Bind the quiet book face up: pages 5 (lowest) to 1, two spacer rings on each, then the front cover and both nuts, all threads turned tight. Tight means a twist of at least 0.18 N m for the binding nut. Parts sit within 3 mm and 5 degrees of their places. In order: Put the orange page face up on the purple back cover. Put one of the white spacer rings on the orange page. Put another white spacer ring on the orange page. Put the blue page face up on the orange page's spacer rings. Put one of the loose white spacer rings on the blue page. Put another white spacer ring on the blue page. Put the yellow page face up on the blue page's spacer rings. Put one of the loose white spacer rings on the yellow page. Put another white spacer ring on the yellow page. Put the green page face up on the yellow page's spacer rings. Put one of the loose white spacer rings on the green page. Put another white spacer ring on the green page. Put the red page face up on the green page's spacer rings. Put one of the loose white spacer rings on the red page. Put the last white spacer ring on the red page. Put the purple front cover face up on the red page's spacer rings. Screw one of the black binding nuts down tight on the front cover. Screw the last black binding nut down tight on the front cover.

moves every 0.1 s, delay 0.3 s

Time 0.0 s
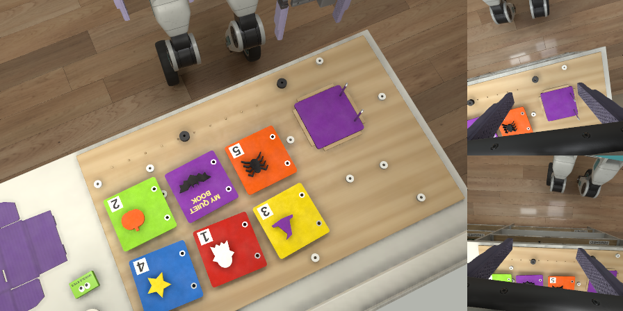C574 R461694387500600500595500532128e389640405 L542711386500600500595500533128e582654448

hold
B504500503
B516500512
B531501523
B544501533
R502501498 L502502499 B553502540
B557502543
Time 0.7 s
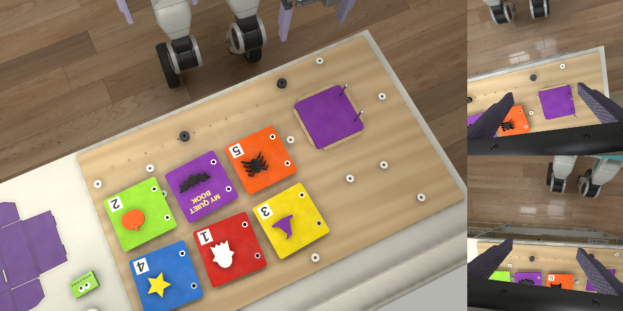C574 R467694381500600500593500536128e395640396 L548711382500600500593500536128e586654446

R501500500 L501500500 B556502542
B550502538
B540502531
B527501522
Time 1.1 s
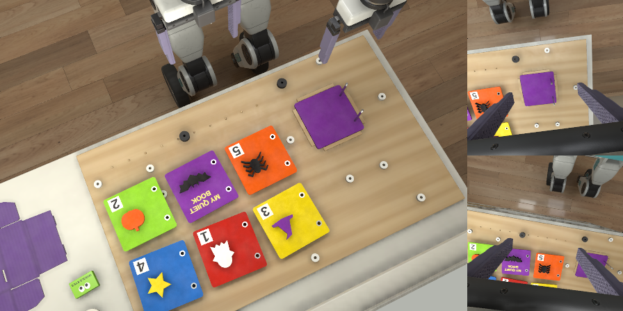C574 R491694358500600500588500547128e417640364 L572711370500600500588500547128e601654439

B512500510
L498499501
hold
R499500500
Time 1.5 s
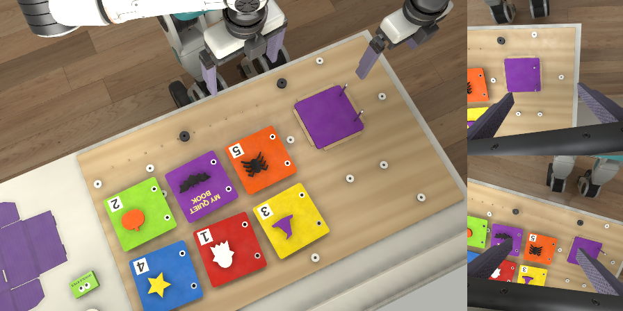C574 R506695347500600500585500553128e432640349 L585711365499600500585500553128e609654435

hold
L500500499
hold
hold
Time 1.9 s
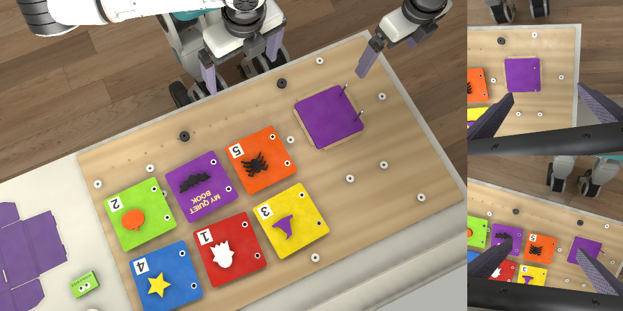C574 R505694348500600500585500553128e431641349 L584711366500600500585500553128e609654436

hold
R500500500500522500460 L500500500500478500460
R500500500500545500460 L500500500500455500460
R500500500500553500460e499488508 L500500500500447500460
R500500500500553500500 L500500500500447500500
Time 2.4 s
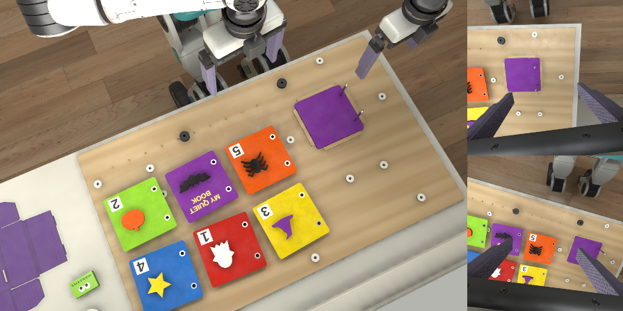C574 R505694348500600500591500542128e431640350 L584711365500600500577500564128e609654435

R500500500500553500468 L500500500500447500500e498492503
R500500500500553500500 L500500500500447500460
R500499500500553500500e499487510 L500499500500447500460
R500500500500553500500 L500500500500447500460
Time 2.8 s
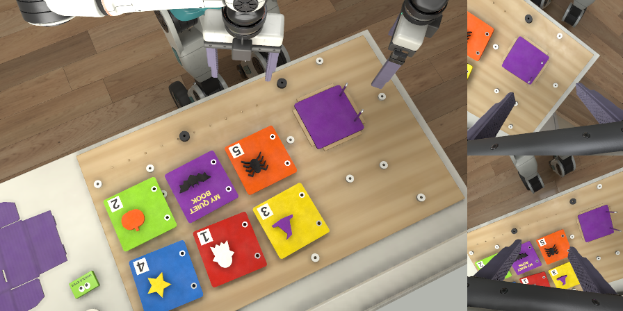C574 R505694348500600500596500473088e430635353 L584711365500600500517500598101e608651436

R500500500500553500500 L500500500500447500460
R500500500499553500500e501487512 L500500500500447500470e497490503
R501500500499553500500e500490509 L500500500500447500500
R500500501500553500500 L500500500500447500500
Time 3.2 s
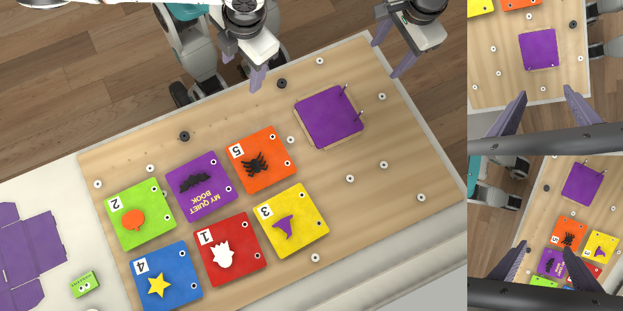C574 R505694348500600500538500407073e431631356 L584711365500600501433500574045e607648436

R500500500500553500500e499500500 L500500499499447500500
R500500499500553500500e499502499 L500500500500450500500
R500500500500553500500e499501499 L500500500500469500500
R500500500500550500500e499500500 L500500500500489500500
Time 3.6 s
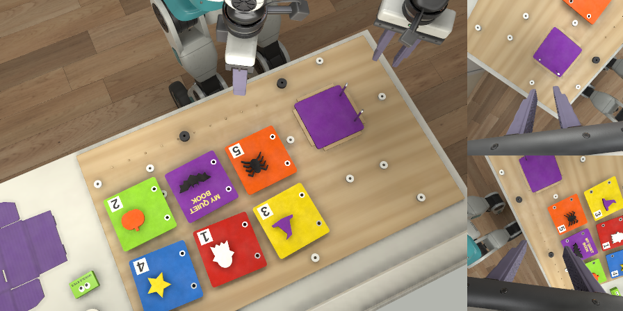C574 R505694348500600500469500405073e431627359 L584711365500600500401499513033e605644437

R500500500500531500500
R500500500500511500500
hold
hold
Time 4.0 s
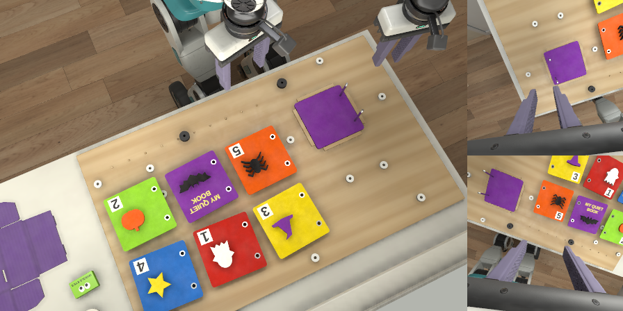C574 R505694348500600500412500453073e431628359 L584711365499600500403500475033e604643438

R501510495498499500500 L509508500499500499500
R503521490497499499500 L519517499497500499500
R506534484496500497500 L530526498494500499500
R507542479494500496500 L537532498492500498500
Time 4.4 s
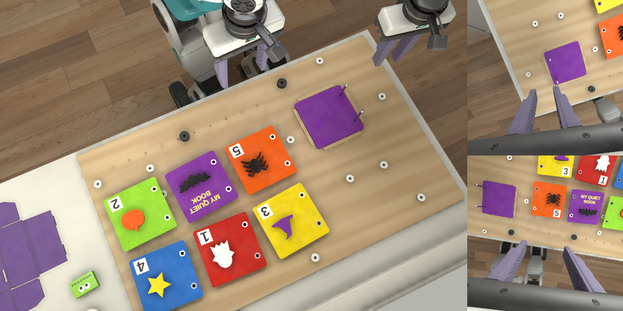C574 R505695347500600500411500455073e431628359 L584711365500600500403500476033e605644438

R507546478492500496500e499521483 L540535498491501498500
R507546477491500496500e499524482 L541535497490501498500
R508546476490500495500e499527483 L541535497490500498500
R508546476490500495500e501527484 L539534498491499498500
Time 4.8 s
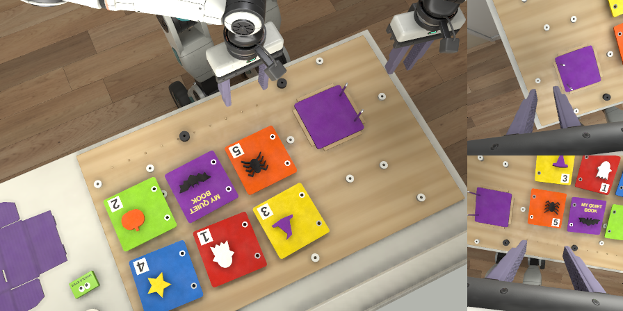C574 R508713339505599491411500454073e431634353 L601725365503599489403500476033e613650446

R507546477490500495500e501529484 L532527498494500498500
R507545477491500495500e501534484 L523519499496500498500
R507545477492500495500e503533486 L512510500
R507543478492500496500e507530488 L504503500
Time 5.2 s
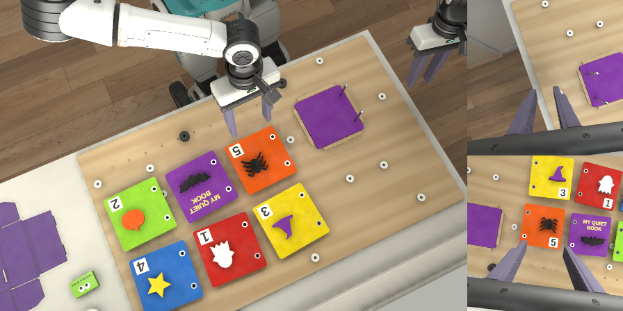C574 R511734328511597477411500454073e432647346 L617740364505597477403499476033e620659453

R506535482494500497500e505526491
R504525487496500498500e502522494
R502513493e500513497
Re499504499
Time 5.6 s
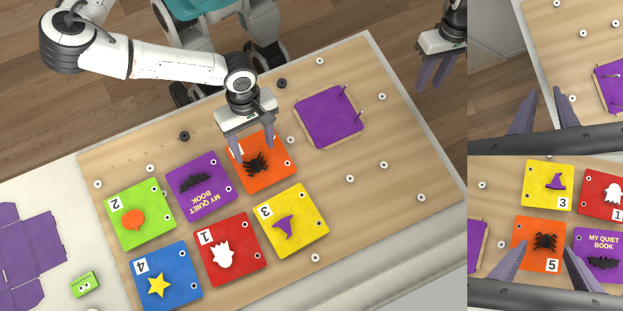C574 R514751320516593468411500454073e434660340 L620742364506597475403500476033e620660454

hold
hold
R499504502
R498509503
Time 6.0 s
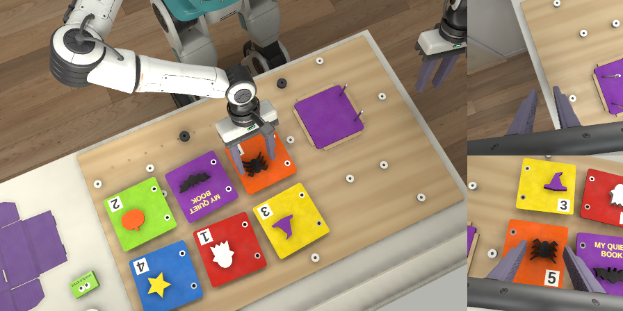C574 R515755318518592466411500454073e434663340 L620742364507597475403500476033e620660454

R499512503
R499511502
R499508501
R500505500
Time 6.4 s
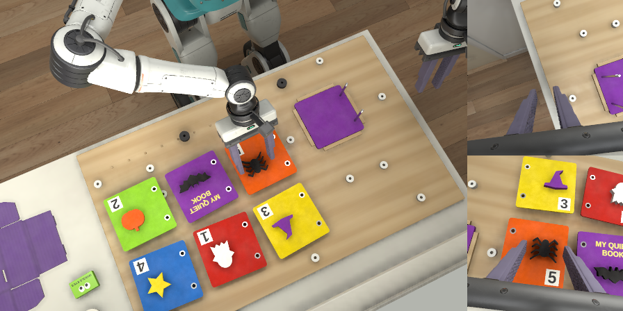C574 R515759319518592465411500454073e435665339 L620742364507597475403500476033e620660454

hold
hold
R500500500500500500474
hold
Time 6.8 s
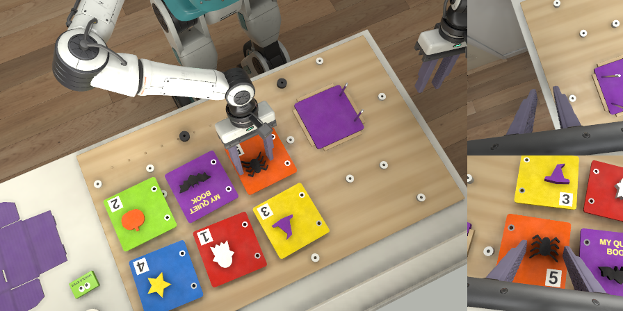C574 R515761319518592465411500454073e435666339 L620742364507597475403500476033e620660454

hold
hold
hold
hold
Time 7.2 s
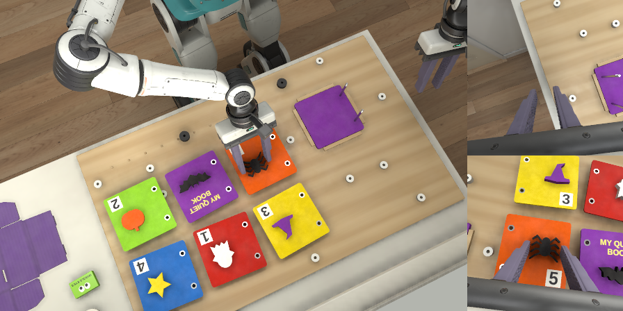C574 R514761319518592465411500454056e435666339 L620742364507597475403500476033e620660454

hold
hold
hold
R502490502500500500494
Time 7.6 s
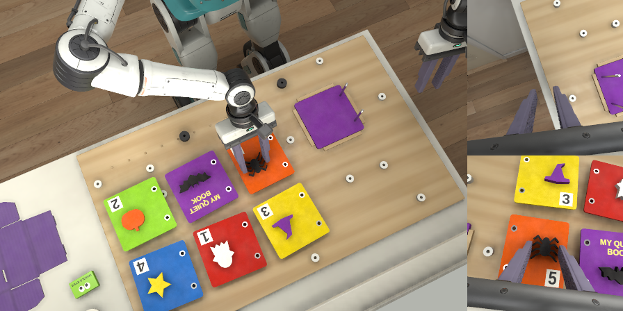C574 R514761319517592465411500454051e435666339 L620742364507597475403500476033e620660454

R507481505
R521480514
R535484524500501500506e535489498
R541487528e546488500
R542487529
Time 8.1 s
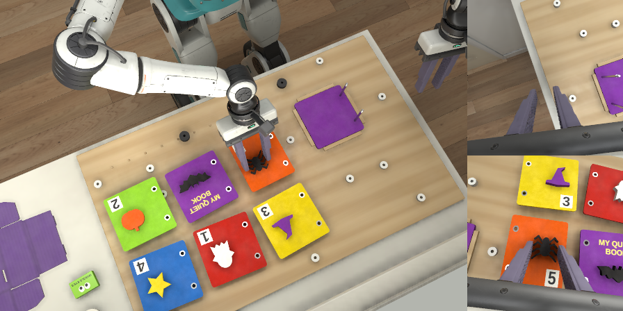C574 R517756321518592465411500455049e438663339 L620742364507597475403500476033e620660454

R542488529500501499508
R542489529
R542489529500501500500
R540488528e544494514
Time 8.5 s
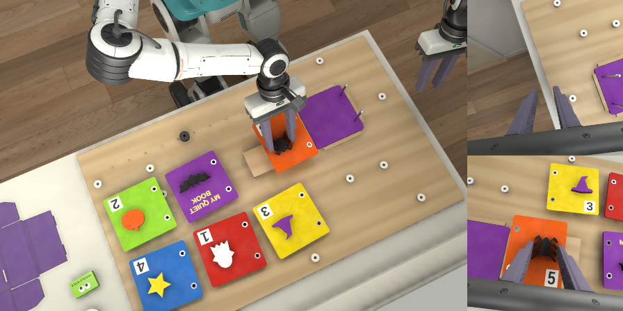C574 R537749335517592465410500456048e458660340 L620742364507597475403500476033e620660454

R533490523
R524493516500500499500
R512497508
R504499502500500499500
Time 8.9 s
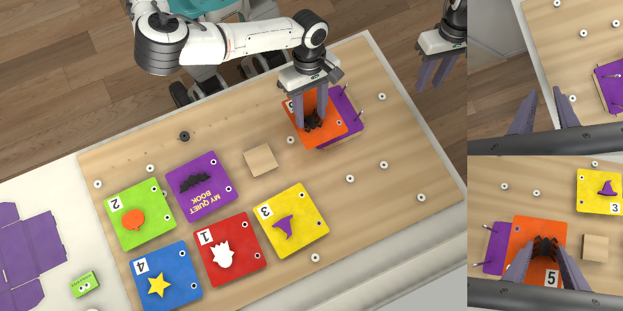C574 R552745346516592465410499457048e476658346 L620742364507597475403500476033e620660454

hold
R499500500
R501500501
R508500503
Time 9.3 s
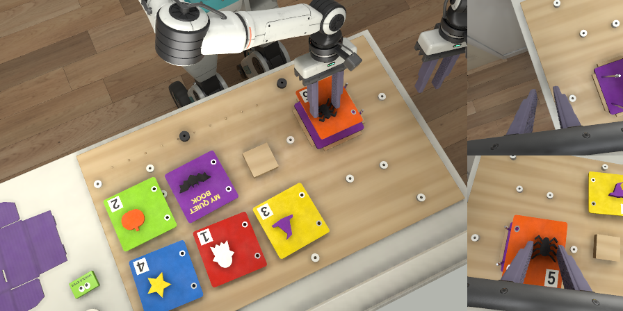C574 R557744349517592465410500457048e479658347 L620742364507597475403500476033e620660454

R515500505
R516501505
R512502504
R506503502
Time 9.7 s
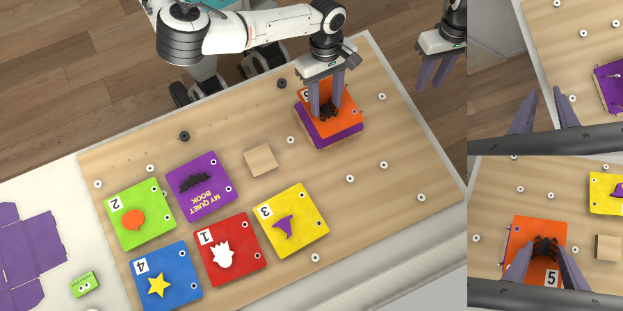C574 R559744350517592465409500457048e482658348 L620742364507597475403500476033e620660454

R501504501
R500505500
R500506500
R500511500
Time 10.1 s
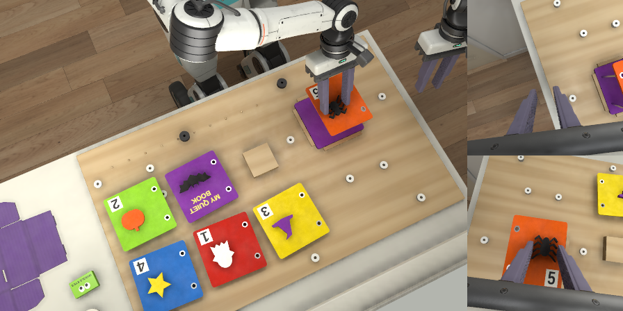C574 R563745352517592465410500457048e485660350 L620742364507597475403500476033e620660454

R500516500
R500520500500501500500
R499523500
R499525500
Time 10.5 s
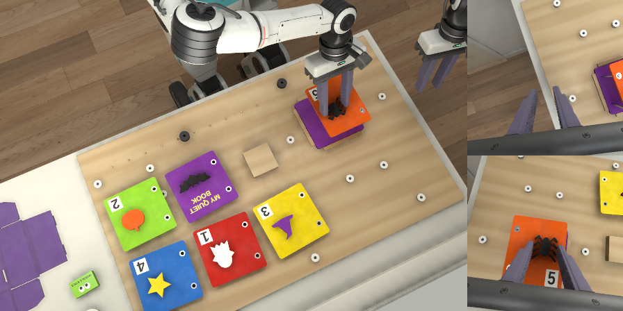C574 R563749352517592465410500457048e486662349 L620742364507597475403500476033e620660454

R499526500
R500519500
R500510500500500501534
R500504500
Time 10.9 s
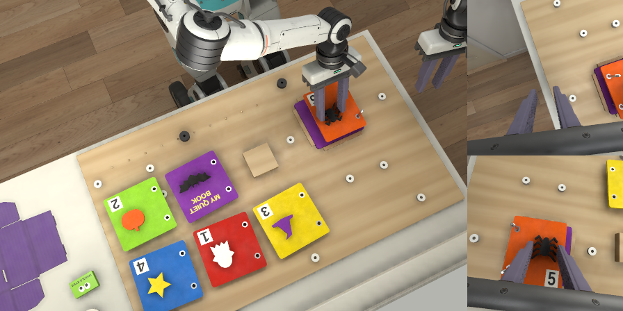C574 R563759352517592465409500458048e488669349 L620742364507597475403500476033e620660454

R500502500500500500500
hold
hold
hold
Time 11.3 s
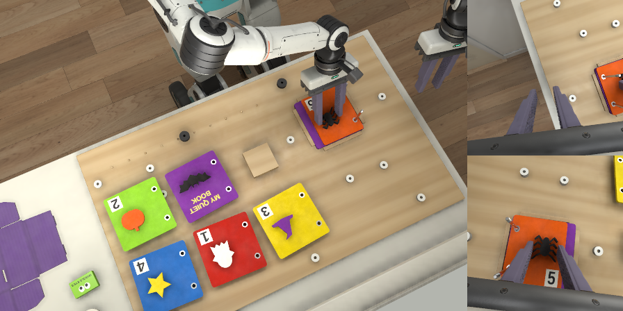C574 R563763352516592464409500458056e489670350 L620742364507597475403500476033e620660454

hold
hold
R498490498500498500500e496490499
R494482496500496500500
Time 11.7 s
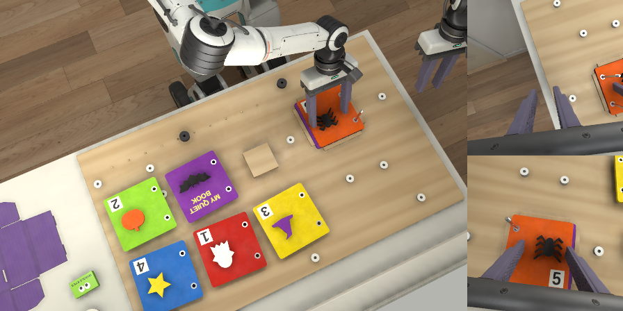C574 R563764352516592465409500458082e489670349 L620742364507597475403500476033e620660454

R488486492500491500500
R483494488500485500500
R481498487500482500500
R483499489500482500460
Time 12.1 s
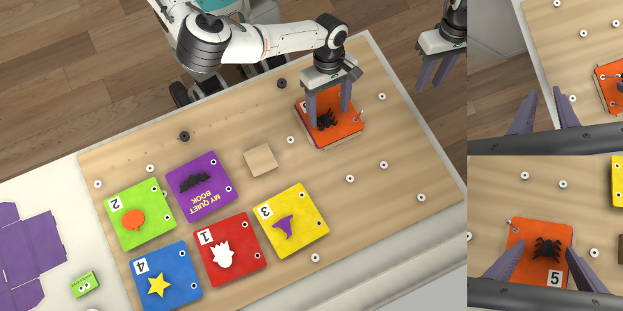C574 R561759350518592465411500454082e484666347 L620742364506597475403500476033e620660454

R484500490500482500460
R484500490500482500460
R484500490500482500500
R484500491500482501472
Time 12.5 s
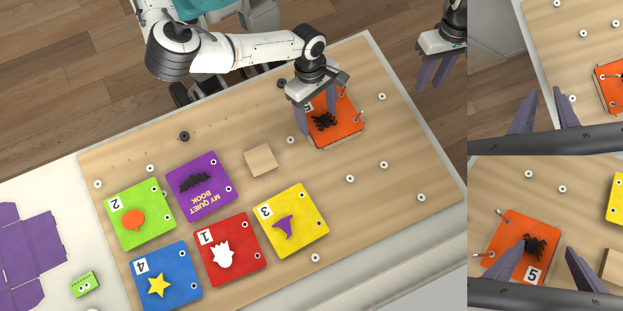C574 R554758345527592471427500432082e469664341 L620742364506597475403500476033e620660454

R483500490500482501500e472496497
R482500489500482500500
R483500490501486500500
R486500491500490500500
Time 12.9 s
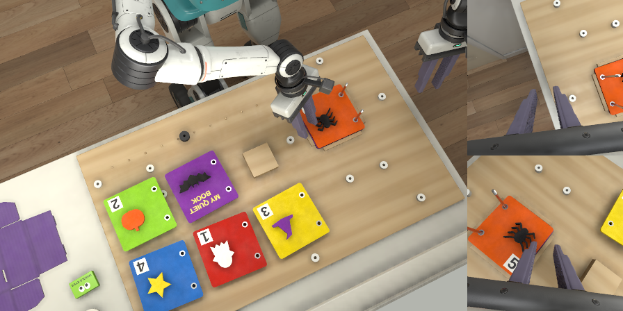C574 R547758341533592479448500415033e456664339 L620742364506597475403500476033e620660454

R493500495500494500500
hold
R500500500
hold
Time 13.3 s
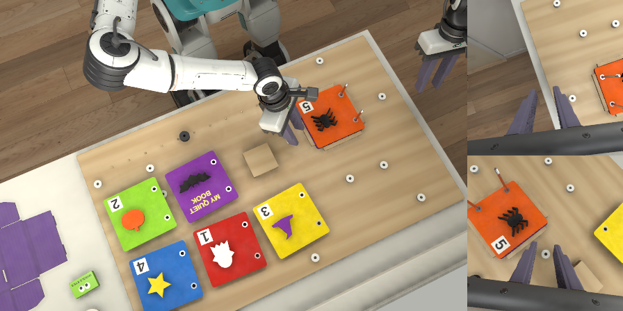C574 R540758336537592486465500406033e447664338 L620742364506597475403500476033e620660454

R500501500
R500506500
R500513499
R501517499
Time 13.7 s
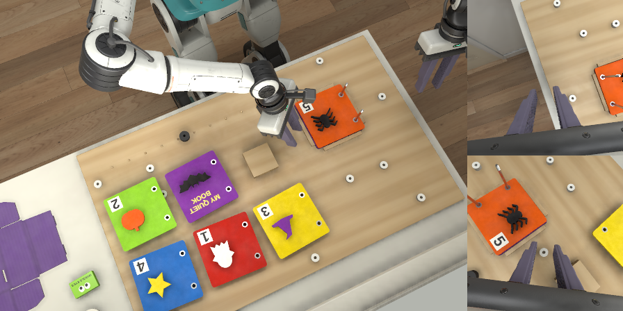C574 R540758336537592487466500406033e447665338 L620742364507597475403500476033e620660454

R500516500
R500512501
R500507500
R500503500
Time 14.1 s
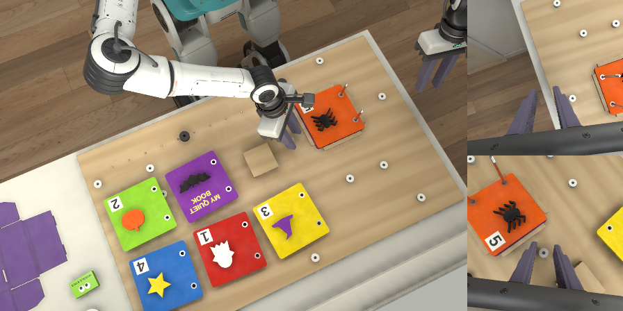C574 R540764336537592487466500406033e448668338 L620742364507597475403500476033e620660454

hold
hold
R500500500500500501480
hold
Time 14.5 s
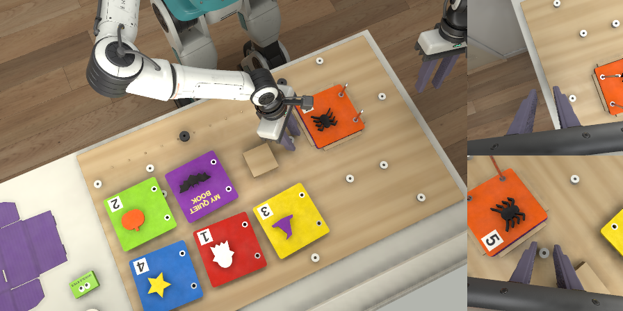C574 R540766336537592487466500406033e449669337 L620742364507597475403500476033e620660454

hold
hold
hold
hold
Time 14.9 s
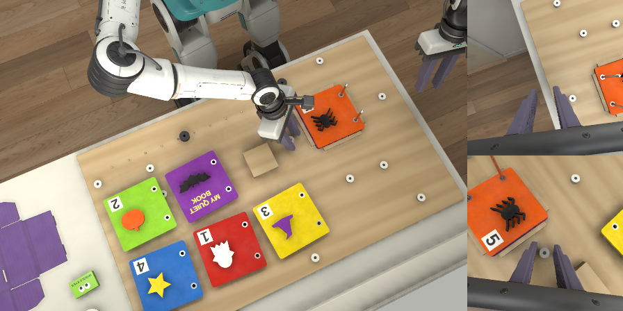C574 R540766336536592487466500406018e449669337 L620742364507597475403500476033e620660454

hold
R500501500500500500492
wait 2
R501491501
R504482504
R514478514e512484503
R524480527
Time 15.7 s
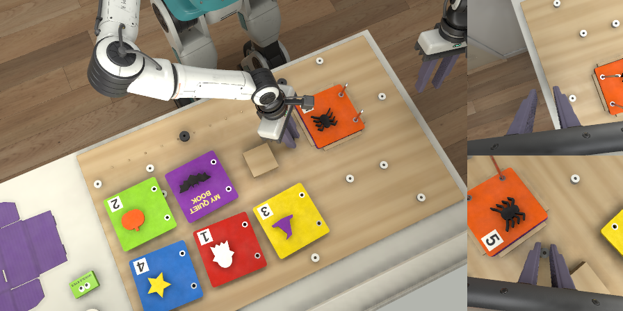C574 R540764337536592487466500406018e449669338 L620742364507597475403500476033e620660454

R529482533
R530484534
R531484533500500499500
R532483533
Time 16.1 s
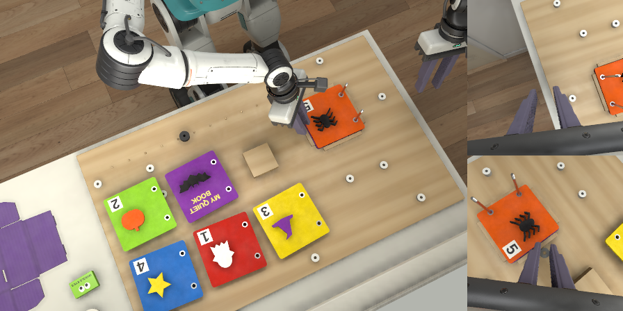C574 R549756346536592487466500406018e458663339 L620742364507597475403500476033e620660454

R531484534e535489513
R529485532
R523488525
R516491518
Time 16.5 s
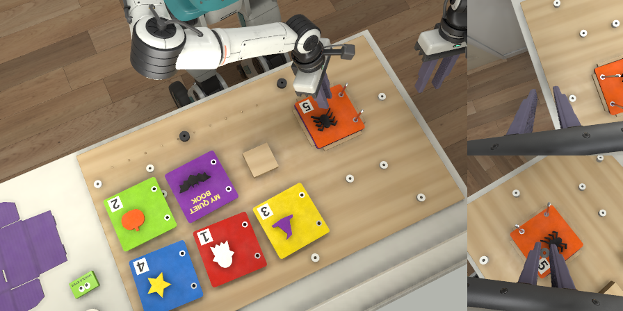C574 R562749361537592487466500406018e473659344 L620742364507597475403500476033e620660454

R509495510
hold
hold
hold
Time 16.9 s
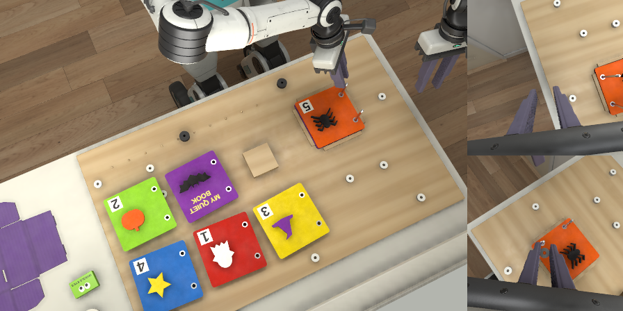C574 R570745370537592487466500406018e481657348 L620742364507597475403500476033e620660454

R506501497
R512501495
R512501495
R508502497
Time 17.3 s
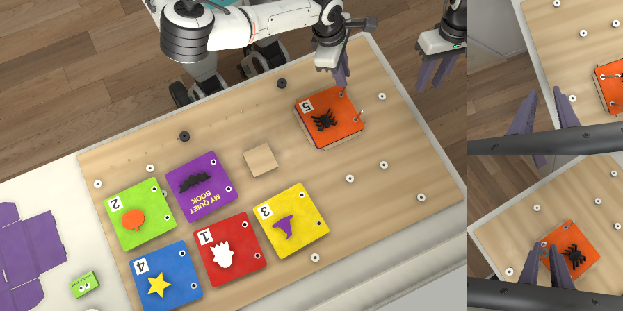C574 R571745369537592487466500406018e482658348 L620742364507597475403500476033e620660454

R503503498
R501504499
R500505500
R500507500
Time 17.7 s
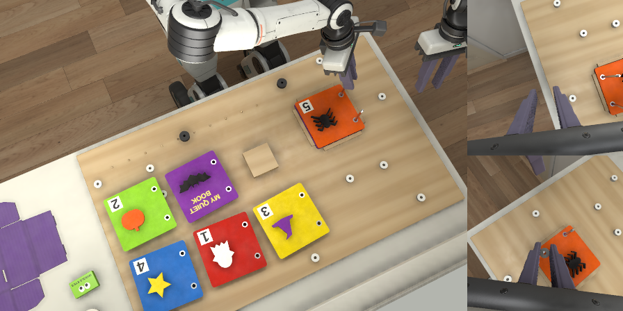C574 R575746368537592487466500406018e484659349 L620742364507597475403500476033e620660454

R500515500
R500524500
R499533500
R500536500
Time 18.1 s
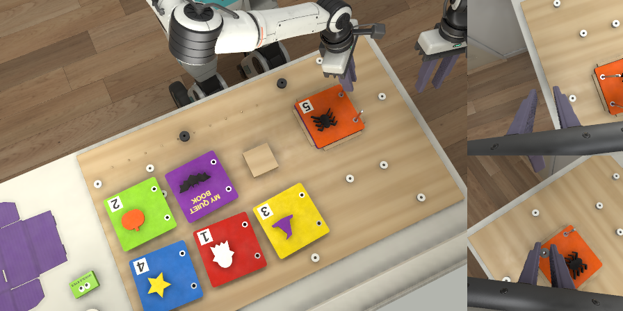C574 R575749368537592487466500406018e485661349 L620742364507597475403500476033e620660454

R500524500e505511501
R500512500500500500515
hold
R500501500
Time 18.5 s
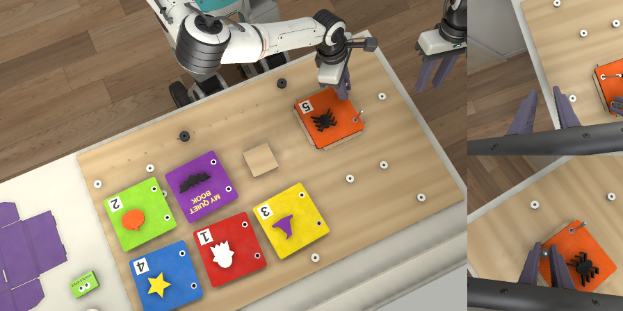C574 R574763368537592487466500406018e488669349 L620742364507597475403500476033e620660454

hold
hold
hold
hold
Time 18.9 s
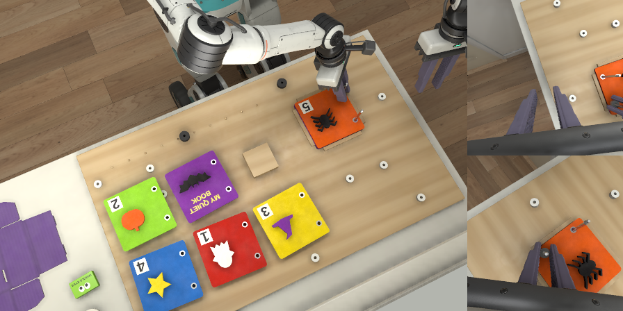C574 R575764368537592487466500406033e488669349 L620742364507597475403500476033e620660454

hold
R500489500 L496503491499500500500
R500476500 L491506482
R500462499 L485510471498500500500
R497456496500501500500 L481512463497500499500
R485466484500502500500 L478514459496500499500
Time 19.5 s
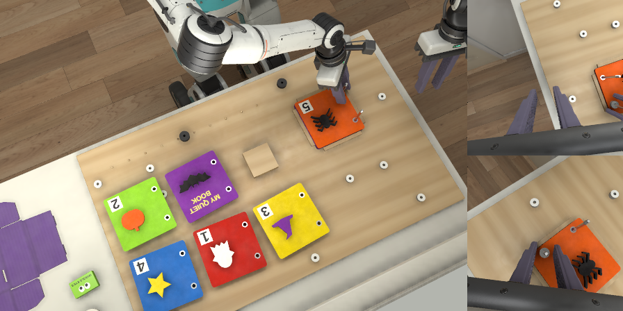C574 R575758368537592487466500406033e487666349 L618744360506596474403500476033e619661450

R472483471500504500540e467486489 L478514458495500499500
R465495463500506500500 L479515457495500499500e478511466
R464502461500506500500 L479514458495500499500
R463504461499506500500 L479513458495500499500
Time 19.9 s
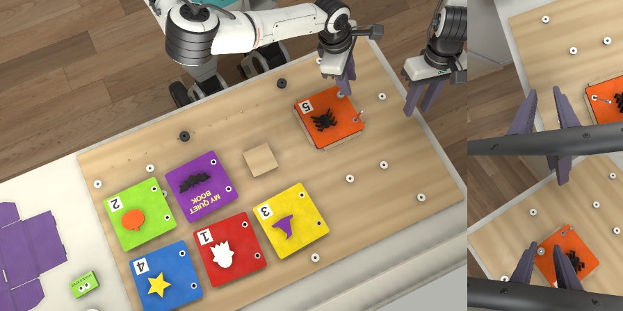C574 R570745363537592486464500407033e477658346 L611749345507595470403500476033e613666436

R463505461499507500500 L480513460496500499500
R464504460500508500500 L484511469497500499500
R463504460500508500500e464502496 L489507478
R463504461499508500500e464502498 L495503488
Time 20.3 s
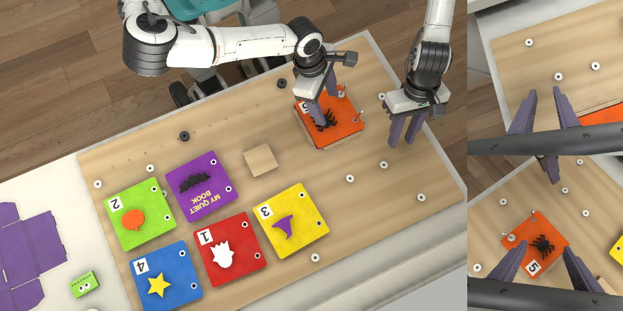C574 R554745346536592482455499411073e459658341 L602755327508593465403499476033e601673421

R464503461499508500500e466503500
R464504461499509500500e468505501
R463504461499509500500e469506502
R463504461499509500500e472506503 L500500500
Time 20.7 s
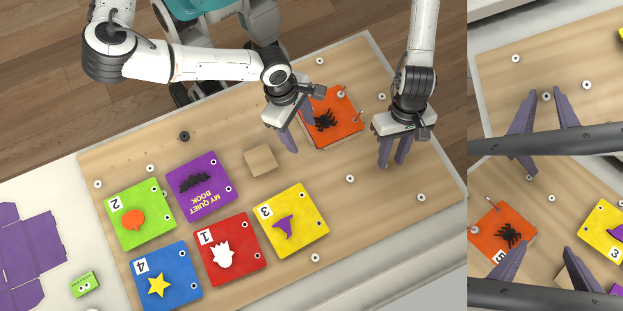C574 R539747328534591477445500417073e443660339 L598758318509592463403500476033e595676416

R463504461499509500500e475506504
R463503460499509500500e475506505
R463504461500509500500e478506505
R463504461500509499500e481506505
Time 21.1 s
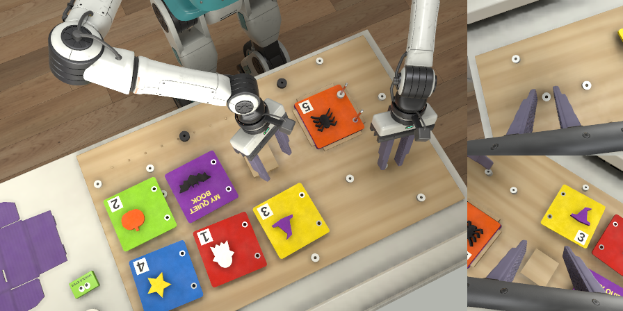C574 R523749311531591472434499425073e430663340 L598758318509592463403500476033e596676416

R464504461499509499500
R463503461499509500500
R463503461499509500500
R463504461499509500500
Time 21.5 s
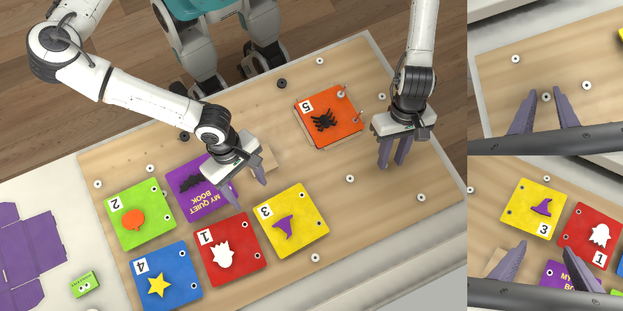C574 R507750293528590468425500434073e421666343 L598758319509592463403500476033e596676416

R464504461499508500500
R463504461499508500500e498505500
R463503461499508500500e501504499
R463503461499507500500e503507498
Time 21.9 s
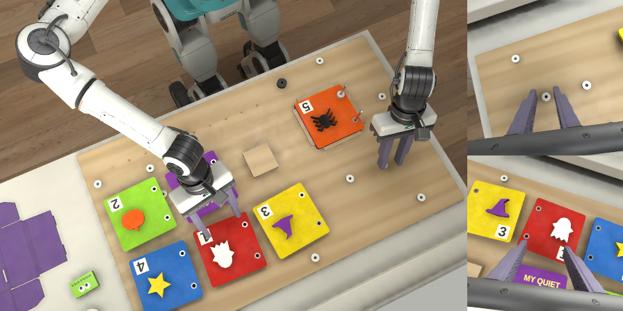C574 R489752274523590463416500446073e417669344 L598758319509592463403500476033e596676416

R464503461499507499500e506509496
R464504461499507500500
R465504463499506500500
R471503470499504500500
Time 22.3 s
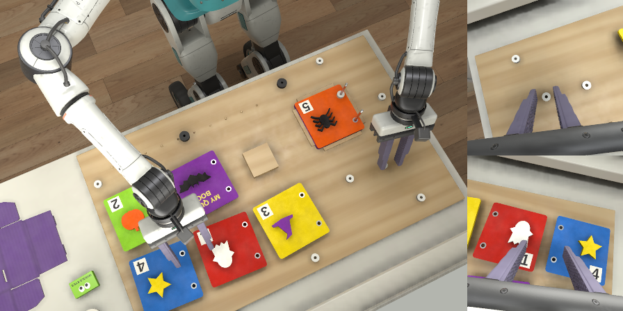C574 R473754256520590460410500456073e418672343 L598758319509592463403500476033e596676416

R479502478499503500500
R489500488
hold
hold
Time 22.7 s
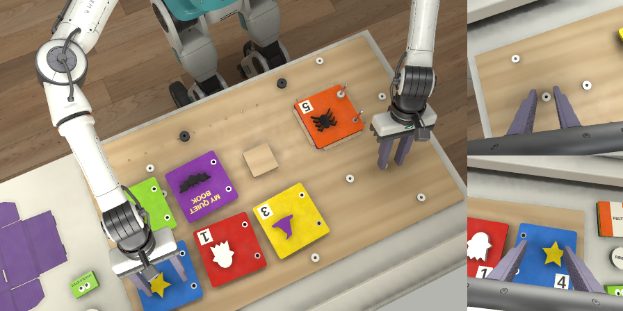C574 R460755243518589459408501462073e425678340 L598758319509592463403500476033e596676416

hold
L500507500
L500513499
L501517499
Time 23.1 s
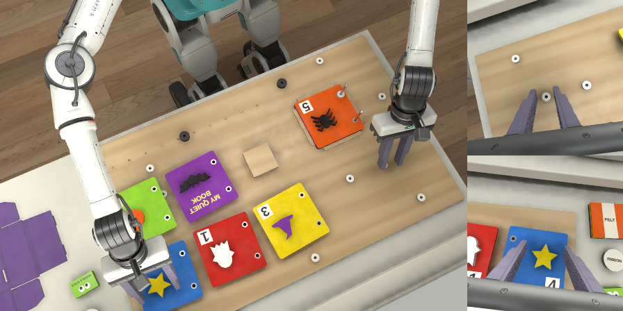C574 R459755242517589458407500462073e425678340 L598758319509592463403500476033e596676416

L501516499499500499500
L500512500
L500506500
L500503500
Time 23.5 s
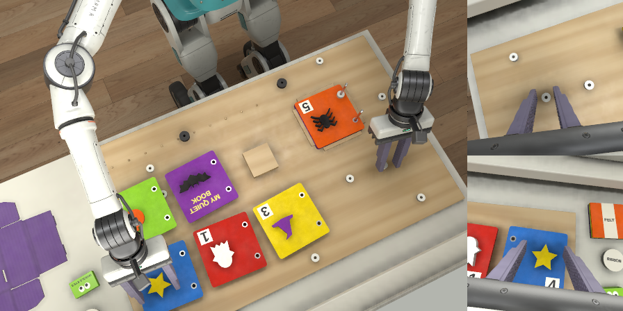C574 R459755242517589458407500462073e425678340 L598763318509592463403500476033e595680415

hold
hold
L500500500500500500480
hold
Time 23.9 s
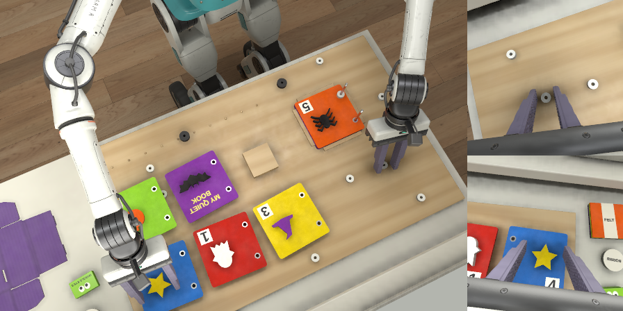C574 R459755242517589458407500462073e425678340 L598766318510592462403500476033e594681415

hold
hold
hold
hold
hold
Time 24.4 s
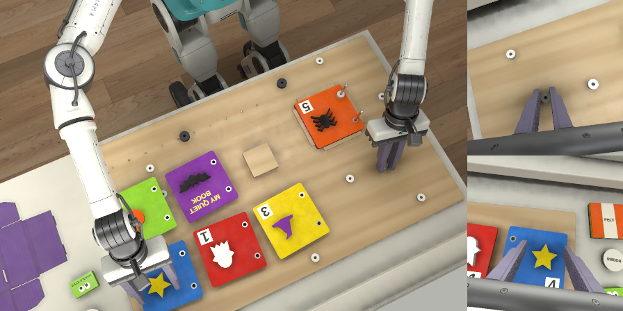C574 R459755242517589458407500462073e425678340 L598766318510592462403500476019e594681415

L500501500500500500490
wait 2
L499492501
L498483503
R500500500 L493477514
L485476526
L482476533
L480477535
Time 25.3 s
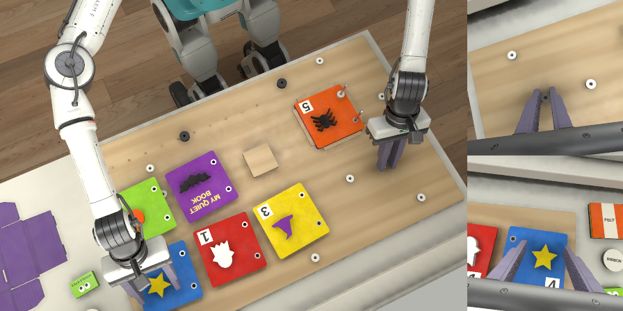C574 R459755242517589458407500462073e425678340 L597761319510592462403500476019e598675418

L480479535
L481481533e509474519
L485485527e505479515
L490489519
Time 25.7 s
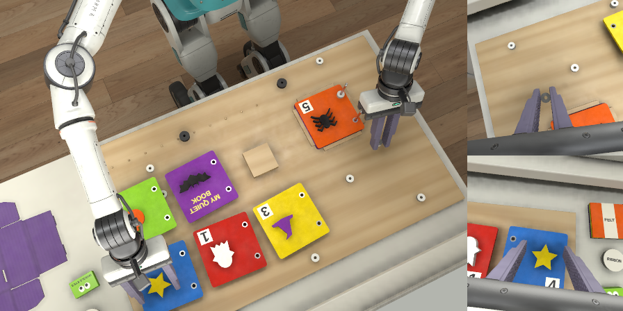C574 R459755242517589458407500462073e425678340 L588750335510592461403500476019e605662427

L495494509
hold
hold
hold
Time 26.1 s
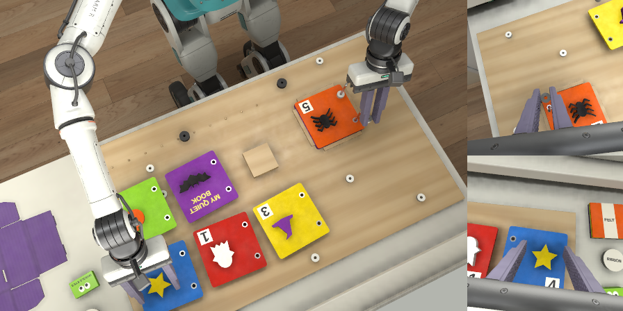C574 R459755242517589458407500462073e425679340 L583745344510592462403500476019e607655432

R499505500 L497501507
R499510500 L496501513
R500512499 L497501512
R500511499 L498501508
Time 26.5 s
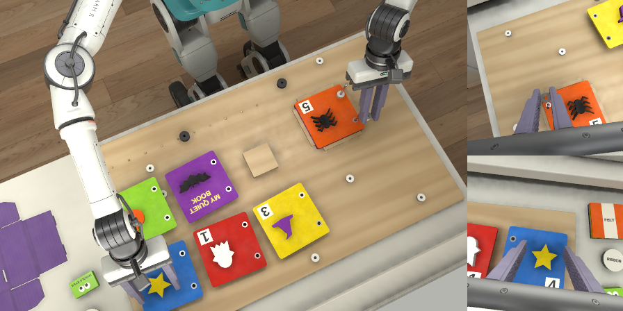C574 R459756242517589458407500462073e425679340 L583745345510592462403500476019e607655433

R499509500 L499503504
R500505500500501500474 L499504502
L500505500
L500507500
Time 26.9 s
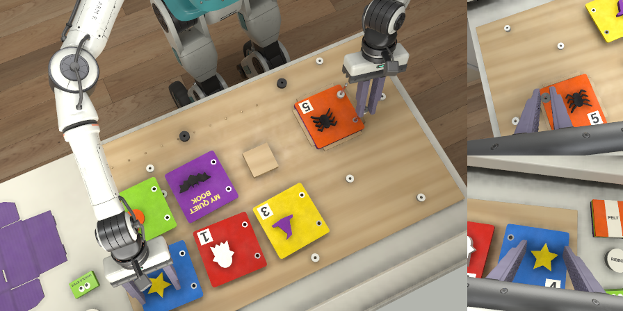C574 R459760242517589458407500462073e427682340 L582745348510592462403500476019e608654435

L500516500
L500525500
L500532500
L500534500500500500493
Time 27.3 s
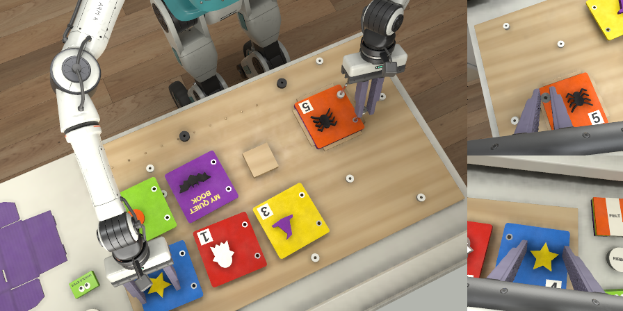C574 R459761242517589458407500463055e427682339 L581750349510592462403500476020e608656434

R500500500 L500524500e499512494
L500512500500500500515e498504496
R500500500500500500494 L500504500e499500499
hold
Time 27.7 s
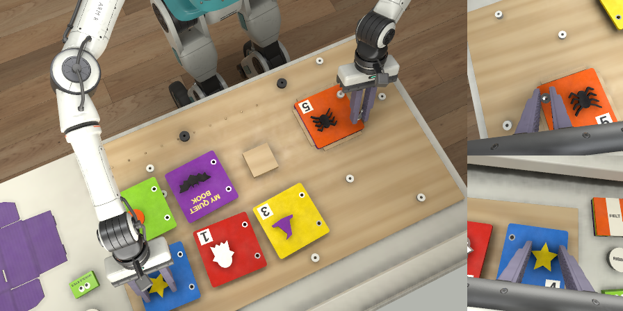C574 R459761242517589458407500463051e427682339 L581763349510592462403500476018e608663430

hold
L500500500
hold
R500500500500500500508
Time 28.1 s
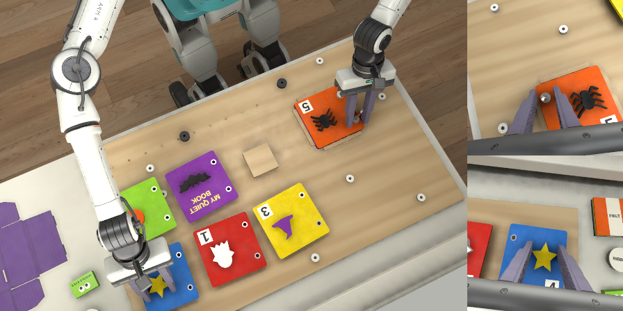C574 R459761242517589458407500463048e427682339 L582764349510592462403500476033e608663430

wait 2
R502491502 L500488500
R506482506500500500490 L500475500
R517482519500500500509 L502461501
R529489531500499500500e482479507 L506455504
R535494536e487480506 L520466515503500501500
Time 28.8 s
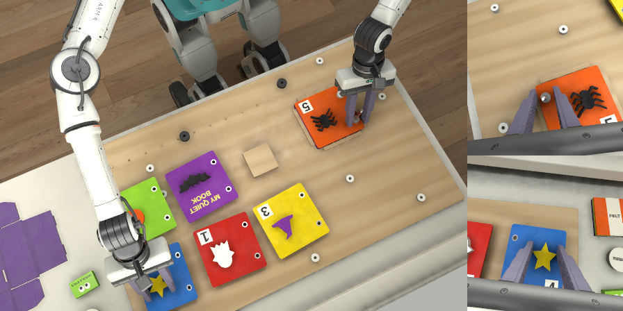C574 R460759242517589458407500463048e425679340 L581760348510592462403500476033e608661431

R537496538e491487505 L536483526506500502500
R530497531e494496503 L535494526506500502500
R515498515e497502501 L518498513
Re499503500
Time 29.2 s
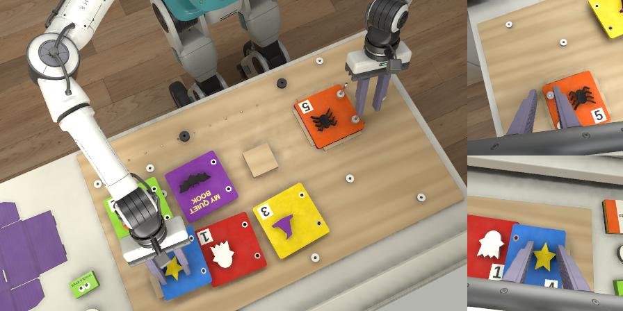C574 R474754257517589457407499462044e419671343 L590744355508594466403500476033e613654442

R499502500
hold
hold
R502490503 L505499504501500500500
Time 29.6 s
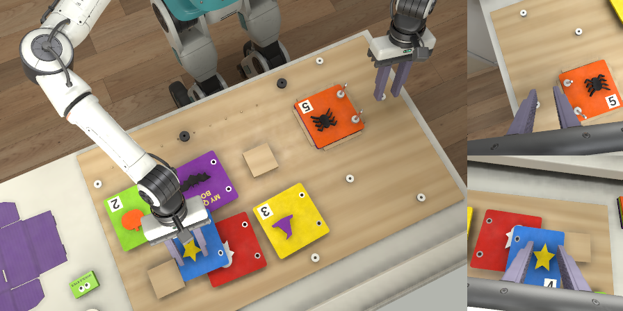C574 R478753261517589458407500462047e418672343 L594744358507595468403500476033e615654446

R507482508 L512498509502500500500
R521483520 L520497514503500501500
R533492532 L525497518504500501500
R538497538 L521497515504500501500
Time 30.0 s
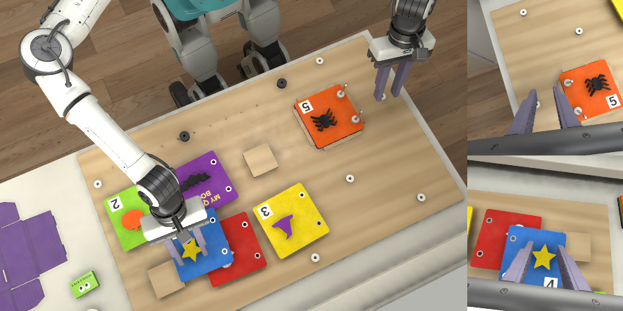C574 R478751262517589458407500462047e417670344 L596744360508595469403500476033e616655447

R538498540500499500500e511491497 L515498511
R538498539e515490496 L507499505501500500500
R538498539500499500500e518491495 L503500502
R538499539
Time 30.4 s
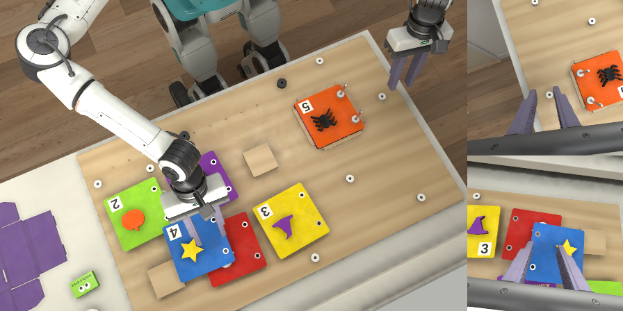C574 R492747277517589458407500462047e420667343 L605742366506596474403499476033e619656454

R538499540501499500500
R539499540
R539498539e532492495
R538498539500499500500e534490497
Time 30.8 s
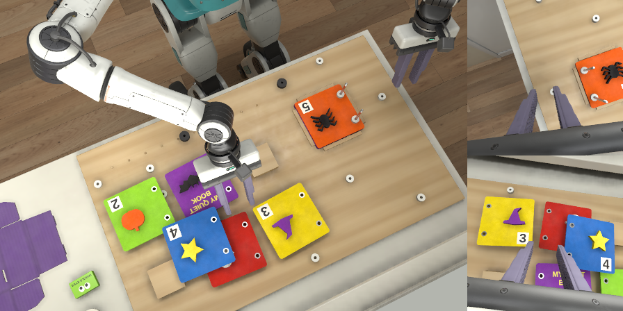C574 R509746294517589457408499461047e429664341 L606742367506597475403500476033e619656454

R538498539500498500500
R538498539
R538498539
R538498539e542495504
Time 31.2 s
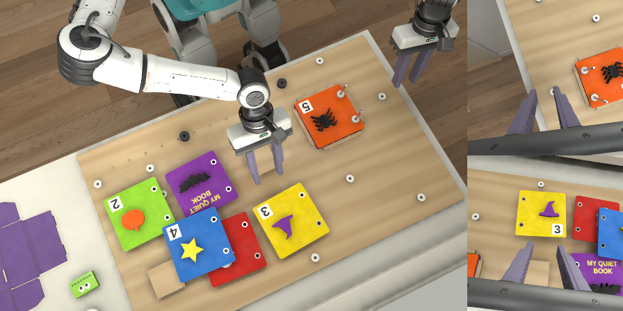C574 R527745314518589458409499459047e444660339 L606742367506597475403500476033e619656454

R538498539501499499500e542495507
R538498539
R537499538500499500500
R530499531
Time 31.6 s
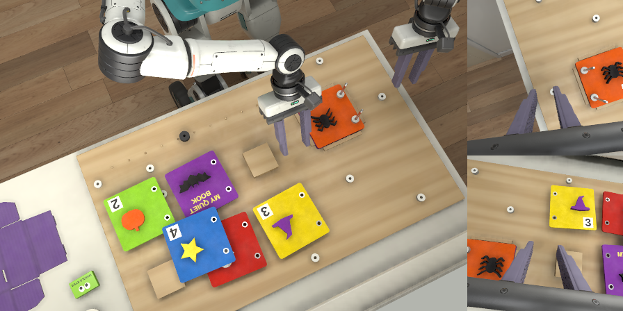C574 R542744329518589458409499459047e463658341 L606742367506597475403500476033e619656454

R522498522
R511499511
R503500504
R500500500
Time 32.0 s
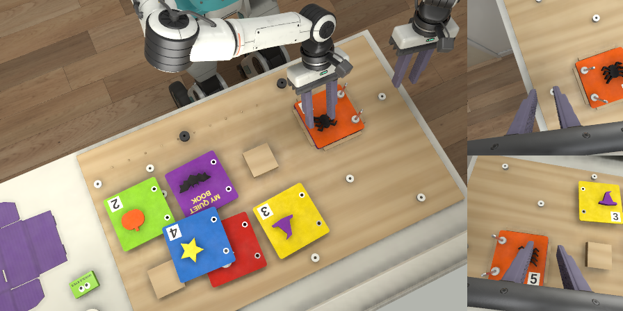C574 R557744345519589458409499458047e478659346 L606742367506597475403500476033e619656454

hold
hold
hold
hold
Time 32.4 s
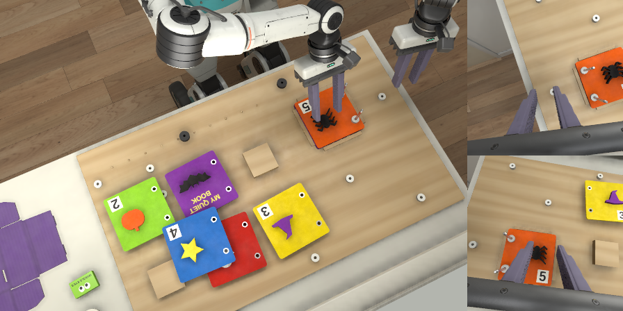C574 R558743346519589459409500458047e479659347 L606742367506597475403500476033e619656454

R500500499
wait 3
R492501492500500500526
R483502483
R473503473501500499500e467498489
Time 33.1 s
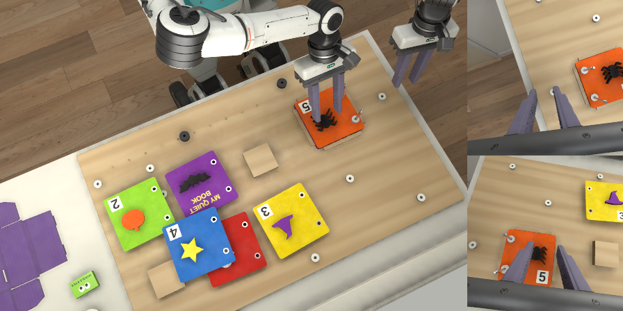C574 R558743346519589459409500458047e479659347 L606742367506597475403500476033e619656454

R467504466e459499488
R463504462501500499500e455502489
R463505462502501500500e455505491
R463505462e457506494
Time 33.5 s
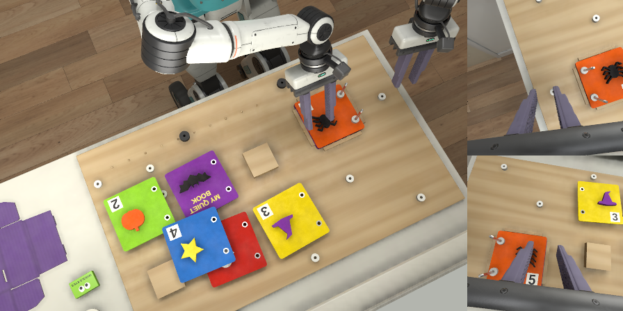C574 R547745335520589459409501458067e466659342 L606742367506597475403500476033e619656454

R463505462501501500500e458506497
R463504462501501499500e460505500
R463504462501501499500e462505502
R464504462
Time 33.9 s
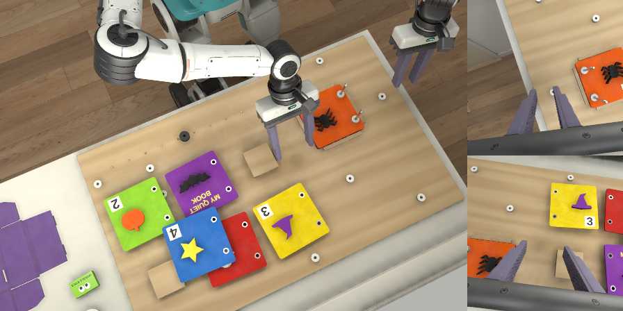C574 R531747318520590461409502459073e447662339 L606742367506597475403500476033e619656454

R463505462501501500500
R463505462502501500500
R463504462502501499500
R464504463
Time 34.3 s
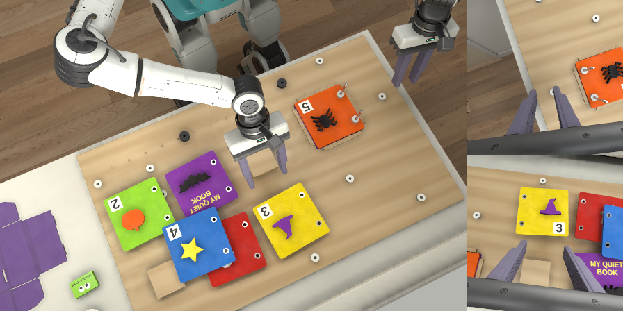C574 R515749301521591463409504460073e431665340 L606742367506597475403500476033e619656454

R464505463e484505505
R463504462501500500500
R463503462501501499500
R463505462501501499500
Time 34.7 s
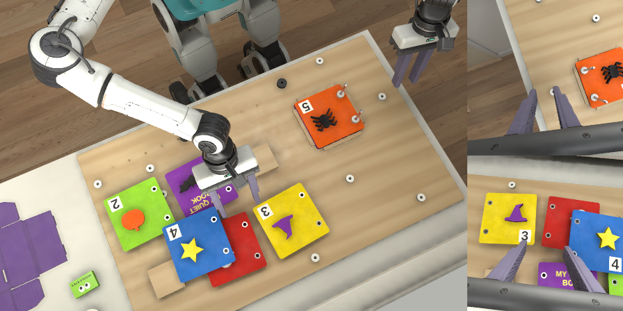C574 R501751286521591465408506460073e421668342 L606742367506597475403500476033e619656454

R465504464
R472503470500500500500
R480502479
R490501489
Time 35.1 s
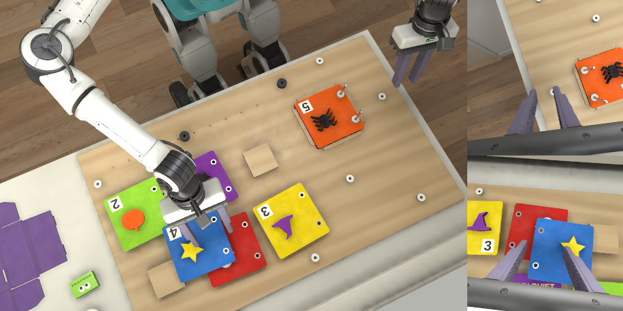C574 R485753269522592466408508461073e418673343 L606742367506597475403500476033e619656454

hold
R500500500
hold
R499501500
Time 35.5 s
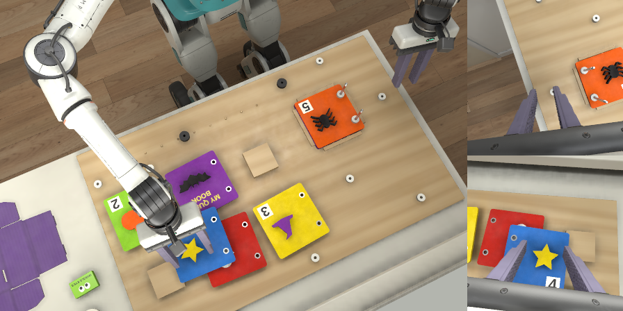C574 R478753261522592467408508461073e419674342 L606742367506597475403500476033e619656454

R499505500
R499509501500501500500
R500512501
R500511500
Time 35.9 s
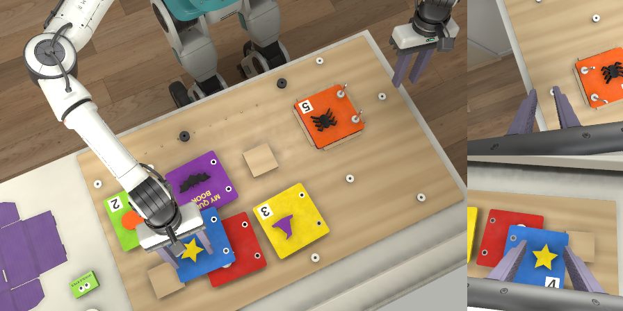C574 R478754261522591466408508461073e419674342 L606742367506597475403500476033e619656454

R500508500
R500505500
hold
hold
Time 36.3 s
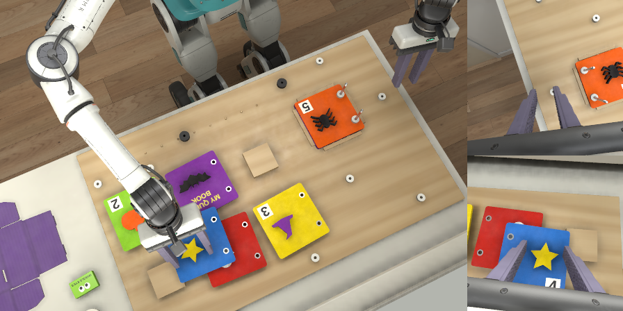C574 R478759262522592466408508462073e419676342 L606742367506597475403500476033e619656454

R500500500500500500474
hold
hold
hold
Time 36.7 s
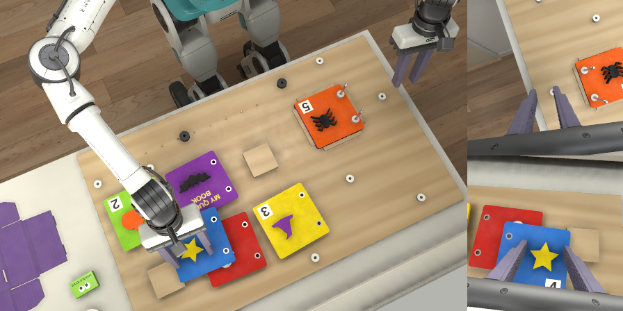C574 R478759262522592466408508462073e419676342 L606742367506597475403500476033e619656454

hold
hold
hold
hold
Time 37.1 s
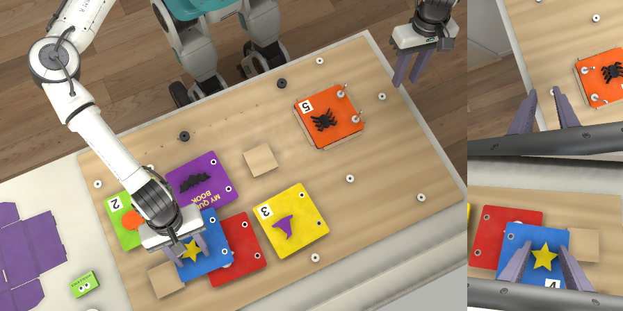C574 R478759262522592466408508462052e419676342 L606742367506597475403500476033e619656454

R500500500500500500494
R500499501
R502490503
R507481507e497489502
R520483520500500500507e499486501
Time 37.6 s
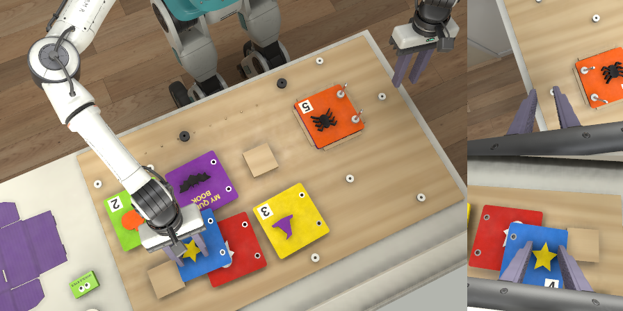C574 R478759262522592466408508462049e419676342 L606742367506597475403500476033e619656454

R533490532500499501500
R539494538
R539495539500499501509
R538496538
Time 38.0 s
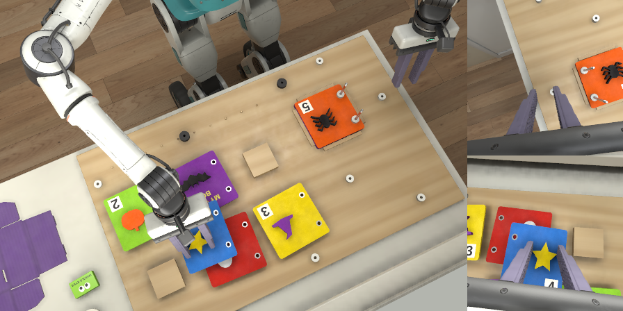C574 R486753270521591466408507462048e418671343 L606742367506597475403500476033e619656454

R539496538501499501500e519489495
R539495538
R539495539500500501500
R538495539499499501500
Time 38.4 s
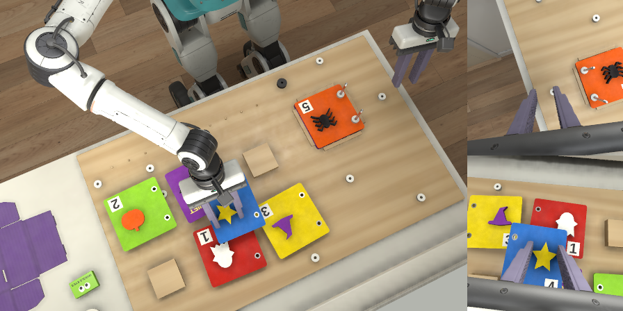C574 R505750289520592466408505460048e424667341 L606742367506597475403500476033e619656454

R538495538500499501500
R539495538500499501500e535489497
R539496539500499501500
R538496539500499501500
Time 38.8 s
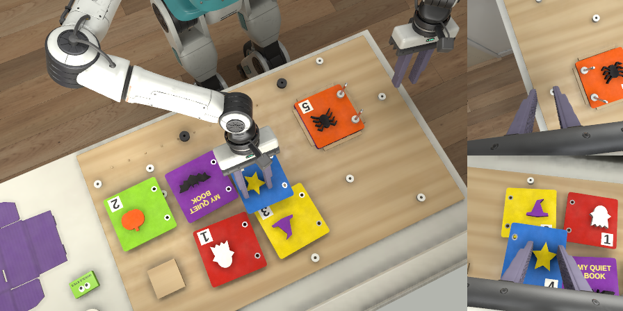C574 R519748304519592465408504460048e436664339 L606742367506597475403500476033e619656454

R538496538500499501500
R539495538
R539495538500499501500e545493508
R538495538
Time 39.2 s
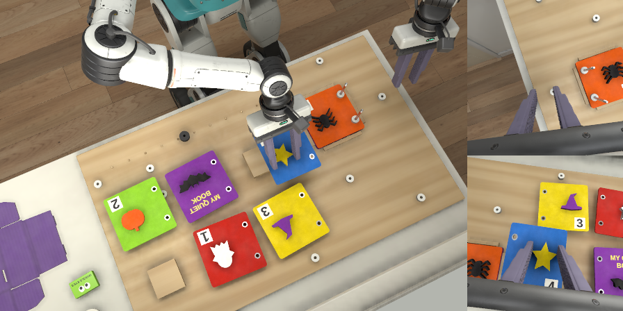C574 R536747322518592465409502459048e453660339 L606742367506597475403500476033e619656454

R537495537500499500500
R530497530
R522498522
R512498512
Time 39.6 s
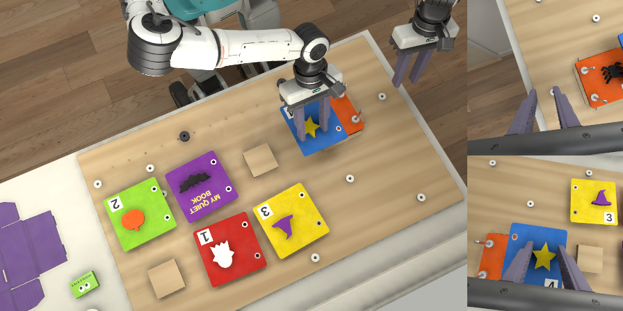C574 R554744340517592465409500458048e472658344 L606742367506597475403500476033e619656454

hold
hold
hold
R508501503
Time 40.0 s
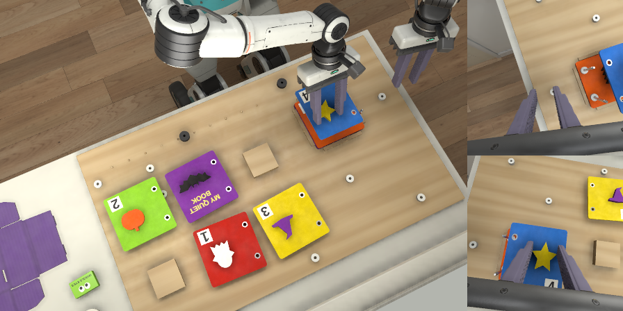C574 R558744345517592465409500458048e479659347 L606742367506597475403500476033e619656454

R515501506500500501500
R515502507
R511502505
R505503502
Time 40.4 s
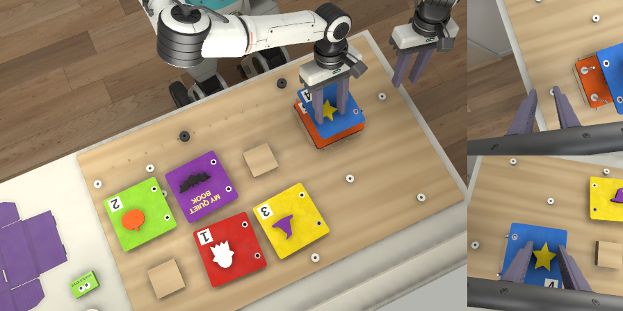C574 R563744346516592465409500458048e482659348 L606742367506597475403500476033e619656454

R502503500
R500505500
R500507500
R500514500
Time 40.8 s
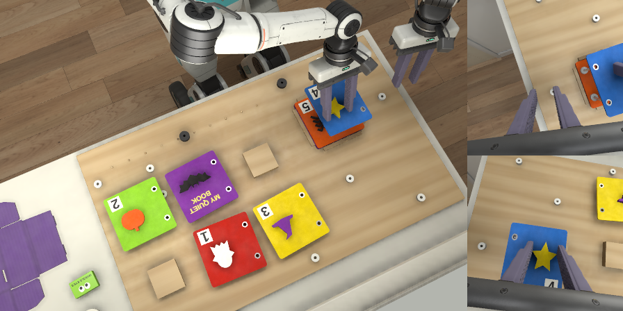C574 R565745347516592465409500458048e485661349 L606742367506597475403500476033e619656454

R500521500
R500527500e504511500
R500528499
R500521500
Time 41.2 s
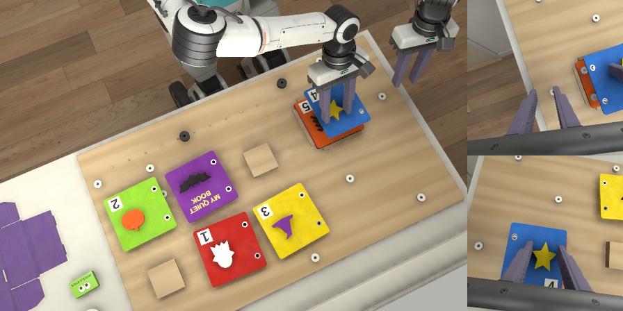C574 R565751347516592465409500458048e486664349 L606742367506597475403500476033e619656454

R500512500500500500534
R499505500
hold
hold
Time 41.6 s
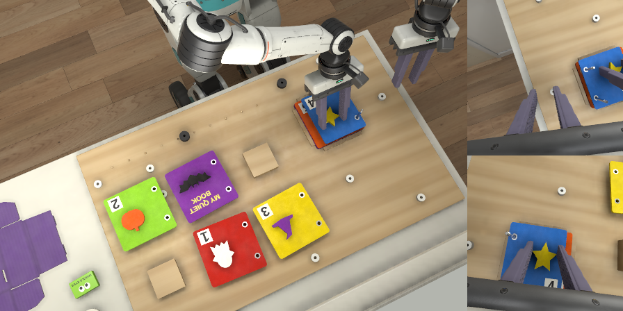C574 R565761347516592465409500458048e488668349 L606742367506597475403500476033e619656454

R500500500
hold
hold
hold
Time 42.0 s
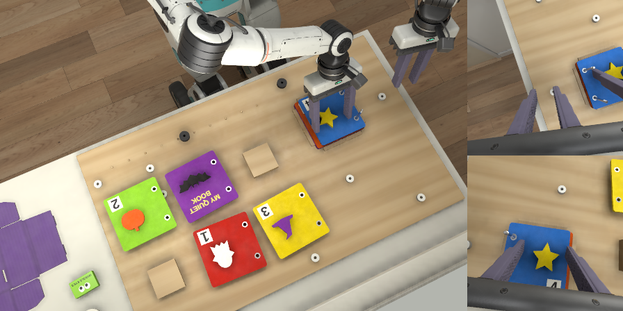C574 R564761347516592465409500458082e488668349 L606742367506597475403500476033e619656454

hold
hold
R500500501
hold
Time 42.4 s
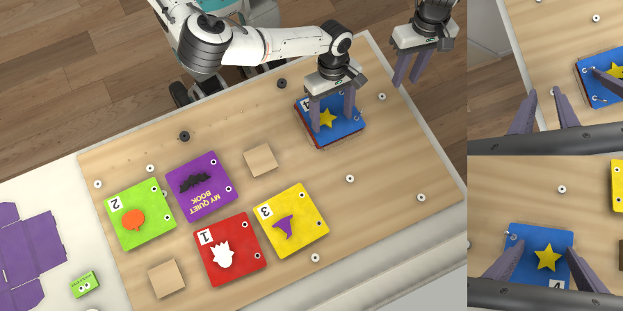C574 R564761347516592465409500458082e488668349 L606742367506597475403500476033e619656454

hold
hold
R498490499 L497507500499500500500
R492482498500499500460 L495516500497500499500
R475486493500497500460 L493526500493500498500
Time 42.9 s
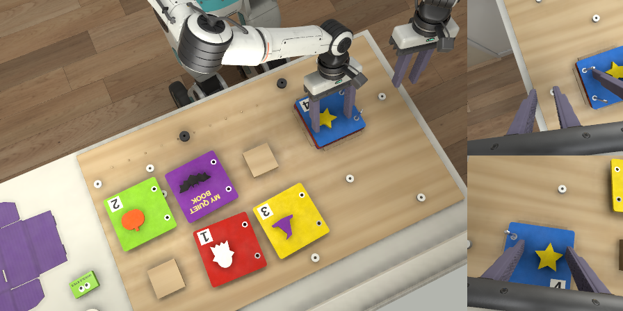C574 R564761348516592465409500458082e488668349 L606742367506596474403500476033e619656454

R459495489500496500460 L490532499491500498500e507519504
R451500487500495500500 L490528500493500499500e506520502
R450501486500494500469 L493519500495500499500
R451501487500493500500e448493490 L496509500
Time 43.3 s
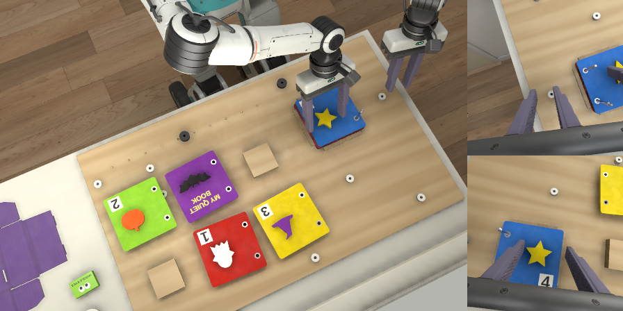C574 R552756344519592465412500453053e477664345 L602754367509593466403500476033e621661455

R450501487500493501500e447494494
R450501487500493501500e443498497
R451501486500492501500
R451502487501492501500e435512505
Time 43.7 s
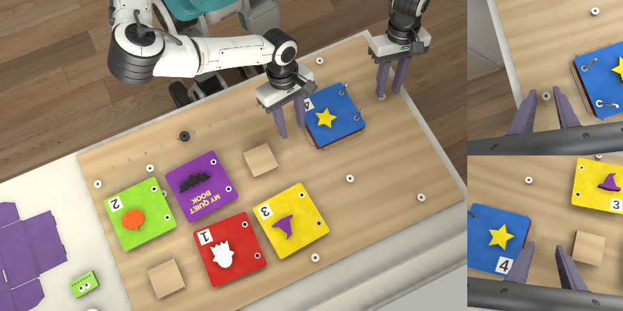C574 R530756338523592467417500444033e454661339 L601758367509592462403500476033e622664455

R451501487501492501500e432520511
R450501487500492501500e434521518
R450501487500491500500e434522527
R450501487500491500500e439522533
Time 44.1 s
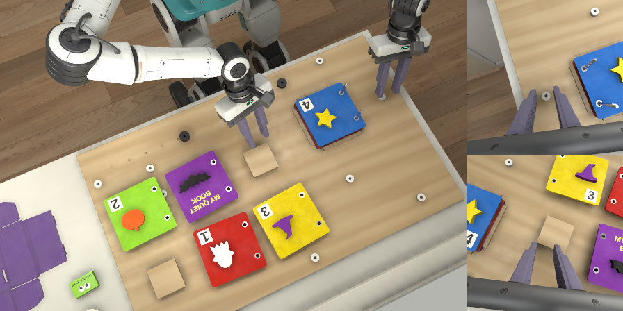C574 R511756332526592471424501435033e425665341 L601758367509592462403500476033e622664455

R450501487500491501500 L500500500
R450501487500491501500
R450502486499491501500
R450502487499491501500
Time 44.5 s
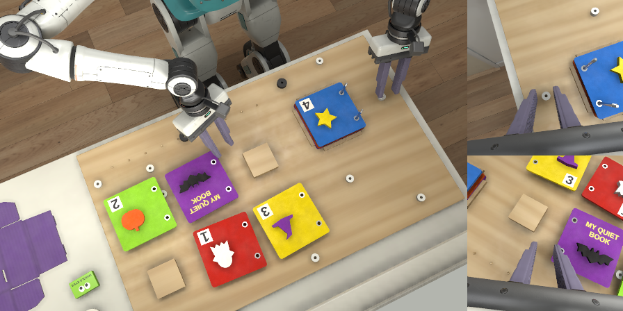C574 R489756326530592474434501425033e398675355 L601758367509592462403500476033e622664455

R451501487500492501500
R451500487500492500500
R450501487500491500500
R450501487500491501500e489514526
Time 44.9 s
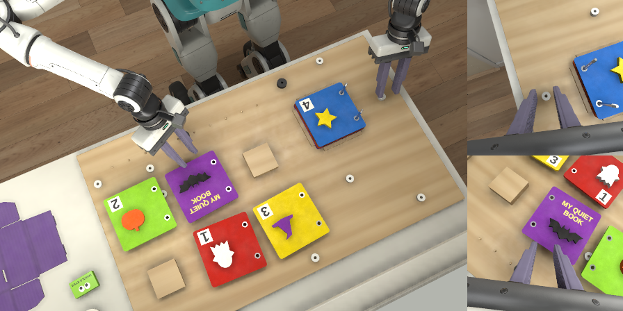C574 R465757319533592478445500417033e382682373 L601758367509592462403500476033e622664455

R450501487500492501500
R451501487500493501500
R450502487500493501500
R450501487500493501500
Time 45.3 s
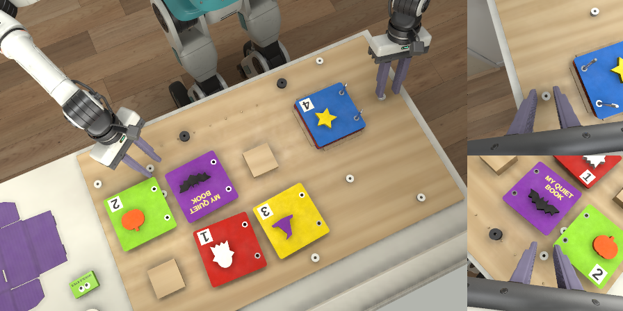C574 R446757314536592482454501411033e376688385 L601758367509592462403500476033e622664455

R452501487499494501500e499503504
R462501490499496501500e500505502
R473501493500497501500
R486500496
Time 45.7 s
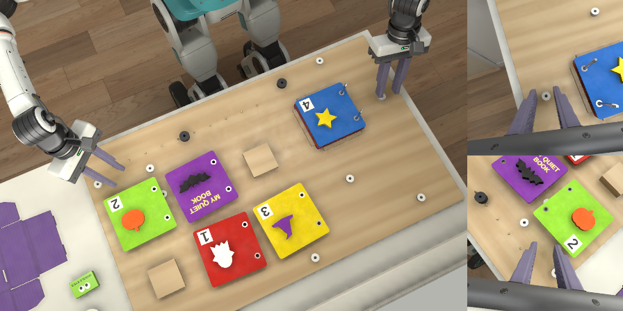C574 R422758308537592486464500407033e375689389 L601758367509592462403500476033e622664455

hold
hold
hold
L501507499
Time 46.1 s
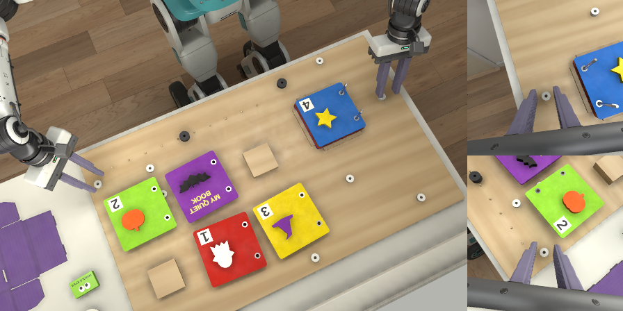C574 R417758306537592487466500406033e375689388 L601758367509592462403500476033e622664455

L501514498
L501517499
L500516499
L500512499499500500500
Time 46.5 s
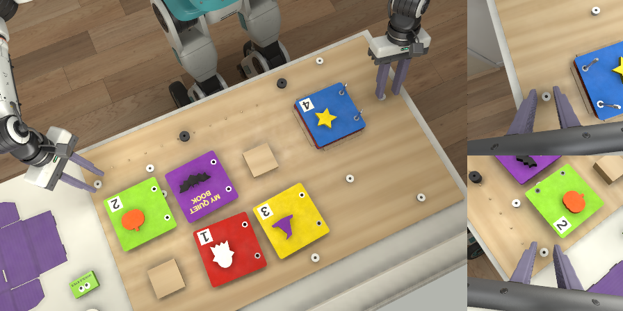C574 R417758306536592487466500406033e375689388 L601761366509592463403500476033e622666454

L500507500
L500503501
hold
hold
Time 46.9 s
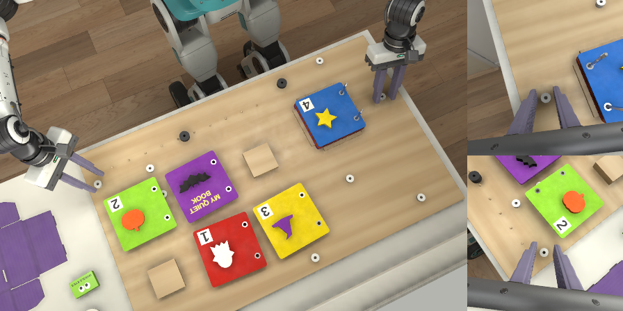C574 R417758306536592487466500406033e375689388 L602766366509592462403500476033e622668453

L500500500500500500480
hold
hold
hold
Le501504501
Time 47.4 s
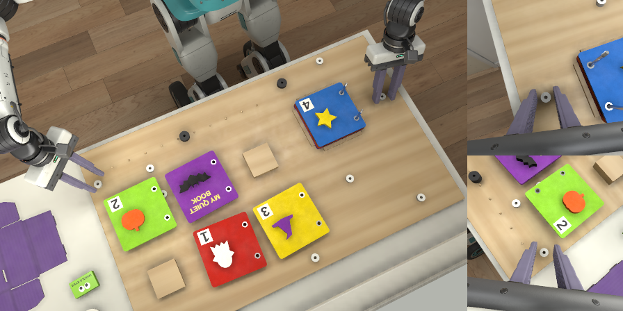C574 R417758306536592487466500406033e375689388 L601766366509592462403500476023e622669453

hold
hold
L500500500500500500490
hold
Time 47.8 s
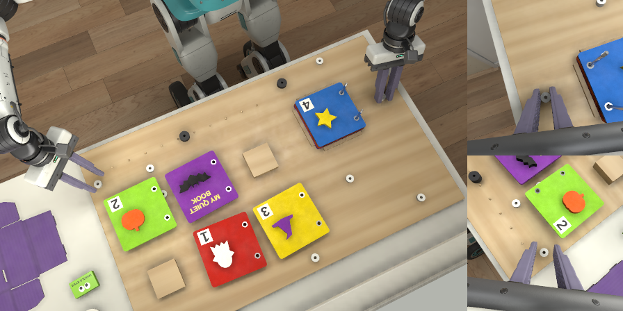C574 R417758306536592487466500406033e375689388 L601766366509592462403500476019e622670453

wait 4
L499489499
L496477498
L485469492
L473467485
L464470479e484481473
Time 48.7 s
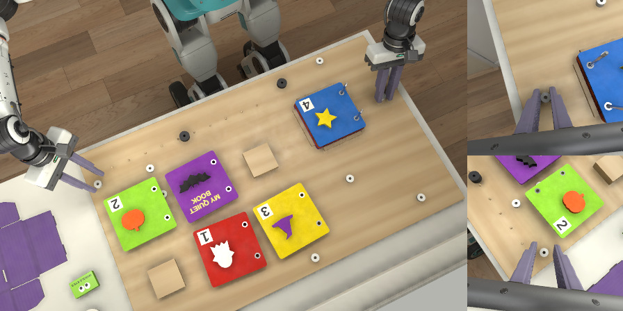C574 R417758306536592487466500406033e375689388 L601763366509592462403500476019e622667454

L461475478
L467482482
R500500500 L476488487
L488494493
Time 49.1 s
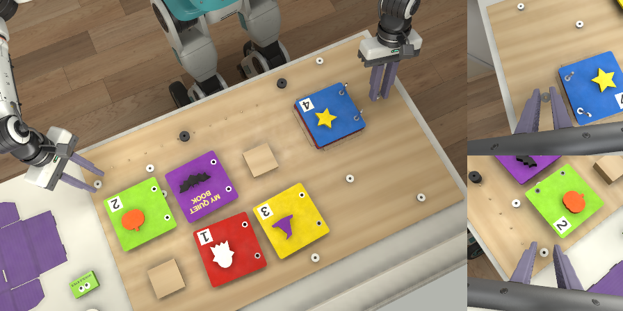C574 R417758306536592487466500406033e375689388 L589750359509592462403500476019e616660444

hold
L500499500
L500500500
R500501500 L500500499
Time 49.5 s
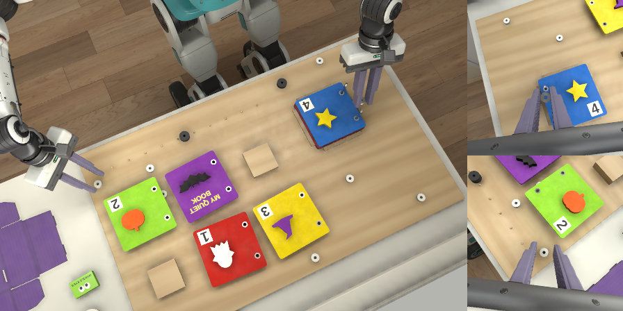C574 R417758306536592487466500406033e375689388 L580745354509592462403500476019e613659439

R500507499 L502501493
R500513499 L504501488
R500516500 L503501488
R500516500 L502501491
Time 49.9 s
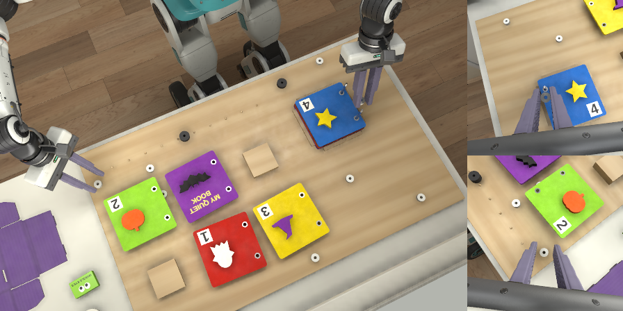C574 R417758306536592487466500406033e375689388 L580745354509592462403500476019e613659438

R500512500 L501502495
R500507500500500500480 L500504498
R500503500 L500505500
L500507501
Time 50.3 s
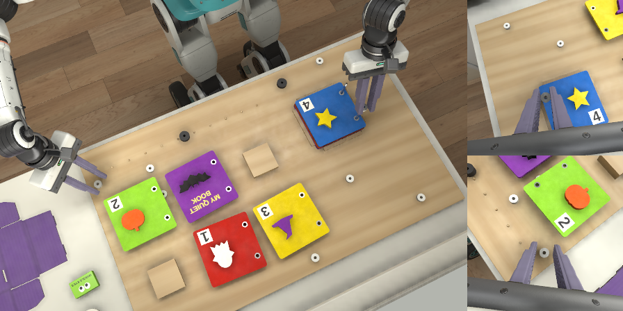C574 R417765306536592487466500406033e375688387 L582745349509592462403500476019e611660436

L500513500
L500519500
L500525500e498509494
L500526500
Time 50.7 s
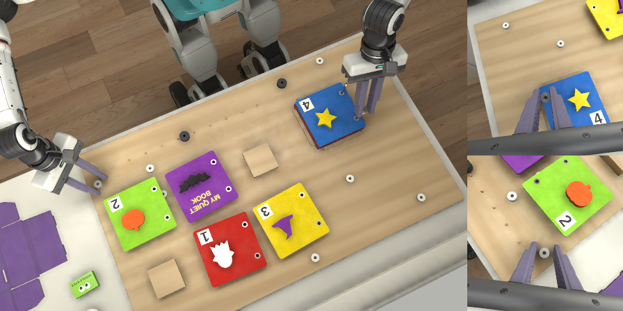C574 R417766306536592487466500406033e375688386 L581748349509592462403500476019e612662435

L500520500
L500511500500500500514
R500500500500500500493 L501504500
L501501500
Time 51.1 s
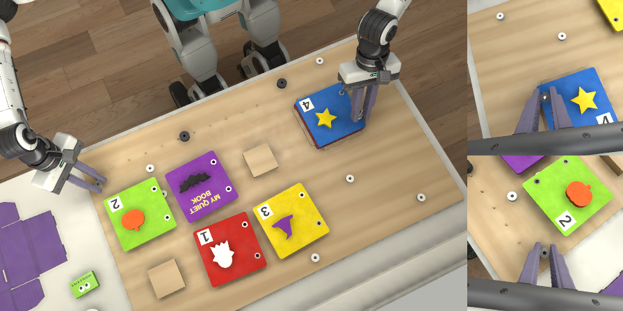C574 R417766306536592487466500406018e375688386 L581759349509592462403500476019e611667433

hold
hold
hold
hold
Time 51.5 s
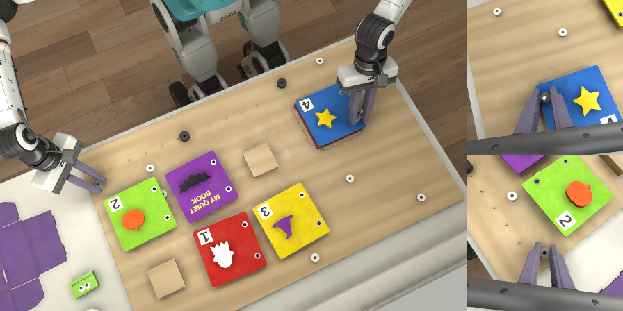C574 R417766306536592487466500406018e375688386 L582761349509592462403500476033e611667433

hold
R503490502 L500488500
R510481504e498505508 L500476501
R526483511 L504465507
R543490517 L508463515501500500500
R551493520 L517474529503500500500
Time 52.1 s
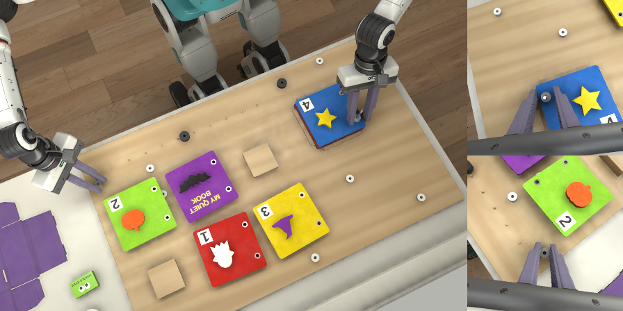C574 R418763306536592487466500406018e375689388 L582757349509592462403500476033e611665434

R552494521500500499500e501499497 L524489541505501501500e518491538
R551494521e502499493 L527496547506501502500e519495543
R551494520e504495487 L527497548506501501500e517499545
R552495520e507492481 L528497548505500501500e514502546
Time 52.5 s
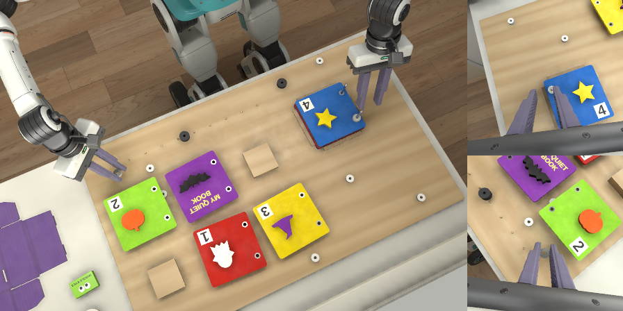C574 R436759314536592487466500406018e375688388 L587745358509593464403500476033e617658447

R551495521 L527497546505500501500
R551494521 L522498538505501501500
R551495521 L515499527
R551495520 L508500514502500500500
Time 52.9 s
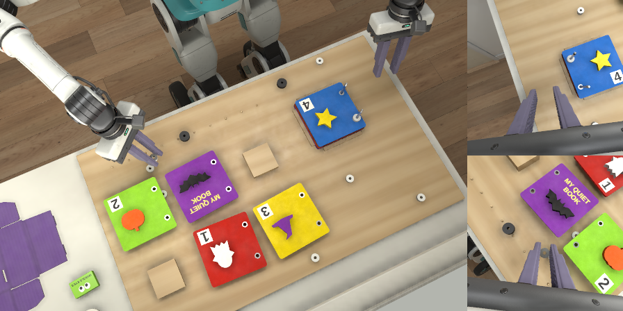C574 R461756325536592486466499406018e378685380 L600743382506596472403500477033e624659468

R551495520 L503500504
R551495520
R551495521e540479461
R551494521
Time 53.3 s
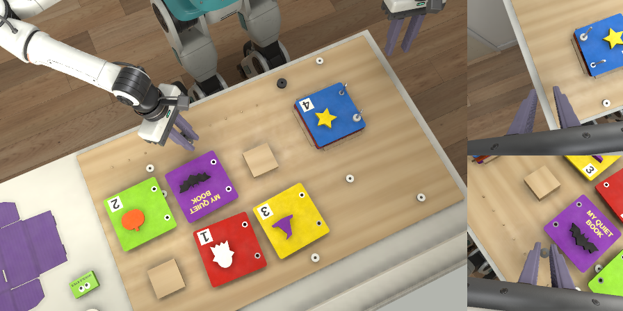C574 R481754333536592487466500406018e388678364 L604742389505596474402500478033e625661476

R551494520
R551495520
R551495520 L500500500
R551494521e560488481
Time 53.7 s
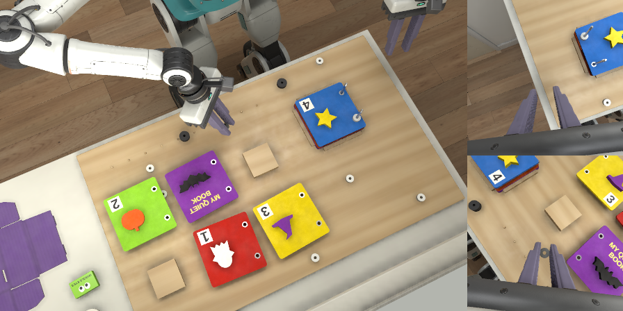C574 R503752342536592486466499406018e409670347 L604742389506597475403500478033e625661475

R551494521e561488487
R551495520e559492492
R551495520e557496497
R551494520e556496502
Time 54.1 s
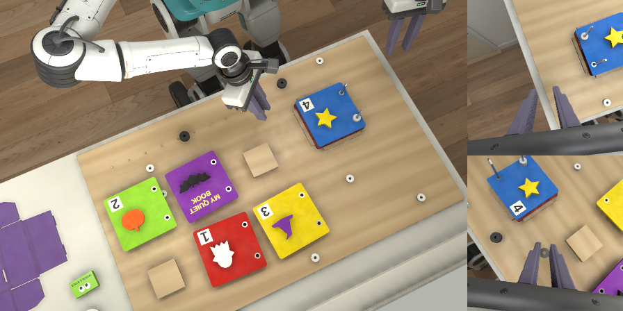C574 R526749352536592486466500406018e436664339 L604742389506597475403500478033e625660475

R551494521
R551494521
R549495519
R540496516
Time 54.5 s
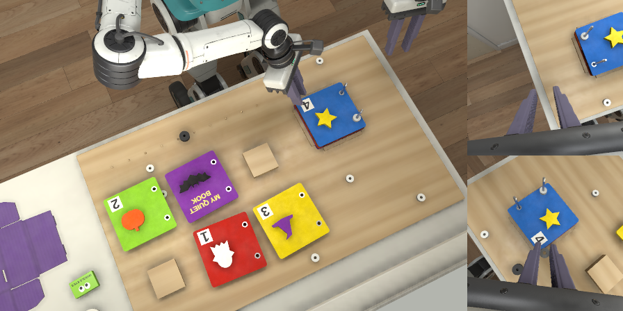C574 R548747361536592487466500406018e462663340 L604742389506597475403500478033e625661475

R529496512
R515498506
hold
hold
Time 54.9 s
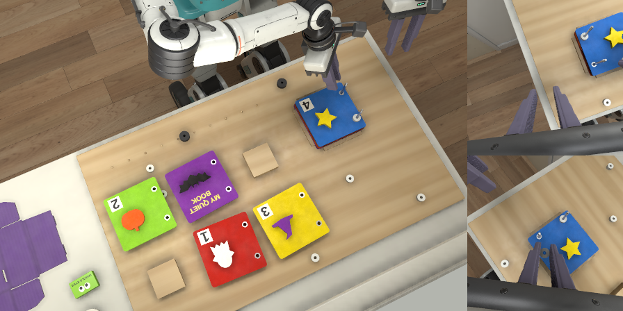C574 R567745369536592487466500406018e479664345 L604742389506597475403500478033e625661475

hold
hold
hold
R506500497
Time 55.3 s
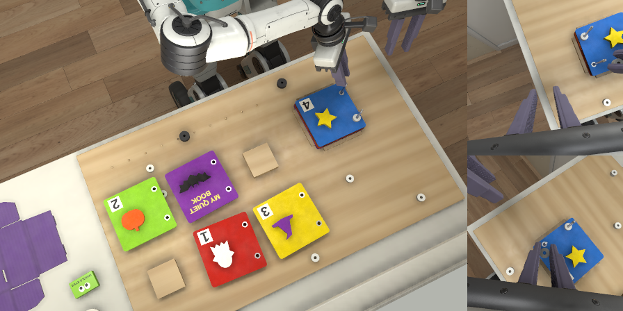C574 R570745370537592487466500406018e480664346 L604742389506597475403500478033e625661475

R512500494
R512501495
R508502497
R504502498
R501503499e503498502
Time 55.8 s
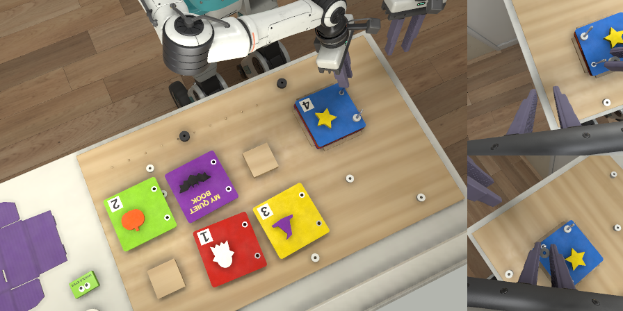C574 R573745369536592487466500406018e482665347 L604742389506597475403500478033e625661475

R500505500
R500507500
R500513500
R500519500
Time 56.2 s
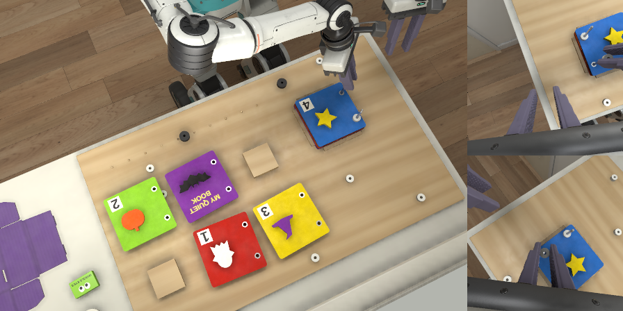C574 R574746368537592487466500406018e483665347 L604742389506597475403500478033e625661475

R500525500
R500529500
R500521500
R500511500499500500515
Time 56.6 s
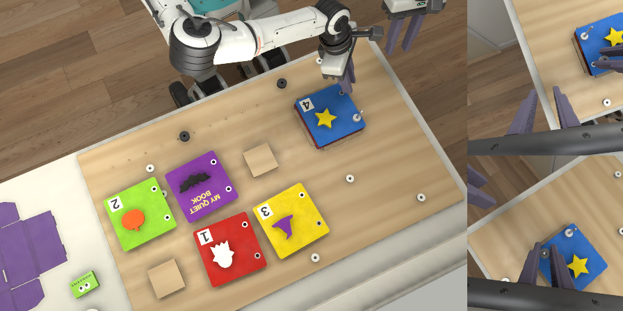C574 R574754368537592487466500406018e484670347 L604742389506597475403500478033e625661476

hold
R500501500
hold
hold
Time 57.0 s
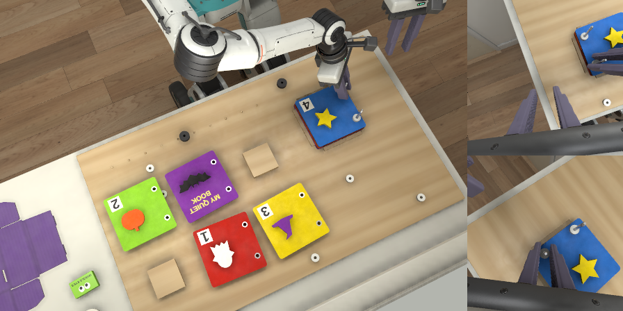C574 R574761368537592486466499406018e486673347 L604742389506597475403500478033e625661475

hold
R500488500
R499475499
R496464494500501500500
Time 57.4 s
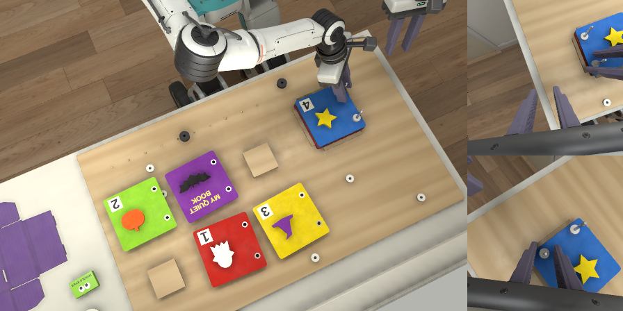C574 R574760368537592486466499406033e486673347 L604742389506597475403500478033e625661475

R492461486501502500540
R485476470501505500500e479485493
R479495456500509501500
R475505450500511500500
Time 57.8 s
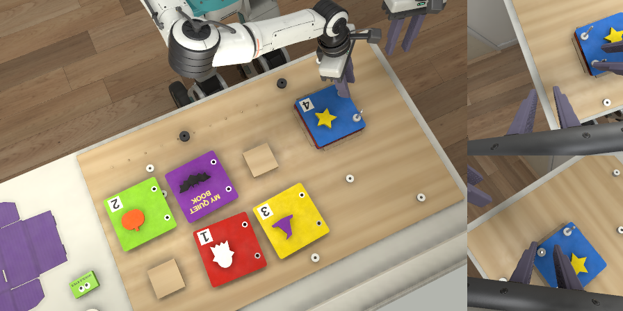C574 R573747365537592486464500407033e481666346 L604742389506597475403500478033e625661476

R474507450500512500500
R475507450500513500500
R475507449500513500500
R474508450500514501500
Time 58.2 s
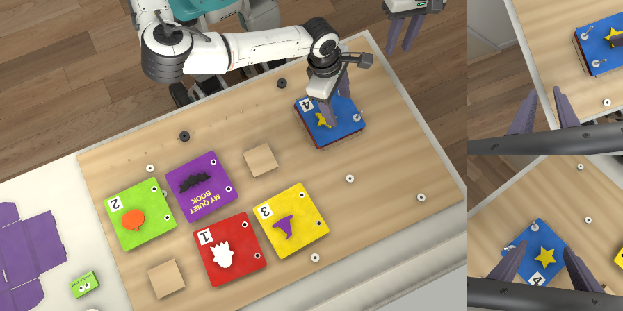C574 R563746344534592481450500413073e469666341 L604742389506597475403500478033e625661476

R474508450499514501500
R475507450499514500500e486504497
R475506450500514500500e488503498
R474507450500514500500e491506498
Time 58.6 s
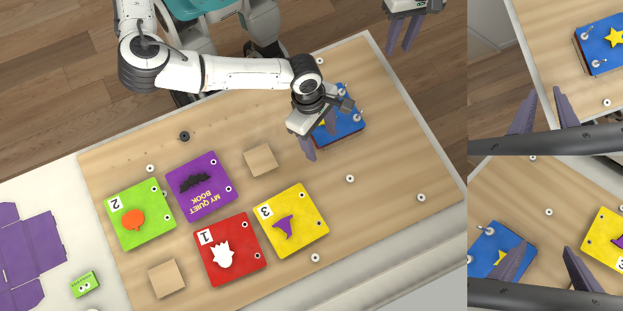C574 R552750322529592474434500425073e460669339 L604742389506597475403500478033e625661476

R474507450499513500500e492508498
R475507451499511500500e493506499
R476506453499510500500
R480505461500508500500
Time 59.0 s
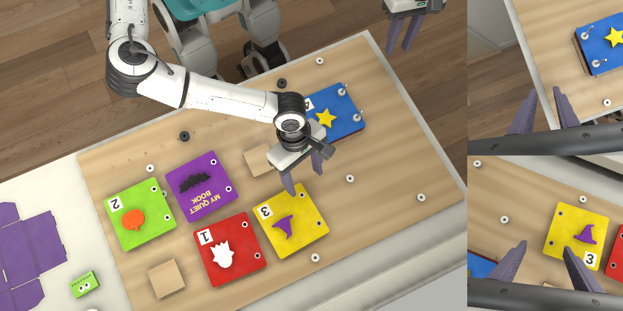C574 R541753300523592469420500441073e455671338 L604742389506597475403500478033e625661476

R486504472500505500500
R493502485499503500500
R498500495
hold
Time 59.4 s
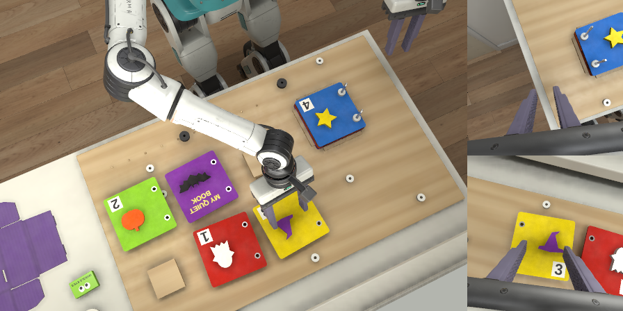C574 R533755283519592467413500450073e454674337 L604742389506597475403500478033e625661475

hold
R500505501
R500509501
R500512501
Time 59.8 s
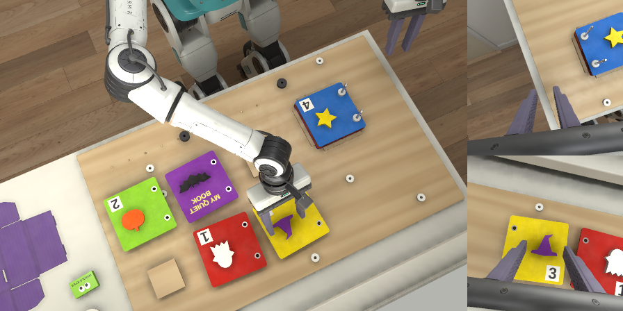C574 R532755281519592466413500451073e454674337 L604742389506597475403500478033e625661475

R500511501
R500508501
R500505500
hold
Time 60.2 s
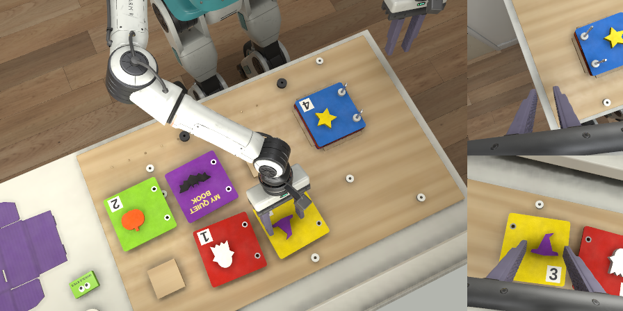C574 R532760282519592466413500451073e455676337 L604742389506597475403500478033e625661475

hold
R500500500500500500475
hold
hold
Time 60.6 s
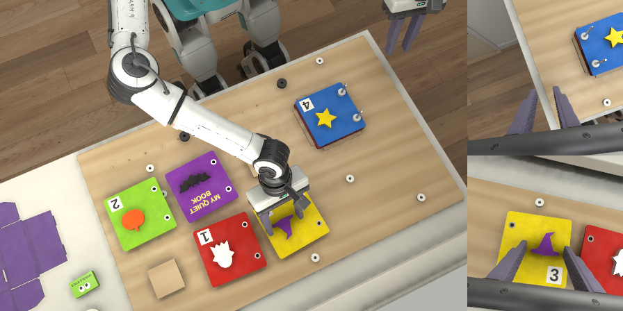C574 R532761282519592466413500451073e455677337 L604742389506597475403500478033e625661475

hold
hold
hold
hold
hold
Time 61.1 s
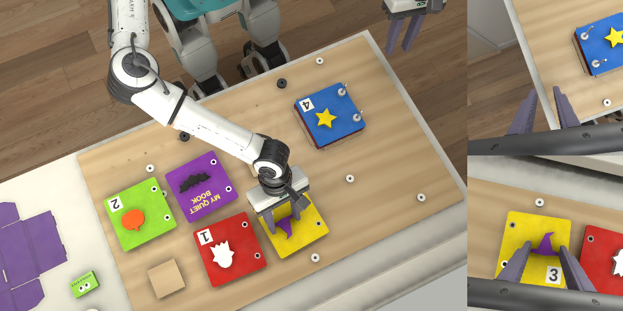C574 R532761282519592466413500451055e455677337 L604742389506597475403500478033e625661475

hold
R500500500500500500495
hold
hold
hold
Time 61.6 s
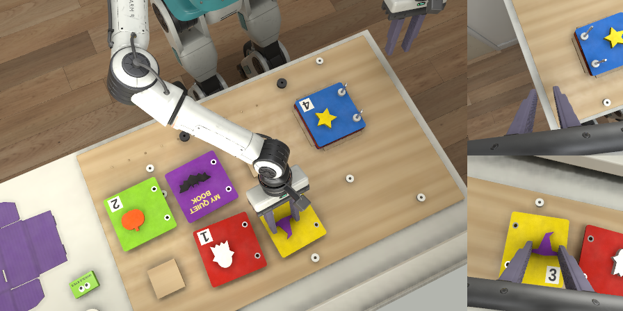C574 R532761282519592466413500451050e455677337 L604742389506597475403500478033e625661475

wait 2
R500491502
R502482507500500500496
R508481522500501500509
R515486538
R517490546500501500490
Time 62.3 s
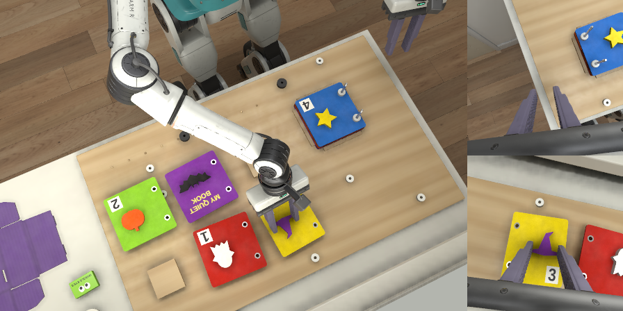C574 R532759282519592466413500452049e454675337 L604742389506597475403500478033e625661475

R517491548
R518491547501501500500
R518492547501502500500e516486504
R517492547e520486505
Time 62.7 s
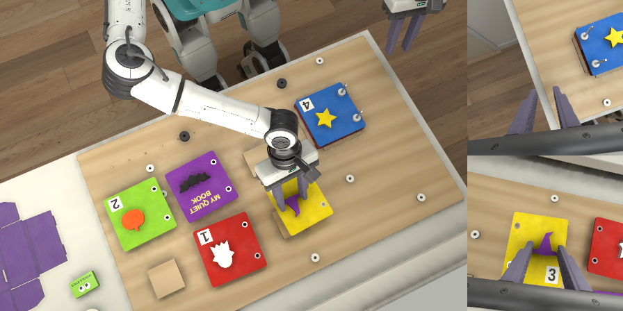C574 R538753299519592465412500453049e455670338 L604742389506597475403500478033e625661475

R511495531e513494503
R504499510501501500503
R500501500
hold
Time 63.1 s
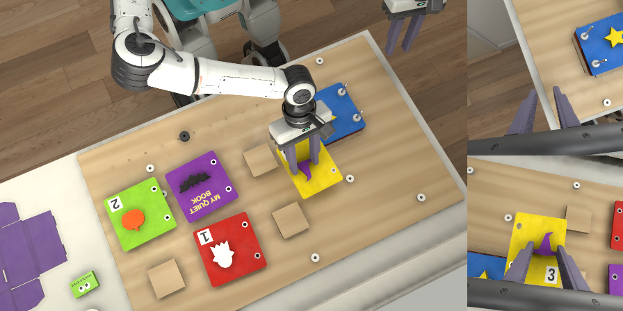C574 R545749319518592465411500454045e461665339 L604742389506597475403500478033e625661475

hold
R500500500
hold
hold
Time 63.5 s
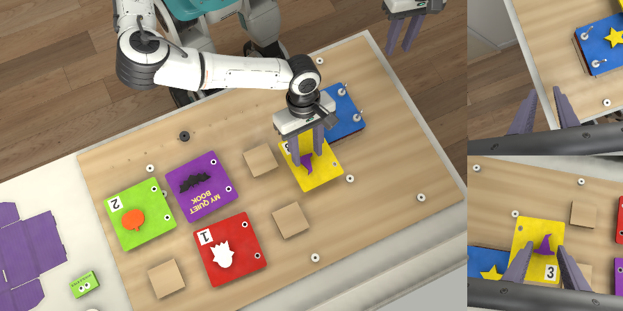C574 R545749320518592465411500455048e462665339 L604742389506597475403500478033e625661475

R499503500501500497526
R499506500503501494500
R499508500505501491500
R499510499505501489500
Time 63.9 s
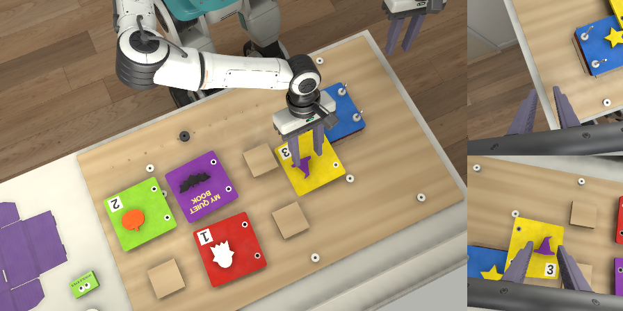C574 R545749320518592465411501455048e460666339 L604742389506597475403500478033e625661475

R498514499504500491500
R499516499503500494500
R500511500
hold
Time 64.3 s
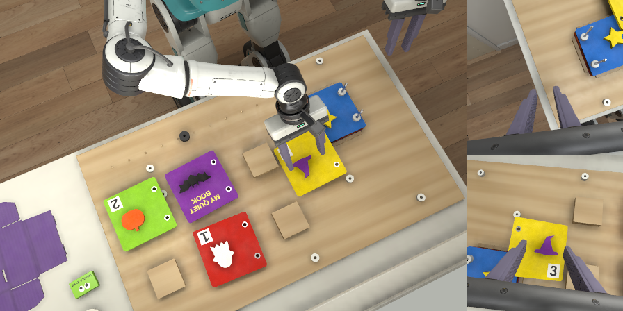C574 R545754320531591472411517457074e452671337 L604742389506597475403500478033e625661476

hold
R500504500
R500509500
R500512500
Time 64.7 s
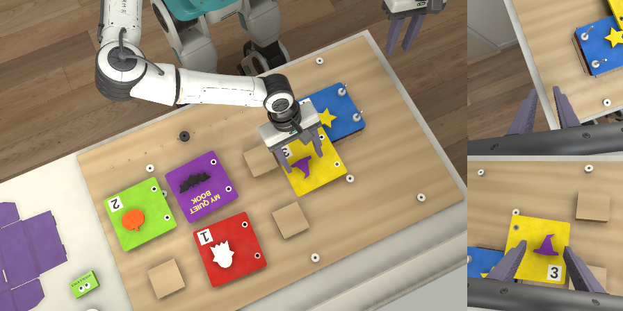C574 R545757320533590473412520457074e451673337 L604742389506597475403500478033e625661475

R501511500
R500508500
R500504500
R500501500
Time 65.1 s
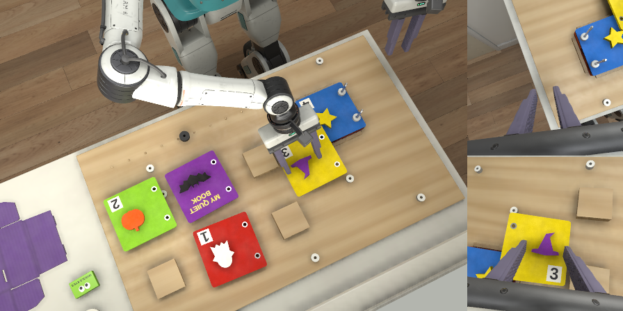C574 R545761320533590473412520457074e452675337 L604742389506597475403500478033e625661475

hold
R500500500500500500472
hold
R500501500
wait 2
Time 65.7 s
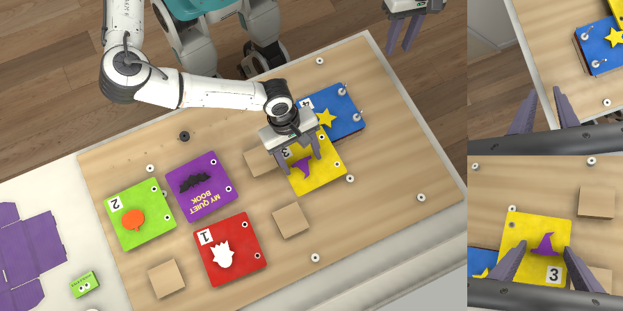C574 R545762320533590473412520457068e452676337 L604742389506597475403500478033e625661475

hold
hold
hold
hold
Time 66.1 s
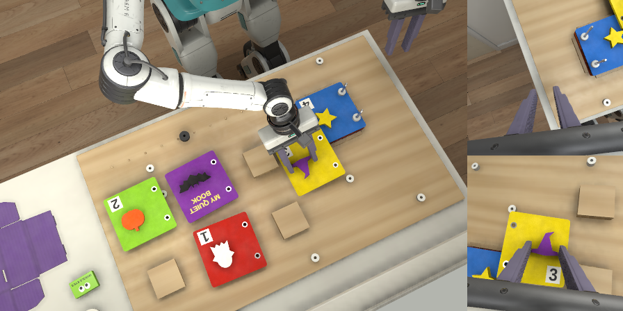C574 R545763320533590473412520457053e452676337 L604742389506597475403500478033e625661475

hold
R500500500500500500494
hold
R500497501
R501488502
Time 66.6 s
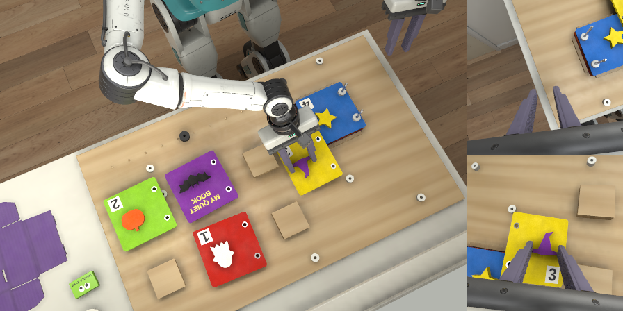C574 R545763320533590473412520457049e452676337 L604742389506597475403500478033e625661475

R504479507499500501500e503487501
R509476521498500504500e516480503
R514476534498500506500
R515477538497501507508
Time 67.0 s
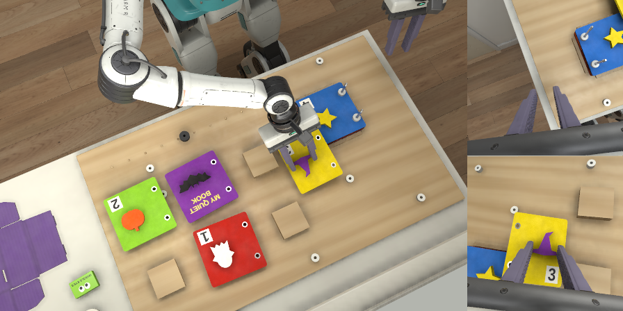C574 R546756322532590472412519457047e452673337 L604742389506597475403500478033e625661475

R515477539496501507500
R516478540496501508500
R515482537497500507500
R512492528498500504500
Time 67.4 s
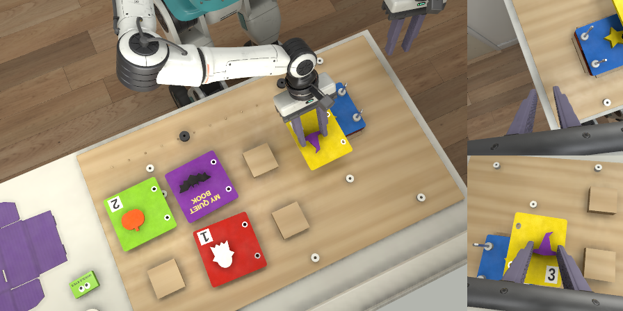C574 R551747337524592468410509457047e465664340 L604742389506597475403500478033e625661475

R507502517499500502500
R503503508500500501500
hold
hold
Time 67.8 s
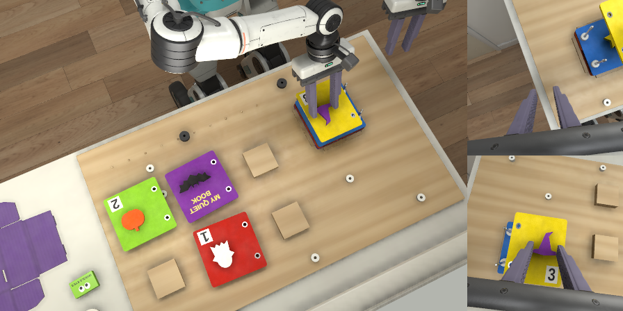C574 R556744350517592464409500458047e478661346 L604742389506597475403500478033e625661475

R509500503
R516501507
R515502507
R511502505
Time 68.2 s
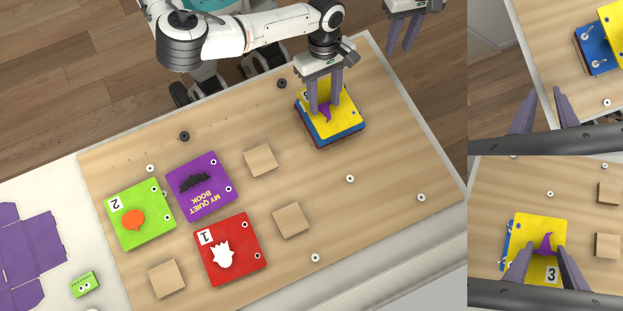C574 R558744351517592465409500458047e480661346 L604742389506597475403500478033e625661476

R506502502
R502503500
R500505500e500499500
R500506500
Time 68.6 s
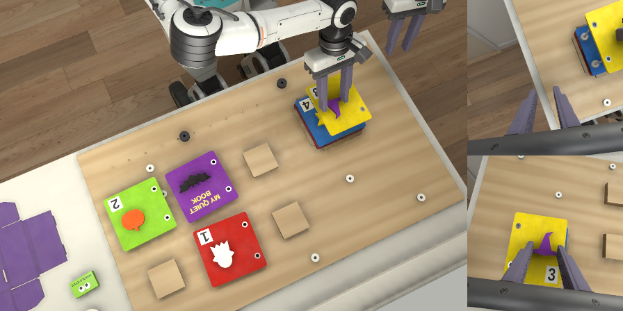C574 R563745353516592464409500458047e485663349 L604742389506597475403500478033e625661476

R500504500
hold
hold
hold
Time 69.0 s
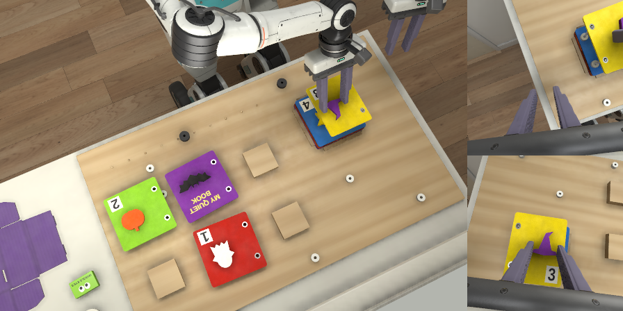C574 R563747353517592464409500458047e485663349 L604742389506597475403500478033e625661475

R500507500
R500515500
R500521500
R500521500
R500516500
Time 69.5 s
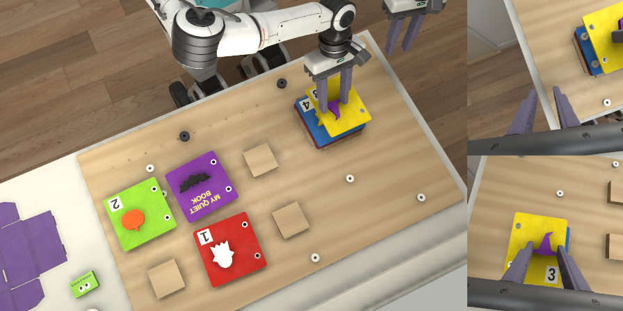C574 R563750353516592464409500458047e486665349 L604742389506597475403500478033e625661475

R500510501500500500540
R500505500
hold
hold
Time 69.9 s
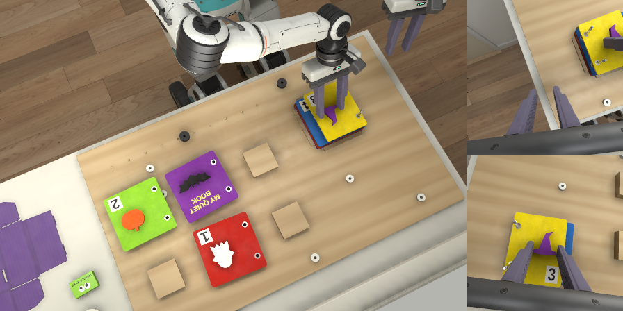C574 R563757353516592464409500458047e487669349 L604742389506597475403500478033e625661475

hold
hold
hold
hold
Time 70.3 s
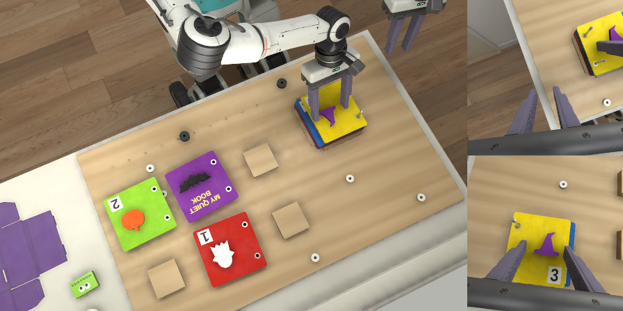C574 R563758353516592464409500458087e487669349 L604742389506597475403500478033e625661475

R499490496
R498482489500499499460
R496487471498497498460
R494497454497496498460
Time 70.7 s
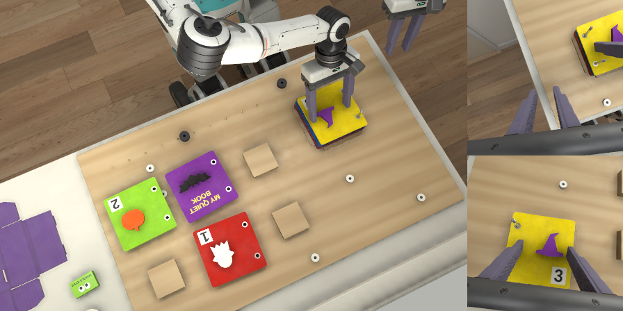C574 R563756352516592464409500458087e487668348 L604742389506597475403500478033e625661475

R493502446496495497500e476500489
R493503445495495497463e476502490
R493502445494494496500e475506490
R492504445494494496500e476508491
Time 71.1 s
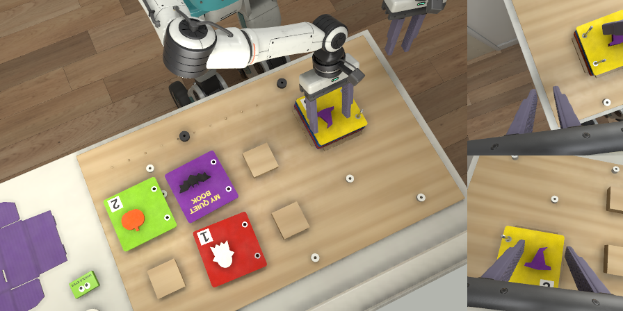C574 R561753338520590463411501454060e477667344 L604742389506597475403500478033e625661475

R493503445494493496500e479507493
R493502446494493496500
R493502446494493496500
R493502445494494496500
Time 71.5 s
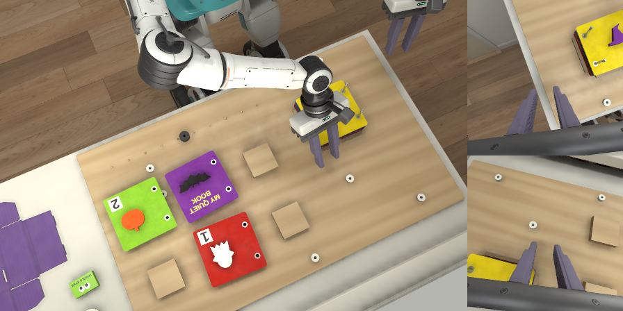C574 R558754314529586458416501445033e467670340 L604742389506597475403500478033e625661476

R493502445494494496500
R494502446494494496500
R494503446495494496500
R494503448495495496500
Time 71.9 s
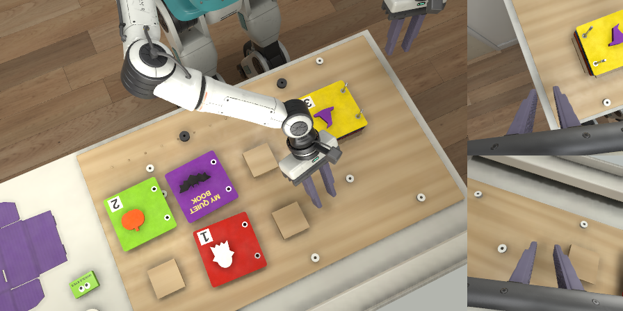C574 R555755290538580454422501437033e461675338 L604742389506597475403500478033e625661476

R495502458496496497500
R497501470
R499500484499499499500
hold
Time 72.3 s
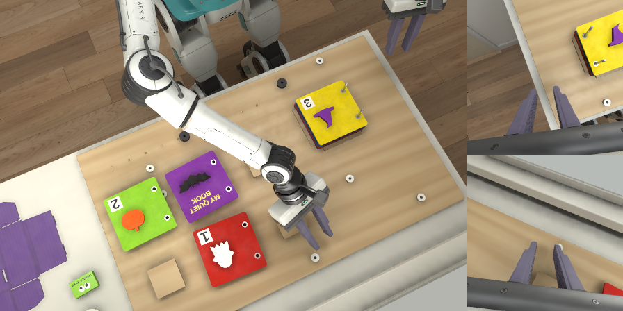C574 R552757265547574452428500430033e462684338 L604742389506597475403500478033e625661476

R500500500
hold
R501501500
R501507500
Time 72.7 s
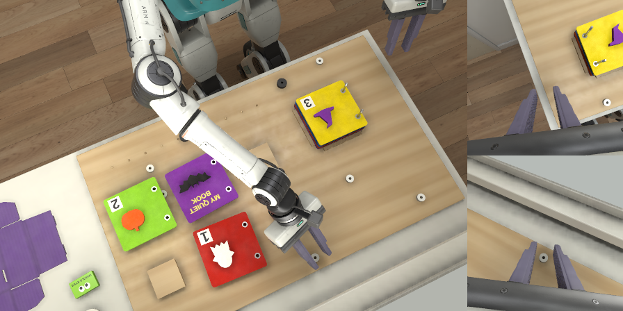C574 R552757261548573452429501430033e464686339 L604742389506597475403500478033e625661475

R501513500
R500516499
R500516500
R500512500
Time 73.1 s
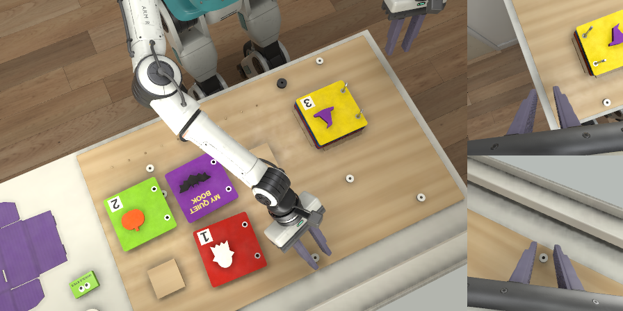C574 R552759261548573452429500430033e465688339 L604742389506597475403500478033e625661475

R500507500
hold
R500501500
R500501500500500500480
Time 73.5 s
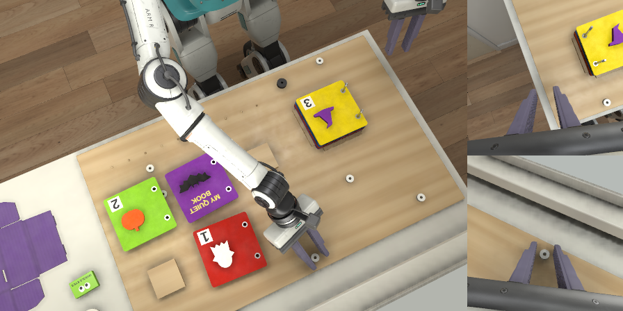C574 R552765260548573452429500430033e466692340 L604742389506597475403500478033e625661475

hold
hold
hold
hold
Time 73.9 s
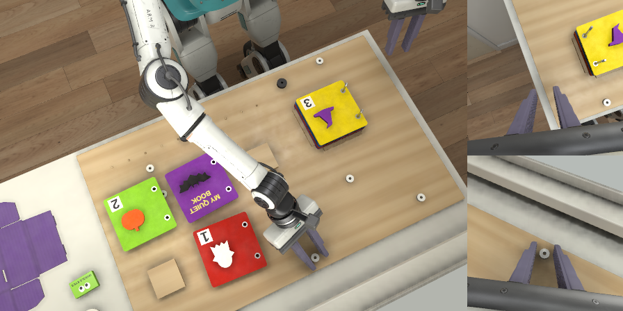C574 R552765260548573452429500430033e466692340 L604742389506597475403500478033e625661475

R500500500500500500493
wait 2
R502490504
R504480510
R511480526e491471496
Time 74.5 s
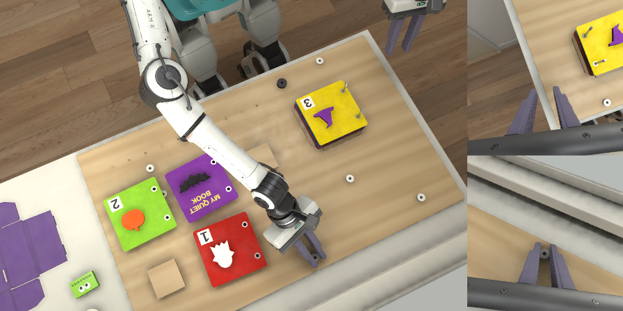C574 R552765260548573452429500430018e466692340 L604742389506597475403500478033e625661475

R517486542e495470497 Le500500500
R520490550e497475499
R521491551
R522491551
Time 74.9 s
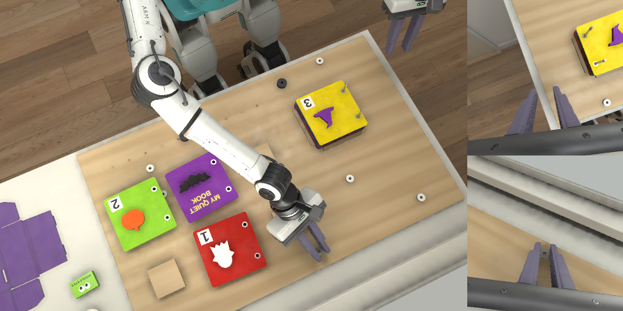C574 R556758268548573451429500430018e463681338 L604742389506597475403500478033e625661475

R522491551
R522491551
R521491550e518490505
R521491550e520491506
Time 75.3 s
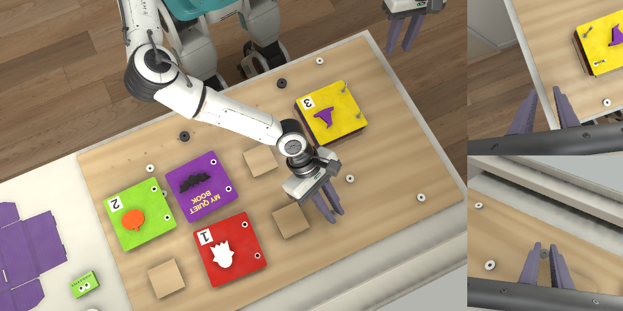C574 R564754291548573451429500430018e465675339 L604742389506597475403500478033e625661475

R521491550e522494507
R522491550
R521491550
R521491550
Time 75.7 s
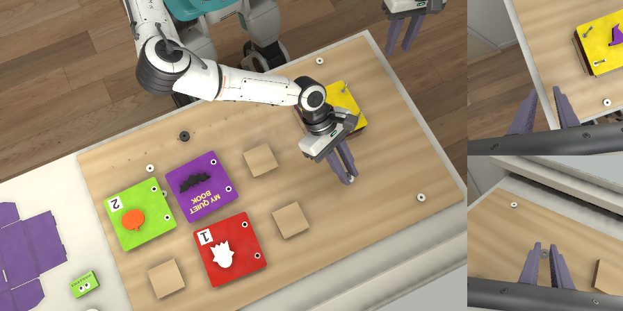C574 R573750313548573451429500430018e473672341 L604742389506597475403500478033e625661475

R520491548e530495515
R517493540e527494515
R513495529
R507497515
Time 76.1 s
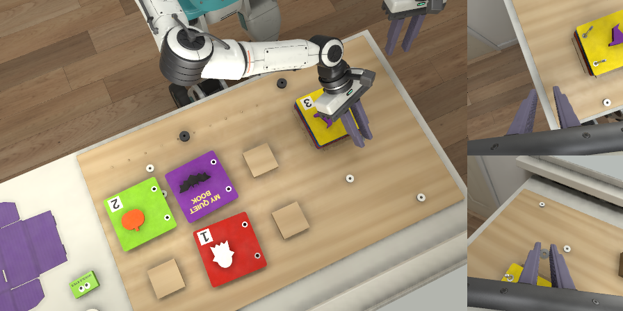C574 R583745338548573452429500430018e484670347 L604742389506597475403500478033e625661475

hold
R500500500
hold
R499500500
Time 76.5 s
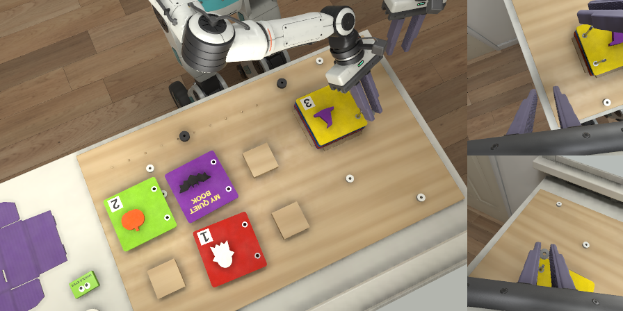C574 R587744346548573452429500430018e489669350 L604742389506597475403500478033e625661475

R496500498
R493500496
R491501495
R492500496
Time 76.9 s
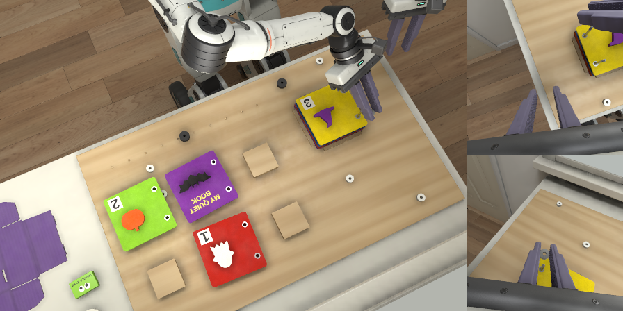C574 R586744346548573452429500430018e489669350 L604742389506597475403500478033e625661475

R495500497
hold
hold
hold
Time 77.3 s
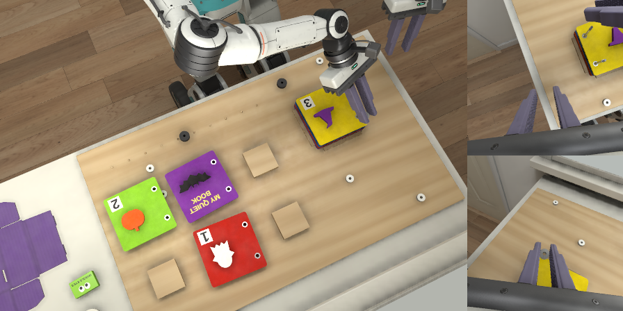C574 R583744344548573452429501430018e486669348 L604742389506597475403500478033e625661475

R500500507
R501500514
R501501513
R500502509
R500503505
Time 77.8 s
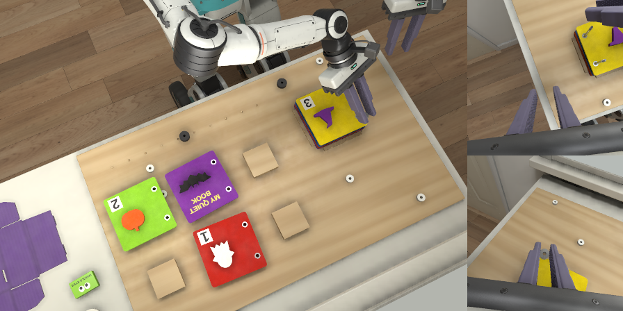C574 R583744346548573452429501430018e487669348 L604742389506597475403500478033e625661475

R500504502
R500505500
R500506500
R500510500
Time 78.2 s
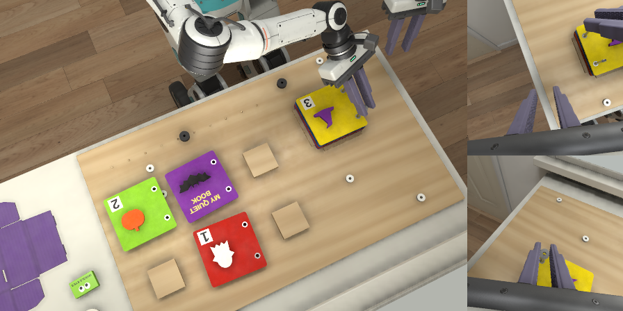C574 R583745349548573452429500430018e488670349 L604742389506597475403500478033e625661475

R500514500
R500518500
R500520500e506509503
R500516500e504506502
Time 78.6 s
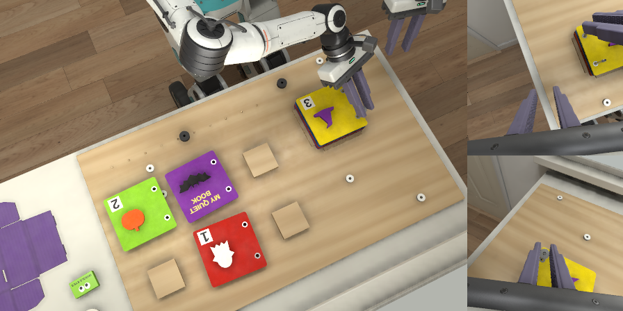C574 R583749349548573452429500430018e489673349 L604742389506597475403500478033e625661475

R500509499500500500515e502504501
R500504500e502503501
Re500501500
R500500500
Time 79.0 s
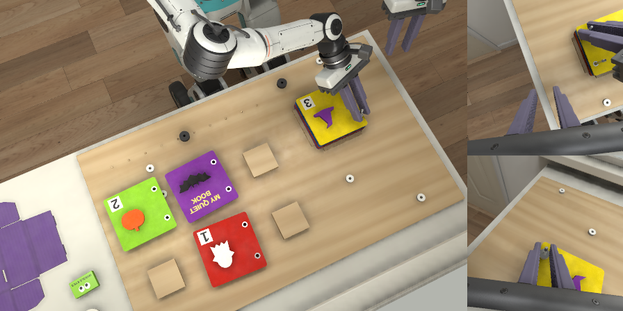C574 R583756349548573452429500430018e490676350 L604742389506597475403500478033e625661475

hold
hold
hold
hold
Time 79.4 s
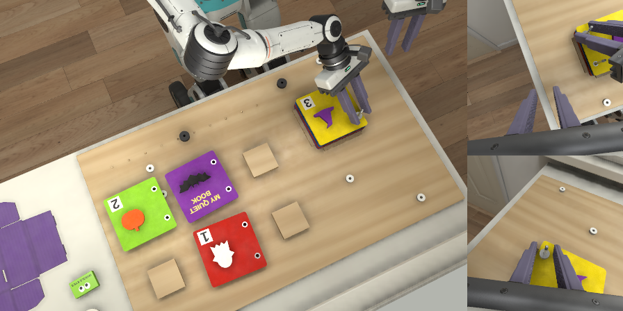C574 R583757349548573452429500430033e490676350 L604742389506597475403500478033e625661476

R500488500
R498476499 L498501500
R489469495 L489504501
R477470489500501501540 L478508503
R464482484501502502500 L465512504
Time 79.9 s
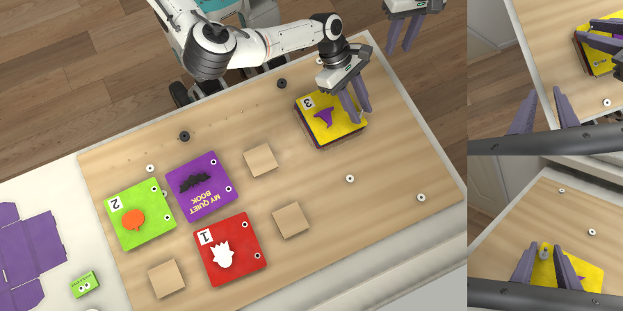C574 R582750349548573452429500430033e489673349 L603743389506597475403500477033e625661475

R455496479502503502500e459489484 L455516505500501500500
R451504477503503502500e455493485 L450518505
R450505477503503502500e452496487 L450518505
R450505477503503502500e452497491 L450518506
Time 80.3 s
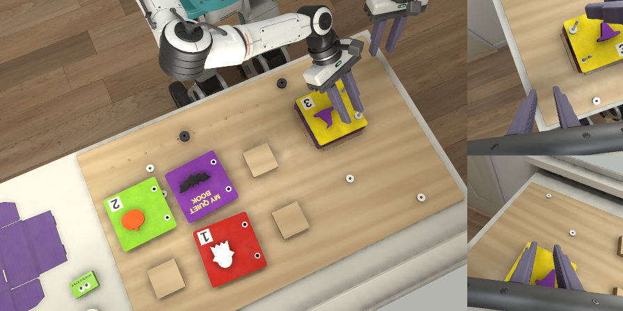C574 R565744341545575452427500432038e475666343 L587748391506597475402500478033e624661469

R450505477503503503500e451497494 L452517506500501501500
R450505478503503503500e452498498 L461514505
R450505477503504503500e451499501 L472510503
R450505478503504503500e451501504 L486506502
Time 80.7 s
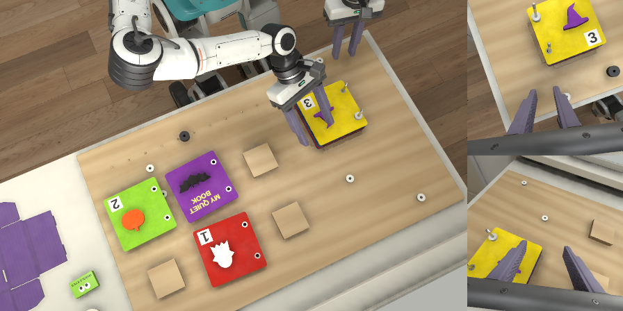C574 R546746332542578453425501434073e453665338 L568755393506597475402500479033e620661451

R450504477503504502500e451501508
R450505478504504503500e452502511 L500500501
R450505477504504503500e455504514 L500500500
R451505478503504503500e454509516
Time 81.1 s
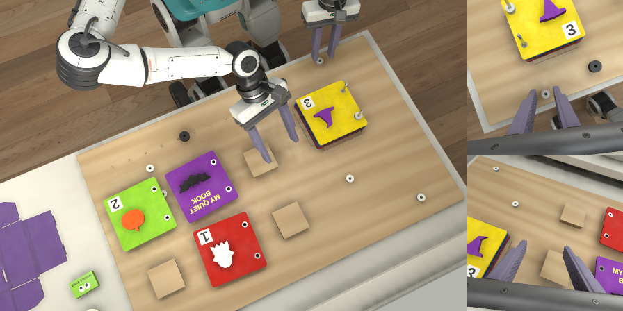C574 R521748320536582455421501439073e431665340 L560758394505597475402500479033e617662444

R451505478503504503500e456514518
R450505477503504503500
R449505477503504503500
R450505478503503503500
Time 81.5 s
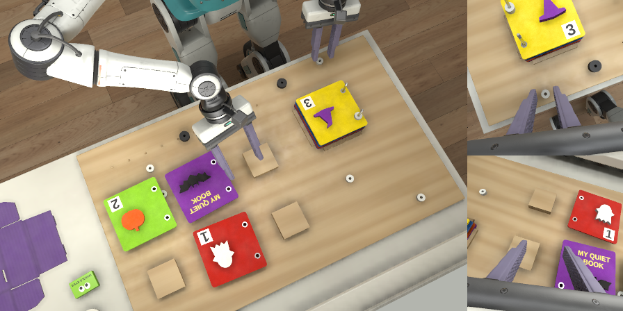C574 R503750312531585458418501443073e411669347 L560758394505597475402500479033e617663444

R450504477503503503500
R450504477503504503500
R450505478503504502500
R450505478503503502500
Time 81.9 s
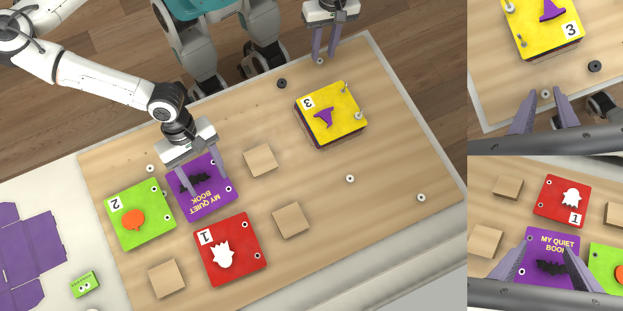C574 R481752301525588460415501447073e396674356 L560758394505597475402499479033e617663444

R450504477503502503500
R451504477502502503500
R453504478502503502500
R461503482
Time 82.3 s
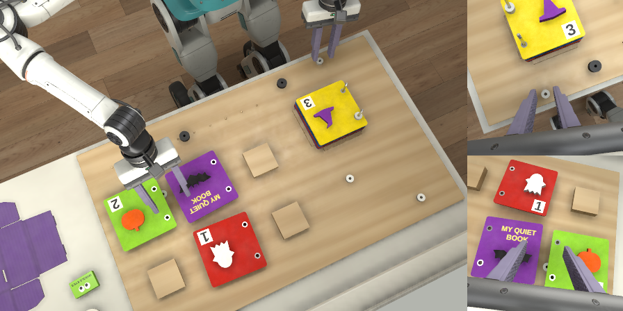C574 R456754290520591464412500452073e389678363 L560758394505597475402500479033e617663444

R472502488501501501500
R485501494500501501500
hold
hold
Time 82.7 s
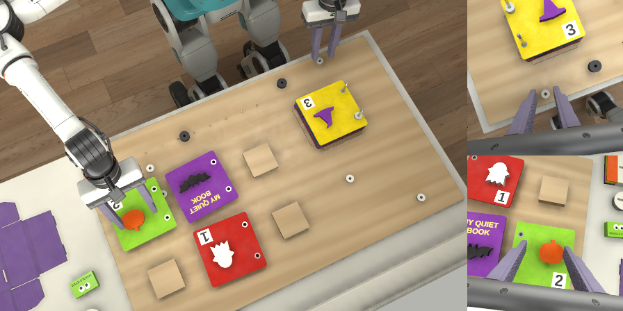C574 R441755283518592466411500454073e386679366 L560758394505597475402500479033e617663444

hold
hold
hold
L500507500
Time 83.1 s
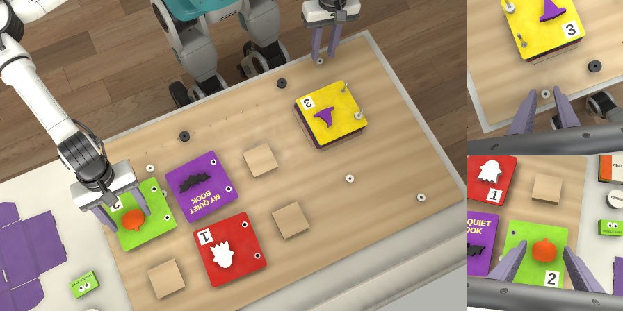C574 R441755283518592465411500454073e386679367 L560758394505597475402500479033e617663444

L501513499
L501516499
L500516499
L500512499e498505495
L500507500
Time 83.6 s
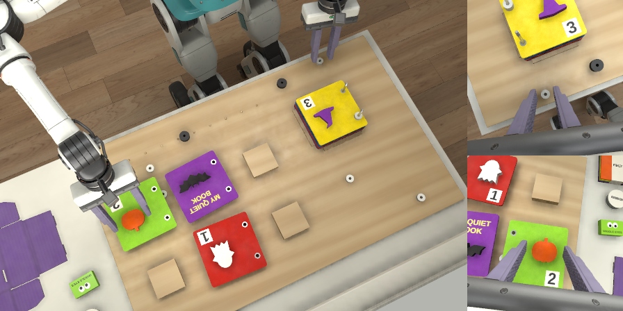C574 R441755283518592465411500454073e386679367 L561762393505597475402500479033e617666443

hold
L500501500
L500500500500500499480
L500500500
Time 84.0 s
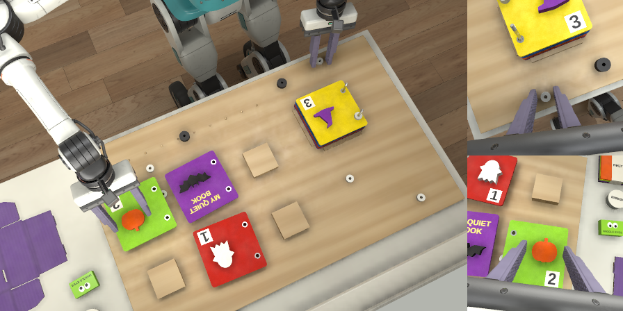C574 R441755283518592465411500454073e386680367 L560766393505597475402500479033e616667442

L500500500500500500500
hold
hold
hold
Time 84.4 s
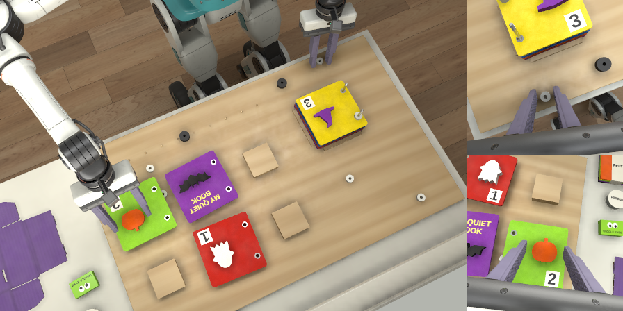C574 R441755283518592465411500454073e386679367 L560766393506597475402500479019e616667441

L500501500500500500492
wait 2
L501490498
L503480494
L509473483
L516471470
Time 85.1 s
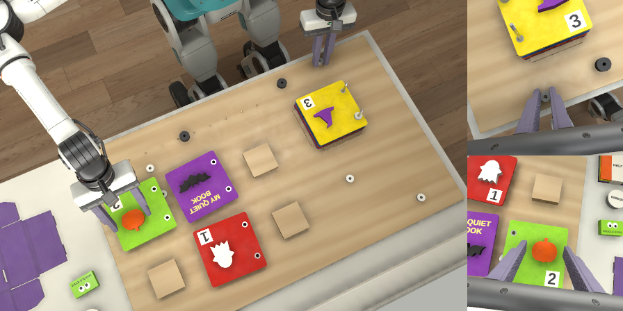C574 R441755283518592465411500454073e386680367 L561764393505597475402500479018e616667442

L519470463e497483503
L519472463e496486500
L515478471e496491498
L510484479
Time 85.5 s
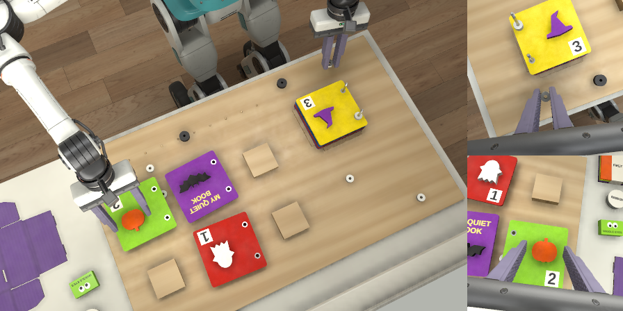C574 R441755283518592465411500454073e386680367 L567753382505597475402500479018e616660444

L506492489
hold
L500500500
hold
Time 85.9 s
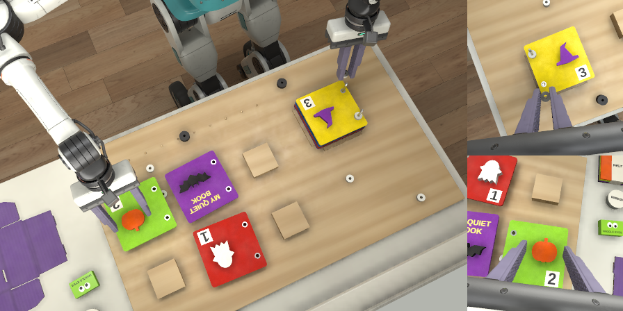C574 R441755283518592465411500454073e386679367 L572745372505597475402500479018e615657443

R500501499 L500500499
R500505499 L501500493
R500509499 L503501488
R500512499 L503501488
R500512499 L501502492
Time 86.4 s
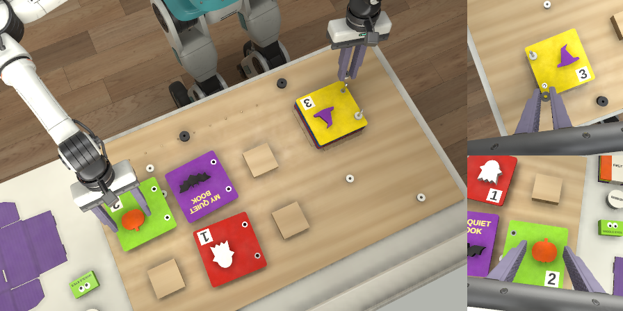C574 R441755282518592465411500454073e386679366 L572745372505597475402500479018e614657443

R500509500 L500503496
R500505500500500500473 L500504499
L501504500
R500501500 L500506500
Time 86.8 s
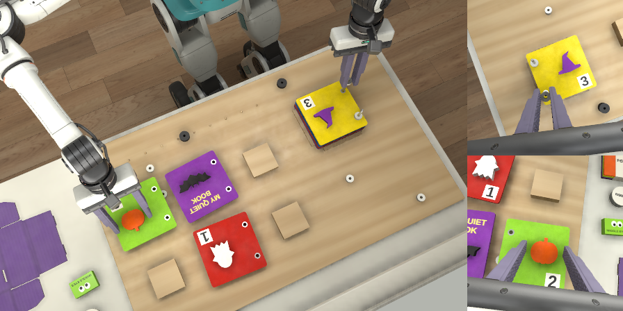C574 R441760282518592465411500454073e387680365 L573746367505597475402500479018e614658440

L500510500
L500515500
L500519500
L500519500
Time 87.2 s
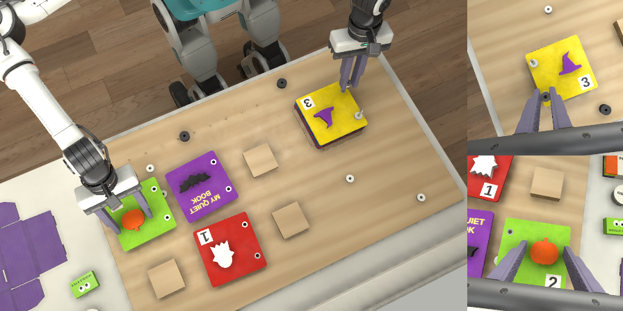C574 R441761282518592465411500454054e387680365 L573749367505597475402500479018e614660440

L500515500
R500500500500500500491 L500509500500500500515
L500505500
L500502500
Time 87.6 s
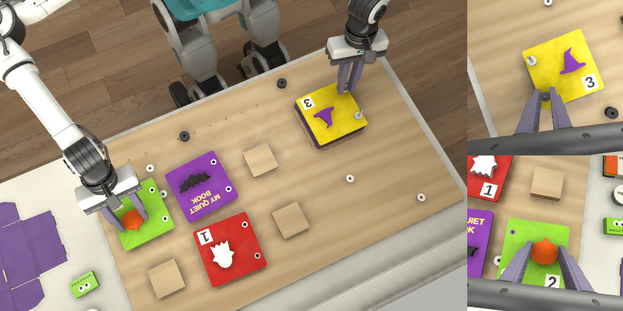C574 R441761282518592465411500454051e387680365 L573756367506597475402500479018e614664438

R500500500500500500504
hold
R500500500500500500507
hold
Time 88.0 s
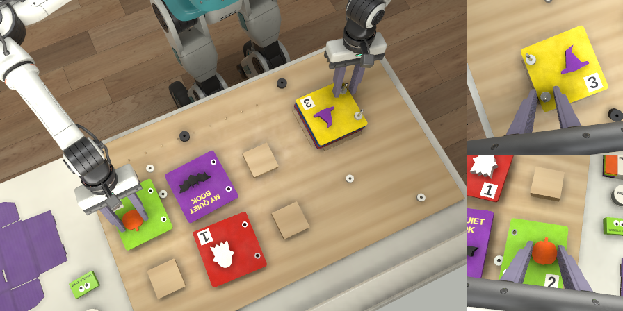C574 R441761282518592465411500454047e387680365 L573758367505597475402500479033e614664438

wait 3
R503490501 L500488500
R508481504 L501476499499500500500e500485506
R523483513 L506467491498500500500
R538489520 L513466481497500499500
R546494524 L521479468495500499500
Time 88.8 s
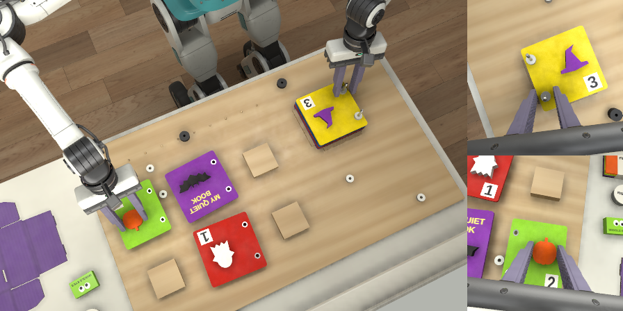C574 R442758282518592465411500454046e387679366 L573754367505597475402500479033e614661439

R547495525 L527496457492499498500
R547496525501501500500e517491483 L530506452489499498500
R547496525e520488480 L530508452488499497500
R546494524e522488480 L531509452487499497500
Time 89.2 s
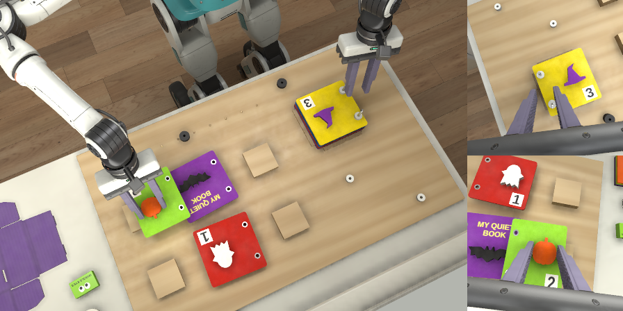C574 R458754292517592465411499454046e390678362 L580743357507595469402500479033e613660439

R546496525e526488479 L531508452486500497500
R547496525500500499500 L531508452486500497500e495517489
R546495525 L531508452486499497500e492517486
R546495524 L530508452487499497500
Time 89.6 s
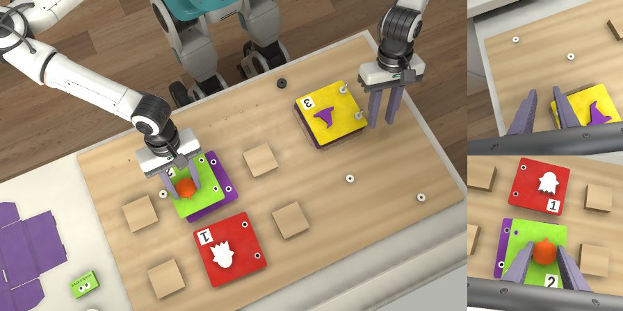C574 R478752303517592465411499455046e401673353 L594747336511588453403500478033e612667434

R547495524500501500500 L530508453487499497500
R546496525 L530509452488499497500
R546496525 L528510454490500498500
R546495524501500499500e548491489 L521513466492500498500
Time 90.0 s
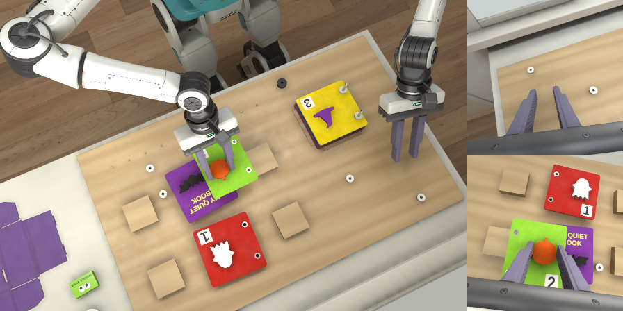C574 R501750315517592464410499456046e417668344 L609750313516575436403500476033e607677427

R547495525 L514515479
R547494525 L506510490
R546496525
R546495524e551496503
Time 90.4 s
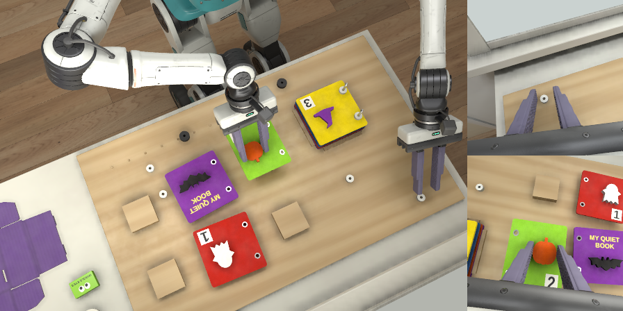C574 R519748325516592465410499457046e439664339 L618755299517568429403500476033e597689418

R546495525500501499500e552495507 L500501500499500500500
R546495525
R544495524 L500500500
R536496519
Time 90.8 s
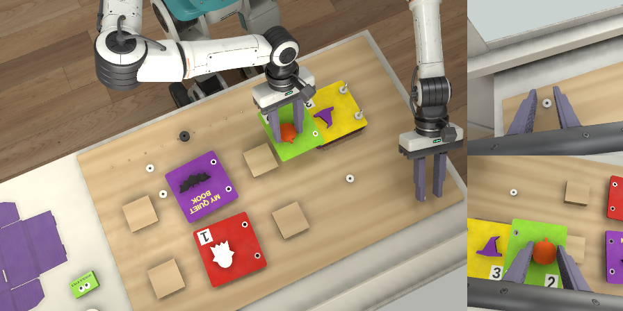C574 R539746336516592465410499457046e462663340 L619757298518567428403500476033e596691418

R526497513
R513498507
R504499502
hold
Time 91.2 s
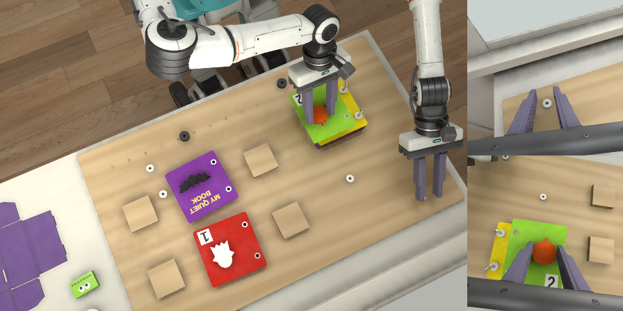C574 R556744346516592465409500458046e478664345 L619757298518567428403500476033e596691418

hold
R507501503 L501507500
R514502506 L501514499
R514502506 L500517499
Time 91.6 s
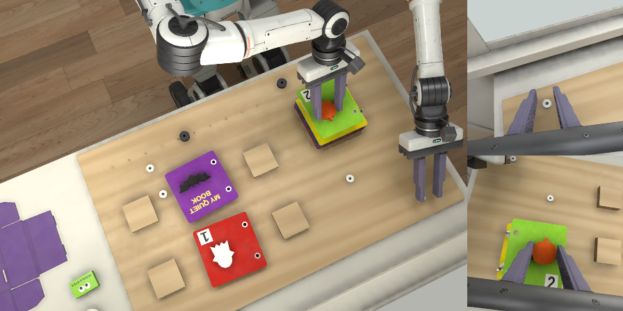C574 R558744347517592465409500458046e479664345 L619757298518567428403500476033e596691418

R510502504 L501516500500499500500
R505502502 L500512500
R502503500 L500508500500500500480
R500505500
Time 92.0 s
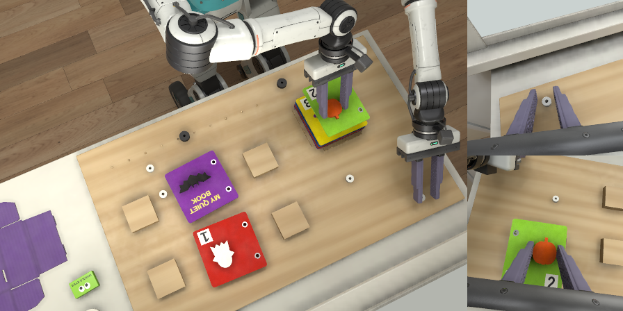C574 R563745349516592465409500458046e484665348 L620762297518567428403500476033e593695416

R500508500 L499501500
R500516500
R500523500
R500519500
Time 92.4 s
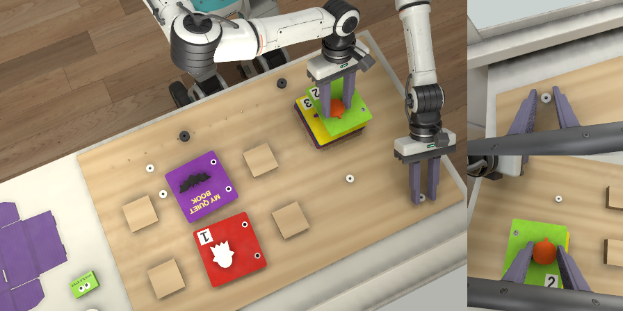C574 R564747350517592465409500458046e485666348 L620765297518567428403500476019e592697416

R500511500500501500540
L500501500500500500490
R500502500
hold
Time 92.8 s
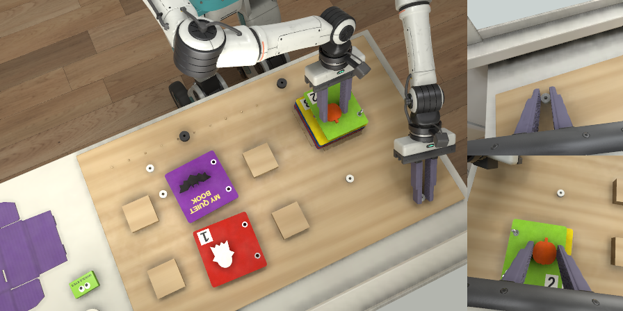C574 R564754350517592465409500458046e486670348 L620765297518567428403500476019e592697416

hold
hold
hold
R500500500
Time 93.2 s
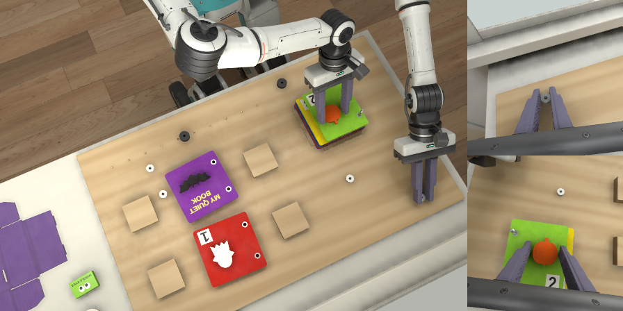C574 R564755349516592465409500458086e486671348 L620765297518567428403500476019e592697416

hold
hold
R497491499500499500500 L499491501
R492483498500499500460 L496482504
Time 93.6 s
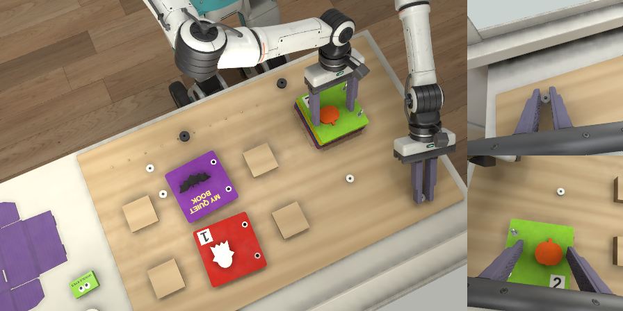C574 R564755350516592465409500458086e486671348 L620765297518567428403500476019e592697416

R481486494500497500460e479485492 L490479513
R471496492500496500460e472490489 L483485523
R464501490500495500500 L479489529
R457503488500493501500 L475489534
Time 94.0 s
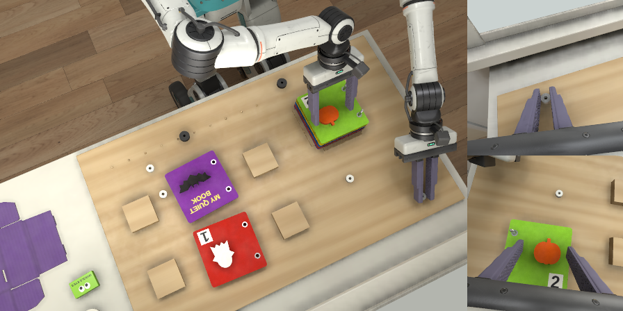C574 R561750349517592465410500457086e481667346 L618760299518567428403500476019e598690419

R452503486500492501467 L472488538e525482526
R451504486500491501500 L470486539e521485526
R451504487500490500500 L469486538e517489523
R451504487500489500500 L470487538e514491521
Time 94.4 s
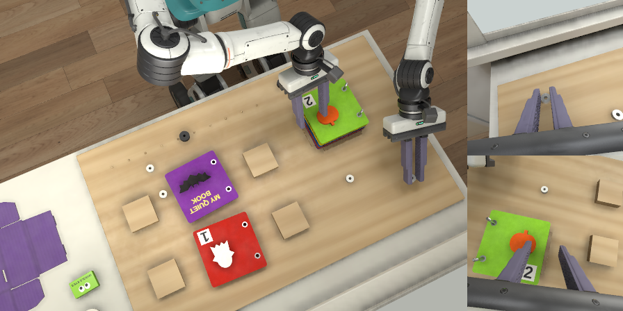C574 R544751344520592466414500448046e461665339 L608755312518567428403500476019e610680430

R451503487500489501500 L470486538e511491518
R451504487500489501500 L471487538e509493516
R451504486500489500500 L473487535e507494513
R450504486500489501500 L478491528e504496508
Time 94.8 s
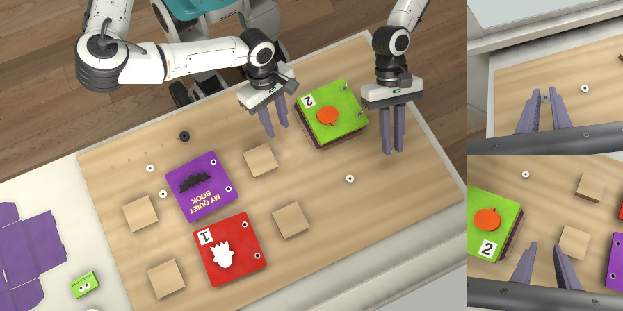C574 R523752337526592470424500435033e434666339 L595749329518567428403500476019e617676440

R451504487500489501500 L486494519
R452504488501489501500 L493497509
R450504486500489501500
R450504486500489500500
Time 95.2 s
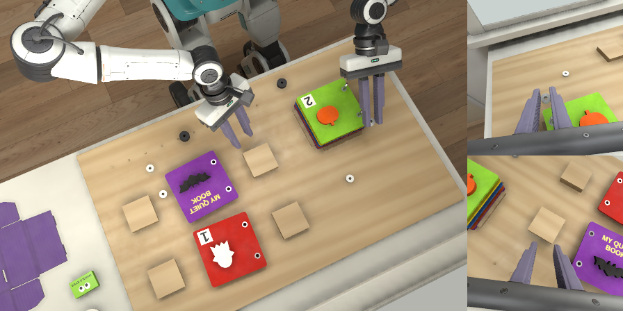C574 R501754331530592474436500423033e406670349 L584744343518567428403500476019e619674444

R450504487500489500500 L501500499
R450503486500489501500
R450503486500490501500
R451504487500491501500
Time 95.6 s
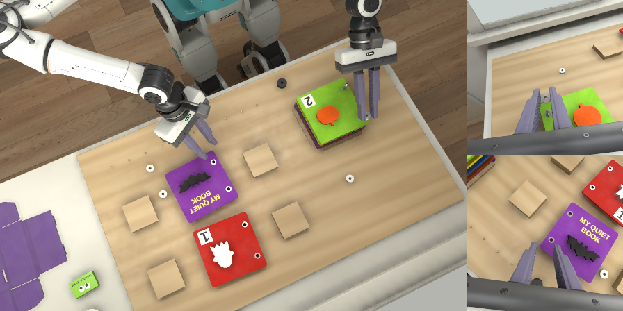C574 R480756325534592480449501414033e386679367 L583744344518567428403500476019e619674444

R454504488499493501500
R463504490499494501500
R475502493
R488501497
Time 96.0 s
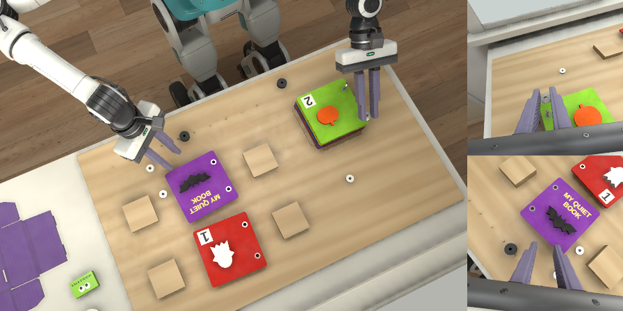C574 R456757318537592485463500407033e378685380 L583744344518567428403500476019e619674444

hold
hold
R501500500500499500500
hold
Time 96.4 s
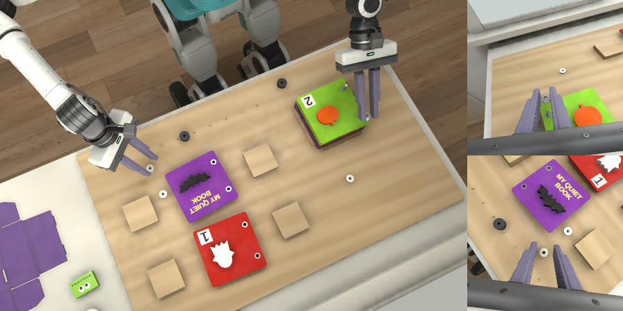C574 R449758317537592486466500406033e376686383 L583744344518567428403500476019e619674444

R500502499 L499500502
R500508499 L498500508
R501513500 L498501512
R501516500 L497501511
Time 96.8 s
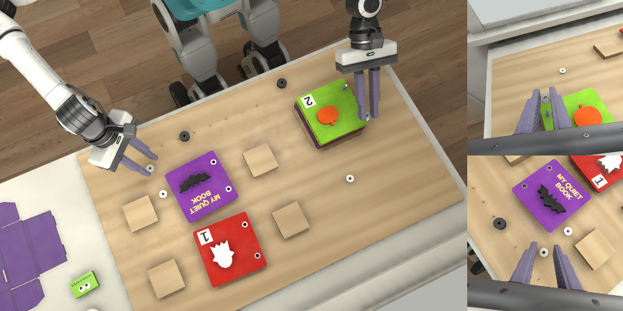C574 R449758316537592486466500406033e377685383 L583744344518567428403500476019e619674444

R500515500e502503497 L498502508
R500511500 L499503504
R500506500500500500480 L500504501
R500503500 L500505500
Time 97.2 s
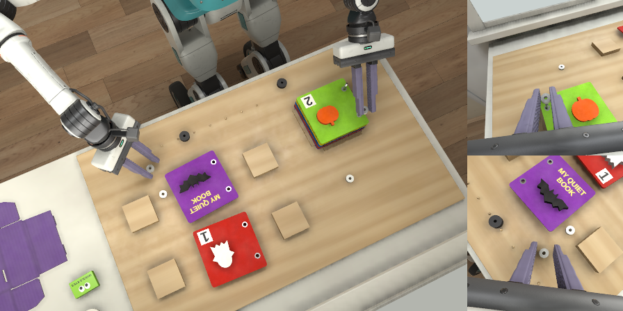C574 R449765316537592487466500406033e377685381 L582744349518567428403500476019e620675447

L500509500
L500515500e499506497
L500519500
L500516500
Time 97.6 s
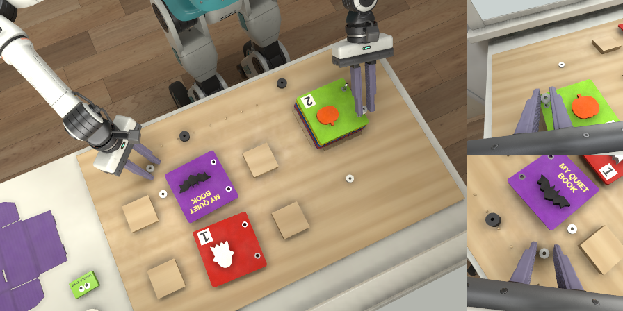C574 R449766316537592487466500406025e377685381 L582747349518567428403500476019e620676447

L500509500500500500514
hold
R500500500500500500490 L500501500
hold
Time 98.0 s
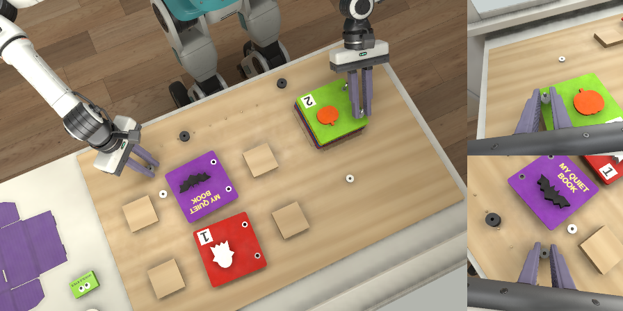C574 R450766316537592487466500406019e377685381 L582753349518567428403500476019e620680446

hold
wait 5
R502491501 L500489500
R507482503 L502478501501500500500
R523482510 L516477506506500501500e504474512
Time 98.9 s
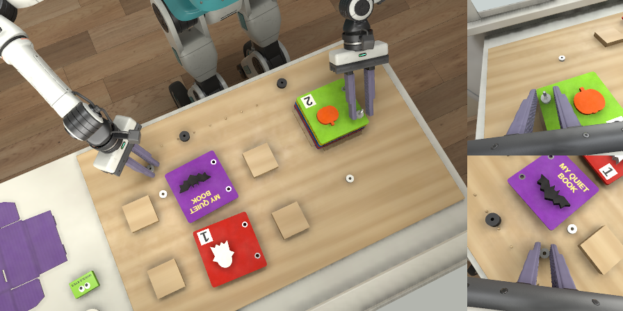C574 R450766316537592487466500406019e377685381 L582753349518567428403500476033e620680446

R539488517 L532483511511500502500e506469521
R547492519 L538490513515500503500e505472521
R548494520 L538496514517500504500e502477516
R548494520 L537498514518500504500
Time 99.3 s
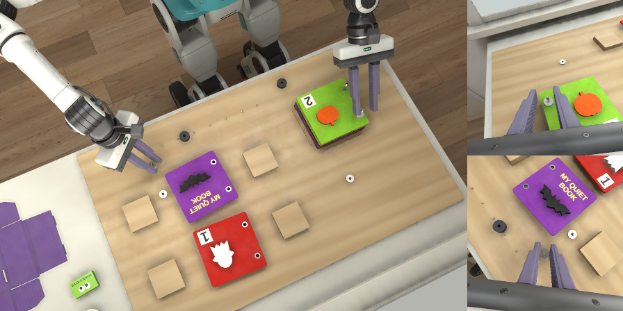C574 R459759321536592486466500406019e379684378 L589745351517573434403501476033e621670451

R548494521 L536499515518500504500
R548493521 L536499516518500504500
R547494520 L537498516517500504500
R547494520e537483466 L532498513514500504500
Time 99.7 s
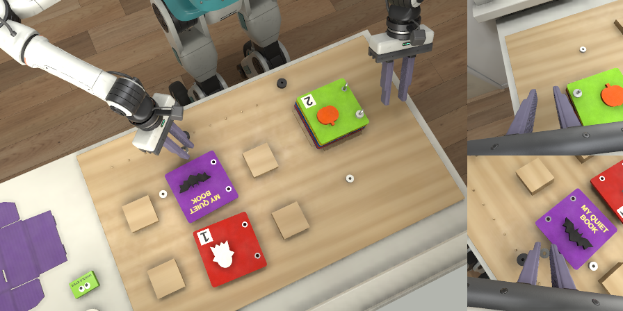C574 R477757329536592487466499406019e387679366 L603743357513587452403501476033e622663456

R548494520 L524498510510500503500
R547493520 L513499506
R547493521
R547494520
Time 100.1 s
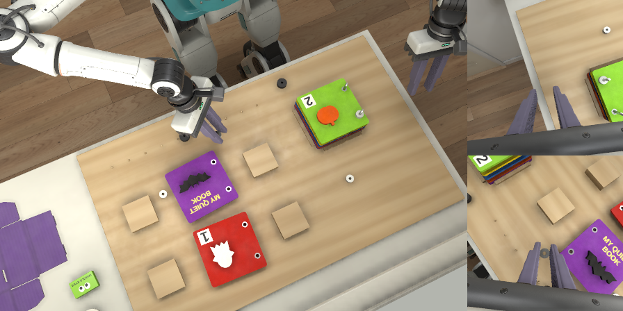C574 R498754338536592487467499406019e404672351 L618742363506596472403499476033e621663455

R548494520e555489481
R548494520e556489486
R547493520e555491491
R547494520e555494496
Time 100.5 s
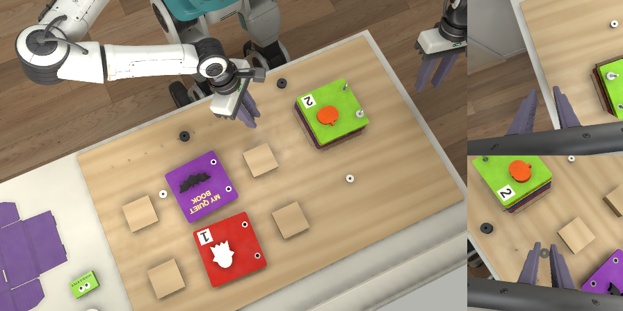C574 R521751348536592487466500406019e427668340 L620742364506597475403500476033e621663455

R547494520
R547494520 L501500500
R548493520
R547493520 L500500500
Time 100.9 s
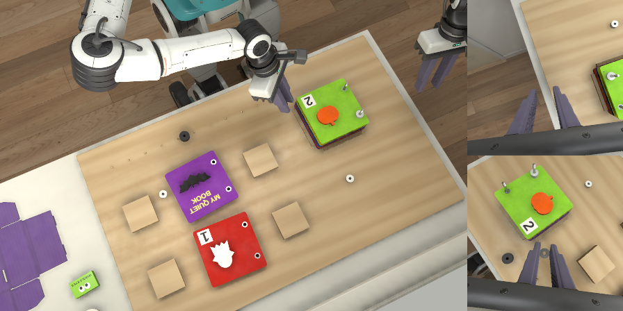C574 R540749357536592487466500406019e452664338 L620742364506597475403500476033e621663455

R545494519e545497513
R537495516
R526496511
R513498506
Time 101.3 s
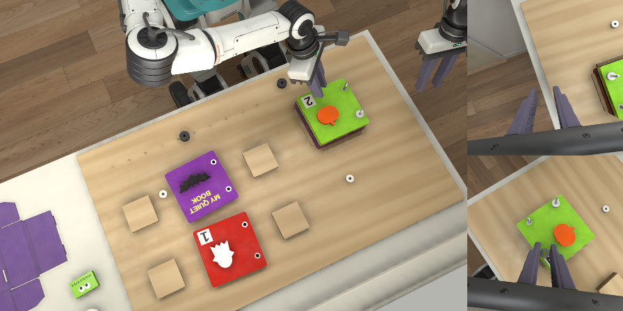C574 R563746367536592487466500406019e474664343 L620742364506597475403500476033e621663455

hold
hold
hold
hold
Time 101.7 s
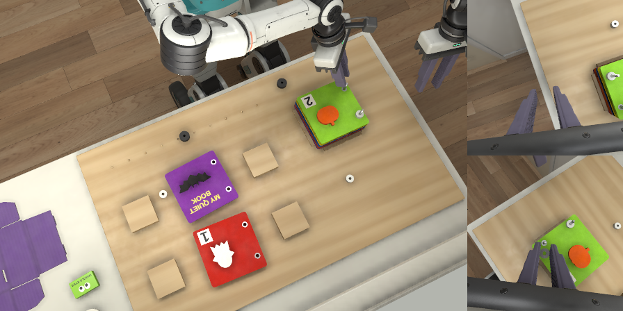C574 R570745370537592487466500406019e480664346 L620742364506597475403500476033e621663455

R506500497
R512501494
R513501495
R509501497
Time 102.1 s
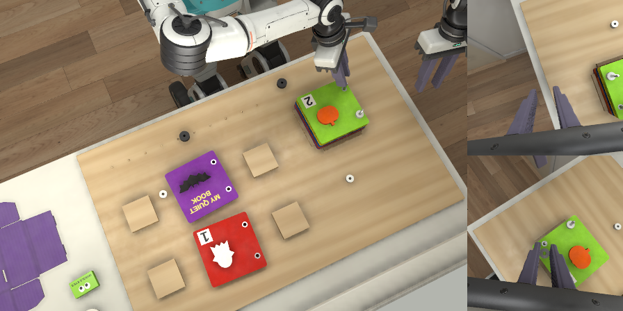C574 R570745370537592487466500406019e481664346 L620742364506597475403500476033e621663455

R504502499
R501504499
R500505500
R500507500
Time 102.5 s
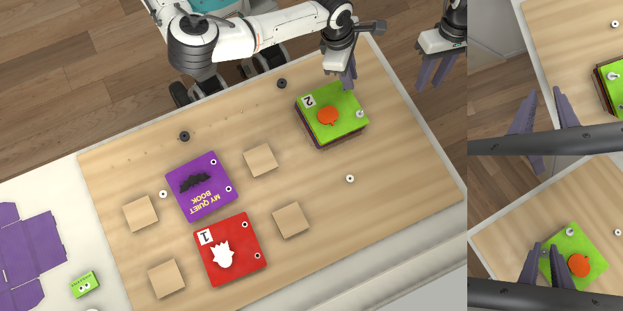C574 R575746368537592487466500406019e483666347 L620742364506597475403500476033e621663455

R500514500
R500520500
R500517500
R500511500500500500514
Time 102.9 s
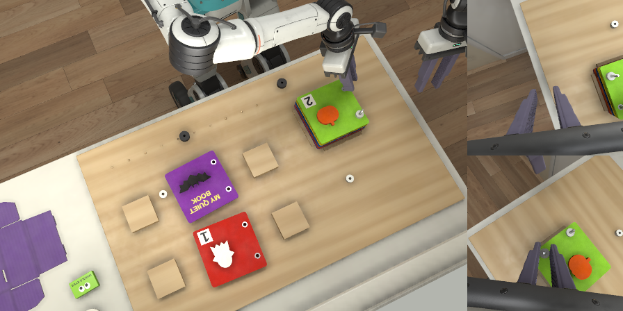C574 R575749368537592487467500406019e484668347 L620742364506597475403500476033e621663455

R500504500
hold
hold
hold
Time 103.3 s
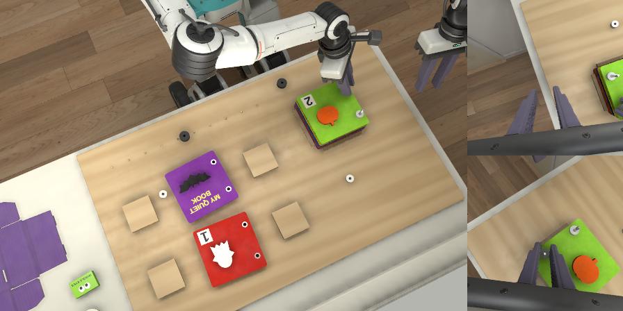C574 R575755368537592487467500406019e485671347 L620742364506597475403500476033e621663455

hold
hold
hold
R500489500
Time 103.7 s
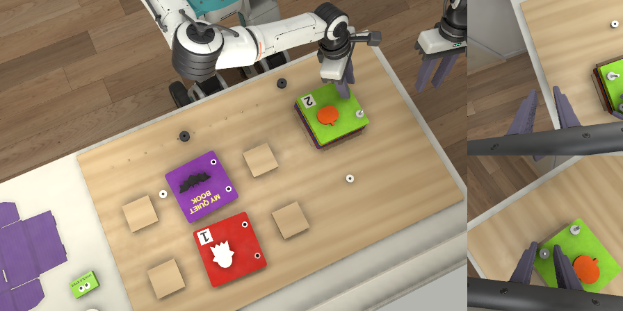C574 R575755368537592487467500406033e485671347 L620742364506597475403500476033e621663455

R498478498500501500500
R490475487500502500500
R480480473500504500540
R473490463500507500500e468489489
R469500459500508501500e466495489
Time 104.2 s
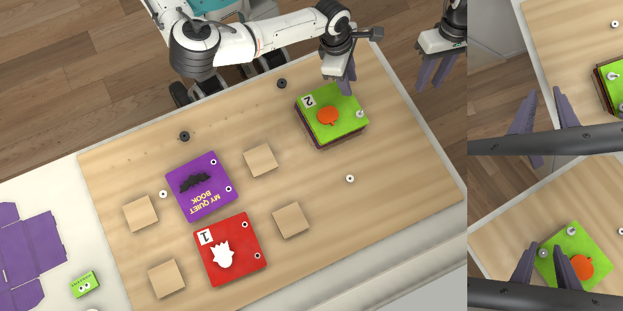C574 R572746364537592486464500407033e481667346 L620742364506596474403500476033e621663455

R468504457500508501500e467501490
R468506457500509500500
R468505457500510500500
R467505457500511501500
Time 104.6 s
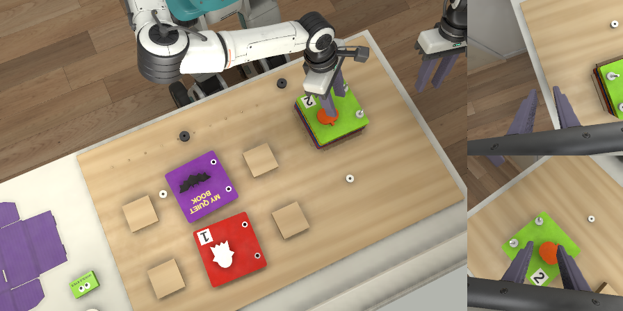C574 R559746346535592482453500412073e467665341 L620742364506597475403500476033e621663455

R468505456500511501500
R468505456500511500500
R468505456499512500500e475502499
R467505457499512500500e479502500
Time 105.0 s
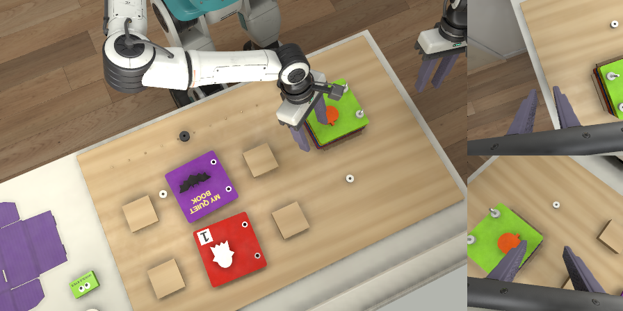C574 R547748329531592478441500419073e453667338 L620742364506596474403500476033e621663455

R467505457500512500500e479502501
R467505457500512500500
R468504457499511500500
R468504457500511500500
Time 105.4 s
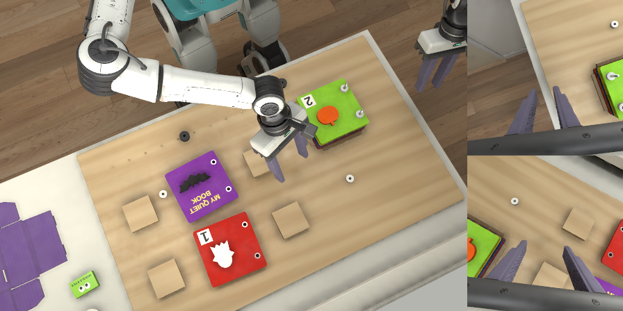C574 R532750309527592472428500431073e442668338 L620742364506597475403500476033e621663455

R468505457500511500500
R468505457500510501500
R467505457499510501500
R467505458499510500500e497503500
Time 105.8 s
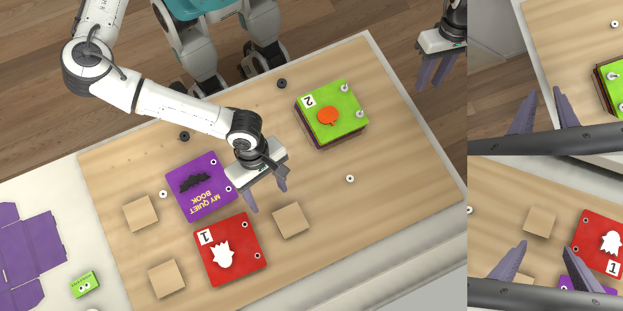C574 R517752288522592468416501445073e435671338 L620742364506596475403500476033e621663455

R468505458499509500500
R470504459500507500500
R475504467500505500500
R482502476499504500500
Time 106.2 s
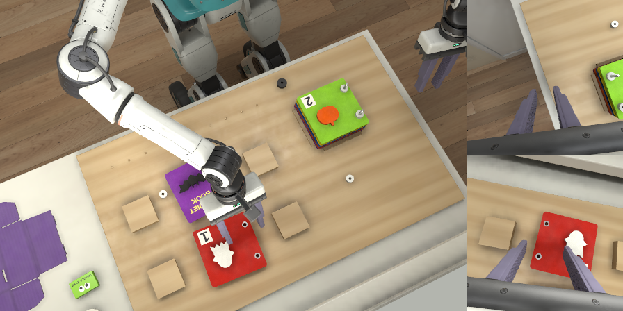C574 R504754271517592465410500457073e434674338 L620742364506596474403500476033e621663455

R491501488
hold
hold
R499504499
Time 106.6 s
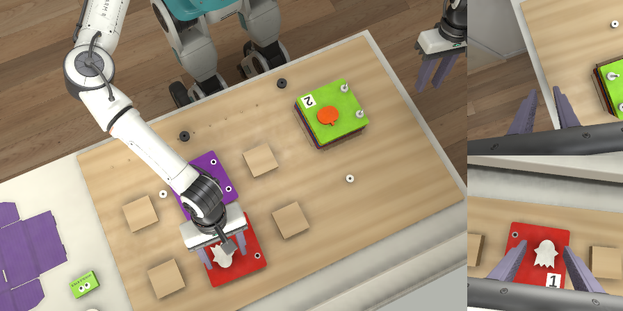C574 R496755260515592464408500462073e436676338 L620742364506597475403500476033e621663455

R499509499500501500500
R500512500
R500511500
R500508500
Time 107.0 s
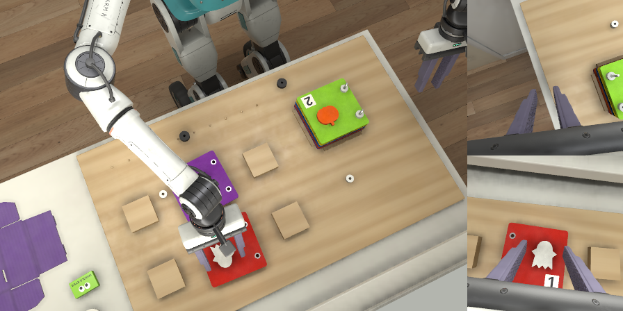C574 R496757260515592464407500462073e436677338 L620742364506597475403500476033e621663455

R500505500
hold
hold
R500500500500500500472
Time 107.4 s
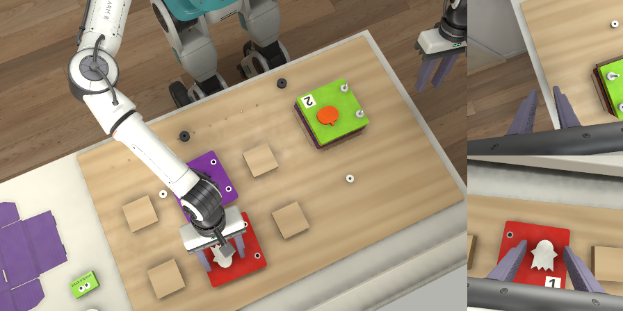C574 R496761260515592464407500463073e437679337 L620742364506597475403500476033e621663455

hold
hold
hold
hold
hold
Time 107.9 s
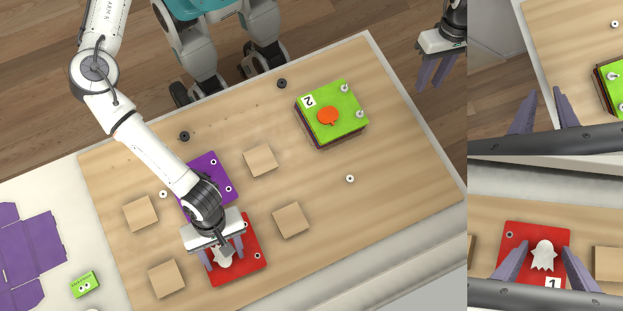C574 R496761260515592464407500463054e437679337 L620742364506597475403500476033e621663455

hold
hold
hold
R501500500500500500494
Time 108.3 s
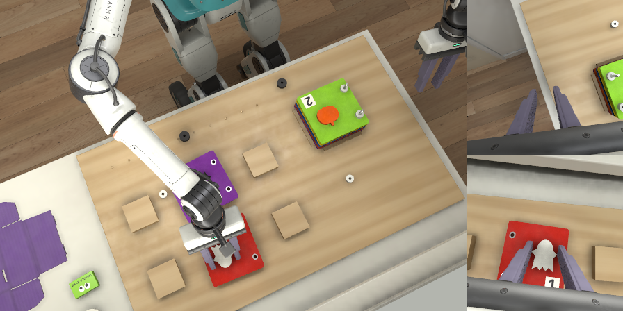C574 R496761260515592464407500463049e437679337 L620742364506597475403500476033e621663455

hold
hold
hold
R500500500500500500507
hold
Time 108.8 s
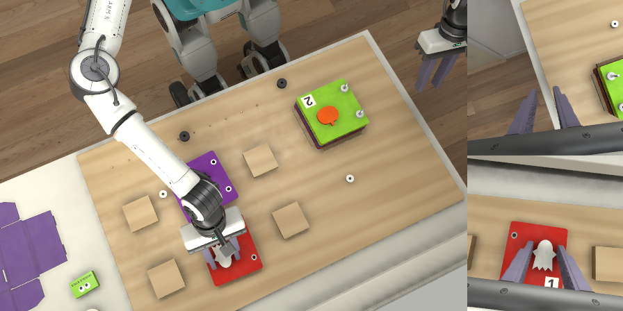C574 R496761260515592464407500463047e437679337 L620742364506597475403500476033e621663455

hold
R501491502
R504482507
R514482519
R524488532
R530493539500499501500
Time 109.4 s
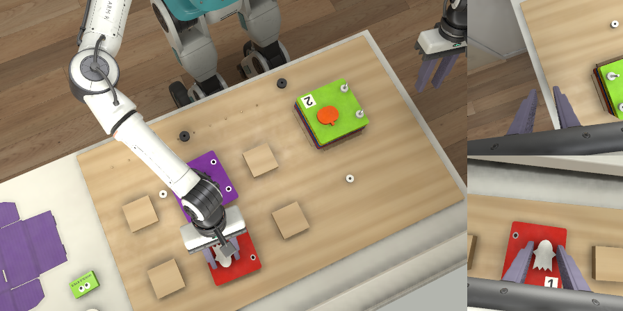C574 R497759261515592464407500463046e436677338 L620742364506597475403500476033e621663455

R531494540e506489500
R530495541501499500500e508488500
R530494540
R531494540501499500500
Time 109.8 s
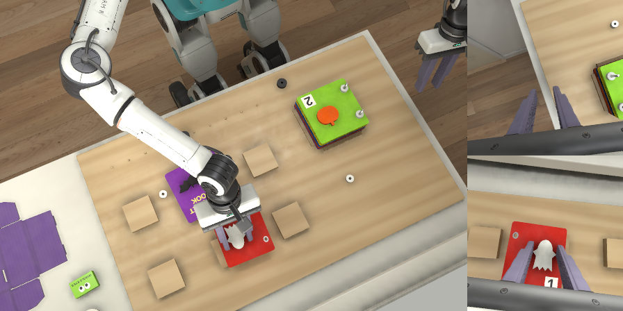C574 R509753277514592463408499462046e436672338 L620742364506597475403500476033e621663455

R531494540
R531495541500499500500
R531495540
R530494540500499500500e524491501
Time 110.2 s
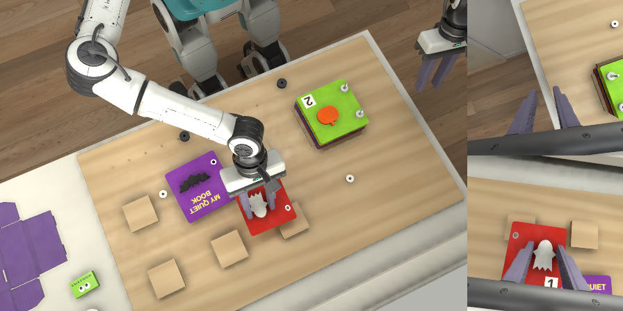C574 R522751295515592464408500461046e442669338 L620742364506597475403500476033e621663455

R530494540e526491502
R530494540501499500500e528493503
R531494540501498500500e530495504
R531494540e532494506
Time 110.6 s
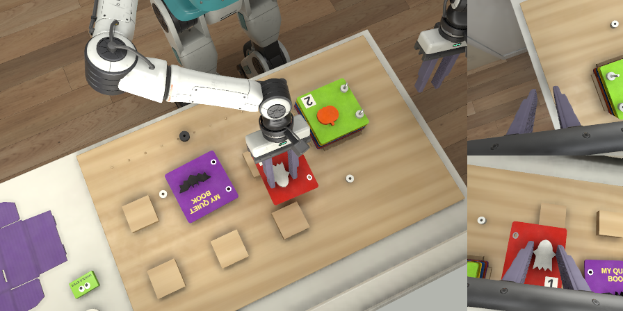C574 R535748313515592463408499460046e452665338 L620742364506597475403500476033e621663455

R531495541
R530495540500499499500
R529495538
R523496531
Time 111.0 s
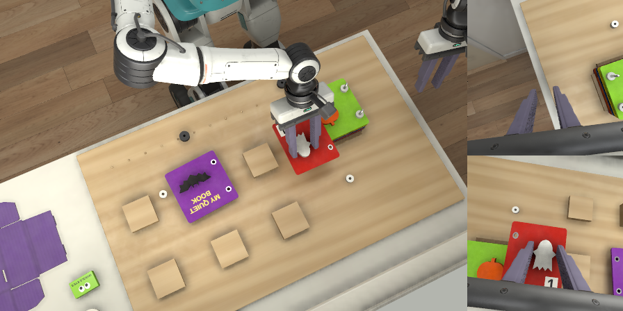C574 R548746331516592464409499458046e467663341 L620742364506597475403500476033e621663455

R517497522
R509498511
hold
hold
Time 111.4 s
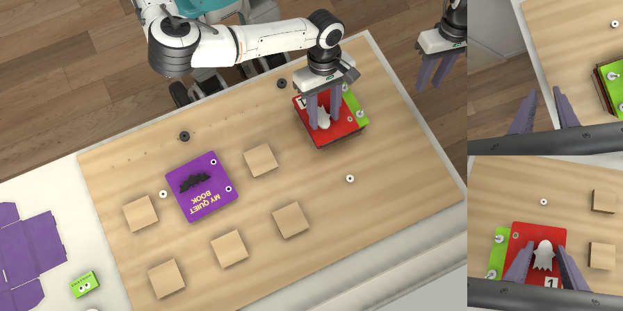C574 R558744344516592464409500458046e478662345 L620742364506597475403500476033e621663455

hold
R507500503
R514500506
R514501506
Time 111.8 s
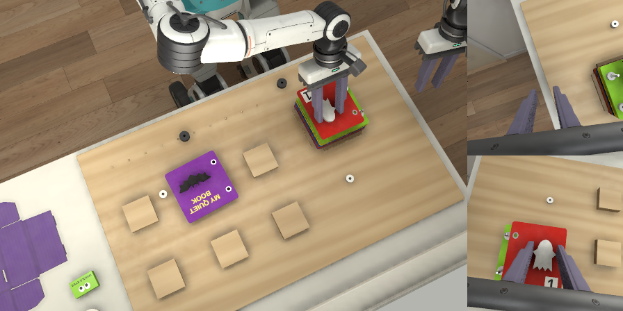C574 R559744346517592464409500458046e479662346 L620742364506597475403500476033e621663455

R510501505
R505502502
R501504500
R500505500
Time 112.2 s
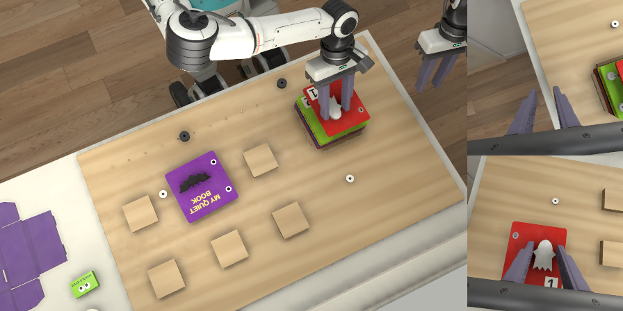C574 R564744348516592464409500458046e484663348 L620742364506597475403500476033e621663455

R500506500
R500510500
R500513500
R500511500
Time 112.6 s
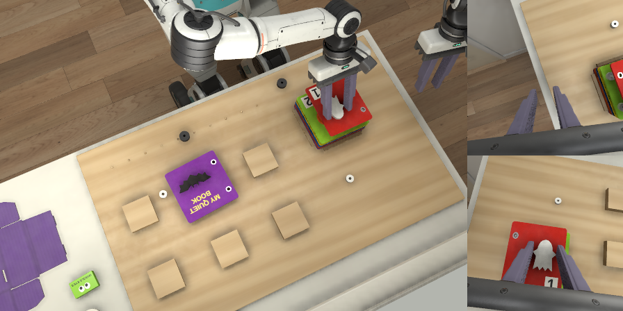C574 R565746348517592464409500458046e485665348 L620742364506597475403500476033e621663455

R499509500500500501540
R500505500
hold
hold
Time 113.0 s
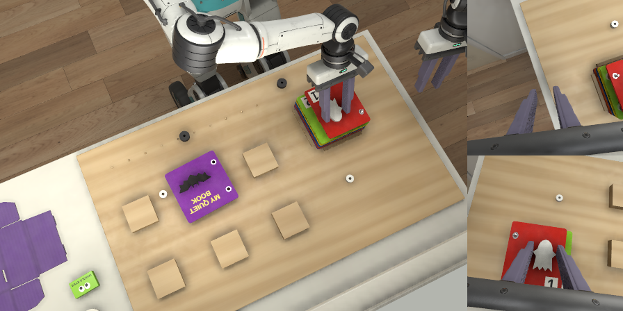C574 R565751348517592465409500458046e486667348 L620742364506597475403500476033e621663455

hold
R500500500
hold
hold
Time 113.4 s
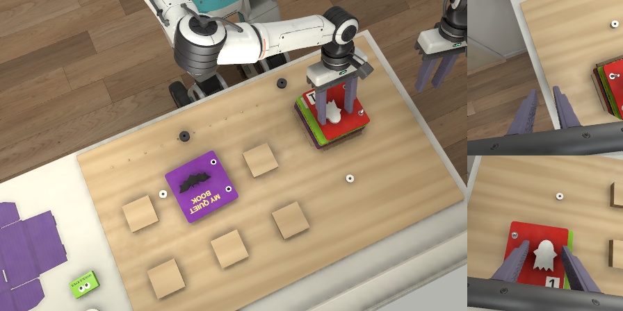C574 R565751348516592464409500458085e486667348 L620742364506597475403500476033e621663455

R498489499500499500500 L492503491
R493480497500498500500e489486497 L484506481499500499500
R477485490501493502500e473485490 L475508470497500499500
R462495483502488504460 L469510463496500499500
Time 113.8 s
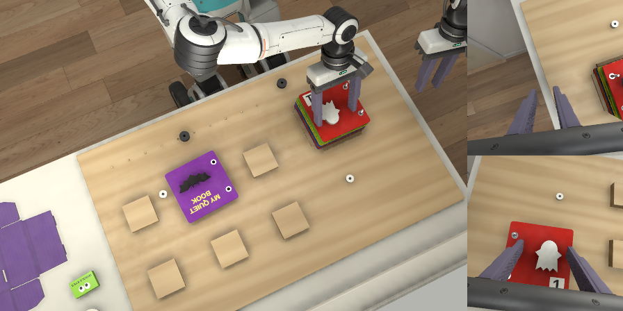C574 R564751348516592465409499458086e485667348 L620742364506597475403500476033e621663453

R455501480502485504460 L466512459495500499500
R456505481502483504460 L465512459494500499500
R459506483501482505460 L466511460494500498500e477504467
R461506484501483505479 L466511459494500498500
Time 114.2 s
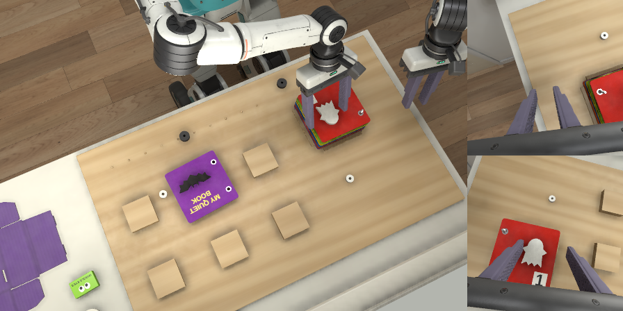C574 R550746342518593469418497443076e469662342 L606747347508595470403500476033e615665439

R462506485502483505500 L466511459494500499500
R464505485502483505500 L465511459494500499500
R466505486502483505500e466500502 L466511459494500499500
R465505486501482505500 L467511461494500499500
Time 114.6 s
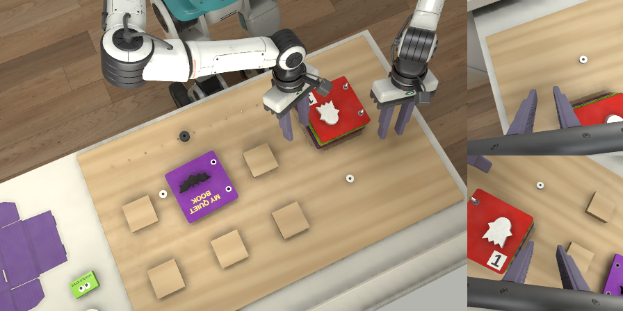C574 R533748334519595476436493423033e449664338 L592752329510592462403500476033e604669424

R466505486501482505500 L473509469
R466505486502483505500 L481506478497500499500
R467505486502483505500 L491503488
R467505486501482505500 L498501496
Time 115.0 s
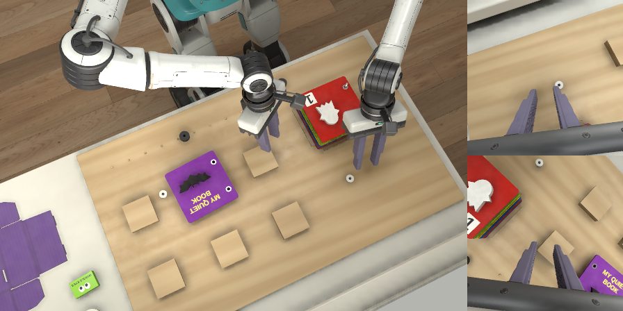C574 R520750329518597482456491411033e433665339 L579756314511589456403500476033e589676412

R466505486501482505500
R465505486501483505500
R465505486501483506500
R465505485501482505500e484501507
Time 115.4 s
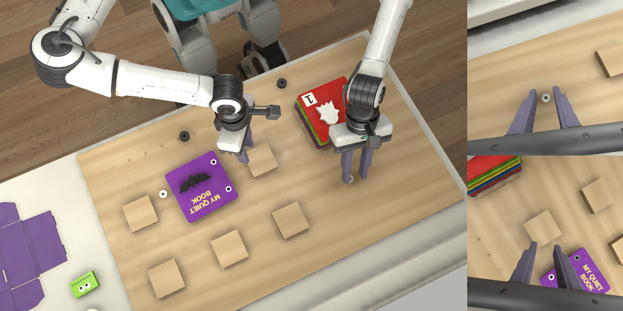C574 R503753321515598489485492401033e421668342 L575758310512588455403500475033e586678410

R463505485502482505500
R462504484502483505500
R460506483501483505500
R458506482501482505500
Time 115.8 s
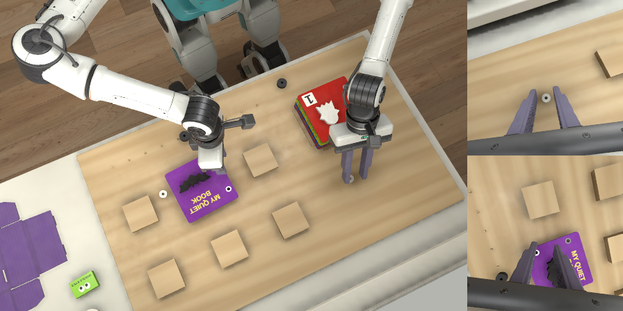C574 R490755315511599494509493401033e413670345 L575757309512588454403500476033e586677410

R455506481501482505500
R456505480501484505500
R463505484501488504500
R473504489501491503500
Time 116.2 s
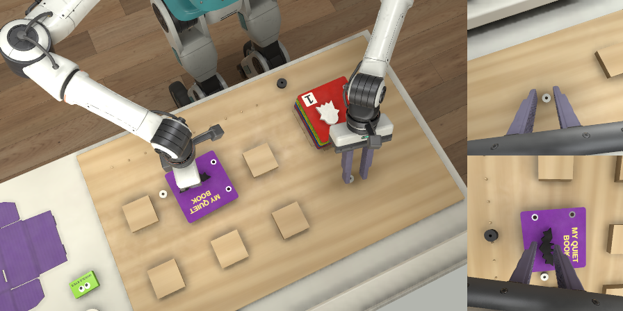C574 R469757306504600499538497408033e406673349 L576758310512588454403500476033e586677410

R486502494
R496500497
hold
hold
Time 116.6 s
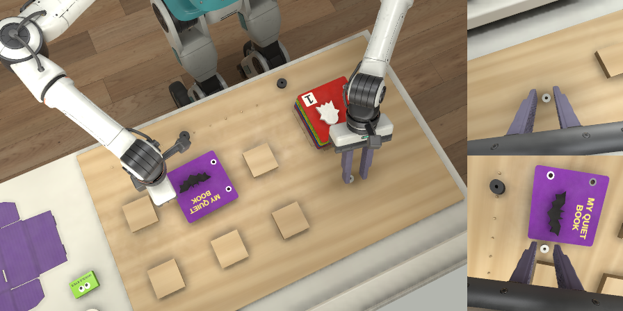C574 R457759301500600500550500414033e403674351 L575757310512588454403500476033e586677410

hold
hold
L500507499
L501513499
L501517499
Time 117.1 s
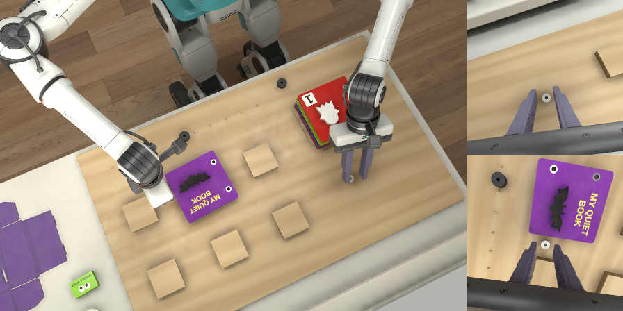C574 R457759301500600500550500413033e403674350 L576757310512588454403500476033e586677410

L500516499
L499512500
L499507500
L500503500
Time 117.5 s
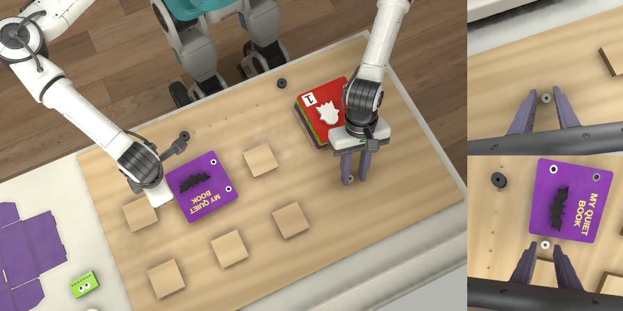C574 R457759301500600500550500413033e403674350 L576764309512588455403500475033e585682409

hold
hold
L500500500500500500480
hold
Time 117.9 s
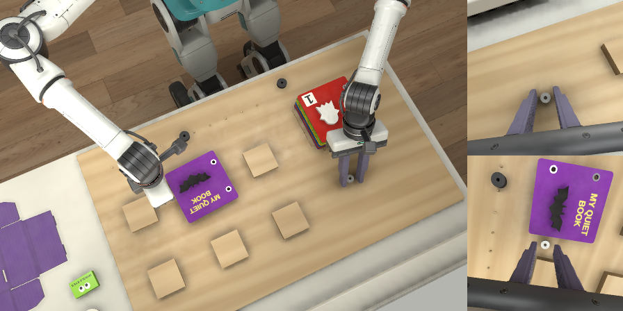C574 R457759301500600500550500413033e403674350 L576766309512588454403500476033e584683409

hold
hold
hold
hold
hold
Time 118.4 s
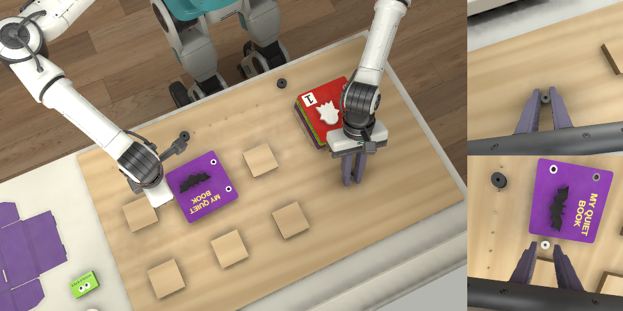C574 R457759301500600500550500413033e403674350 L576766309512588454403500476019e584683409

L500500500500500500490
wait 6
L501490501
L502480505
L504474518
L507474533
L510476542
L511480546e533470531
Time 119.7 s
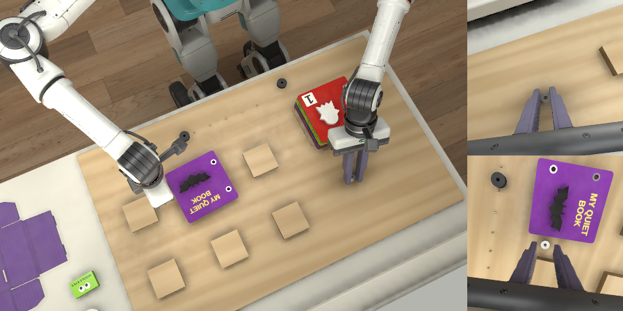C574 R457759301500600500550500413033e403674350 L576759313512588454403501475019e589677412

L511483547e529472533
Re500498500 L510483545
L508486537
L506491526
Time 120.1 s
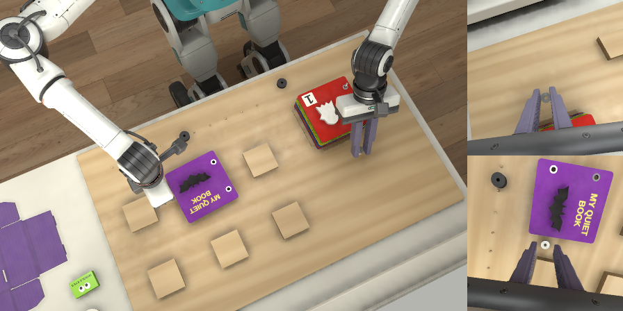C574 R457759301500600500550500413033e403674350 L580750329512588453403500476019e604663426

L504497514
hold
hold
hold
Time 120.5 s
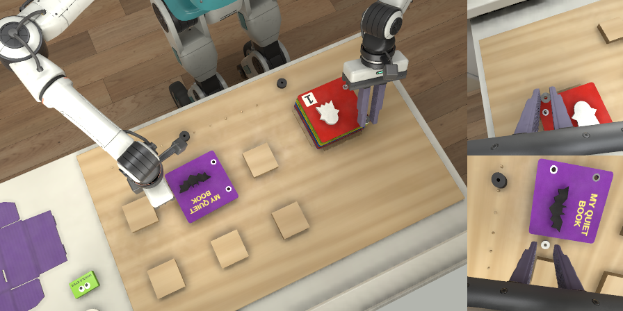C574 R457759301500600500550500413033e404674350 L583745343512588454403500476019e610658435

R499507500 L498500506
R499513499 L497501512
R499517499 L498501512
R500517499 L498501509
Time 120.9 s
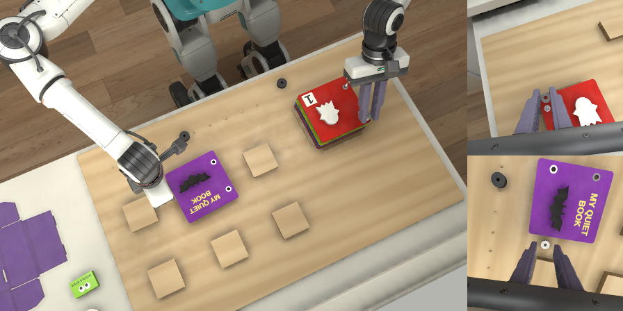C574 R457760301500600500550500413033e404674350 L583745345512588455403500476019e610658435

R500512500 L499503505
R500507500499500499480 L500504501
L500505500
R500501500500500500500 L499506500
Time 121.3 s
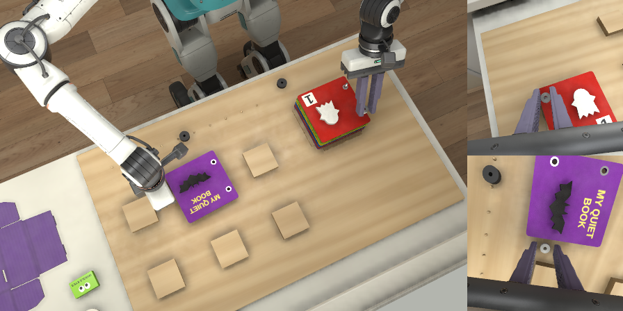C574 R457767301500600500550500413033e405676349 L582745349512588454403500475019e612657438

L499508500
L500510500
L500509500
L500508500500500500514
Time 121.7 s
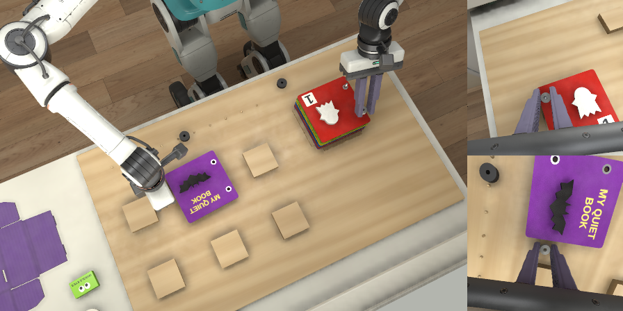C574 R457767300500600500550500413019e405676350 L582749349512588455403500475019e612659437

R500501500500500500492 L500505499
L500502500
hold
hold
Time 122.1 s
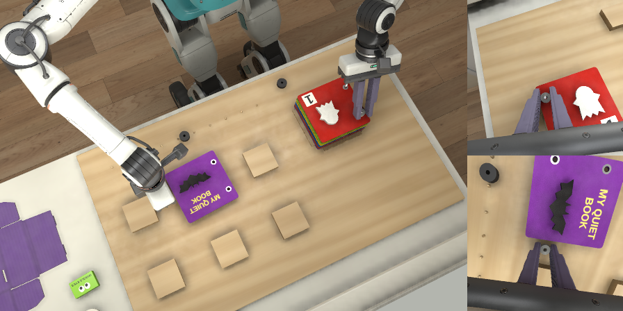C574 R457767300500600500550500413018e405676350 L582751348512588454403500476033e612661436

hold
R500499500 L501498500
R501490501 L501489502
R505479502 L504480506501500500500
R517475510500501500500e503490499 L514482521503500501500
R532477519500502500500e509488495 L526490536505500502500e517491537
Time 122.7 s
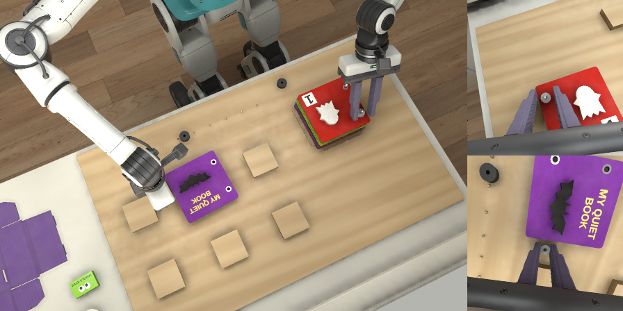C574 R457767301500600500550500413018e404676350 L582751349512588454403500475033e612660437

R541483524500503501500 L532496544506500502500e519494543
R544491526501503500500 L531497546507501501500e517498544
R544495526501503499500 L531498546508500501500e515502544
R545496526500504499500 L532498546508500502500e512503544
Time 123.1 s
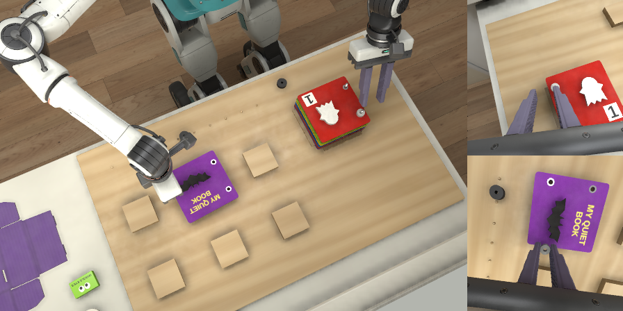C574 R466757306500600499548499412018e408671348 L590744360510590459403500475033e618656451

R546495526500504500500 L532497546508500502500
R545496526500504500500 L530498544507500501500
R544496526500505500500 L524499535505500501500e506516536
R545496526500505499500 L518499525504500501500e504515526
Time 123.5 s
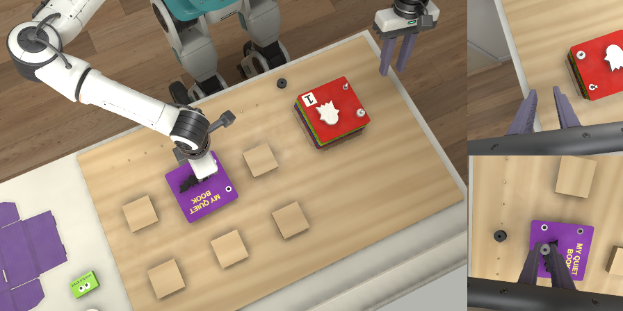C574 R488754320500600499543500410018e419668343 L605743383507595470403500476033e624658471

R545495526501505499500 L510499514
R545495526501505499500
R545496526500504499500e542494497 L500500500
R544496526500504500500e544493500
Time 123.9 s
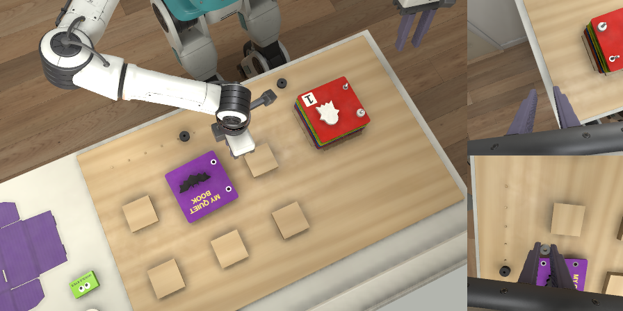C574 R505753330500600499537499407018e436666339 L612742394505597475403499476033e625663484

R545495526500505500500e545494503
R545495526500505499500
R545495526500504499500
R544496526500504499500
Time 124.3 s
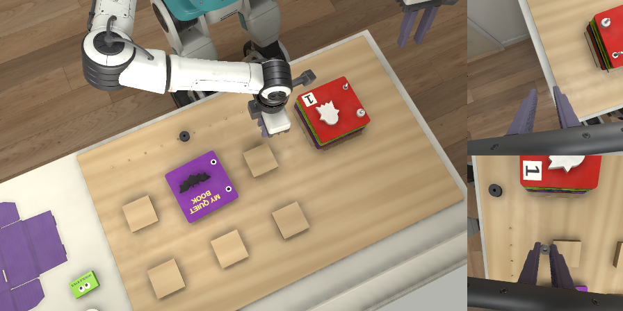C574 R525751342499600500530500405018e456663339 L612742395506597475403500476033e625663483

R545496526500504499500
R545495525500504499500
R544495525500503500500
R543496525500503500500
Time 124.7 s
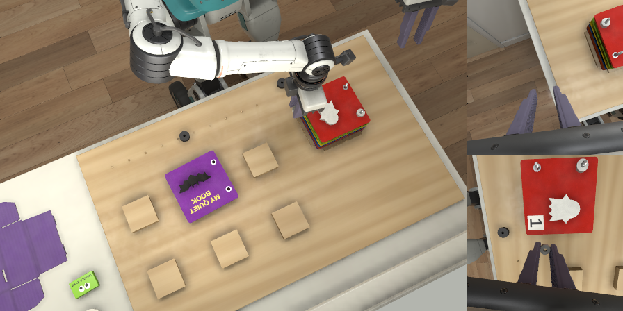C574 R547748355500600500523500403018e475663344 L612742395506597475403500476033e625663483

R535497521499502499500
R525498515
R513498507500501499500
hold
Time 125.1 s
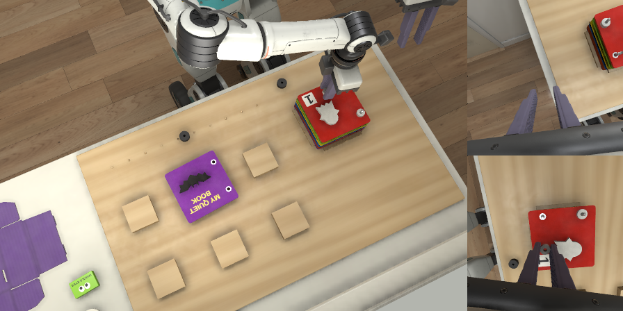C574 R563747365499600500519500402018e493665353 L612742395506597475403500476033e625663483

hold
hold
R506501500
R511501501
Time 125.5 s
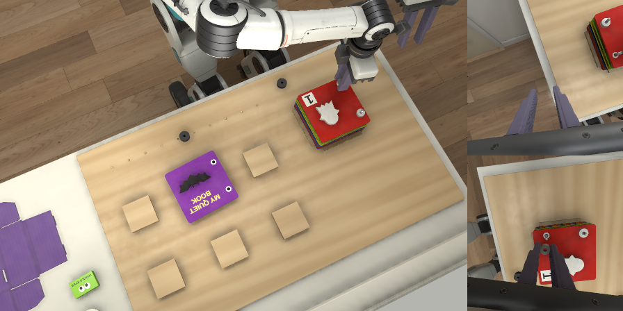C574 R568746368500600500517500402018e495665355 L612742395506597475403500476033e625663483

R511501502
R508502501
R504503500
R501504500
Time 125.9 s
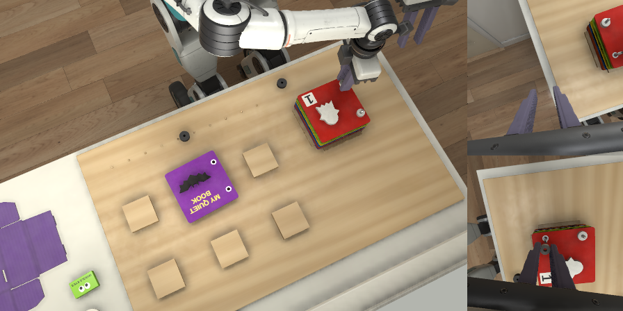C574 R571746368500600500517500402018e498666357 L612742395506597475403500476033e625663483

R501505500
R500506500
R500508500
R500509500
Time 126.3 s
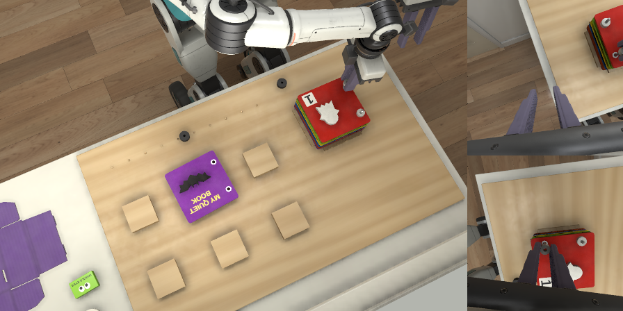C574 R573748369500600500517500402018e499668358 L612742395506597475403500476033e625663483

R500509500
R500508500500500500514
R500505500
hold
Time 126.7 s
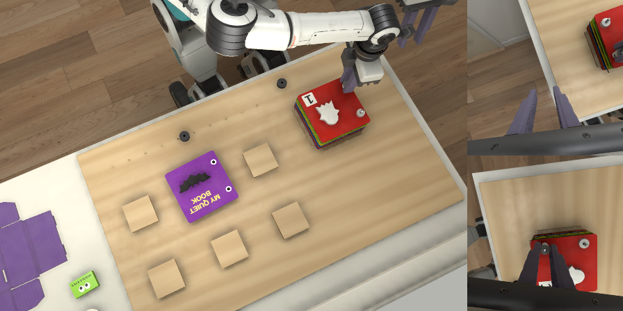C574 R573751369500600500517500402018e500670358 L612742395506597475403500476033e625663483

hold
hold
hold
hold
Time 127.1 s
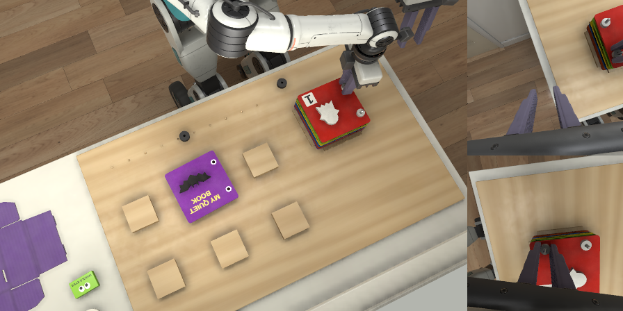C574 R573753369500600500517500402032e500670358 L612742395506597475403500476033e625663483

hold
R499489499
R496480497500501499500
R482481488499505498500e479482486
R467489479499509498540e463482477
R459497473499512497540e454485474
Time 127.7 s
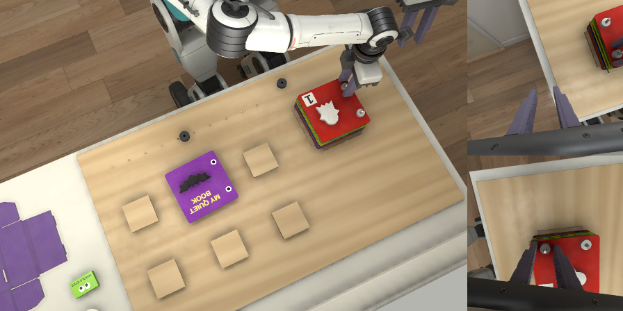C574 R572750368500600500517500402032e498668357 L612742395506597475403500476033e625663483

R457503472498514496540
R457505472497515495540
R458505473498516495540
R459505473498516496539
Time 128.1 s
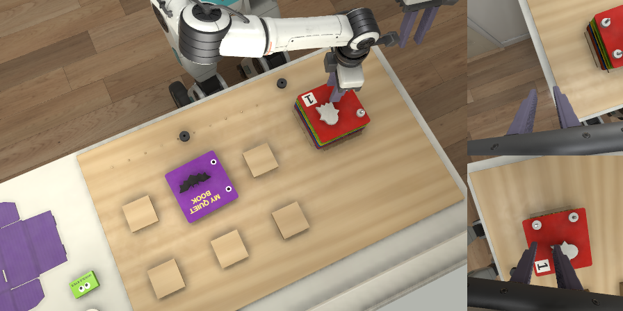C574 R558746359505600497503497400032e480661347 L612742395506597475403500476033e625663483

R460505473498516496500
R460505473497517495500
R461505474497517495500
R462504475498517495500e457501500
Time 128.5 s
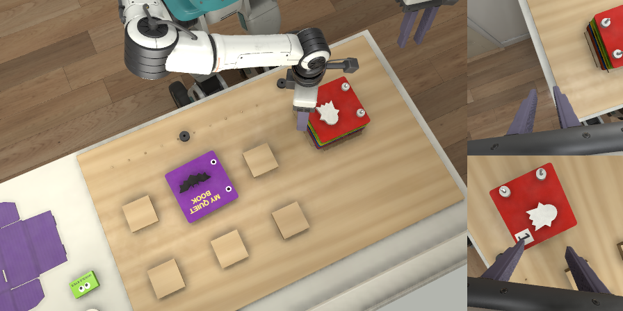C574 R538749345512599491475494403092e459660340 L612742395506597475403499476033e625663483

R462504474498517496500e458500503
R461504474497517496500e459503505
R461505474497516495500e458507507
R460504473497516495500e457509509
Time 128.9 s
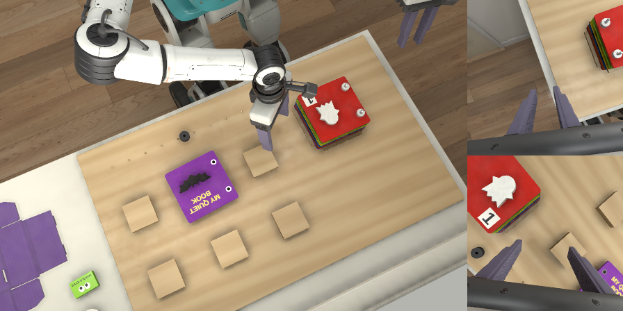C574 R523750335517597484453494412092e439660340 L612742395506597475403500476033e625663483

R458505472498517495500e458511512
R457505472498517496500e458517514
R456505471497516496500e458521517
R456505471497514496500
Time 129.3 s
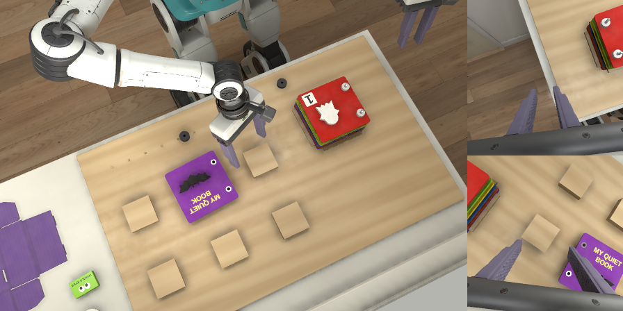C574 R503753321519595475430496429092e419664344 L612742395506597475403500476033e625663483

R458504473498512496500
R466504478498510498500
R475503484499507499500
R487501492
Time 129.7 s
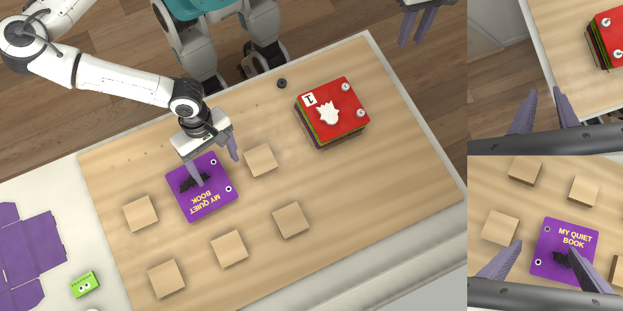C574 R484754308520593468416499446092e402672352 L612742395506597475403500476033e625663483

R496500498
hold
hold
R501502499499500500508
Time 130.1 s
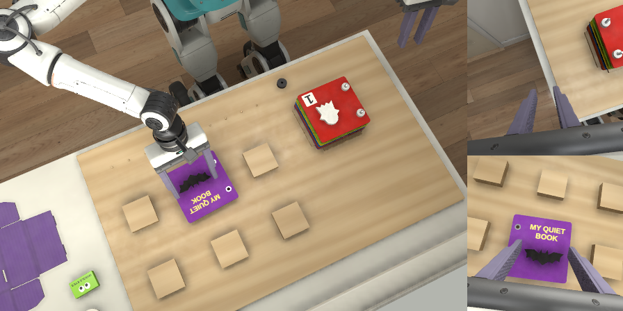C574 R478755304519592466413500451092e398674355 L612742395506597475403500476033e625663483

R501503499
R501506500
R501508500
R500510500
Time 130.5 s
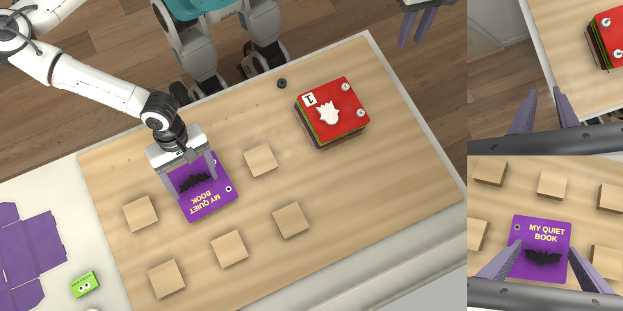C574 R478756304519592465413499451092e398674355 L612742395506597475403500476033e625663483

R500510500
R500508500
R500505500
hold
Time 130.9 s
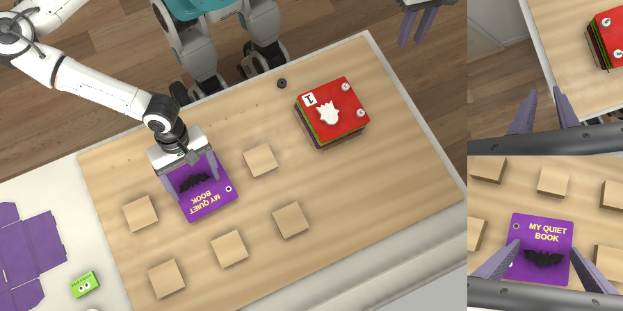C574 R478760304519592465413499451100e399675354 L612742395506597475403500476033e625663483

hold
R500500500500500500467
hold
hold
hold
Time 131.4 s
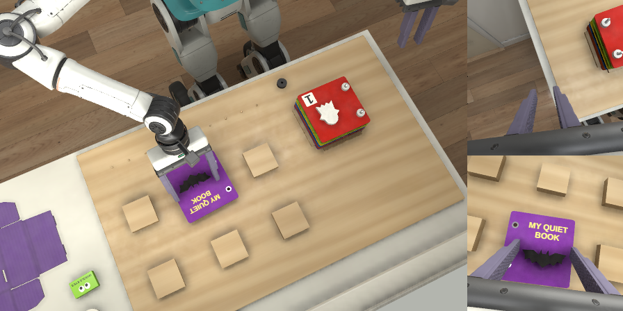C574 R478761304519592465413499451100e399675353 L612742395506597475403500476033e625663483

hold
hold
hold
hold
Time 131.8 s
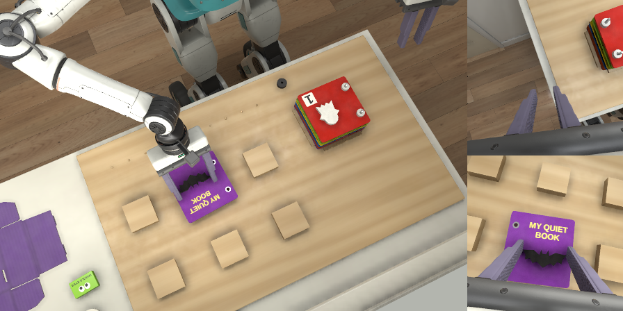C574 R478761304519592465413500451082e399675353 L612742395506597475403500476033e625663483

hold
hold
hold
R503489501
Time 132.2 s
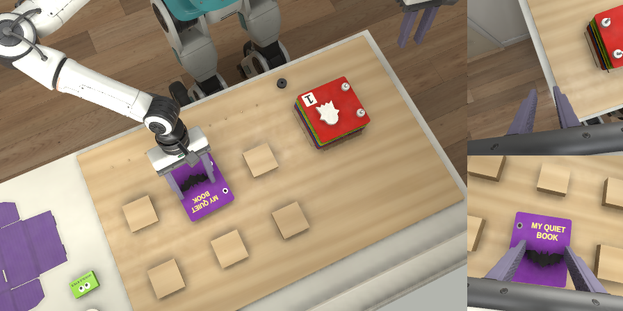C574 R478761304519592465413500451073e399675354 L612742395506597475403500476033e625663483

R508478504500500500492
R522478513
R538484522500501500500
R546489526500502500505
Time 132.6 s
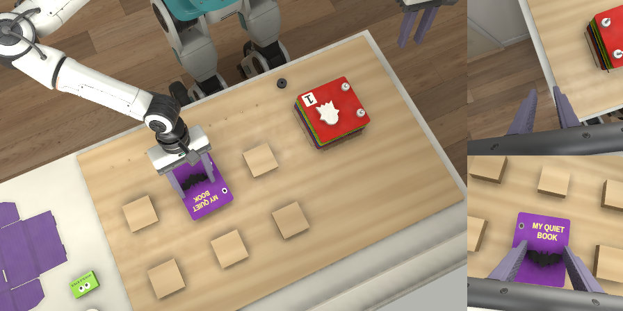C574 R479757305519592465413499451071e399674354 L612742395506597475403500476033e625663483

R548493527
R548494527501501499507
R548494527
R548494527500501500500e552488485
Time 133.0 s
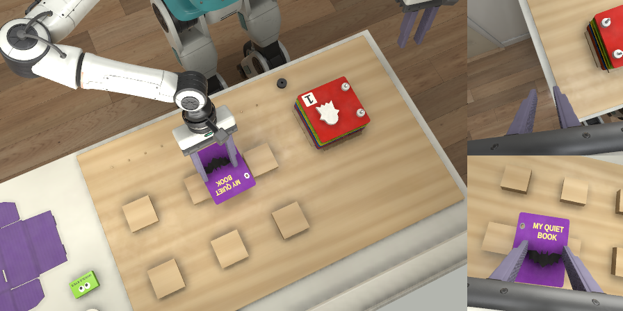C574 R498751315518592465412499453068e413670345 L612742395506597475403500476033e625663483

R547495528500501500500
R547494527500501500500
R547494527500501499500
R547494527500501499500e553495501
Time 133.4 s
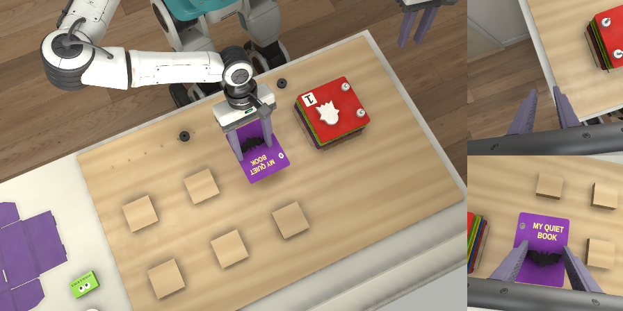C574 R519749328517592465411499455068e436666339 L612742395506597475403500476033e625663483

R548494527500501499500e555493506
R548493527500501500500e554497509
R546493526e550500512
R537495522
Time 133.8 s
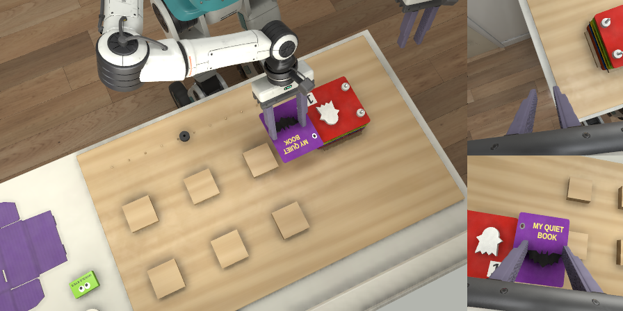C574 R539746340517592465410500457068e460664339 L612742395506597475403500476033e625663483

R526497516500501499500
R514498508
hold
hold
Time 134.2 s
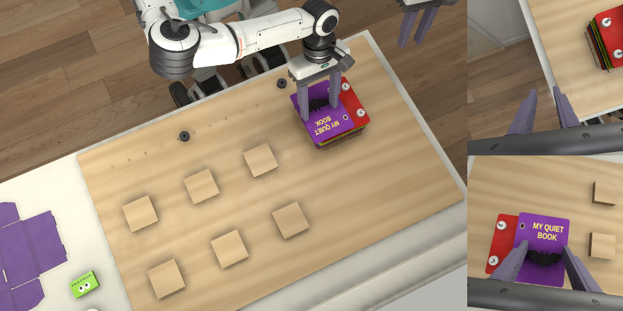C574 R556744350516592464409499458068e478664345 L612742395506597475403500476033e625663483

hold
hold
hold
R511501504
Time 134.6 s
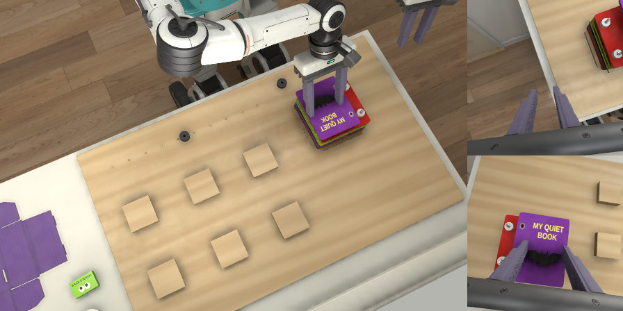C574 R557744351516592464409500458068e479664345 L612742395506597475403500476033e625663483

R520501508
R520501509
R514502507
R507503503
R502504501
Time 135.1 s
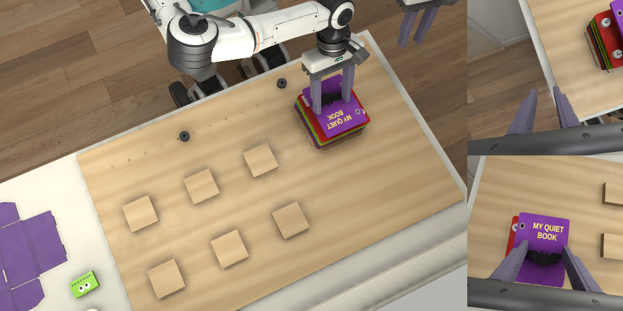C574 R563744353516592464409500458068e485665348 L613742395506597475403500476033e625663483

R500505500
R500506500
R500507499
R500507499500500500540
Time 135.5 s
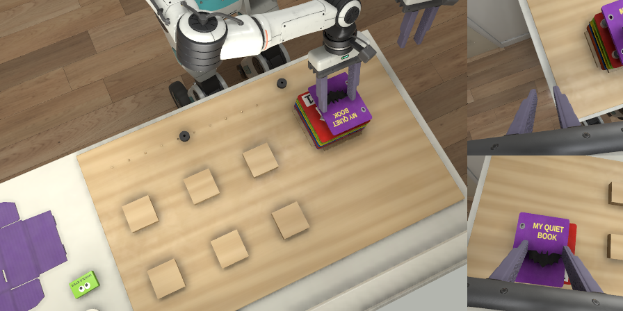C574 R565746354516592464409500458068e487666349 L612742395506597475403500476033e625663483

R500505500500500500540
R500502500500500500540
R500502500500500500540
R500501500500500500535
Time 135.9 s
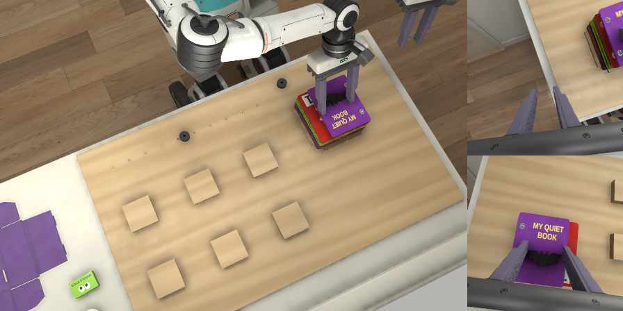C574 R565749354517592464409500458069e487668349 L612742395506597475403500476033e625663483

hold
hold
hold
hold
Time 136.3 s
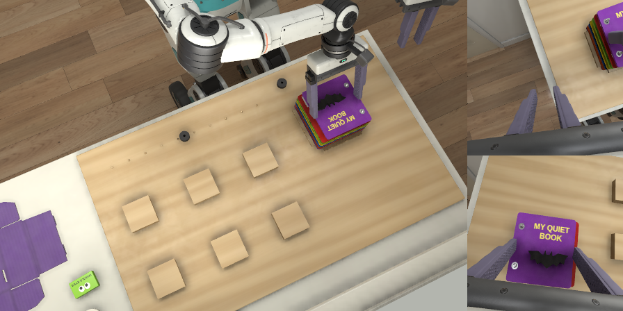C574 R565749354517592464409500458113e487668349 L612742395506597475403500476033e625663483

R499489500 L489502498501500500507
R494480499500499501500 L476505495
R478481496501494502500 L463508492502500500500
R461488494502489503460 L453510490504500501500e495489461
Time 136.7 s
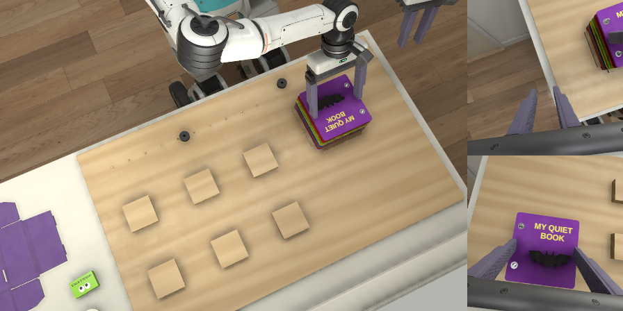C574 R565747354517592464409500458113e487667349 L611743394506597476403500476033e625663482

R452497493503487504460 L448510489505500501500e490488451
R450505493504485505460 L448510489505500501500e488491451
R452508493504484506500 L449511490505500502500e484494450
R453508493504483507500 L448512490505500502500
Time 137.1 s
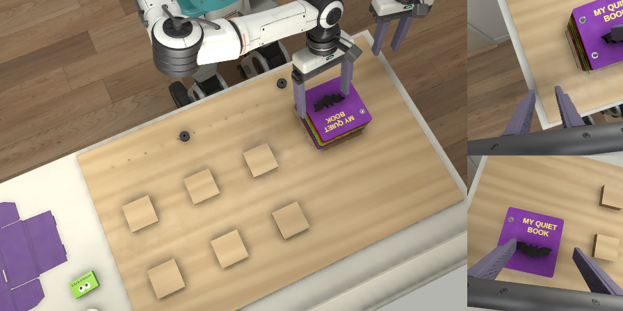C574 R550742352518593469416498446113e471663342 L592747390505598481403500476040e623658466

R455508494504483506500e455501497 L448511490505500502500
R457508494503484506500 L448510490506500502500
R458508495503484506460 L448510490505500502500
R458508495504483506460 L448511489505500502500
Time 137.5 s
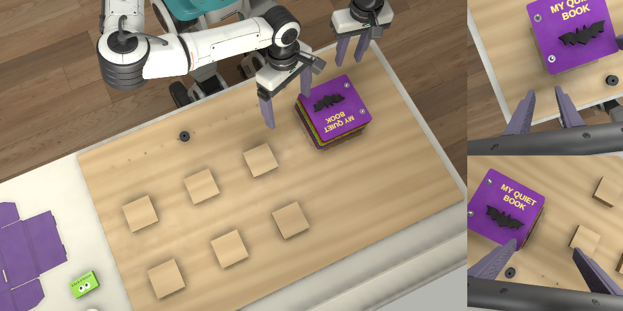C574 R529745348516596479433495426101e449664338 L569752385503599489403500476040e615657443

R457508494504483506500 L449511489504500501500
R457507494504483506500 L451510490504500501500e464507465
R457507494504483506500 L460508492
R456507493503484506500 L471505494501500501500
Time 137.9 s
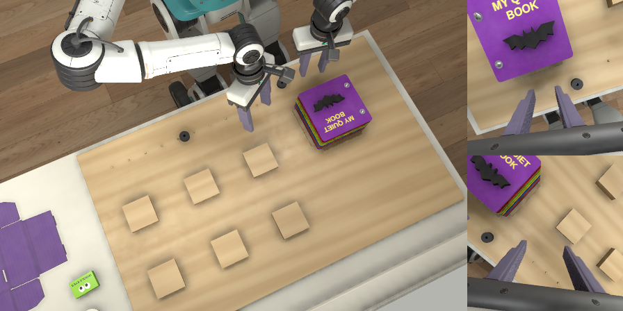C574 R511748345513598487454494411073e430667340 L546756380501600497403501476040e601660424

R453508494503484506500e462505516 L485503497
R450509493503483506500 L495501499
R449509492503484505500
R452510493503486505500
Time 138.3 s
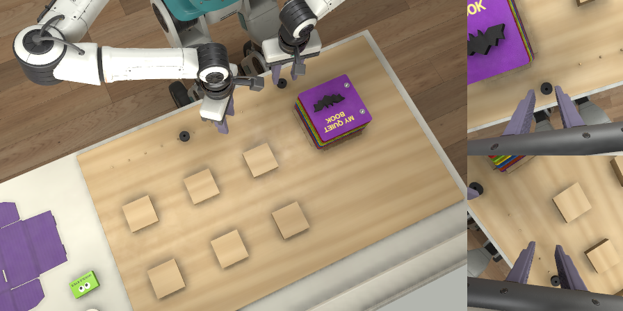C574 R491752343507600495478496402040e413670345 L533759377501600500403501476040e591663415

R464513494502491504500
R478515496501495503500
R489510498
hold
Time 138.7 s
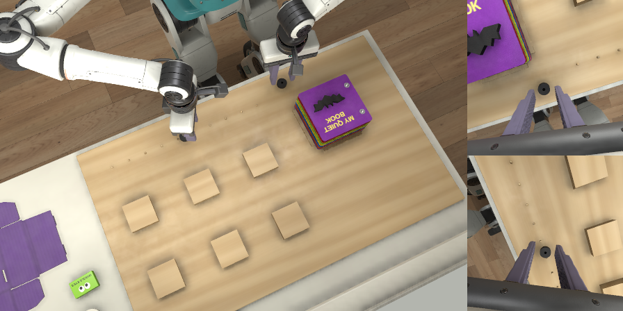C574 R471756339501600500498500400040e398675354 L533759377500600500403500476040e591663415

hold
hold
hold
hold
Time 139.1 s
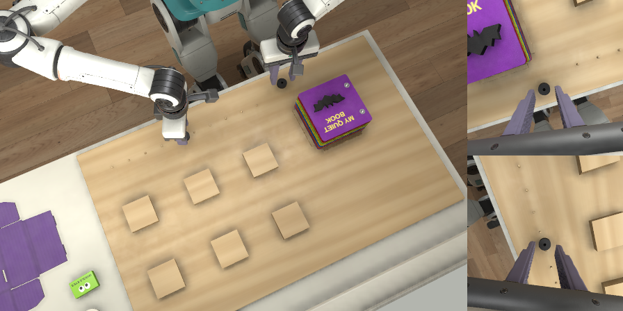C574 R469759339500600500500500400040e397676355 L533759377500600500403500476040e591663415

L501506500
L502513500
L502516500
L501516500
L500512500
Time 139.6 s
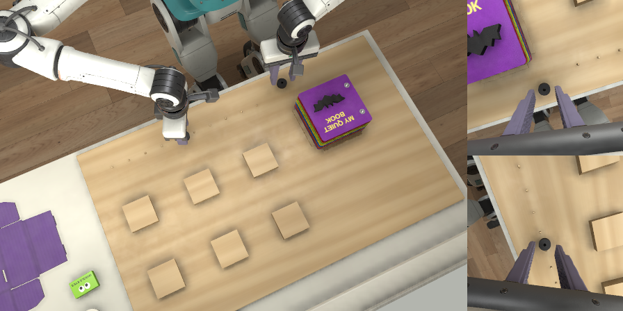C574 R469759339500600500500500400040e397676355 L533761377500600500403500476040e591664415

L500506500
L500502500
L500501500
L500501500500501500478
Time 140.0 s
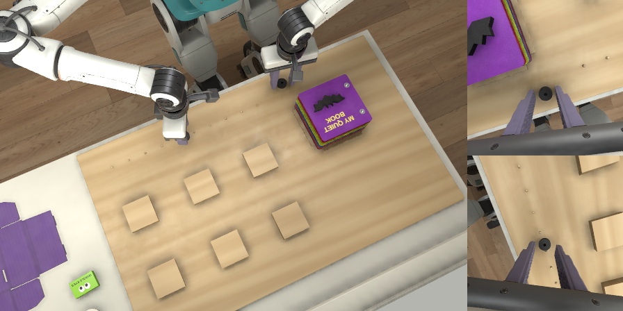C574 R469759339500600500500500400040e397676355 L534766377500600500403500475040e591667414

hold
hold
hold
hold
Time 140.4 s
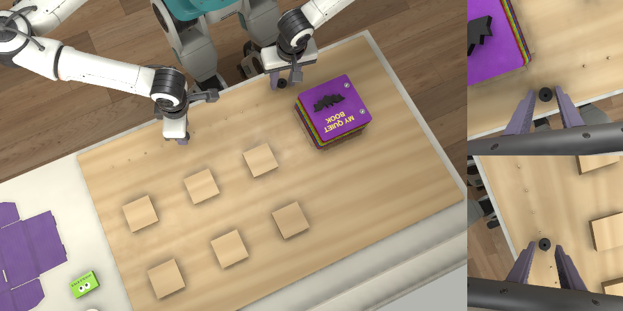C574 R469759339500600500500500400040e397676355 L534767377500600500403500476040e591667414

hold
hold
L500500500500499500490
hold
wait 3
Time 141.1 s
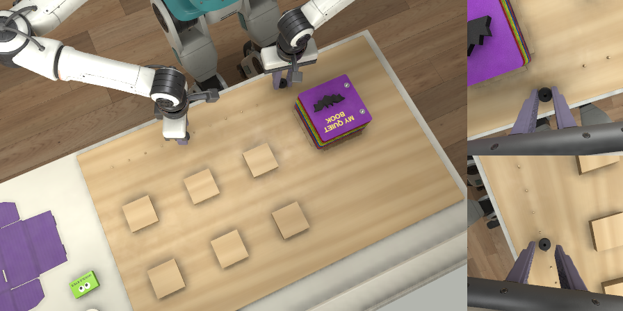C574 R469759339500600500500500400040e397676355 L534767377500600500403500475026e591667414

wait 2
L500490500
L501478499
L506466497
L513460494
L524465489
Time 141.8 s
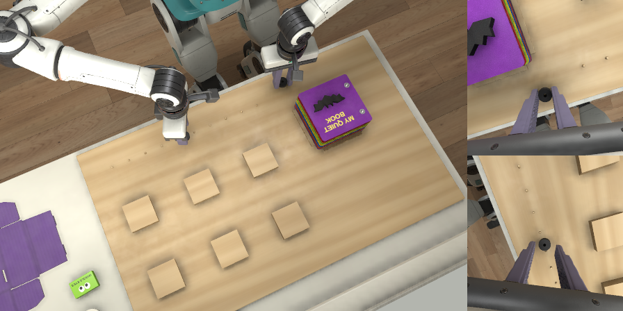C574 R469759339500600500500500400040e397676355 L534761377500600500403500476026e591665415

L535474483
L541486480
L544494479
L545499479
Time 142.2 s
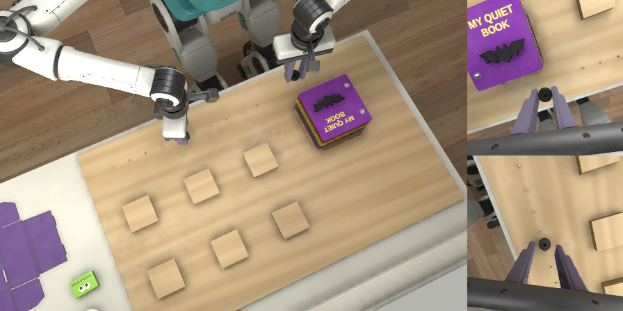C574 R469759339500600500500500400040e397676355 L544748372500600500403500476026e597659421

L545499479
L545499479
L543499479
L534500483
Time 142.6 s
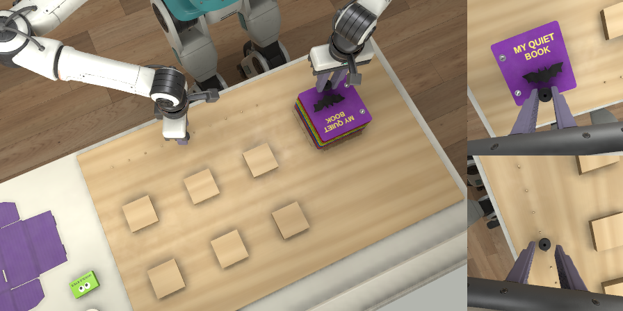C574 R469759339500600500500500400040e397676355 L566746363500600500403500475026e603661425

L524500488
L512500494e499499499
L504500498e499497500
hold
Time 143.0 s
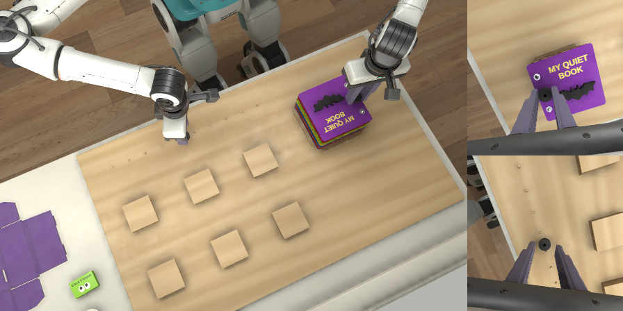C574 R469759339500600500500500400040e397676355 L579746357500600500403500475026e604664426

hold
L501500493
L503500487
L502501487
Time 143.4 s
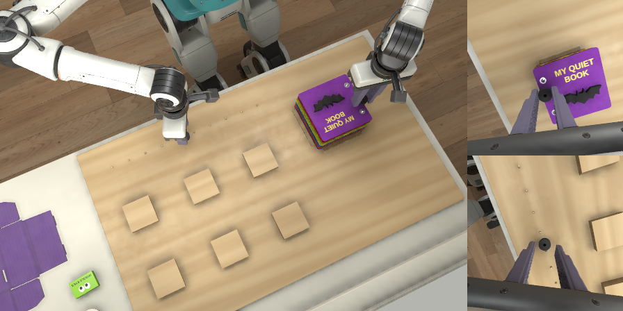C574 R469759339500600500500500400040e397676355 L580746356500600500403500476026e604664426

L502502490
L501503495
L501503498
L501503500
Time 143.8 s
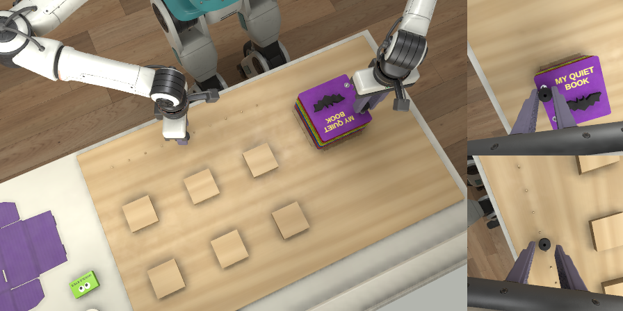C574 R469759339500600500500500400040e397676355 L581746351500600500403500476026e601665422

L500502500500497500500
L500502500500482500500
L500501500500466500500
L500501500500459500500
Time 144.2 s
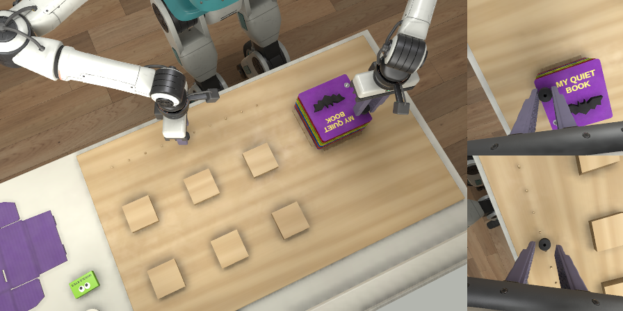C574 R469759339500600500500500400040e397676355 L581747351500600500405500470026e601666422

L500501500500458500500
L500501500500457500500
L500501500500457500500
L500500499500458500500e497493500
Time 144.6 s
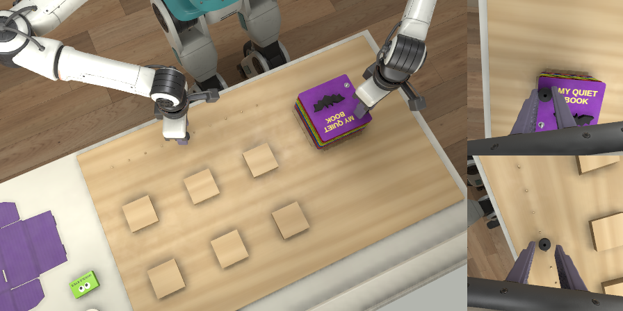C574 R469759339500600500500500400040e397676355 L581748351500600500439500421026e600665422

L500501500500458500500
L500501500500457500500
L500501500500457500500
L500500500500457500500
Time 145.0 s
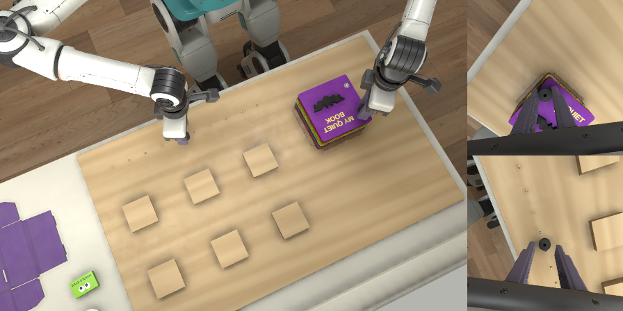C574 R469759339500600500500500400040e397676355 L581748351500600500491500400026e599663421

L500500500500457500500
L500501499500457500490
L501501499500459500490
L501501499499474500500
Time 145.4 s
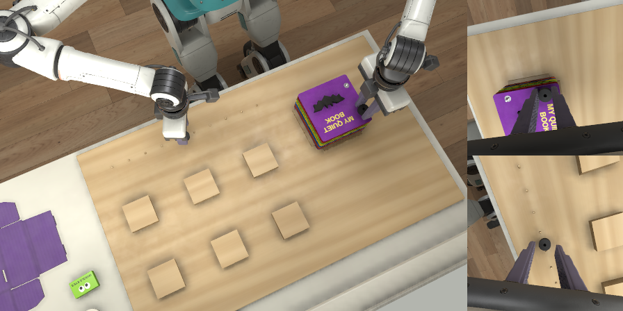C574 R469759339500600500500500400040e397676355 L581749351500600500553500415027e598661421

L501501499499490500500
hold
hold
hold
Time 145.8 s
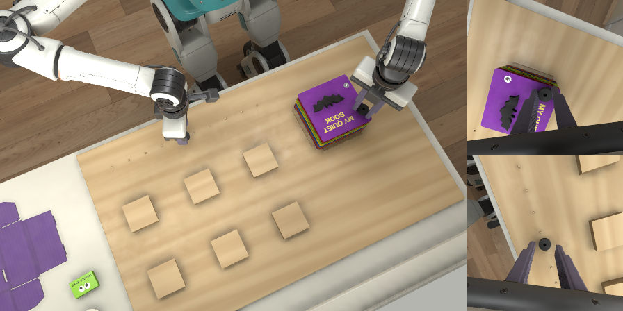C574 R469759339500600500500500400040e397676355 L581749351500600500581500442026e598660421

hold
L501501499500523500500
L501501499500546500500
L501501500500554500500
L500501500500554500500e502504501
L500501500500555500500
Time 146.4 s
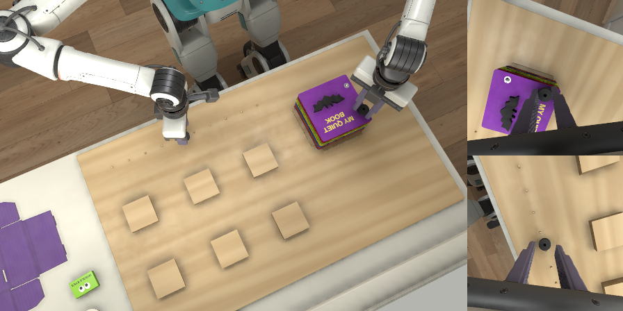C574 R469759339500600500500500400040e397676355 L581749351500600500566500425026e598661421

L500501500500555500500
L500501500500554500500
L500501500500554500500
L500501500500554500500
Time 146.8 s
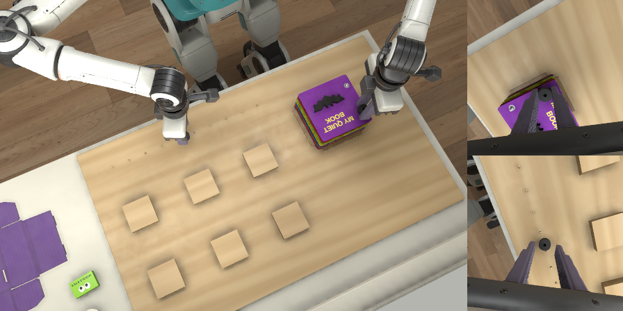C574 R469759339500600500500500400040e397676355 L581749351500600500490500401026e599664421

L500501500500554500500
L500501500500554500500
L500501500500554500500
L500501500500554500500
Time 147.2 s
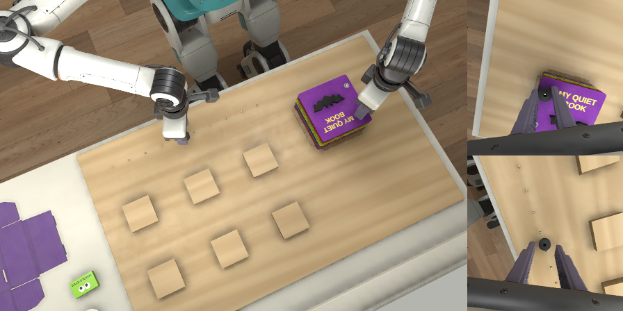C574 R469759339500600500500500400040e397676355 L581749351500600500420500439026e600667421

L500501500500555500500e501502501
L500501501500555500500
L500501501500554500500
L500501501500554500500
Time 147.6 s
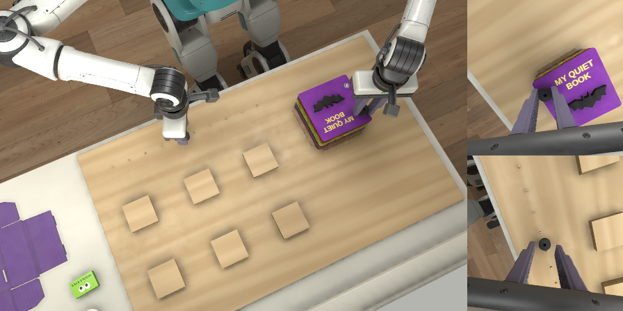C574 R469759339500600500500500400040e397676355 L581749351500600501401500517026e601669422

L500501501500554500500
L500501500500554500500
L501501500500554500500
L501501500500554500500
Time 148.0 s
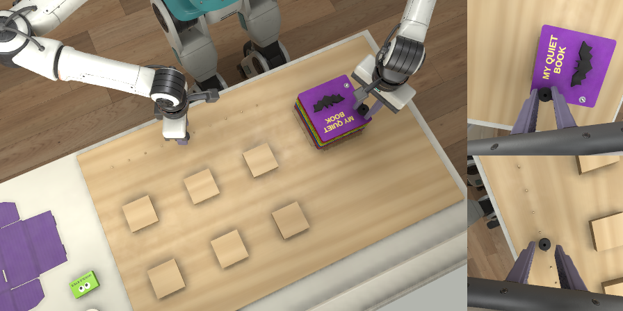C574 R469759339500600500500500400040e397676355 L581749351500600500454500589026e602670422

L501501500500554500500e501501501
L501501500500554500500
L501501500500555500500
L501501500500555500500
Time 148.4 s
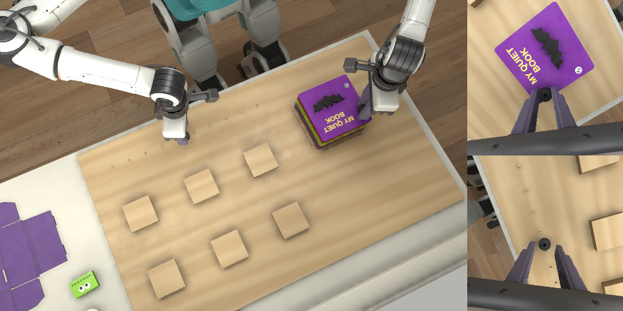C574 R469759339500600500500500400040e397676355 L581749351500600500523500597026e602672422

L501501500500554500500
L501501500500554500500
L501500500500550500510
L501500500500531500500
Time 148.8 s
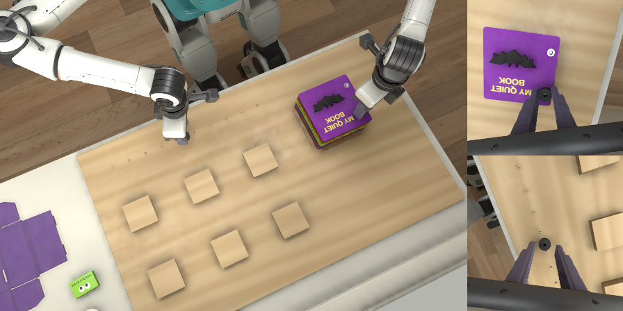C574 R469759339500600500500500400040e397676355 L581749351500600500587500549026e603673422

L501499500500511500500
hold
hold
hold
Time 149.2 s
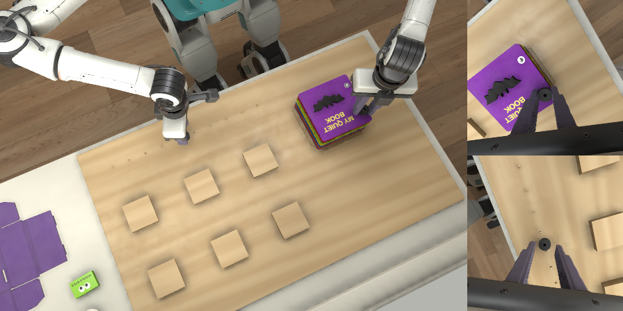C574 R469759339500600500500500400040e397676355 L581749351500600500600500493026e603674423

hold
hold
hold
hold
hold
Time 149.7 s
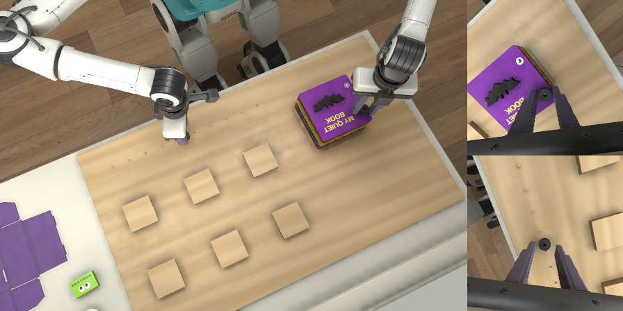C574 R469759339500600500500500400040e397676355 L582749351500600500600500493036e603674423

L499500500500477500500
L499500500500454500500e498495498
L500500500500446500500
L500500500500446500500
L500500500500446500500
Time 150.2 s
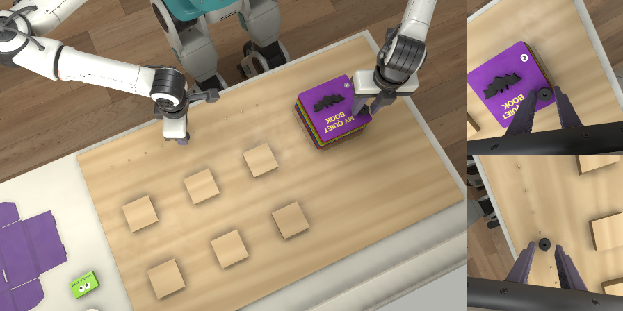C574 R469759339500600500500500400040e397676355 L582749351500600500593500536036e603673422

L499500500500445500500
L499500500500445500500
L500500500500445500500
L500500500499445500500e499494499
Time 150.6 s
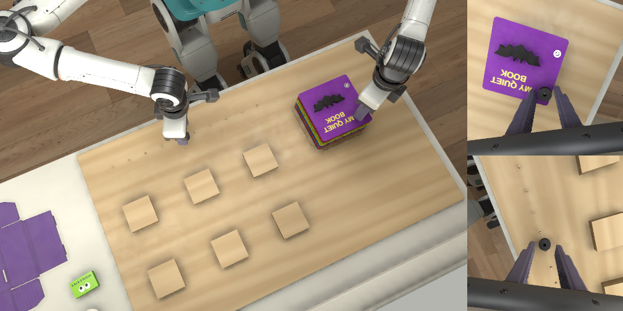C574 R469759339500600500500500400040e397676355 L581749351500600500546500589036e602672422

L500500500499446500500
L499500500500446501500
L500500500500445501500
L500500500500445500500
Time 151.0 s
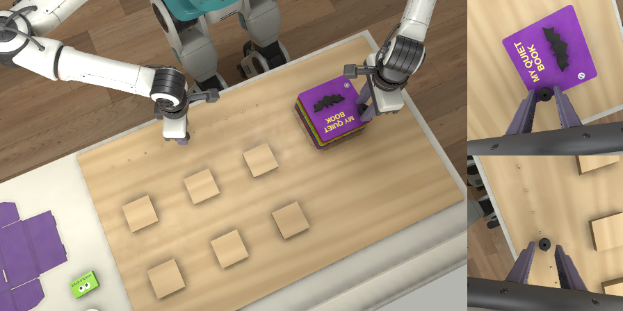C574 R469759339500600500500500400040e397676355 L581749351501600500466500594036e602670422

L500500500500446500500
L500500499500446500500e497492499
L500500499500445500500
L500500500500445500500
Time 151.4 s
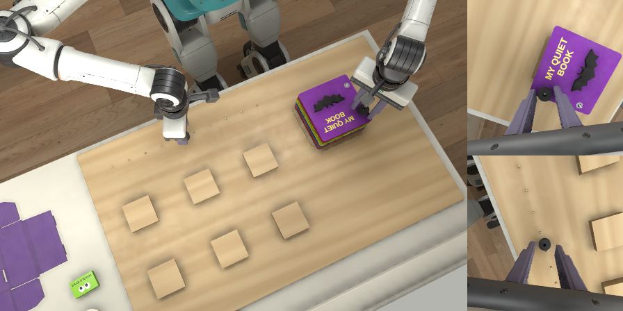C574 R469759339500600500500500400040e397676355 L581749351500600500404500529036e602669422

L500500500500446500500
L500500500500446500500
L500500500500445500500
L500500500500445500500
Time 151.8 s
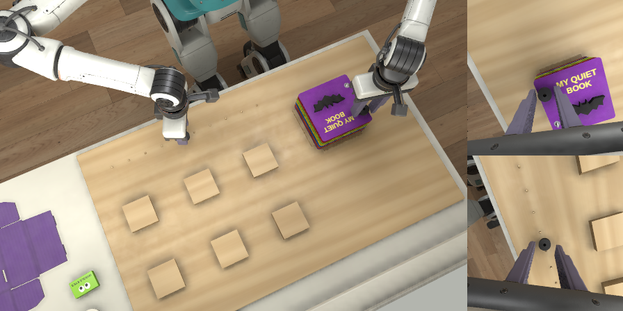C574 R469759339500600500500500400040e397676355 L581749351500600500414500450036e601666422

L500500500500446500500
L500500500500446500500
L500500500500445500500
L500500500500445500500e495491498
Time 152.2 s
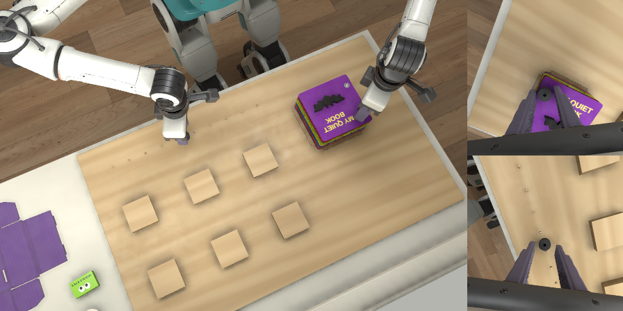C574 R469759339500600500500500400040e397676355 L581749351500600500479500402036e600664422

L500500500500446500500
L501499500500446500500
L501500500500449500500
L500500500500468500500
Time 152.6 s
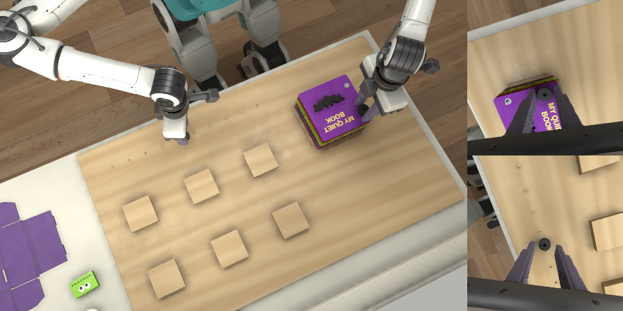C574 R469759339500600500500500400040e397676355 L581749351500600500549500413036e598661421

L500500500500489500500
hold
L500500500500500500482
hold
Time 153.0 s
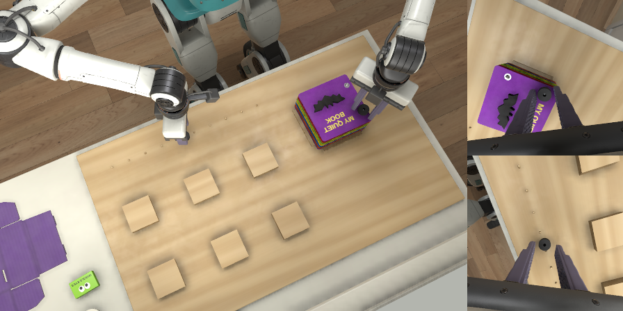C574 R469759339500600500500500400040e397676355 L582749351500600500584500446036e597659421

hold
hold
hold
hold
L500500500500523500500
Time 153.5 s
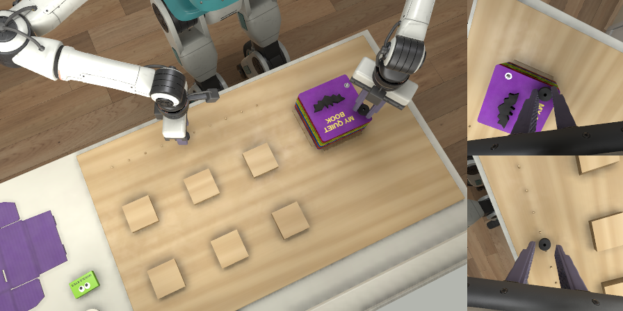C574 R469759339500600500500500400040e397676355 L581749351500600500584500446025e597659421

L500500500500546500490
L500500500500554500500
L500500500500555500500
L500500500500555500500
L500500499500554500500
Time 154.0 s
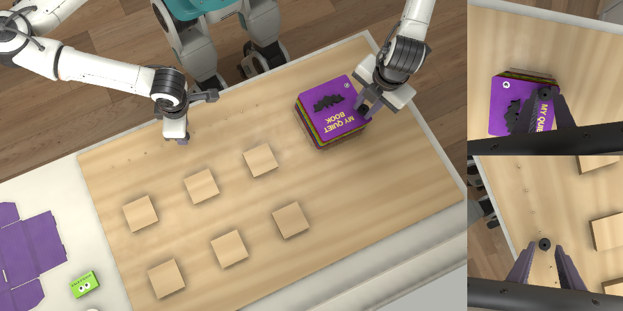C574 R469759339500600500500500400040e397676355 L581749351500600500553500415025e599662421

L500500499500554500500
L500500499500555500500
L500500499500555500500e500503499
L500500499500555500500
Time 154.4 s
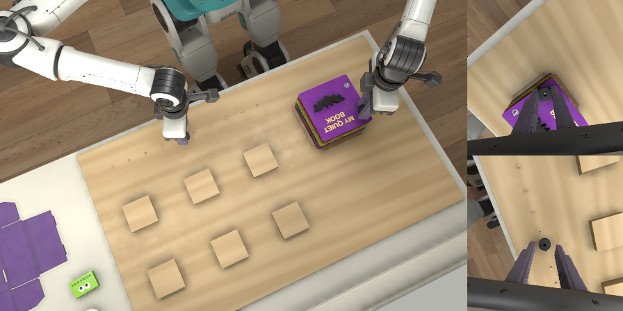C574 R469759339500600500500500400040e397676355 L581749351500600500464500407025e600665422

L500501499499555500500
L499501499499555500500
L499500499500554500500
L499500499500554500500
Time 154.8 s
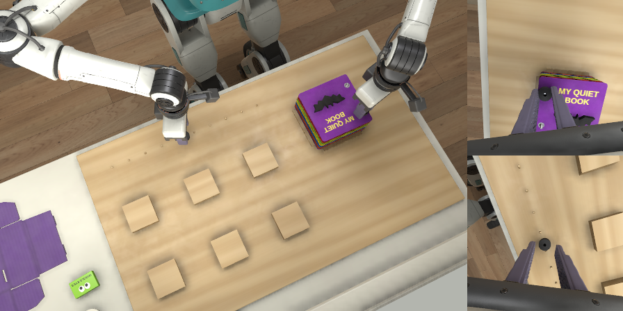C574 R469759339500600500500500400040e397676355 L581749351500600500407500464025e601667422

L499500499500555500500
L499501500500555500500
L499501500500555500500
L499501500500555500500e500500500
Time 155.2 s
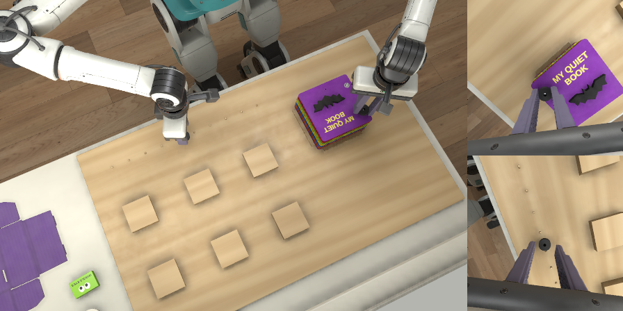C574 R469759339500600500500500400040e397676355 L582749351500600500406500534025e602669422

L499500500500555500500
L499500500500555500500
L500500500500555500500
L500500500500554500500
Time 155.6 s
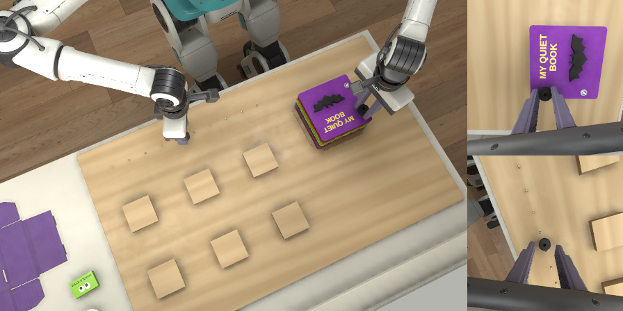C574 R469759339500600500500500400040e397676355 L582749351500600500462500592025e602670422

L500500500500554500500
L500500500500555500500
L501500500500555500500
L501500500500555500500
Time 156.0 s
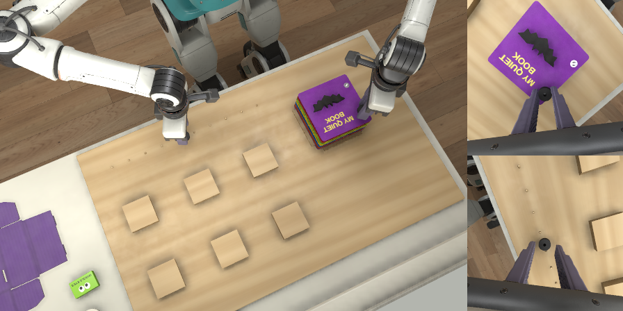C574 R469759339500600500500500400040e397676355 L581749351500600500551500586025e602672422

L501500500500554500500
L501500500500551500512
L500500500500532500500
L500500500500511500500
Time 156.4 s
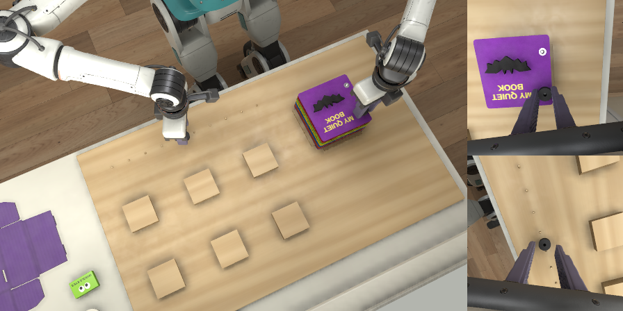C574 R469759339500600500500500400040e397676355 L581749351500600500598500521025e603674422

hold
hold
hold
L500500500500477500500e500494502
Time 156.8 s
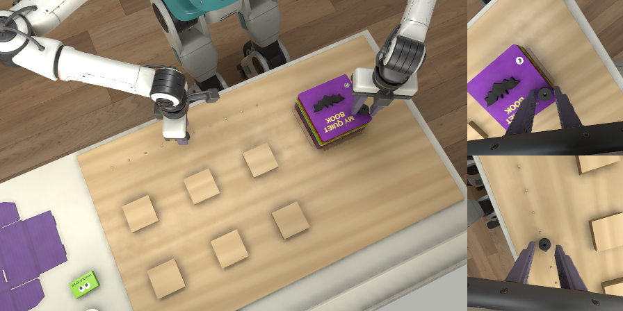C574 R469759339500600500500500400040e397676355 L582749351500600500600500492037e603674422

L500500501500454500500
L499499500500446500500
L500500500500446500500
L500500500500445500500
L499500500499445500500
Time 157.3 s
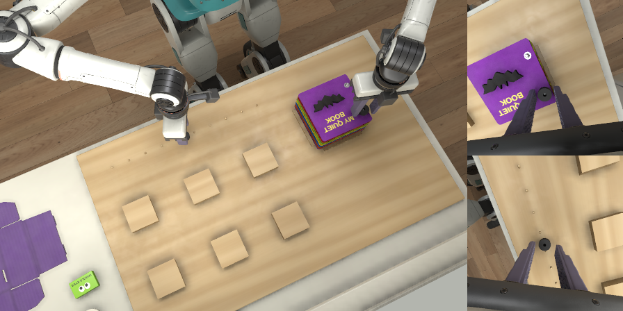C574 R469759339500600500500500400040e397676355 L582749351500600500593500536037e602673422

L499500500499445500500
L500500500500446501500
L500500500500446501500
L500500500500445500500e498493499
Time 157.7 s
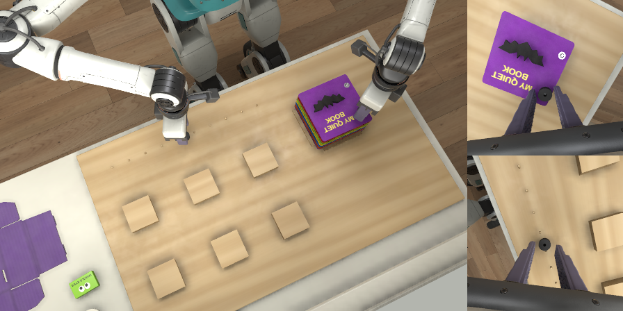C574 R469759339500600500500500400040e397676355 L581749351501600500537500593037e602672422

L500500500500445500500
L500500500500445500500
L500500500500446500500
L500500499500446500500
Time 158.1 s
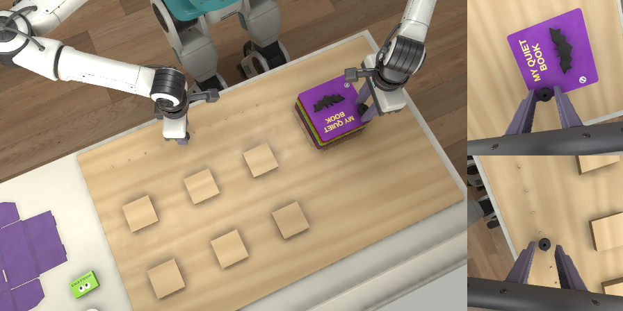C574 R469759339500600500500500400040e397676355 L581749351500600500447500585037e602670422

L500500499500445500500
L500500500500445500500
L500500500500445500500
L500500500500446500500
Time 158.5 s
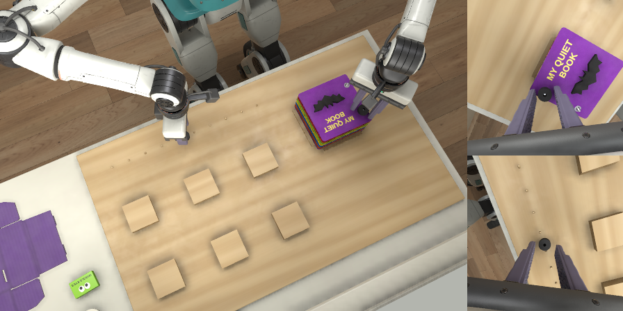C574 R469759339500600500500500400040e397676355 L581749351500600500404500529037e601669422

L500500500500446500500e498492500
L500500500500445500500
L500499500500445500500
L500500500500446500500
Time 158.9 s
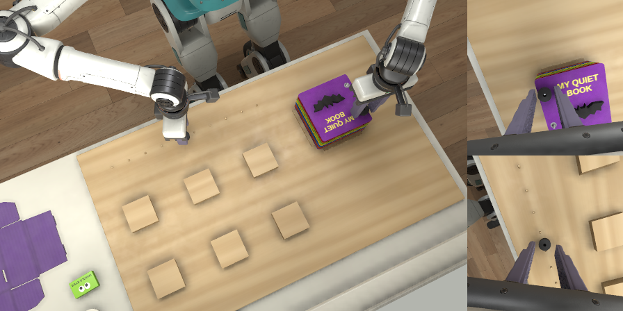C574 R469759339500600500500500400040e397676355 L581749351500600500419500441037e601666422

L500500499500446500500
L500500500500445500500
L501500500500445500500
L501500500500445500500
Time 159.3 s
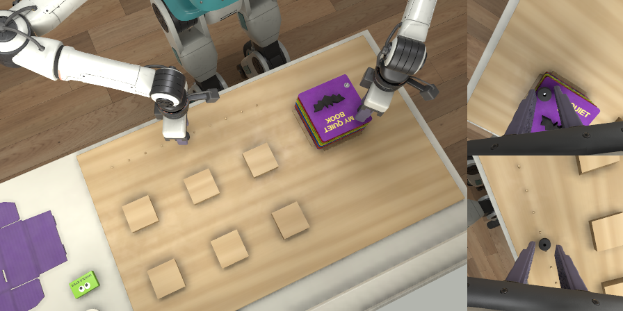C574 R469759339500600500500500400040e397676355 L581749351500600500479500402037e600664421

L500500500500446500500e494490498
L500500501501450500500
L500500501500468500500
L500500500
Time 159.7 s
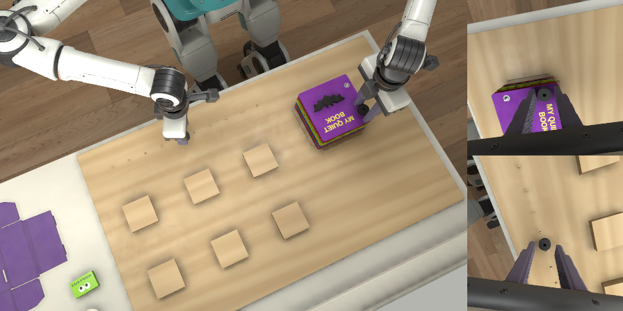C574 R469759339500600500500500400040e397676355 L582749351500600500566500425037e598661421

hold
L500500500500500500481
hold
L500500500
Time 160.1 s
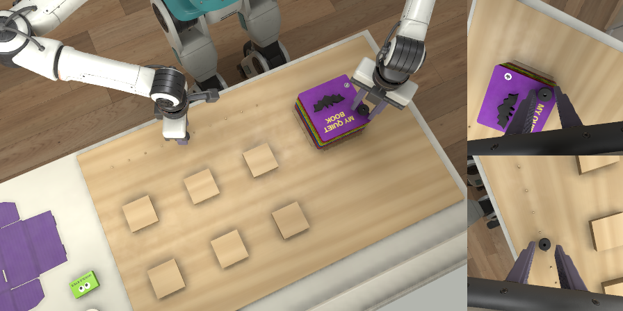C574 R469759339500600500500500400040e397676355 L582749351500600499584500446037e598659421

hold
hold
hold
hold
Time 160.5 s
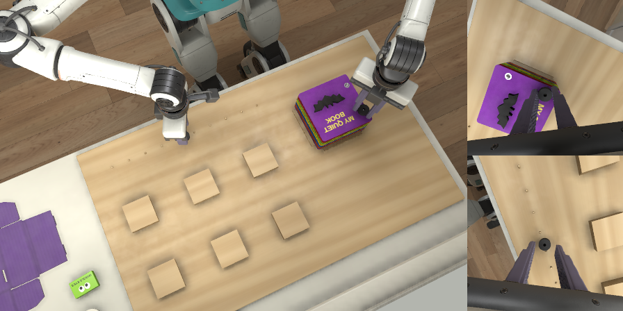C574 R469759339500600500500500400040e397676355 L582749351500600500584500446026e598659421

hold
L500500499500523500500
L500500499500546500500
L500500499500554500500
L500500499500555500500
L500500499500555500500
L499500499500555500500
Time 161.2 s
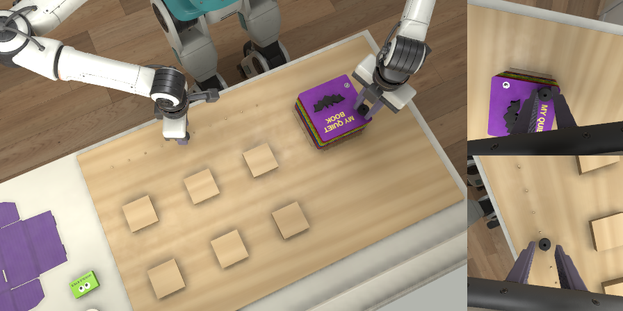C574 R469759339500600500500500400040e397676355 L582749351500600500554500416026e599662421

L499500499500555500500
L499500500500555500500
L499500500500555500500
L499500500500555500500
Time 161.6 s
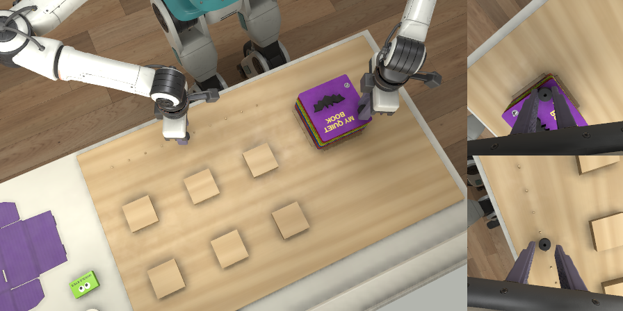C574 R469759339500600500500500400040e397676355 L582749351500600500474500403026e600665421

L500500500500554500500
L500500500500554500500e501503500
L500500500500555500500
L500500500500555500500
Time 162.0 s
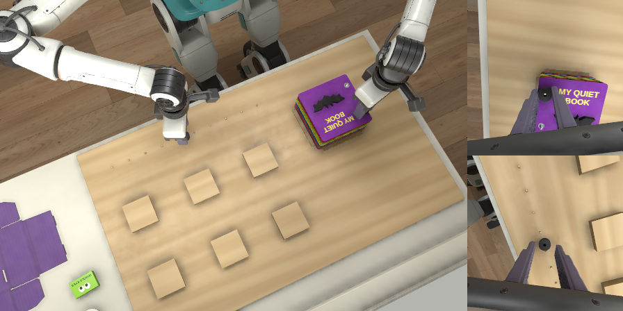C574 R469759339500600500500500400040e397676355 L581749351500600500411500454026e601668422

L500500500500555500500
L500500500500555500500
L500500500500555500500
L500500500500554500500
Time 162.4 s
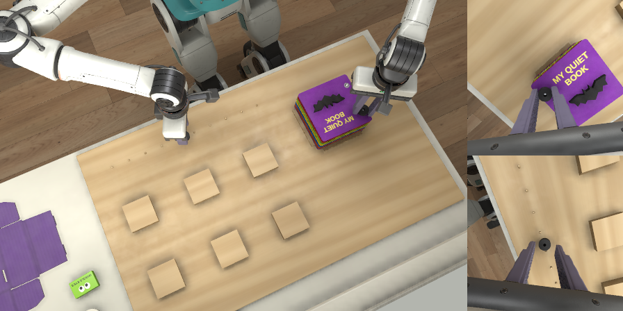C574 R469759339500600500500500400040e397676355 L581749351500600500406500534026e602670422

L500500500500554500500e500500500
L500500500500555500500
L500500500500555500500
L500500500500555500500
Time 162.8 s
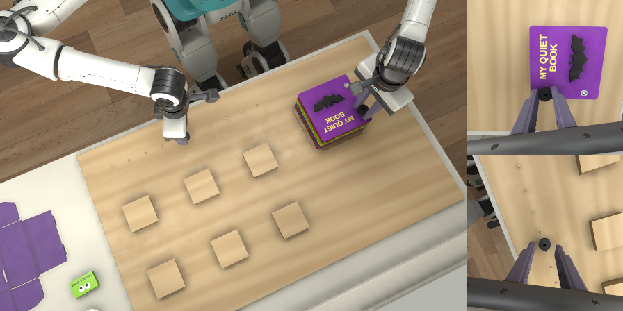C574 R469759339500600500500500400040e397676355 L581749351500600500471500596026e602671422

L501500500499555500500
L501500500499555500500
L501500500500554500500
L500500500500554500500
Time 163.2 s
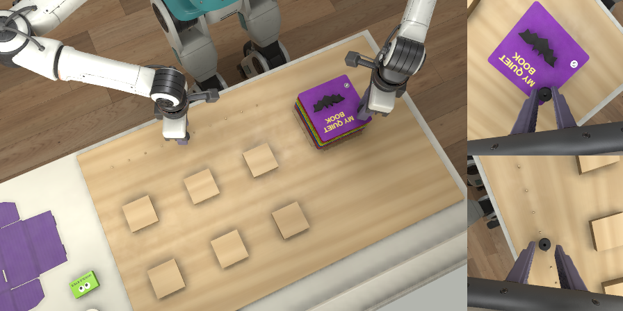C574 R469759339500600500500500400040e397676355 L581749351500600500542500591026e602673422

L501500500500555500500
L501500500499551500510
L500500500499532500500
hold
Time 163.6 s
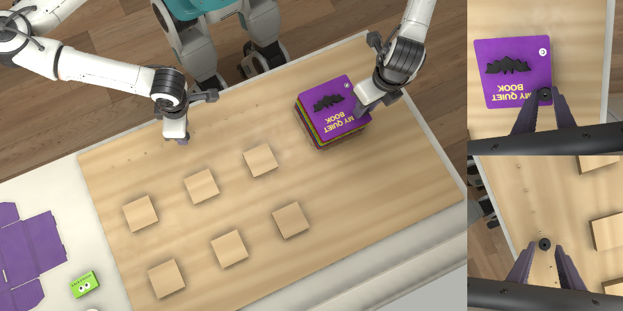C574 R469759339500600500500500400040e397676355 L581749351500600500598500520026e603674422

hold
L500500500500500500500
hold
hold
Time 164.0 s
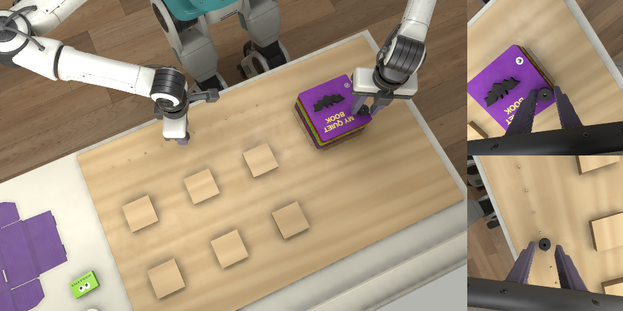C574 R469759339500600500500500400040e397676355 L582749351500600500600500492036e603675423

L500500500500477500500e498494498
L500500500500454500500
L499499500500446500500
L499500501500445500500
L500500500500445501500
L500500500500446501500
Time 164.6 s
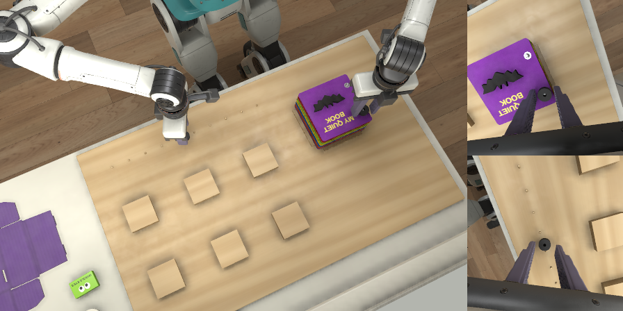C574 R469759339500600500500500400040e397676355 L582749351500600500594500535036e603673422

L500500500500446500500
L499500500500445500500
L499500500500445500500
L500500500500445500500
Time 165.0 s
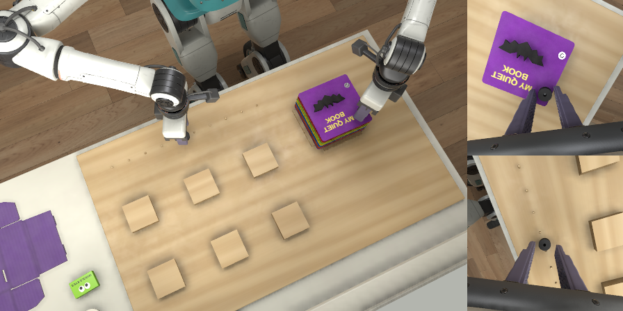C574 R469759339500600500500500400040e397676355 L582749351500600500528500596036e602672422

L500500500500446500500e498493499
L500500500500446500500
L500500500500445500500
L500500499500445500500
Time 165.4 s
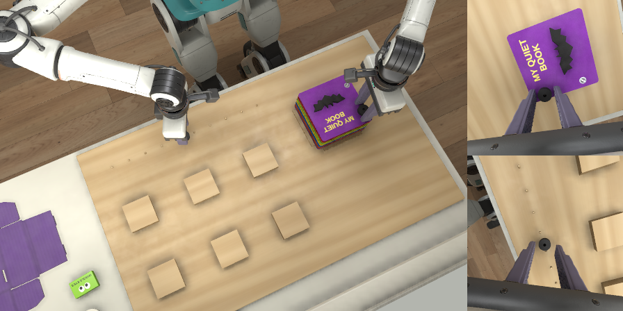C574 R469759339500600500500500400040e397676355 L581749351500600500457500590036e602670422

L500499499499445500500
L500499500499446500500
L500500500500446500500
L500501500500445500500
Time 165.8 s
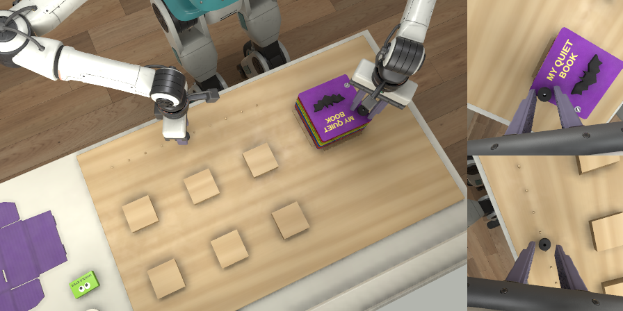C574 R469759339500600500500500400040e397676355 L581749351500600500402500519036e601669422

L500500500500445500500
L501500500500445500500e497493499
L501500500500446500500
L500500500500446500500
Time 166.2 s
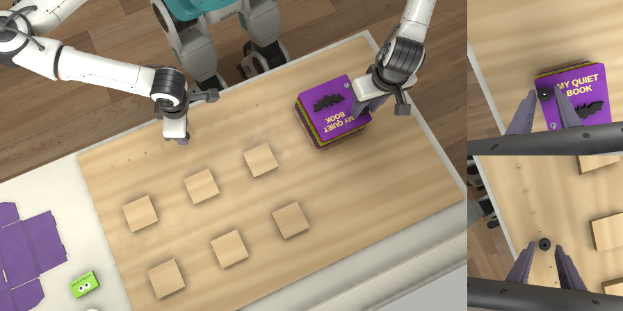C574 R469759339500600500500500400040e397676355 L581749351500600500419500441036e601667422

L499500500500445500500
L500500500500445500500
L500500500500446500500
L500500500500446500500
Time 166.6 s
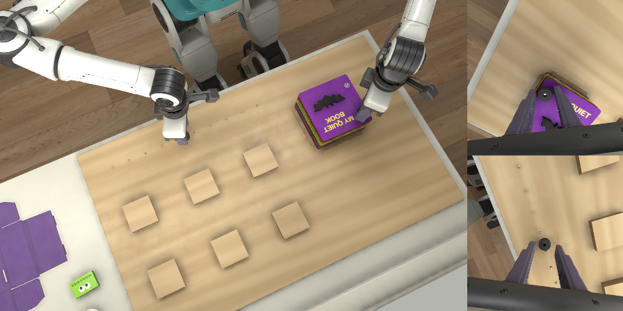C574 R469759339500600500500500400040e397676355 L581749351500600500479500402036e600664421

L500499500500445500500e495490499
L501499500500449500500
L500500500500468500500
hold
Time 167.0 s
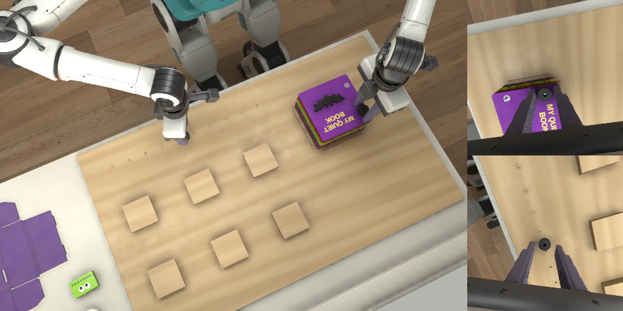C574 R469759339500600500500500400040e397676355 L581749351500600500557500418036e598661421

hold
L500500500500500500482
hold
hold
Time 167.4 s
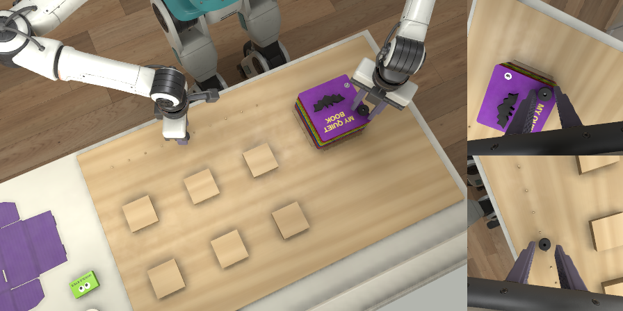C574 R469759339500600500500500400040e397676355 L581749351500600500584500446036e598660421

hold
hold
hold
hold
hold
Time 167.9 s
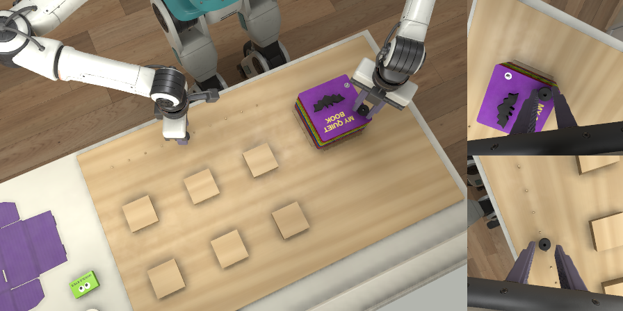C574 R469759339500600500500500400040e397676355 L581749351500600500584500446026e598660421

L500501500500523500490
L500501500500546500500
L500501500500554500500
L500501500500555500500
L500501500500555500500
L500501499500555500500
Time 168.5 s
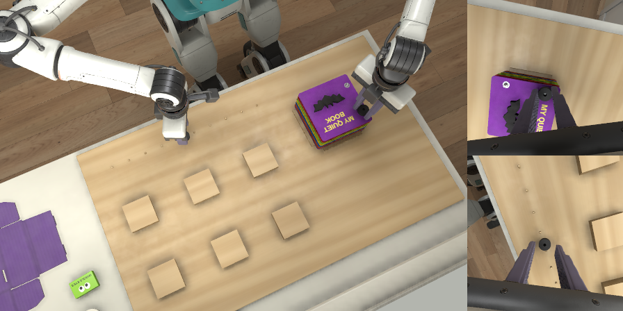C574 R469759339500600500500500400040e397676355 L581749351500600500553500415026e599662421

L500501499500555500500
L500501499500554500500
L500501499500554500500
L500501499500555500500
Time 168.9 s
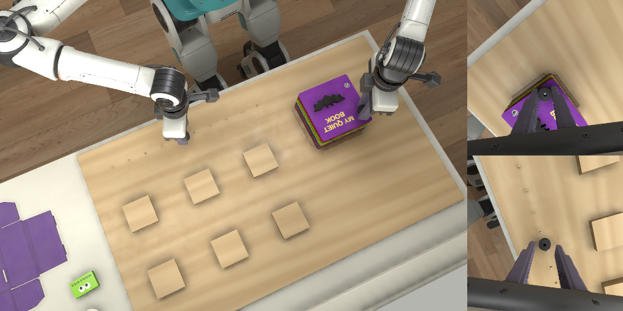C574 R469759339500600500500500400040e397676355 L581749351500600500464500407026e600666421

L500501499500555500500e500501500
L500501499500555500500
L499501499500555500500
L499501499500555500500
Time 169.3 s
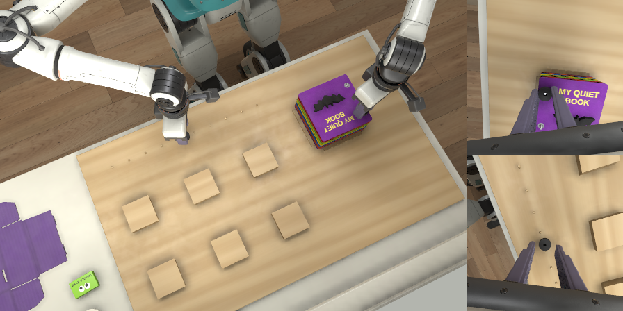C574 R469759339500600500500500400040e397676355 L581749351500600501411500454026e601667422

L499501500499555501500
L499501500499554501500
L499501500500554500500
L499501500500555500500
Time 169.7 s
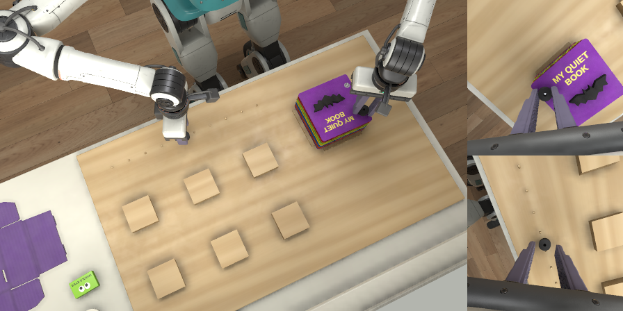C574 R469759339500600500500500400040e397676355 L581749351501600501406500535026e601669422

L499501500500555500500
L499501500500555500500
L499501500500555500500
L500500500500555500500
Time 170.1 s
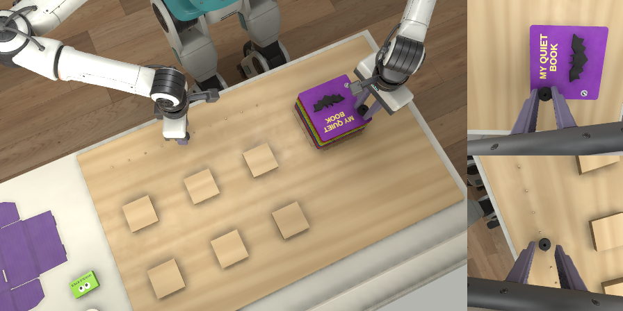C574 R469759339500600500500500400040e397676355 L582749351500600500471500596026e602671422

L500500500500555500500e500499500
L500501500500555500500
L500501500500554500500
L500501500500554500500
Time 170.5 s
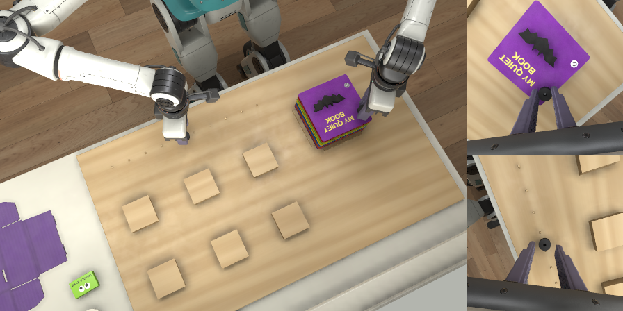C574 R469759339500600500500500400040e397676355 L582749351500600500542500591026e603672422

L500501500500555500500
L500500500500551500511
L500500500500532499500
hold
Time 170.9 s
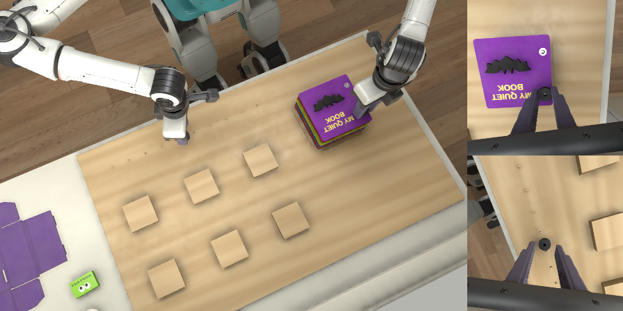C574 R469759339500600500500500400040e397676355 L581749351500600500595500530026e603674422

hold
L501500500500500500500
hold
L500500500
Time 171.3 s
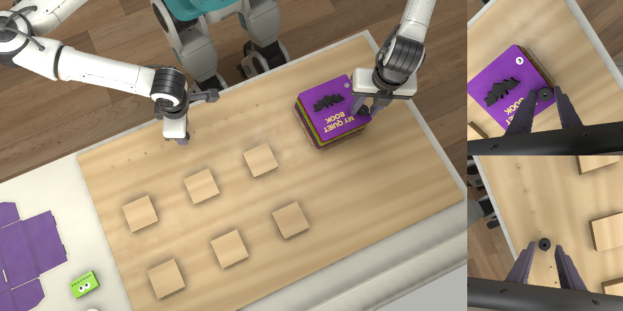C574 R469759339500600500500500400040e397676355 L581749351500600500600500492037e603674422

hold
hold
L500500500500477500500
L500500500500454500500
L500500500500446500500
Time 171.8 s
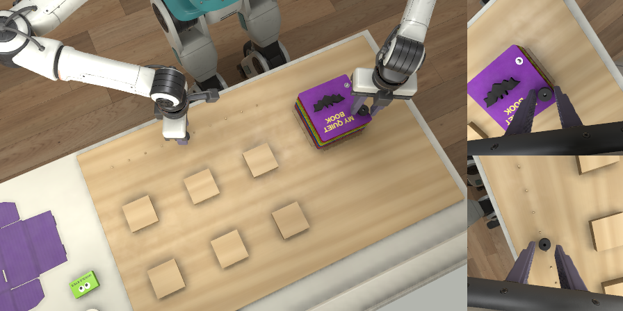C574 R469759339500600500500500400040e397676355 L582749351500600500600500492037e603674422

L500500500500445500500e499495500
L500499500500445500500
L500499500500446500500
L499500501500446501500
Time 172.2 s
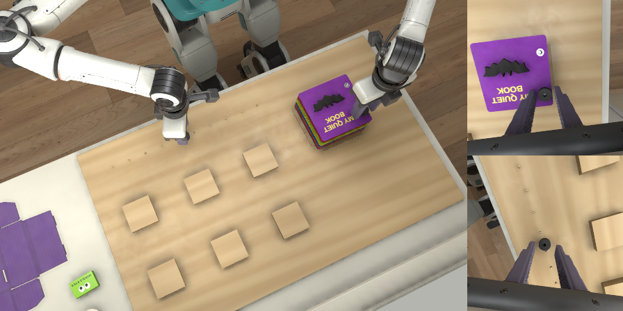C574 R469759339500600500500500400040e397676355 L582749351501600500571500570037e602673422

L500501500499445500500
L500500500500445500500
L499500500500445500500
L500500500500445500500e499495500
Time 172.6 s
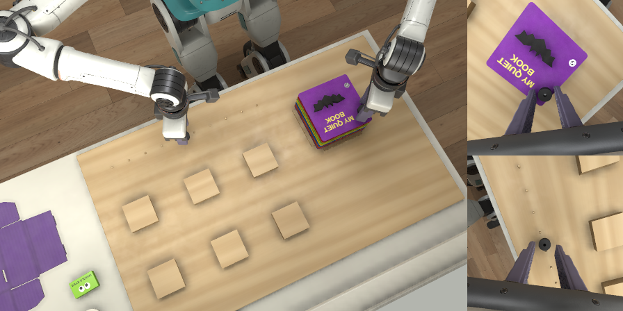C574 R469759339500600500500500400040e397676355 L581749351500600500507500600037e602672422

L500500500500446500500
L500500500500446500500
L500500500500445500500
L500500499499445500500e499494500
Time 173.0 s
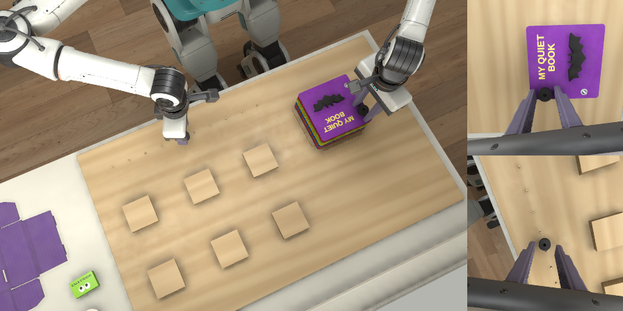C574 R469759339500600500500500400040e397676355 L581749351500600500431500573037e602670422

L500500499499445500500
L500500500500446500500
L500500500500446500500
L500500500500445500500
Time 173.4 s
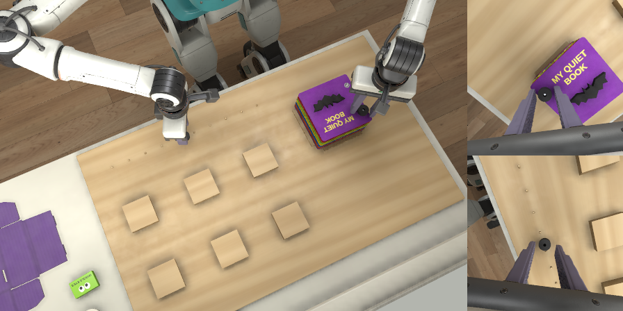C574 R469759339500600500500500400040e397676355 L581749351500600500400500498037e601668422

L500500500500445500500
L501500500500445500500e497492499
L500500500500445500500
L500500500500446500500
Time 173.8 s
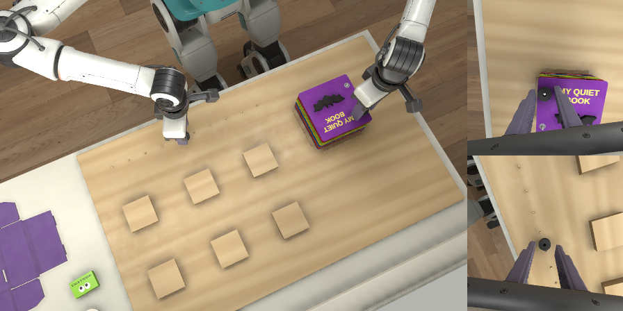C574 R469759339500600500500500400040e397676355 L581749351500600500433500425037e601667422

L500500500500446500500
L500500500500445500500
L500500500500445500500
L500500500500446500500
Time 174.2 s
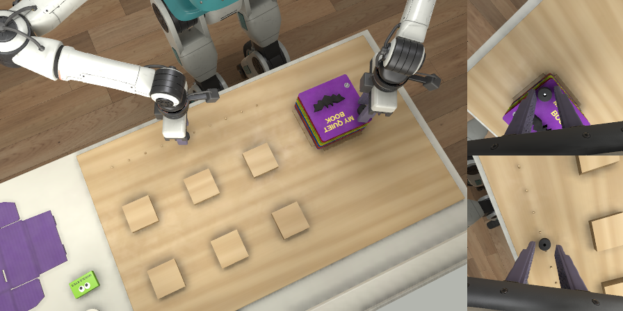C574 R469759339500600500500500400040e397676355 L581749351500600500510500400037e599664421

L501499500500450500500
L500500500500468500500
L500500500
hold
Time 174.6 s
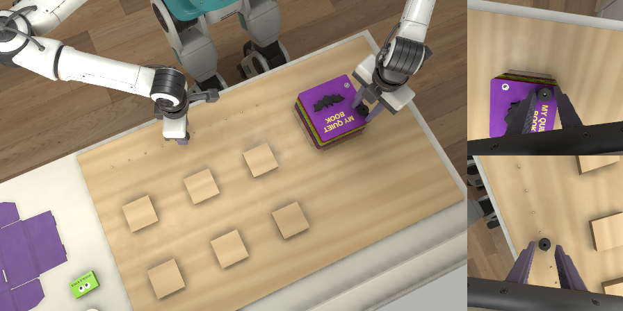C574 R469759339500600500500500400040e397676355 L582749351500600500578500438037e598662421

L500500500500500500481
hold
hold
hold
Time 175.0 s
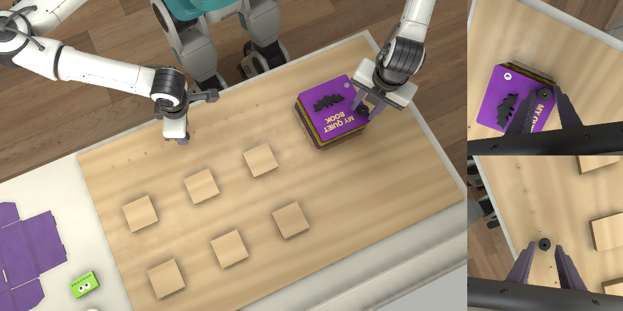C574 R469759339500600500500500400040e397676355 L581749351500600500584500446035e598661421

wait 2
L500500500500521500490
L500500500500543500500
L500500500500550500500
L500500500500550500500e502503501
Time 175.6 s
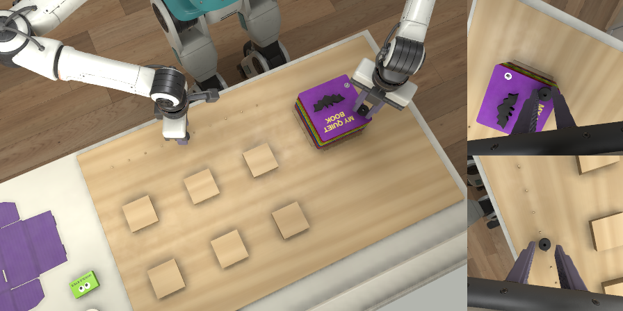C574 R469759339500600500500500400040e397676355 L581749351500600500582500443025e598662421

L500500500500550500500
L500500499500550500500
L500500499500550500500
L500500499500551500500
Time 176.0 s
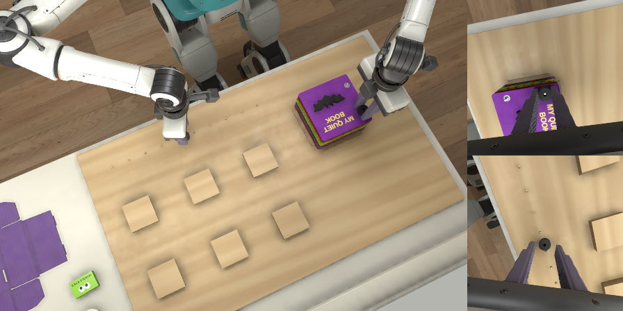C574 R469759339500600500500500400040e397676355 L581749351500600500521500402025e599664421

L500500499500551500500
L500500499500550500500
L500500500500550500500
L500500500500551500500
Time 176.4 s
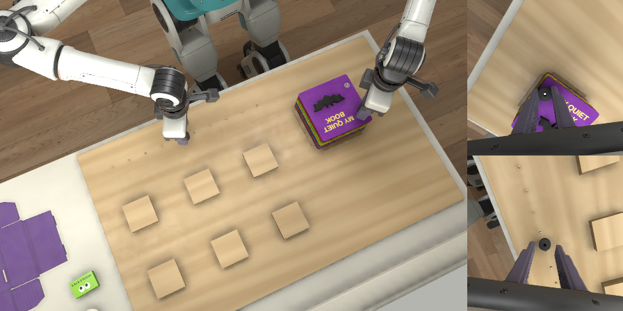C574 R469759339500600500500500400040e397676355 L581749351500600500440500420025e600667421

L500500499500551500500
L500500499500550500500
L499500500500550500500e500501500
L499500500500550500500
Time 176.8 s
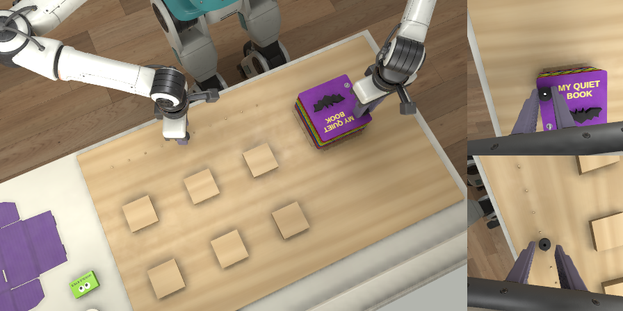C574 R469759339500600500500500400040e397676355 L581749351500600500403500475025e601669422

L499500500500551500500
L499500500500551500500
L500500500500551500500
L500500500500551500500
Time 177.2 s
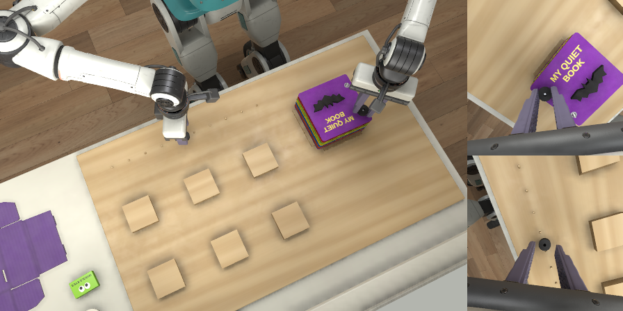C574 R469759339500600500500500400040e397676355 L581749351500600500417500556025e602670422

L500500500500550499500
L500500501500550500500
L500500501500548500500
L500500501500544500500
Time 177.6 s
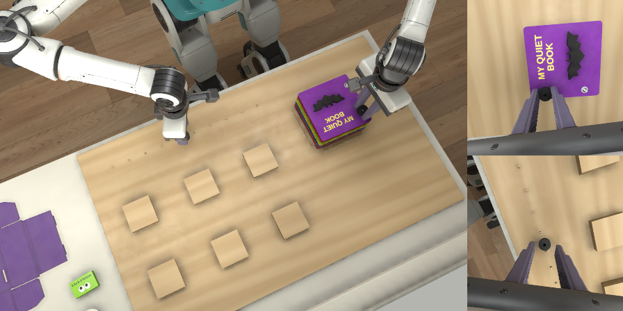C574 R469759339500600500500500400040e397676355 L581749351500600500478500598025e602672422

L500500501500539500500e500498500
L500501501500535500500
L500501501500532500500
L500500501501530500500
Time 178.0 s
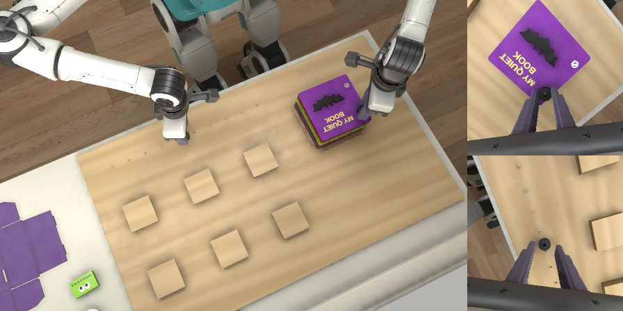C574 R469759339500600500500500400040e397676355 L582749351500600500542500591025e603673422

L500500501501528500500
L501500501500526499500
L501500501500524499500
L501500501500522500500
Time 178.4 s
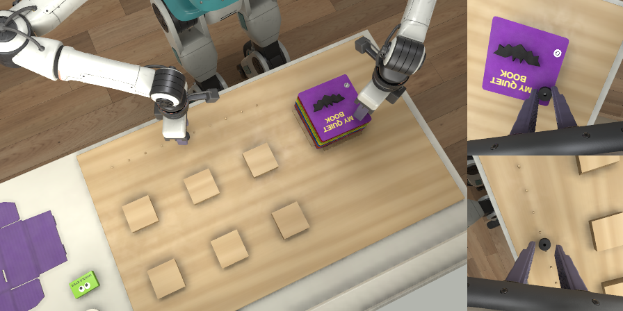C574 R469759339500600500500500400040e397676355 L581749351500600500577500564027e602673422

L501501501500518500500
L501501500500515500500
L501500500500510500500
L501500500500506499500
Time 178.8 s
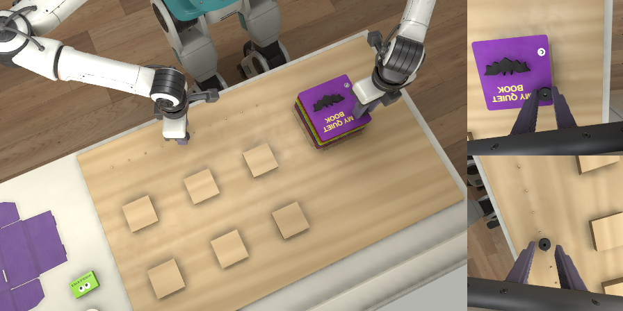C574 R469759339500600500500500400040e397676355 L581750351500600499593501536025e603674423

hold
hold
L501500500501508500500
L501500500501515500500
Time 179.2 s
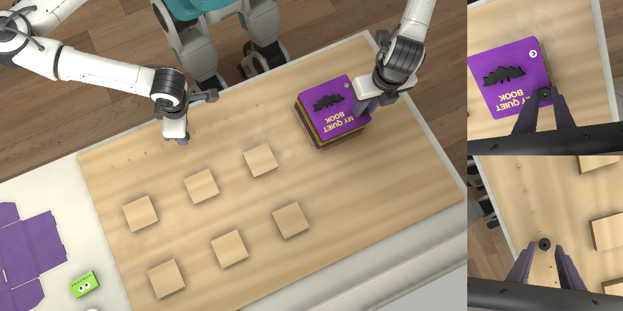C574 R469759339500600500500500400040e397676355 L581750351500600499597500526025e603674423

L501500500500513499500
L501500500500508499500
hold
L501501501500503500500
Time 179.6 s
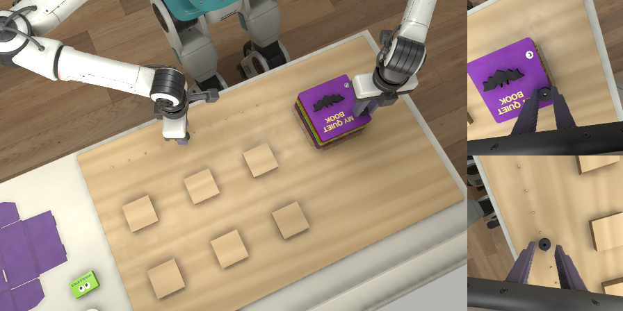C574 R469759339500600500500500400040e397676355 L581750351499600500599501514025e603674422

hold
hold
L501500501500508499500
L501500501500515500500
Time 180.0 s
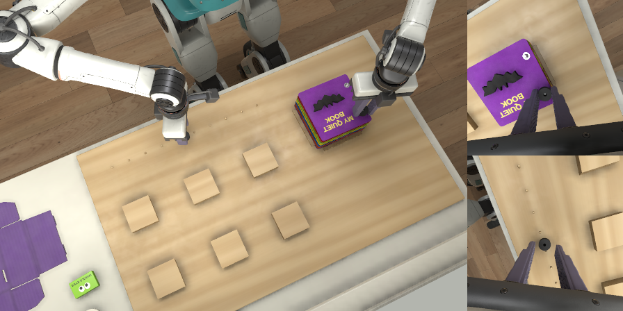C574 R469759339500600500500500400040e397676355 L581749351500600500600500509025e603674422

L500500500500513500500
L500500500500507500500
hold
hold
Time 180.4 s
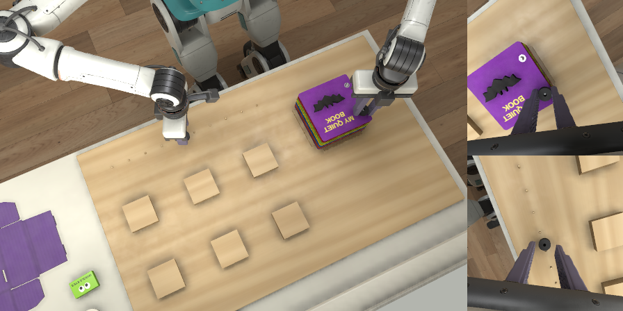C574 R469759339500600500500500400040e397676355 L582750351500600500600500494025e603675423

L501501501500501500513
hold
L500500500
hold
L500500500
hold
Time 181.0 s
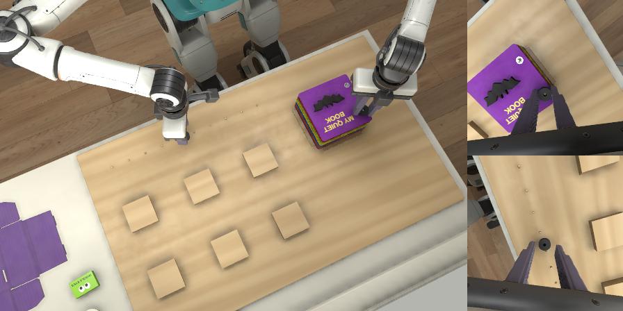C574 R469759339500600500500500400040e397676355 L581750351500600499600500492025e603675423

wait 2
R500506500
R500512500
R500516500
R500516501
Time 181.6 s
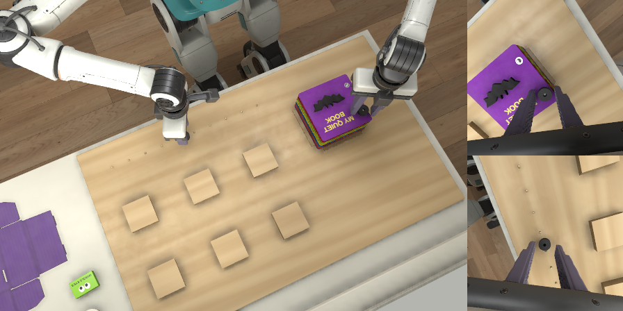C574 R469760339500600500500500400040e397676355 L582750351500600500600500492038e603675423

R500511500500499499500
R500506500
R500503500500500500500
R500501500
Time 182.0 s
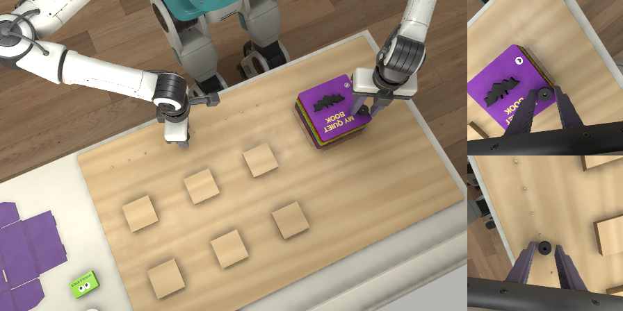C574 R469766339500600500501500400040e398677354 L582750351500600500600500492038e603675423

hold
R500500500500500500478
hold
hold
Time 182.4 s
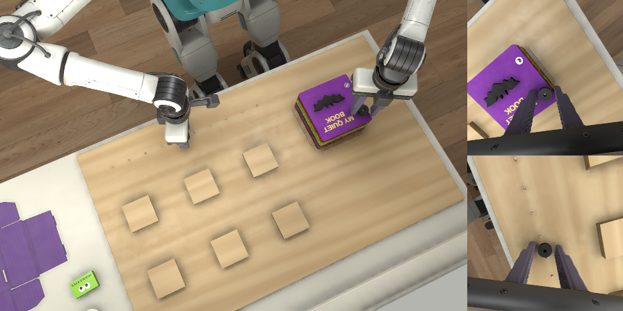C574 R469767339500600500501500400040e398677354 L581750351500600500600500492038e603675423

hold
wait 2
R501490500 L503490502
R506480501500500500490 L509482504500497500500
R521477506e515488489 L523484510500491500500
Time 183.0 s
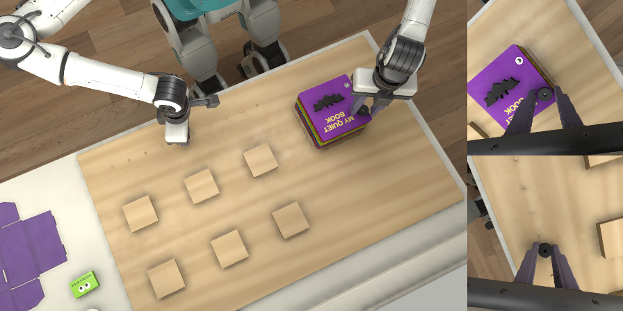C574 R469767339500600500501500400025e398677354 L581750351500600500600500492038e603675423

R537480511 L536493515501485500500
R546485513 L540498516500482500500
R548489514 L536499515500482500500
R548490514e547488480 L533498514500482500500
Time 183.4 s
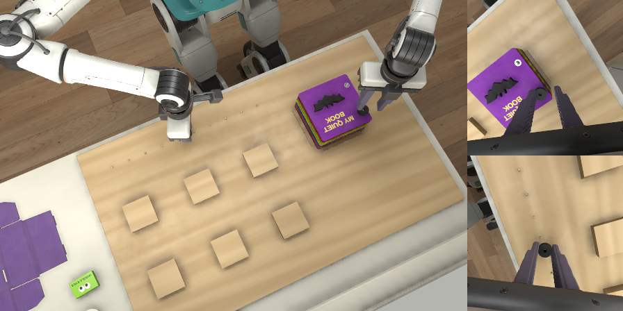C574 R475759341500600500501500400025e405673350 L588744354500600500600500501038e608672428

R548490514 L532499514500481500500e511497515
R549490514 L533499514501481500500
R549490514 L533499514500482500500
R548490514 L535500515500482500500
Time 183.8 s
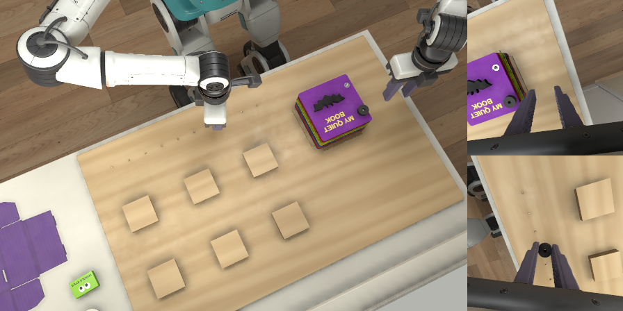C574 R498753348499600500501500400025e426668341 L606743362500600500595500532038e614671436

R548490514 L536499516500483500500
R549490514 L532499514500486500500
R549490514 L526499511500490499500
R548491513e546495508 L515499506501495499500
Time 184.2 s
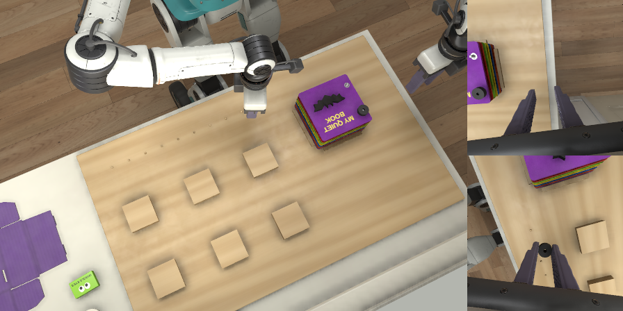C574 R517749354499600500501500400025e449666338 L619743367500600500584501554038e618671444

R548491513e546493512
R548490513e544497514 L499500500500500500500
R548490514e544500517
R549494514
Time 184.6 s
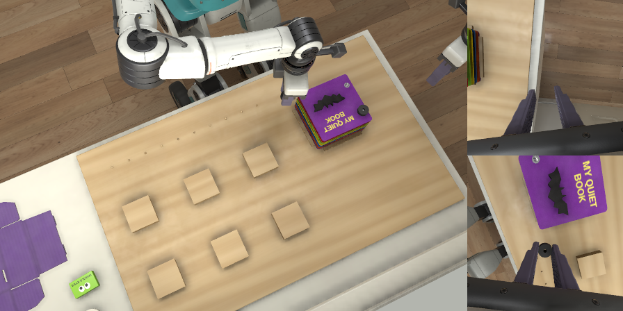C574 R539745360499600500501500400025e470663342 L628742371500600500576500564038e619671446

R546498513
R533506510
R519513505
R508511501
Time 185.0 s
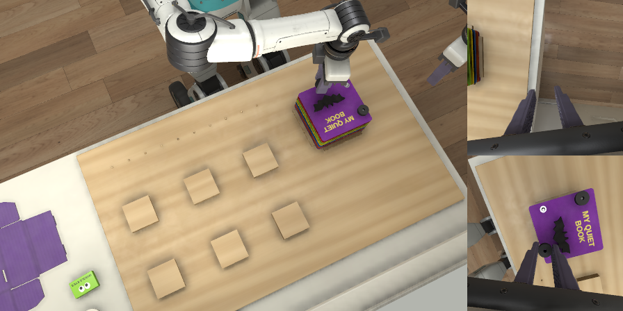C574 R560742367499600500501500400025e490665351 L628742371500600500576500564038e619671446

hold
hold
hold
hold
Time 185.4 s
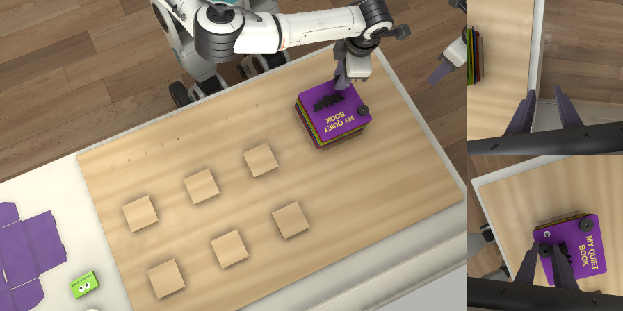C574 R567746369500600500501500400025e494667354 L628742371500600500577500564038e619671446

R508500500
R515500500
R515501500
R511502500
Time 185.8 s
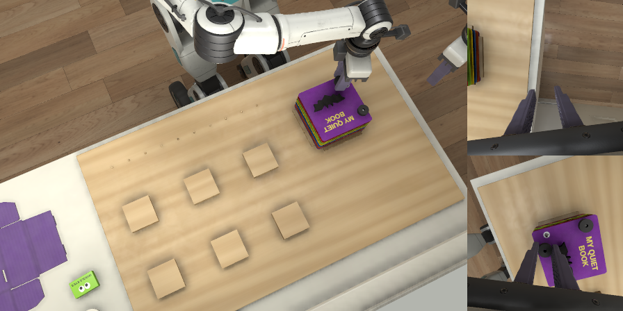C574 R568746369500600500501500400025e495668355 L628742371500600500577500564038e619671446

R505503500
R502503499
R500503500
R500502500500497500500
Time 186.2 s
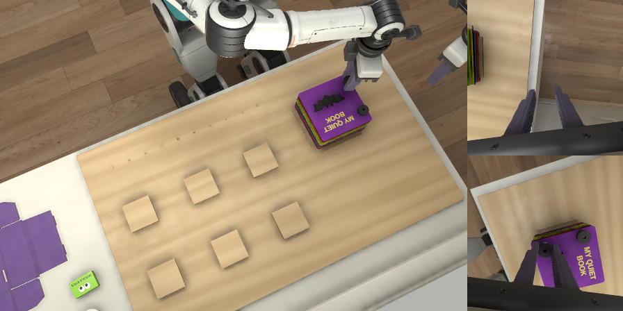C574 R573746369500600500501500400025e499669358 L628742371500600500577500564038e619671446

R500501500500478500500
R500501500500458500500
R500501500500449500500
R500501500500448500500
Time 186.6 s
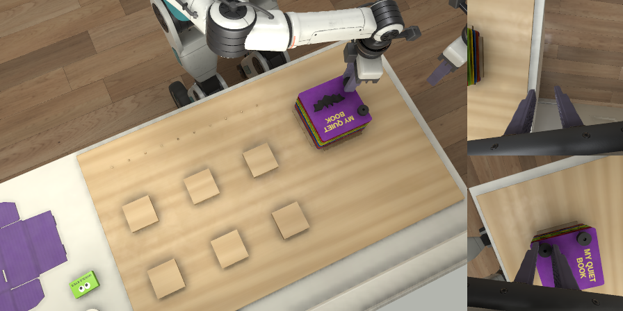C574 R573747369500600500523500403025e499670358 L628742371500600500577500564038e619671446

R500501500500448500500
R499501500500448500500
R499501500500447500500
R500501500500447500500
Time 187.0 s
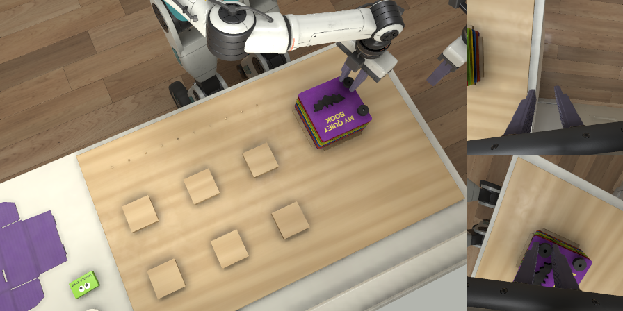C574 R573748369500600500580500440025e499672357 L628742371500600500577500564038e619671446

R500501500500448500500
R500501499500448500500
R500501499500447500500
R500501499500447500500
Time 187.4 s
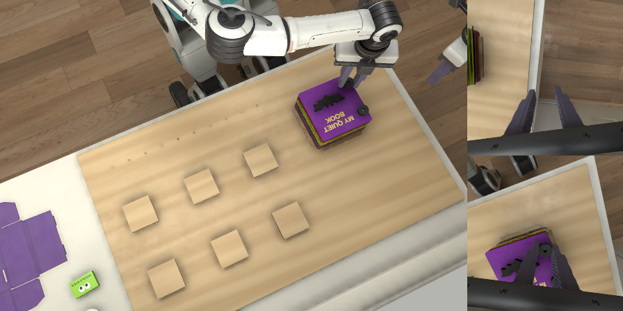C574 R573748369500600500599500515025e499674357 L628742371500600500577500564038e619671446

R500500500500447500500
R500500500500447500500
R500501500500446500490
R500501499500449500500
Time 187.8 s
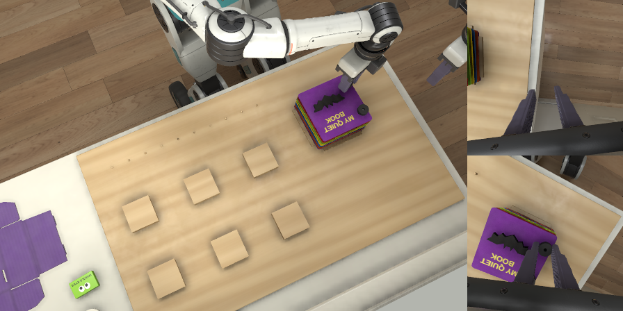C574 R573748369500600500551500586027e499675357 L628742371500600500577500564038e619671446

R500501499500468500500
hold
hold
R499501498499499500500
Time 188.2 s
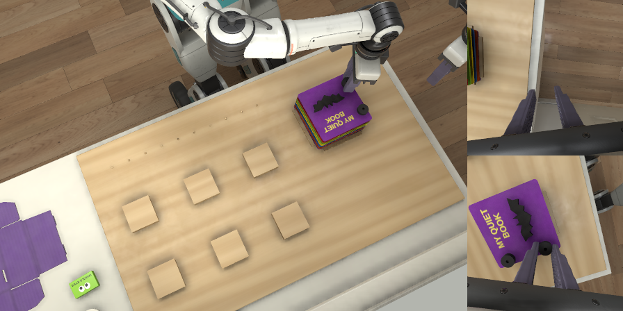C574 R573749369500600501497499600026e499676357 L628742372500600500577500564038e619671446

hold
hold
R499501498500523500500
R499501498500546500500
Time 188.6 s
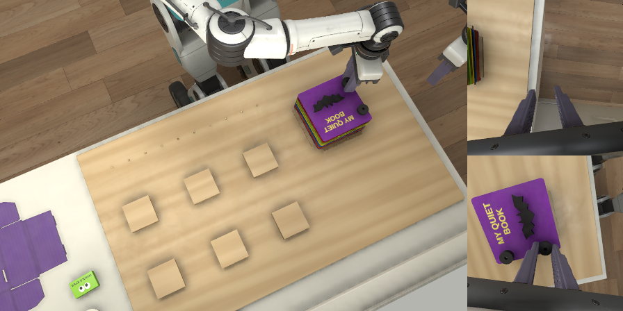C574 R573749369500600500495500600025e499676357 L628742372500600500577500564038e619671446

R499501499499555500500e499493500
R499501500500556501500
R499501500500556500500
R500501501500555500500
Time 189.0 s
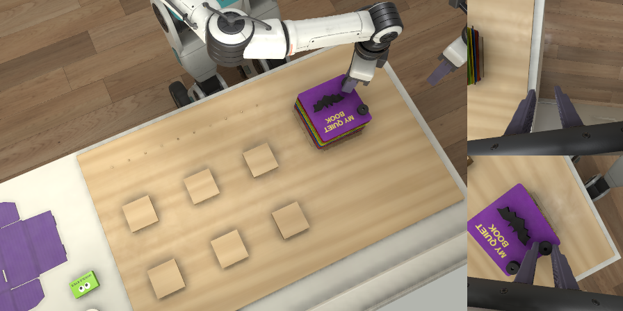C574 R573749369500600500547500588025e499675357 L628742371500600500577500564038e619671446

R500501502500555500500
R501501502500555500500
R501501502501555500500
R502501502501555499500
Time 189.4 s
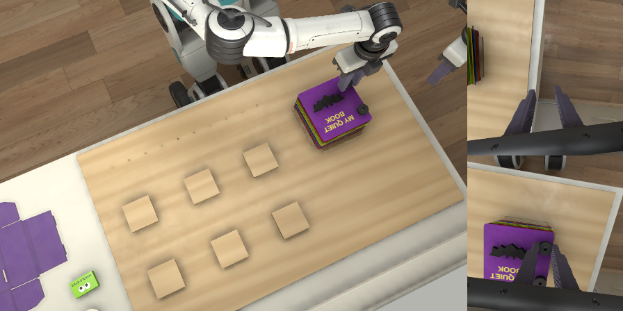C574 R573749368500600500597500523025e499674357 L628742371500600500577500564038e619671446

R502501502500555499500
R502501501500555499500
R503501501500555499500
R503501500500556499500
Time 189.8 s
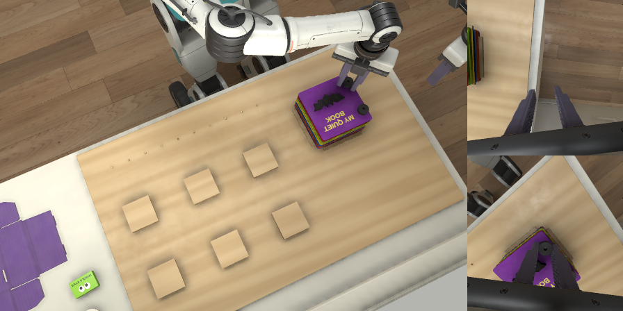C574 R572749369499600500583500444025e499673357 L628742371500600500577500564038e619671446

R503501499500556499500
R503501498499555499500
R503501498499555499490
R502501499500556500500e502493503
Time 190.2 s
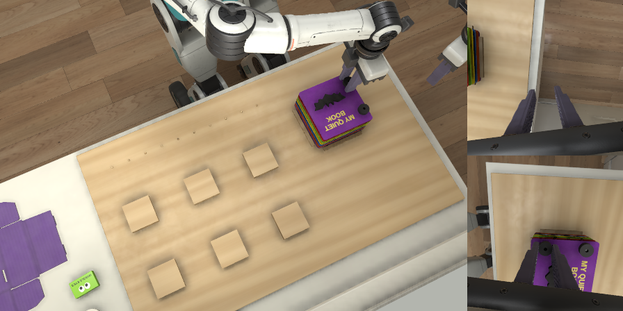C574 R573749369500600500503500400024e499672357 L628742372500600500577500564038e619671446

R502501498500556500500
R502501498500555500500
R502501497499555499500
R502501497499556500500
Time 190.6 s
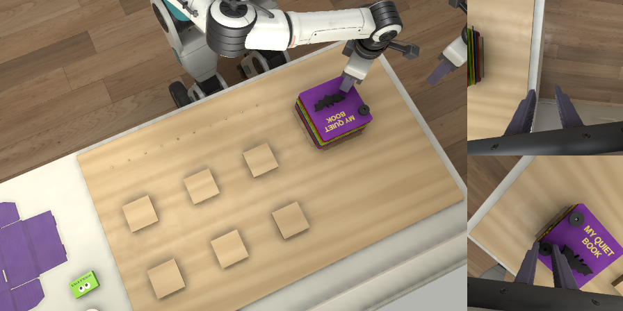C574 R573749369499600500436500424024e500669358 L628742372500600500577500564038e619671446

R501501497499556500500
R501501497499555500500
R500501496499555500500
R500501497499556501500
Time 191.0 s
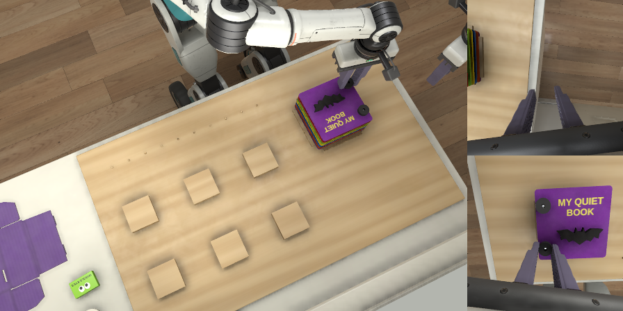C574 R573749369500600501400500507024e500667359 L628742372500600500577500564038e619671446

R499501497499556501500
R499501497499551501512
R499500497500532501500
R498499498
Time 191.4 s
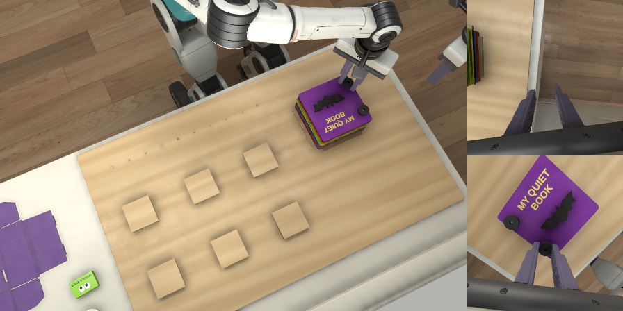C574 R573749369501600500431500572024e500664360 L628742372500600500577500564038e619671446

hold
hold
R500500500500500500500
hold
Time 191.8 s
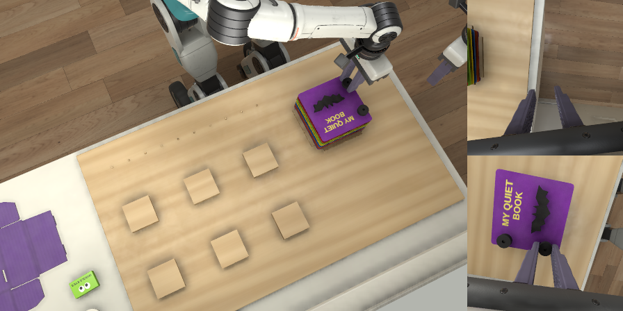C574 R573749369500600500454500589036e500663360 L628742371500600500577500564038e619671446

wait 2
R500500500500477500500
R501500500500454500500
R501500500500446500500
R500500500500446500500
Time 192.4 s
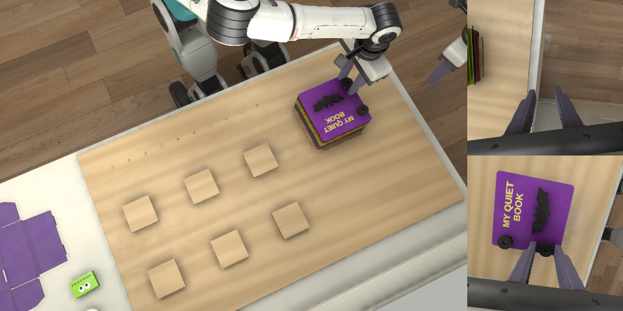C574 R573749369500600500442500582036e500664360 L628742371500600500577500564038e619671446

R500500499499446500500
R500500500500446500500
R500500501500445500500
R500500500500445500500
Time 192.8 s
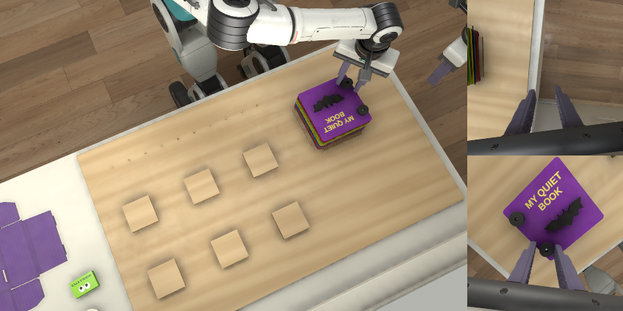C574 R573749368500600500401500514036e500667359 L628742371500600500577500564038e619671446

R500500500500446500500
R501500500500446500500
R500500501500446500500
R500500501500446500500
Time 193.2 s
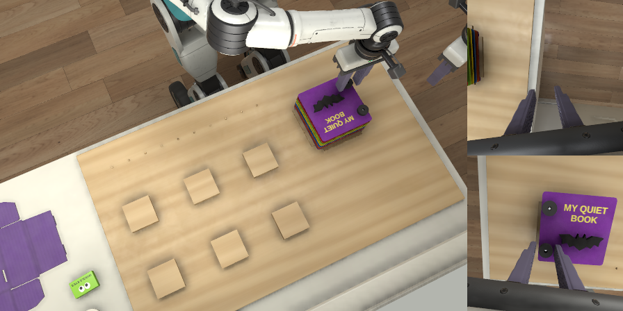C574 R573749369500600500423500437036e500669358 L628742371500600500577500564038e619671446

R500500500500445500500
R500500500501445500500
R500500500501446500500
R500500500500446500500
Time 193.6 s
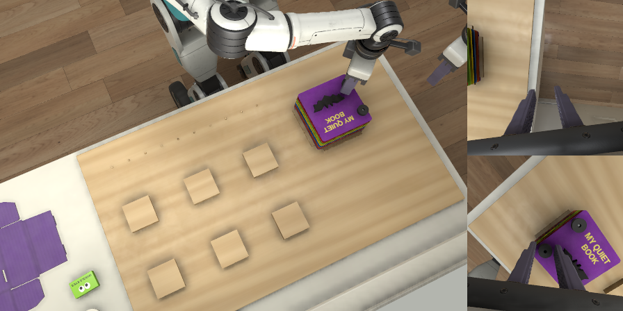C574 R573749369500600500484500401036e500671358 L628742371500600500577500564038e619671446

R500500500500446500500
R500501500500446500500
R500501500500445500500
R499500500500445500500
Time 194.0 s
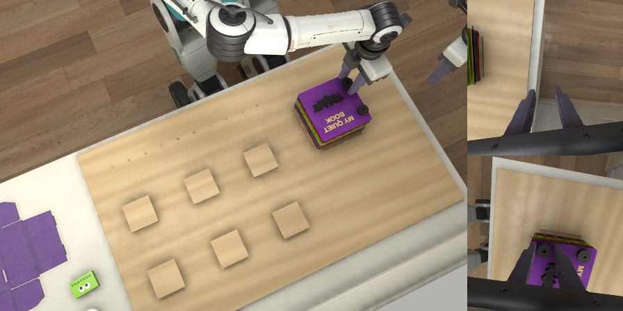C574 R573748369500600500561500421036e499673357 L628742371500600500577500564038e619671446

R499499500500446500500
R500500500500446500500
R500500500500446500500
R500500500500446500500
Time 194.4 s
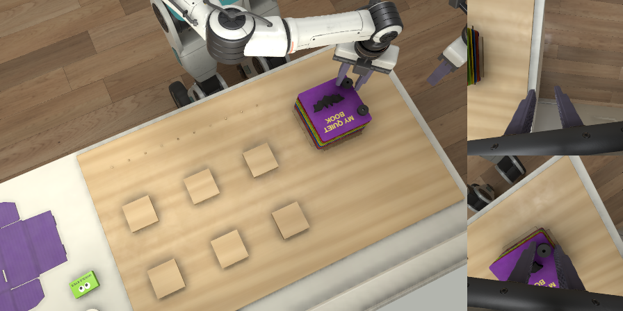C574 R573749369500600500600500492036e499675357 L628742371500600500577500564038e619671446

R500500499500445500500
R500500499500445500500
R500500500500446500500
R500500500500450500500
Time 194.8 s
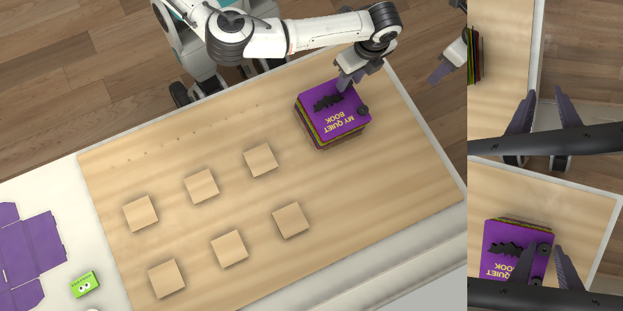C574 R573749369500600500574500567036e499676357 L628742371500600500577500564038e619671446

R500500500500468500500
hold
hold
R500500500499500500481
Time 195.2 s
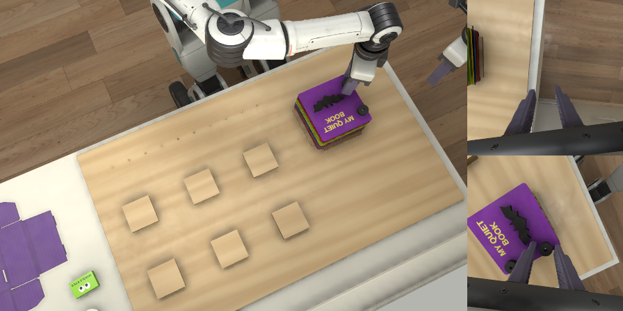C574 R573748369500600501508499600036e499677356 L628742371500600500577500564038e619671446

hold
hold
hold
hold
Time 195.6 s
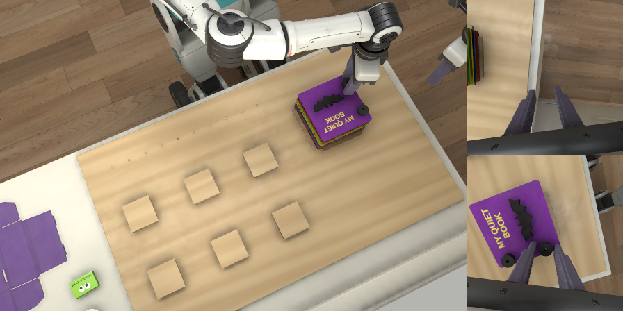C574 R573749369500600500503500600027e499676357 L628742371500600500577500564038e619671446

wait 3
R500501499
hold
hold
R500501499500523500500e499496500
R500501499500546500500
R500501499500555500500
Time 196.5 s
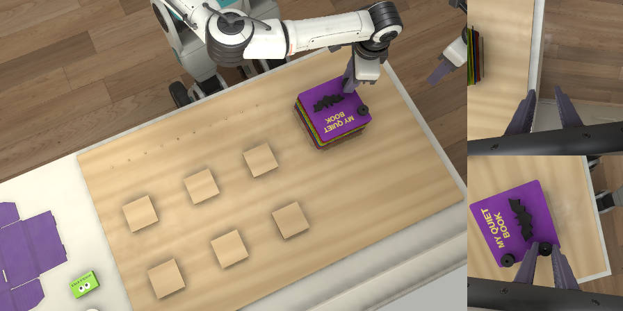C574 R573749369500600500503500600026e499677357 L628742372500600500577500564038e619671446

R500501500500555500500
R500501500500555500500
R500501500500555500500
R501501500500555500500
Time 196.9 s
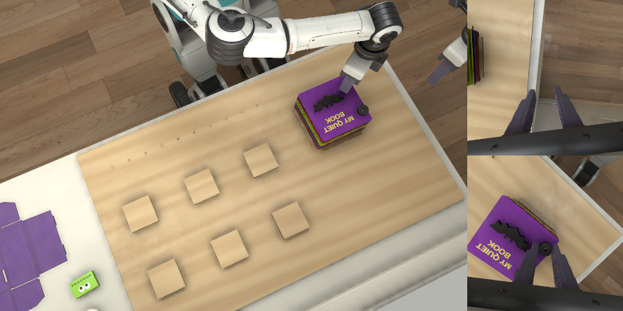C574 R573749368500600500578500563026e499675357 L628742371500600500577500564038e619671446

R501501501500555500500
R501501501500554500500
R501501500500554499500
R501501500500555499500
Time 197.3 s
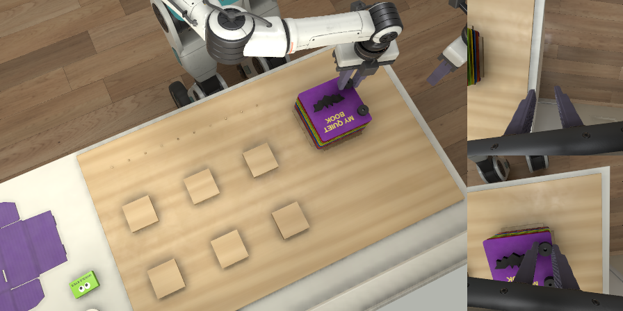C574 R573749368500600500599500485026e499674357 L628742371500600500577500564038e619671446

R502501500500555500500
R502501500500555500500e501494502
R502501500500555499500
R502501499500555499500
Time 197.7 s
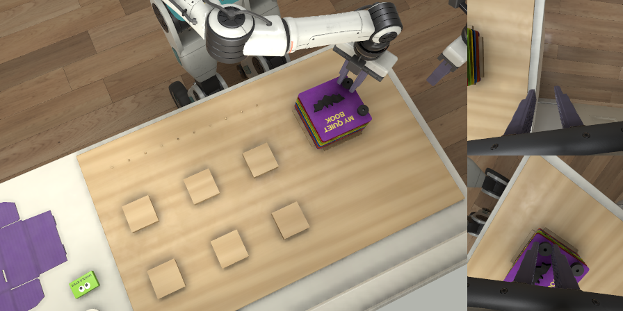C574 R573749369500600500564500423026e499673357 L628742372500600500577500564038e619671446

R502501499499555500500
R502501499499555500500
R502501498499555499500
R502501498499555499500
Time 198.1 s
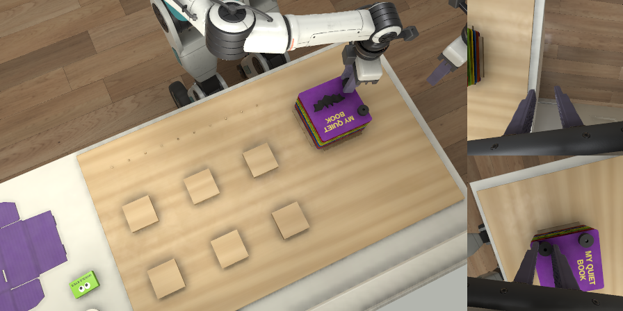C574 R573749369499600500476500403026e500671358 L628742372500600500577500564038e619671446

R502501498499555500500
R502501497499555500500
R502501497499555500500
R501501497499555500500
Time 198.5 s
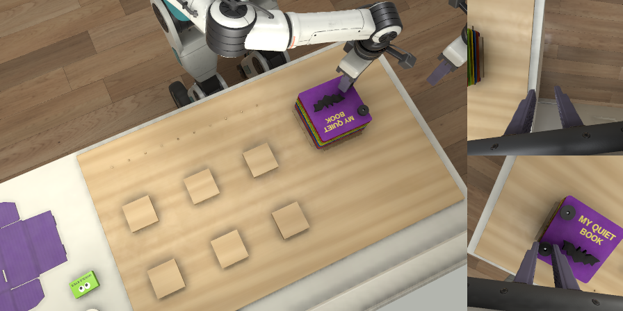C574 R573749369499600501412500452026e500669358 L628742372500600500577500564038e619671446

R501501497499555500500e501491503
R500501497499555500500
R500501497499555500500
R500501497499555501500
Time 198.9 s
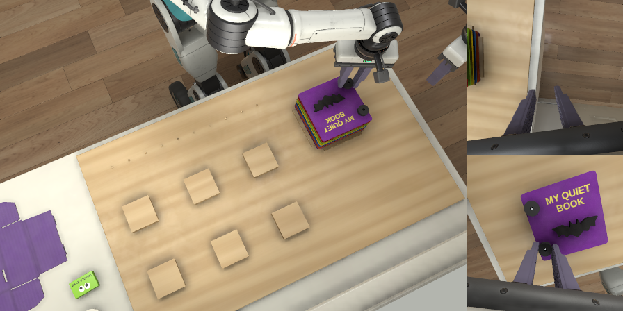C574 R573749369500600501402500522026e500667359 L628742372500600500577500564038e619671446

R499500497499551501510
R499500497499532500500
hold
R500500498
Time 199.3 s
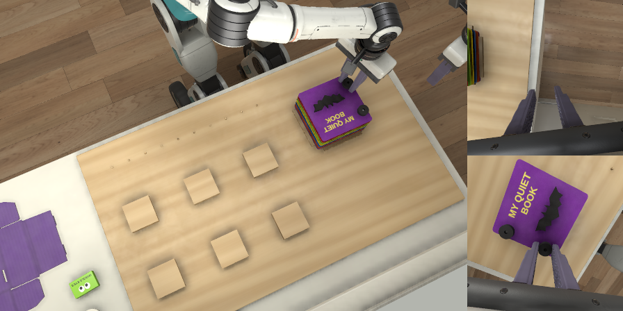C574 R573749369500600500454500589026e501664360 L628742372500600500577500564038e619671446

hold
hold
hold
hold
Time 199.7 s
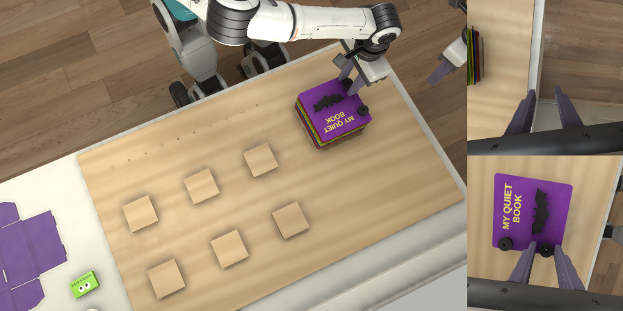C574 R573749368500600500457500590036e500663360 L628742371500600500577500564038e619671446

hold
R500500501
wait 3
R500500500500477500500
R500500500500454501500
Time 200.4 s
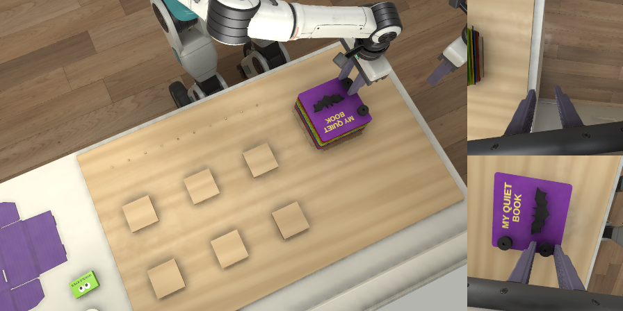C574 R573749369500600500457500590036e500663360 L628742371500600500577500564038e619671446

R500500500500446501500
R501500501500446500500
R500500499500446500500
R500501500500445500500
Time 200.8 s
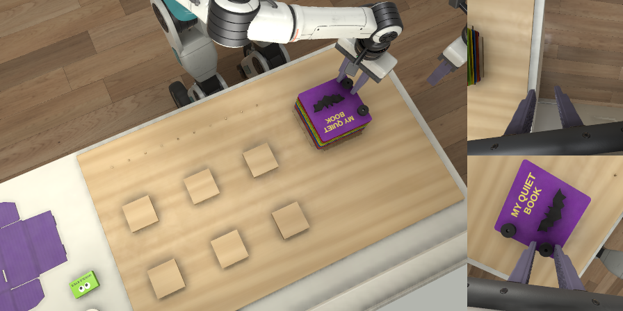C574 R573749369499600500416500555036e501665360 L628742371500600500577500564038e619671446

R500501500500445500500
R500500500500445500500
R500500500500445500500
R500500500500446500500
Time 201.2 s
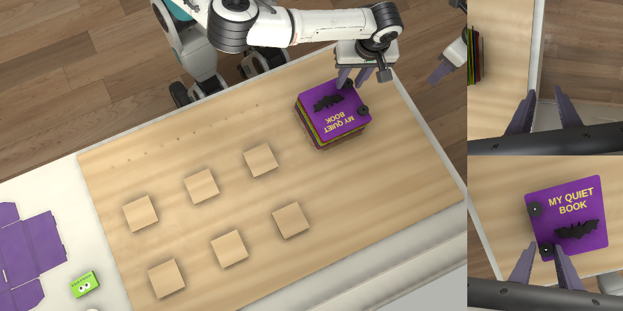C574 R573749369500600499403500476036e500668359 L628742371500600500577500564038e619671446

R500500500500446500500
R501500500500445500500
R500500501500445500500
R500500501500445500500
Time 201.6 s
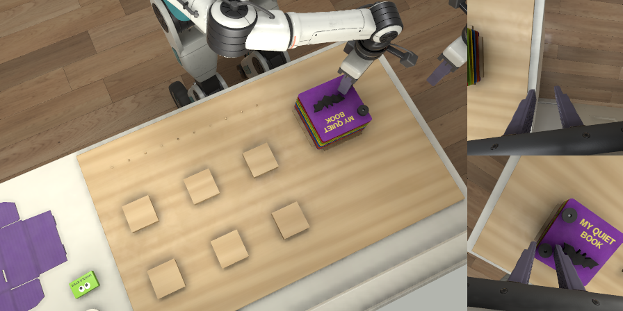C574 R573749369500600499452500412036e500670358 L628742371500600500577500564038e619671446

R500500500500445500500
R500500500500446500500
R500500500500446500500
R499500500500445501500
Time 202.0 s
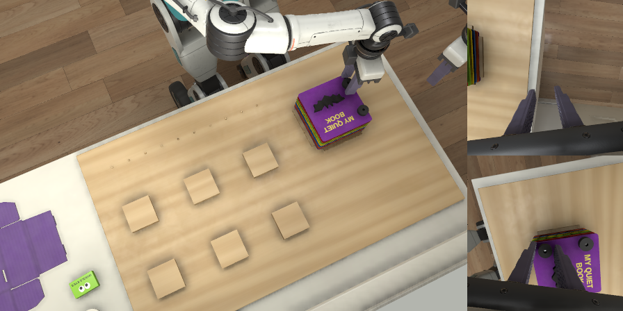C574 R573749369501600500542499409036e499672357 L628742371500600500577500564038e619671446

R499500500500445501500
R500500500500445500500
R500500500500445500500
R500500500500445500500
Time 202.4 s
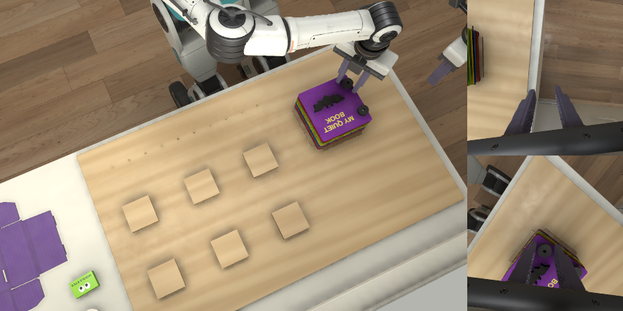C574 R573749369500600500592500460036e499674357 L628742371500600500577500564038e619671446

R500500500500446500500
R500500499500446500500
R500500500500445501500
R500500500500445501500
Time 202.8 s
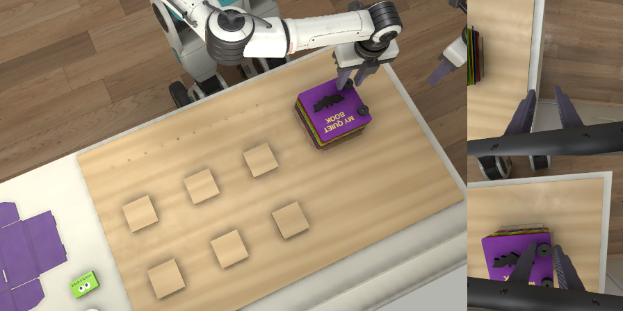C574 R573749369500600500587500550036e499675357 L628742371500600500577500564038e619671446

R500500500500445500500
R500500499500449500500
R500500500500468500500
hold
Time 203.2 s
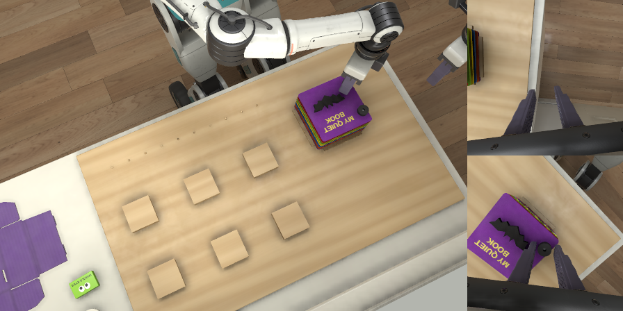C574 R573749369500600500532500595036e499676357 L628742371500600500577500564038e619671446

hold
R500500499500500500482
hold
R500501500
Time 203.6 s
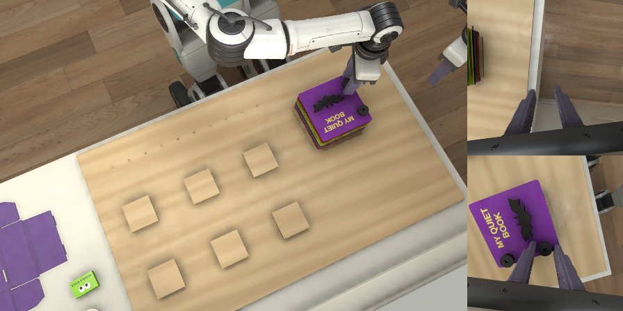C574 R573749369500600500504500600036e499677357 L628742371500600500577500564038e619671446

hold
hold
hold
hold
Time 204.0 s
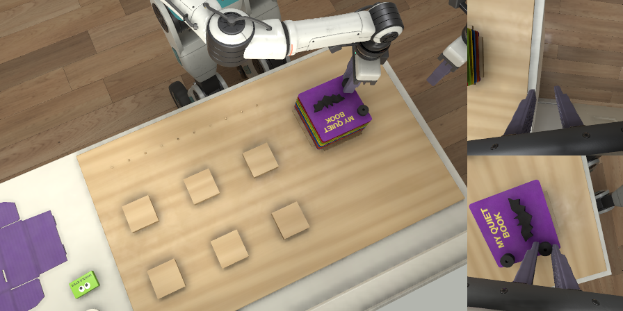C574 R573749369500600500504500600025e499677357 L628742371500600500577500564038e619671446

R500501500500500500490
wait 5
R500501500500523500500
R499501500500546500500
R500501500500555500500e499494500
R500501501500555500500
R500501501500555500500
R500501501500555500500
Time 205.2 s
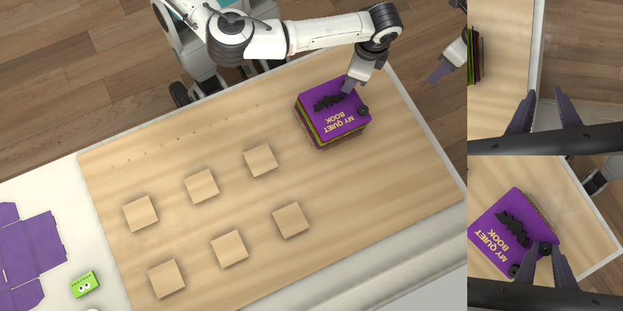C574 R573749368500600500564500577025e499675357 L628742371500600500577500564038e619671446

R500501502500555500500
R501501502500555500500
R501501502500554500500
R502501502500554500500
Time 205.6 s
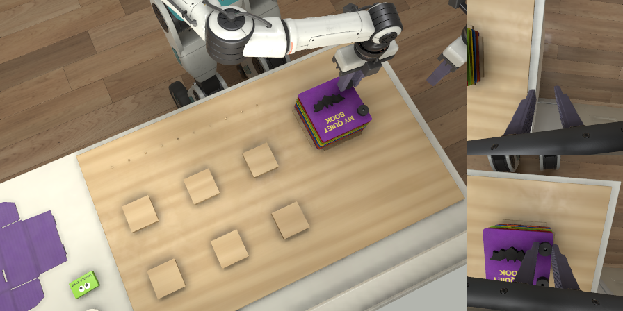C574 R573749368500600500600500505025e499674357 L628742371500600500577500564038e619671446

R501501501500555500500
R502501501500555499500
R502501501500555499500
R502501501500555499500
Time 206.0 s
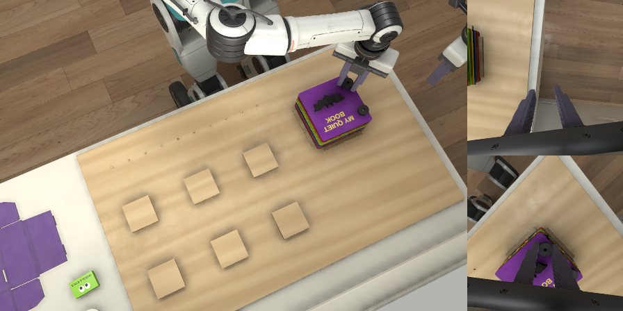C574 R573749369499600499578500438025e500673357 L628742371500600500577500564038e619671446

R502501500500555499500
R503501500500555499500
R503501499500555499500
R503501499500555499500
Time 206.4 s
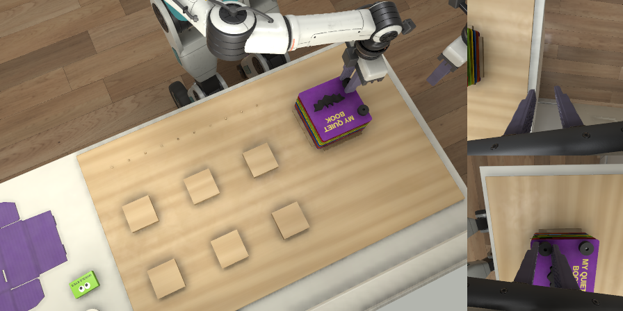C574 R573749369499600500496500400025e500672358 L628742372500600500577500564038e619671446

R502501499499555499500e501492502
R502501498499555499500
R502501498499555500500
R502501498499555500500
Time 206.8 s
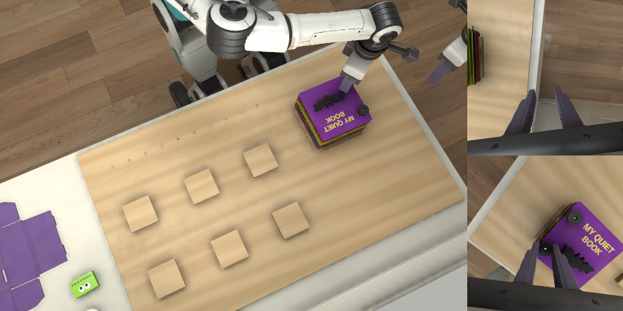C574 R573749369499600500431500428025e500670358 L628742372500600500577500564038e619671446

R502501498499555500500
R501501498499555500500
R501501498499555500500
R500501498500555500500
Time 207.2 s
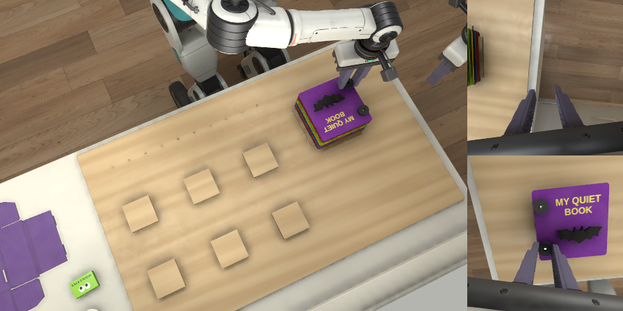C574 R573749369500600500401500513025e500668359 L628742372500600500577500564038e619671446

R500501498500555500500
R500501498500551500510
R499500498499532501500
hold
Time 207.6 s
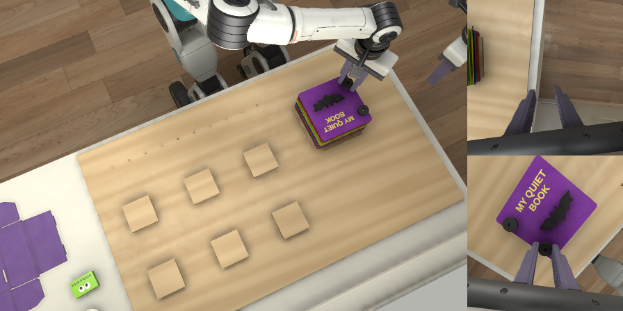C574 R573749369500600500442500581025e500665360 L628742372500600500577500564038e619671446

R500500499500501500500
hold
hold
hold
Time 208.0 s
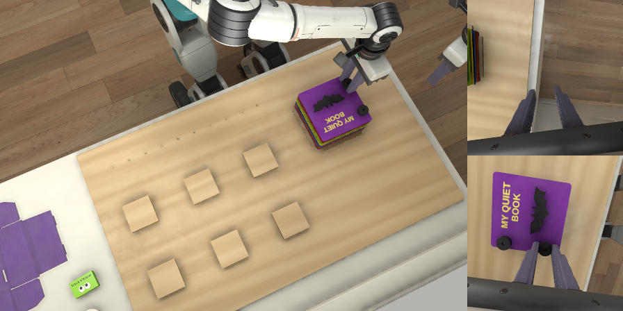C574 R573749369500600500458500591035e501664360 L628742371500600500577500564038e619671446

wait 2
R500500500500477500500
R500500500500454500500
R500500500500446500500
R500500499500446500500
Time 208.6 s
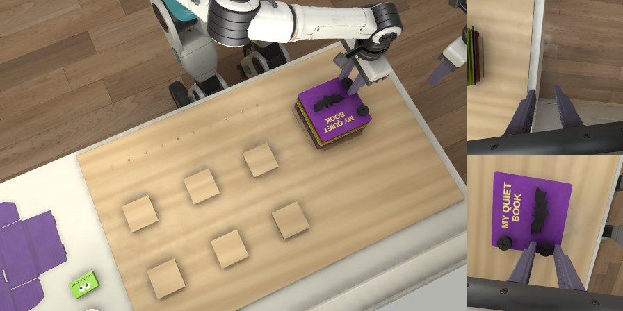C574 R573749369500600500454500589035e500665360 L628742371500600500577500564038e619671446

R500500500500445500500
R500501500500445500500
R500500500500445500500
R500500500500445500500
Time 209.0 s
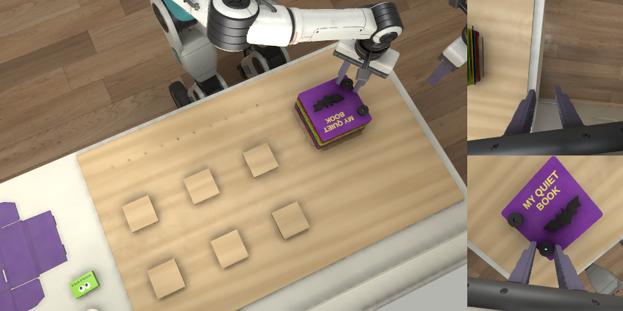C574 R573749369500600500404500528035e500668359 L628742371500600500577500564038e619671446

R501500500500445499500
R501500500500446500500
R500500500500446500500
R500500501500445500500
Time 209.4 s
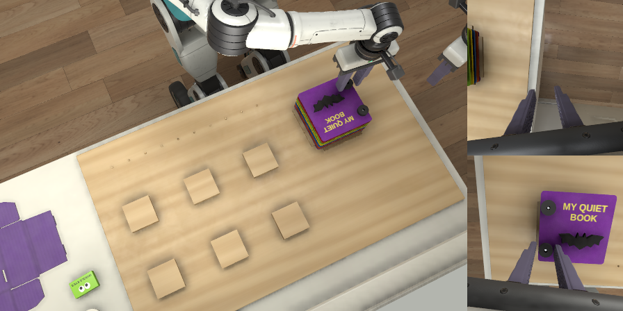C574 R573749369500600500415500447035e500670358 L628742371500600500577500564038e619671446

R500500500500445500500
R500500500500445500500
R500500500500445500500
R500500501500445500500
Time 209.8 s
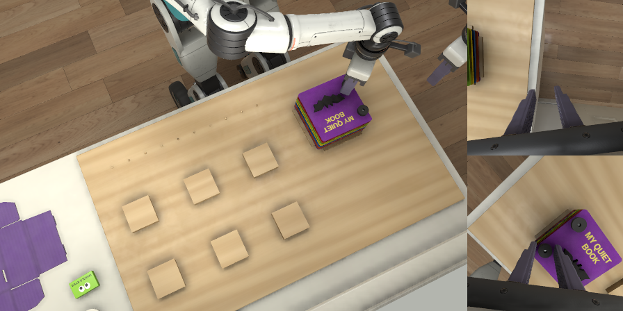C574 R573749369500600500481500402035e500672358 L628742371500600500577500564038e619671446

R499500500500445500500
R499501500500445500500
R500501500500446500500
R500500500500446500500
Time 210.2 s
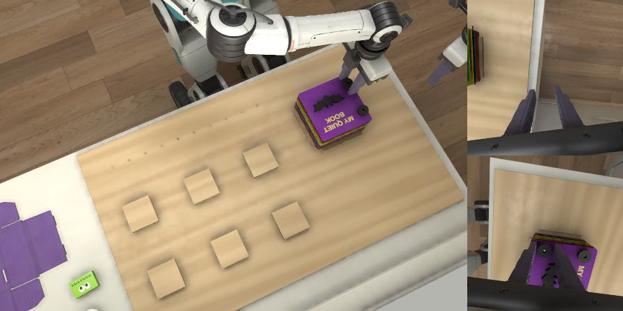C574 R573749369500600500560500420035e499674357 L628742371500600500577500564038e619671446

R500499500500445500500
R500500500500445501500
R500501500500445501500
R500500500500445500500
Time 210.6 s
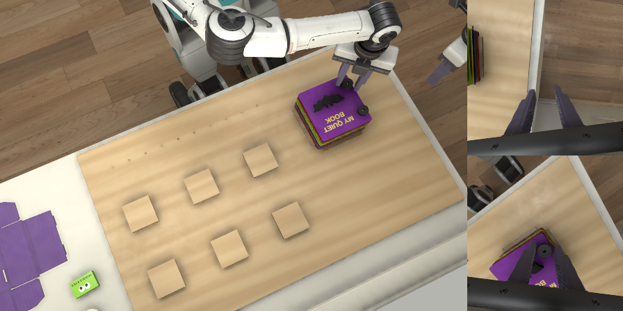C574 R573749369501600500599499490035e499675357 L628742371500600500577500564038e619671446

R500500499500445500500
R500500500500445500500
R500500500500445500500
R500500500500449500500
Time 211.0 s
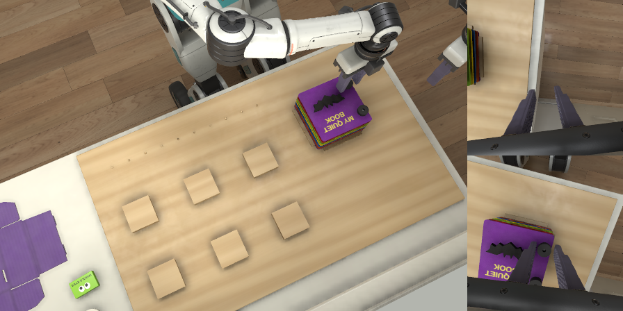C574 R573749369500600500567500574035e499676357 L628742371500600500577500564038e619671446

R500500500500469500500
R500500500500489500500
hold
R500500500500500500482
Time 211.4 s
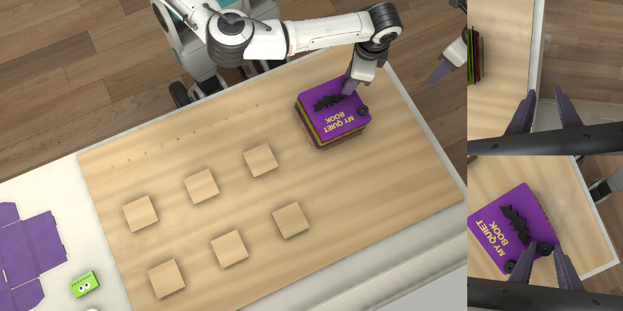C574 R573749369500600500505500600035e499677357 L628742371500600500577500564038e619671446

hold
hold
hold
hold
hold
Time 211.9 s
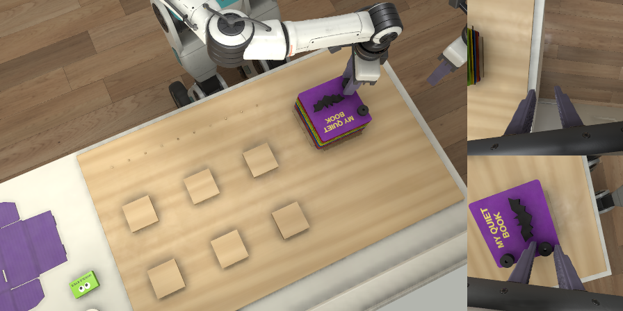C574 R573749369500600500504500600035e499677357 L628742371500600500577500564038e619671446

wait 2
R500500500500523500490
R500500500500546500500e499495500
R500500500500554500500
R500500501500555500500
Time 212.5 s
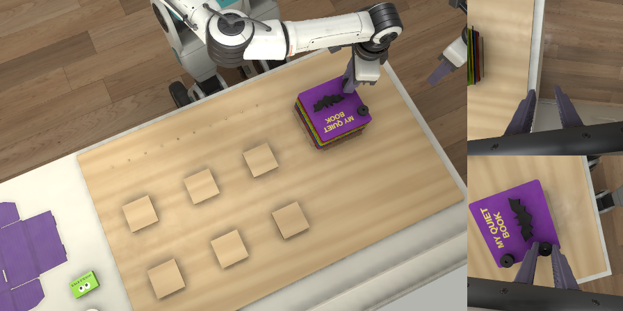C574 R573749369500600500508500600025e499677357 L628742371500600500577500564038e619671446

R500500501500555500500
R500500501500555500500
R500500501500555500500
R500500501500555500500
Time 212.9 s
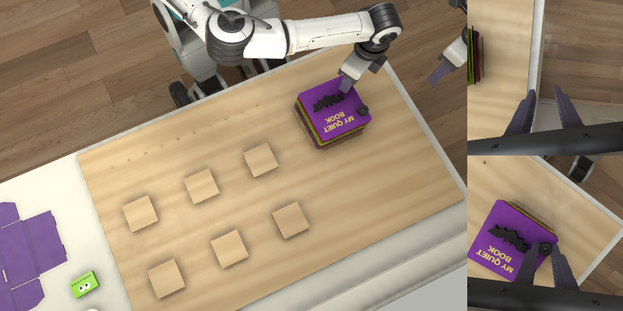C574 R573749369500600500578500563025e499675357 L628742371500600500577500564038e619671446

R501500501500555500500
R501500501500555500500
R501500501500555500500
R502500501500555499500
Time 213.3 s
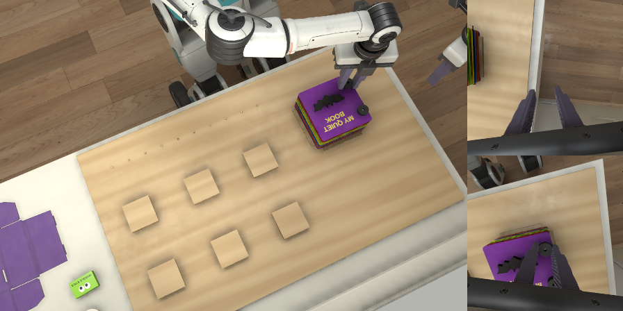C574 R573749369500600500599500485025e499674357 L628742371500600500577500564038e619671446

R502500500500555499500
R502500500500554499500
R502500499500555499500e501494501
R502500499500555499500
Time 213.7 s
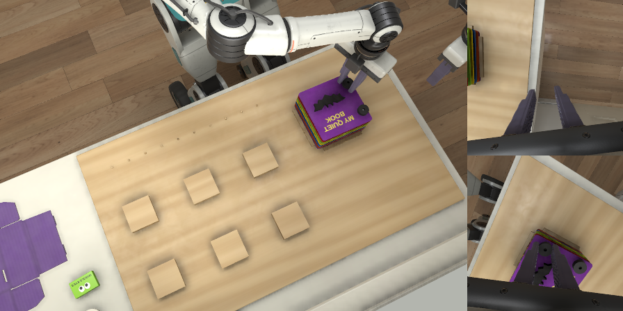C574 R573749369499600500555500417025e500673357 L628742371500600500577500564038e619671446

R502500499500555499500
R502500499500555499500
R502500499500555500500
R502500499499555500500
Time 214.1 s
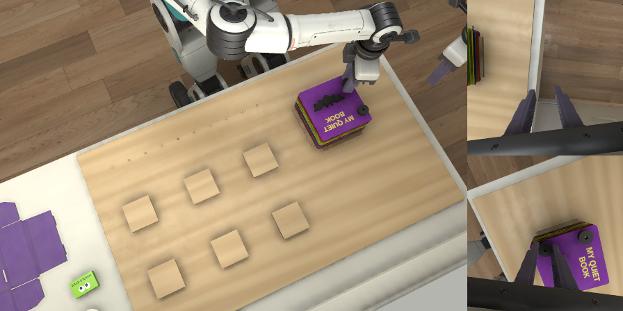C574 R573749369500600500476500403024e500671358 L628742371500600500577500564038e619671446

R501500498499555500500
R501500498499555499500
R501500498499555499500
R501500498499555500500
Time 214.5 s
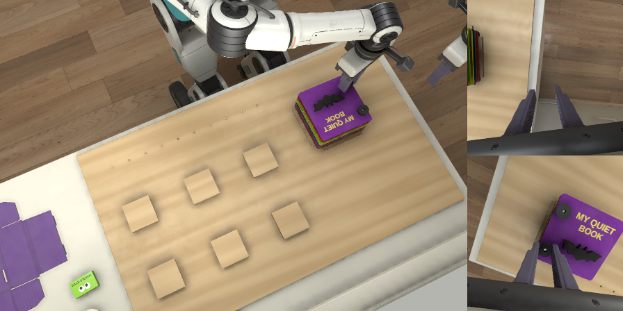C574 R573749369499600500412499452024e500669358 L628742371500600500577500564038e619671446

R501500498499555500500
R501500498500555500500e502490504
R501500498500555500500
R500500499499551501512
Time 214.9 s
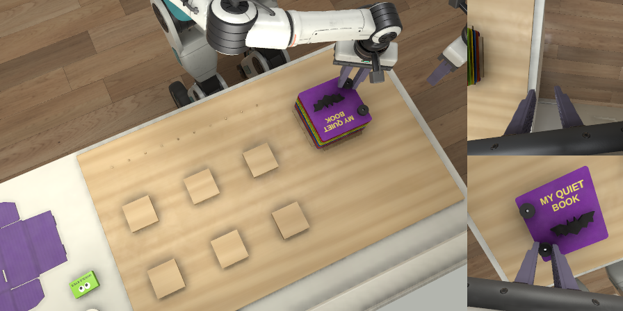C574 R573749369500600500409500542024e500667359 L628742372500600500577500564038e619671446

R500500499500532501500
R500500499500512500500
hold
hold
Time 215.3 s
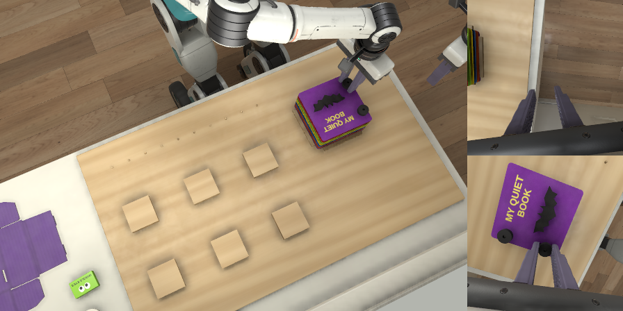C574 R573749369500600500454500589024e501664360 L628742371500600500577500564038e619671446

hold
hold
hold
R500500500500477500500
R500500500500454500500
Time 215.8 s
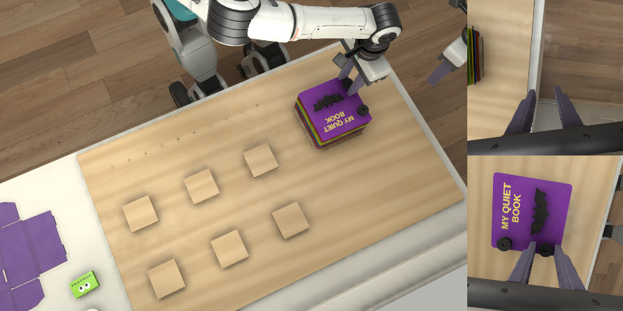C574 R573749369500600500458500591036e501664360 L628742371500600500577500564038e619671446

R500500499500445500500
R501500499500445500500
R501500500500445500500
R500500500500445500500
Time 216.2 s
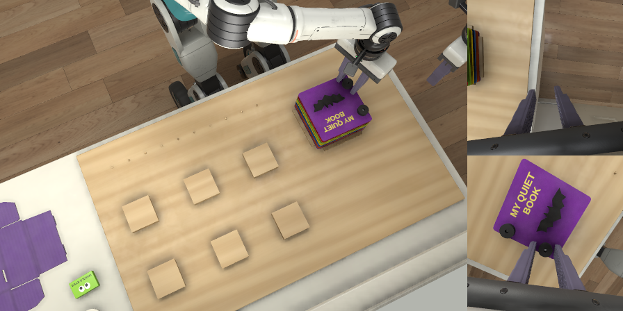C574 R573749369500600500411500546036e500666359 L628742371500600500577500564038e619671446

R500500500500445500500
R500500500500445500500
R500500501500446500500
R500500500500446499500
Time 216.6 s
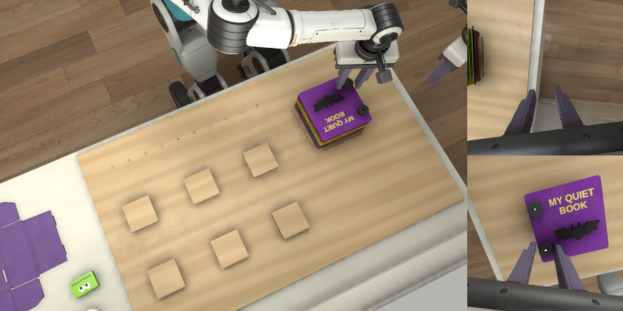C574 R573749369500600500403500476036e500669359 L628742371500600500577500564038e619671446

R500500500500445500500
R500500500500445500500
R500501501500445500500
R500500500500445500500
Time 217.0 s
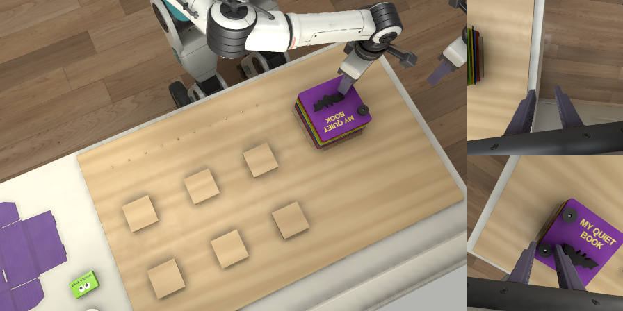C574 R573749369500600500452500412036e500671358 L628742371500600500577500564038e619671446

R500500500500445500500
R500500500500445500500
R500500500500445500500
R500500500500445500500
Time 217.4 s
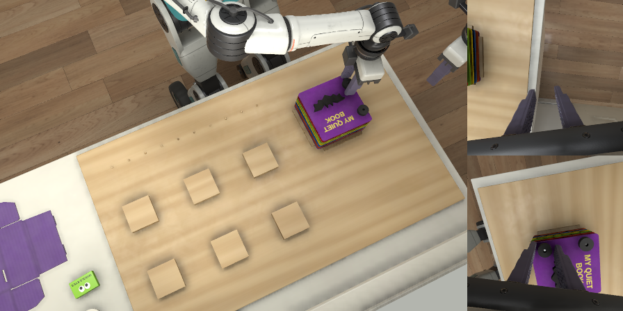C574 R573749369500600500533500405036e499673357 L628742371500600500577500564038e619671446

R500500500500445500500
R500500500500445500500
R500500500500446500500
R499500500500446501500
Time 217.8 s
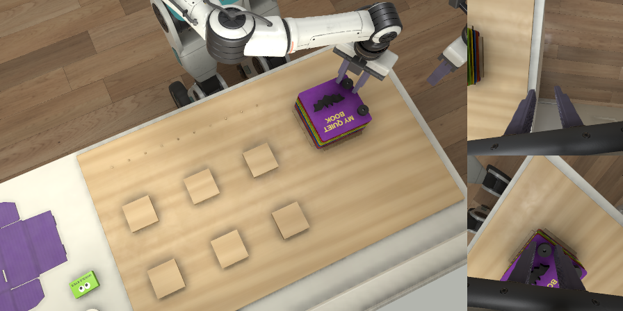C574 R573749369500600500592500461036e499674357 L628742371500600500577500564038e619671446

R499500500500445501500
R500500500500445500500
R500500500500445500500
R500500500500445500500
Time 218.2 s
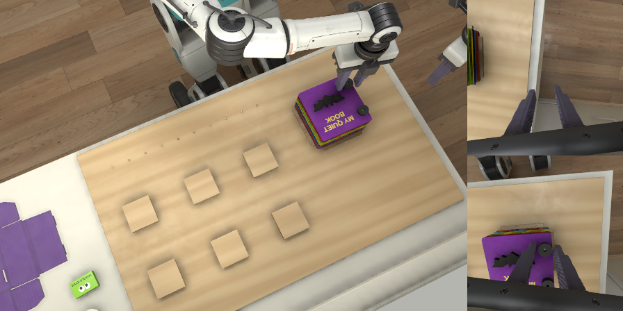C574 R573749369500600500591500541036e499676357 L628742371500600500577500564038e619671446

R500500500500445500500
R500500499500449500500
R500500500500468500500
hold
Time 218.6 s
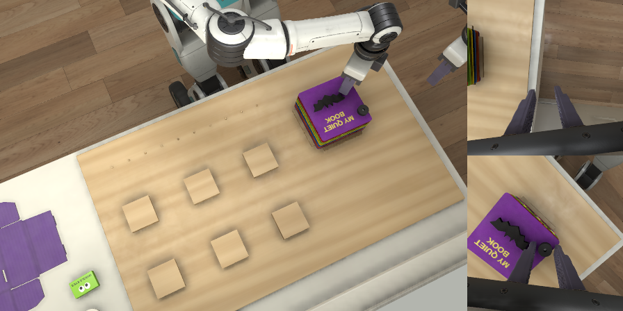C574 R573749369500600500522500598036e499677357 L628742371500600500577500564038e619671446

hold
R500500500500500500481
hold
hold
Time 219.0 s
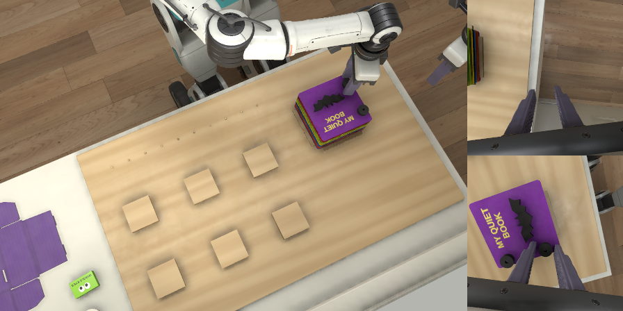C574 R573749369500600500503500600036e499677357 L628742371500600500577500564038e619671446

hold
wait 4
R500501500500521500500
R500501500500543500500
R500501500500550500500
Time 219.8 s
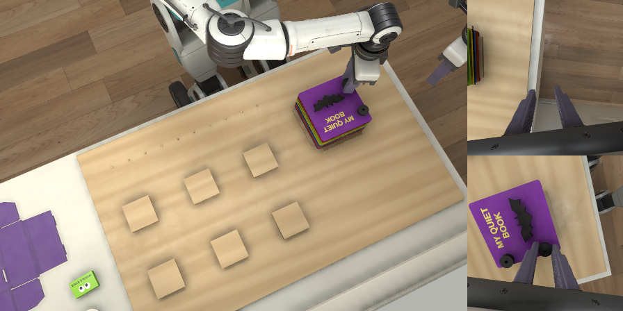C574 R573749369500600500503500600026e499677357 L628742371500600500577500564038e619671446

R500501500500550500500
R500501500500550500500e502495501
R500501500500551500500
R500501500500551500500
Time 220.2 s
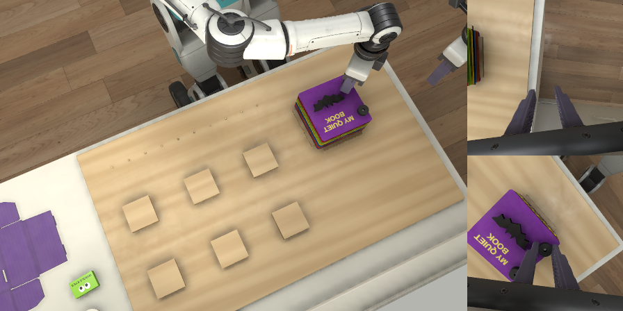C574 R573749369500600500559500581026e499676357 L628742371500600500577500564038e619671446

R500501500500550500500
R501501500500550500500
R501501500500551500500
R501501500500551500500
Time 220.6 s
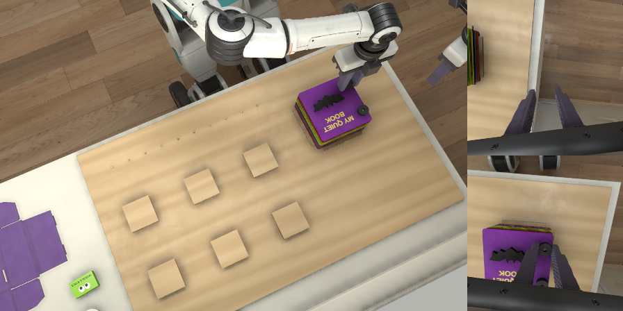C574 R573749369500600500600500508026e499675357 L628742371500600500577500564038e619671446

R501501500500550500500
R501501500500550500500
R501501500500551500500
R501501500500551500500
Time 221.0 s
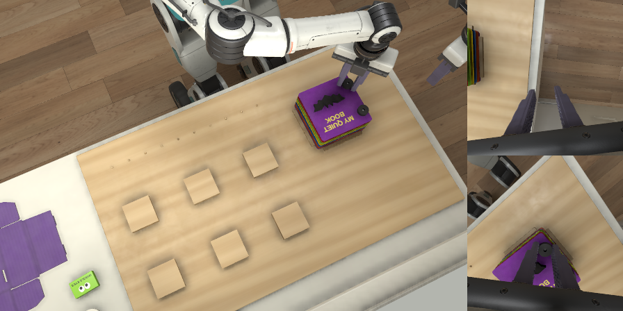C574 R573749369500600500578500437026e499674357 L628742371500600500577500564038e619671446

R502501500500551500500
R502501500500550500500
R502501500500550499500
R502501499500551499500e500493501
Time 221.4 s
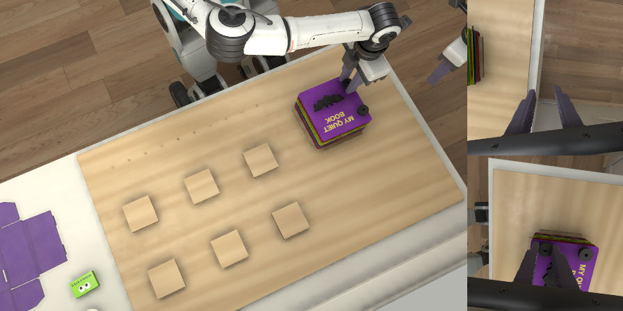C574 R573749369500600500521500402026e499673357 L628742371500600500577500564038e619671446

R502501499500551500500
R502501499500550500500
R502501499499550499500
R501501499499547499500
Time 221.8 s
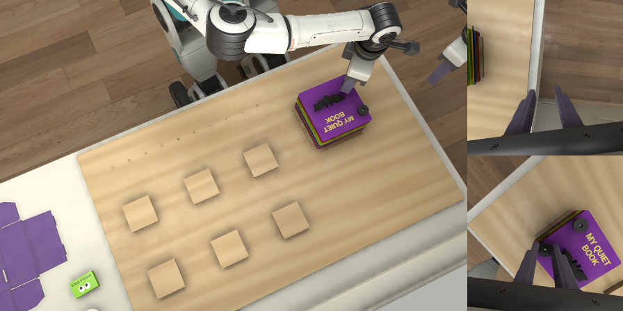C574 R573749369500600500448500415026e500671358 L628742371500600500577500564038e619671446

R501501499499543500500
R501501499500538500500
R501501499500534500500
R501501499500530500500
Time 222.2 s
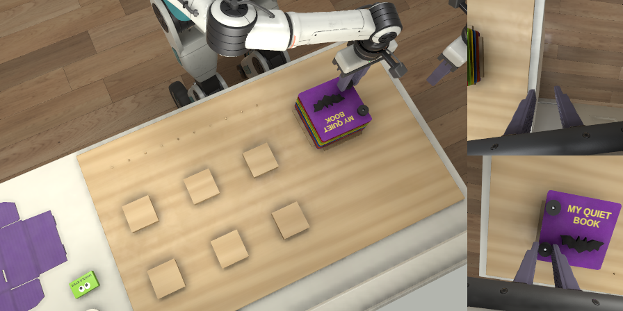C574 R573749369500600500402500478026e500669358 L628742372500600500577500564038e619671446

R501501499500528500500
R501501499499527500500
R501501499499526500500
R501501499500523500500
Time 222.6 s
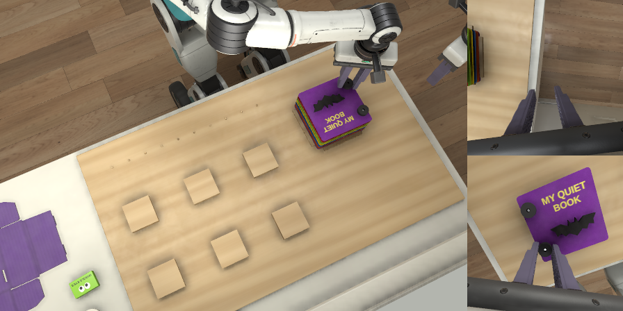C574 R573749369500600500403500525026e500668359 L628742372500600500577500564038e619671446

R501501499500521500500
R500501499500518500500
R500501499500514500500
R500501499500510500500
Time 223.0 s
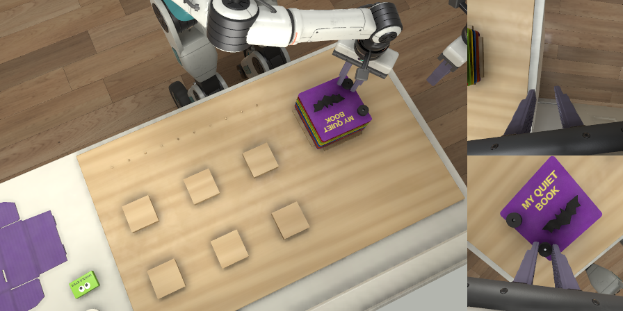C574 R573749369500600500416500554026e500667359 L628742372500600500577500564038e619671446

R500501499500506500500
hold
hold
R500501499500508500500
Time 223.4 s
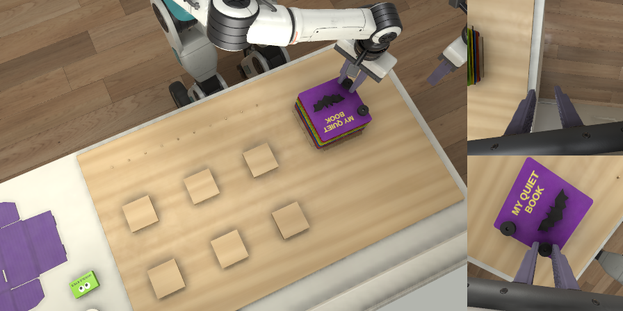C574 R573749369500600500428500570026e500666359 L628742372500600500577500564038e619671446

R500501499500515500500
R500501499500512500500
R500501499500507500500
hold
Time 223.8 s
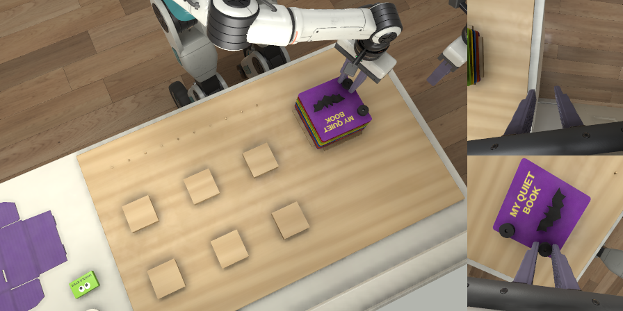C574 R573749369500600500435500576026e500666359 L628742372500600500577500564038e619671446

hold
R500501499500508500500
R500501499500515500500
R500501499500512500500
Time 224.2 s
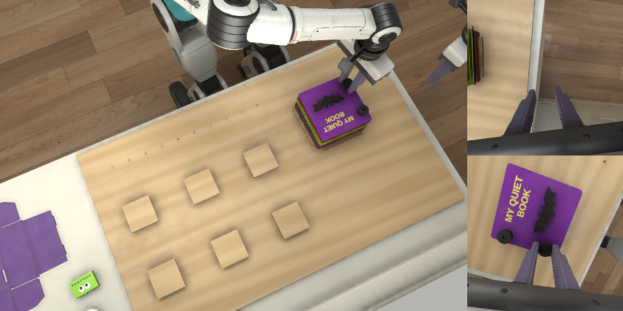C574 R573749369500600500443500582026e500666359 L628742372500600500577500564038e619671446

R500501499500506500500
hold
hold
R500500499500500500512
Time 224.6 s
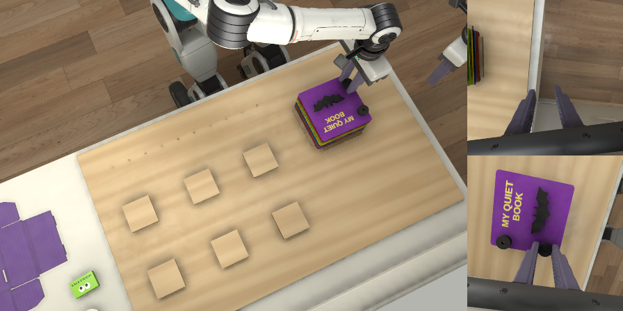C574 R573749369500600500457500590026e500665360 L628742372500600500577500564038e619671446

hold
hold
hold
hold
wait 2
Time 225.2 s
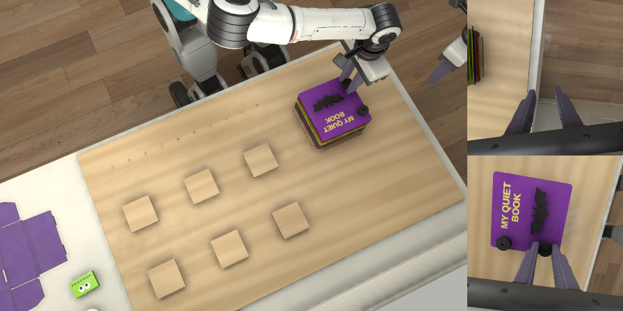C574 R573749369500600500458500591035e500665360 L628742371500600500577500564038e619671446

hold
R500500500500478500500
R500500500500456500500
R500500500500449500500
R501500500500449500500
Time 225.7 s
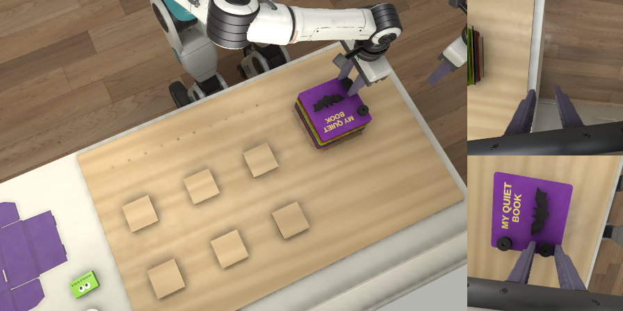C574 R573749369500600500438500579038e500666359 L628742371500600500577500564038e619671446

R500501500500448500500
R500500501500448500500
R500500500500448500500
R501500500500448500500
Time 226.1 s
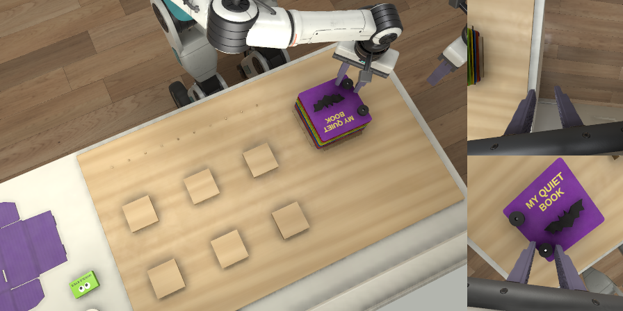C574 R573749369500600500401500512038e500668359 L628742371500600500577500564038e619671446

R501500500500448500500
R500500501500448500500
R500500500500449499500
R500500500500452499500
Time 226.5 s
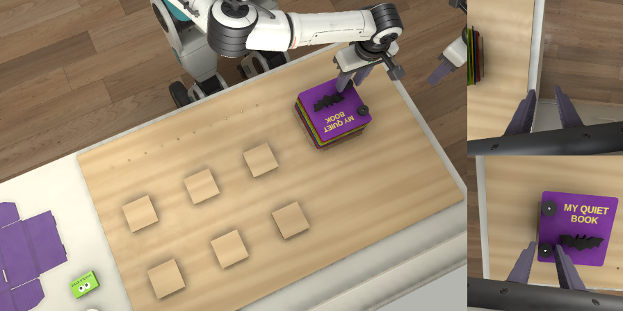C574 R573749369499600500416500446038e500670358 L628742371500600500577500564038e619671446

R500500500500470500500
R500500500500489500500
hold
R500500500500501500480
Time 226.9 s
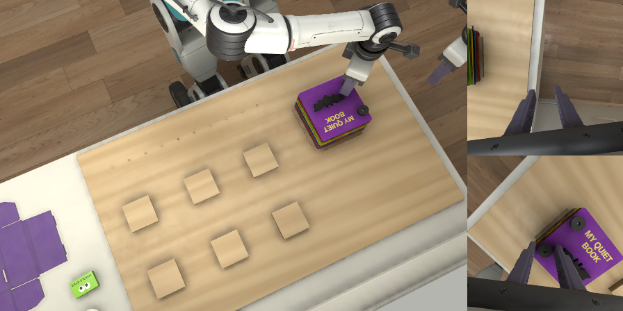C574 R573749369500600500466500406038e500672358 L628742371500600500577500564038e619671446

hold
hold
hold
hold
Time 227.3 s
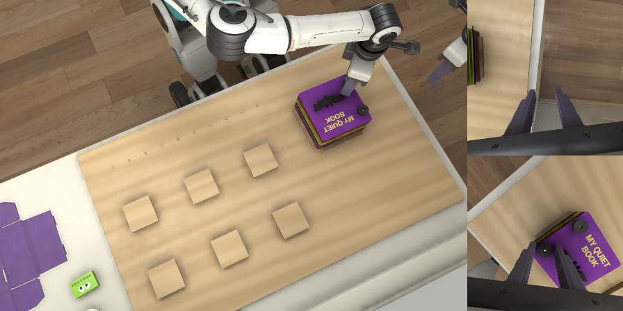C574 R573749369500600500466500406038e499672358 L628742371500600500577500564038e619671446

hold
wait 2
R500501500500521500500
R500501500500540500500
R500500500500539500500
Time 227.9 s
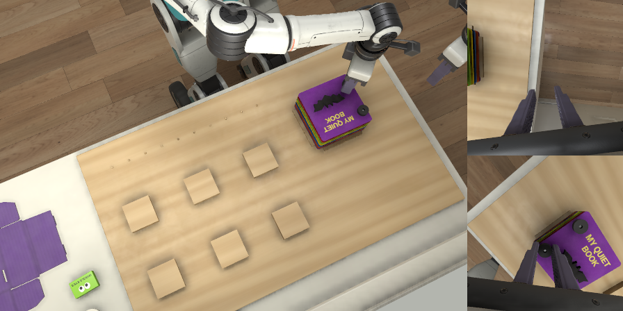C574 R573749369500600500466500406026e500672358 L628742371500600500577500564038e619671446

R500500500500528500500
R500500500500520500500
R500500501500516500500
R500500501500511500500
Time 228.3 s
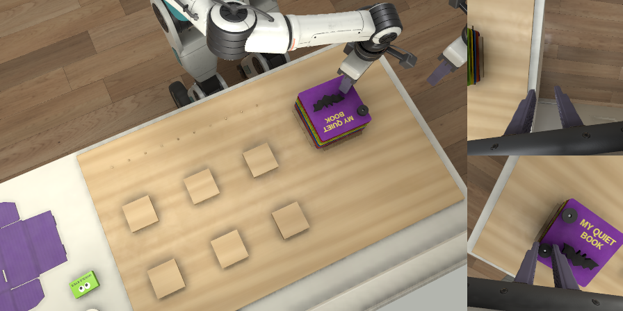C574 R573750368500600500424500435026e500671358 L628742371500600500577500564038e619671446

R500500501500507500500
hold
hold
R501500500500509500500e501496502
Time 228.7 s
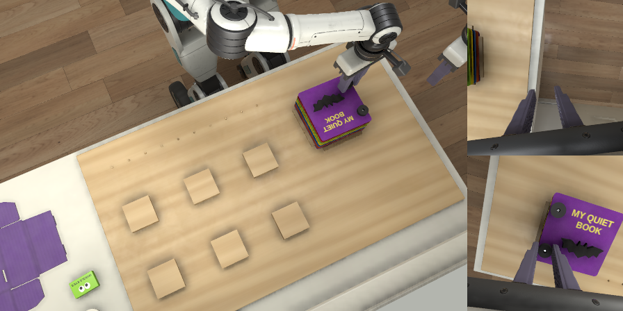C574 R573749369500600500414500449026e500671358 L628742371500600500577500564038e619671446

R501500500500515500500
R501500500500513500500
R500500501500508500500
hold
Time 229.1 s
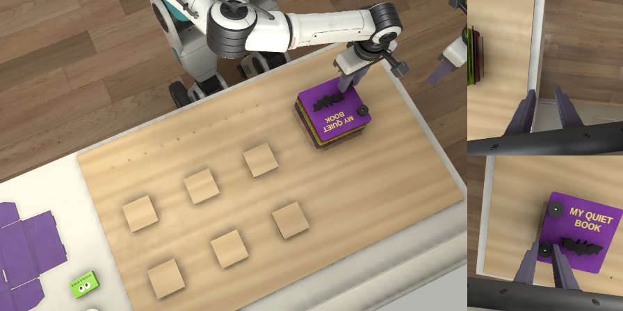C574 R573750368500600499410500457026e500670358 L628743371500600500577500564038e619671446

hold
R501500501501508500490
R501500501501515500500
R501500500500513499500
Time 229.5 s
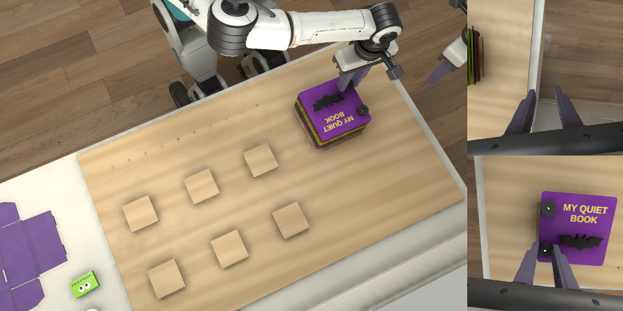C574 R573750368500600499406499466026e500669358 L628742371500600500577500564038e619671446

R501500500500507499500
hold
hold
hold
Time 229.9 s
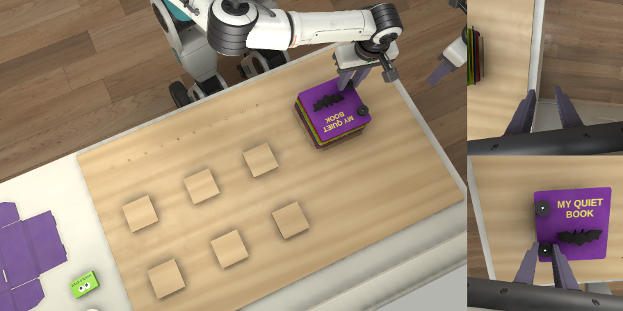C574 R573750369500600500402500482025e500669358 L628742371500600500577500564038e619671446

hold
R501500500500514500500
R501500500500527500500
R501500501500532500500
R501500501500532500500
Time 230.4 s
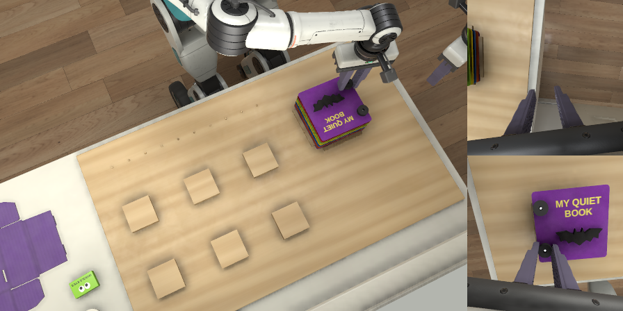C574 R573750368500600500400500490025e500669359 L628742371500600500577500564038e619671446

R501500500500522499500
R501500499500511500500
R501500499500505500500
hold
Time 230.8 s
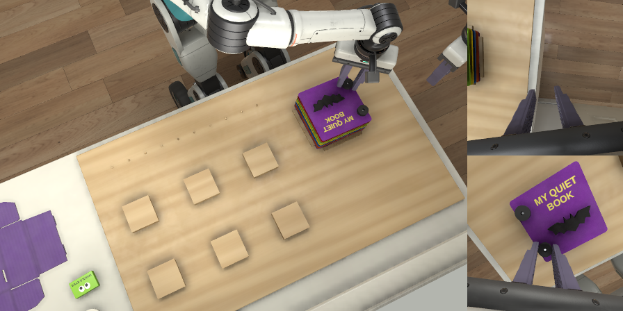C574 R573750369500600500405500530026e500668359 L628742372500600500577500564038e619671446

hold
R501500499500500500512
hold
hold
hold
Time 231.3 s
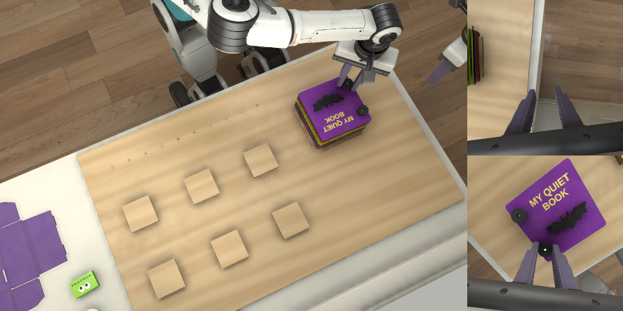C574 R573750369499600500406499534026e500668359 L628742371500600500577500564038e619671446

hold
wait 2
R498491500
R495482502
R481480507
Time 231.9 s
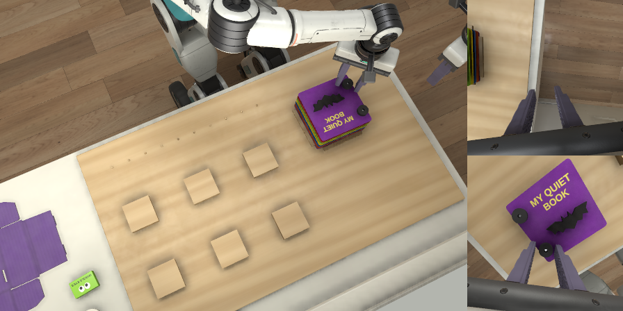C574 R573750369499600500406499534038e500668359 L628742371500600500577500564038e619671446

R467484513500500500522
R459486515
R457487516
R457488516
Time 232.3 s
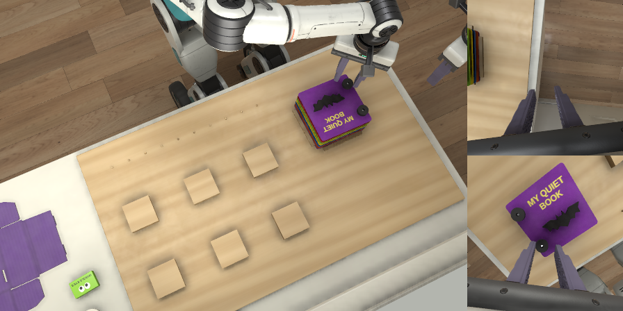C574 R568743371500600500406500534038e493661355 L628743371500600500577500564038e619671446

R457488516
R457489516
R459489516
R467491513
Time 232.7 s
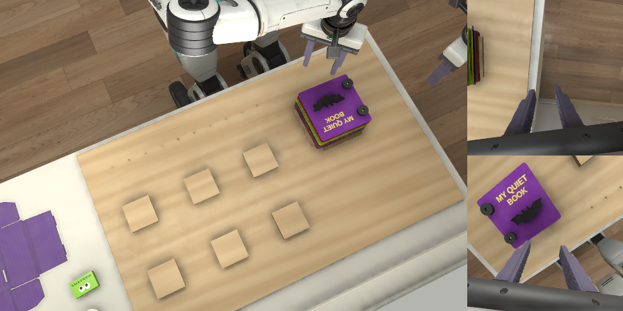C574 R547737378501600500406501534060e479653349 L628742371500600500577500564038e619671446

R477494509
R488498504
R496499501
hold
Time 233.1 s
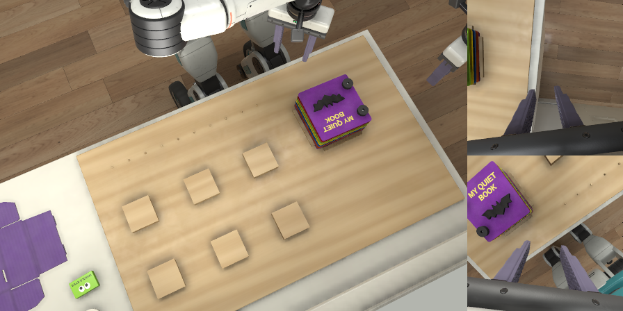C574 R533733383501600500406501534060e469649346 L628742371500600500577500564038e619671446

hold
hold
hold
hold
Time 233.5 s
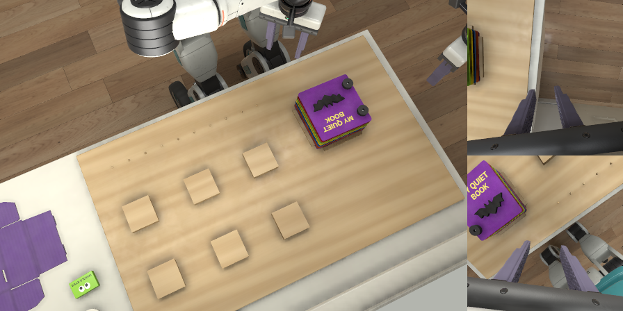C574 R531732384500600500406500534060e468649346 L628742371500600500577500564038e619671446

hold
hold
hold
hold
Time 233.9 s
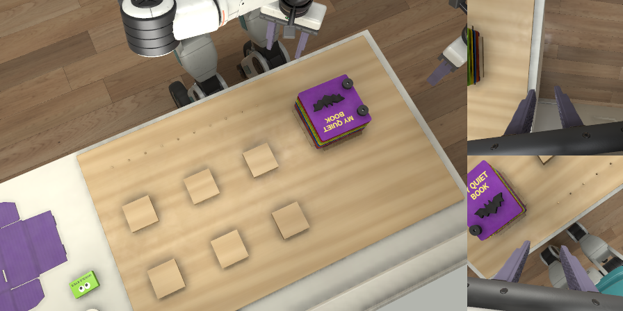C574 R531732384500600500406500534060e468649346 L628742371500600500577500564038e619671446

hold
hold
hold
hold
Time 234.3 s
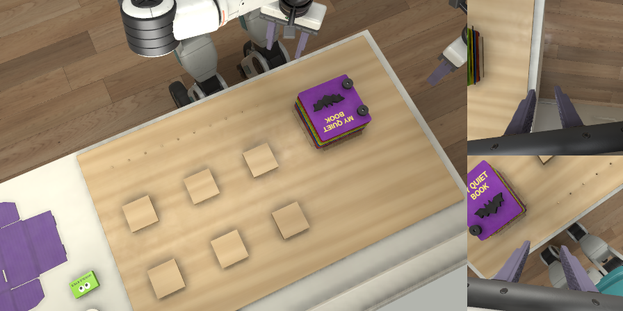C574 R531732384500600500406500534060e468649346 L628742371500600500577500564038e619671446

done
